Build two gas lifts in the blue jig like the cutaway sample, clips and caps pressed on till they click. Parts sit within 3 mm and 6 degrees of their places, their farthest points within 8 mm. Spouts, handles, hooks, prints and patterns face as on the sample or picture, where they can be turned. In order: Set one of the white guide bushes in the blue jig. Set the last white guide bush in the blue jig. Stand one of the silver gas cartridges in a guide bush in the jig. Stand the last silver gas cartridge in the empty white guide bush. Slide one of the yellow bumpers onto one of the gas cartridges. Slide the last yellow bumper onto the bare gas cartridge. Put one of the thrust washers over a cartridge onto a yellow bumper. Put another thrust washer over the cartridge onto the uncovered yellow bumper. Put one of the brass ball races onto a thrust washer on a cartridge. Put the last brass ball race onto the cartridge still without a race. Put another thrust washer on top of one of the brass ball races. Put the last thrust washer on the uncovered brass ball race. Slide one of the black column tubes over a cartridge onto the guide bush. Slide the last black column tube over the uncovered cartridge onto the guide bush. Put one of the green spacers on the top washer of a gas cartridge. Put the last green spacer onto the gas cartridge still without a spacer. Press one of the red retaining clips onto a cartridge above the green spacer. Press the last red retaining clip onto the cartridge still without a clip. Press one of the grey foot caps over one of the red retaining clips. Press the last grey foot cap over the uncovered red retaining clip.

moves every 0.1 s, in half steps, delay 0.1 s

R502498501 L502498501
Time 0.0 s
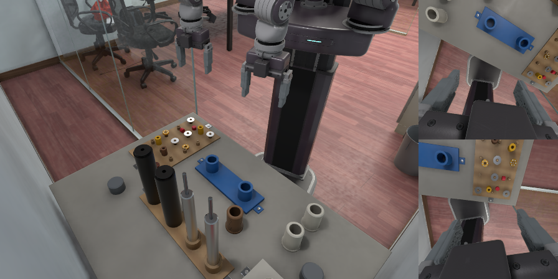C542 R484607461500600500415500552094e507488482 L533603405501600500415501553094e570492429

R502492501 L502492501
R502480501e500482500 L502480501e500482500
R504468501e497470498 L504468501e498468499
R504468501e498468496 L504468501e497466498
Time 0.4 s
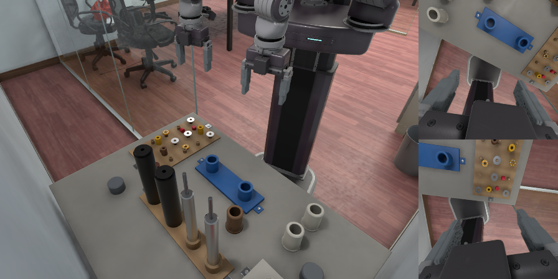C542 R484604461500600500415500552094e507486483 L533600405501600500415501553094e570490429

R503478502e498478499 L503480502e498480499
L502492501
hold
hold
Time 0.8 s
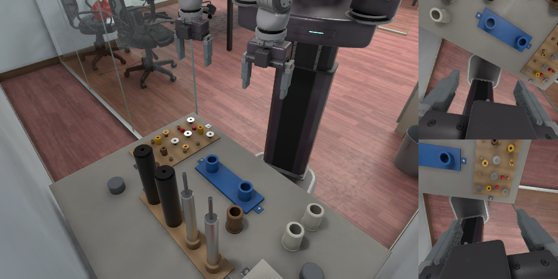C542 R484601461500600500415500552094e507481482 L534597405501600500415501553094e570485429

hold
hold
B503501497
B513504489
L501498498 B527507477
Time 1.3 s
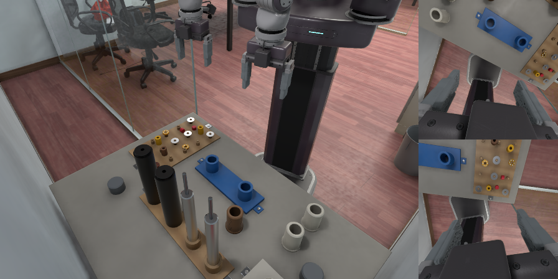C542 R484601461500600500415500553094e507481482 L533597405501600500415501553094e569485429

B540510466
B549513459
B553514456
B551513458
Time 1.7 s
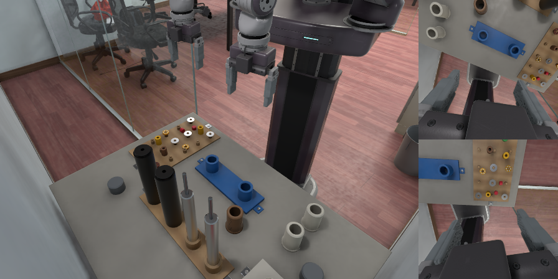C542 R476601455500600499420500560094e501482474 L520597394501600500420501561094e558486414

B542511464
B531508473
B516504485
hold
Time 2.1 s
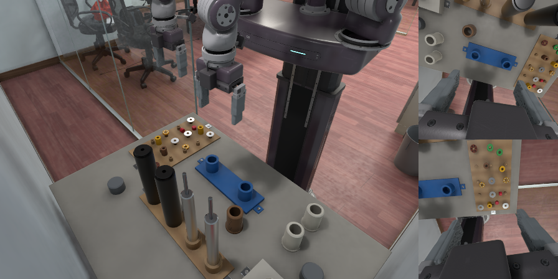C542 R466601447500600500427500569094e493481465 L502597382501600500428501569094e544485399

hold
hold
hold
hold
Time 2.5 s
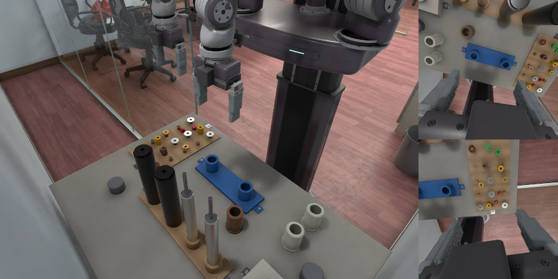C542 R466601449500600499428500569094e493481464 L502596384501600500428501570094e543485399

hold
hold
hold
hold
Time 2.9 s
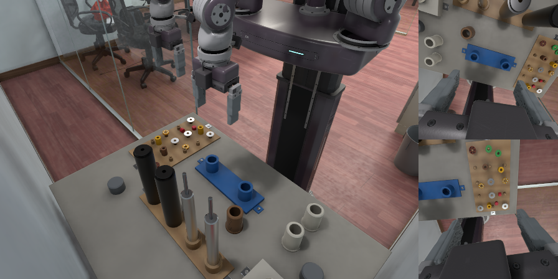C542 R465601448500600500428500569094e492481464 L502597382501600500428501569094e542485399

L506500499500500500471
L513512490
L524528481
L540548470
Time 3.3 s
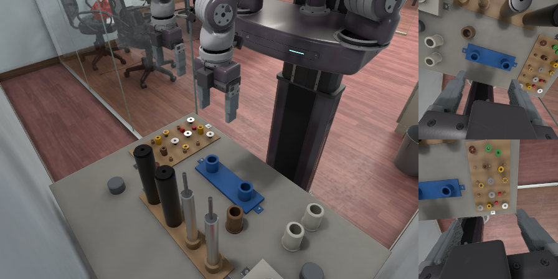C542 R465601448500600500428500569094e492481464 L503598382501600500428501569065e542486398

L553564460
L559570454499500502500
L563572452
L562572454
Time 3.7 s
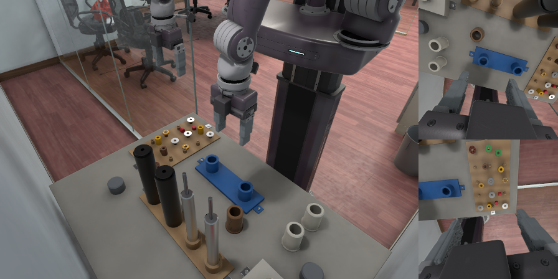C542 R466601448500600500428500569094e492481464 L514613372501600501428500570065e541494387

L562574454
L562574454
L563574452
L562574451
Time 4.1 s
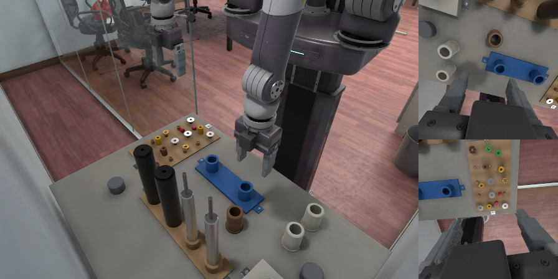C542 R465601448500600500428500569094e492481464 L526627364501600501428500570065e542503377

L562572454497500500500
L563572452
L562574454
L559572454
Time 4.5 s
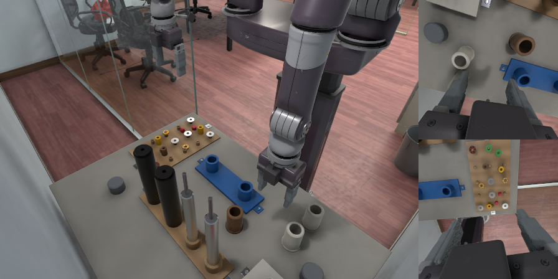C542 R466601448500600500428500569094e492481464 L539644354500600501428500569065e547518364

Re497500498 L555564456e544566461
Re495500496 L541548466e539552474
L527530478e526534482
Re497500498 L513514490e515518494
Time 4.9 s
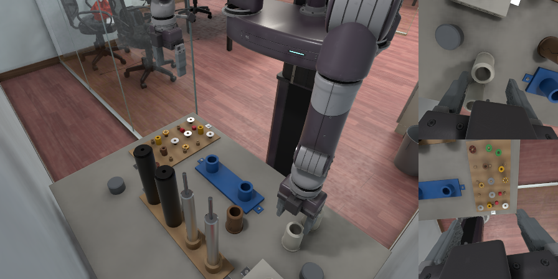C542 R466601448500600500428500569094e492481464 L550658345500600500428500570065e555531354

hold
L500498500
hold
hold
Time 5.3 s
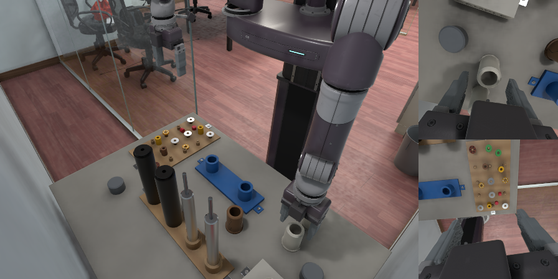C542 R466601448500600500428500569094e492481464 L552660344500600500428500570065e557534354

hold
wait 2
L502496501
hold
hold
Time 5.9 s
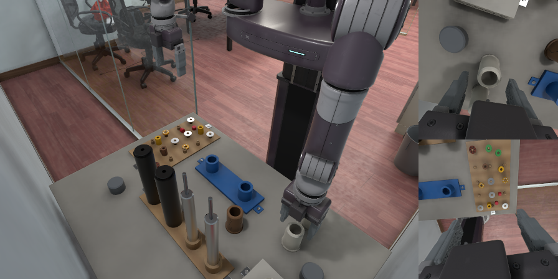C542 R466601448500600500428500569094e492481464 L552660343500600500428500570065e557533354

hold
L502514507
L504530511
Re498500499 L503538510e502540504
Re497500498 L500540503e502544507
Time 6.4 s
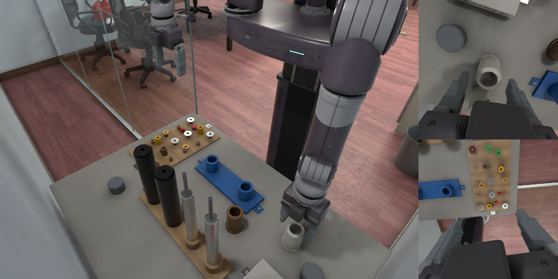C542 R466601448500600500428500569094e492481464 L552663344500600500428500570065e557537353

Re497500498 L500538503e503540502
Re497500498 L500530503499500502500e502532501
L502516501e501518498
Re508506503 Le502504501
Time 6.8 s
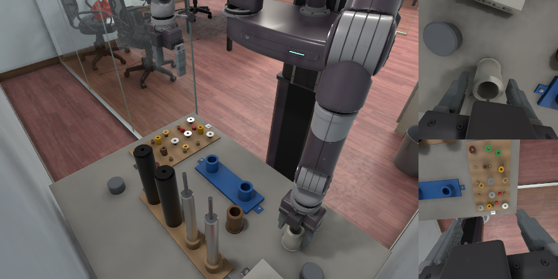C542 R466601448500600500428500569094e491481463 L552671345500600500428500569065e557545354

hold
hold
L502498501500500500460
L500498500500500500460
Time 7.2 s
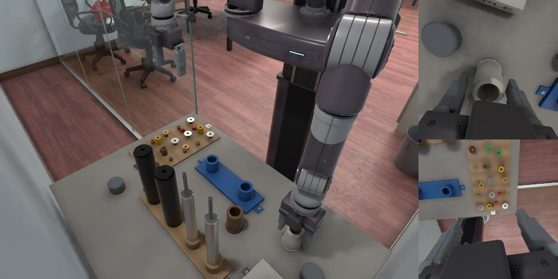C542 R466601448500600500428500569094e492481464 L552672345500600500428500570065e557546354

L500498500500500500460
L502498501500500500490
L502498501500500500490
L502498501500500500490
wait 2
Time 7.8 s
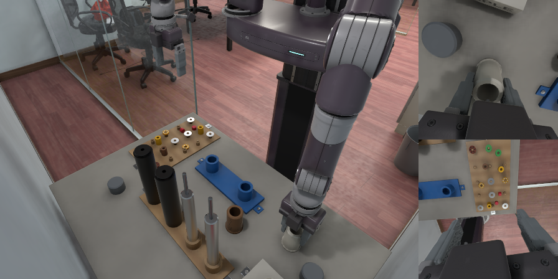C542 R466601448500600500428500569094e492481464 L552672345500600500428500570046e557546354

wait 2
L500482503e504486511
Re497498498 L497462508e502466517
L485448524
Re502502501 L470444543500500500500e474446535
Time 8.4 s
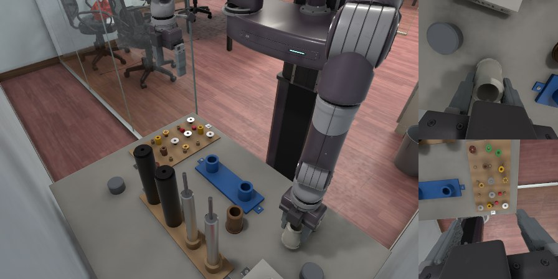C542 R466601448500600500428500569094e492481464 L551667346500600500428500569046e558542356

Re503500502 L457448558e463450552
Re503502502 L450460570e457462560
L445468574e457474568
Re503502502 L444474575e456478569
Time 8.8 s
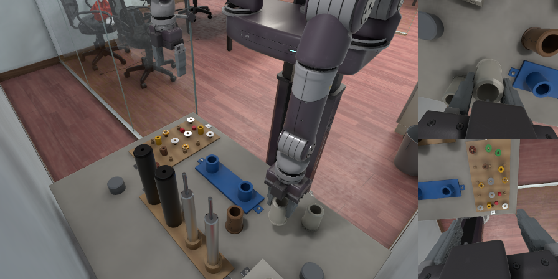C542 R466601448500600500428500569094e492481464 L542657358500600499428500569046e550531366

L444480575e457484568
L449484572e462490561
L461490556e471494546
L474496538e477498528
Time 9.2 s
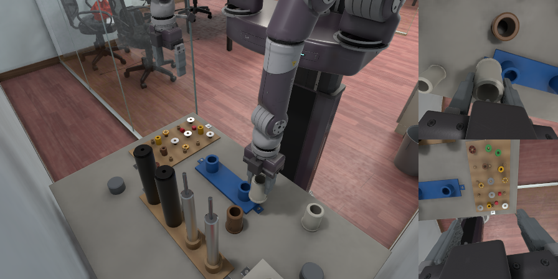C542 R465601448500600500428500569094e493482464 L529653374500600499428501570046e541527383

L488498519
L500500507
hold
hold
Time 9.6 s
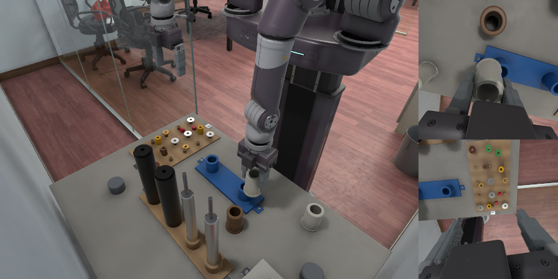C542 R465601448500600500428500569094e493482464 L528653377500600500428501569046e539527384

L494500515
L484504531499500502500
L484508535
L486510532
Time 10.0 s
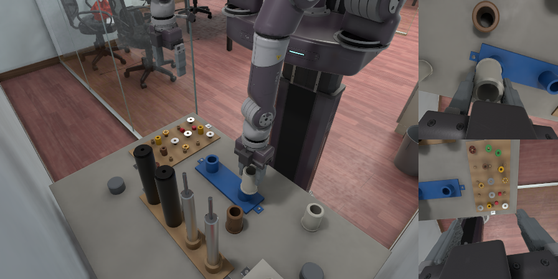C542 R466601448500600500428500569094e493482464 L526654381500600499428501569046e538528387

L494512521
L500512507
L502514501
L503512500
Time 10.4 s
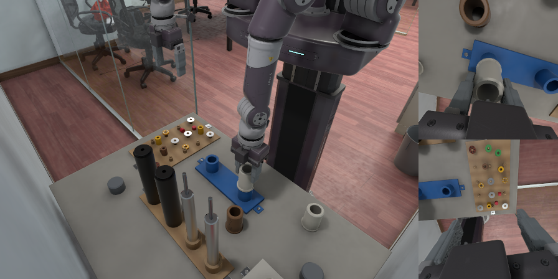C542 R465601448500600500428500569094e493482464 L524657384500600499428500570046e536530391

L502506501
hold
L503504500500500503500
hold
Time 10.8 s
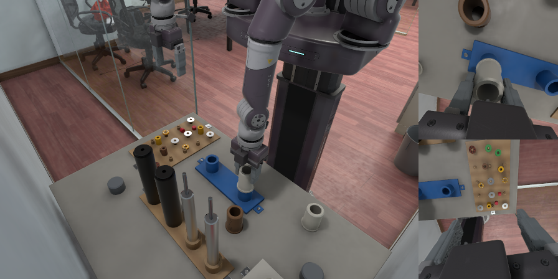C542 R466601448500600500428500569094e493482464 L524658384500600499428501570046e536532391

hold
L502502501500500500519
L503500500
hold
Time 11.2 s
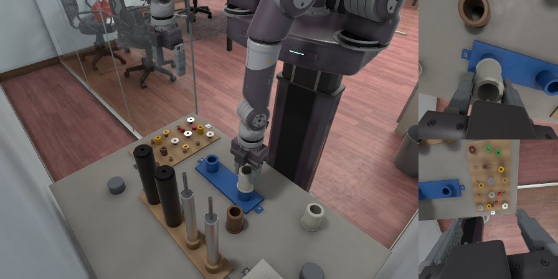C542 R465601448500600500428500569094e493482464 L524658384500600499428501569062e536532391

L503492502
L503470502
L506444499
L524430488500496500500
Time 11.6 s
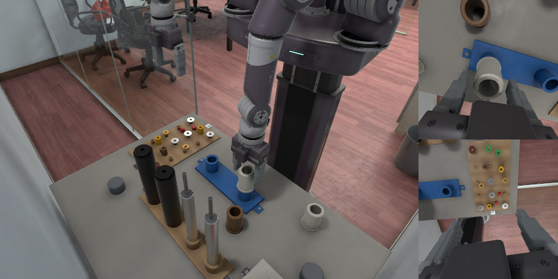C542 R465601448500600500428500569094e493482464 L524653384499600499428500569065e536529391

L545430476500492500500
L570462463500490500500
L588500453501490498500
L592524451501490498500
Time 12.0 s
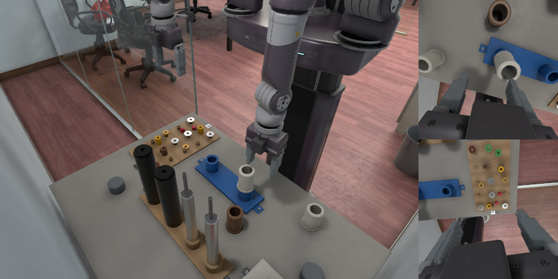C542 R466601448500600500428500569094e493482464 L535643378499600499424500565065e544517387

L587536450501490498500
L586540452500492500500
L586542452498494499500
L583542452498492499500
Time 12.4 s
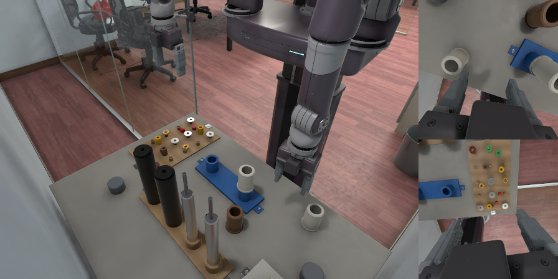C542 R465601448500600500428500569094e493482464 L554651368499600500420499560065e556523374

L577540458498492499500
L558530466500494497500
L538518476
L520508487498498499500
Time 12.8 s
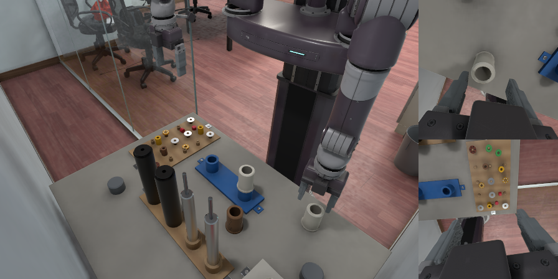C542 R466601448500600500428500569094e493482464 L568659360499600501417499556065e570532366

hold
hold
hold
L499514502
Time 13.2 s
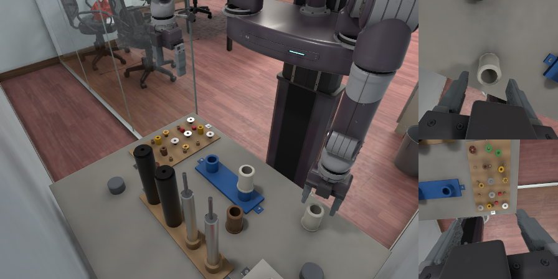C542 R466601448500600500428500569094e493482464 L570660359499600500417500556065e573533366

L497530500498500499500
L499538502
L500540503
L500538500
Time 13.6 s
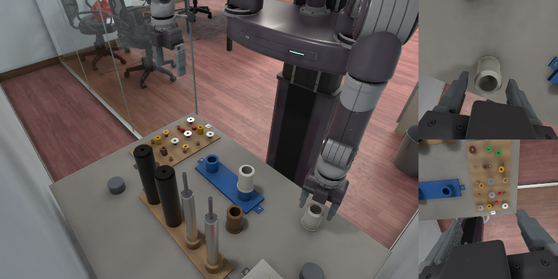C542 R466601448500600500428500569094e493482464 L569667359500600500417500556065e573539369

L500530500
L502514501
hold
L500498503
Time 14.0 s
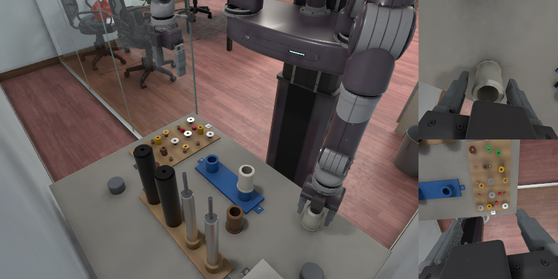C542 R466601448500600500428500569094e493482464 L569672359500600500417500556065e573546369

hold
L502498501500502500460
L502498501500502500460
L502500501500500500460
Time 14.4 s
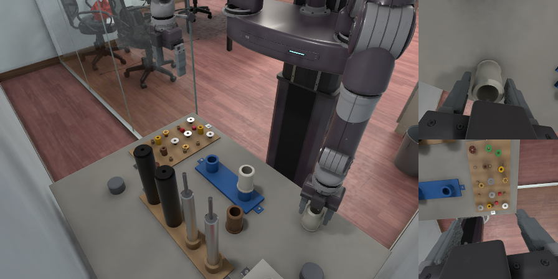C542 R466601448500600500428500569094e493482464 L569672359500600500418500557045e573546369

L502500501500500500490
L502500501500500500490
L502500501500500500490
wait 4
L500488503
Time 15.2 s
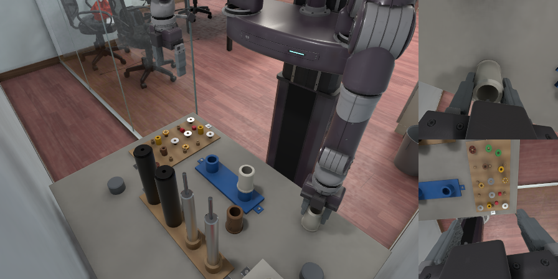C542 R466601448500600500428500569094e493482464 L569672359500600499417501557045e573546369

L497474508
L480460530
L464454558
L457460570502500501500
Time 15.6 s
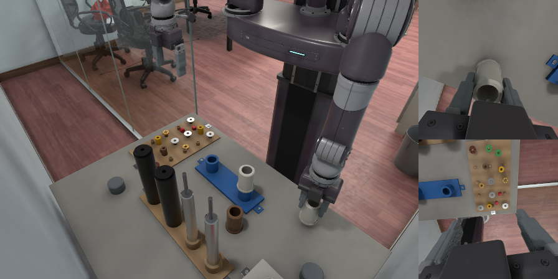C542 R466601448500600500428500569094e493482464 L566666363501600499417501556045e571541372

L458470569
Re502500501 L469482584e445474524
L478488613
L458480603
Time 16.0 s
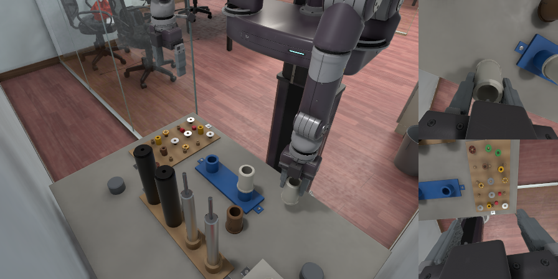C542 R466601448500600500428500569094e493482464 L555659380500600500417500556045e560532386

L427474580
L418480573502500501500
L408484566
L400486557
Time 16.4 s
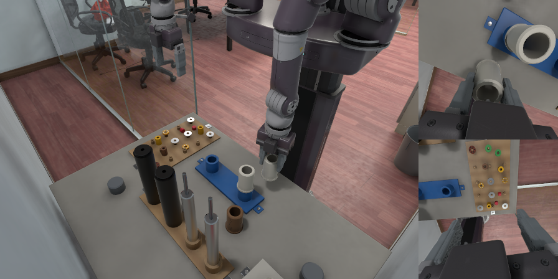C542 R465601448500600500428500569094e493482464 L541655394500600499417501556045e547528396

L394490548
L393494540e440502537
L394498535502500501500e467510538
Re492496497 L400496530e494510525
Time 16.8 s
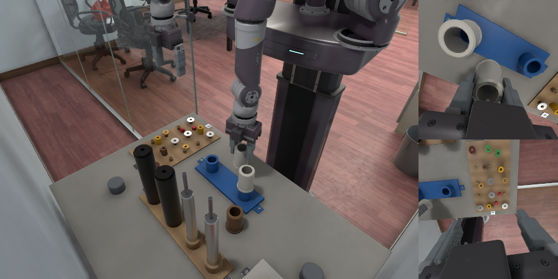C542 R465601448500600500428500569094e493482464 L518653404500600500417500556045e530527405

Re491494496 L426496522e483512522
L454498515
L480502507
hold
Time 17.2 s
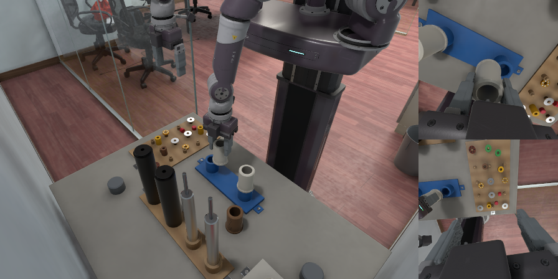C542 R465601448500600500428500569094e493482464 L504653408500600500417500556045e526530411

hold
hold
hold
hold
hold
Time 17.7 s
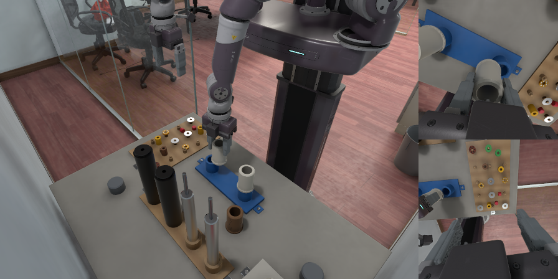C542 R465601448500600500428500569094e493481464 L504653408500600500417500556045e526530411

L504498498
hold
hold
L500500503
L489502512
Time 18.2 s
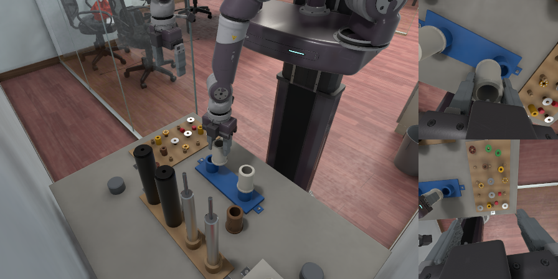C542 R465601448500600500428500569094e493481464 L504653408500600500417500556045e526530411

L479504522499500502500
L476506525
L479508522
L486508515
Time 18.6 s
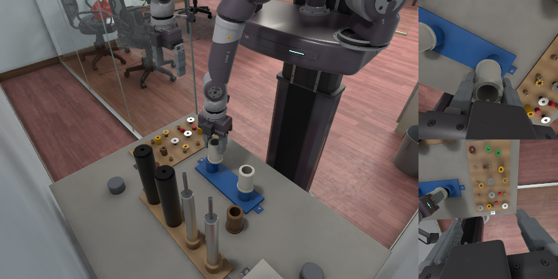C542 R465601448500600500428500569094e493481464 L500655412500600499417500556045e525532414

L496510505
L500512500
L503512500
L503506500
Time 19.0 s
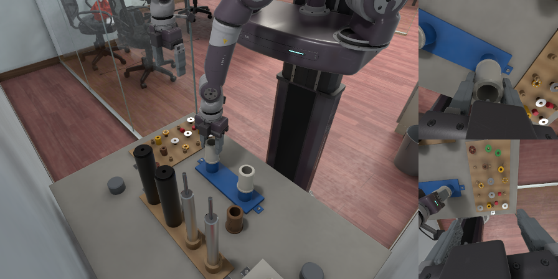C542 R465601448500600500428500569094e493481464 L498657413500600499417500556045e524535415

hold
hold
hold
L503502500499500502513
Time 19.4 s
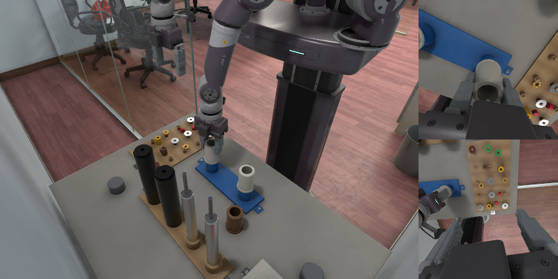C542 R465601448500600500428500569094e492482464 L498658413500600499417500556045e524535415

L503500500
hold
L504492501
L504470501
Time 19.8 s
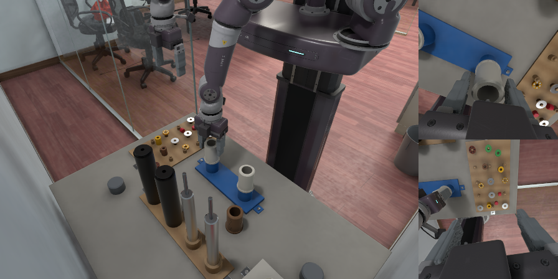C542 R465601448500600500428500569094e493482464 L498657413499600498417500556058e524535415

L504446495502502501500
L509440464502504501500
L514446431500506500500
L516454412500506497500
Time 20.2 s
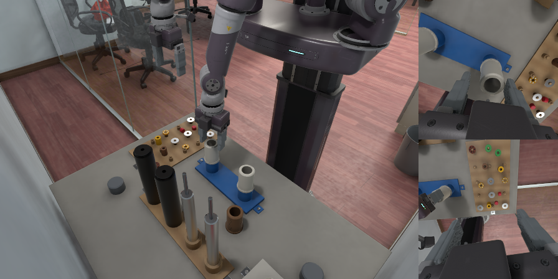C542 R465601448500600500428500569094e493481464 L499647408498600499418499558058e526527413

L518462406500506497500
L518468403
L516470402500504500500
L513468402497506500500
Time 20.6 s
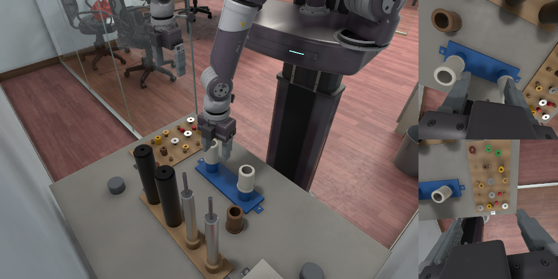C542 R465601448500600500428500569094e492482464 L502639388499600500421499561058e530519399

L510468403498506499500
L503470402498506499500
L499470402498506499500
L496468402498506499500
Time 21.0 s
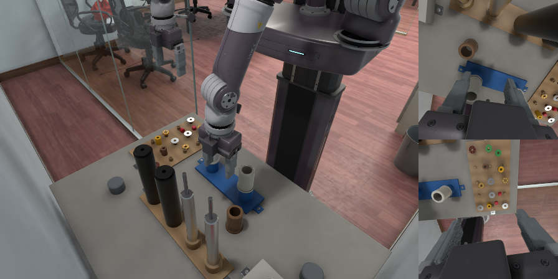C542 R466601448500600500428500569094e493481464 L503633367499600500423499564058e535516387

L492468401
L489470404500504500500
L488470403500506500500
L487470408497506500500
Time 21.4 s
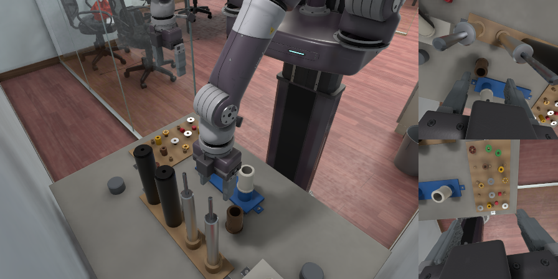C542 R466601448500600500428500569094e493481464 L500626346499600501426499567058e538517377

L486472415497506500500
L490478437
L495486464
L498492483
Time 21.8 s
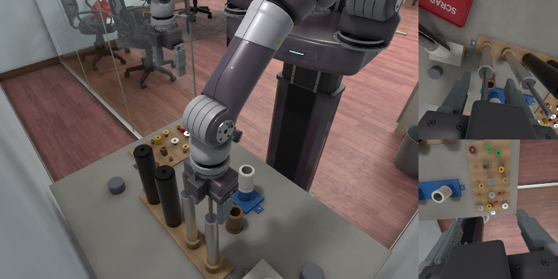C542 R466601448500600500428500569094e493481464 L498622330499600501428499570058e539522369

hold
hold
hold
L502498501500502500500
L503502500500502500490
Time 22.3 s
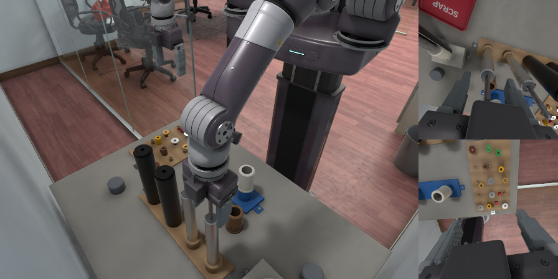C542 R466601448500600500428500569094e493481464 L497621329499600500428500570058e539523368

L504514501
L503526502
L503532502
L502532501
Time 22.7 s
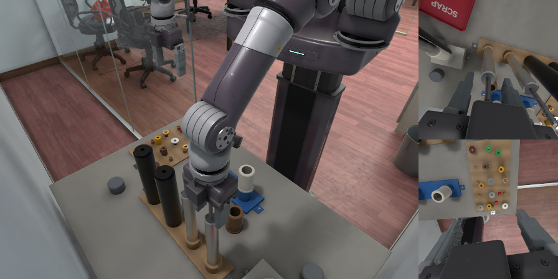C542 R466601448500600500428500569094e493481464 L498624329500600500429500570048e538525367

L502518501
hold
hold
hold
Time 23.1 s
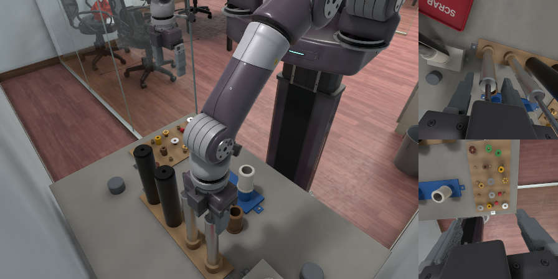C542 R465601448500600500428500569094e493481464 L498629329500600500429500570048e538529367

hold
hold
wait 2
L502496501500500500460
L502496501500500500460
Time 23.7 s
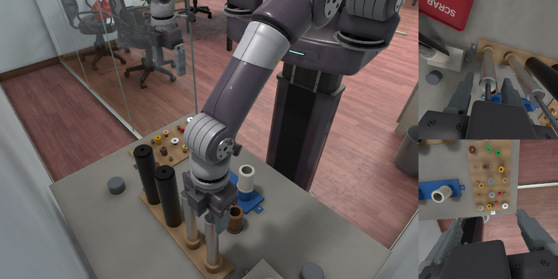C542 R466601448500600500428500569094e493481464 L498629329500600500429500570048e538528367

L502498501500500500460
L502498501500500500490
L502498501500500500490
L502498501500500500490
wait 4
L502480501
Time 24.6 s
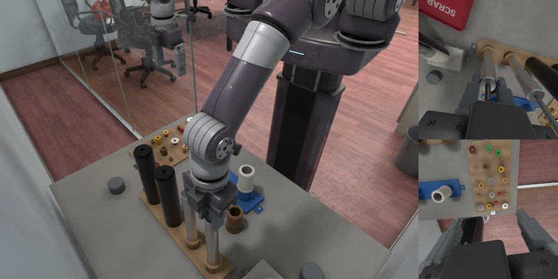C542 R466601448500600500428500569094e493481464 L498629329500600500429500570029e538528367

L502456501
L502424501
L505402506
L516400522
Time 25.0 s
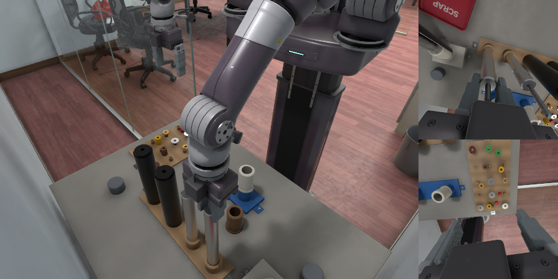C542 R465601448500600500428500569094e493481464 L498618329500600500429500570029e539522368

L529412542
L540430560
L547444570
L554456575
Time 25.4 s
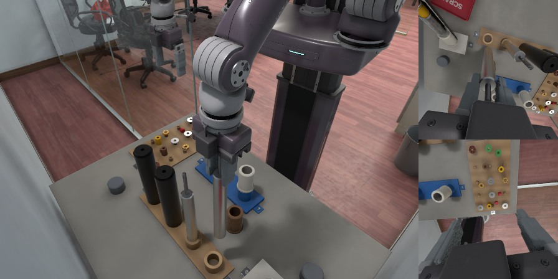C542 R466601448500600500428500569094e493481464 L504601339499600500429500570029e545504375

L556462579
L556470582
L558476583
L559482584
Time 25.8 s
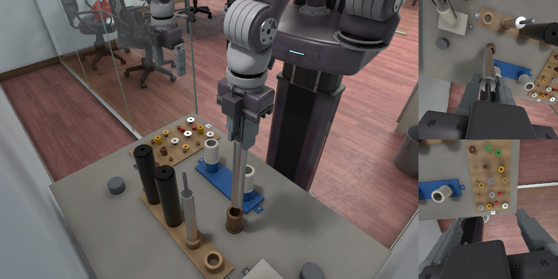C542 R466601448500600500428500569094e493481464 L515594356499600499429500570029e554490386

L559486584
L558492583e541474548
L554494575e538482543
L541496556500500497500e526488532
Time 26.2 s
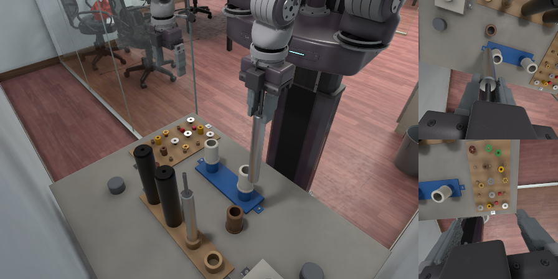C542 R466601448500600500428500569094e493482464 L527593373499600500429500570029e563482397

L525496536e514490518
L513498520
hold
hold
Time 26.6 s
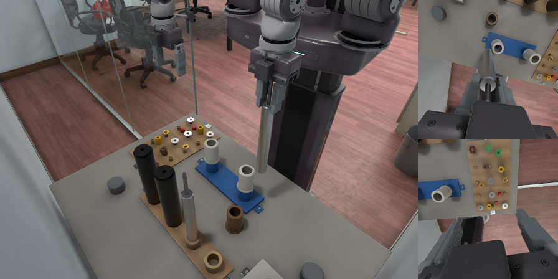C542 R466601448500600500428500569094e493482464 L532592380500600499429501570029e567479402

hold
L488496509
L475498516500500503500
L467502520499500504500
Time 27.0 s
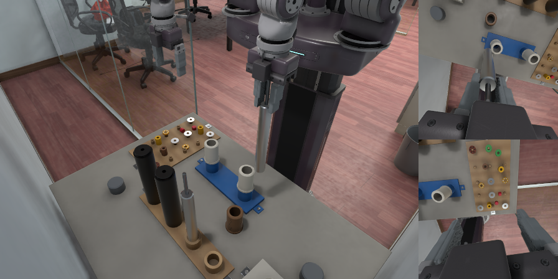C542 R466601448500600500428500569094e493482464 L530593381500600499429501570029e566479402

L467504520
L478504516
L490504507
L499506502
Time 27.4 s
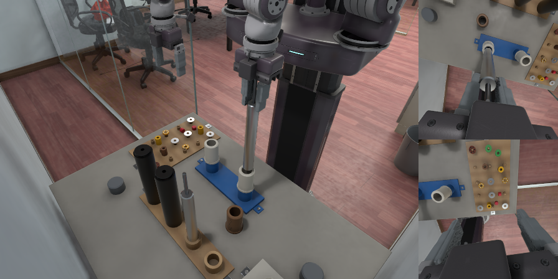C542 R465601448500600500428500569094e493482464 L523594384499600499429500570029e562481403

L504508501
L504508501
L502508501
L502508501
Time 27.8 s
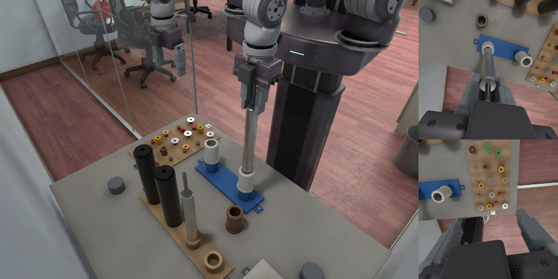C542 R466601448500600500428500569094e493482464 L523597384498600499429500570029e560483402

L503506502
hold
L502498501
hold
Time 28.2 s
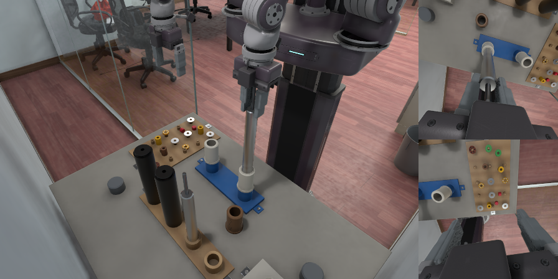C542 R465601448500600500428500569094e493482464 L523599384499600499429500570029e560483402

hold
L503510500
L503528500
L503538502
L503540502499498502500
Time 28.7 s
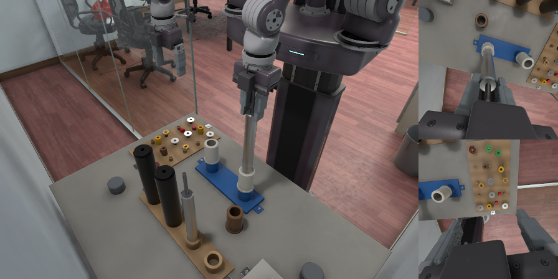C542 R466601448500600500428500569094e493482464 L523602384498600499429500570029e557486401

L503542502
L503540500
L503532500
L502526501
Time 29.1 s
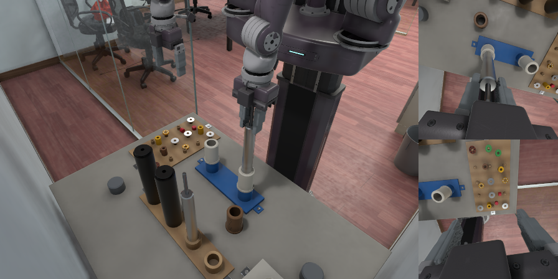C542 R465601448500600500428500569094e493482464 L523612384498600499428499570029e552492398

L503524502
L503524502
L502528501500500500500
L503530500
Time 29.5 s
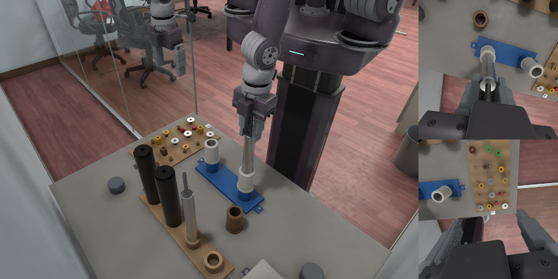C542 R466601448500600500428500569094e493482464 L523619384498600498428500570029e549497397

L502530501
L502528501
L503520502
L503510502
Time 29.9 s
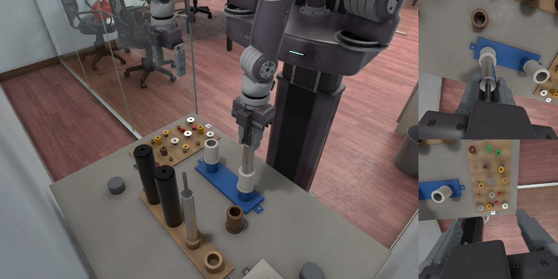C542 R465601448500600500428500569094e493482464 L523626384498600498428500570029e545503395

hold
L504504501
hold
hold
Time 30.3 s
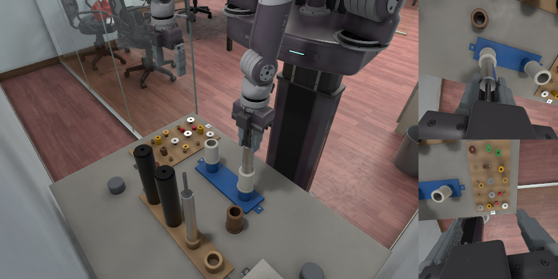C542 R466601448500600500428500569094e493482464 L523627384498600498428500570029e544504395

L503502502500500500519
L503500502
hold
L502492501
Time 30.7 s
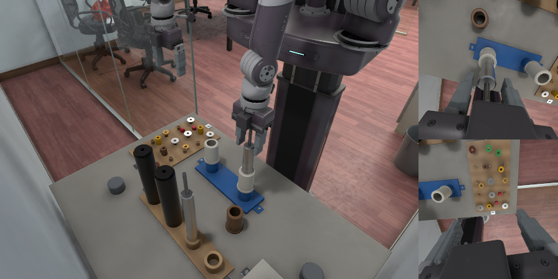C542 R465601448500600500428500569094e493482464 L523628384498600498428500570048e544504395

L503468502
L504440501
L503412500
L496402495
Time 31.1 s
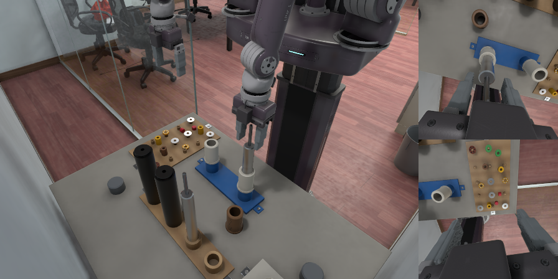C542 R465601448500600500428500569094e493482464 L524621384498600498428500570048e547498396

L473436472501500498500
L445480446
L432510431
L430520430501500498500
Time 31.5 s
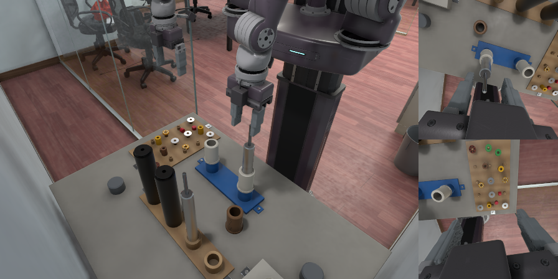C542 R466601448500600500428500569094e493482464 L518608378498600498428500570048e551491396

L432524431
L433526432500500500500
L434526435
L434526435
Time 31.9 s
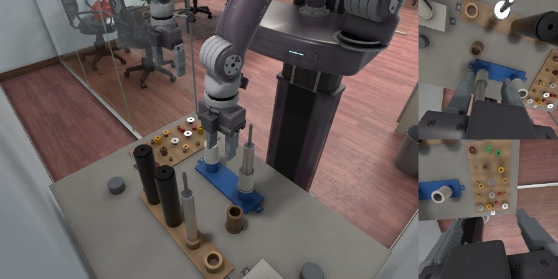C542 R465601448500600500428500569094e493482464 L502613363500600500428500570048e541503387

L435528434500500500500
L440526440
L455518454
L472510471
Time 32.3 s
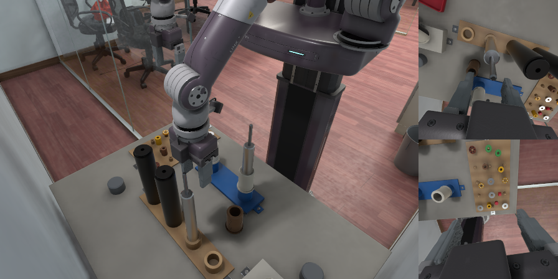C542 R465601448500600500428500569094e493482464 L488619349501600501428500570048e533518379

L487504488
hold
hold
hold
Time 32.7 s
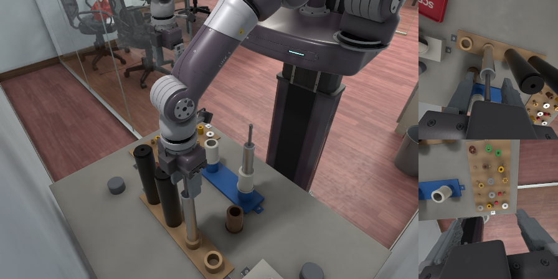C542 R466601448500600500428500569094e493481464 L484621345500600500428500570048e531524377

L503514500
L503528500
L503534500
L501530498
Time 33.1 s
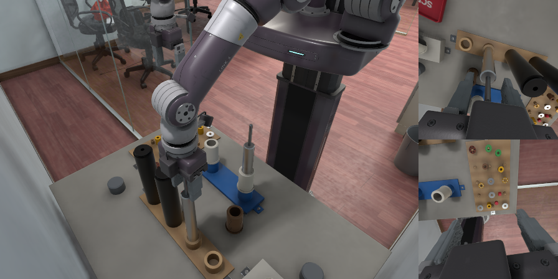C542 R465601448500600500428500569094e493482464 L484624345500600500428500570048e530526377

L503518500
hold
hold
hold
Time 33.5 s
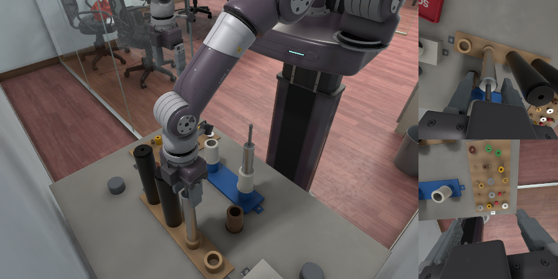C542 R465601448500600500428500569094e493482464 L484629345500600500428500570048e530529376

L502498501500500500460
L502498501500500500460
L502498501499500502471
hold
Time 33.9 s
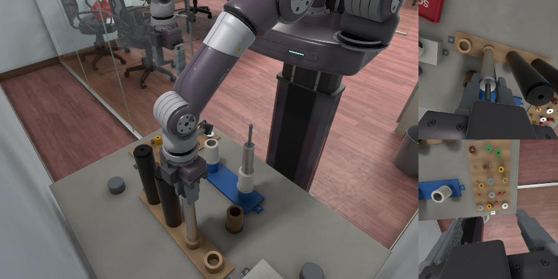C542 R465601448500600500428500569094e493482464 L484629345500600500428500570029e530529376

hold
hold
L502480501
L502456501
L502424501500500500500
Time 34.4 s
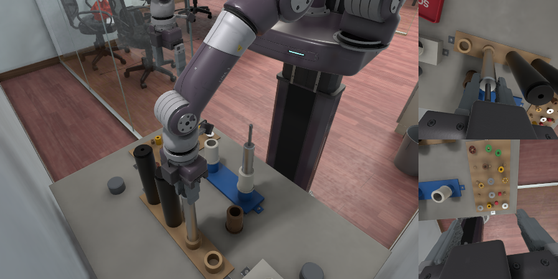C542 R465601448500600500428500569094e493482464 L484627345500600500428500570029e531526377

L506402509
L515410536
L524434568
L532454587
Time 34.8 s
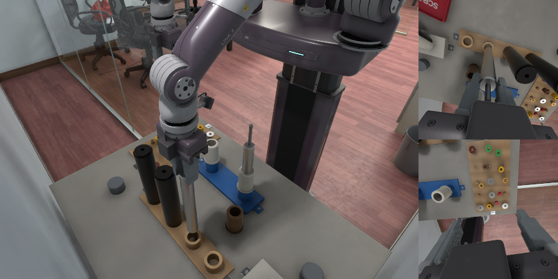C542 R465601448500600500428500569094e493481464 L485611348499600499428500570029e533514380

L533462592
L534468595
L534470595
L536470595
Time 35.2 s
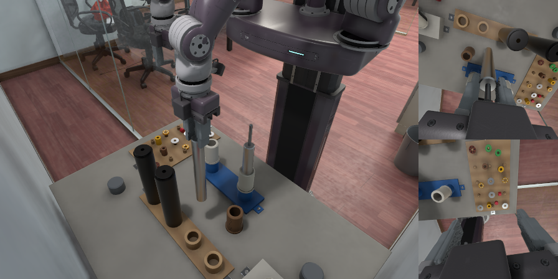C542 R465601448500600500428500569094e493482464 L491603367499600499428500570029e539500391

L536468595
L535470596
L534470595
L535472594
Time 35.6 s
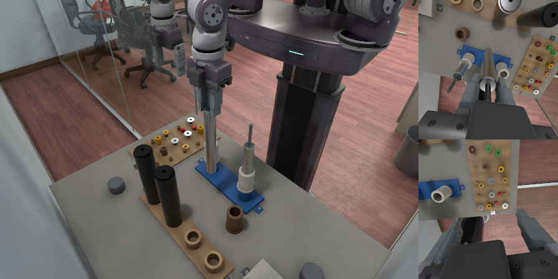C542 R465601448500600500428500569094e493482464 L498598388500600499428500570029e545490403

L534474591
L528480573
L520484553
L511490528
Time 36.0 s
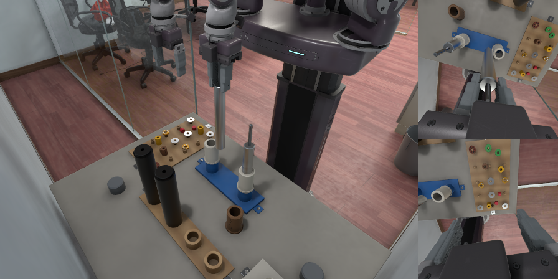C542 R466601448500600500428500569094e493482464 L505593406500600499428500570029e551484413

hold
L502496501502500501500
hold
hold
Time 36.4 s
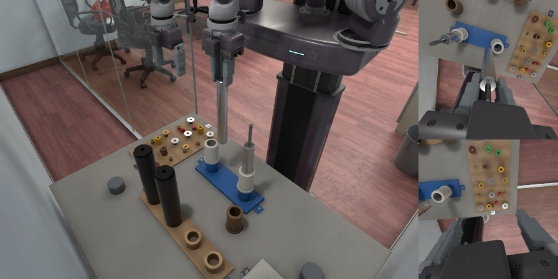C542 R465601448500600500428500569094e493482464 L506593410500600500428500570029e553483414

L490496507
L474498515
L467502518499500502500
L468504516
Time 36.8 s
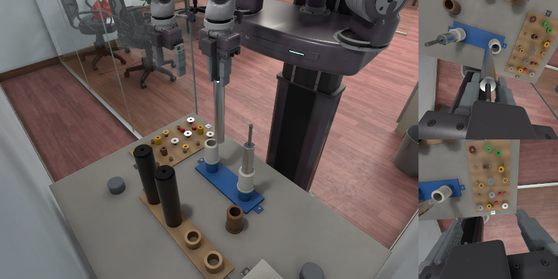C542 R466601448500600500428500569094e493482464 L503593411500600500428500570029e550484415

L479504512499500502500
L494504505
L502504501
L504506501
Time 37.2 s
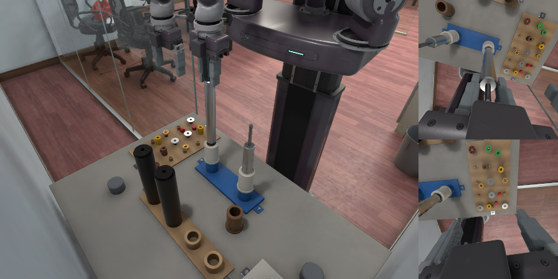C542 R465601448500600500428500569094e493482464 L498595414499600499428500570029e546487416

L503506500
L502506501
L502506501
L504506501
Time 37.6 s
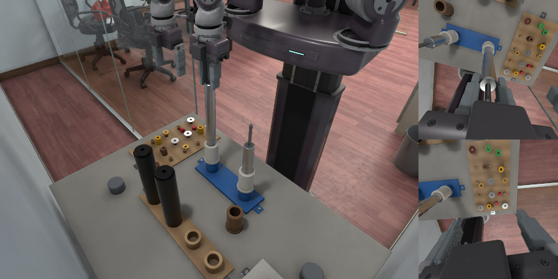C542 R465601448500600500428500569094e493482464 L498597414499600499428500570029e545488416

L504502501
hold
hold
L503510500
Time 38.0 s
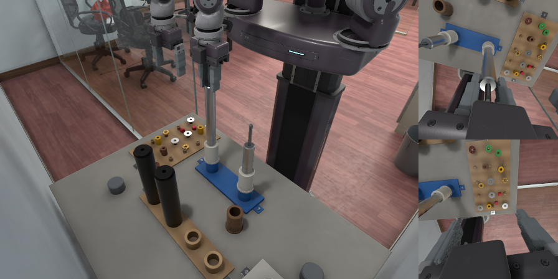C542 R465601448500600500428500569094e493482464 L498599414499600499428500570029e544489416

L503528500
L503538500
L504540501
L504540501
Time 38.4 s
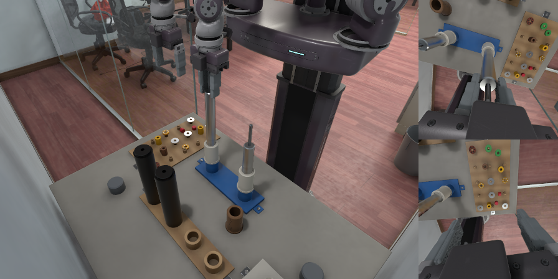C542 R465601448500600500428500569094e493482464 L497605414499600499428500570029e541493416

L504538501
L504532501
L503526500
L503522500
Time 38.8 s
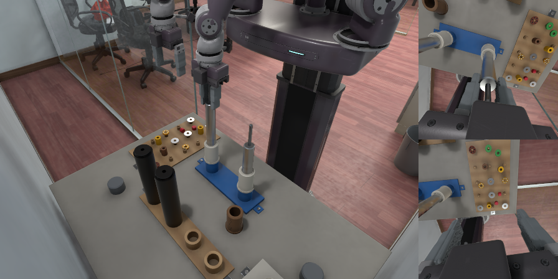C542 R465601448500600500428500569094e493482464 L498614414499600499428500570029e537499416

L503524500
L504530501
L503530500
L503528500
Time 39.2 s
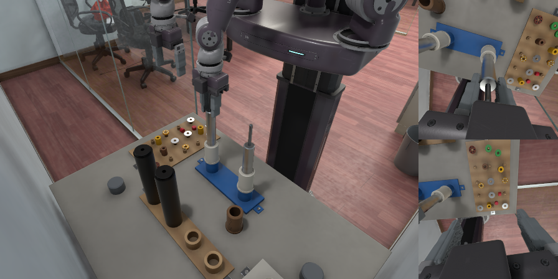C542 R465601448500600500428500569094e493482464 L498621414499600499428500570029e534504416

L503526500
L504518501
L504510501
hold
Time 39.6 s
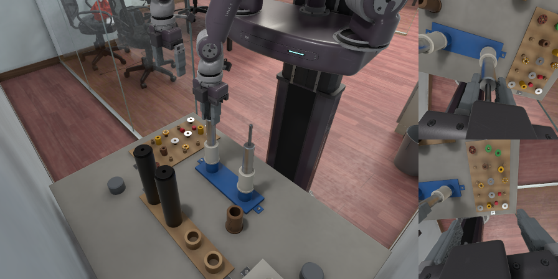C542 R465601448500600500428500569094e493482464 L498628414499600499428500570029e531509416

L504502501
hold
hold
R508514503500494500460 L504502501500500500512
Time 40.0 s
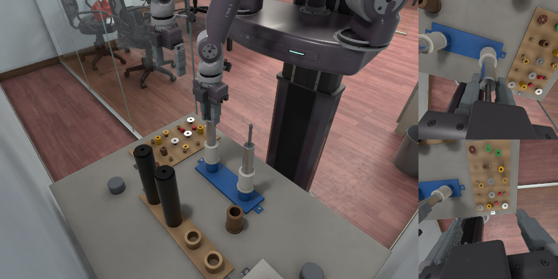C542 R465601448500600500428500569094e493482464 L498628414499600499428500570029e531509416

R514536508500484500460
R521560516500474500460 L503500500
R527578520500468500474 L503492500
R530586523499464502500 L503466500
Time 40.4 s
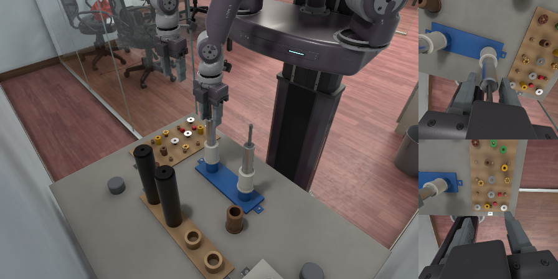C542 R468611450500600500419500558039e489486462 L498628414499600499428500570041e531509416

R530588523499462502500 L503438500
R532588524499462502500e453578480 L504412501
R533588522499462502500e448586479 L508398496e551434498
R532588521499464502500 L524414468
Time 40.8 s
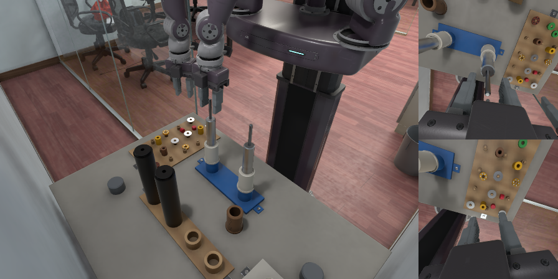C542 R474631455500600500406500533036e478502457 L498613414498600499428500570041e536500416

R530590523500464500500 L544442435
R530590523500462500500 L555464416
R530590523499462502500 L559480412
R530588523499464502500 L558486409
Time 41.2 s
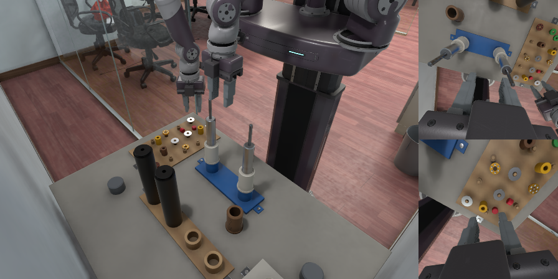C542 R480652460501600500400501505036e470523455 L506602400498600500428499570041e548489410

R529580522500466503500 L560490410
R522558517500474503500 L563494410
R516536509500484500500 L564496408
R509516504500492500500 L562498407497500498500
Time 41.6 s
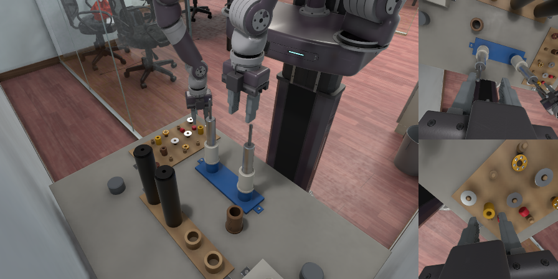C542 R485668464500600500401500483036e469542456 L519600381498600500428499570041e555486400

L561498408
L560498410
R500498500 L561500408
L561500408500500497500
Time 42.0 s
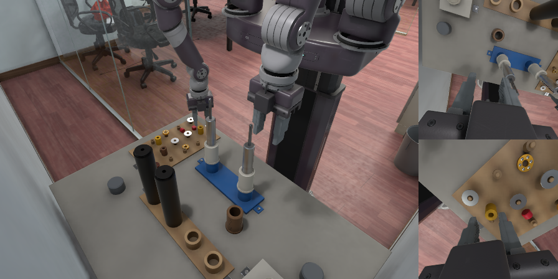C542 R486669464500600500402500481036e469545456 L531600361499600500428499570041e561486391

L561498408
L560498410
L560500410
L559500412
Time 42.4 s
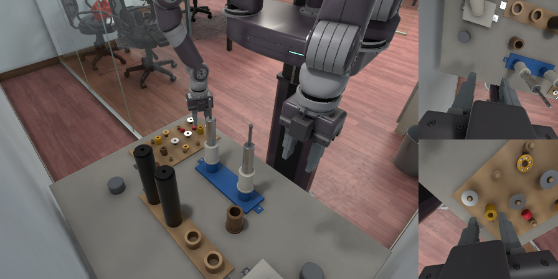C542 R486669464500600500402500481036e469545456 L543600342499600501428499570041e567488380

L554500418
L542498437
L529498462
L514498481
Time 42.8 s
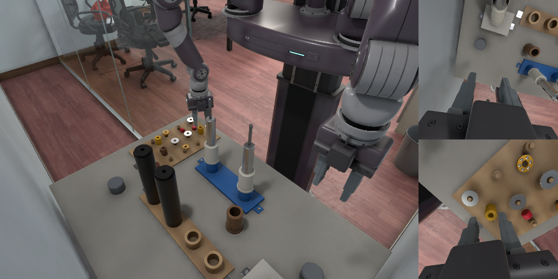C542 R486669464500600500402500481036e469545456 L553600326499600501428499570041e572492371

hold
L502498501
hold
R502502501
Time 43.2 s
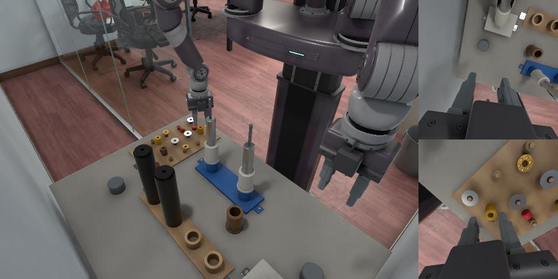C542 R486669464500600500402500481036e469545456 L554600325500600500428500570041e573493369

R497512500
R493522500
R494526498 L502498501
R497524500
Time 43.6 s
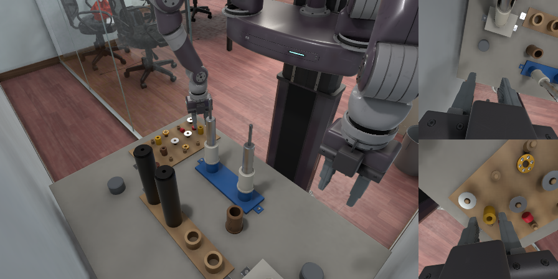C542 R485673464500600500402500481036e468548457 L554600324500600500428500570041e573493370

R499524502
R500520500
R502512501
hold
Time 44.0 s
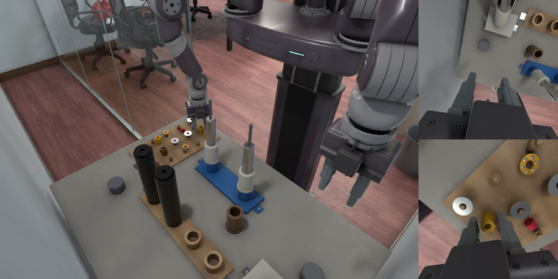C542 R484678464500600500402500481036e468553457 L554600324500600500428500570041e573493370

hold
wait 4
R502496501
hold
hold
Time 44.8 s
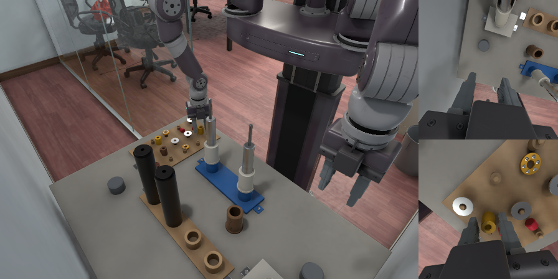C542 R485678464500600500402500481036e469553457 L554600324500600500428500570041e573493369

hold
R502500501500500500465
hold
hold
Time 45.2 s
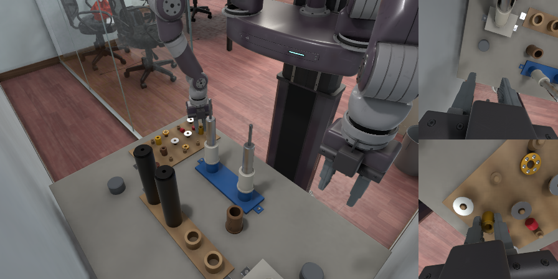C542 R485678464500600500402500481021e469553457 L554600324500600500428500570041e573493369

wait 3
R499482502
R501462498
R510440483500502500500
R519422464500506500500
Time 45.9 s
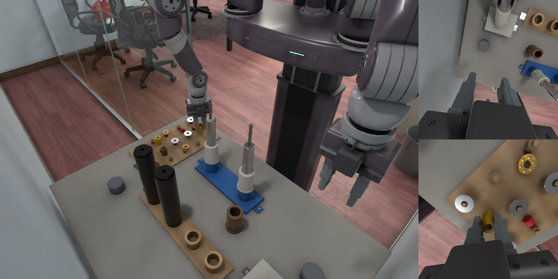C542 R485674464500600500402500481021e468549456 L554600324500600500428500570041e573493369

R528416453500506500500
R531418448500506500500
R531418446
R531418446500506497500
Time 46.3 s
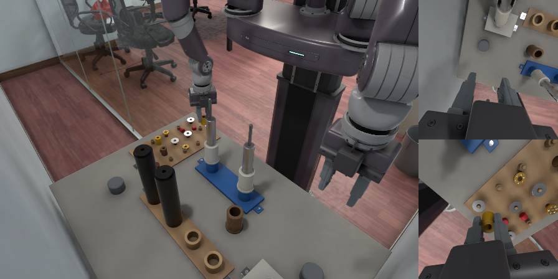C542 R490656454499600500401499485021e478532444 L554600324500600500428500570041e573493369

R530420443500506497500
R530420443498506499500
R532420444498506499500
R531420446501506498500
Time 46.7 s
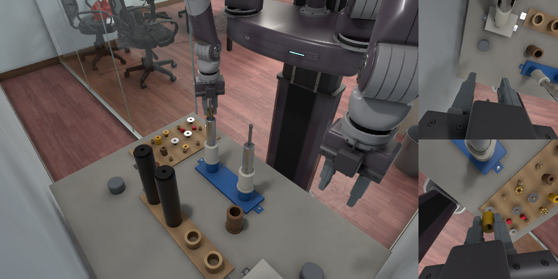C542 R496639442499600500401499489021e493512436 L554600324500600500428500570041e573493369

R529418444501506498500
R528422446498506499500
R522438457
R516456469501502498500
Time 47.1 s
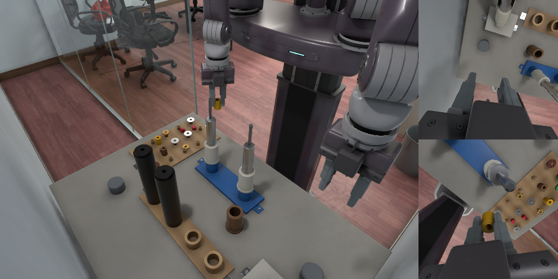C542 R503622430499600499400499494021e506495437 L555600324500600500428500570041e573493369

R512464474502502501500
R512466477500502500500
R513468480
R514472481498502499500
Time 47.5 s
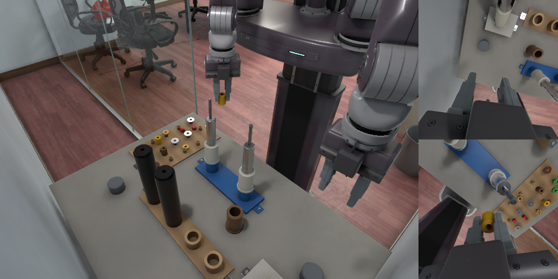C542 R506613423499600500400499496021e511488439 L554600324500600500428500570041e573493369

R510474483500504500500
R508474483
R509474484500502500500
R510474483
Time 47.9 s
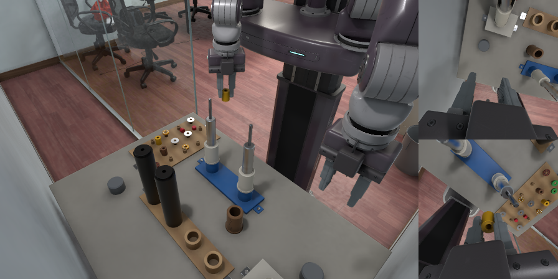C542 R508607419500600500400500498021e514484441 L555600324500600500428500570041e573493369

R510474480500502500500
R516464459500504500500
R525452434500506500500
R525460416500506500500
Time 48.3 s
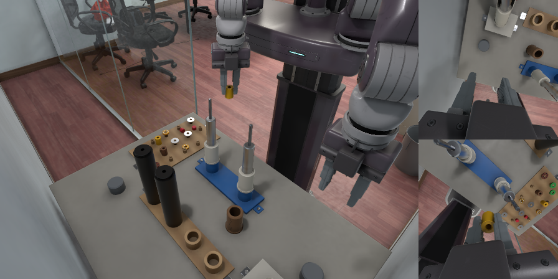C542 R511601412499600500400499500021e517481443 L555600324500600500428500570041e573493369

R522476407500506500500
R516494405498508499500
R512510411
R505516434497504500500
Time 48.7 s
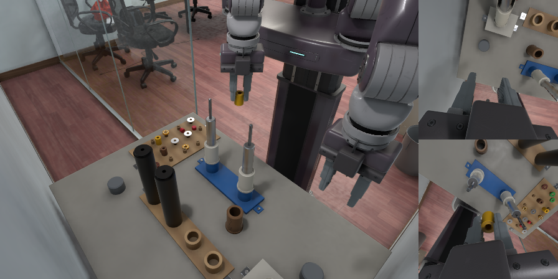C542 R516595393499600501400499505021e520484436 L555600324500600500428500570041e573493369

R503514460497504500500
R500506483
hold
R499500504
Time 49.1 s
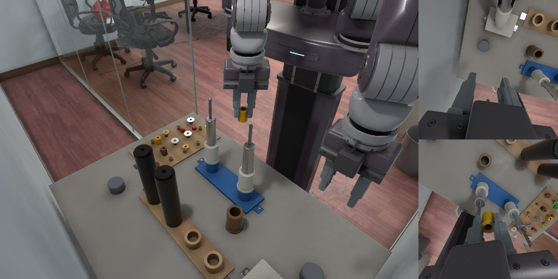C542 R517598382499600500400499507021e521489429 L555600324500600500428500570041e573492370

hold
hold
hold
hold
R499498504
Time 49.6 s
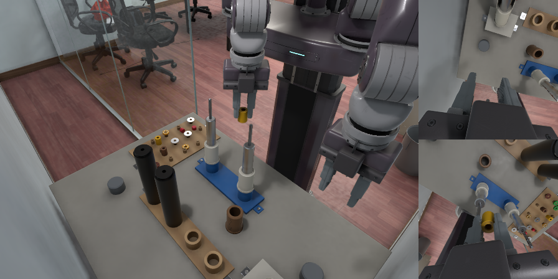C542 R517598382499600500400499507021e520490429 L555600324500600500428500570041e573493370

hold
R499498504
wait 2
R517504508
R533508510
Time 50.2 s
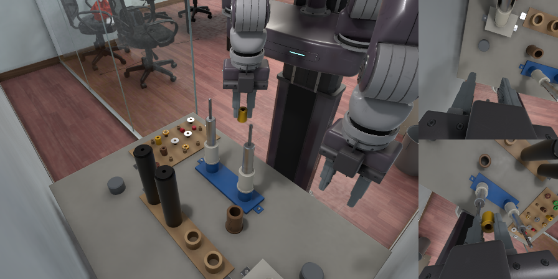C542 R517598382499600500400499507021e520489429 L555600324500600500428500570041e573493370

R530510507
R518510506
R508510503500500497500
R502510504
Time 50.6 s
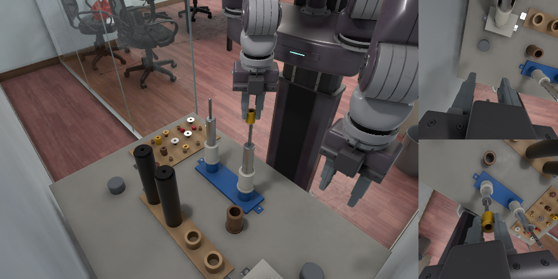C542 R522600383499600500400499507021e523490428 L555600324500600500428500570041e573493370

R500510503
R500512503
R500518503
R500526503
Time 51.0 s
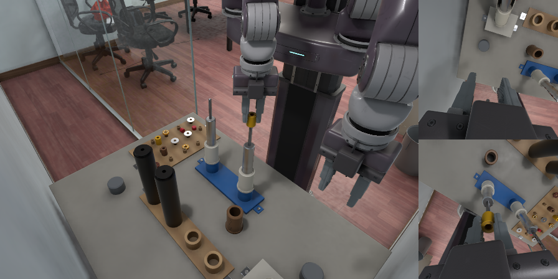C542 R523603383500600500400500507021e523492427 L554600324500600500428500570041e573493370

R500532503
R499536504
R499538504
R500538503
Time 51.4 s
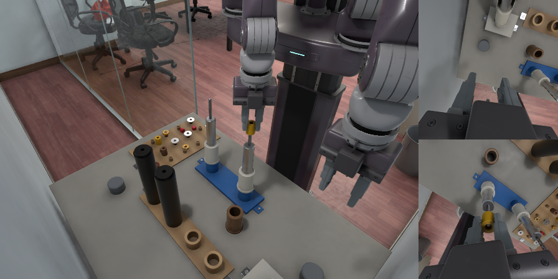C542 R523610383500600500400500507021e523497424 L555600324500600500428500570041e573493370

R500536503
R500534503
R500524503
R500514503
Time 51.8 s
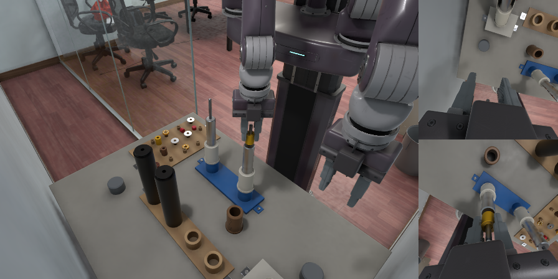C542 R523619383500600500400500507021e523503420 L555600324500600500428500570041e573493370

R499506504
hold
hold
hold
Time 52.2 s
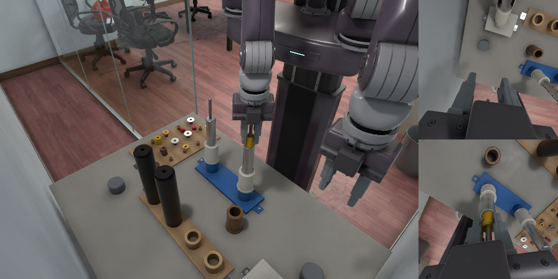C542 R523620383501600500400501507021e523504419 L555600324500600500428500570041e573493369

R499502504502500501515
R499500504
hold
R500494503
R500484503
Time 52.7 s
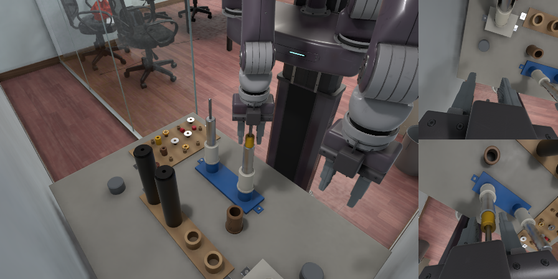C542 R523621383500600501400500507036e523504419 L555600324500600500428500570041e573493370

R500470503
R500444503
R493428502498504499500
R463442510500516500500
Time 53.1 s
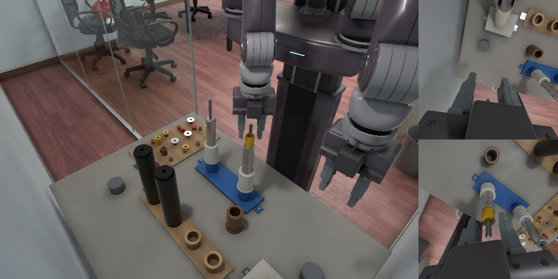C542 R523614383500600500400500507036e523499422 L555600324500600500428500570041e573493370

R428468516500526500500
R407492520500530500500
R401510526502528501500
R405526536502528501500
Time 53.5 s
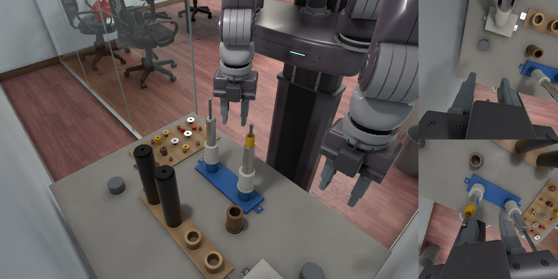C542 R507606386501600500403501526036e512494427 L555600324500600500428500570041e573493370

R414536545499530502500
R424544555499530502500
R432552561500530503500
R438558566502528501500
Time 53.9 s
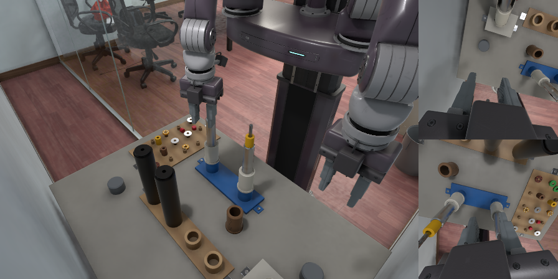C542 R490613394501600500410501544036e503497428 L555600324500600500428500570041e573492370

R442562567502528501500
R445562566500528503500
R448562566499526502500
R448564569499528502500
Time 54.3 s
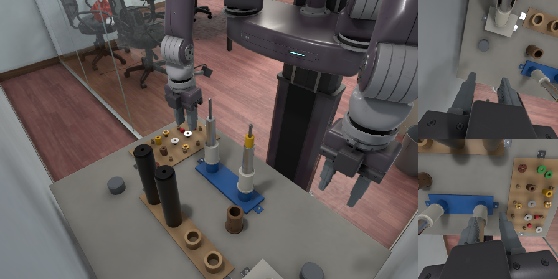C542 R476628410501600500423500564036e488507431 L554600324500600500428500570041e573493370

R448564569500528503500
R450564570502528501500
R450564567500528500500
R450564567499528502500
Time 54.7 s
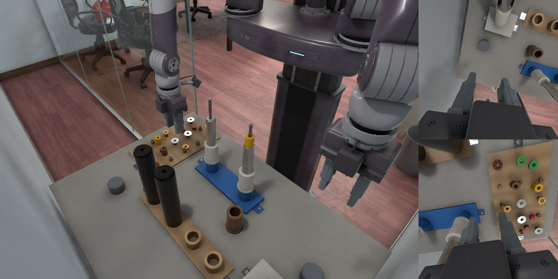C542 R466641422501600501436500577036e478516435 L555600324500600500428500570041e573492370

R450564567500528503500
R450564567500528503500
R450564567500526503500
R449562564500526500500
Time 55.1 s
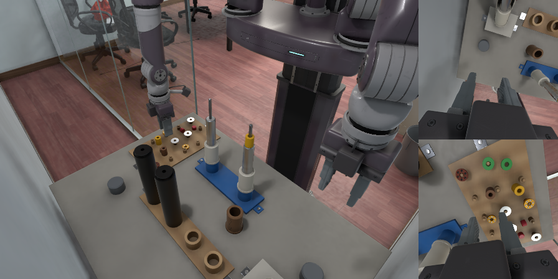C542 R455655436501600500454500589036e466529443 L554600324500600500428500570041e573492370

R453556560500526500500
R464542548500520503500
R477528530500512503500
R489514514
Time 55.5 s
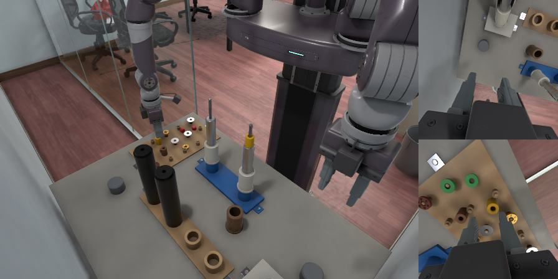C542 R445667449501600500470500595036e458541454 L554600325500600500428500570041e573492370

hold
R502498501
hold
hold
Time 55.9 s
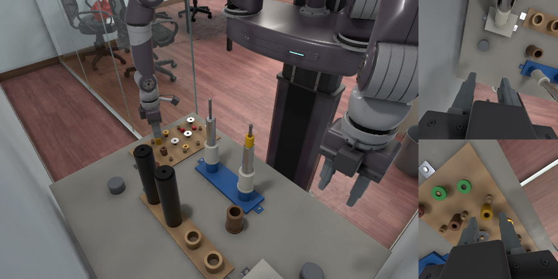C542 R444669450500600501472499596036e457543456 L554600324500600500428500570041e573492370

hold
R503498500
hold
hold
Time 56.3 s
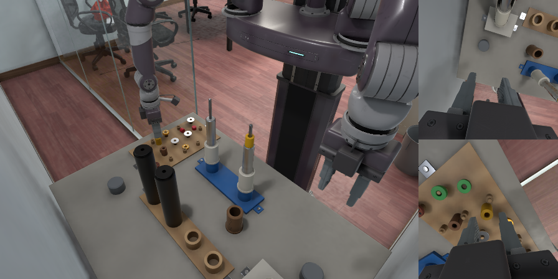C542 R444669450500600501472499596036e457543456 L554600324500600500428500570041e573493370

R500498500
hold
hold
R503510500500502500500
R501524498
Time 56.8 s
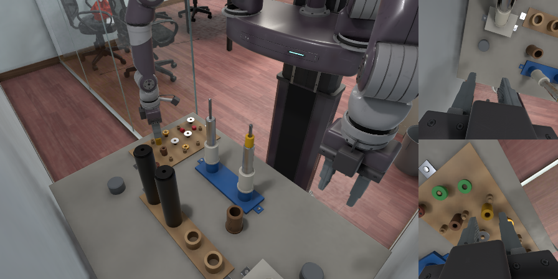C542 R444669450500600501472499596036e457543455 L554600324500600500428500570041e573493370

R501528498
R503526500497500500500
R502524501
R500520503
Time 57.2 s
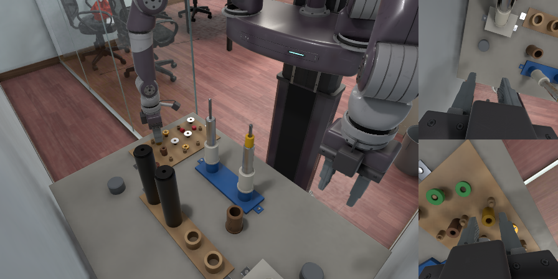C542 R444674449500600500473500596036e457549455 L554600324500600500428500570041e573492370

R500510500
R502502501
hold
hold
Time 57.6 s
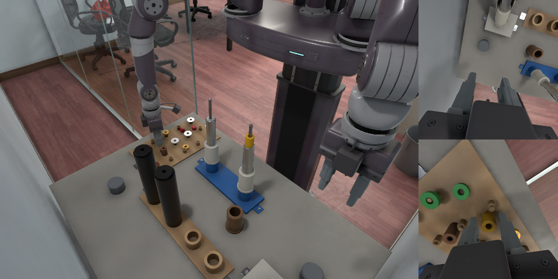C542 R444677450500600500473500596036e457552456 L554600324500600500428500570041e573492370

R502498501500500500464
hold
hold
hold
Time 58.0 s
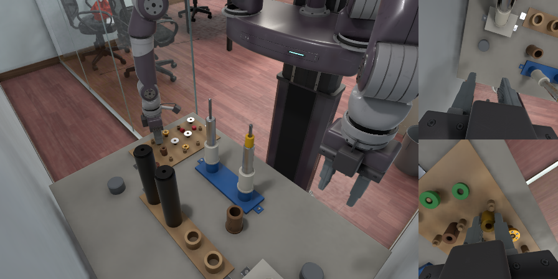C542 R444677450500600500473500596023e457552456 L554600324500600500428500570041e573493370

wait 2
R500480500
R501460498
R504434498500496500500
R509414494500494500500
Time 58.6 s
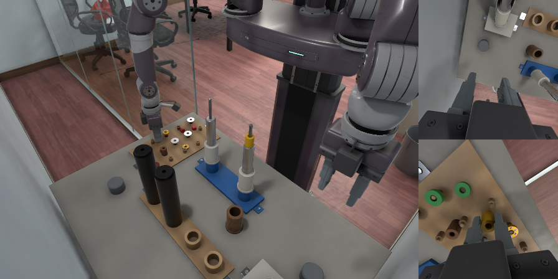C542 R444673449500600500473500596022e457548455 L554600324500600500428500570041e573492370

R518402489501494498500
R526402485501492498500
R534406478501492498500
R542410471501492498500
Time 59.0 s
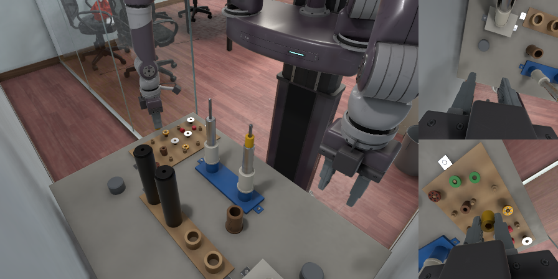C542 R447654447499600500468500595022e460528453 L554600324500600500428500570041e573493370

R548414466501492498500
R552418464501494498500
R555422464500494497500
R556424462498492499500
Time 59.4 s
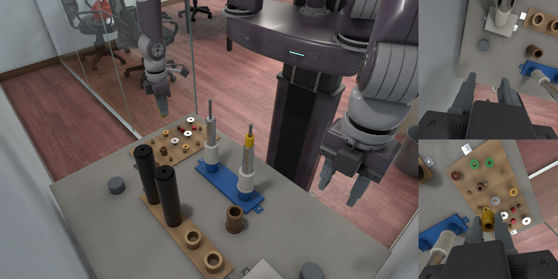C542 R457635440499600500463499593022e471510448 L554600324500600500428500570041e573493370

R557424460500492500500
R556424459501494498500
R557424458500494497500
R561428458500492497500
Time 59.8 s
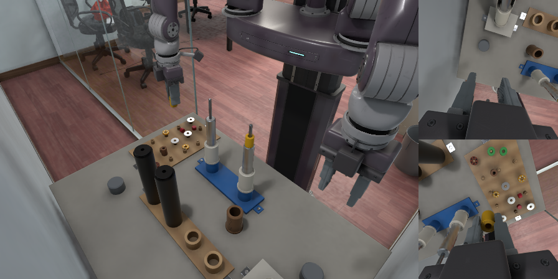C542 R469618431499600500458499591022e485495446 L554600324500600500428500570041e573493370

R564434455501492498500
R566440452501492498500
R570450450500492497500
R569462452498494499500
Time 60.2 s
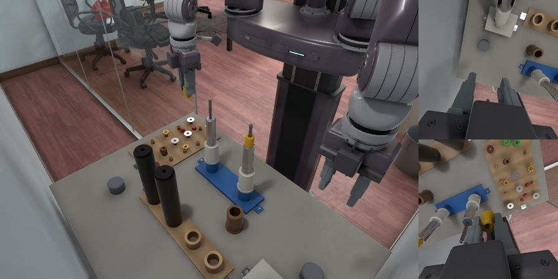C542 R482604421499600501453499588022e500484446 L555600324500600500428500570041e573493370

R553476462498496499500
R536488475500496497500
R518494489
hold
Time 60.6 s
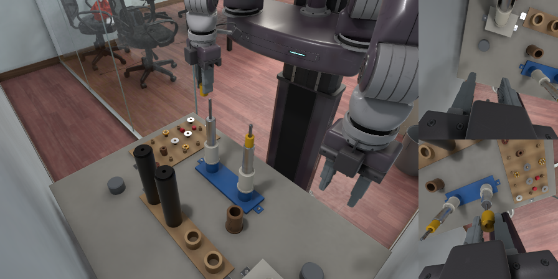C542 R494598412499600501449499586022e508481445 L555600324500600500428500570041e573493369

hold
hold
hold
hold
R510506507
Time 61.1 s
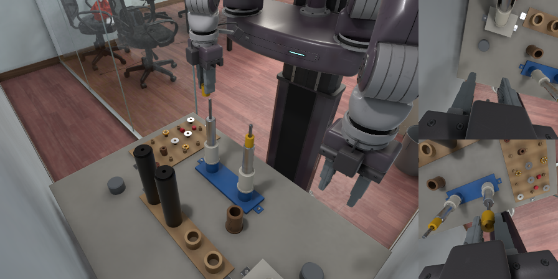C542 R495598412500600500449500586022e508481445 L555600324500600500428500570041e573493370

R517514510
R514514511
R507512508
R502510504
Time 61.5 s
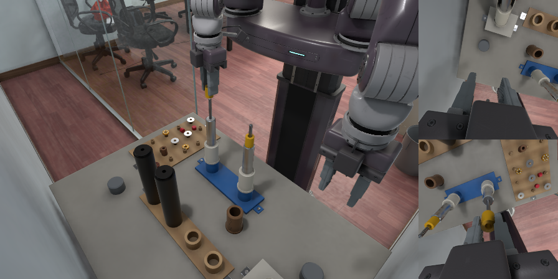C542 R497601413500600500449500586022e509482444 L555600324500600500428500570041e573493369

R500512503
R500518503
R500524503497500500500
R500530503
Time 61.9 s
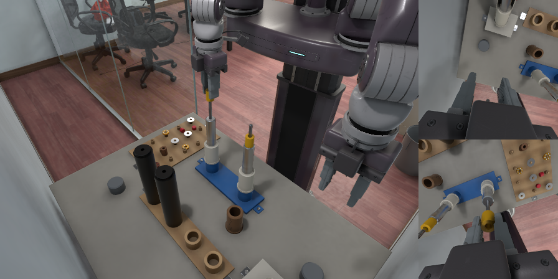C542 R497604414500600501449499586022e508484441 L555600324500600500428500570041e573493369

R500536503
R500538503
R502536501
R500536503
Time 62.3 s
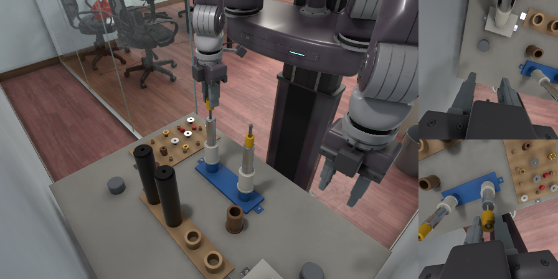C542 R497612414500600500449500586022e506490437 L555600324500600500428500570041e573493370

R500534503500500500500
R500526503
R502518504
R500508503
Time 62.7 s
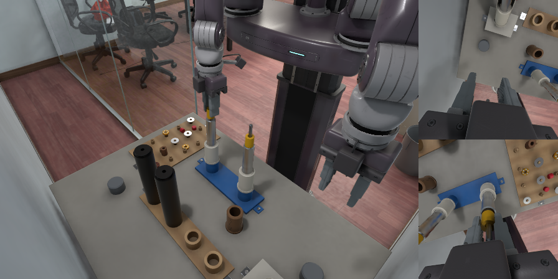C542 R497620414500600500449500586022e505496432 L555600324500600500428500570041e573493370

hold
hold
R500500503500500500522
hold
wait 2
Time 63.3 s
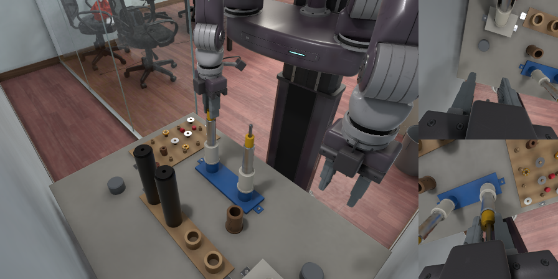C542 R497621414500600500449500586022e504496432 L555600324500600500428500570041e573493369

hold
hold
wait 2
R500494503
R499482502
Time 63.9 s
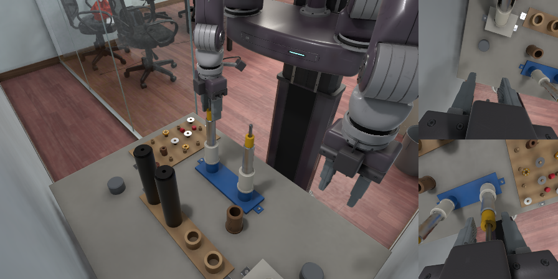C542 R497621414500600500449500586044e504497432 L555600324500600500428500570041e573493370

R499466502
R500444503
R498426509
R476438535500498500500
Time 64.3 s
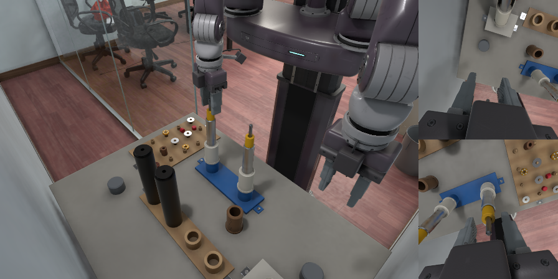C542 R497613414500600500449500586044e506491436 L554600324500600500428500570041e573493370

R452464564500494500500
R443492580501494498500
R446518585503494500500
R464550578502494501500
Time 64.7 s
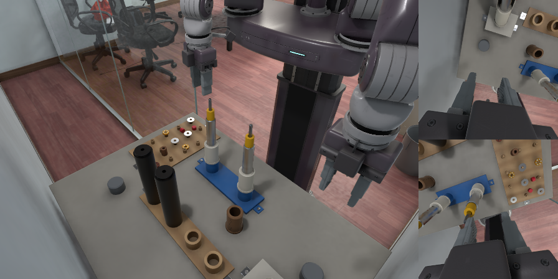C542 R489605424500600499446501584044e502483447 L555600324500600500428500570041e573493369

R485574566502494501500
R501586556502494501500
R511592546499494502500e443582462
R517596540499494502500e444594461
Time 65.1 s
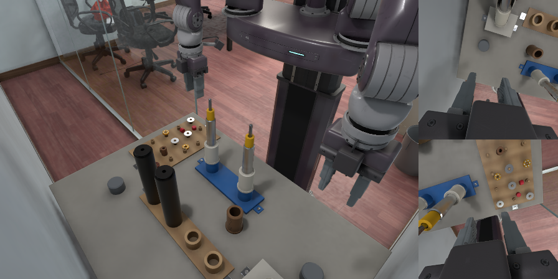C542 R484619439500600500443500582044e491493446 L554600324500600500428500570041e573493369

R520596537500494500500
R522596537500494500500
R522596537499494502500
R522596537499496502500
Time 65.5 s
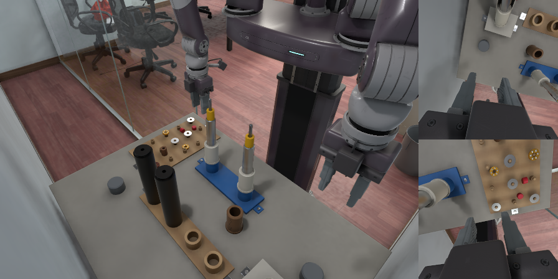C542 R488641446501600500439500579044e480515439 L554600324500600500428500570041e573492369

R521594536499496502500
R520592533499494502500
R519586532
R515564526500496500500
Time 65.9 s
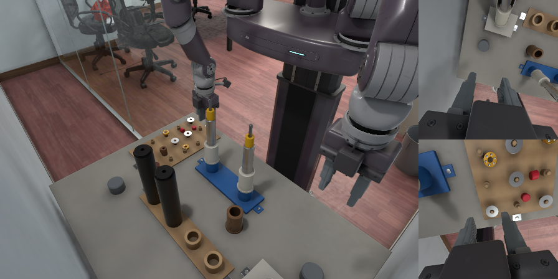C542 R492662453500600500436500577044e476539439 L554600324500600500428500570041e573492369

R510538517
R504516508
R503504502
hold
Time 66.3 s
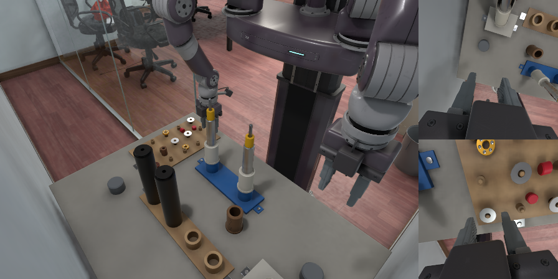C542 R494672457500600500435500576044e475550441 L554600324500600500428500570041e573492369

hold
R500514500
R500528500
R500530500
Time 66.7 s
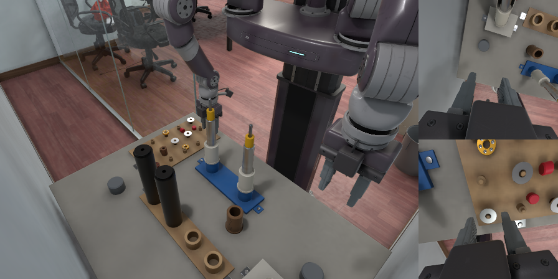C542 R494674457500600500435500576044e476551441 L554600324500600500428500570041e573492369

R500524500
R502514501
hold
hold
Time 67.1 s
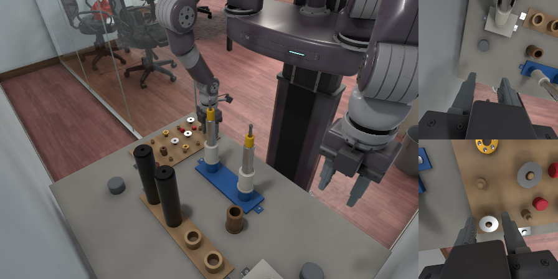C542 R495679457500600500435500576044e476557441 L554600324500600500428500570041e573492369

R499498502
hold
R500500500500500500460
R502500501500500500460
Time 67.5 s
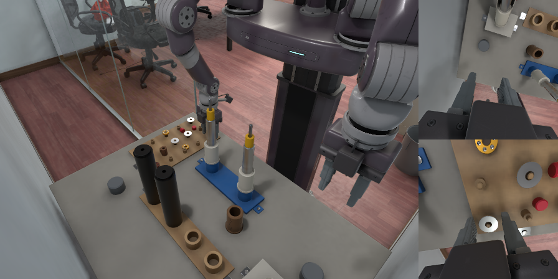C542 R494679457500600500435500576042e476557441 L554600324500600500428500570041e573492369

R500498503500500500469
hold
hold
hold
R500476500
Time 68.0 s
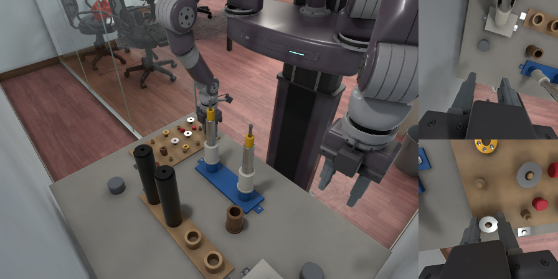C542 R494679457500600500435500576031e476557441 L554600324500600500428500570041e573492369

R500450497
R498424486
R496406475
R494398468
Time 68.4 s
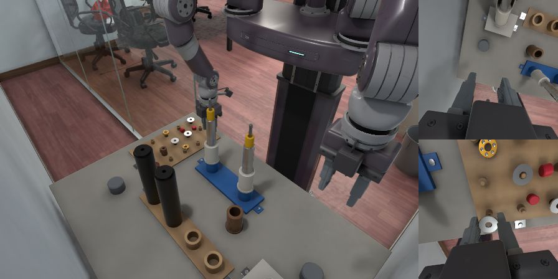C542 R494669455500600500435500576031e476547439 L554600324500600500428500570041e573492369

R491398466
R490398463500500500500
R492398464
R490398463
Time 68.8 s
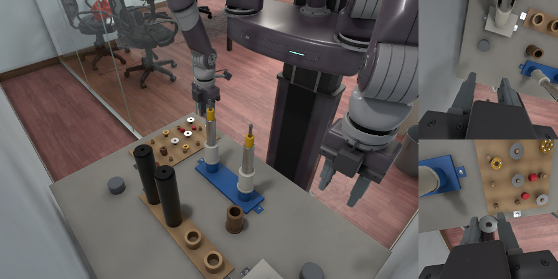C542 R492647447500600500435500576031e482522436 L554600324500600500428500570041e573492369

R490400463
R492398461
R493398460
R494402451
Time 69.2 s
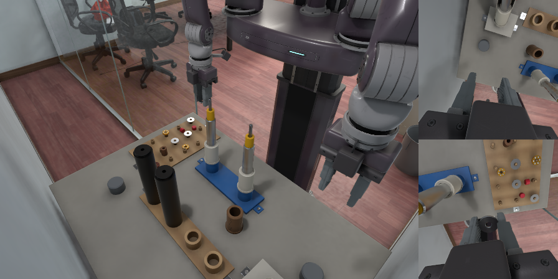C542 R490625439499600500435500576031e491498440 L554600324500600500428500570041e573492369

R499410442
R506422429
R514434415
R521456406
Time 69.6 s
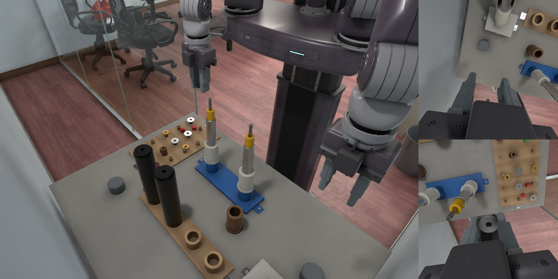C542 R490605426500600500435500576031e502483446 L555600324500600500428500570041e573493369

R529474402
R537488398500500500500
R543500400
R555506406
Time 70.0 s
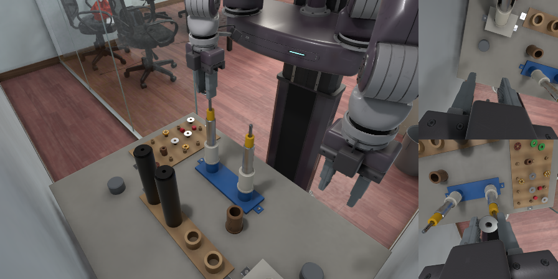C542 R496599405499600501435499576031e508483439 L554600324500600500428500570041e573492369

R565510414
R574514428
R579516442
R564516461
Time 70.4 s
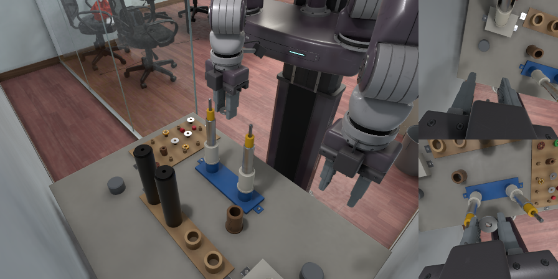C542 R509601386499600501435499576031e516490428 L555600324500600500428500570041e573492370

R544510478
R523504492
hold
hold
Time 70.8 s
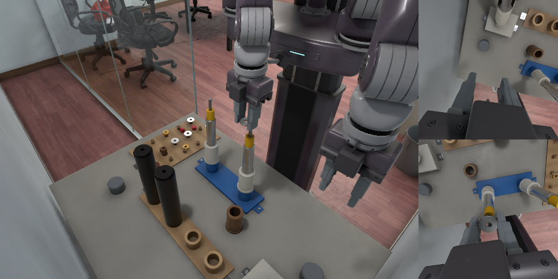C542 R519604380500600500435499576031e521493424 L555600324500600500428500570041e573492370

hold
hold
hold
R508504509
R517508518
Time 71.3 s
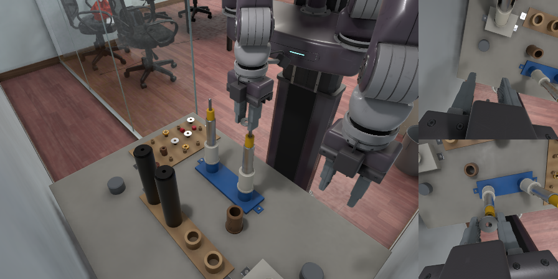C542 R519604380500600500435500576031e521493424 L555600324500600500428500570041e573492369

R517510518
R512510514
R506510509
R502510507
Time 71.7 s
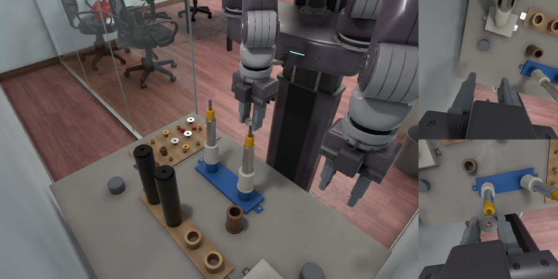C542 R522606382500600500435500576031e523494424 L555600324500600500428500570041e573492369

R500510503
R500510503
R500518503
R500528503
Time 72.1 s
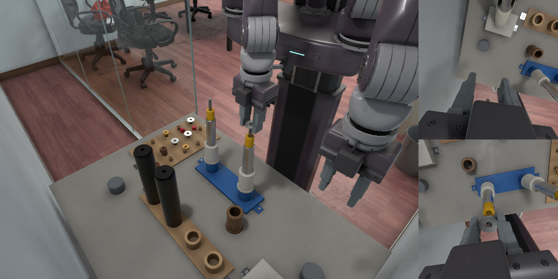C542 R523609383500600501435500576031e523495423 L555600324500600500428500570041e573492369

R500532503498498499500
R500532503
R499524504
R500514503
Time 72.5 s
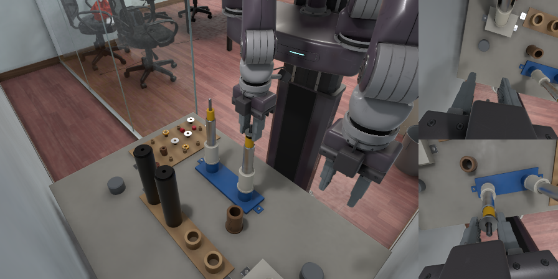C542 R523616383500600500434500575031e523500420 L555600324500600500428500570041e573492369

R500506503
hold
hold
hold
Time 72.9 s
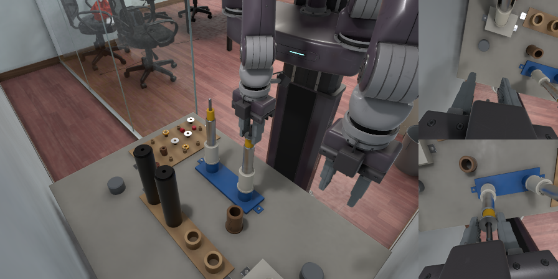C542 R523618383500600500434500575031e523501419 L555600324500600500428500570041e573492369

R500500503500502500513
hold
R500498503500500500500
hold
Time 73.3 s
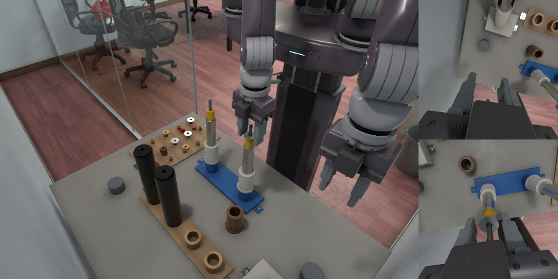C542 R523618383500600500435500576044e523502419 L555600324500600500428500570041e573492369

hold
hold
R499492504
R499482504
R499466502
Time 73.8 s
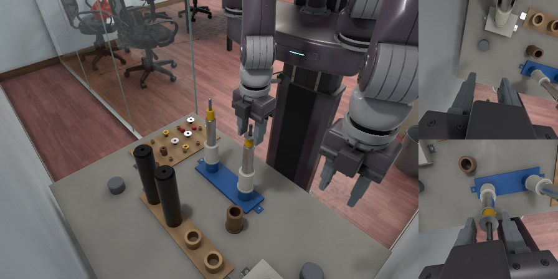C542 R523617383500600500434500575044e523501420 L555600324500600500428500570041e573492369

R499446502
R480440513500504500500
R449452532500508500500
R421478546500510500500
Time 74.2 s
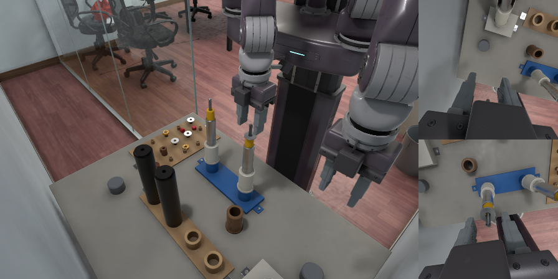C542 R521607383500600500435500576044e522494425 L555600324500600500428500570041e573492369

R409504552502510501500
R405520554502510501500
R408528553502508501500
R412538557502508501500
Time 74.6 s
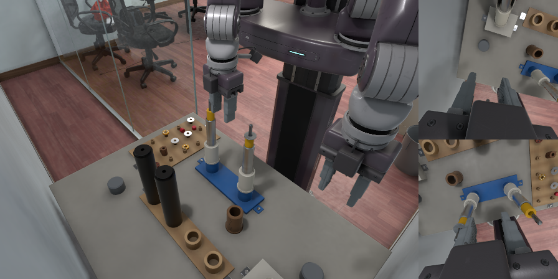C542 R502606393501600500441501581044e511490430 L554600324500600500428500570041e573492369

R417546560500510500500
R425554564499510502500
R434562565500508503500
R442570567500508503500
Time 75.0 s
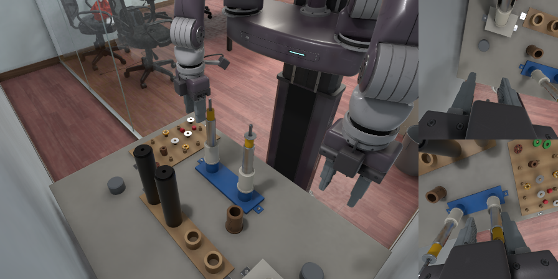C542 R485616405501600500447501585044e497496432 L555600324500600500428500570041e573492369

R452576567502510501500
R460580567502510501500
R466584565499508502500
R471586566499508502500
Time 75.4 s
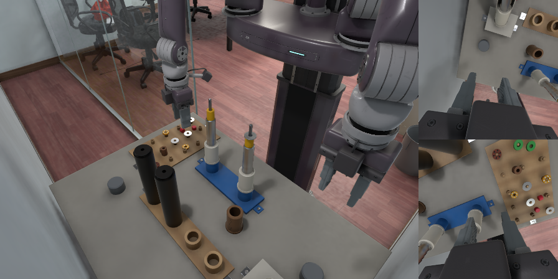C542 R473632419501600501453500588044e484508433 L554600324500600500428500570041e573492369

R472584567499508502500
R472584567499508502500
R474586565499508502500
R472584564499508502500
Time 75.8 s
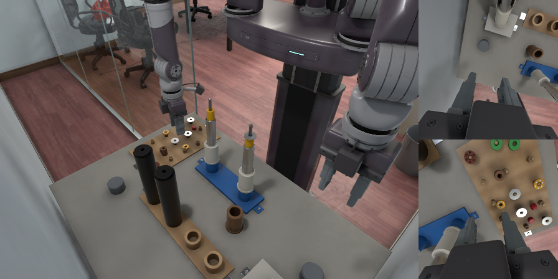C542 R466653435501600500459500591044e469529440 L554600324500600500428500570041e573492369

R472582564499508502500
R478570553500508500500e516576569 Le498500499
R485550536502506501500e531556556 Le498498499
R495526524
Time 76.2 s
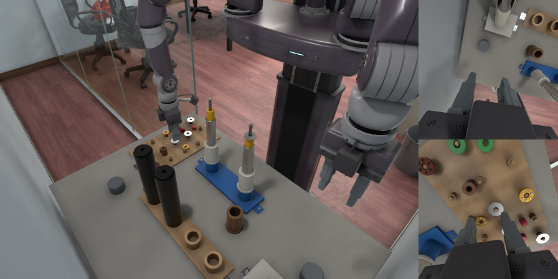C542 R460669445501600500464500593044e466542449 L554600324500600500428500570041e573492369

R497510510
hold
hold
R500498500
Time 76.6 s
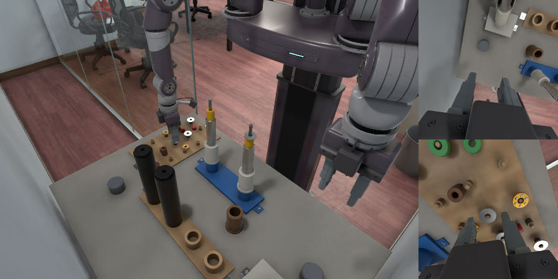C542 R459672448501600501465500594044e468546453 L554600324500600500428500570041e573492369

Re495500496
Re494500495
Re491500496
hold
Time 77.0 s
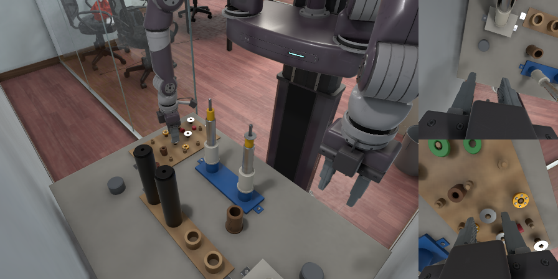C542 R459672448500600501465500594044e469546453 L554600324500600500428500570041e573492369

hold
R502514501499500502500 Le494492491
R502526501e489526494 Le497492488
R500530500
R502528501
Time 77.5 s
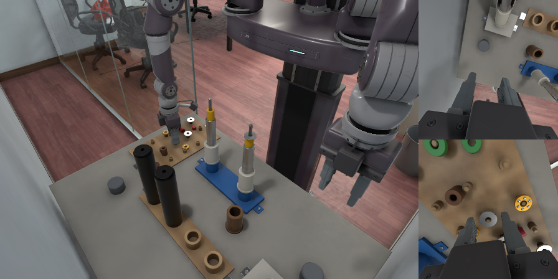C542 R459676448500600500465500594044e468549453 L554600324500600500428500570041e572491368

R502514501
hold
hold
hold
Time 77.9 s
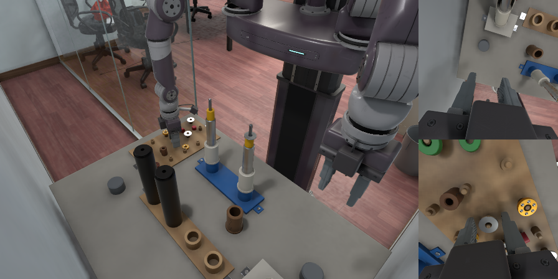C542 R460679448500600500465500594044e468553453 L554600324500600500428500570041e572491368

R502498501499500502460
R502498501500500500460
R502498501500500500471
hold
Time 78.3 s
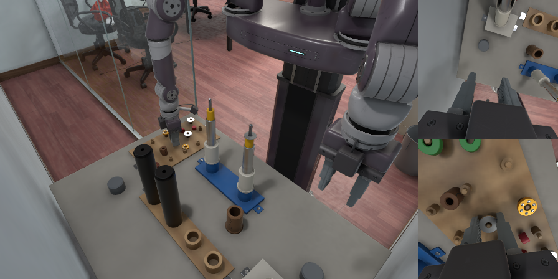C542 R460679448500600500465500594029e469553453 L554600324500600500428500570041e572491368

hold
hold
R502482501
R501460498
R510436483500496500500e498438479 Le498502499
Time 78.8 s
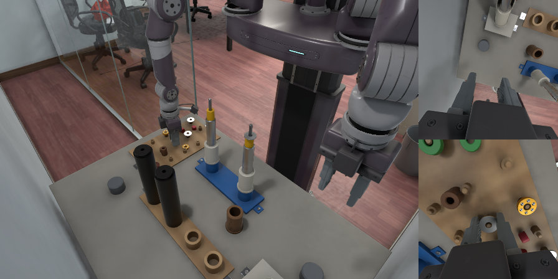C542 R460678448499600500465500594029e469551453 L554600324500600500428500570041e572491368

R524418468500492500500
R531410456501490498500
R536410449501490498500
R538410446501492498500e548418469 Le500502500
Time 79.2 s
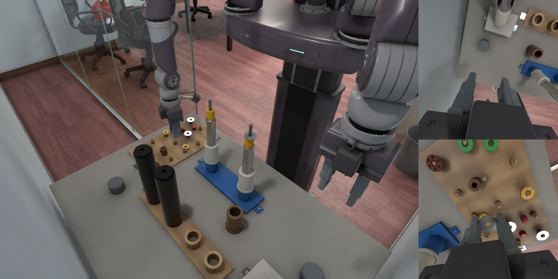C542 R463661442499600500460500592029e472535448 L554600324500600500428500570041e572491368

R538412446501492498500e555422476 Le500504500
R538412446500490500500
R538412446498490499500
R536412445500492497500
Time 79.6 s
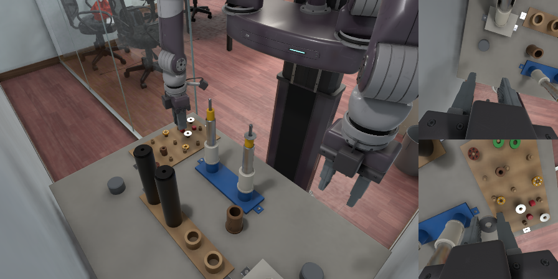C542 R471642430499600500454500589029e484517442 L555600324500600500428500570041e572491368

R536412445501492498500
R538410446501492498500
R543412450500490497500
R548414456500490497500
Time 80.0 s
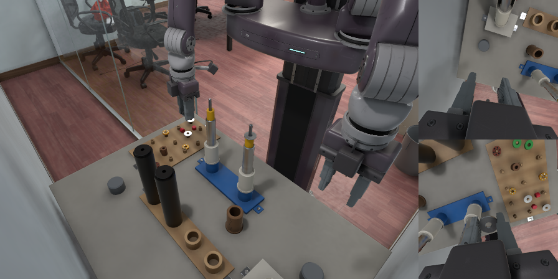C542 R480620416499600500448500585029e498498441 L554600324500600500428500570041e572491368

R552418467501490498500
R550436483501492498500
R541460498500494497500
R523480502
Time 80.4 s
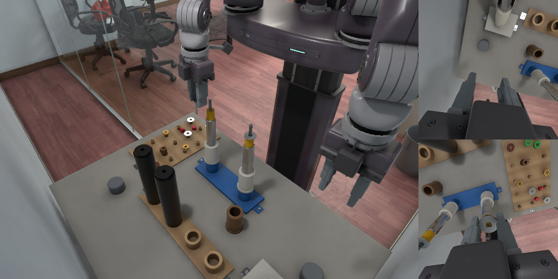C542 R490606410499600500443500582029e506490444 L555600324500600500428500570041e572491368

hold
R499498502500500500500
hold
hold
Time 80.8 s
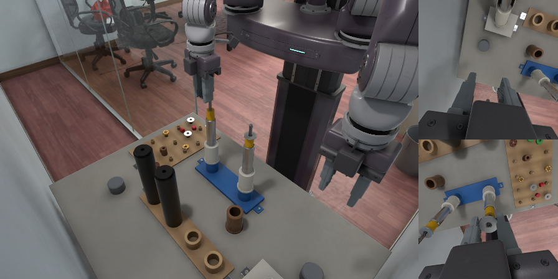C542 R493604410500600500442500581029e508488445 L554600324500600500428500570041e572491368

hold
hold
R510504510
R518508516
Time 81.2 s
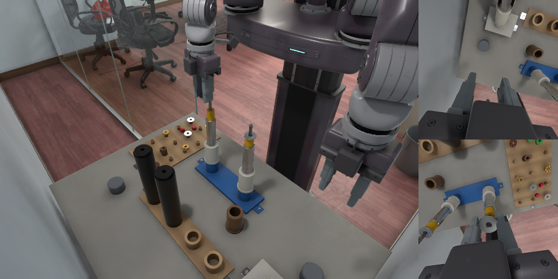C542 R493604410500600500442500581029e508488445 L555600324500600500428500570041e572491368

R520510517
R515510514
R508510509500498500500
R504510505
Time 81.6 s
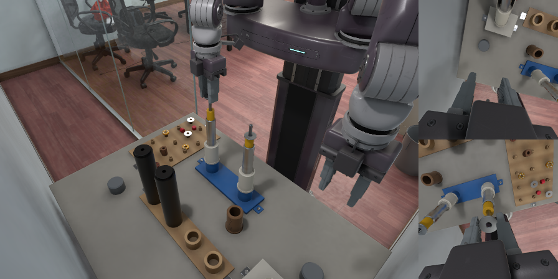C542 R496606413500600500442500581029e509489445 L555600324500600500428500570041e572491368

R500510503
R500512503
R500520503
R500528503
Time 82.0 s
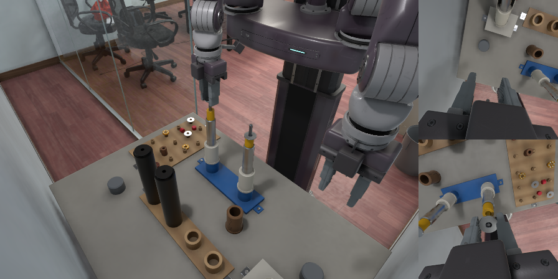C542 R497609413500600500441500581029e509490444 L554600324500600500428500570041e572491368

R500532503
R500530503
R500524503
R500516503
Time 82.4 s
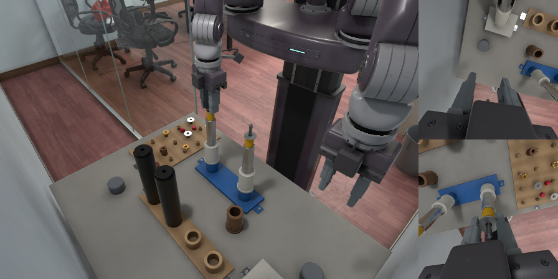C542 R497616413500600500441500581029e507495440 L554600324500600500428500570041e572491368

R500506503
hold
hold
hold
R500500503500500500514
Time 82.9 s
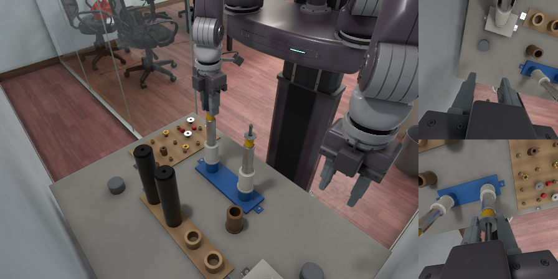C542 R497618413500600500441500581029e507497439 L555600324500600500428500570041e572491368

hold
R500498503
R500496503
R500486503
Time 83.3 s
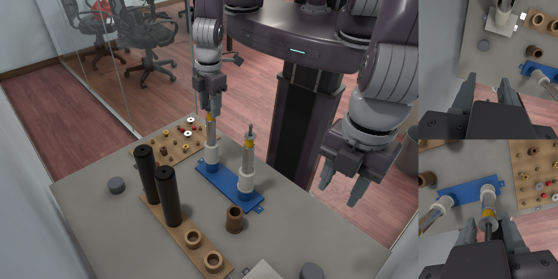C542 R497618413500600500441500581043e507497439 L554600324500600500428500570041e572491368

R500474503
R499454502
R495442506
R472448531500502500500
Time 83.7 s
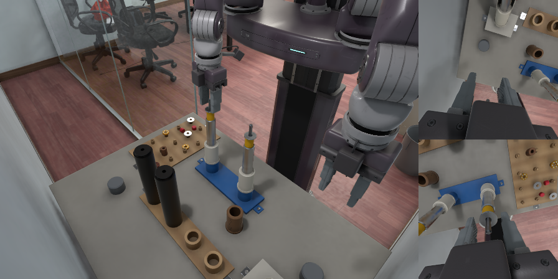C542 R496612413500600499441500581043e508492442 L555600324500600500428500570041e572491368

R446470559500504500500
R434508568
R434544568503504500500
R440568563
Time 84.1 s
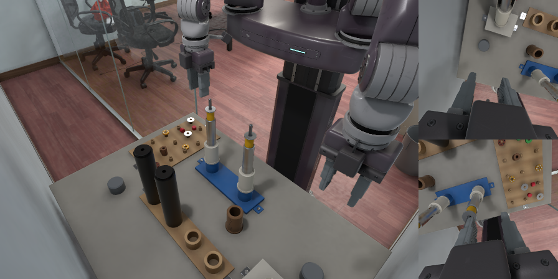C542 R487606423500600499442501582043e504487451 L555600324500600500428500570041e572491368

R447578558502504501500
R452584554
R454586551
R454586551499502502500
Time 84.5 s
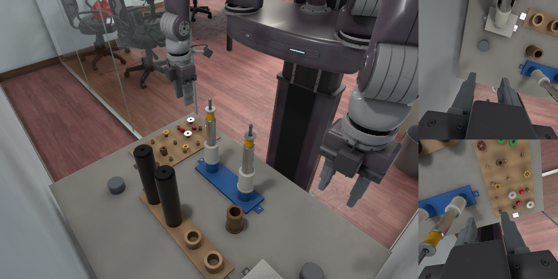C542 R475623435501600500445500583043e489499450 L554600324500600500428500570041e572491368

R454586551499504502500
R454588551
R454588551500502503500e454588531 Le498500499
R454588551500504503500e461590536 Le498498499
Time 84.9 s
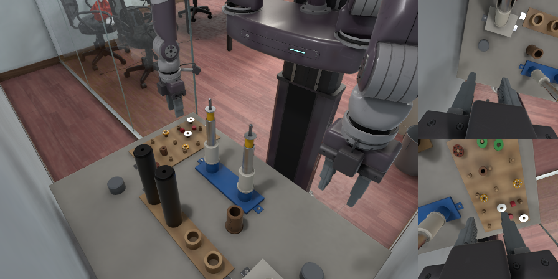C542 R464642445501600500446501584043e476516453 L554600324500600500428500570041e572491368

R456586549e461588536 Le498498499
R455582546499502502500
R458580546500504500500
R468562536
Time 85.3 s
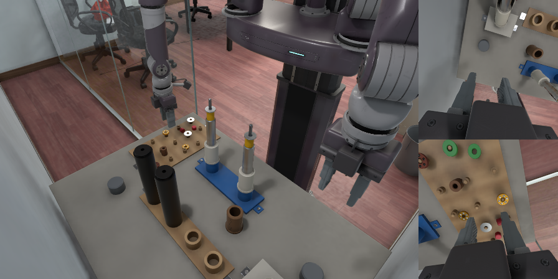C542 R453663456501600500448500585043e465540462 L554600324500600500428500570041e572491368

R479540524
R490518513
hold
R502500501
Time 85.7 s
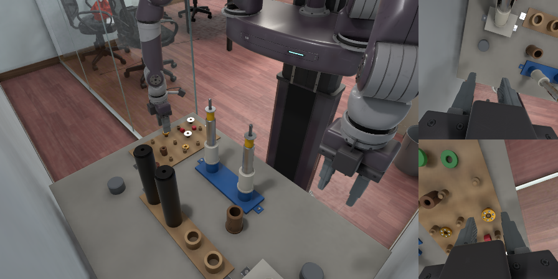C542 R449671461501600500449500586043e463545465 L554600325500600500428500570041e572491368

hold
R502502501
R502512501499500502500
R502524501
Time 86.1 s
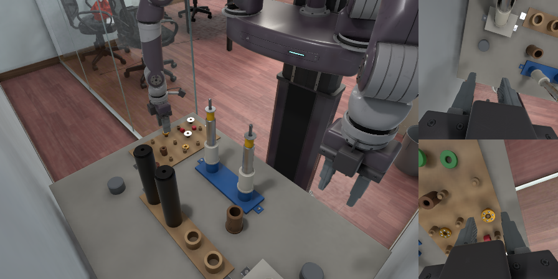C542 R449671461500600500449500586043e463546465 L554600324500600500428500570041e572491368

R502528501
R502526501
R502514501
hold
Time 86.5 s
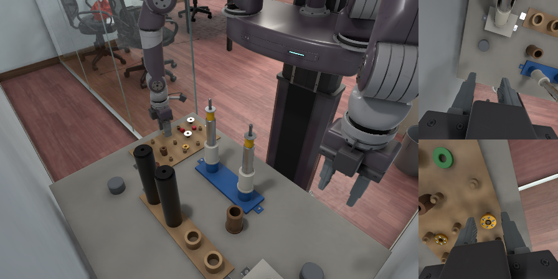C542 R449677461500600500449500586043e463551465 L554600324500600500428500570041e572491368

hold
R503498500500500500460
R502500501500500500460
R502500501500500500460
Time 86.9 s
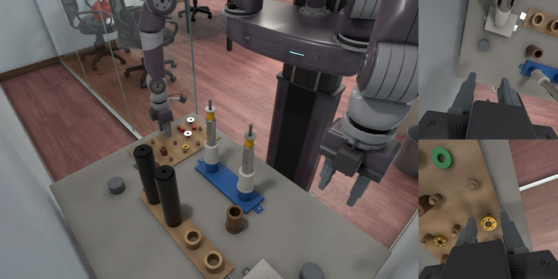C542 R449678461500600500449500586027e463552465 L554600324500600500428500570041e572491368

hold
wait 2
R502482501
R502462497
R514440475500496500500
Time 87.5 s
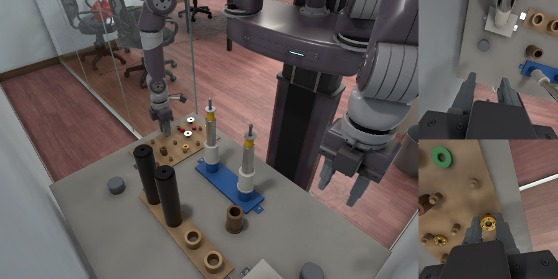C542 R449675461500600500449500586026e463548465 L554600324500600500428500570041e572491368

R529426454500494500500
R540422440500494500500
R545426434501494498500
R544428431501494498500
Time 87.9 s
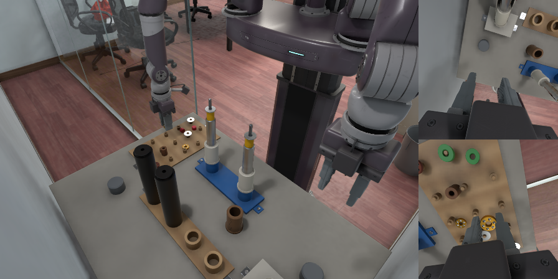C542 R454662452499600500446500584026e467536458 L554600325500600500428500570041e572491368

R546428429500494500500
R545430426498494499500
R546430429500494497500
R547430428500494497500
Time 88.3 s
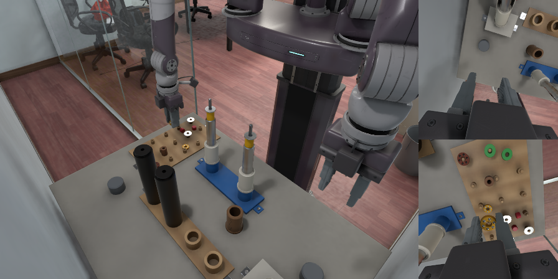C542 R464646436499600500442499582026e478521447 L554600324500600500428500570041e572491368

R544430428498494499500
R545428426498494499500
R545430426500494497500
R545430426501494498500
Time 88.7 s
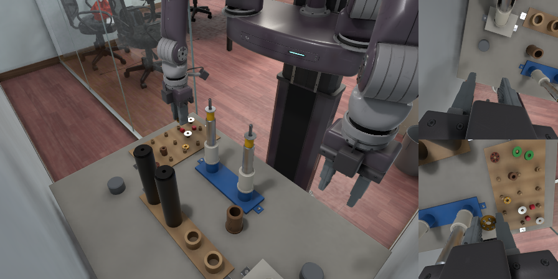C542 R474631421499600500439499579026e490509441 L554600324500600500428500570041e572491368

R544428428500494500500
R548430429498494499500
R556436429500494497500
R563442432498494499500
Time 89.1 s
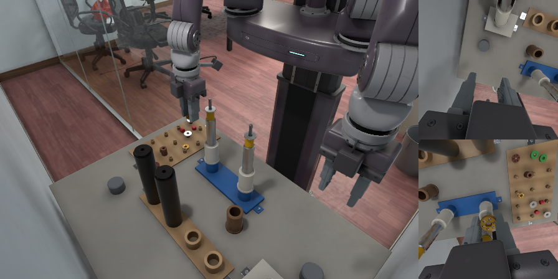C542 R484616405499600500435499576026e501499438 L555600324500600500428500570041e572491368

R572448434498494499500
R583460440500494497500
R591472446500492497500
R595482454498492499500
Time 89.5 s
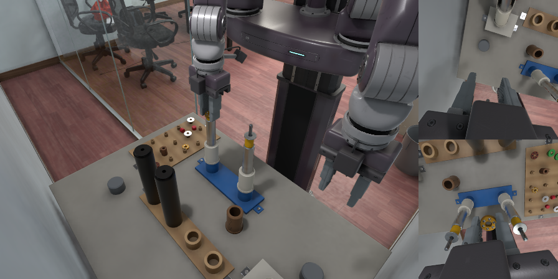C542 R499605390499600500432499573026e511495434 L555600324500600500428500570041e572491368

R592488461498494499500
R571494476
R549496484498498499500
R524500495
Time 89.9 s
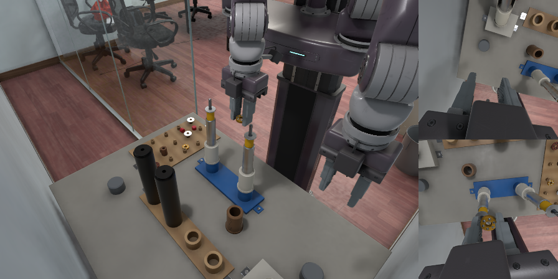C542 R518602382499600500429499570026e521496431 L555600324500600500428500570041e572491368

hold
hold
hold
hold
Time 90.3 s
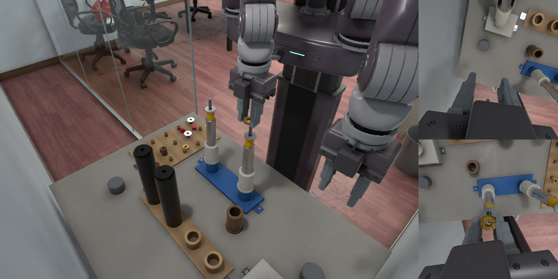C542 R521603381499600499428500570026e523496430 L554600324500600500428500570041e572491368

R502498501
R505502506
R510508513501500498500
R511512516
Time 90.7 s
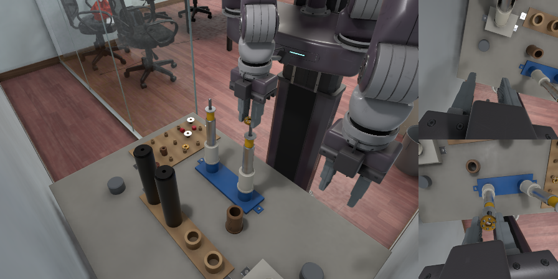C542 R521603381499600500428500570026e523496430 L555600324500600500428500570041e572491368

R506512512
R504510505
R502510504
R500512503
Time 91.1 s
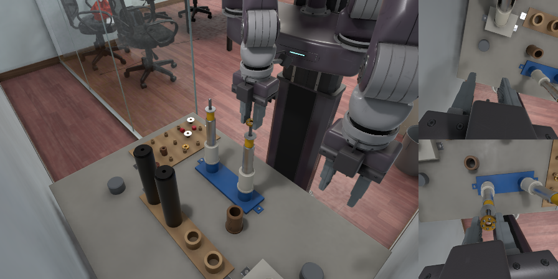C542 R523606383500600500428500570026e523497430 L555600324500600500428500570041e572491368

R499520504
R499528504
R500532503
R500530503
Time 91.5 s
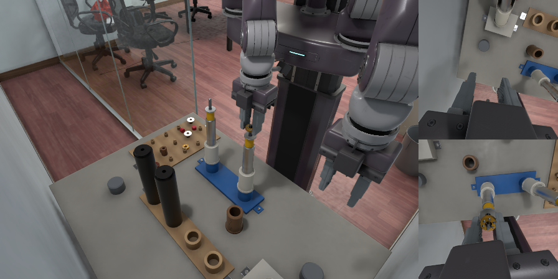C542 R523611383500600500428500570026e523500428 L555600324500600500428500570041e572491368

R500522503
R500512503
hold
hold
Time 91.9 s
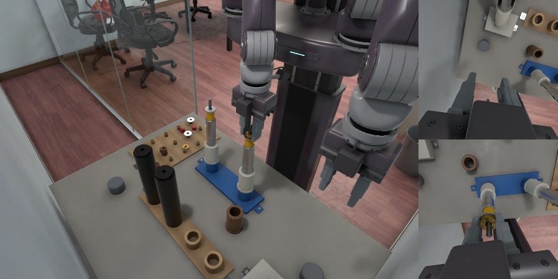C542 R523615383500600500428500570026e523503426 L555600324500600500428500570041e572491368

hold
R500500503500500500514
hold
hold
R499492502
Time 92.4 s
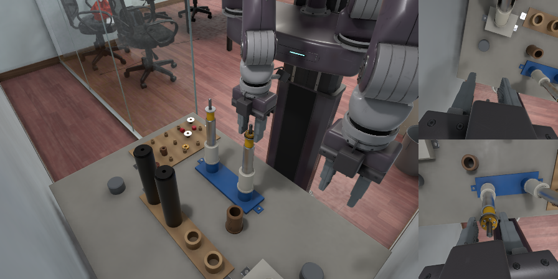C542 R523616383500600500428500570040e523504426 L555600324500600500428500570041e572491368

R500466503500498500500
R495442506
R467446520500494500500
R436466535500488500500
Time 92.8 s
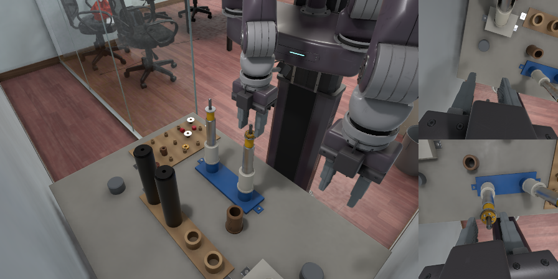C542 R522609383500600500428500569040e523499429 L555600324500600500428500570041e572491368

R419494542500488500500
R412516544502490501500
R412528544502490501500
R414532545502490501500
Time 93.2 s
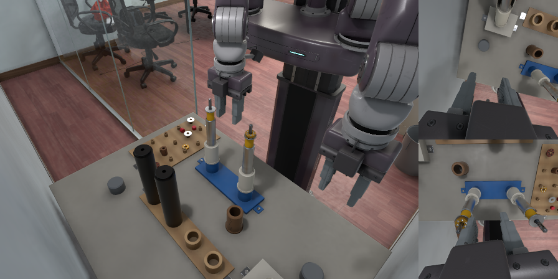C542 R506607391500600500422500563040e515495434 L554600324500600500428500570041e572491368

R414532545500492500500
R414534545500492500500
R417538548500490503500
R421542548500490503500
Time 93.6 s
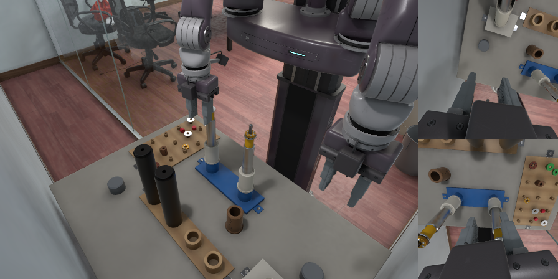C542 R488614400501600500418501558040e503499435 L555600324500600500428500570041e572491368

R429550552500490503500
R438558556499488502500
R451568558499488502500
R464576561500490503500
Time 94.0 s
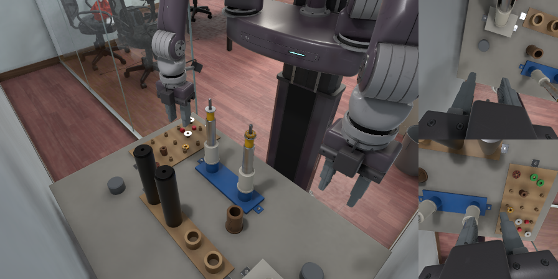C542 R472625410501600500414501551040e491506437 L554600324500600500428500570041e572491368

R480580560502490501500
R494582558500490500500
R502584557499490502500
R508586556499490502500
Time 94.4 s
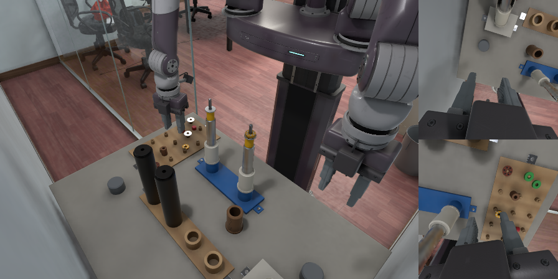C542 R467642422501600501410501544040e482519438 L554600324500600500428500570041e572491368

R511584556499490502500
R512584557499490502500
R512582554499492502500
R511576548500492500500
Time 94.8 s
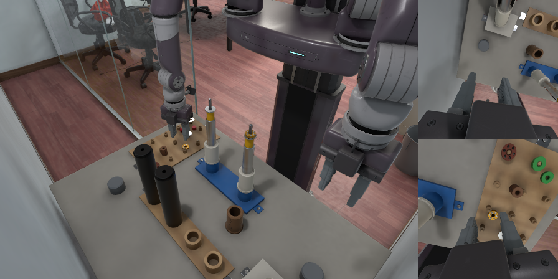C542 R469661434500600500407500537040e476535441 L554600324500600500428500570041e572491368

R508556536500494500500
R506536525499496502500
R505516514e532522531 Le498500499
hold
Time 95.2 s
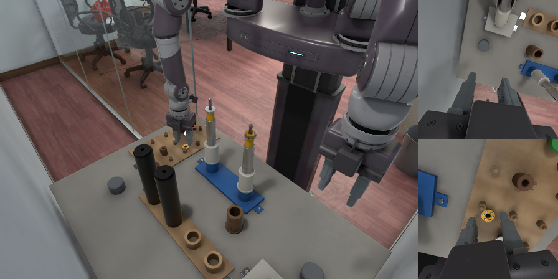C542 R470674442500600500405500532040e474547445 L554600324500600500428500570041e572491368

hold
hold
hold
hold
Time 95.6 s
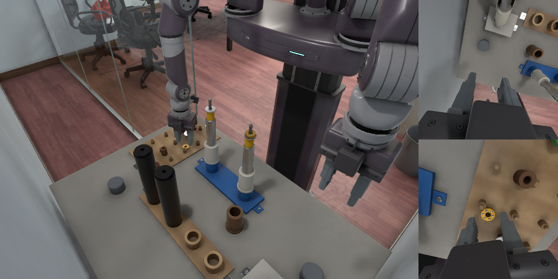C542 R470674442500600500405500532040e478548448 L555600324500600500428500570041e572491368

R500514500e509518504 Le500498500
R500528500e506532502 Le498498499
R502530501
R502526501
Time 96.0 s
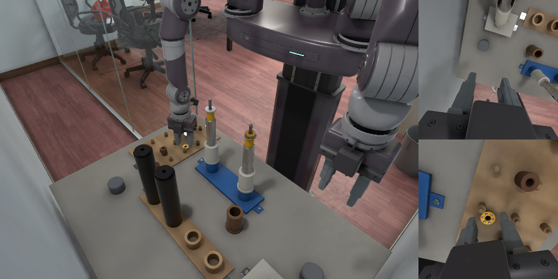C542 R470679442500600500405500532040e479553449 L555600324500600500428500570041e572491368

R502514501
R500504503
hold
hold
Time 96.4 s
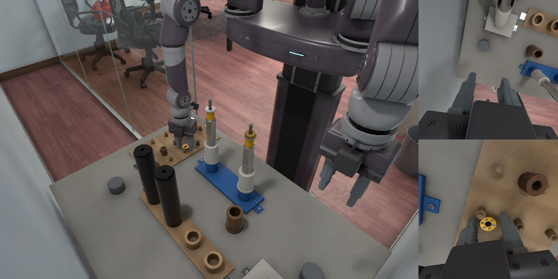C542 R470681442500600500405500532040e479555449 L554600324500600500428500570041e572491368

R502500501500500500460
hold
hold
hold
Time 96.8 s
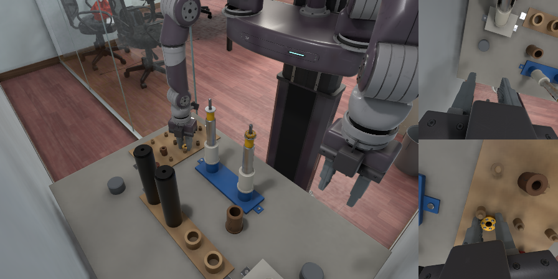C542 R470681442500600500405500532025e479555449 L554600324500600500428500570041e572491368

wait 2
R502480501
R502456501
R500428500
R503406500
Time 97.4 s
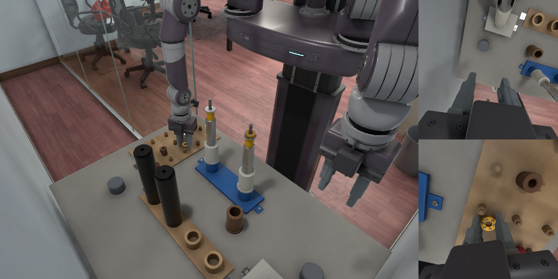C542 R470677442500600500405500532025e479551449 L554600324500600500428500570041e572491368

R505394496e521402508 Le498502499
R506392495
R506392492
R510394490
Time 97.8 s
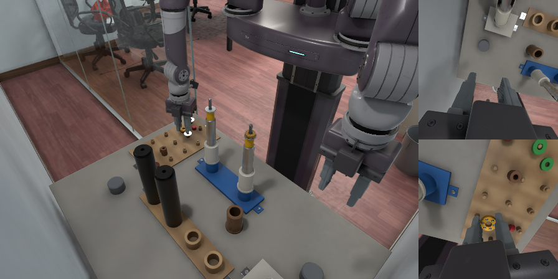C542 R471655441499600499405499532025e483530450 L554600324500600500428500570041e572491368

R511394488
R512392487
R515392484
R518396479
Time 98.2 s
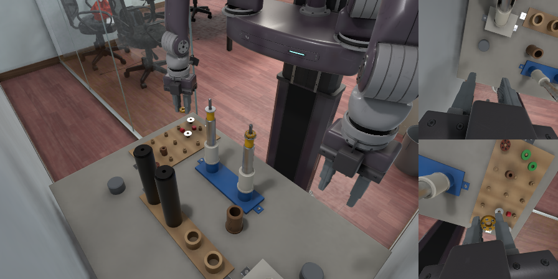C542 R473632438499600500405499532025e491509454 L554600324500600500428500570041e572491368

R526402469
R535412456
R549428442
R556446432
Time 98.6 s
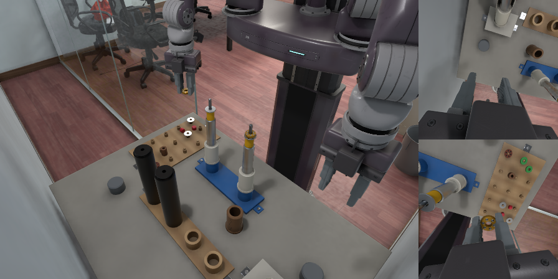C542 R479611431499600500405499532025e502493458 L554600324500600500428500570041e572491368

R561466426
R560482427
R548492443
R533496462
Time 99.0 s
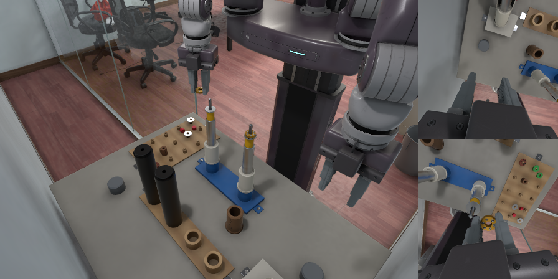C542 R491603416499600501405499532025e510490453 L554600324500600500428500570041e572491368

R518498483
hold
hold
hold
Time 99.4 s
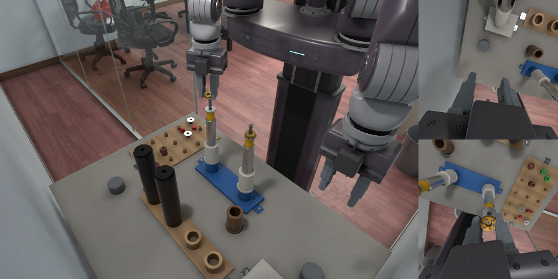C542 R496603410500600500405500532025e511490450 L555600324500600500428500570041e572491368

hold
hold
R503506512
R507512520
R507512518e498498493 Le500502500
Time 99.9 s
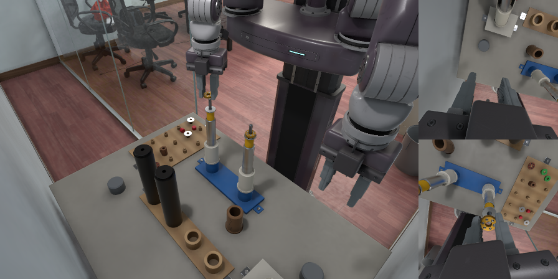C542 R496603411500600500405500532025e511491450 L555600324500600500428500570041e572491368

R503510510e497500488
R499510504e497504488
R500512503
R500516503
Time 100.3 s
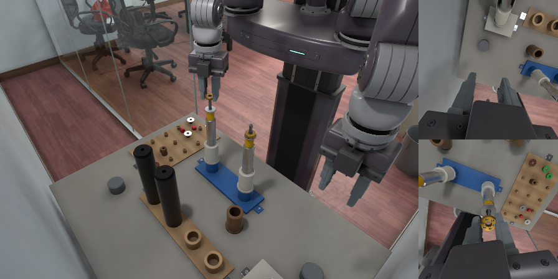C542 R497606413500600500405500532025e511491449 L555600324500600500428500570041e572491368

R500524503
R500530503
R500532503
R500526503
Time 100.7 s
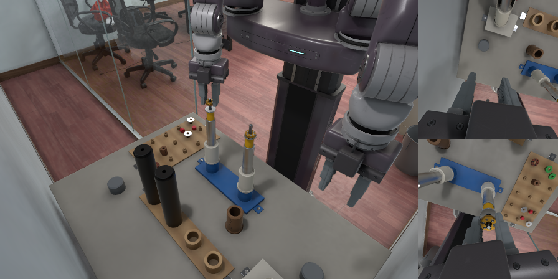C542 R497612413500600500405500532025e509494446 L555600324500600500428500570041e572491368

R500516503
R500506503
R502502504
hold
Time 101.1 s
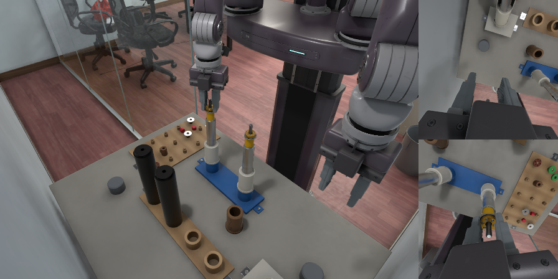C542 R497615413500600500405500532025e509497444 L555600324500600500428500570041e572491368

hold
R500500503500502500520
hold
R500500503500500500500
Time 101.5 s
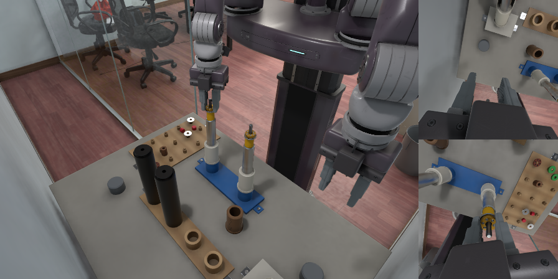C542 R497615413500600500406500533026e509497444 L555600324500600500428500570041e572491368

R500492503
R500466503
R501446508500498500500
R501468538500490500500
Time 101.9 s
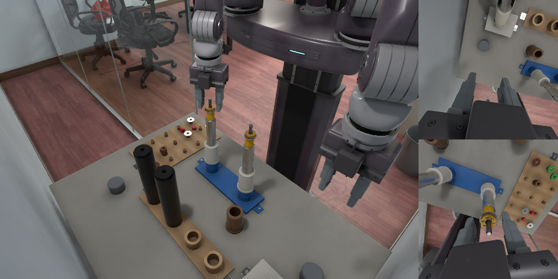C542 R497613413500600500406500533045e509495445 L554600324500600500428500570041e572491368

R500506567500482500500
R492540574501480498500e479508502 Le500502500
R483560570503482500500e467528488
R477570560502484501500
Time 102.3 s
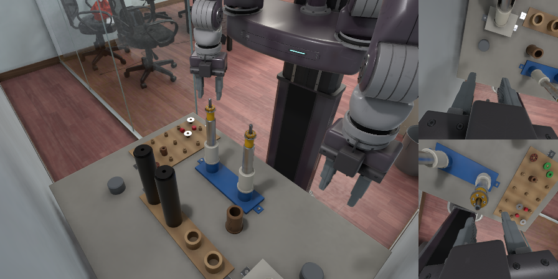C542 R496613424500600500403500522045e508492450 L555600325500600500428500570041e572491368

R474576555500484500500
R470576550500484500500
R468578549499486502500
R468580546499486502500
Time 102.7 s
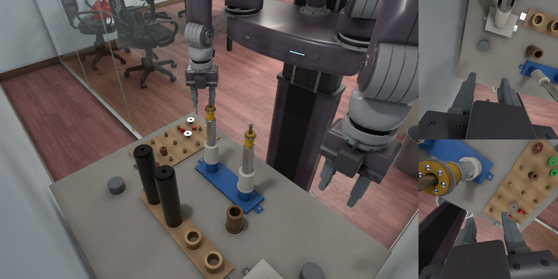C542 R490629436501600501401501510045e498504447 L554600324500600500428500570041e572491368

R468578543500484500500
R464576541499484502500
R463576542499484502500
R463576542500484503500
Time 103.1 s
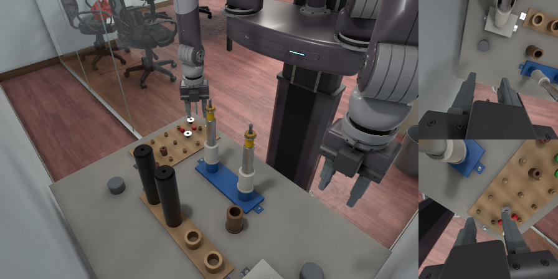C542 R483647446501600500400501499045e488521451 L554600324500600500428500570041e572491368

R464576541500484503500
R466574539500486503500
R468568536500486503500
R474550528500490503500
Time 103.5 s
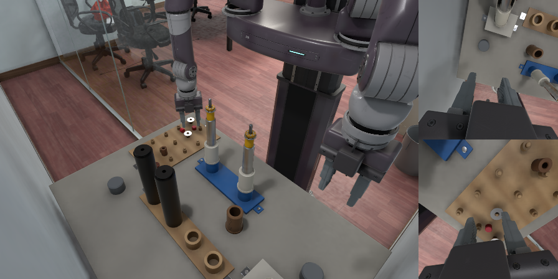C542 R476664455501600500401501487045e482538459 L554600324500600500428500570041e572491368

R484530518500494503500
R491512508
R498502503
R499500502500500500500
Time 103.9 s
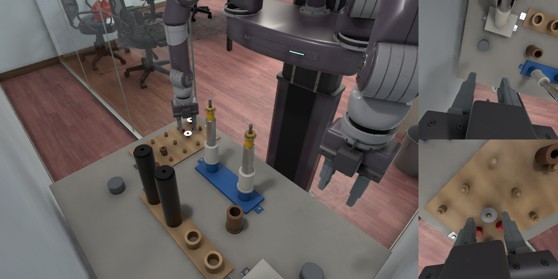C542 R472672459500600500402500482045e481546463 L554600324500600500428500570041e572491368

hold
R502498501
hold
hold
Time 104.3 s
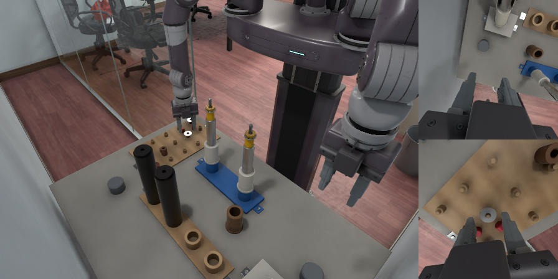C542 R472672459500600500402500482045e480546463 L554600324500600500428500570041e572491368

R502514501
R500528500
R500530500
R502526501
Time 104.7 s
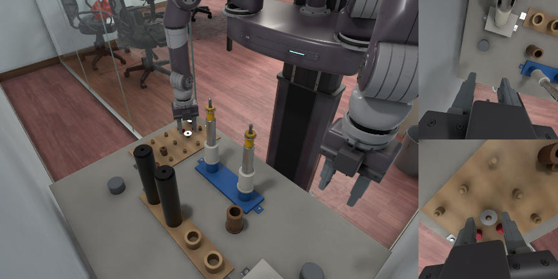C542 R472675459500600500402500482045e480549463 L555600324500600500428500570041e572491368

R502514501
hold
hold
hold
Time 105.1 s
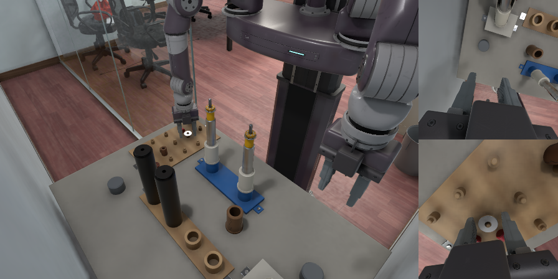C542 R472679459500600500402500482045e480553463 L554600324500600500428500570041e572491368

R502500501500500500460
R502500501500500500460
R500498503500500500460
R500498503500500500490
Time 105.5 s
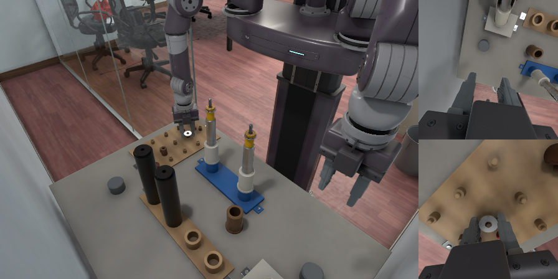C542 R472679459500600500402500482030e480553463 L554600324500600500428500570041e572491368

R502498501500500500490
R502500501499500502490
hold
R502498501
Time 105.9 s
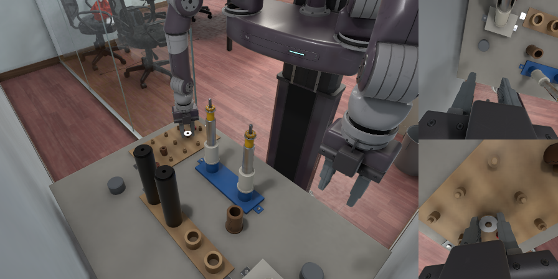C542 R472679459500600500402500482030e481553463 L554600324500600500428500570041e572491368

hold
hold
hold
R502478501
R500454500
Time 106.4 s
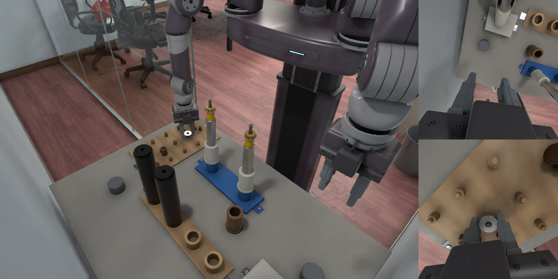C542 R472679459499600500402499482030e481553463 L554600324500600500428500570041e572491368

R502426497501504498500
R507404490501506498500
R513394482500506497500
R516394475500508497500
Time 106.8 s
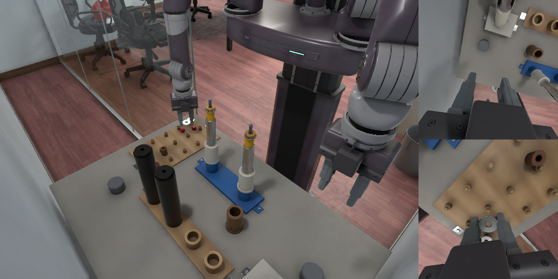C542 R473658456499600500401499485030e482532461 L554600324500600500428500570041e572491368

R518396466501508498500
R524402458501508498500
R529404452498508499500
R530406450498508499500
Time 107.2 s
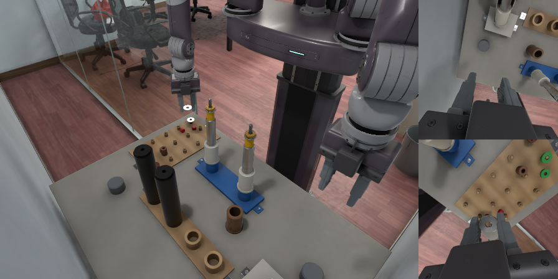C542 R476639448499600501400499491030e485515456 L554600324500600500428500570041e572491368

R530408447500506497500
R530414447500506497500
R525432456501506498500
R521448468501504498500
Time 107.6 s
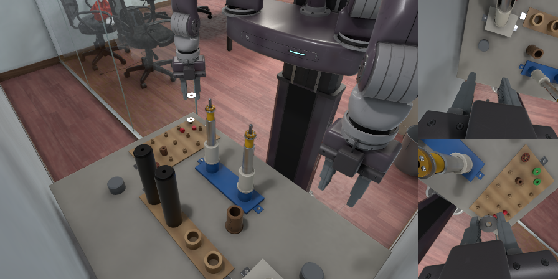C542 R482619436499600500400499496030e489495446 L554600324500600500428500570041e572491368

R518454476498504499500
R519452472498504499500
R527444450501506498500
R536442432501508498500
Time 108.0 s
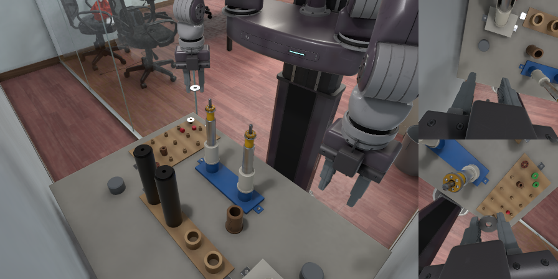C542 R486609429500600500400500499030e496485445 L554600324500600500428500570041e572491368

R542460417500510500500
R542486417498510499500
R534506435
R520514460498504499500
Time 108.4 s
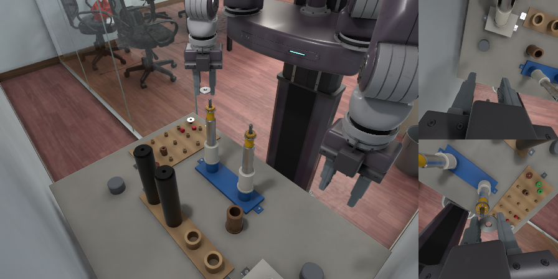C542 R495602412500600501400500506030e506482441 L555600324500600500428500570041e572491368

R509510484
hold
R500500503
hold
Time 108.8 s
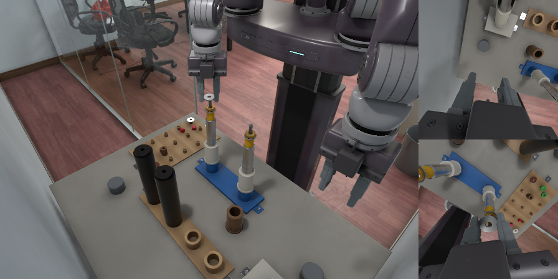C542 R496604408500600500400500507030e507484437 L554600324500600500428500570041e572491368

R499500504498500499500
R502500517493500500500
R504502528487500500500
R504504528487502500500
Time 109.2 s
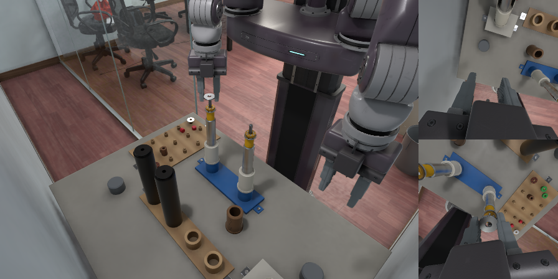C542 R497605410500600497400501507030e507484438 L554600324500600500428500570041e572491368

R502504521490502500500
R500506513494500501500
R499508504
R499510502
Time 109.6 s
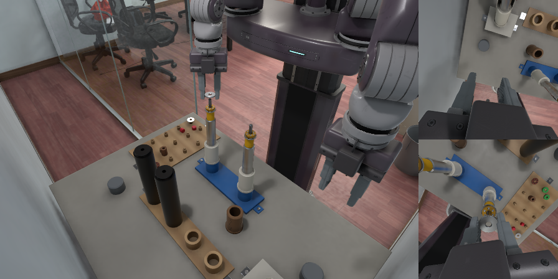C542 R497606414500600490400501508030e506483441 L555600324500600500428500570041e572491368

R500512503
R502512504
R502514504
R500522503
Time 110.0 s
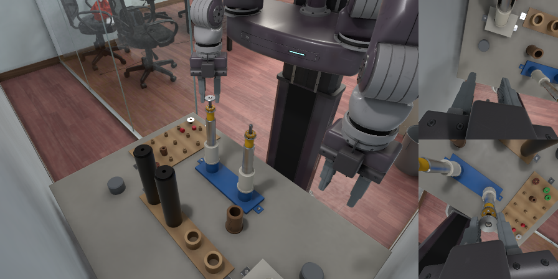C542 R497609414500600490400500508030e506485440 L554600324500600500428500570041e572491368

R500530503
R499524502
R500514503
R500506503
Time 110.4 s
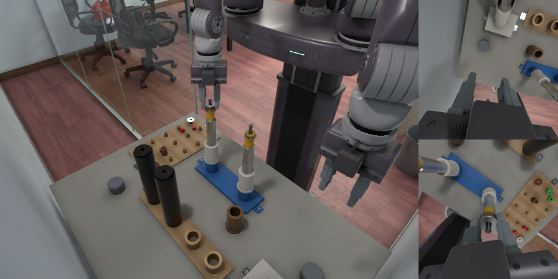C542 R497614414500600490400500508029e505490438 L554600324500600500428500570041e572491368

hold
hold
R500502503
hold
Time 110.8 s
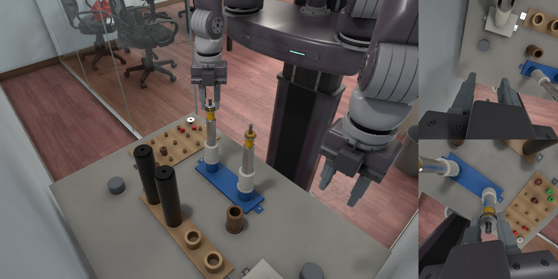C542 R497615414500600490400500508029e505491438 L555600324500600500428500570041e572491368

hold
Re506508512 Le500498500
hold
R500500503500500500515
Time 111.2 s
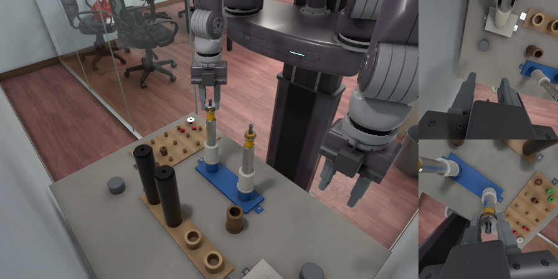C542 R497615414500600490400500508029e505491439 L555600324500600500428500570041e572491368

hold
R502498501
R500496503
R500484503
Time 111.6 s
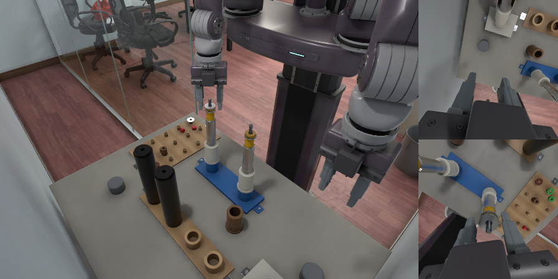C542 R497615414500600491400501508044e506492440 L554600324500600500428500570041e572491368

R500458503
R486444509500508500500
R459452522503520500500
R433470532503528500500
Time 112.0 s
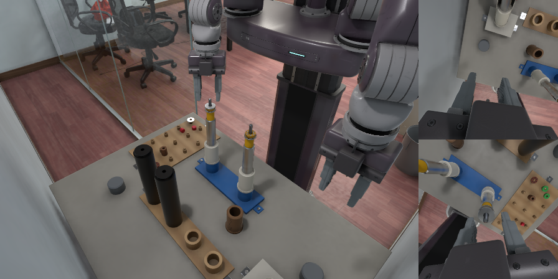C542 R494606415499600490401501512044e506486443 L555600324500600500428500570041e572491368

R414494541503530500500
R406512545504526501500
R408522546504524501500
R412528547504526501500
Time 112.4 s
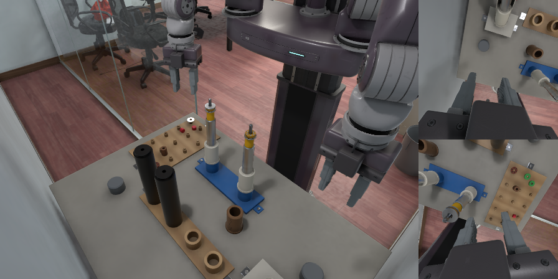C542 R476606423499600493405501532044e497485449 L554600324500600500428500570041e572491368

R418534553504526501500
R427544558502528501500
R442554564502530501500
R461564568504530501500
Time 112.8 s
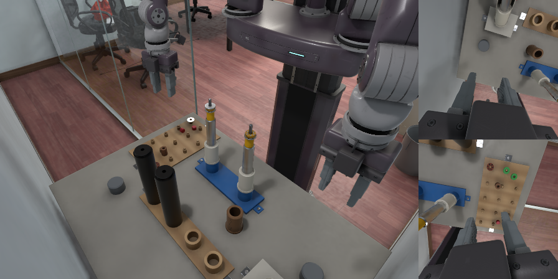C542 R459614434498600495414501550044e483491452 L554600324500600500428500570041e572491368

R484572571503530500500
R503576570502530501500
R518576569502528501500
R528576566503526500500
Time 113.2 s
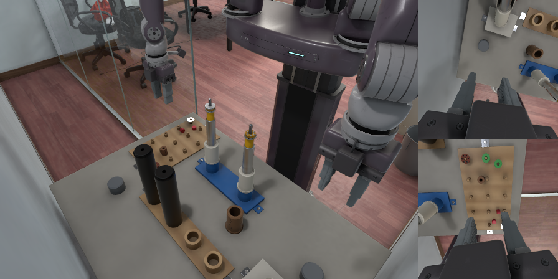C542 R456630448499600497427501568044e472503456 L554600324500600500428500570041e572491368

R535578566503524500500
R536578565503524500500
R536576562502524501500
R532564554500520500500
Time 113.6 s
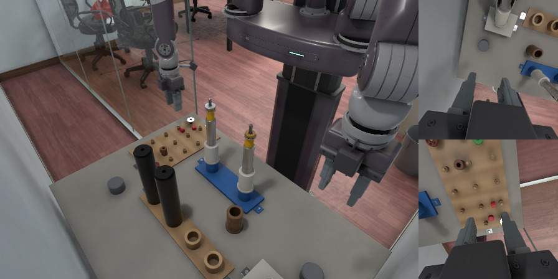C542 R463647462499600499441501580044e474519465 L554600324500600500428500570041e572491368

R524544538500514500500
R515526524502510501500
R511522518502508501500
R513522520501508498500
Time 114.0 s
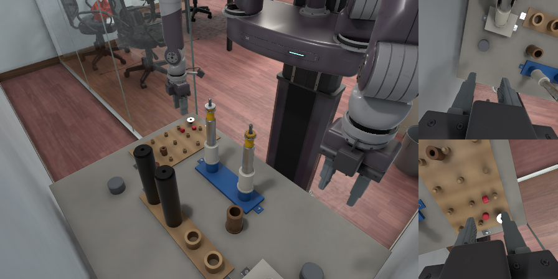C542 R467656469499600499449500586044e478530472 L554600325500600500428500570041e572491368

R510522523503506500500
R512524524502506501500e480520510 Le500498500
R517538530500512500500e471534518 Le498498499
R524554541498518499500e462552531 Le498498499
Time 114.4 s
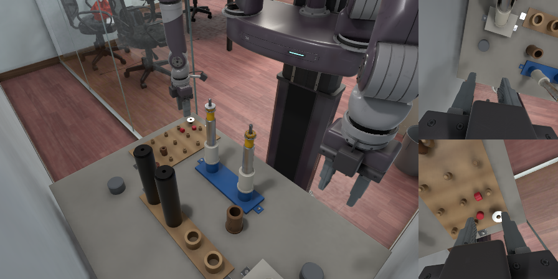C542 R469662474499600500454499589044e477535475 L554600324500600500428500570041e572491368

R524552541500518500500e468552533 Le498498499
R517534530500512500500e484536525 Le498498499
R511516516
R505504504502502501500
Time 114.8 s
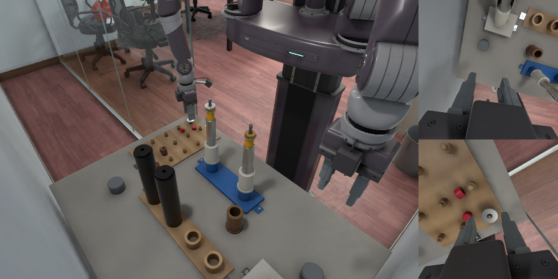C542 R473672481501600499464501593044e471544481 L554600325500600500428500570041e572491368

hold
R500498500
hold
R500510503
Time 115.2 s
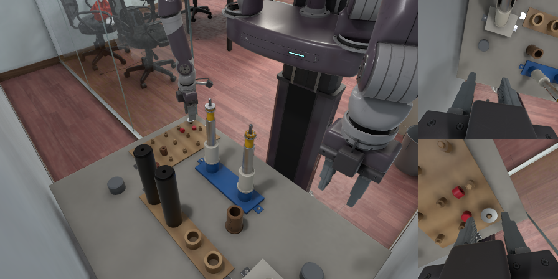C542 R474672481500600500464500593044e471545481 L554600324500600500428500570041e572491368

R500524503
R500530503
R502526501
R502516501
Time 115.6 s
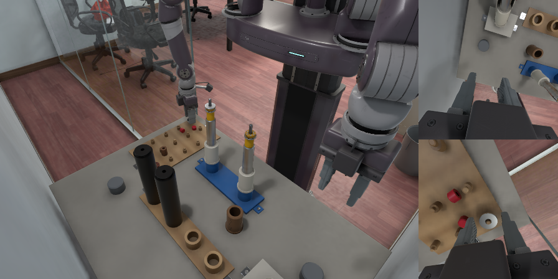C542 R473677482500600500464500593044e470550482 L554600324500600500428500570041e572491368

hold
R502500501
hold
R502498501500500500460
R502498501500500500460
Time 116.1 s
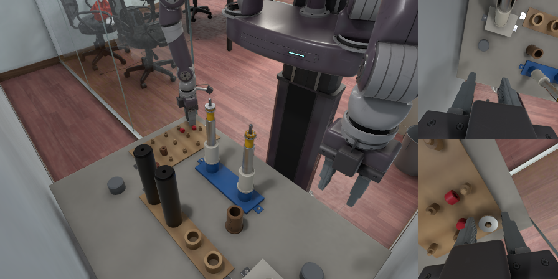C542 R473679482500600500464500593044e470552482 L554600324500600500428500570041e572491368

R502498501500500500464
hold
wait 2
R500482500
R501462496
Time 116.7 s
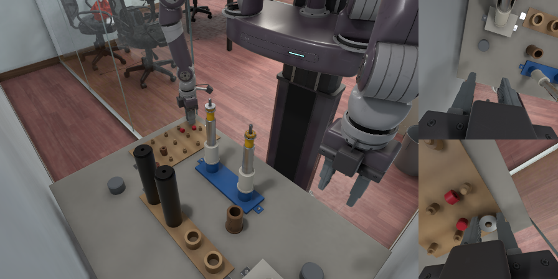C542 R473679482500600500464500593029e470552482 L554600324500600500428500570041e572491368

R504438481500494500500
R509420464500490500500e502422461
R510412450498490499500
R509412442498490499500
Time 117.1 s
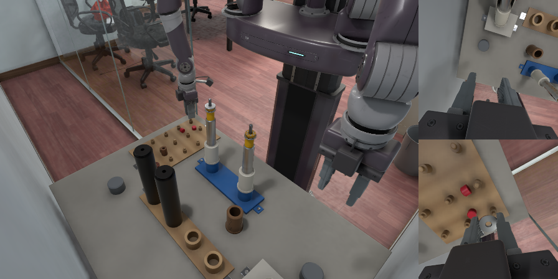C542 R474666478499600501461499592029e471540477 L554600325500600500428500570041e572490367

R513416440498490499500
R513414440498490499500
R513416440500490497500
R513416440500490497500
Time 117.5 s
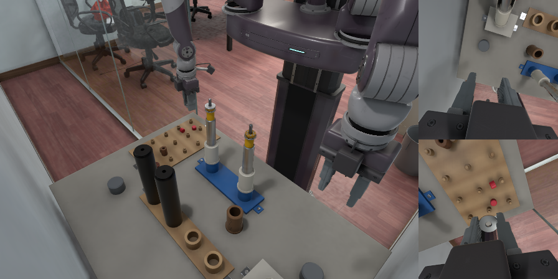C542 R476647464499600500454499589029e477521464 L554600324500600500428500570041e571490366

R513414440498490499500
R510416440500490500500
R510416440501490498500
R512416441501490498500
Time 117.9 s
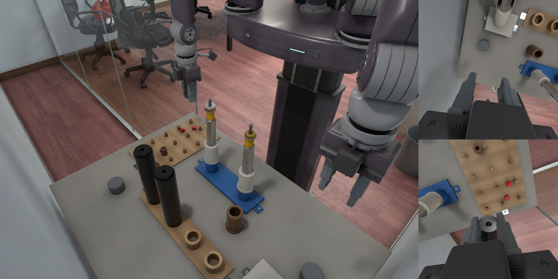C542 R478629450499600500448500585029e488503457 L554600324500600500428500570041e571490366

R512416437498490499500
R514416435498490499500
R522424431500490497500
R526432425500488497500
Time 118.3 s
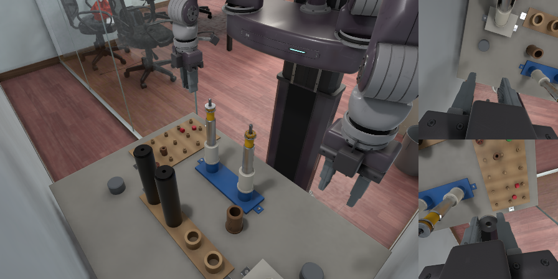C542 R481611437499600500442500581029e499489456 L554600324500600500428500570041e571490366

R536444419500488497500
R546458415500488500500
R555476414498488499500
R559490414500488497500
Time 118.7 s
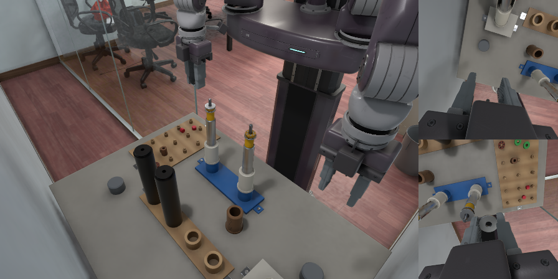C542 R488599419499600501435499576029e507484453 L554600324500600500428500570041e571490366

R562502417498488499500
R567510418498490499500
R567516420497490498500
R567518420497490498500
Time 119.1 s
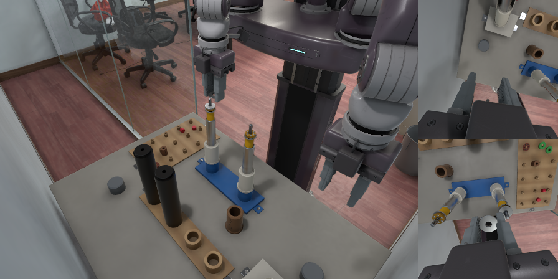C542 R502599401499600501429499570029e513487442 L554600324500600500428500570041e571489367

R565516424498490499500
R561514428498490499500
R546512445498492499500
R531508466
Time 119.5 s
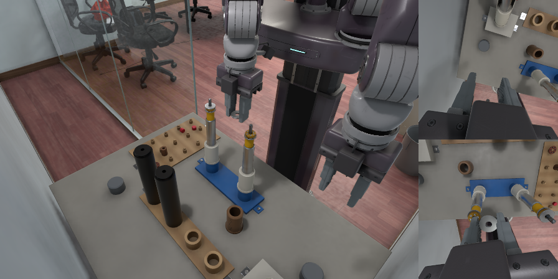C542 R515603384500600501424499565029e520494431 L555600324500600500428500570041e571489367

R515502486
hold
R500498503
hold
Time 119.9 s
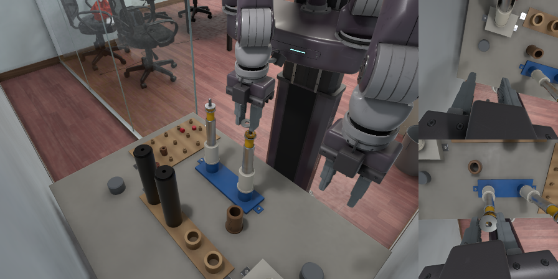C542 R520604379500600500423500563029e522497428 L555600324500600500428500570041e571489367

hold
hold
R509502512
R514508521497498500500
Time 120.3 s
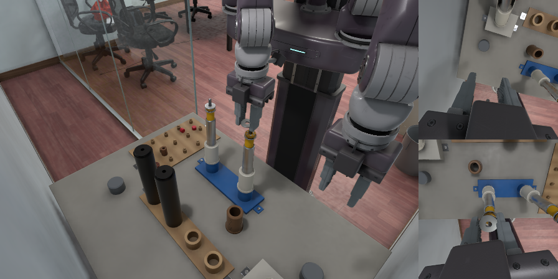C542 R520604379500600500423500563029e522497428 L555600324500600500428500570041e571489367

R516510522
R511510518
R506510509
R501510506
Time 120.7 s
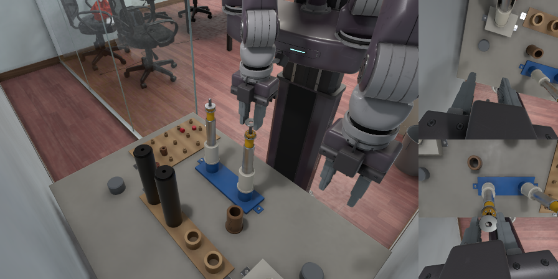C542 R523606382500600499422501563029e523497429 L555600324500600500428500570041e571489367

R500512503
R500514503
R500522503500500500500
R500528503
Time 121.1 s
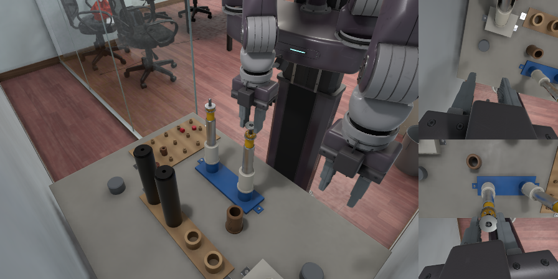C542 R523609383500600500422500563029e523499428 L555600324500600500428500570041e571489367

R500524503
R499516504
R499508502
hold
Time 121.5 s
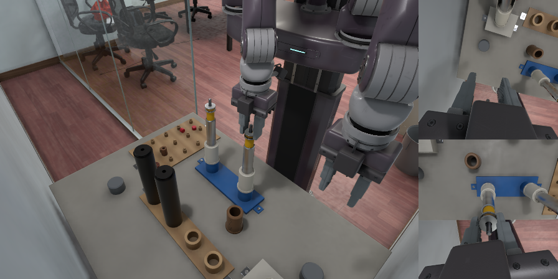C542 R523614383500600500422500563029e523502425 L555600324500600500428500570041e571489367

hold
hold
R499502504500500500540
R499500504500500500540
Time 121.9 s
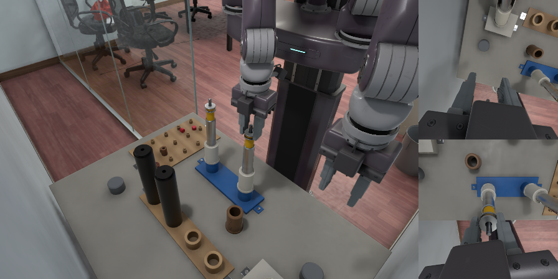C542 R523614382500600500422500563031e523502425 L555600324500600500428500570041e571490366

R500498503500500500525
R500492503
R500470503
R494448501
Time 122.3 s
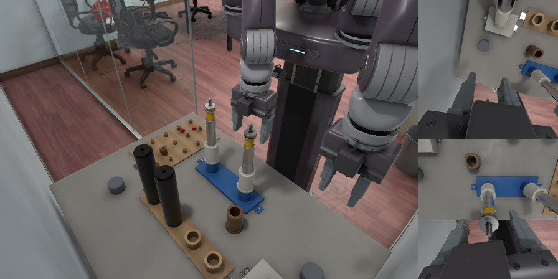C542 R523614383500600500422500563071e523502425 L555600324500600500428500570041e571489367

R463452490500498500500
R425468476500496500500
R404494468500494500500
R400518467
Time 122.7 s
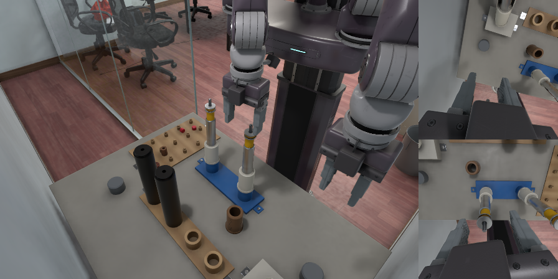C542 R515605380500600499421501562071e519498428 L555600324500600500428500570041e571489367

R401532468502496501500
R402534467
R404536468499496502500
R403540470499496502500
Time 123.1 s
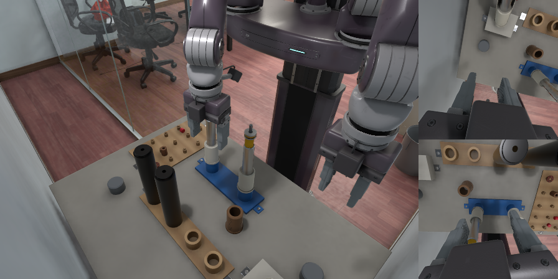C542 R493611372501600501419500559071e507507421 L554600324500600500428500570041e571489367

R404540471499496502500
R412536471499496502500
R431528478
R457518488
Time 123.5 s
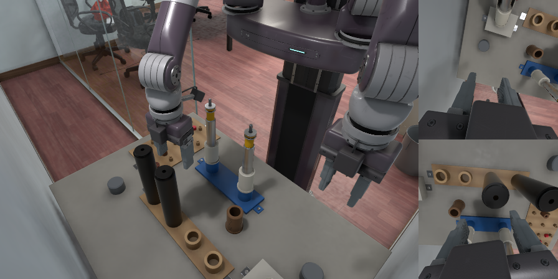C542 R473619365501600501417500556071e495522417 L554600324500600500428500570041e571489367

R479508494
hold
R500500503
hold
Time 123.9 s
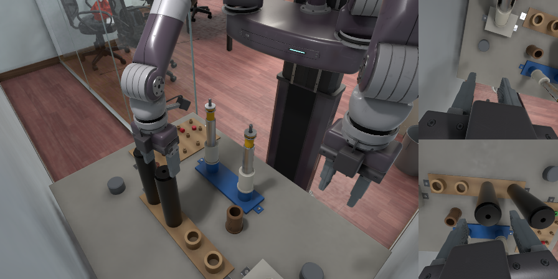C542 R467622363500600501417500556071e492527416 L555600324500600500428500570041e572489367

hold
hold
R499498504
hold
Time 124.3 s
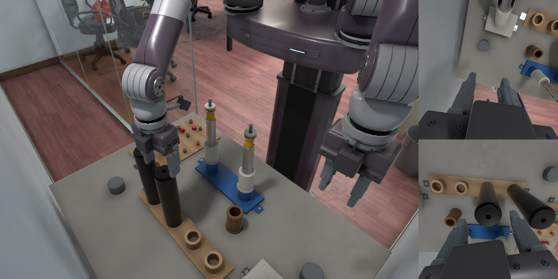C542 R467622363500600501417500556071e492527416 L554600324500600500428500570041e571489367

hold
hold
R500518503
R502538504497498500500
R502548504
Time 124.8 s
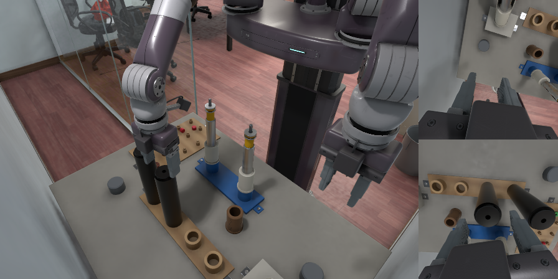C542 R467623363500600501417500556071e492529415 L555600324500600500428500570041e571489367

R502550504
R500546503
R500536503
R499518502
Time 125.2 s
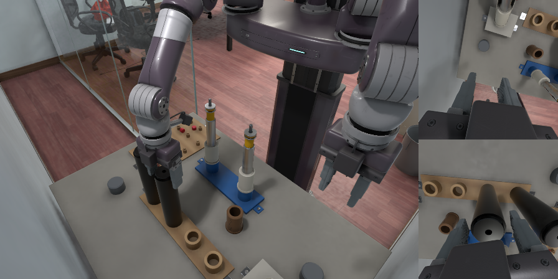C542 R467634363500600500417500556071e492537414 L555600324500600500428500570041e571489367

hold
R500498503
hold
R500498503500500500460
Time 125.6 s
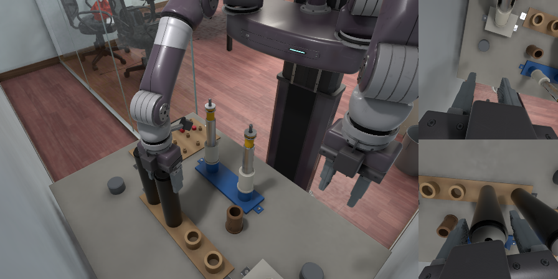C542 R467637363500600500417500556071e491539414 L555600324500600500428500570041e572489367

R500498503500500500460
R500498503500500500460
R500498503500500500490
R500498503500500500490
R499498504500500500490
hold
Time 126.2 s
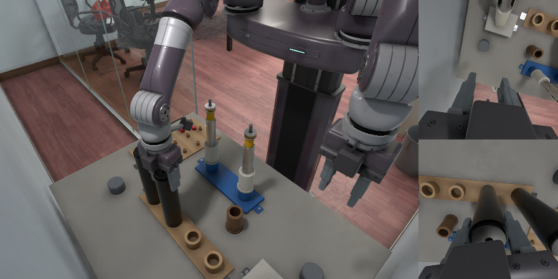C542 R467637363500600500417500556053e491539414 L555600324500600500428500570041e571489367

R500498503
hold
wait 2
R500478503
R500454503
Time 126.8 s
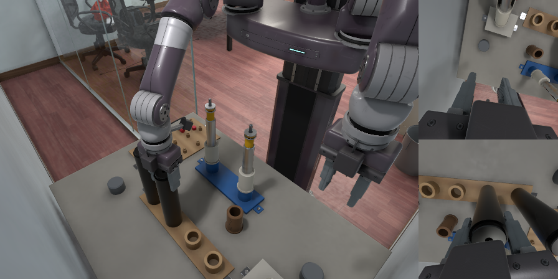C542 R467637363500600500417500556053e491539414 L555600324500600500428500570041e571489367

R499420502
R500396503
R504384505
R508386509497500500500e509410514 Le498504499
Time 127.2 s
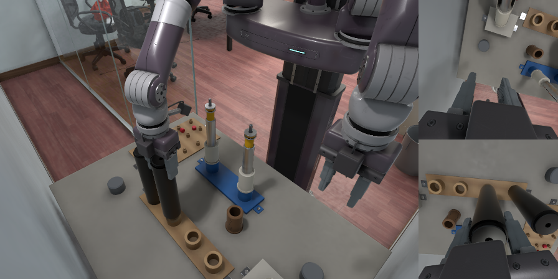C542 R467623363500600500417500556053e492527416 L554600324500600500428500570041e572489367

R513388512e513408520 Le498506499
R520388520
R531394528499500502500
R542400537
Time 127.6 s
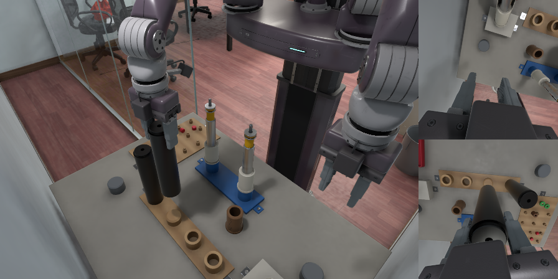C542 R471597366499600499417500556053e497502423 L554600324500600500428500570041e572490367

R552408547
R558416553498500499500
R562424557
R565426556
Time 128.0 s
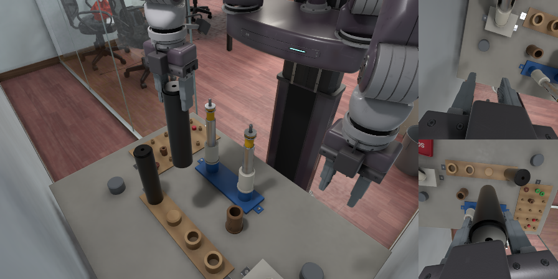C542 R481581374499600497417501556053e504489432 L555600324500600500428500570041e572490367

R572430554500500500500
R577434548497500500500
R585440536
R594448525498500499500
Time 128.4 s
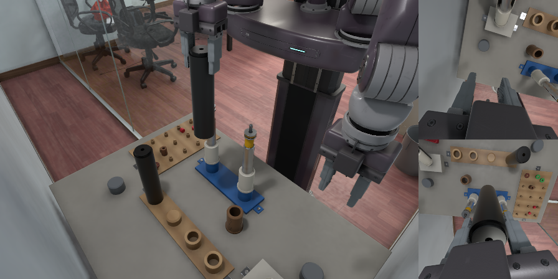C542 R496566385498600496417501556053e514476446 L555600324500600500428500570041e572490367

R598460509
R595474494
R574484485497500498500
R550492487
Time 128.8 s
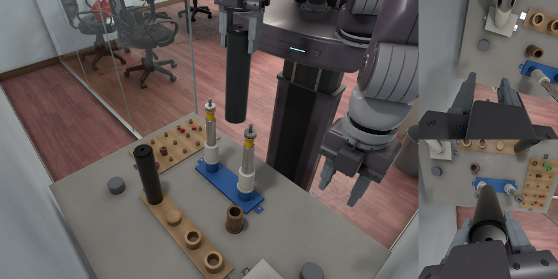C542 R516559387498600496417501556053e522472452 L555600324500600500428500570041e571490367

R524494495
hold
hold
hold
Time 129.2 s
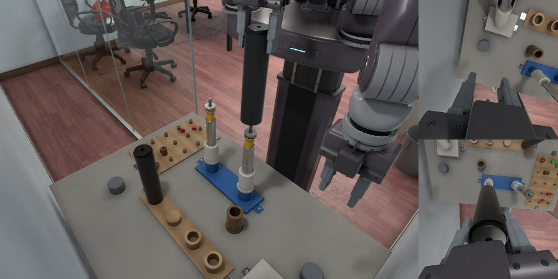C542 R523558385500600494417503556053e524472451 L554600324500600500428500570041e571490367

R502508494506500499500
R503526490511500498500
R502554491508500499500
R500574497
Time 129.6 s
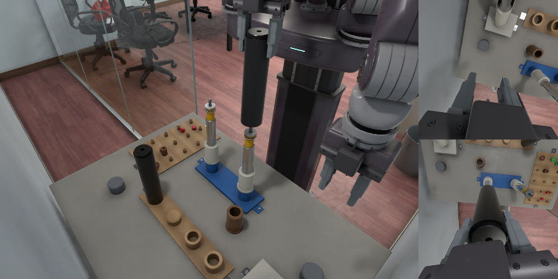C542 R523561384500600499417501556053e524473446 L555600324500600500428500570041e571490367

R499584504
R500582507
R501584508
R501584506
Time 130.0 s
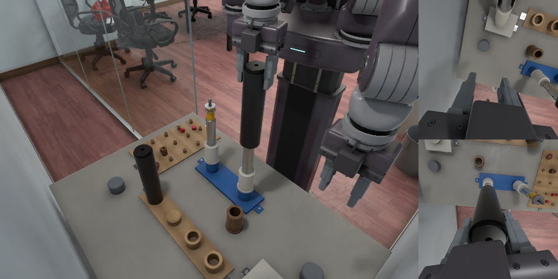C542 R523579383500600500417501556053e523479438 L554600324500600500428500570041e571490367

R500582503
R500578503
R501560506
R501540506
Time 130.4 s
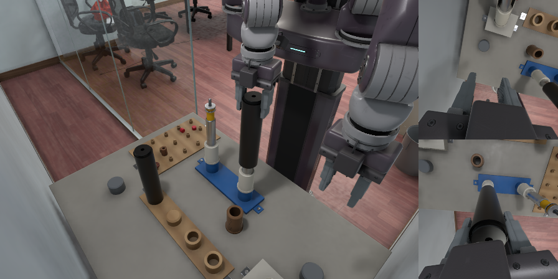C542 R523598383500600500417500556053e523489429 L555600324500600500428500570041e572490367

R501524506
R499514504
R500512503
R500512503
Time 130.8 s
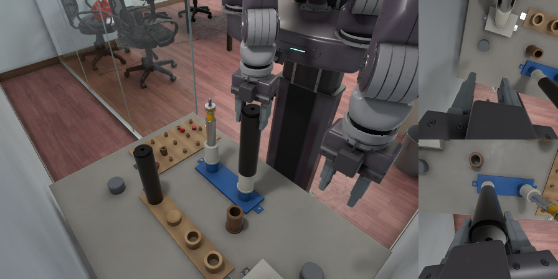C542 R523606383500600500417500556053e523493425 L555600324500600500428500570041e572490367

hold
Re498492469
R499510504
hold
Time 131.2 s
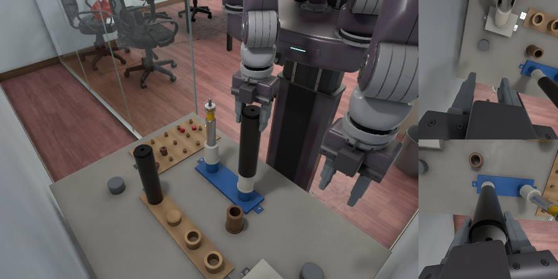C542 R523606383500600500417500556053e523494425 L555600324500600500428500570041e571490367

R501512506
R501518506500498500500
R500524507
R500528507
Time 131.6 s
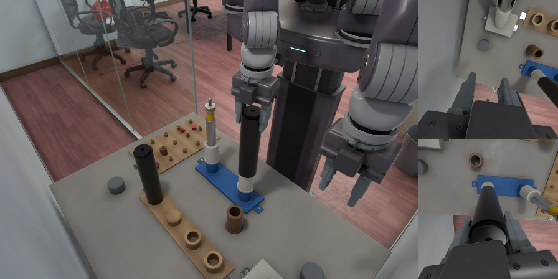C542 R523607383500600500417500556053e523494425 L555600324500600500428500570041e571490367

R501532508
R501536508
R500536507
R500528507
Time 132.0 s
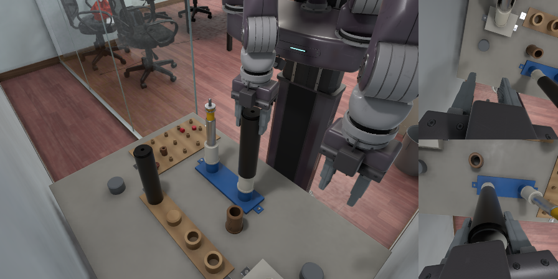C542 R523609383500600499417500556053e523496423 L555600325500600500428500570041e571490367

hold
hold
hold
R501516508501498498512
R501510508
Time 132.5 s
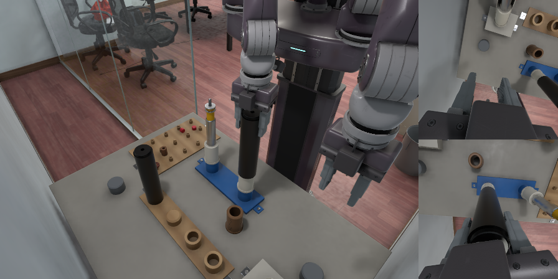C542 R523610383500600499417500556053e523497423 L555600325500600500428500570041e571490367

R499504504
R499494504
R501490506
R502484504
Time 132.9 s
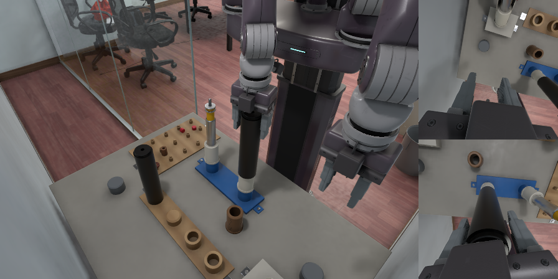C542 R523612383500600500417500555065e523497423 L554600324500600500428500570041e572490367

R500470503
R499454502
R500448503
R500448503
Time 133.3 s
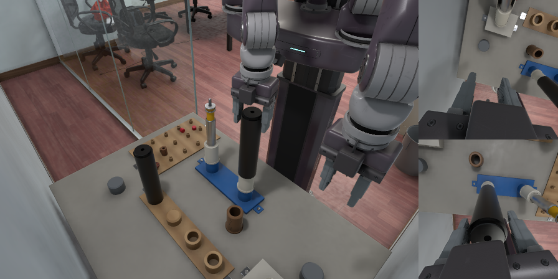C542 R523606383500600500416500555065e523493426 L555600324500600500428500570041e571490367

R500454500
R499462502503500500500
R499478502
hold
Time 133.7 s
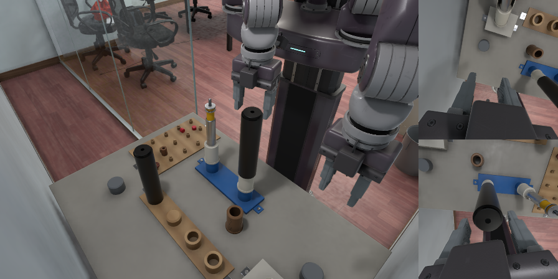C542 R523596383500600500416500555065e523487430 L555600324500600500428500570041e571490367

hold
hold
R500498503500500500460
R500498503500500500460
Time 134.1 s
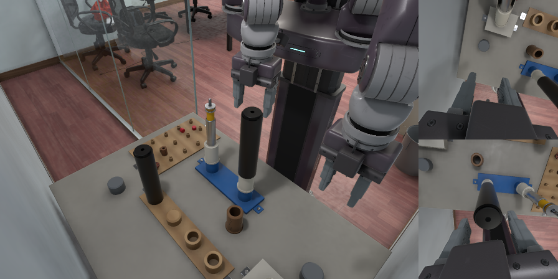C542 R523595383501600501417500555065e523487430 L555600324500600500428500570041e571490367

R499500504500500500464
R499500504
hold
hold
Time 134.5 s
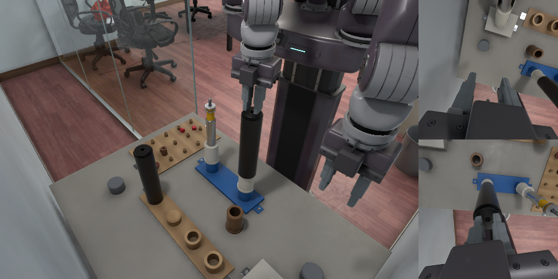C542 R523595383501600501416500555018e523487430 L555600324500600500428500570041e571490367

R500508503e500510503 Le502506504
R500516503
R500518503
R500522503498502499500
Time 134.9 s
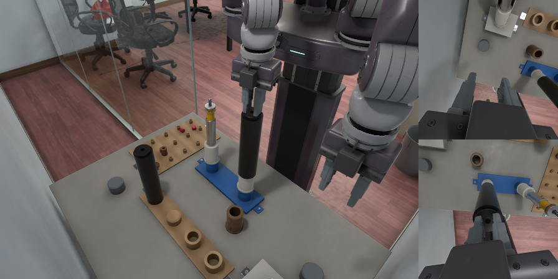C542 R523596383500600501417500555018e523489430 L555600324500600500428500570041e572490368

R500530503
R500540503500500500500
R500546503
R499546504
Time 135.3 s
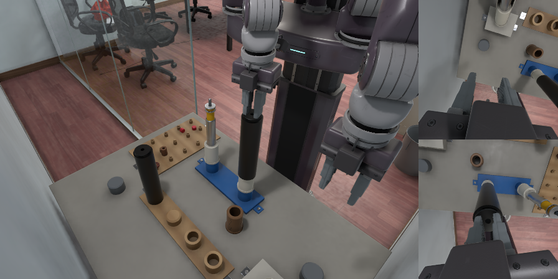C542 R523599383500600501417500555018e523490429 L555600325500600500428500570041e572490367

R499544504
R499546504498502499500
R499546504
R499546504
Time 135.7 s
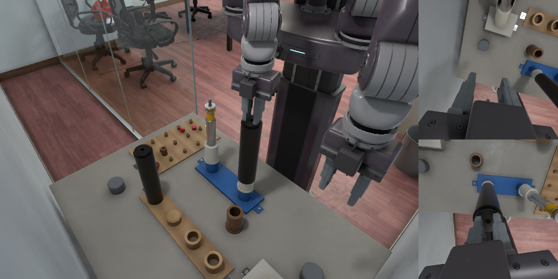C542 R523604383500600501417500556018e523493426 L555600325500600500428500570041e572491367

R500546503
R500544503
R499544502
R499546502497500500500
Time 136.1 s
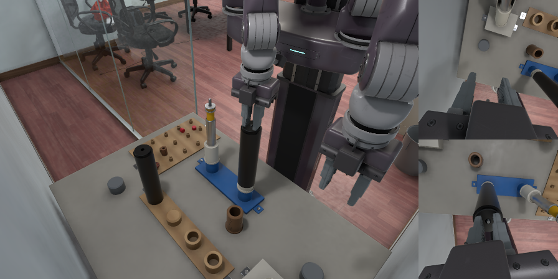C542 R523607383500600501417500556018e523495425 L555600325500600500428500570041e572490367

R499546502
R499542502
R499536502
R499528502
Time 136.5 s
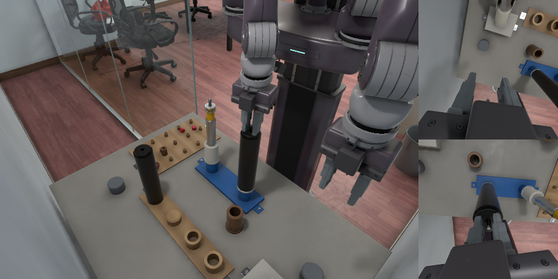C542 R523611383500600500417499556018e523498423 L555600325500600500428500570041e572490367

hold
hold
R499530502
R499532502
R499534502
R499536502
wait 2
R499526502
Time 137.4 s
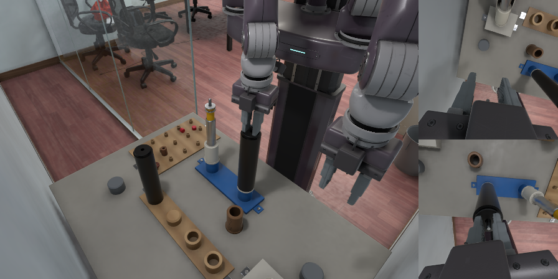C542 R523611383500600501417499556018e523499423 L555600325500600500428500570041e572490367

R499514502
R499504502
R499494502
R499492502
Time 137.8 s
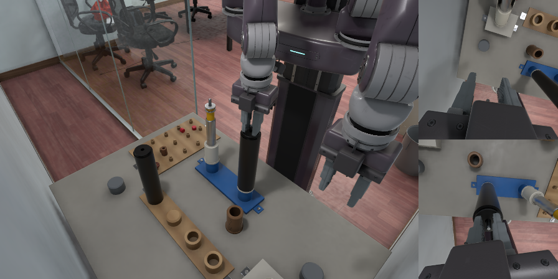C542 R523611382500600501417500556018e523498423 L555600324500600500428500570041e572491367

hold
hold
hold
R500488503498500499540
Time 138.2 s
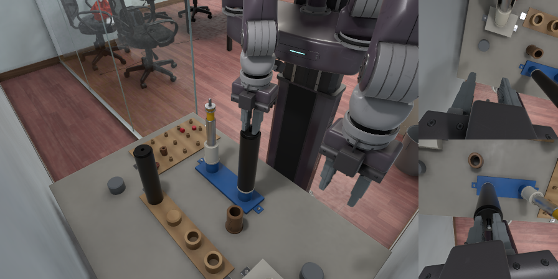C542 R523610382500600500417500556018e523497424 L555600324500600500428500570041e572490368

R500474503500500500540
R499454502500500500540
R492444504500500500521
R455466504
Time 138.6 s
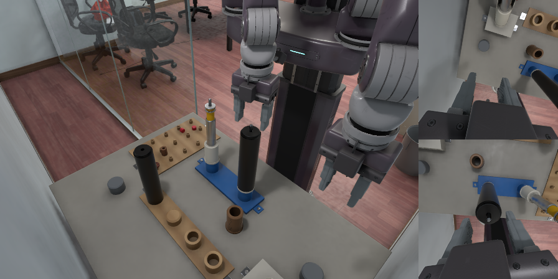C542 R522603382500600499417500556070e523493426 L555600324500600500428500570041e572490367

R413494502
R395518504
R392530504
R395534504
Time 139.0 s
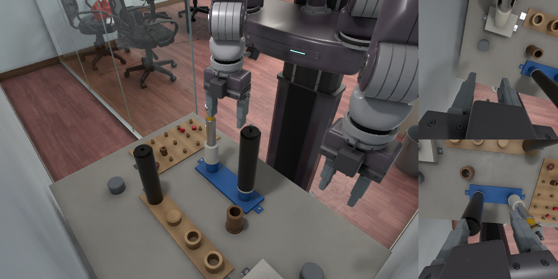C542 R504603383501600500417501556071e515492428 L554600324500600500428500570041e572490367

R396536505
R396536505
R394536505
R394536505
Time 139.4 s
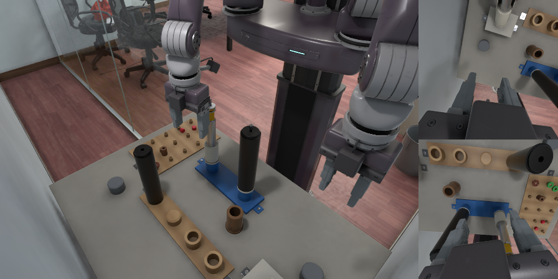C542 R482611383501600500417501556071e501500425 L555600324500600500428500570041e572490368

R395536504
R395534504
R402532504
R425526504500500500500
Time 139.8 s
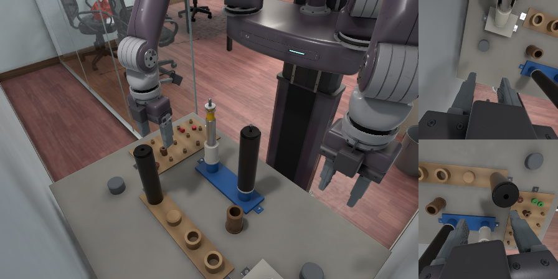C542 R459618383501600500417501556071e487510425 L554600324500600500428500570041e572490368

R452516504
R478508503
hold
hold
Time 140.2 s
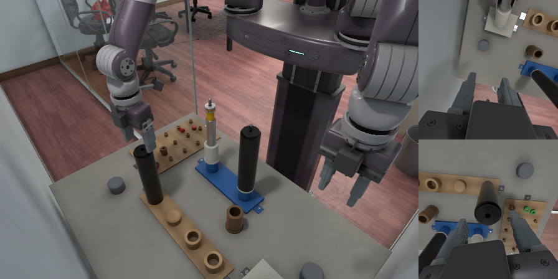C542 R450621383501600500417501556071e480518425 L554600324500600500428500570041e572490368

R502500501499500502500
hold
hold
R500518503
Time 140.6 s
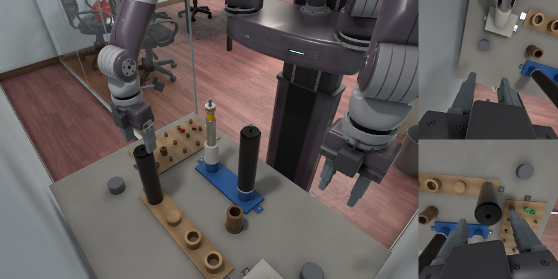C542 R450622383500600500417500556071e480518425 L554600324500600500428500570041e572490368

R500538503
R500548503502500501500
R500550503
R502546501
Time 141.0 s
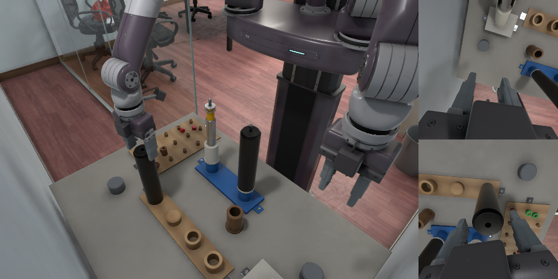C542 R450630383500600501417500556071e480523423 L554600324500600500428500570041e572490368

R500538503
R500520503
hold
hold
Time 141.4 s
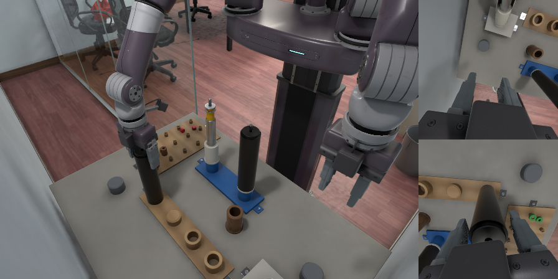C542 R450637383500600501417500556071e479530422 L554600324500600500428500570041e572490368

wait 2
R500498503500500500460
R500498503500500500460
R500498503498500499460
R500498503500500500490
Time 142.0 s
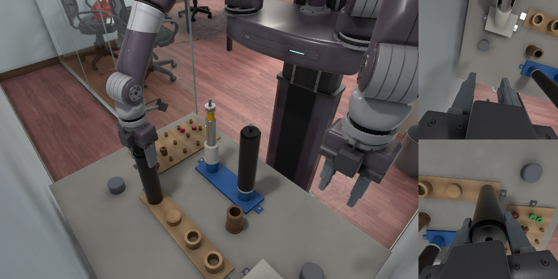C542 R450637383500600501417500556053e479530422 L554600324500600500428500570041e572490368

R502498501500500500490
R502498501499500502490
hold
R500498503500500500500
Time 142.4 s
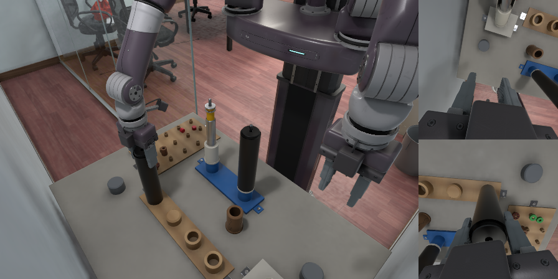C542 R450637383500600500417500556053e479530422 L554600324500600500428500570041e572490368

hold
hold
hold
R500480503
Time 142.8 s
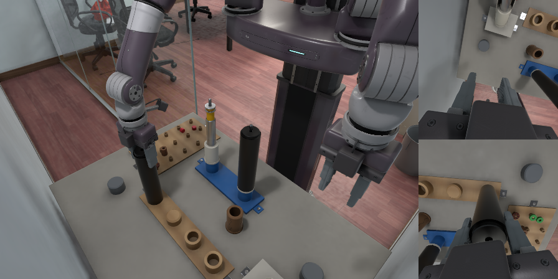C542 R450637383500600500417500556053e479530422 L554600324500600500428500570041e572490368

R500456503
R500424500
R502400501
R504390505
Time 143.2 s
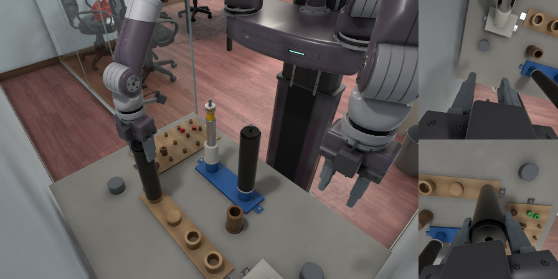C542 R450629383500600500417500556053e480523424 L554600324500600500428500570041e572490368

R509390512
R517394520
R526396529
R534404541
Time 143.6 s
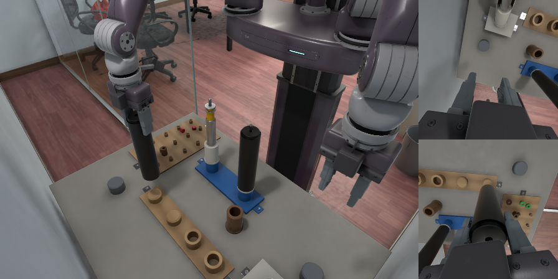C542 R452606386500600500417500556053e484505429 L554600324500600500428500570041e572490368

R542412551
R550418557
R553422560
R553426562
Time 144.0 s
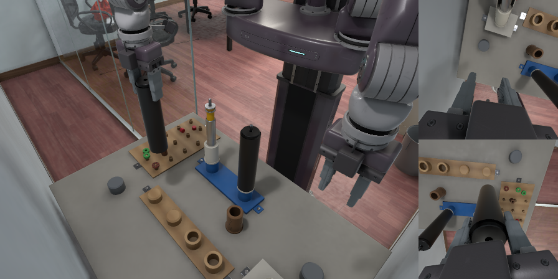C542 R460588395500600500417500556053e493487440 L554600324500600500428500570041e572490368

R553426562
R553426562
R556426562
R564430555
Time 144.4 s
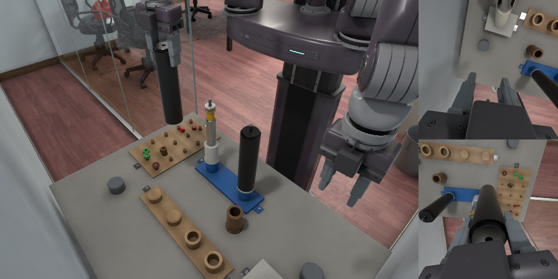C542 R472572408500600500417500556053e504474455 L554600324500600500428500570041e572490367

R569432544
R577446520
R581464498
R563484482
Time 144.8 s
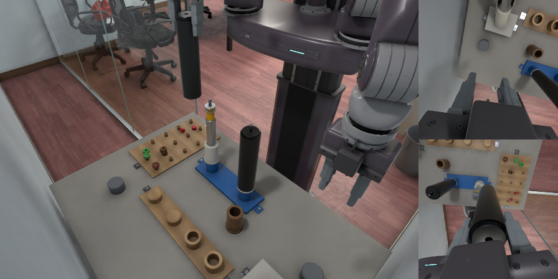C542 R487559417500600500417500556053e516467469 L555600325500600500428500570041e572490367

R538496479
R518500486
hold
R502496504
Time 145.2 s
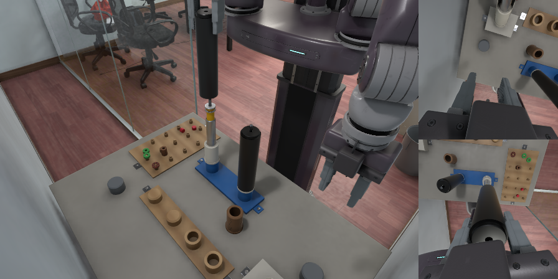C542 R496558413500600500417500556053e518467469 L554600324500600500428500570041e572490367

hold
hold
hold
R500520503
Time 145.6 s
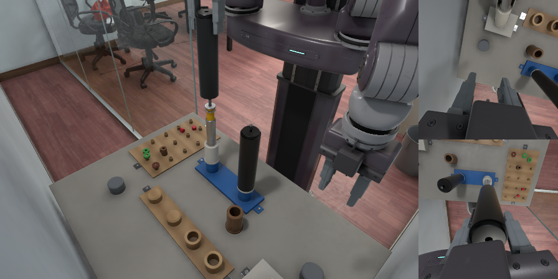C542 R497558413500600500417500556053e519467469 L555600324500600500428500570041e572490367

R500546503
R502566504
R502576504
R502580504
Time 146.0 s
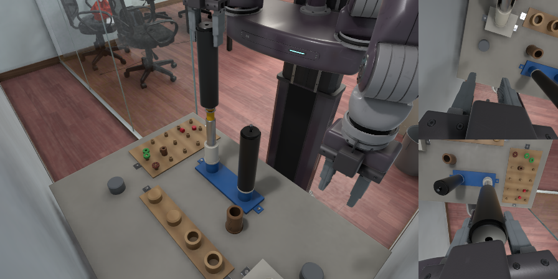C542 R497570413500600500417500556053e516470462 L554600324500600500428500570041e572490367

R502580504
R502582507
R501580506
R502578504
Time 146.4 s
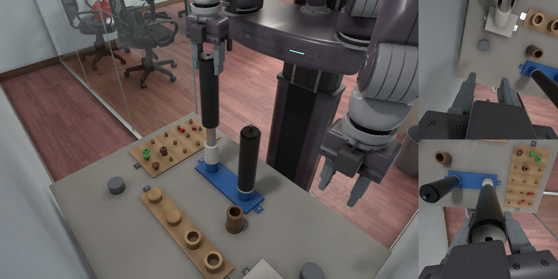C542 R497587413500600500417500556053e513475454 L554600324500600500428500570041e572490367

R502572504
R502552504
R501532506
R502518504
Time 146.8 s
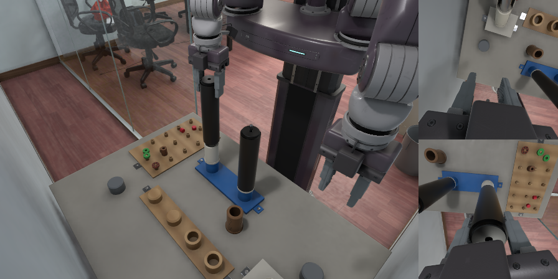C542 R497602413500600500417500556053e509484444 L554600324500600500428500570041e572490367

R502514504
R500512503
R500512503
R500520503
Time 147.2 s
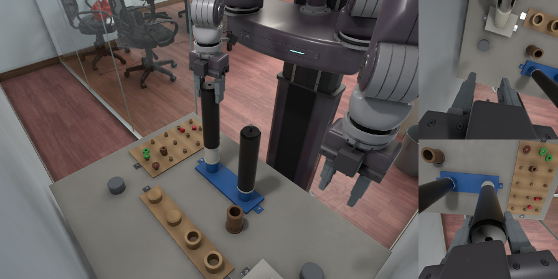C542 R497606413500600500417500556053e508486441 L555600324500600500428500570041e572490367

R499524504
R499522504
hold
R501520506
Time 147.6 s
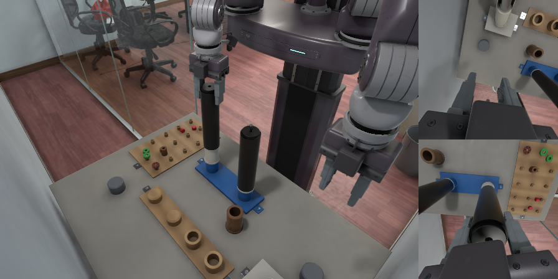C542 R497607413500600500417500556053e507487440 L555600325500600500428500570041e572490367

hold
R501518506501500498512
R501510506
R501502506
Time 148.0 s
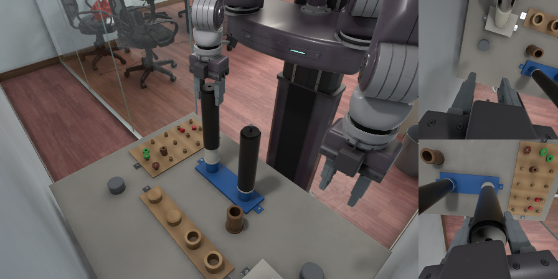C542 R497608413500600500417500556054e507487440 L555600325500600500428500570041e572491367

hold
R502492504
R502488504
R500480503
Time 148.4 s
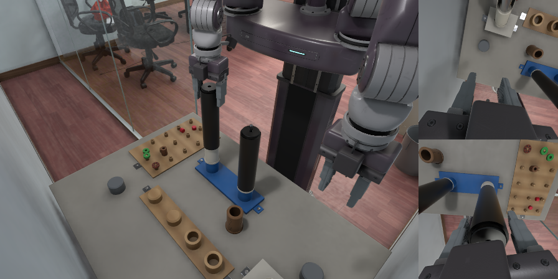C542 R497608413500600500417500556065e507487440 L554600324500600500428500570041e572490367

R499466502
R499452502
R500450503
R502458501
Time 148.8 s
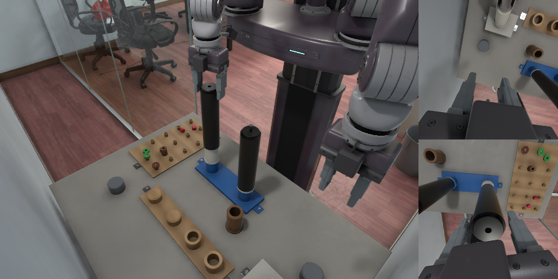C542 R497601413500600500417500556065e509483445 L554600324500600500428500570041e572490367

R502476501501500498500
hold
hold
hold
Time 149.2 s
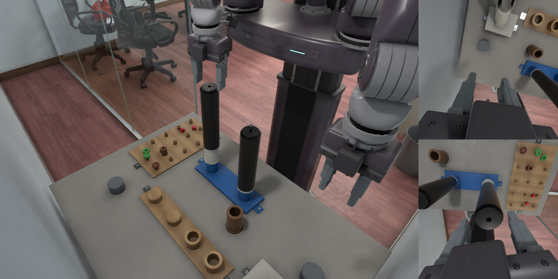C542 R497595413501600500417500556065e510480448 L555600324500600500428500570041e572490367

R500498503500500500460
R502498504500500500460
R502500504500500500461
R500500503
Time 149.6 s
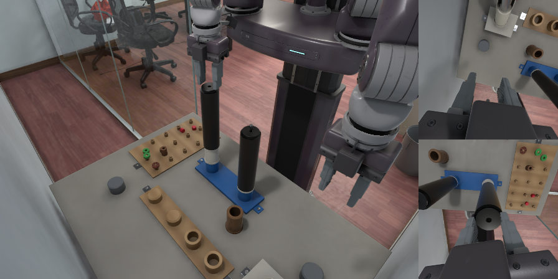C542 R497595413501600501417500556027e510480448 L555600324500600500428500570041e572490367

hold
hold
hold
hold
R500508503
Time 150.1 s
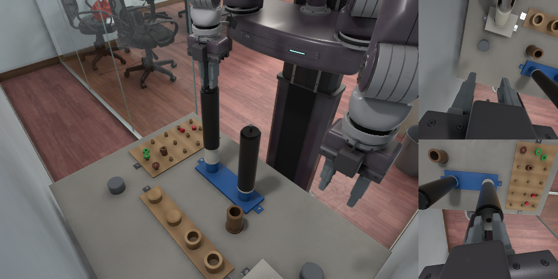C542 R497595413501600501417500556018e510480448 L554600324500600500428500570041e572490367

R500518503
R500522503
R501530506
R499540504
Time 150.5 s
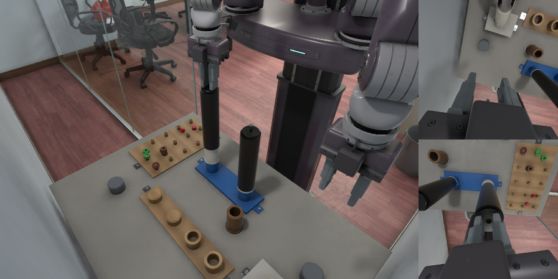C542 R497596413500600500417500556018e510480447 L555600325500600500428500570041e572490367

R499544504
R500544503500500500500
R500544503
R499542504
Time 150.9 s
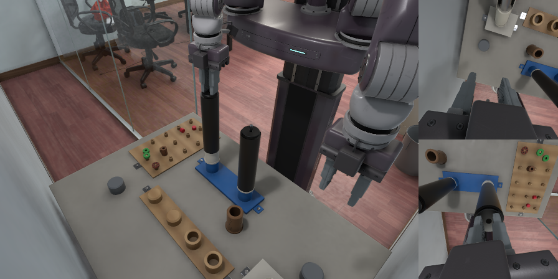C542 R497601413500600500417500556018e509483444 L555600325500600500428500570041e572491367

R499542504
R499544504
R499544502
R499544502
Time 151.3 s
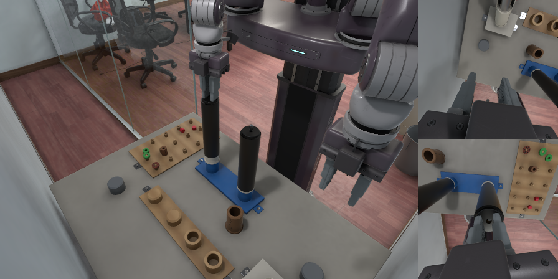C542 R497606413500600500417500556018e508486441 L555600325500600500428500570041e572491367

R500542503
R499542504
R499540504
R498532503
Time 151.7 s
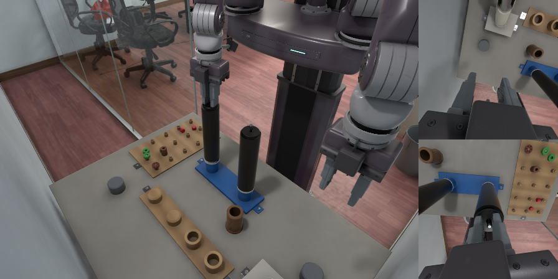C542 R497611413500600500417500556018e506490438 L555600325500600500428500570041e572490367

hold
hold
hold
R500530503
R500534503
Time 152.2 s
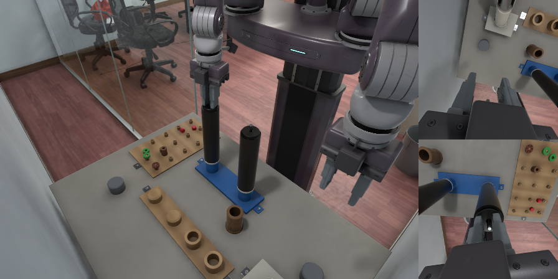C542 R497612413500600500417500556018e506490437 L555600325500600500428500570041e572491367

hold
hold
hold
R498524503
R499514504
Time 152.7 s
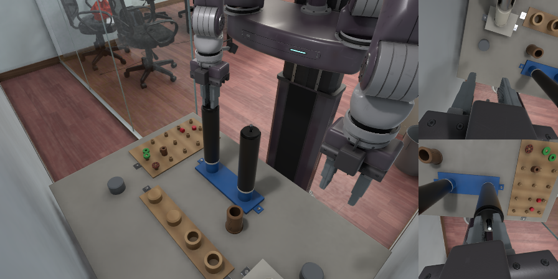C542 R497612413500600500417500556018e506490437 L555600325500600500428500570041e572491367

R499504504
R500496503
R500494503
R500494503
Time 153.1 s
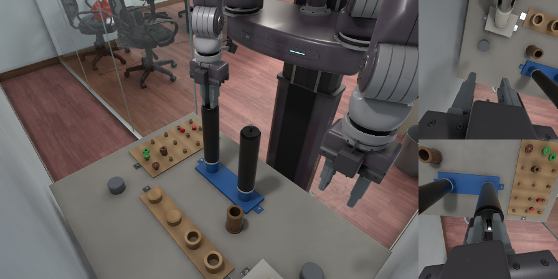C542 R497611413500600500417500556018e507490438 L554600324500600500428500570041e572491367

hold
hold
R500488503500500500540
R500474503500500500540
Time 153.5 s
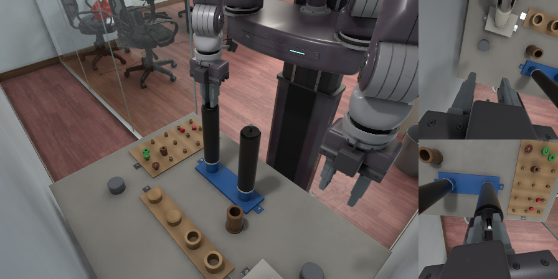C542 R497611413500600500417500556018e507489438 L555600324500600500428500570041e572490368

R500454503500500500540
R494444505500502500517
R462460517500510500500
R430488527500518500500
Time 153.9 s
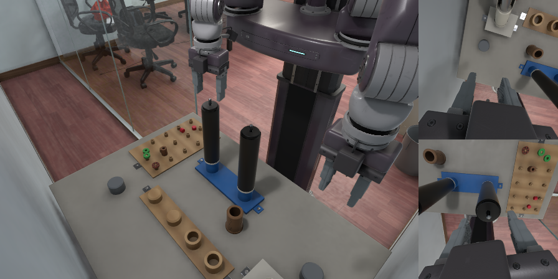C542 R496602413500600500418500557064e509483444 L555600324500600500428500570041e572490367

R418522533500522500500
R420550533500522500500
R426568532499522502500
R433574530500520503500
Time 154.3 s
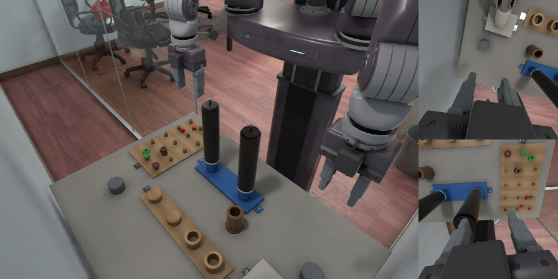C542 R480605419501600500427501568064e498486446 L554600324500600500428500570041e572490367

R440578527500518503500
R442582527499518502500
R442584527499518502500
R444584525500520503500
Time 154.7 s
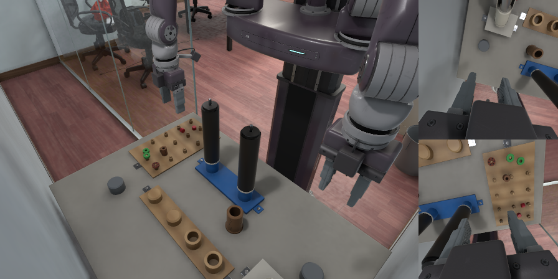C542 R466622425501600500438501578064e484500443 L555600324500600500428500570041e572490367

R442584524500520503500
R444584525499520502500
R444582525499518502500
R445584524500518503500
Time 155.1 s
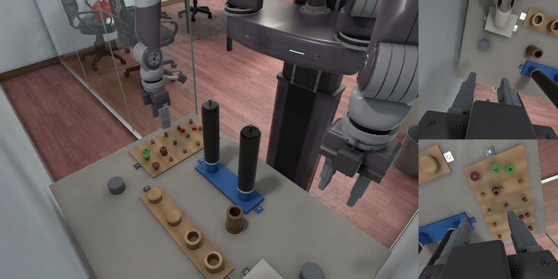C542 R454640430501600500450501586064e471517443 L554600324500600500428500570041e572490367

R445584524500520503500
R444584525499520502500
R445582524499518502500
R449576522500516503500
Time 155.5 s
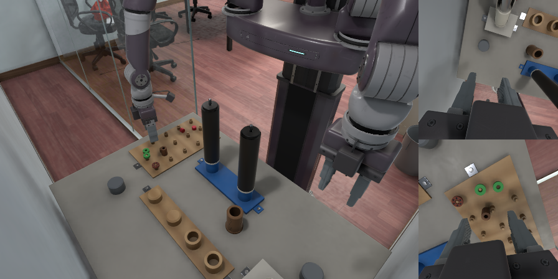C542 R441658434501600500462500593064e462536447 L554600324500600500428500570041e572490368

R462556517500514503500
R477536510500510503500
R490518507
hold
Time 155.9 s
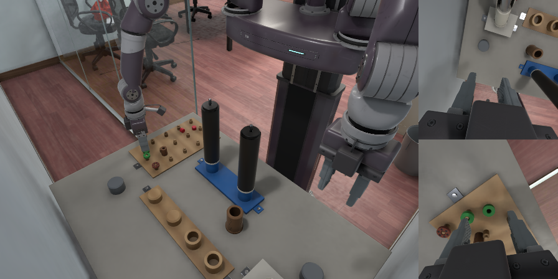C542 R432672438501600500472500596064e458551451 L554600324500600500428500570041e572490368

R502498501499500502500
hold
hold
hold
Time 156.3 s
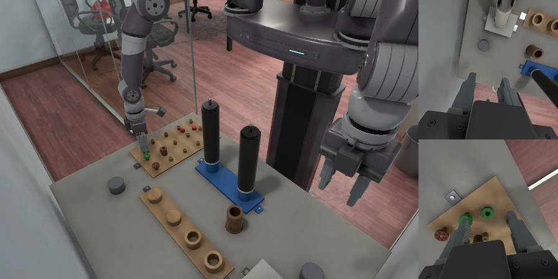C542 R432672438500600500472500596064e458551451 L554600324500600500428500570041e572490367

R500498500
R501498498
R501498498
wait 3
R502504501500500500474
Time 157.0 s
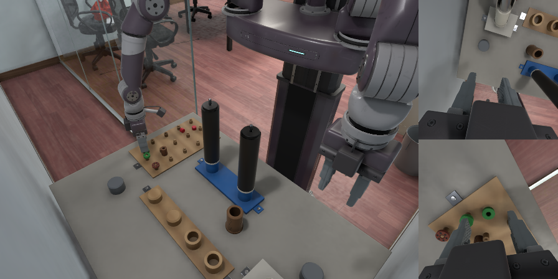C542 R432672438500600500472500596064e458551451 L554600324500600500428500570041e572490367

R502510501
R503512500
R503512500
R502518501
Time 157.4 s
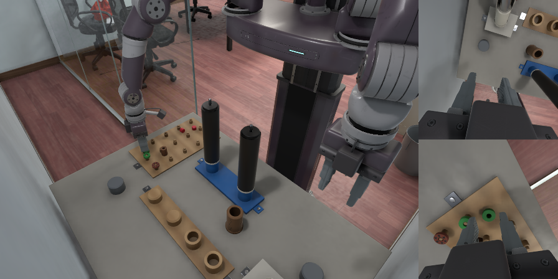C542 R432674438500600500472500596038e458553451 L554600324500600500428500570041e572490367

R503524502
R503528502
R506532499
R501516498
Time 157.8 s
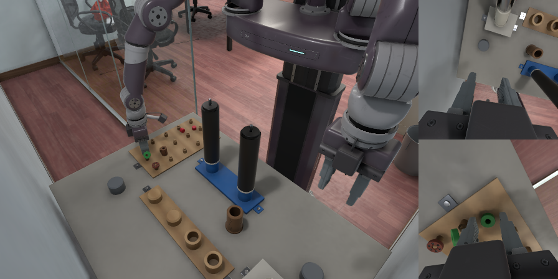C542 R432680438500600500473500596038e459558451 L554600325500600500428500570041e572490367

hold
hold
hold
hold
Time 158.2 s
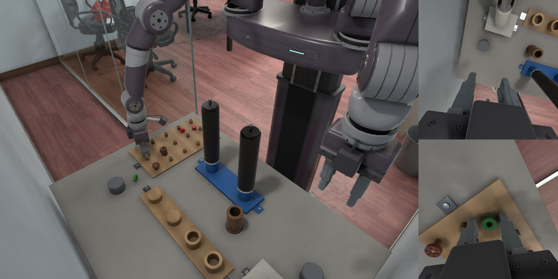C542 R432681438500600500472500596038e459561451 L554600324500600500428500570041e572490367

hold
R502498501500500500462
hold
hold
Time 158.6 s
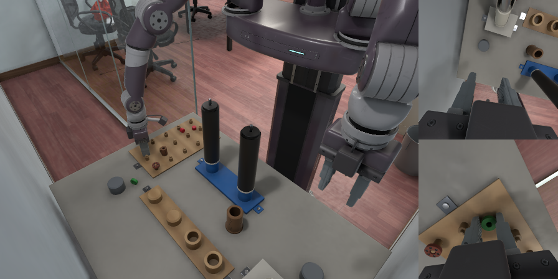C542 R432681438500600500472500596024e459561451 L554600324500600500428500570041e572490367

hold
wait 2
R500480500
R503458500
R507432498500496500500
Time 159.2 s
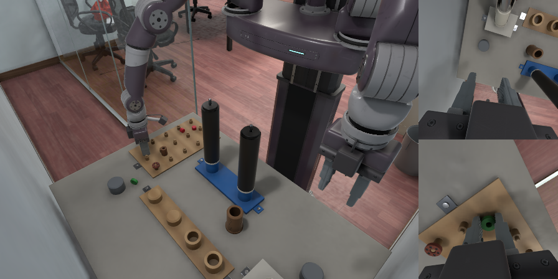C542 R432679438500600500472500596024e459559451 L554600324500600500428500570041e572490367

R511410496500494500500
R522400494501492498500
R533402490501492498500
R542404484500492497500
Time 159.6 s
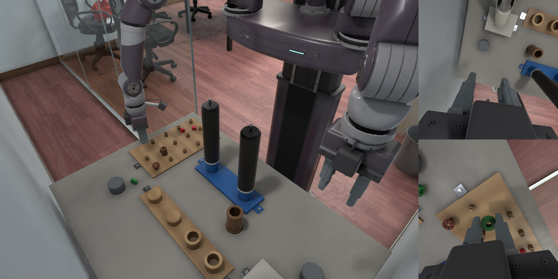C542 R435662437499600500469500595024e460540449 L554600324500600500428500570041e572490367

R550410480500492497500
R560416477501492498500
R564418475501494498500
R568422473500494497500
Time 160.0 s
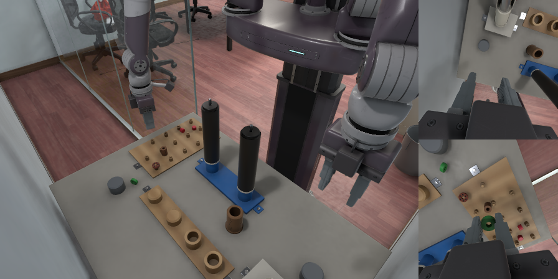C542 R445642432499600500463500593024e467520446 L554600324500600500428500570041e572490367

R568424473500492497500
R568424473501492498500
R568424473501492498500
R570426473500492497500
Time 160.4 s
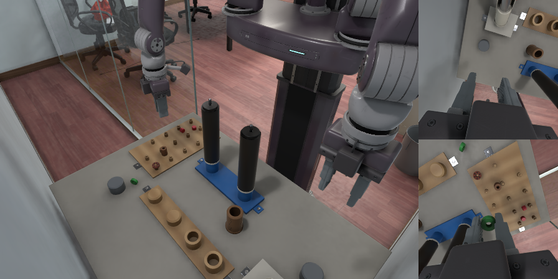C542 R459626426499600500459500591024e479504443 L554600324500600500428500570041e572490367

R572430471500494497500
R576436469501492498500
R580442467501492498500
R584452465500492497500
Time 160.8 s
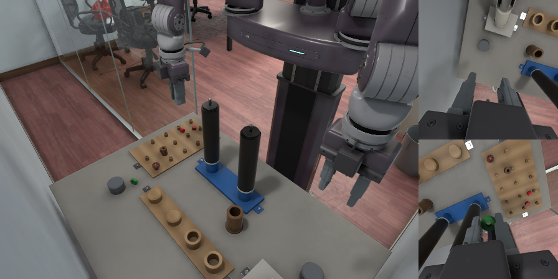C542 R475611420499600500453500589024e494491443 L554600324500600500428500570041e572490367

R581464468500492497500
R564478475
R542488484500498497500
R520494493
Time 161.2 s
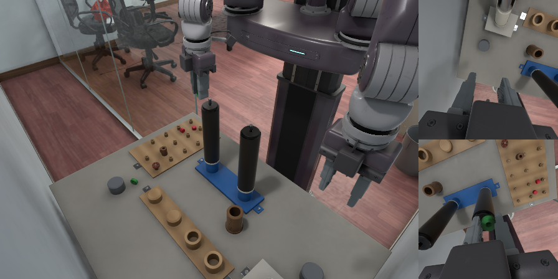C542 R491603413499600500449499586024e506485443 L555600324500600500428500570041e572490367

hold
hold
hold
hold
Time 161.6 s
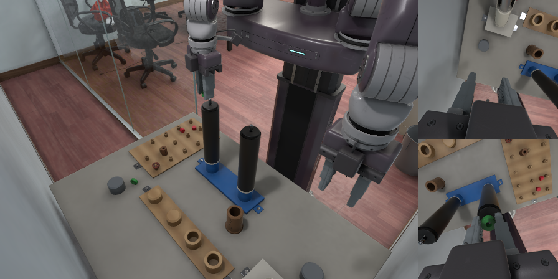C542 R494602411500600500449500586024e507484443 L554600324500600500428500570041e572490367

hold
R502500504
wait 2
R500498503
hold
R502500504
R508506509499498502500
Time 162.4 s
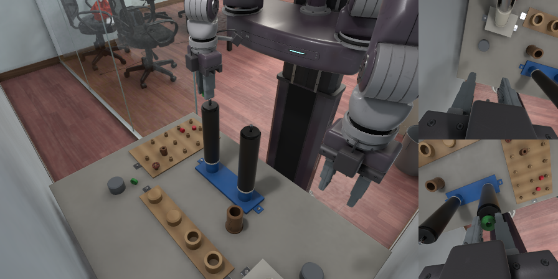C542 R494602412500600500449500586024e507484443 L555600324500600500428500570041e572490367

R513512512
R511514508
R505512506
R502510504
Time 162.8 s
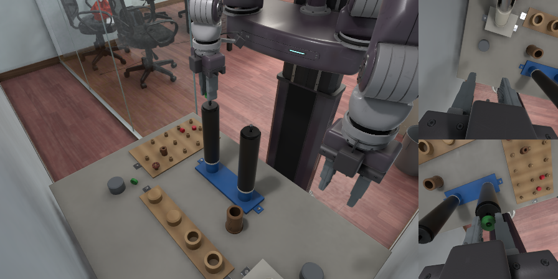C542 R496605413500600500448500585024e508485442 L555600324500600500428500570041e572490367

R500512503
R500518503
R500522503
R500520503
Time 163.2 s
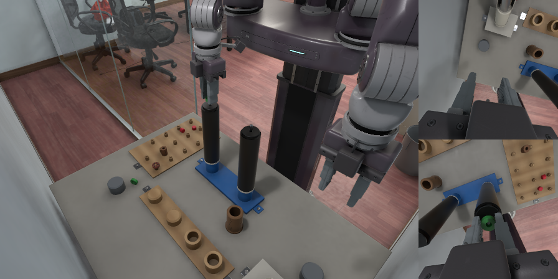C542 R496608413500600500448500586024e507488440 L554600324500600500428500570041e572490367

R500516503
R500508503
hold
hold
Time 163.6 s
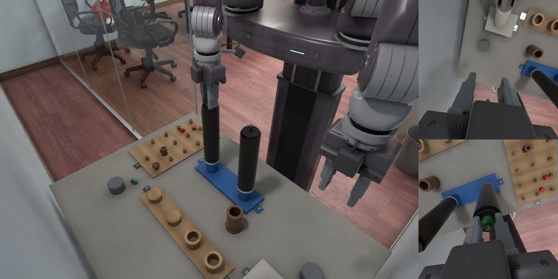C542 R496611413500600500448500586024e506490438 L555600324500600500428500570041e572490367

R500500503500500500514
hold
hold
R500496503
R500482503
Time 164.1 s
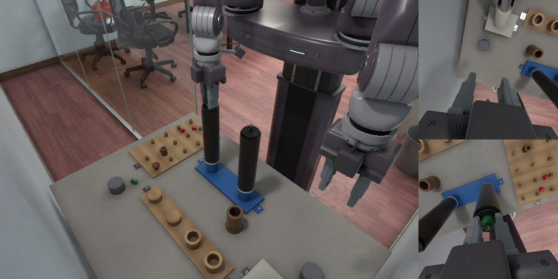C542 R496611413500600500448500586029e506490438 L555600324500600500428500570041e572490367

R493468502
R463466512500498500500
R430476520
R416510522500498500500
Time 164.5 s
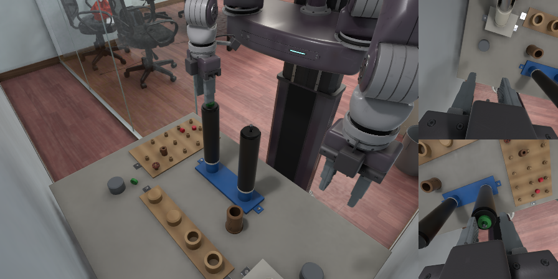C542 R491606415500600499447500585038e506486442 L555600324500600500428500570041e572490367

R416546522
R422568521502496501500
R430578520
R437582518
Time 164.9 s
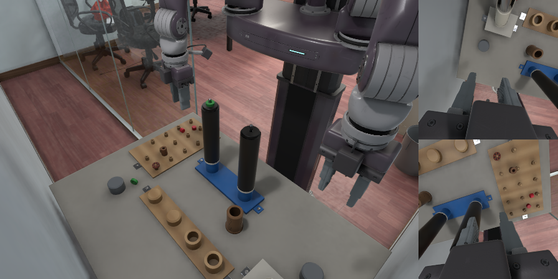C542 R473616419500600500446500584038e492493441 L554600324500600500428500570041e572490367

R440584517499498502500
R441586518499496502500
R441588518
R440588517499498502500
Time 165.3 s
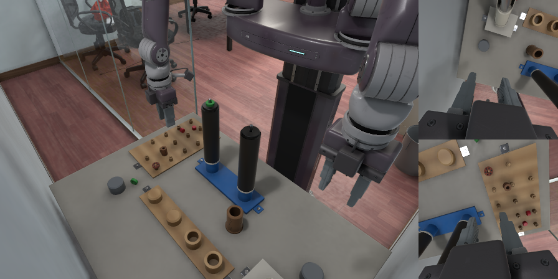C542 R460635422501600500444500583038e479510439 L554600324500600500428500570041e572490367

R440588517499498502500
R440588517500498503500
R442586517500498503500
R444584515499496502500
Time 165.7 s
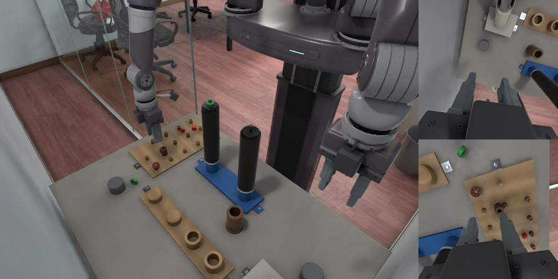C542 R447654425501600501443500582038e468529440 L554600324500600500428500570041e572490367

R446580515
R459560512
R474538508
R489518504
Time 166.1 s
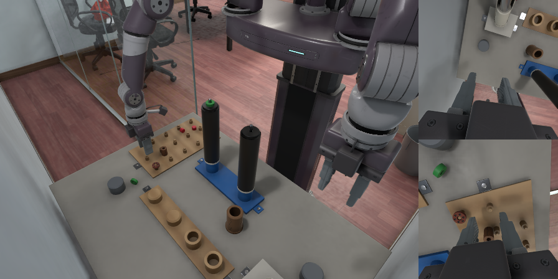C542 R436669427501600500442500581038e462548444 L554600324500600500428500570041e572490368

hold
hold
R502498501
hold
R499498494499496502500
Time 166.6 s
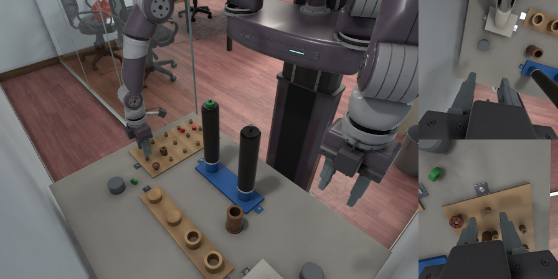C542 R436670428500600500442500581038e462551444 L554600324500600500428500570041e572490367

R499496484499490502500
R497492468499484504500
R496488449498476506500
R495486434496468505500
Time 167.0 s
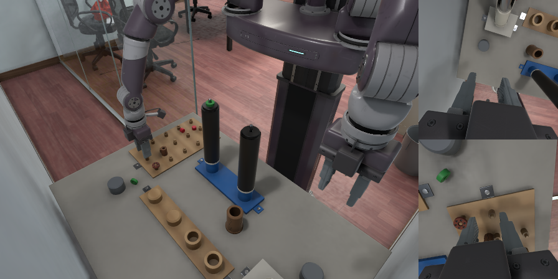C542 R435670422498600499434499575038e464551441 L554600324500600500428500570041e572490367

R496486429496466505500
R493486430497464508500
R494486431497464508500
R494486431495466506500
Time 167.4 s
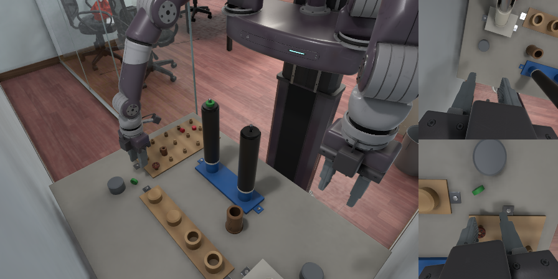C542 R434667409495600497419497558038e466552435 L554600324500600500428500570041e572490368

R495486434495468506500
R495488446496474505500
R496492465496484505500
R500496483498492503500
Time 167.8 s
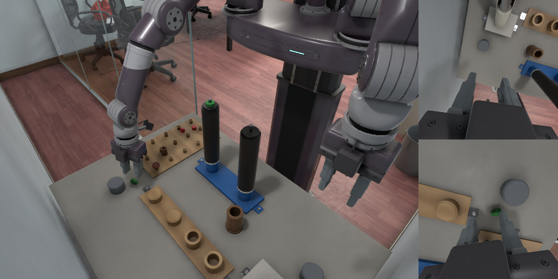C542 R432665395491599493408495538038e470555430 L554600324500600500428500570041e572490368

hold
hold
R500498503500500500500
hold
hold
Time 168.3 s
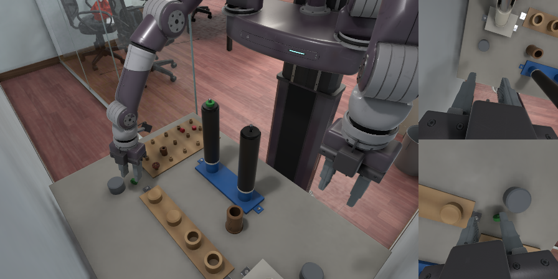C542 R432664392490599492406494534038e471555430 L554600324500600500428500570041e572490368

R502502501 L500504503
R500516503e502522501 L500516503e498520499
R500532503e500538503 L500532503e498536499
R500542503e500548500 L502542501e498544496
R500542500e500548500 L502542501e498544496
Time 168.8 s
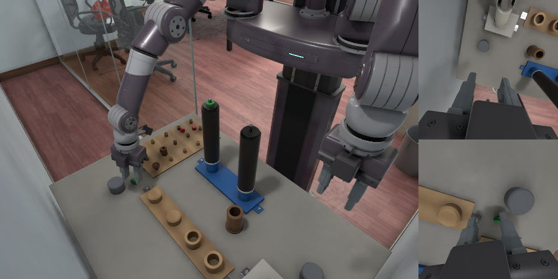C542 R432668392490599492406494534038e471560430 L554604325500600500428500570041e572494367

R502538501e500542500 L502538501e498542499
R502524501e498526499 L500524503e500532503
Re497510498
hold
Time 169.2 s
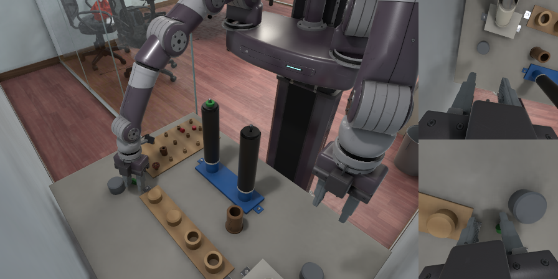C542 R432677392490599492406494534038e471568429 L554613324500600500428500570041e572503368

hold
hold
hold
R502504507
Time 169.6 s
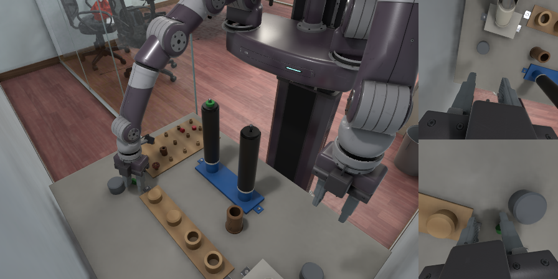C542 R432677392490599492406494534038e471568429 L554613324500600500428500570041e572503368

R504508511
R506506515
R506502515
R506498515498500499500
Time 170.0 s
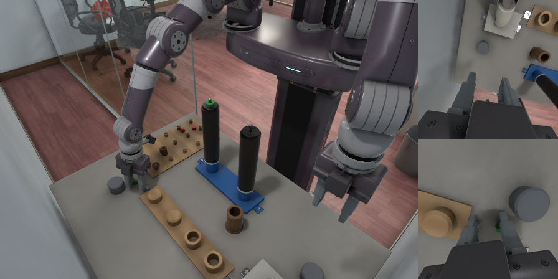C542 R433678394490599492406494534038e470568430 L554613324500600500428500570041e572503368

R506498515
R507494520502502497500
R508490523504504495500
R500490530506506492500
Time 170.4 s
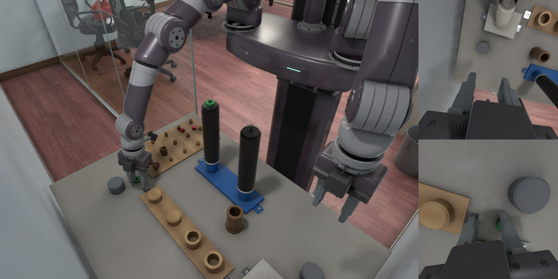C542 R434678398492599493407495535038e470566431 L554613324500600500428500570041e572503368

R490490533508508489500
R481490528510508490500
R479494522508506493500
R488498513504504495500
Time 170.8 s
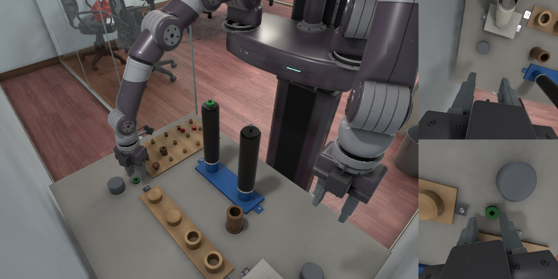C542 R431676404499600499409500540038e466566434 L554613324500600500428500570041e572503368

R496498505
hold
hold
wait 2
R499512494
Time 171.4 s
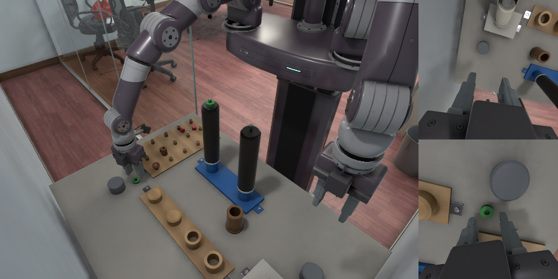C542 R430676404500600500409500541038e466566434 L554613324500600500428500570041e572503368

R498524489
R499530492
R500526497
R502514501
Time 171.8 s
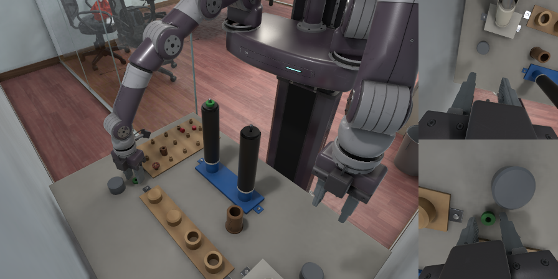C542 R430680403500600500409500541038e467573434 L554613324500600500428500570041e572503368

hold
hold
hold
R500500503502498501462
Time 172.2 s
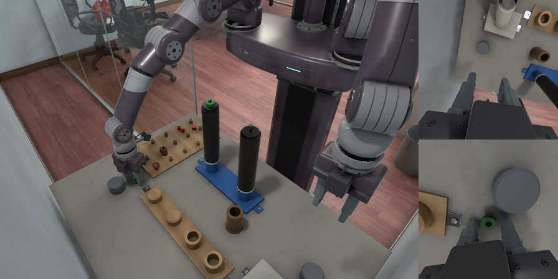C542 R430682403500600500409500541038e467575434 L554613324500600500428500570041e572503368

hold
R502498501500500500500
hold
hold
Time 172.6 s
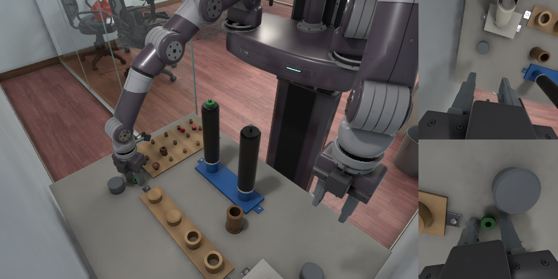C542 R430683403500600500409500541024e467576434 L554613324500600500428500570041e572503368

hold
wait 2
R502480501
R506460499
R525436494
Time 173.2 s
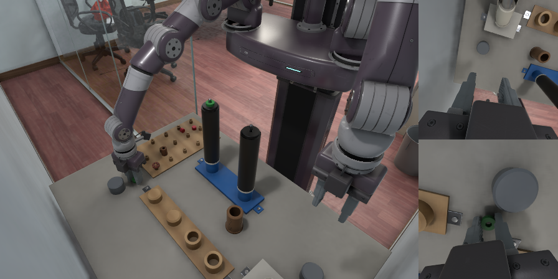C542 R430680402500600500409500541024e467574434 L554613324500600500428500570041e572503368

R548420486
R563412480
R572414477
R575416476
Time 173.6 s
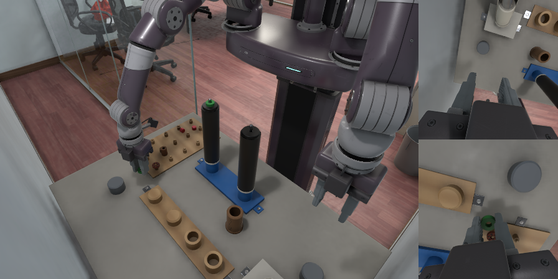C542 R440663399499600500409499541024e470554430 L554613324500600500428500570041e572503368

R576416475
R575418474
R574420475
R575420476
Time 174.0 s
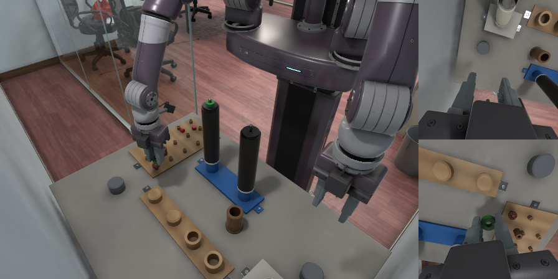C542 R456646393499600500409499541024e480534426 L554613324500600500428500570041e572503368

R576418475
R575418474
R574418475
R575420476
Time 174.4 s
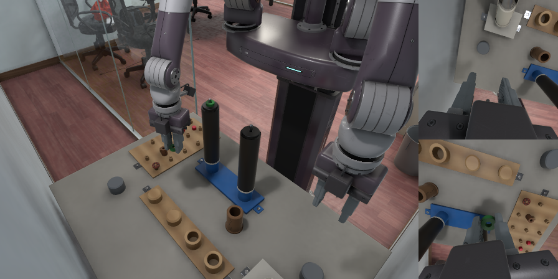C542 R473628387499600500409499541024e492519426 L554613324500600500428500570041e572503367

R578420476
R581426478
R589432482
R595444486
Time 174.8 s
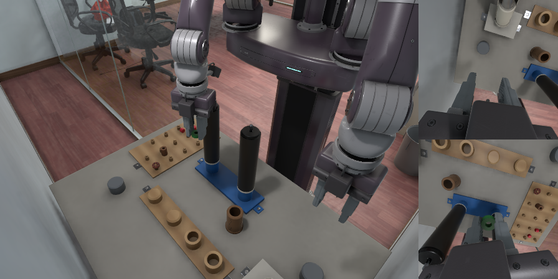C542 R490612382499600500409499541024e504507428 L555613324500600500428500570041e572503367

R602452491
R604466495
R601476498
R578488503
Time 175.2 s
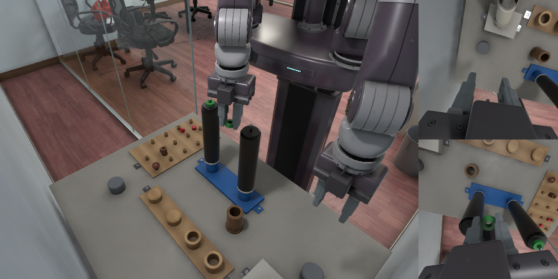C542 R512603380499600500409499541024e517500431 L555613324500600500428500570041e572503367

R552494504
R525498504
R508498503
hold
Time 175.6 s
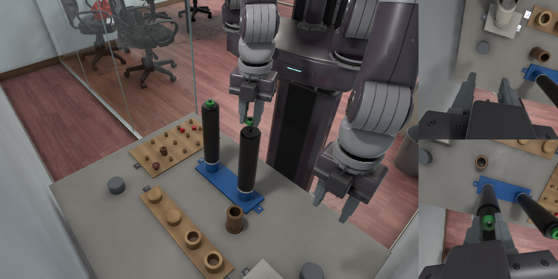C542 R521602380500600500409500541024e523499432 L555613324500600500428500570041e572503367

hold
R506506512
R510514520499500502500
R507514518
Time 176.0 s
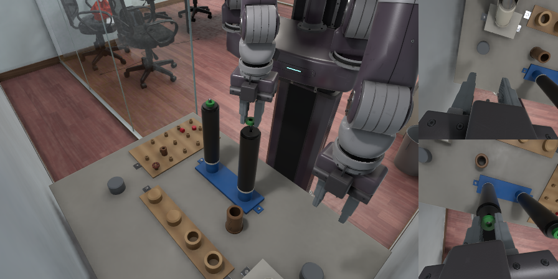C542 R522604381500600500409500541024e523499432 L554613324500600500428500570041e572503367

R503510510
R501510506
R500512503
R499516502
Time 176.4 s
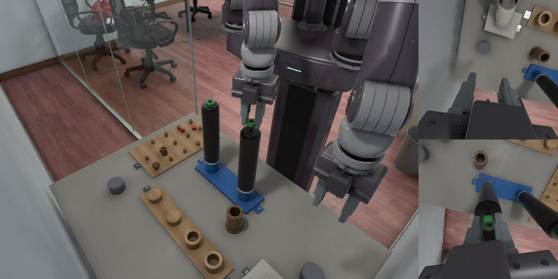C542 R523607383500600500409500541024e524500432 L554613324500600500428500570041e572503367

R500522503
R500522503
R500516503
hold
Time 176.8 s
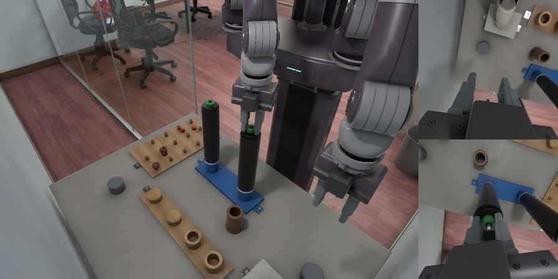C542 R523611383500600500409500541023e524502430 L555613324500600500428500570041e572503367

hold
R500498503
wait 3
R500498503500500500513
hold
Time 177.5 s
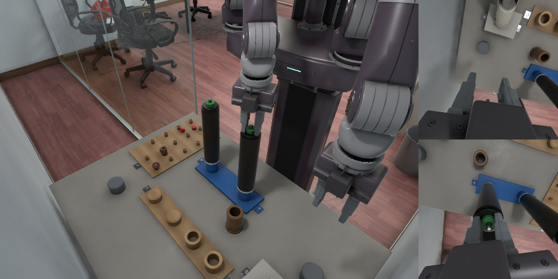C542 R523611383500600500409500541023e524503429 L554613324500600500428500570041e572503367

R499500504
hold
hold
hold
hold
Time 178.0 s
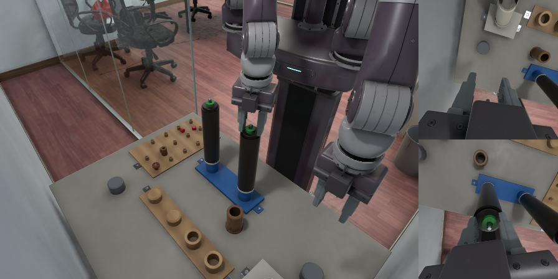C542 R523611383500600500409500541036e524503429 L555613324500600500428500570041e572503367

R499486502
R496470505500502500500
R479460524500508500500
R454458551500516500500
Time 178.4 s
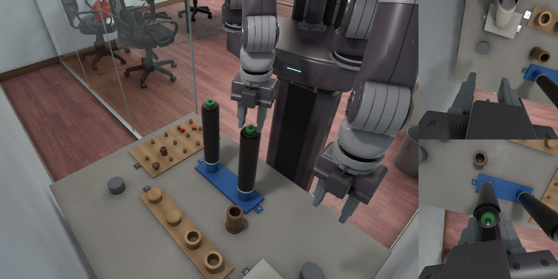C542 R521606384500600500410500543036e523499433 L555613324500600500428500570041e572503367

R437462568500518500500
R429468574500516500500
R427476578502514501500
R427480578502514501500
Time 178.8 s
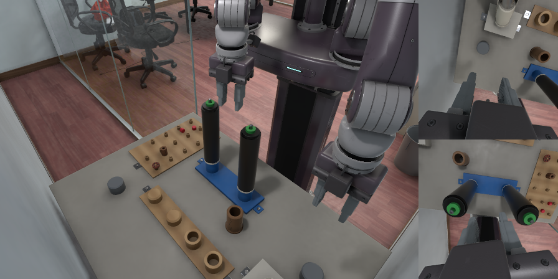C542 R508600397500600499415501552036e518492442 L554613324500600500428500570041e572503367

R428490579502516501500
R433502582502518501500
R438518586502520501500
R445536584502520501500
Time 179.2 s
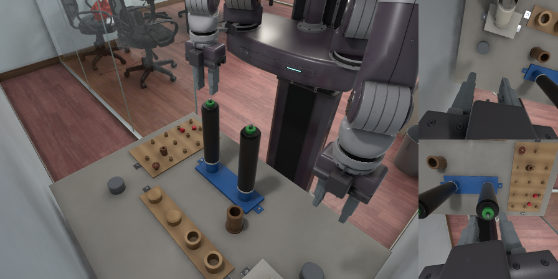C542 R493599414501600499422501563036e512488453 L554613324500600500428500570041e572503367

R457554580502520501500
R468566573502518501500
R477578568500518503500
R486586565500518503500
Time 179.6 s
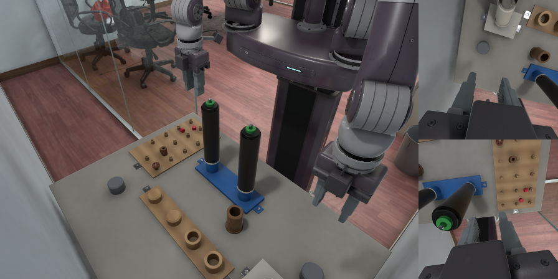C542 R484612430501600500432501573036e504491455 L554613324500600500428500570041e572503367

R490586563502516501500
R490586560502516501500
R490588560499516502500
R490588560499516502500e431578498
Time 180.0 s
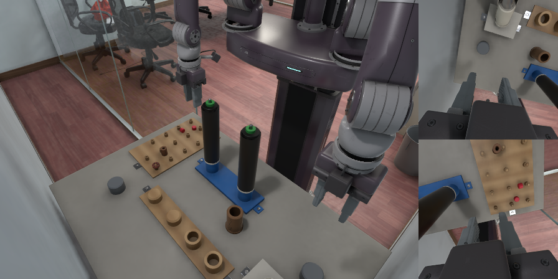C542 R481634445500600500443500582036e488507451 L554613324500600500428500570041e572503367

R490586560500516500500e433584510 Le500500500
R488586559499516502500
R491588558499516502500
R491588558500516503500
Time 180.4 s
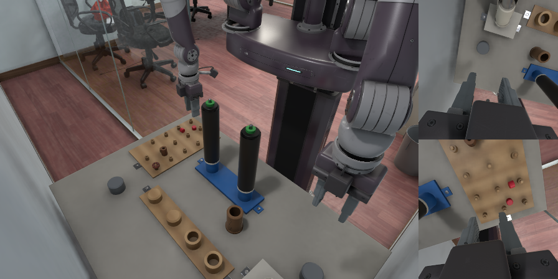C542 R479651456501600500452501588036e477521453 L554613325500600500428500570041e572503367

R491584558500516503500
R492582554502516501500
R495566544502512501500
R497542530500508503500 L502498501
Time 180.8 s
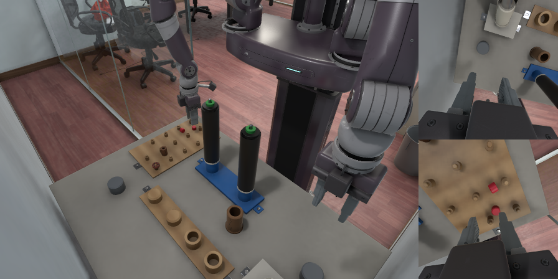C542 R477669468501600500462500593036e466541463 L554613325500600500428500570041e572503367

R498520516
R501506506
hold
R502500501
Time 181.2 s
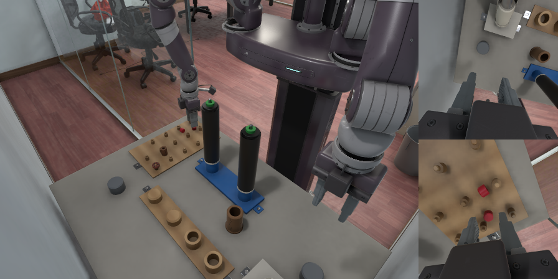C542 R476673470500600500464500593036e464547467 L554613324500600500428500570041e572503367

R502500501500500500495
R502504501
R502510501
R502516501500502500500
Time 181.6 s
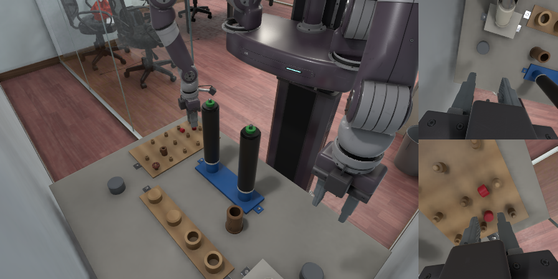C542 R477674470500600500464500593031e464548467 L554613325500600500428500570041e572503367

R502518501
R500522500
R502528501
R502520501
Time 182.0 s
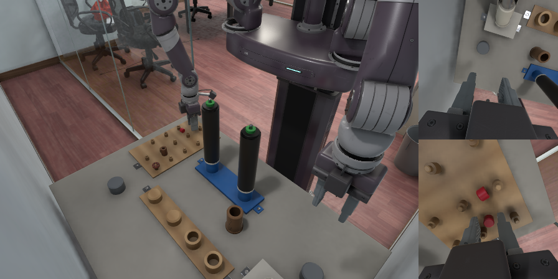C542 R476679470500600500465500594031e464553467 L554613324500600500428500570041e572503367

hold
hold
hold
hold
R500500500500500500469
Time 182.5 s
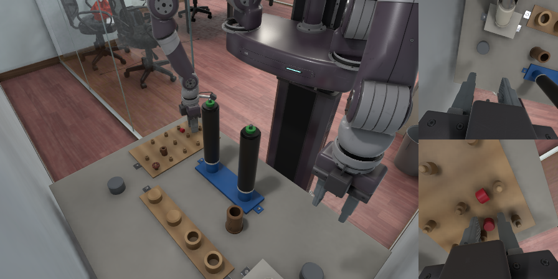C542 R477681470500600500465500594031e463555467 L554613325500600500428500570041e572503367

hold
hold
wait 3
R502482501
R501460498500498500500
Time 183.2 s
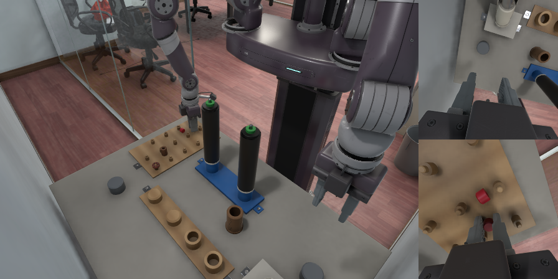C542 R477681470500600500465500594018e463555467 L554613324500600500428500570041e572503367

R503434482500496500500
R505414464500492500500
R507406450500492500500
R509406444498492499500
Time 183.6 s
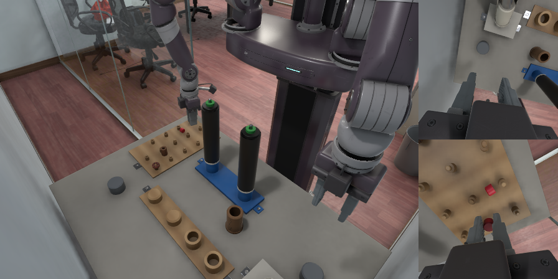C542 R477667466499600500462499592018e466542462 L554612325500600500428500570041e572503367

R509406442500492497500
R507406440500492497500
R507406440498492499500
R507406440500492500500e554410481 Le500502500
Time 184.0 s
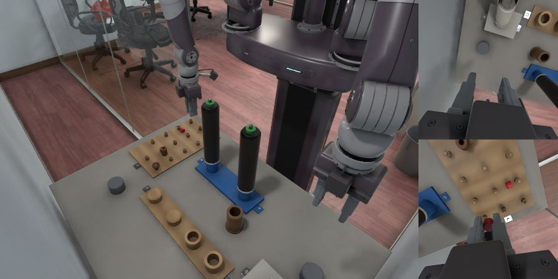C542 R478647453500600500457500590018e478520453 L554613324500600500428500570041e572503367

R507408440501492498500e559420492
R507408440501492498500e562424504 Le500502500
R508408439500492500500
R512408437498492499500
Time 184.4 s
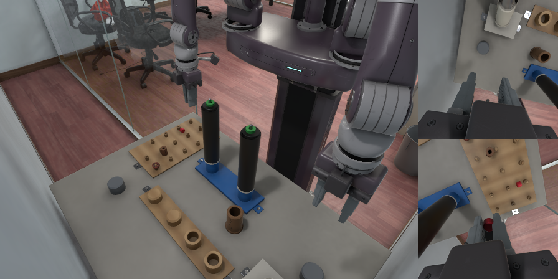C542 R480627440500600500452499588018e491502451 L554613324500600500428500570041e572503368

R519414432500492497500
R526424425501490498500
R539440422500490500500
R548454423498492499500
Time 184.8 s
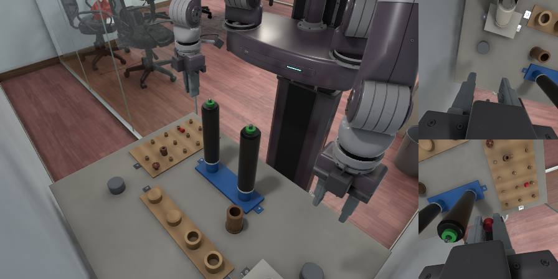C542 R484609425499600501446499584018e503491453 L554613324500600500428500570041e572503368

R543474440500494497500
R532488461500496497500
R517496480498498499500
hold
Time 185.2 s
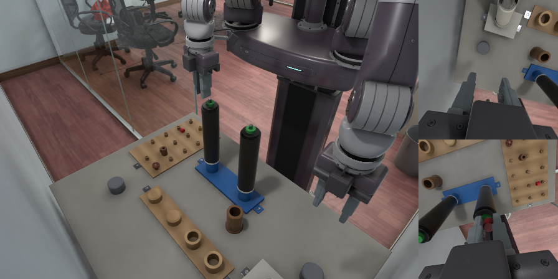C542 R493602412500600501442499582018e509489450 L555613324500600500428500570041e572503368

hold
hold
R508506509
R515512514498500499500
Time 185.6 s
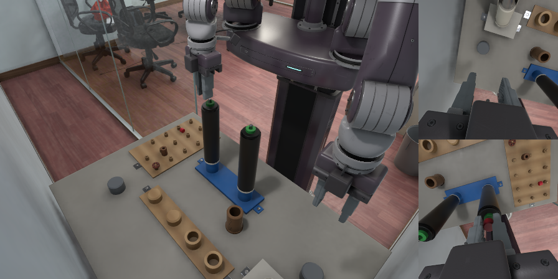C542 R493602411500600500442500581018e510489449 L554613324500600500428500570041e572503368

R513514512
R507512508
R502510504
R500510503
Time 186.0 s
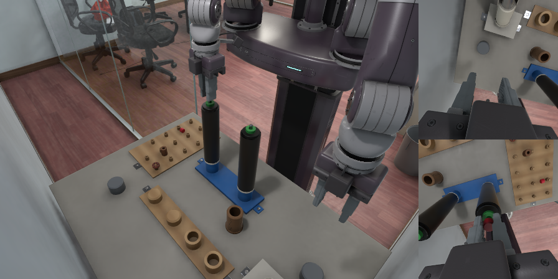C542 R496605413501600500442501581018e510490449 L555613324500600500428500570041e572503368

R500510503
R500510503
R500510503
R500510503
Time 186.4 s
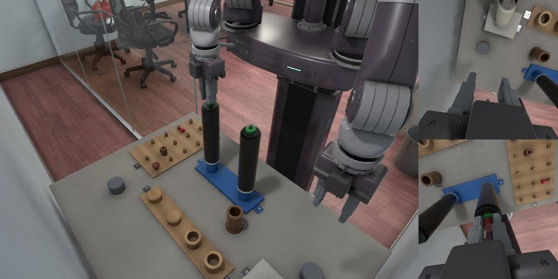C542 R496608413501600500442501581018e509492447 L554613324500600500428500570041e572503368

R500512503
R500516503
hold
R499516504
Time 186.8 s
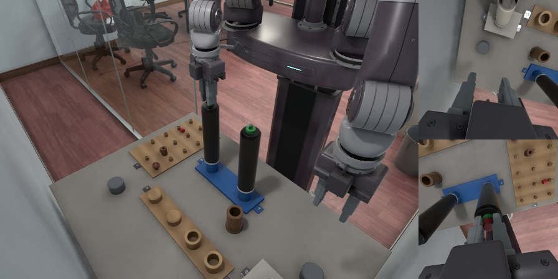C542 R496609413501600499442501582018e509492446 L555613325500600500428500570041e572503368

R499514504500498500500
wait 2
R499504504
R499496504
R500494503
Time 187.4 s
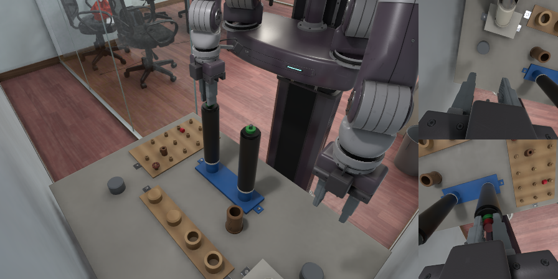C542 R496609413501600499442501581018e509492446 L555613324500600500428500570041e572503368

hold
hold
hold
hold
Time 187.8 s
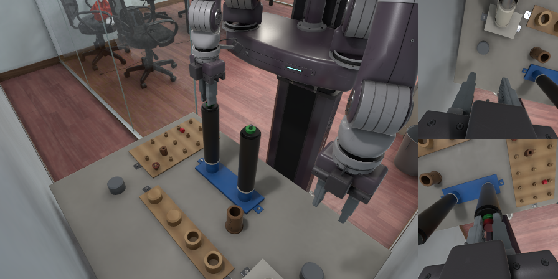C542 R496609413501600499441501581018e509492447 L554613324500600500428500570041e572503368

R500498503
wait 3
R500498503500500500513
hold
R500496503
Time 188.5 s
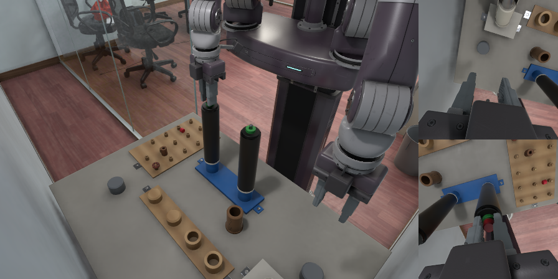C542 R496609413501600499441501581031e509492447 L554613324500600500428500570041e572503368

hold
R499498502
R499492502500502500500
R499480504
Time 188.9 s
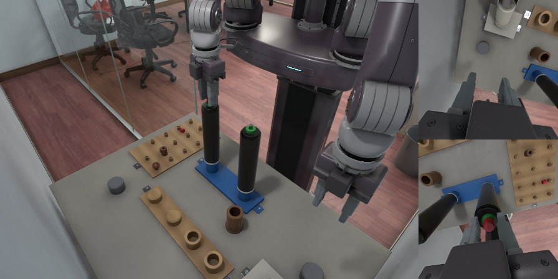C542 R496608413501600499441501581031e509492447 L555613324500600500428500570041e572503368

R495472516500510500500
R484472531500524500500
R473484550500532500500
R466502562502534501500
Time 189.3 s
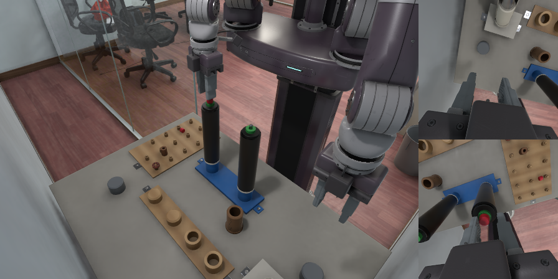C542 R494603416501600499449501586031e510489452 L555613324500600500428500570041e572503368

R467520560502534501500
R469534554500536500500
R473546550500536500500
R474556551502536501500
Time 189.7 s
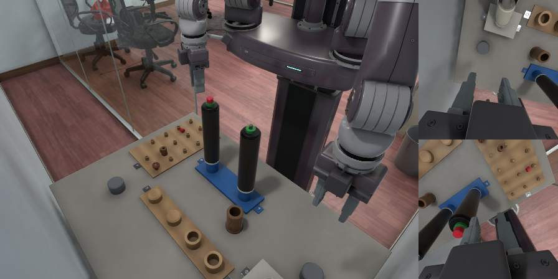C542 R487607428501600499473501596031e505489456 L554613324500600500428500570041e572503368

R473566552502534501500
R473574552502534501500
R473574550502536501500
R474572548500536503500
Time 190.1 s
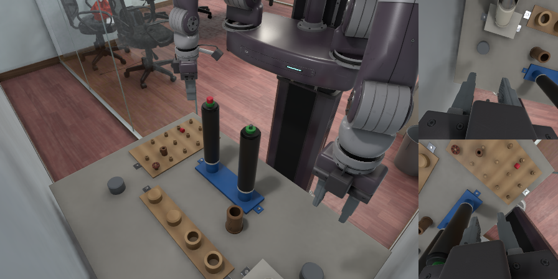C542 R481621438501600500499500600031e495497453 L554613324500600500428500570041e572503368

R475570546499534502500e446562505 Le500498500
R478570546499536502500
R476570545499536502500
R476570545499534502500
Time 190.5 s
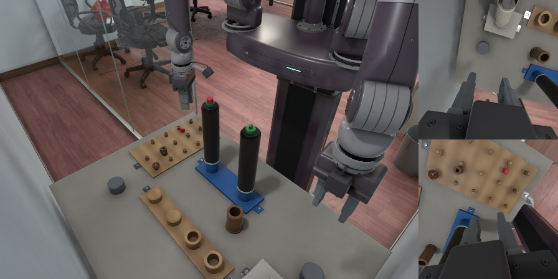C542 R475637448500600500526500597031e482510453 L554613324500600500428500570041e572503368

R478570543500534500500
R478570543500536500500
R478570543500536503500
R479570544500534503500
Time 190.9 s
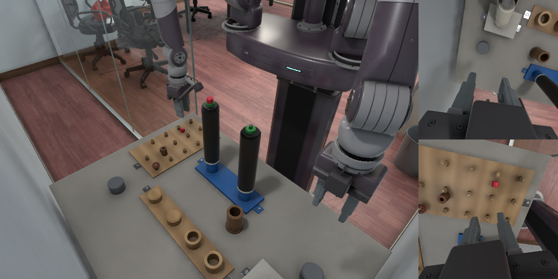C542 R469654458501600500553500585031e468529460 L554613324500600500428500570041e572503368

R478568543500534503500e482570541 Le498498499
R479566542502534501500
R483550532502526501500
R490532520500516500500
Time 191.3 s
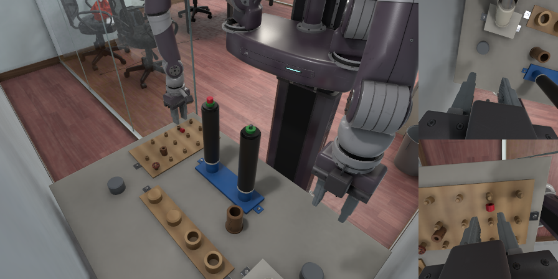C542 R464667467500600500571500571031e465540467 L554613325500600500428500570041e572503367

R497516510499508502500
R499506504500504503500
hold
R502498501
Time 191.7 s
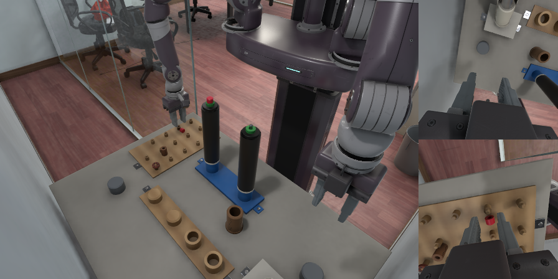C542 R463672469500600500576500565031e463545470 L554613325500600500428500570041e572503367

hold
R502508501500498500500
R500520500498494499500
R500526500498494499500
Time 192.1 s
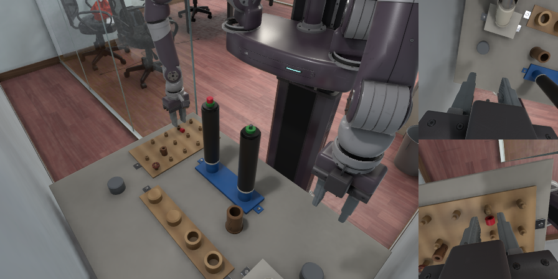C542 R463673469500600500576500565031e463546469 L554613325500600500428500570041e572503367

R502528501
R502526501
R502522501
R502514501
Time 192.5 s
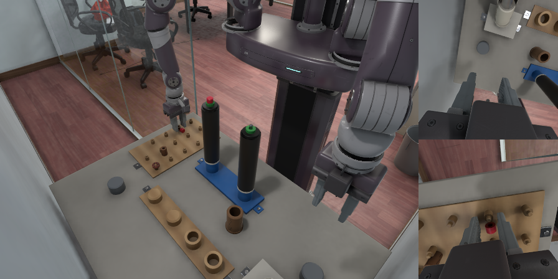C542 R463679469501600500574500567031e462552470 L554613325500600500428500570041e572503367

hold
R502500501
hold
R502498501500500500469
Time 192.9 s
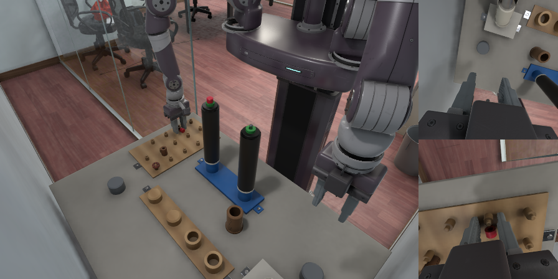C542 R463681469500600500574500567031e462554470 L554613325500600500428500570041e572503367

hold
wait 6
R501498498
hold
hold
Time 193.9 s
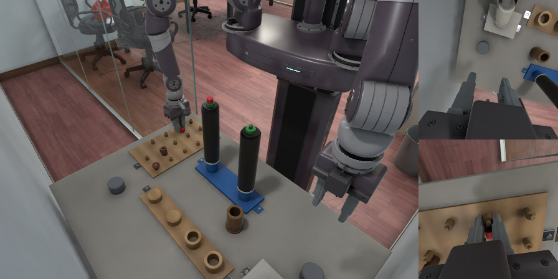C542 R463681469501600500574499567017e462554469 L554613325500600500428500570041e572503367

R498482499 L495498504496500502484
R500464497 L486498505489502504500
R499456492502500504500 L474498511481504508500
R498456483 L464498515473506512500
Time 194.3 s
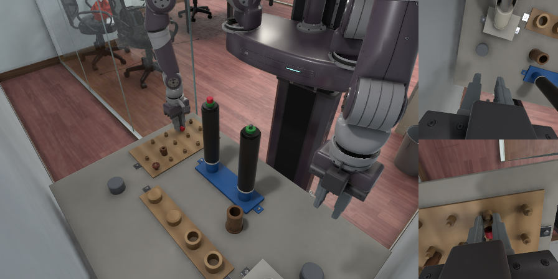C542 R463677469501600500574499567017e462550469 L553613325498600496429502570025e571502369

R501458478503502502500 L456498519470506517500
R501458476503504502500 L451496518468506519500
R502458474503502502500 L451496518467508520500
R500460473503502502500 L452496521469508522500
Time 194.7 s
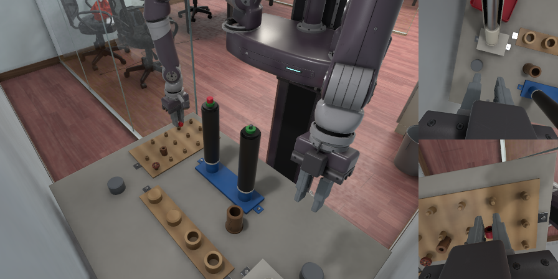C542 R463668464498600503575500566017e465541463 L543612328487596475431509572025e569499376

R502460471 L452494521470508523500
R503460470502502501500 L447494520472510524500
R501460468 L444494518476512525500
R500460470502500501500 L442496517481516526500
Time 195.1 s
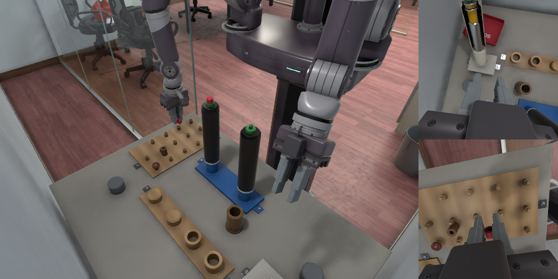C542 R463659458496600505576500565017e467533456 L532612332470585456434515574025e567500382

R500462470503502502500 L445496524491522526500
R501462468503502502500 L450496530501528526500
R501462468503502502500 L454498535506530525500
R501460468 L454498538506530525500e504520488
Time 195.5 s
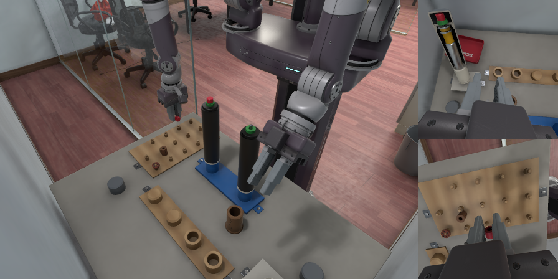C542 R463651451495600507577500564017e468524449 L520611337448573456443509582025e564503381

R503460470502502501500 L454496538506530525500e504526488
R502462471503502502500 L454496535506530525500
R500462470 L453496532506530525500
R500462470503502502500 L452498531506532525500
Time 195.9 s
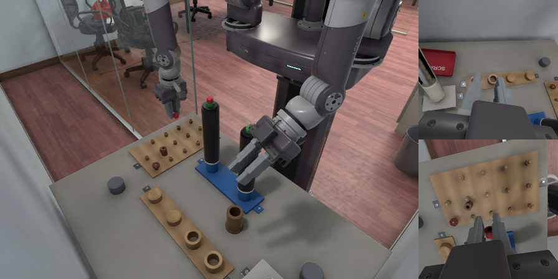C542 R463642444493599509578500563017e470516441 L510610345428564473462497592025e564508378

R502462471503502502500 L450496533506532525500
R502462471503502502500 L452496537508530523500
R502462471503502502500 L455494536505530524500
R503460472503502502500 L457494538505530524500
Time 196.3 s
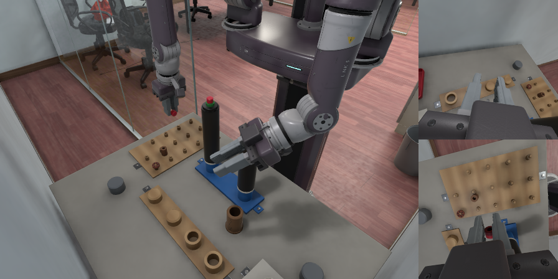C542 R462634437491599511579500562017e475508438 L498610352414551494485487598025e561514373

R504462471 L460494537506530525500
R503462470503502502500 L462494537506530525500
R502462471503502502500 L465494536506530525500
R502462471503502502500 L467494538505530524500
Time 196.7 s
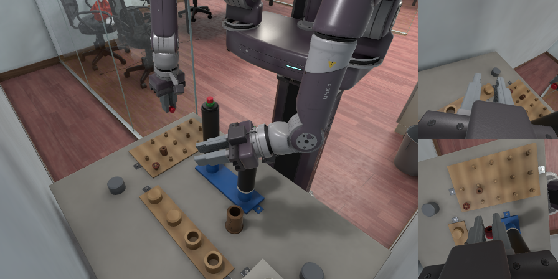C542 R463625430490599513579500561017e482502437 L489609360407534516510482598025e556523369

R502462471503502502500 L470494540505530524500
R502460471503502502500 L472494541506528525500
R502460471503502502500 L475496544506528525500
R502460471503502502500 L478494546505528524500
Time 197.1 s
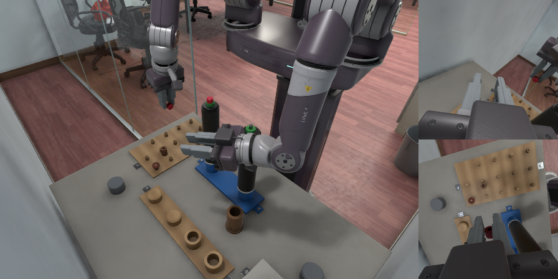C542 R463617423488598516580500560017e488497437 L482607369409516537534481592025e551534366

R502462471503502502500 L481494548505528524500
R502462471503502502500 L483494550505528524500
R500464473503502502500 L488494553506530525500
R501466476503502502500 L488494556506530525500
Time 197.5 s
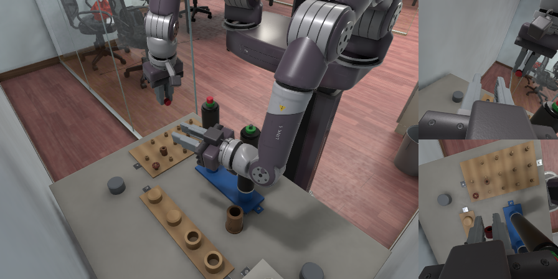C542 R463609417487597518581500559017e493495437 L477606379418499557556486582025e545545367

R500472480 L488492556506528525500
R501480486502500501500 L489492554506528522500
R502486491 L489490554506526522500
R501490496502500501500 L488490553506522519500
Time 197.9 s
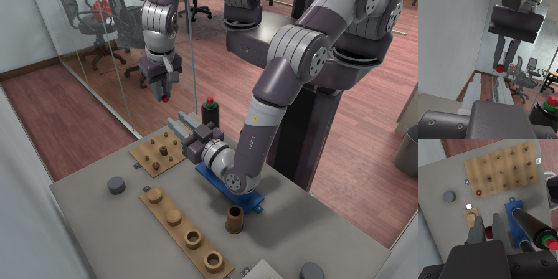C542 R463603412485597520581500558017e495493437 L474605390434482573575494566025e538556370

R501494498 L483490550503514512500
L480488543
L488492526
hold
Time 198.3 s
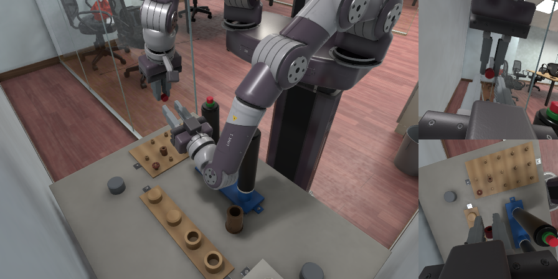C542 R463601411485597521581500558017e496493437 L470603401445474579582500557025e533560376

hold
hold
hold
L496496512
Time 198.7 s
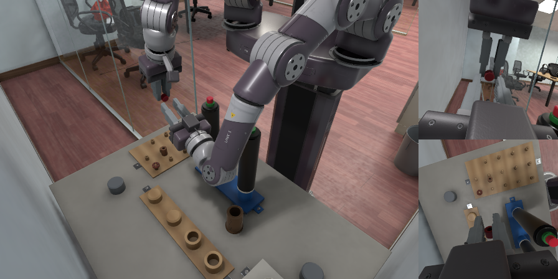C542 R463601411485597521581500558017e496493437 L470603402444474579582500557025e532560377

L490492523500498500500
L489492524
L493492520
L495494514
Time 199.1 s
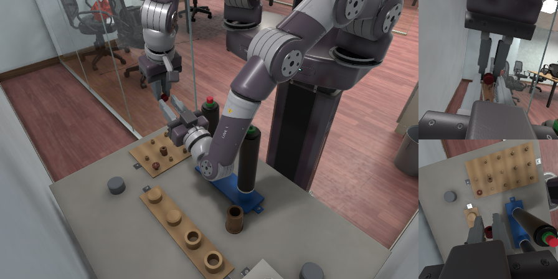C542 R463601411485597521581500558017e496493437 L467602406444474579581500558025e531558379

L494494511
L496496509
L497496508
hold
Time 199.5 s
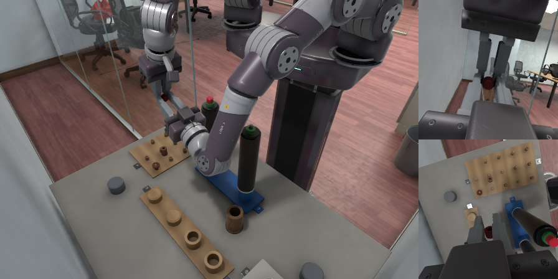C542 R463601411485597521581500558017e496493437 L466601408444474579581500558025e530558380

L500496503
L500496503
hold
L500496503500500500475
L502498501
L503498500
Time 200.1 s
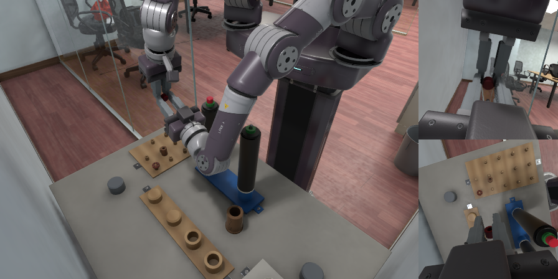C542 R463601411485597521581500558017e496493437 L466601408444474579581500558021e530558381

hold
hold
hold
R502498501500500500514
hold
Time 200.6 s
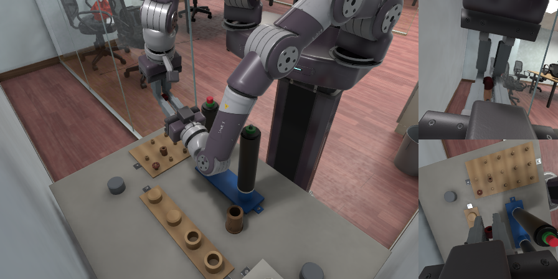C542 R463601411485597521581500558017e496493437 L466601408444474579582500558017e530558381

hold
hold
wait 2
L511502488498498499500
L519508474496494495500
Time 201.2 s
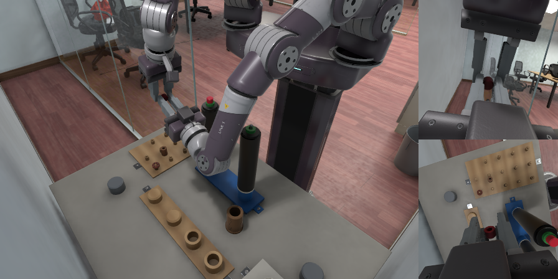C542 R463601411485597521581500558031e496493437 L466601408444474579581500558017e530558381

L516506465492488487500
L509502464487480480500
L506500465484478478500
L505498466484478478500
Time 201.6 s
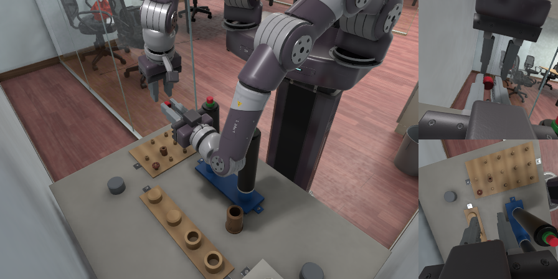C542 R463601411485597521581500558031e496493437 L469603400432486573574495568017e534551377

L503494462484478478500
L504492458484476478500
L504490455484476478500
L504490455485476476500
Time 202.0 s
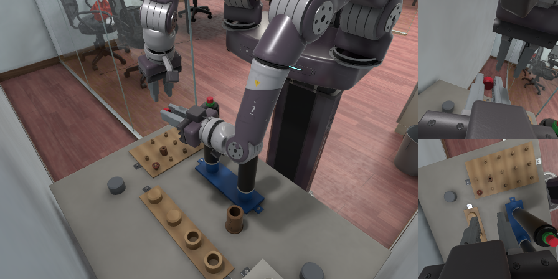C542 R463601411485597521581500558031e496493437 L470602391420507560559493580017e539538375

L504490458485476476500
L506492465484478478500
L512494471484478478500
L516494475484476475500
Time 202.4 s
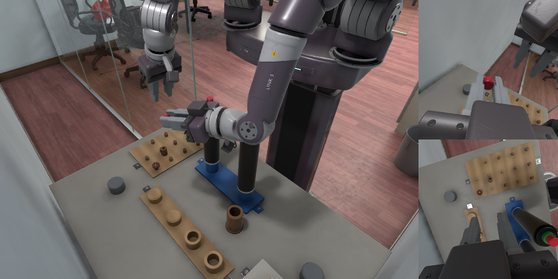C542 R463601411485597521581500558031e496493437 L471600382414527543543494590017e544525376

L520494477484476475500e529448532
L524496481484476478500
L526498485484476478500
L526498489485478476500
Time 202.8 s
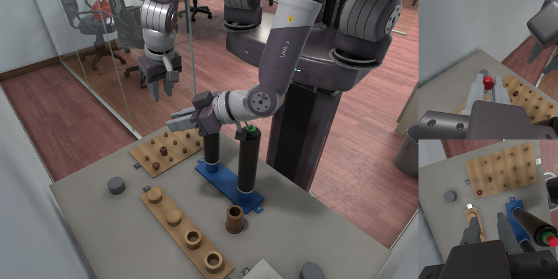C542 R463601411485597521581500558031e496494437 L475600377414546523525499597017e550513383

L526498492485478476500
L529498492485476476500
L534500495485476476500
L537500498484476478500
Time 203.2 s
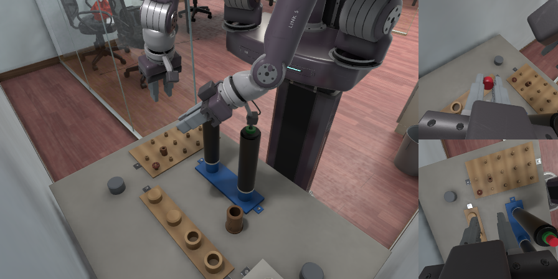C542 R463601411485597521581500558031e496494437 L481600374422562502508507599017e555504391

L538500499484476478500
L540498500485476476500
L542500504486478475500
L546502509490482473500e528492536
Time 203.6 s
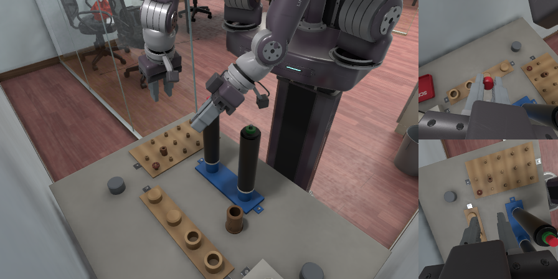C542 R463601411485597521581500558031e496494437 L490600374435574481493519598017e561500401

Re497500500 L549502514503490470500e512480517
R502500501e499500502 L550504517512494467500e499470502
Re499502502 L547504518514496468500e485466494
Re502500501 L547504518514498468500e474462488
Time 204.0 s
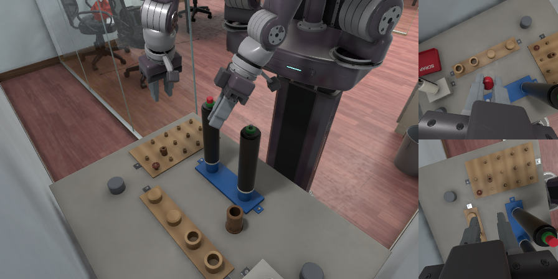C542 R463602411485597521581500558031e496494437 L501601377455587480490517598017e565495406

L548504516515498466500e480474490
Re500498500 L548502516515496466500e489486492
L547500518515496466500
L547500518515498466500
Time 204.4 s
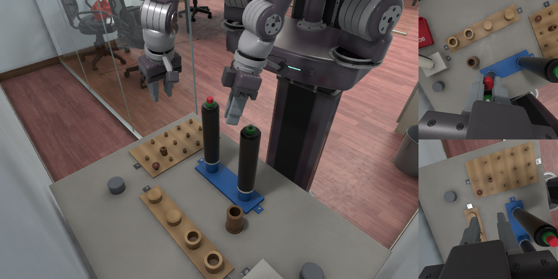C542 R463602411485597521581500558031e496494437 L513602381481598491491507599017e561489404

L540500513514498471500
L534500511511498476500
L522500507506498485500
L512500504503500492500
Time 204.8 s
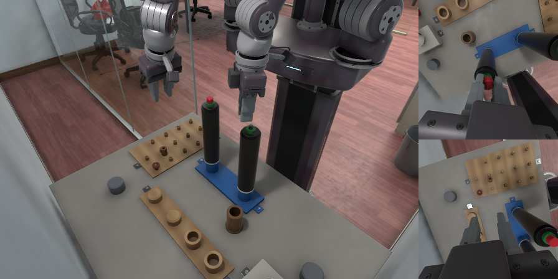C542 R463602411485597521581500558031e496494437 L520601383498600499490501599017e560489403

L506500502502500497500
hold
hold
L510506500
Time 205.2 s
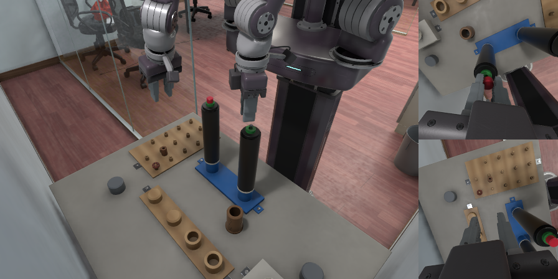C542 R463602411485597521581500558031e496494437 L521602384500600500490500599017e559489402

L518514499498500499500
L516516499
L507512500
L503510502
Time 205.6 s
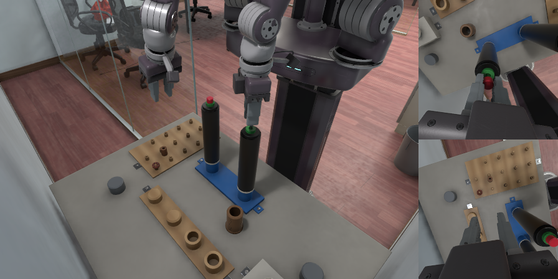C542 R463602411485597521581500558031e496494437 L523605383501600500490500599017e559490402

L502510501
L502510501499500502500
L502510501
L502512501
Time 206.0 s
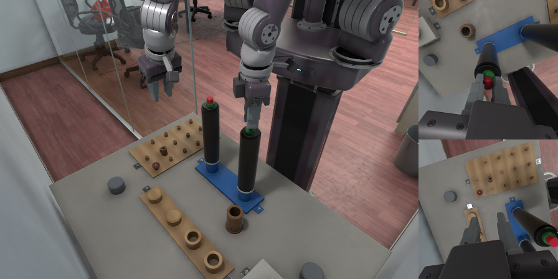C542 R463602411485597521581500558031e496494437 L523607383500600499490501599017e558491401

L502512501
L502510501
L502512501
hold
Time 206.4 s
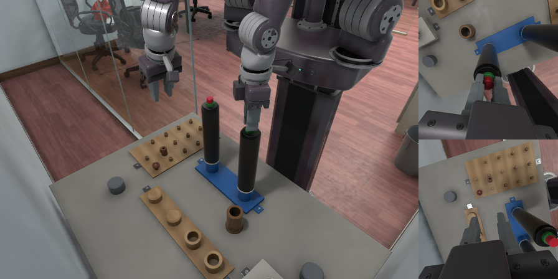C542 R463601411485597521581500558031e496494437 L523609383500600499490501599017e556492400

hold
hold
L504504501
L504496501
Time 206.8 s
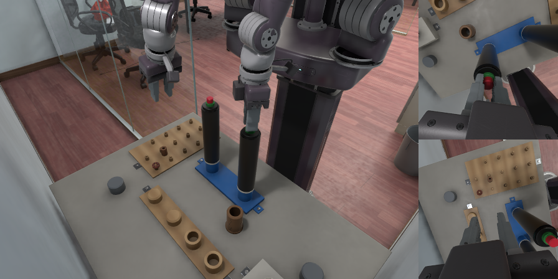C542 R463602411485597521581500558031e496494437 L523609383500600499490501599017e556493400

L503494502
hold
hold
hold
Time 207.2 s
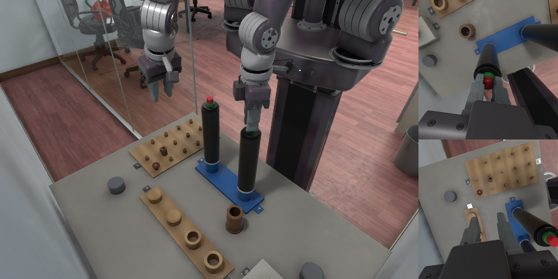C542 R463602411485597521581500558031e496494437 L523609383500600499490501599017e557492400

L502498501
hold
hold
hold
L502498501500500500540
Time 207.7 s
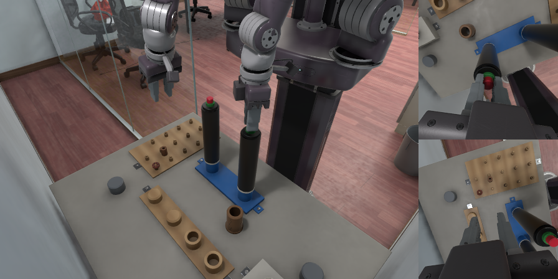C542 R463602411485597521581500558031e496494437 L523609383500600499490501599017e557492400

L502498501500500500540
L502496501500500500540
L502496501500500500524
hold
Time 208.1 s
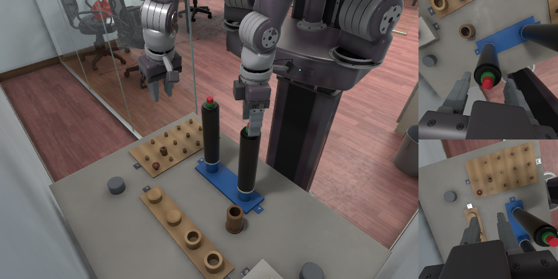C542 R463602411485597521581500558031e496494437 L523608383500600499490501599070e557492400

L502500501
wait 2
L502496501
L502480501500498500500
L504462498500494500500
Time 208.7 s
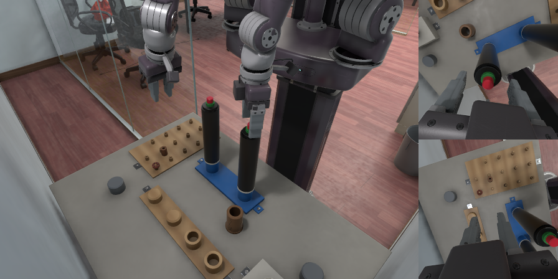C542 R463602411485597521581500558031e496494437 L523608383500600500490500599071e557492400

L519454474500486500500
L535458444500476500500
L542488427500472500500
L546526422500472500500
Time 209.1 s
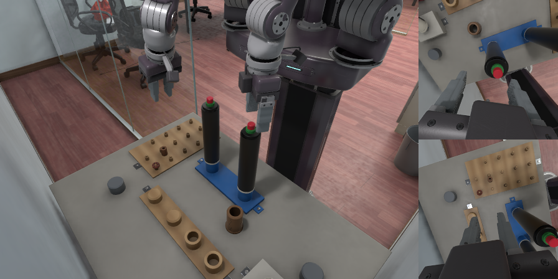C542 R463602411485597521581500558031e496494437 L527600377500600500479500598071e564488400

L544554425498474499500
L540570430498476499500
L537576438498476499500
L536582442498478499500
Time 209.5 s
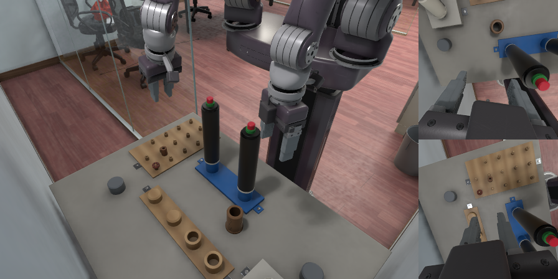C542 R463602411485597521581500558031e496494437 L536610361500600501461499592071e563494388

L536584445498478499500
L535584446497476500500
L534584445497476500500
L534584445497478500500
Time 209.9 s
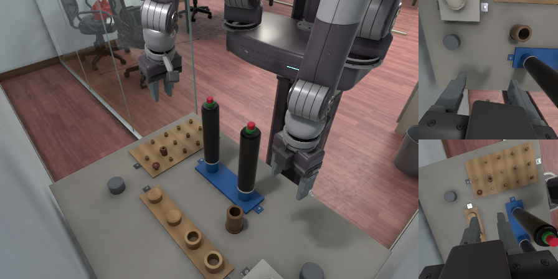C542 R463602411485597521581500558031e496494437 L543628349500600501445499584071e560507373

L534586445497478500500
L534586445497476500500
L534584448498476499500
L534584448498476499500
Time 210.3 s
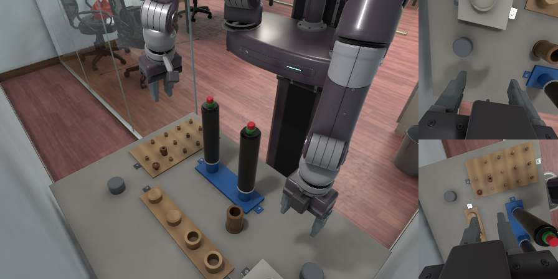C542 R463602411485597521581500558031e496494437 L550646336500600501432499573071e562524360

L531580448497478500500
L530578450497478500500
L524562461497482500500
L516542475497488500500
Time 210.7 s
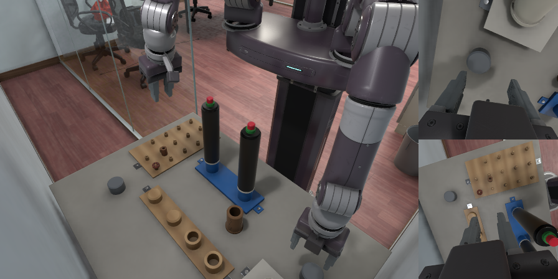C542 R463601411485597521581500558031e496494437 L556664325500600501420499561071e566542351

L508520489
L504506498
hold
hold
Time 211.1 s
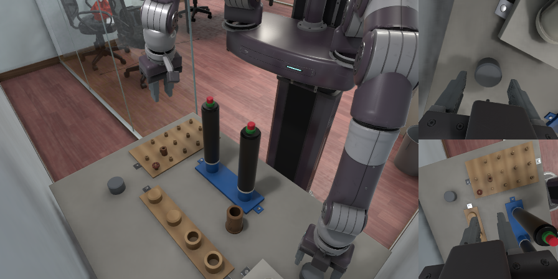C542 R463601411485597521581500558031e496494437 L559670321500600500417500556071e568549349

hold
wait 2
L499498504
hold
hold
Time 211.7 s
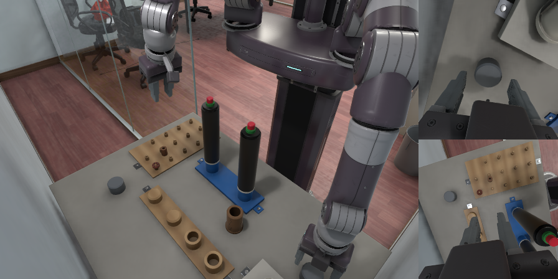C542 R463602411485597521581500558031e496494437 L559670321500600500417500556071e568549349

hold
L500512503500498500500
L500524503
L502532501
L502536501
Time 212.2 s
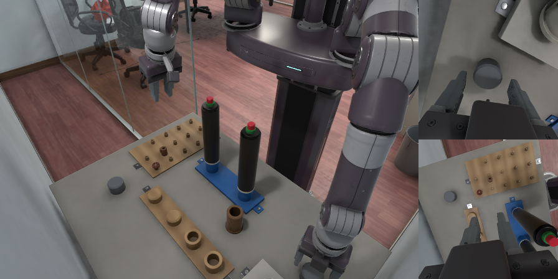C542 R463601411485597521581500558031e496494437 L559673321500600500417500556071e568552349

L499532502
L500524503
L500512503
hold
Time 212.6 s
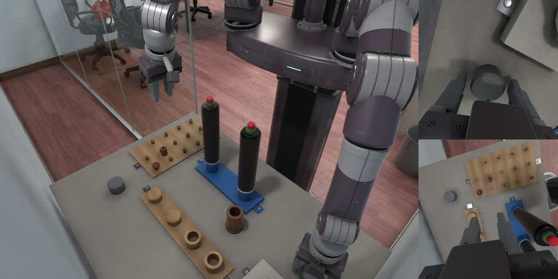C542 R463601410485597521581500558031e496494437 L559680321500600501417500556071e568559348

hold
L500498503500500500460
L500498503500500500460
L500498503500500500460
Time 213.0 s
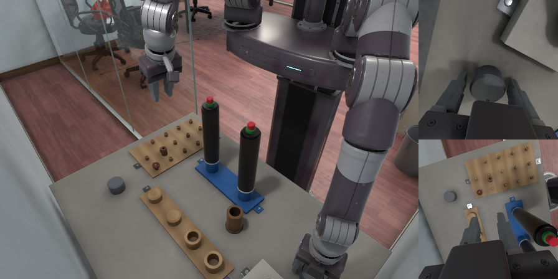C542 R463601411485597521581500558031e496494437 L559681321500600500417500556054e568559348

L500496503500500500490
L502496501500500500490
L500498500500500500490
L499498502
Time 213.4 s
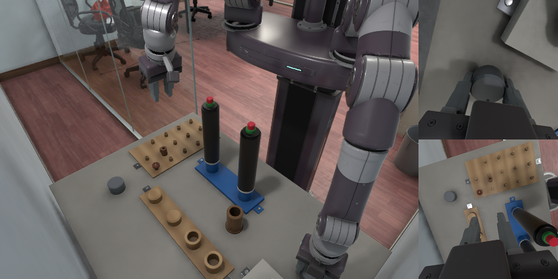C542 R463602411485597521581500558031e496494437 L559681321500600501417500556052e568559348

hold
hold
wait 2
L500480503
L500456503
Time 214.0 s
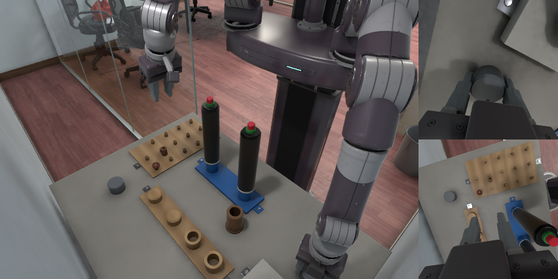C542 R463602411485597521581500558031e496494437 L559680321500600501417500556052e568559348

L498430506
L498410513500500500500
L494398521
L491396528
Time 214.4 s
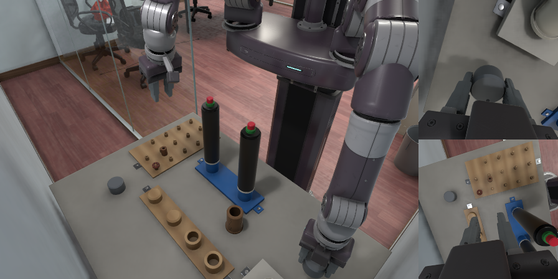C542 R463602410485597521581500558031e496494437 L558664323500600499417500556052e568546349

L488402536
L486404542
L484406548
L483408552
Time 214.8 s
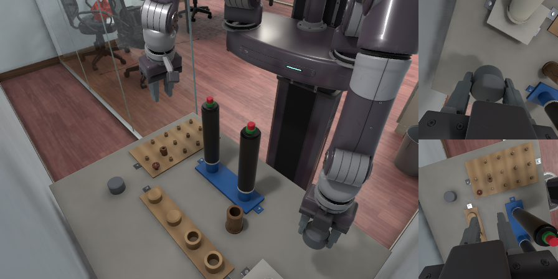C542 R463602411485597521581500558031e496494437 L556643330500600499417500556052e567524357

L482408554
L482408557
L480410557
L477414560
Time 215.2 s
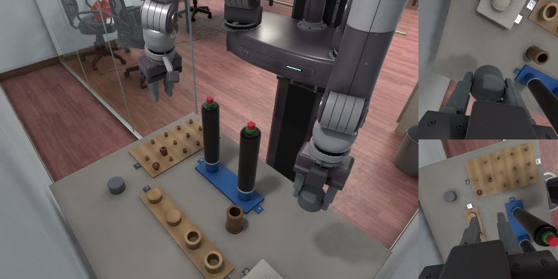C542 R463602411485597521581500558031e496494437 L552623342500600499417500556052e567506369

L472420564
L464428568
L454438575
L447450578
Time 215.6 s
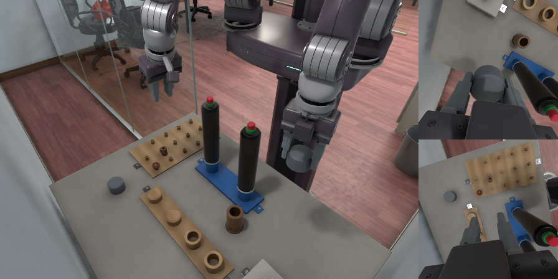C542 R463601411485597521581500558031e496494437 L545607355500600499417501555052e568493385

L440464583
L436476582
L434488578
L438494573
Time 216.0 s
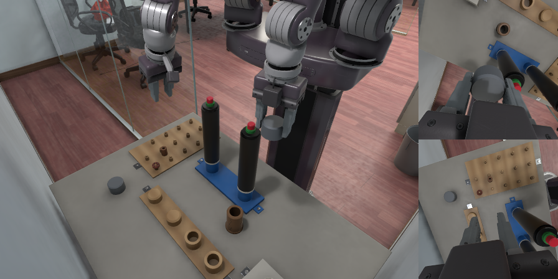C542 R463602411485597521581500558031e496494437 L532600372501600499417501555052e566488397

L450498557
L467498538
L486498519
L497498508
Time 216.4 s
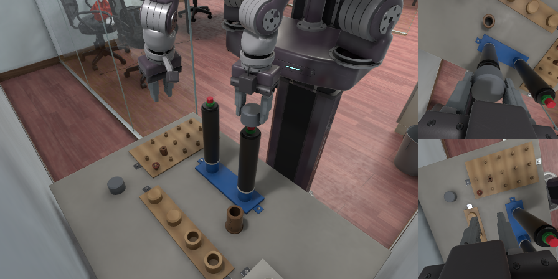C542 R463602411485597521581500558031e496494437 L523600382501600499417501556052e561488402

hold
hold
L505512504502500501500
L508524506
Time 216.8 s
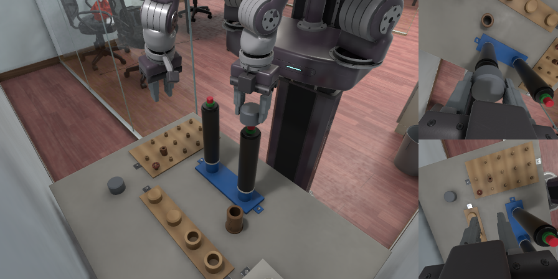C542 R463602411485597521581500558031e496494437 L522600382500600500417500556052e561488402

L508528506
L505530504
L502526501
L502520501
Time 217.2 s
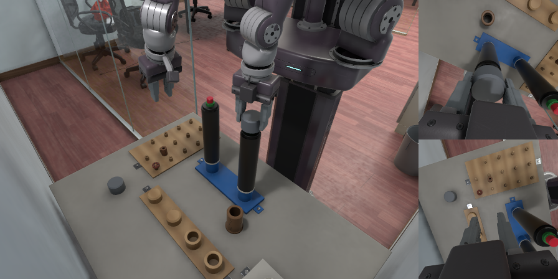C542 R463602411485597521581500558031e496494437 L524607383500600501417500556052e558491401

L502516501
L502512501
L502508501
L502510501
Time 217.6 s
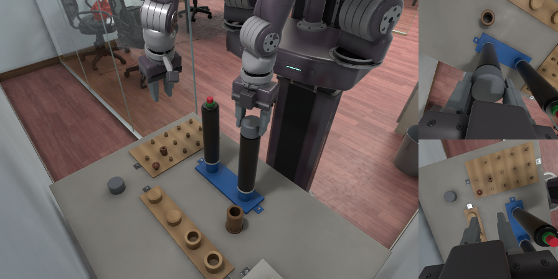C542 R463602411485597521581500558031e496494437 L524611383500600501417500556052e556493399

L500510503
L502512501
L502512501
hold
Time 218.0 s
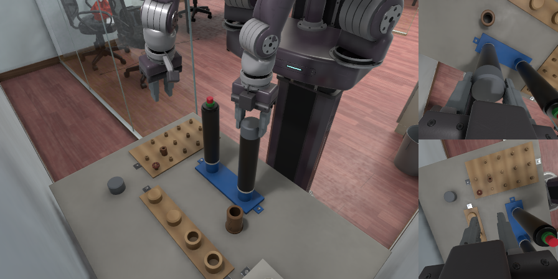C542 R463601411485597521581500558031e496494437 L523612383500600500417500556052e555494399

hold
L502502501
L503494502
hold
hold
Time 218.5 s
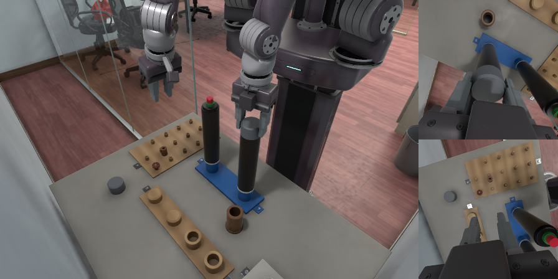C542 R463602411485597521581500558031e496494437 L524611383500600501417500556052e555494399

hold
L500494503
hold
hold
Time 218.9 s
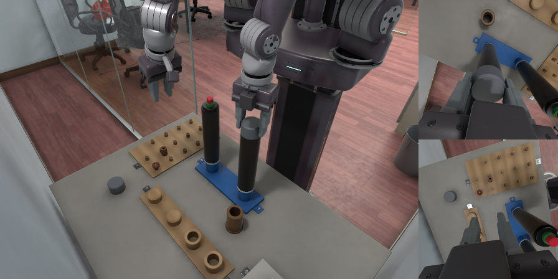C542 R463601411485597521581500558031e496494437 L524611383500600501417500556052e555494399

L502498501
hold
hold
hold
L502498501
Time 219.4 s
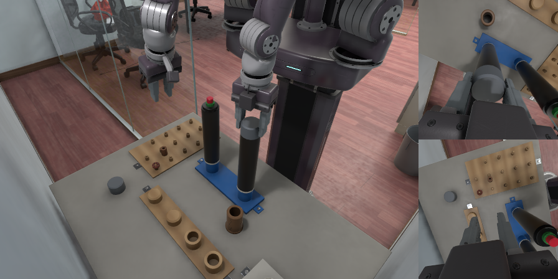C542 R463602411485597521581500558031e496494437 L524611383500600501417500556052e555494399

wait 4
R496506499497496500540 L502496501500500500512
R490516497496490499500
R481528496495480496500
R472540491494472495500 L502494501
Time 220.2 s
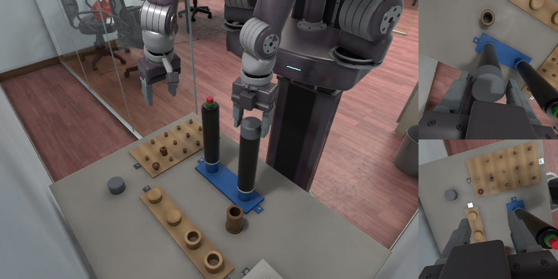C542 R462603410485597519579501561071e495495437 L524611383500600501417500556064e555494399

R467546490492466497500 L502472501
R466546489492466501500 L505450496
R468546489492466501500 L528450476
R468546489492464501500 L552464454
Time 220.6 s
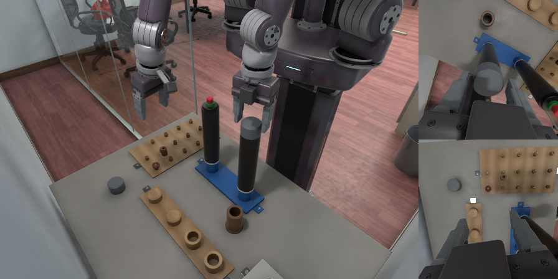C542 R455613408483598511563502578071e489500434 L524606383500600500417500556064e559491401

R467544488492464504500 L561478446
R467544488491464506500 L557490448498500499500
R468546489492464507500 L542496461
R466544489493466510500 L527496478
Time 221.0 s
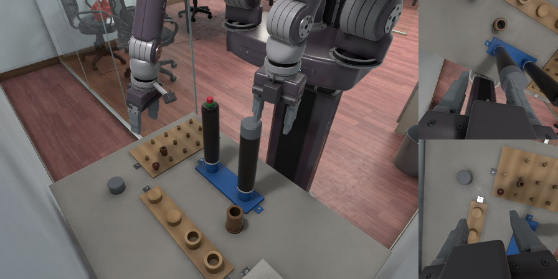C542 R447623405480598500540508591071e482508432 L535600372499600501417499556064e568487398

R466542489493466510500 L512498491
R466542489494466511500
R464544488495466514500
R465544486496466512500
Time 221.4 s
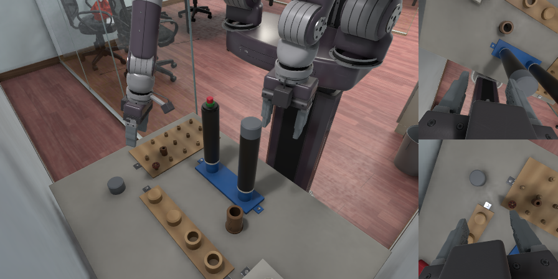C542 R440634403474596491515513598071e476516431 L538600369500600500417500556064e569487397

R467544488496466512500
R464542488496466515500e472550497 Le500502500
R466542489498468516500e474548495
R460552483497464518500e471562496
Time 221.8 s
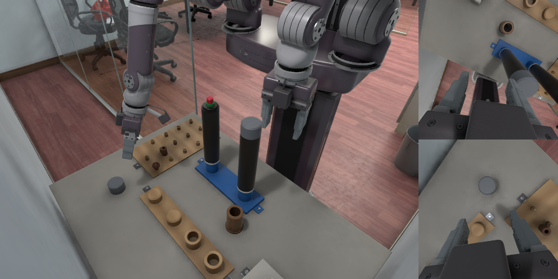C542 R432643401470594483490514598071e471526431 L538600369500600500417500556064e570488398

R464560485500462517500e473570500 L503502502
R462548487501466516500e479560502
R464548488504468515500e482562504
R464548491504468515500
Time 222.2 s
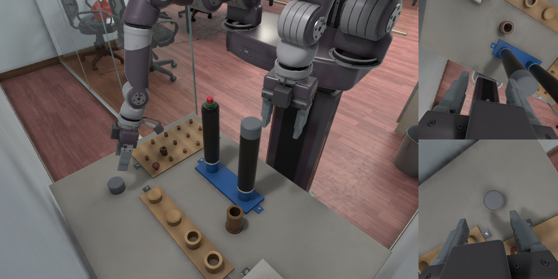C542 R423656397464590474460511591071e464542431 L538600369500600500417500556064e570487397

R466546492504468515500
R469542492505472514500
R478532493504480511500
R486518495502488507500e498530506
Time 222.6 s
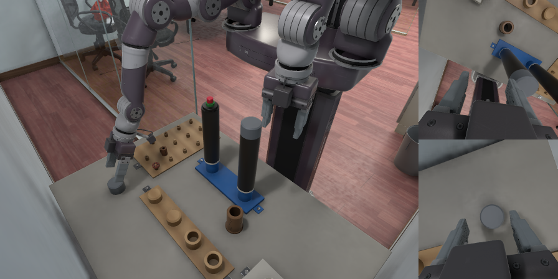C542 R416665395462588470442503582071e462552432 L538600369500600500417500556064e570487398

Re560564553
R500500500499498502500e562556551
R502498501e562552551
Re561550548
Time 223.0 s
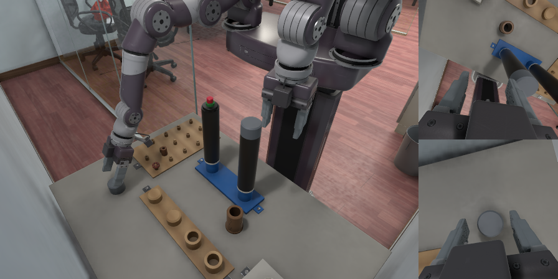C542 R414668394462587469438501578071e462556433 L538600369500600500417500556064e570487397

Re561548548
Re561548548
Re561548548 L503498500
Re561548548
Re561548548
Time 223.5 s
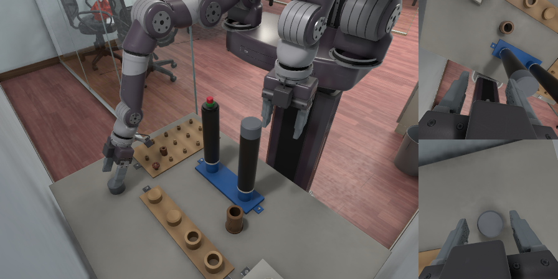C542 R414668394461587468438501578071e462557433 L538600369500600500417500556064e570487397

Re561548548
Re561548548
Re561548548
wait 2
R502512501502500501500
R502528501502498501500
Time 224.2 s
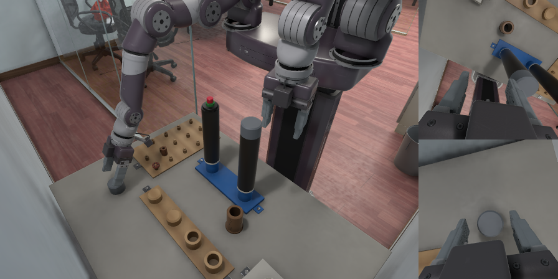C542 R414668394461587468438501578071e462556433 L538600369500600500417500556064e570487397

R502536501
R503540502
R503536502
R502526501
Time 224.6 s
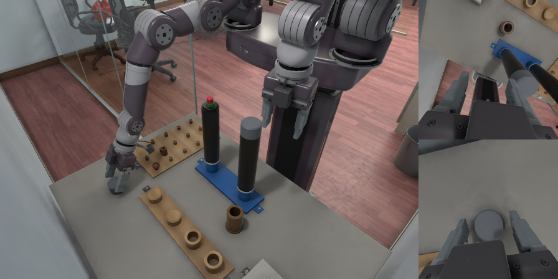C542 R414676395462587469437500578071e462564434 L538600369500600500417500556064e570487397

R502512501
R502502501
hold
hold
R502498501502500501460
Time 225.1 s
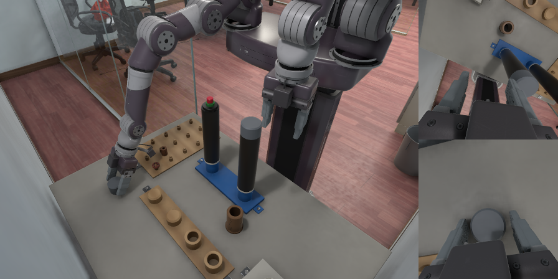C542 R414679395461587469437500578071e463569434 L538600369500600500417500556064e570487397

R502498501502500501460
R503498500500500500460
R500496500499500502490
R502496501499500502490
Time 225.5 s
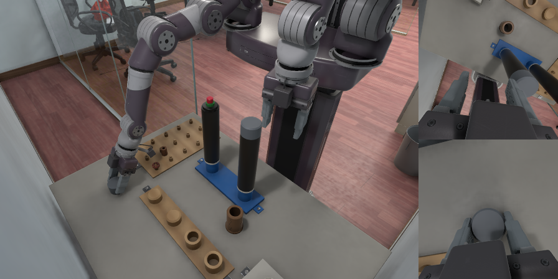C542 R414679394461587469437499578052e463569434 L538600369500600500417500556064e570487397

R502498501500500500490
hold
hold
hold
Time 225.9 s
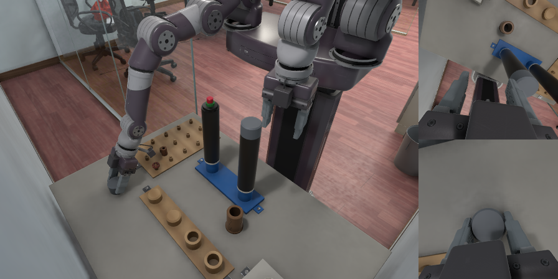C542 R414679394461587469437499578052e463569434 L538600369500600500417500556064e570487397

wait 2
R502486501
R504470501
R521444506502496501500
R539422512502490501500
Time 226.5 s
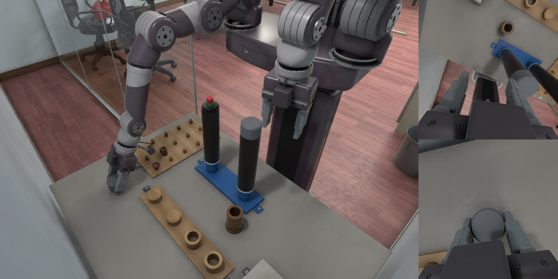C542 R415675395461586469437499577052e463565433 L538600369500600500417500556064e570487397

R554410515503490500500
R561408516503490500500
R565408516503490500500
R568410516503488500500
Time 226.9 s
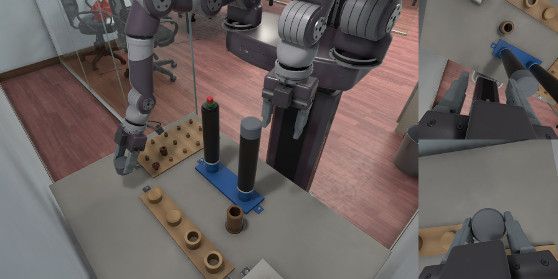C542 R427656398462586467431497572052e464543431 L538600369500600500417500556064e570487397

R567410518502488501500
R565410516502488501500
R565412516503488500500
R568412516503488500500
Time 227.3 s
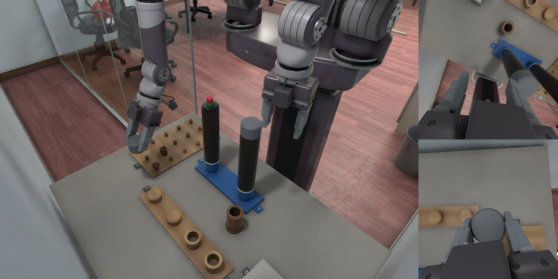C542 R441636401464586465425496566052e471521432 L538600369500600500417500556064e569487397

R568412516501488498500
R568410516501488498500
R567410518500488500500
R567412518500488500500
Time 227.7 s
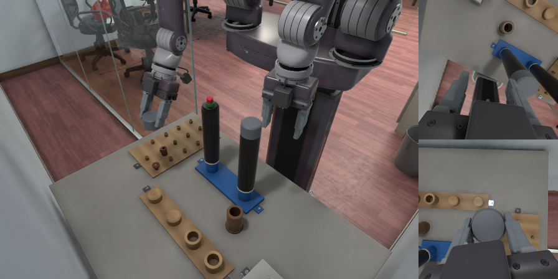C542 R457615405467587462419495558052e487497439 L538600369500600500417500556064e569487397

R573416520501486498500e574426558
R580422520501484498500e577434560
R592438521500484497500e577448560
R599458524498482496500
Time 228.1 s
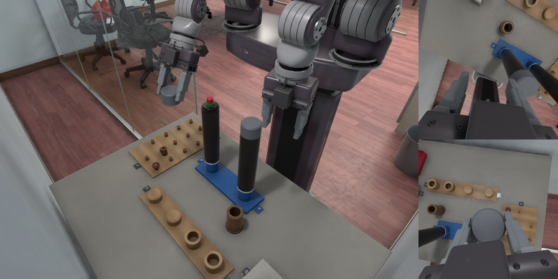C542 R471600409471586459414495551052e499486449 L538600369500600500417500556064e570487397

R605484526498482493500
R602504524498482493500
R578514519498486493500
R553514512499490494500
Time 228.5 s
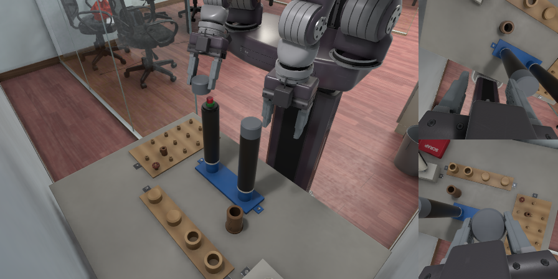C542 R492597414478586454408498540052e512481458 L538600369500600500417500556064e570487397

R525508506500494497500
R509502502
R502500501
hold
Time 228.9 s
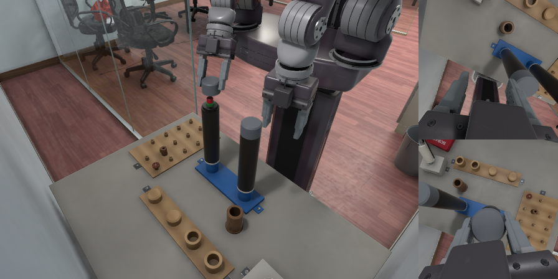C542 R497599415482587453407500537052e514482458 L538600369500600500417500556064e570487397

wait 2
R499508492e498510496 Le498500499
R495516484e494518488 Le497500498
R494520485
R496522492
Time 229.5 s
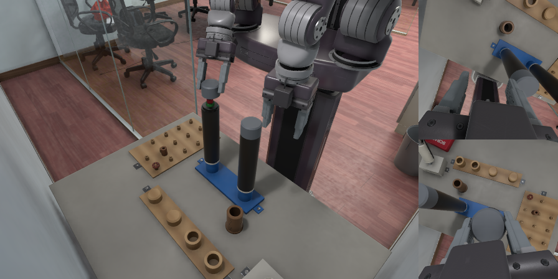C542 R497601413482587454407500537052e514484457 L538600369500600500417500556064e570487397

R500526497
R502526501
R502520504500498500500
R500512503
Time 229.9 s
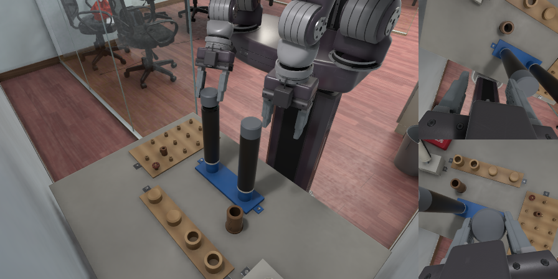C542 R496607412482587454407500537052e511489450 L538600369500600500417500556064e570487397

R500510503
R502510501
R502508501
R502508501
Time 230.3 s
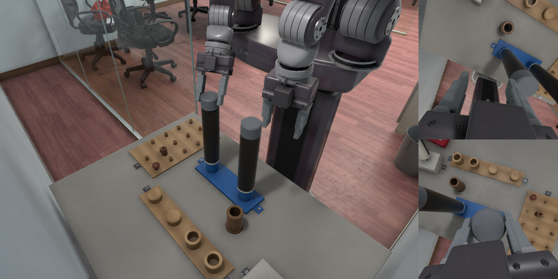C542 R496610412482587453407500536052e510491447 L538600369500600500417500556064e570487397

R502510501
R502514501
hold
hold
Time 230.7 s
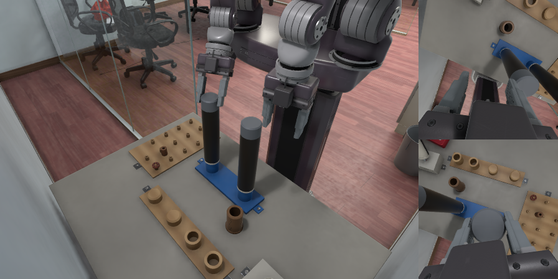C542 R496610412481586453407499536052e509492446 L539600369500600500417500556064e569487397

hold
R499504502
R500496503
R502494501
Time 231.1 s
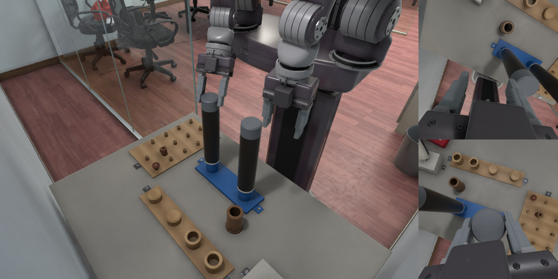C542 R496610412482586453407500536052e509492446 L539600369500600500417500556064e569487397

R502494501
hold
hold
R503498502
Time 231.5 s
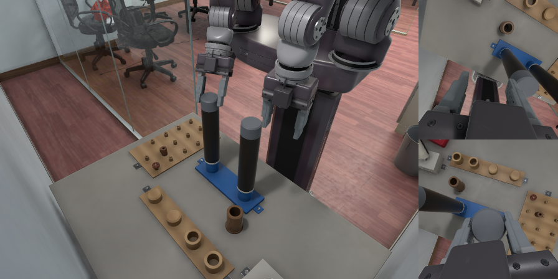C542 R496610412482587454407500536052e510491446 L538600369500600500417500556064e570487397

hold
hold
hold
R502498501500500500500
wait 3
R500498503500500500523
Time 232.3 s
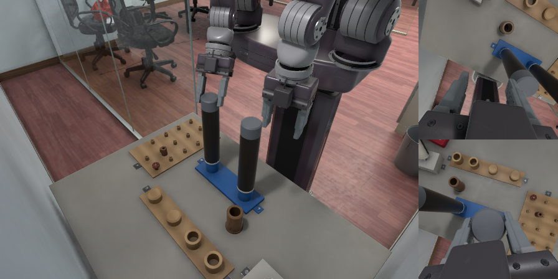C542 R496610412482587453407500536052e510492446 L538600369500600500417500556064e570487397

R500496503
hold
R502498501
hold
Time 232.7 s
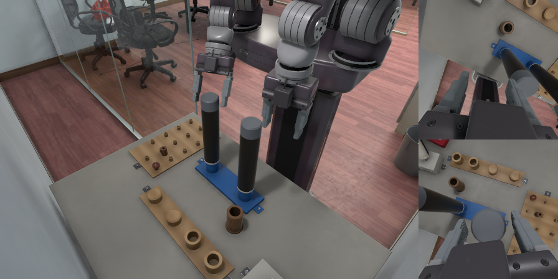C542 R496610412482587454407500536075e510491447 L538600369500600500417500556064e570487397

hold
R500492503e505496514
R500468503498500499500e517478550 Le502502501
R497446508e524464575
R477444528498498496500e507462580
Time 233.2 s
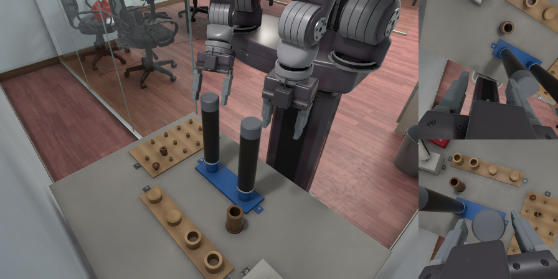C542 R496607412482586453407500536075e511489451 L538600369500600500417500556064e570487397

R455456546e492470571
R441470556e488480559
R439478562502502501500e491488548
R446482562502502504500e496490542
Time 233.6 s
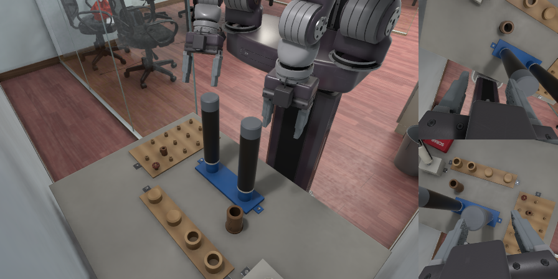C542 R486597422484586452406502535075e511482469 L538600369500600500417500556064e569487397

R457486560502502504500e499492534
R472490547e501496526
R486492529
R495496514
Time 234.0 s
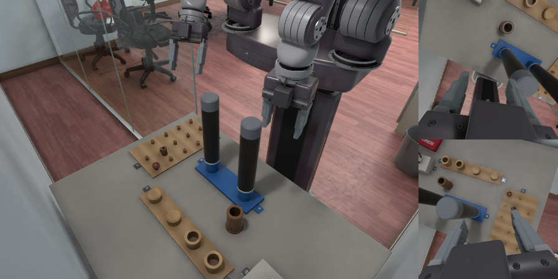C542 R478594432482586453407501536075e511481474 L538600369500600500417500556064e569487397

hold
hold
hold
hold
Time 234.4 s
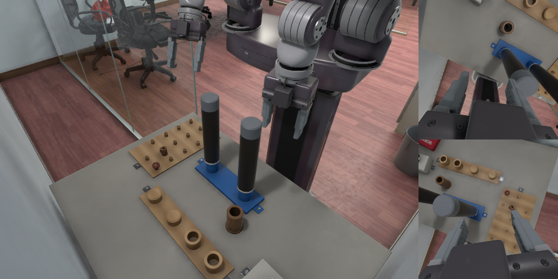C542 R477594434482586453407500536075e511480475 L538600369500600500417500556064e569487397

hold
hold
hold
hold
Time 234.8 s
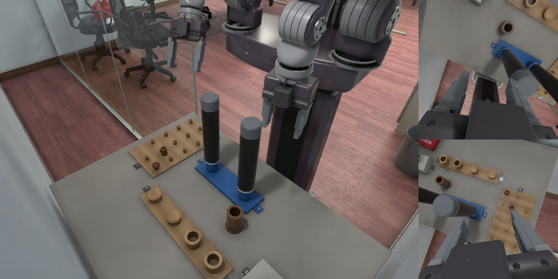C542 R477594434482586453407500536075e511480475 L538600369500600500417500556064e569487397

hold
hold
hold
hold
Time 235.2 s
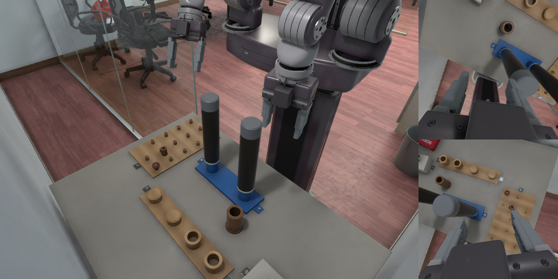C542 R477594434482586453407500536075e511480475 L538600369500600500417500556064e569487397

done
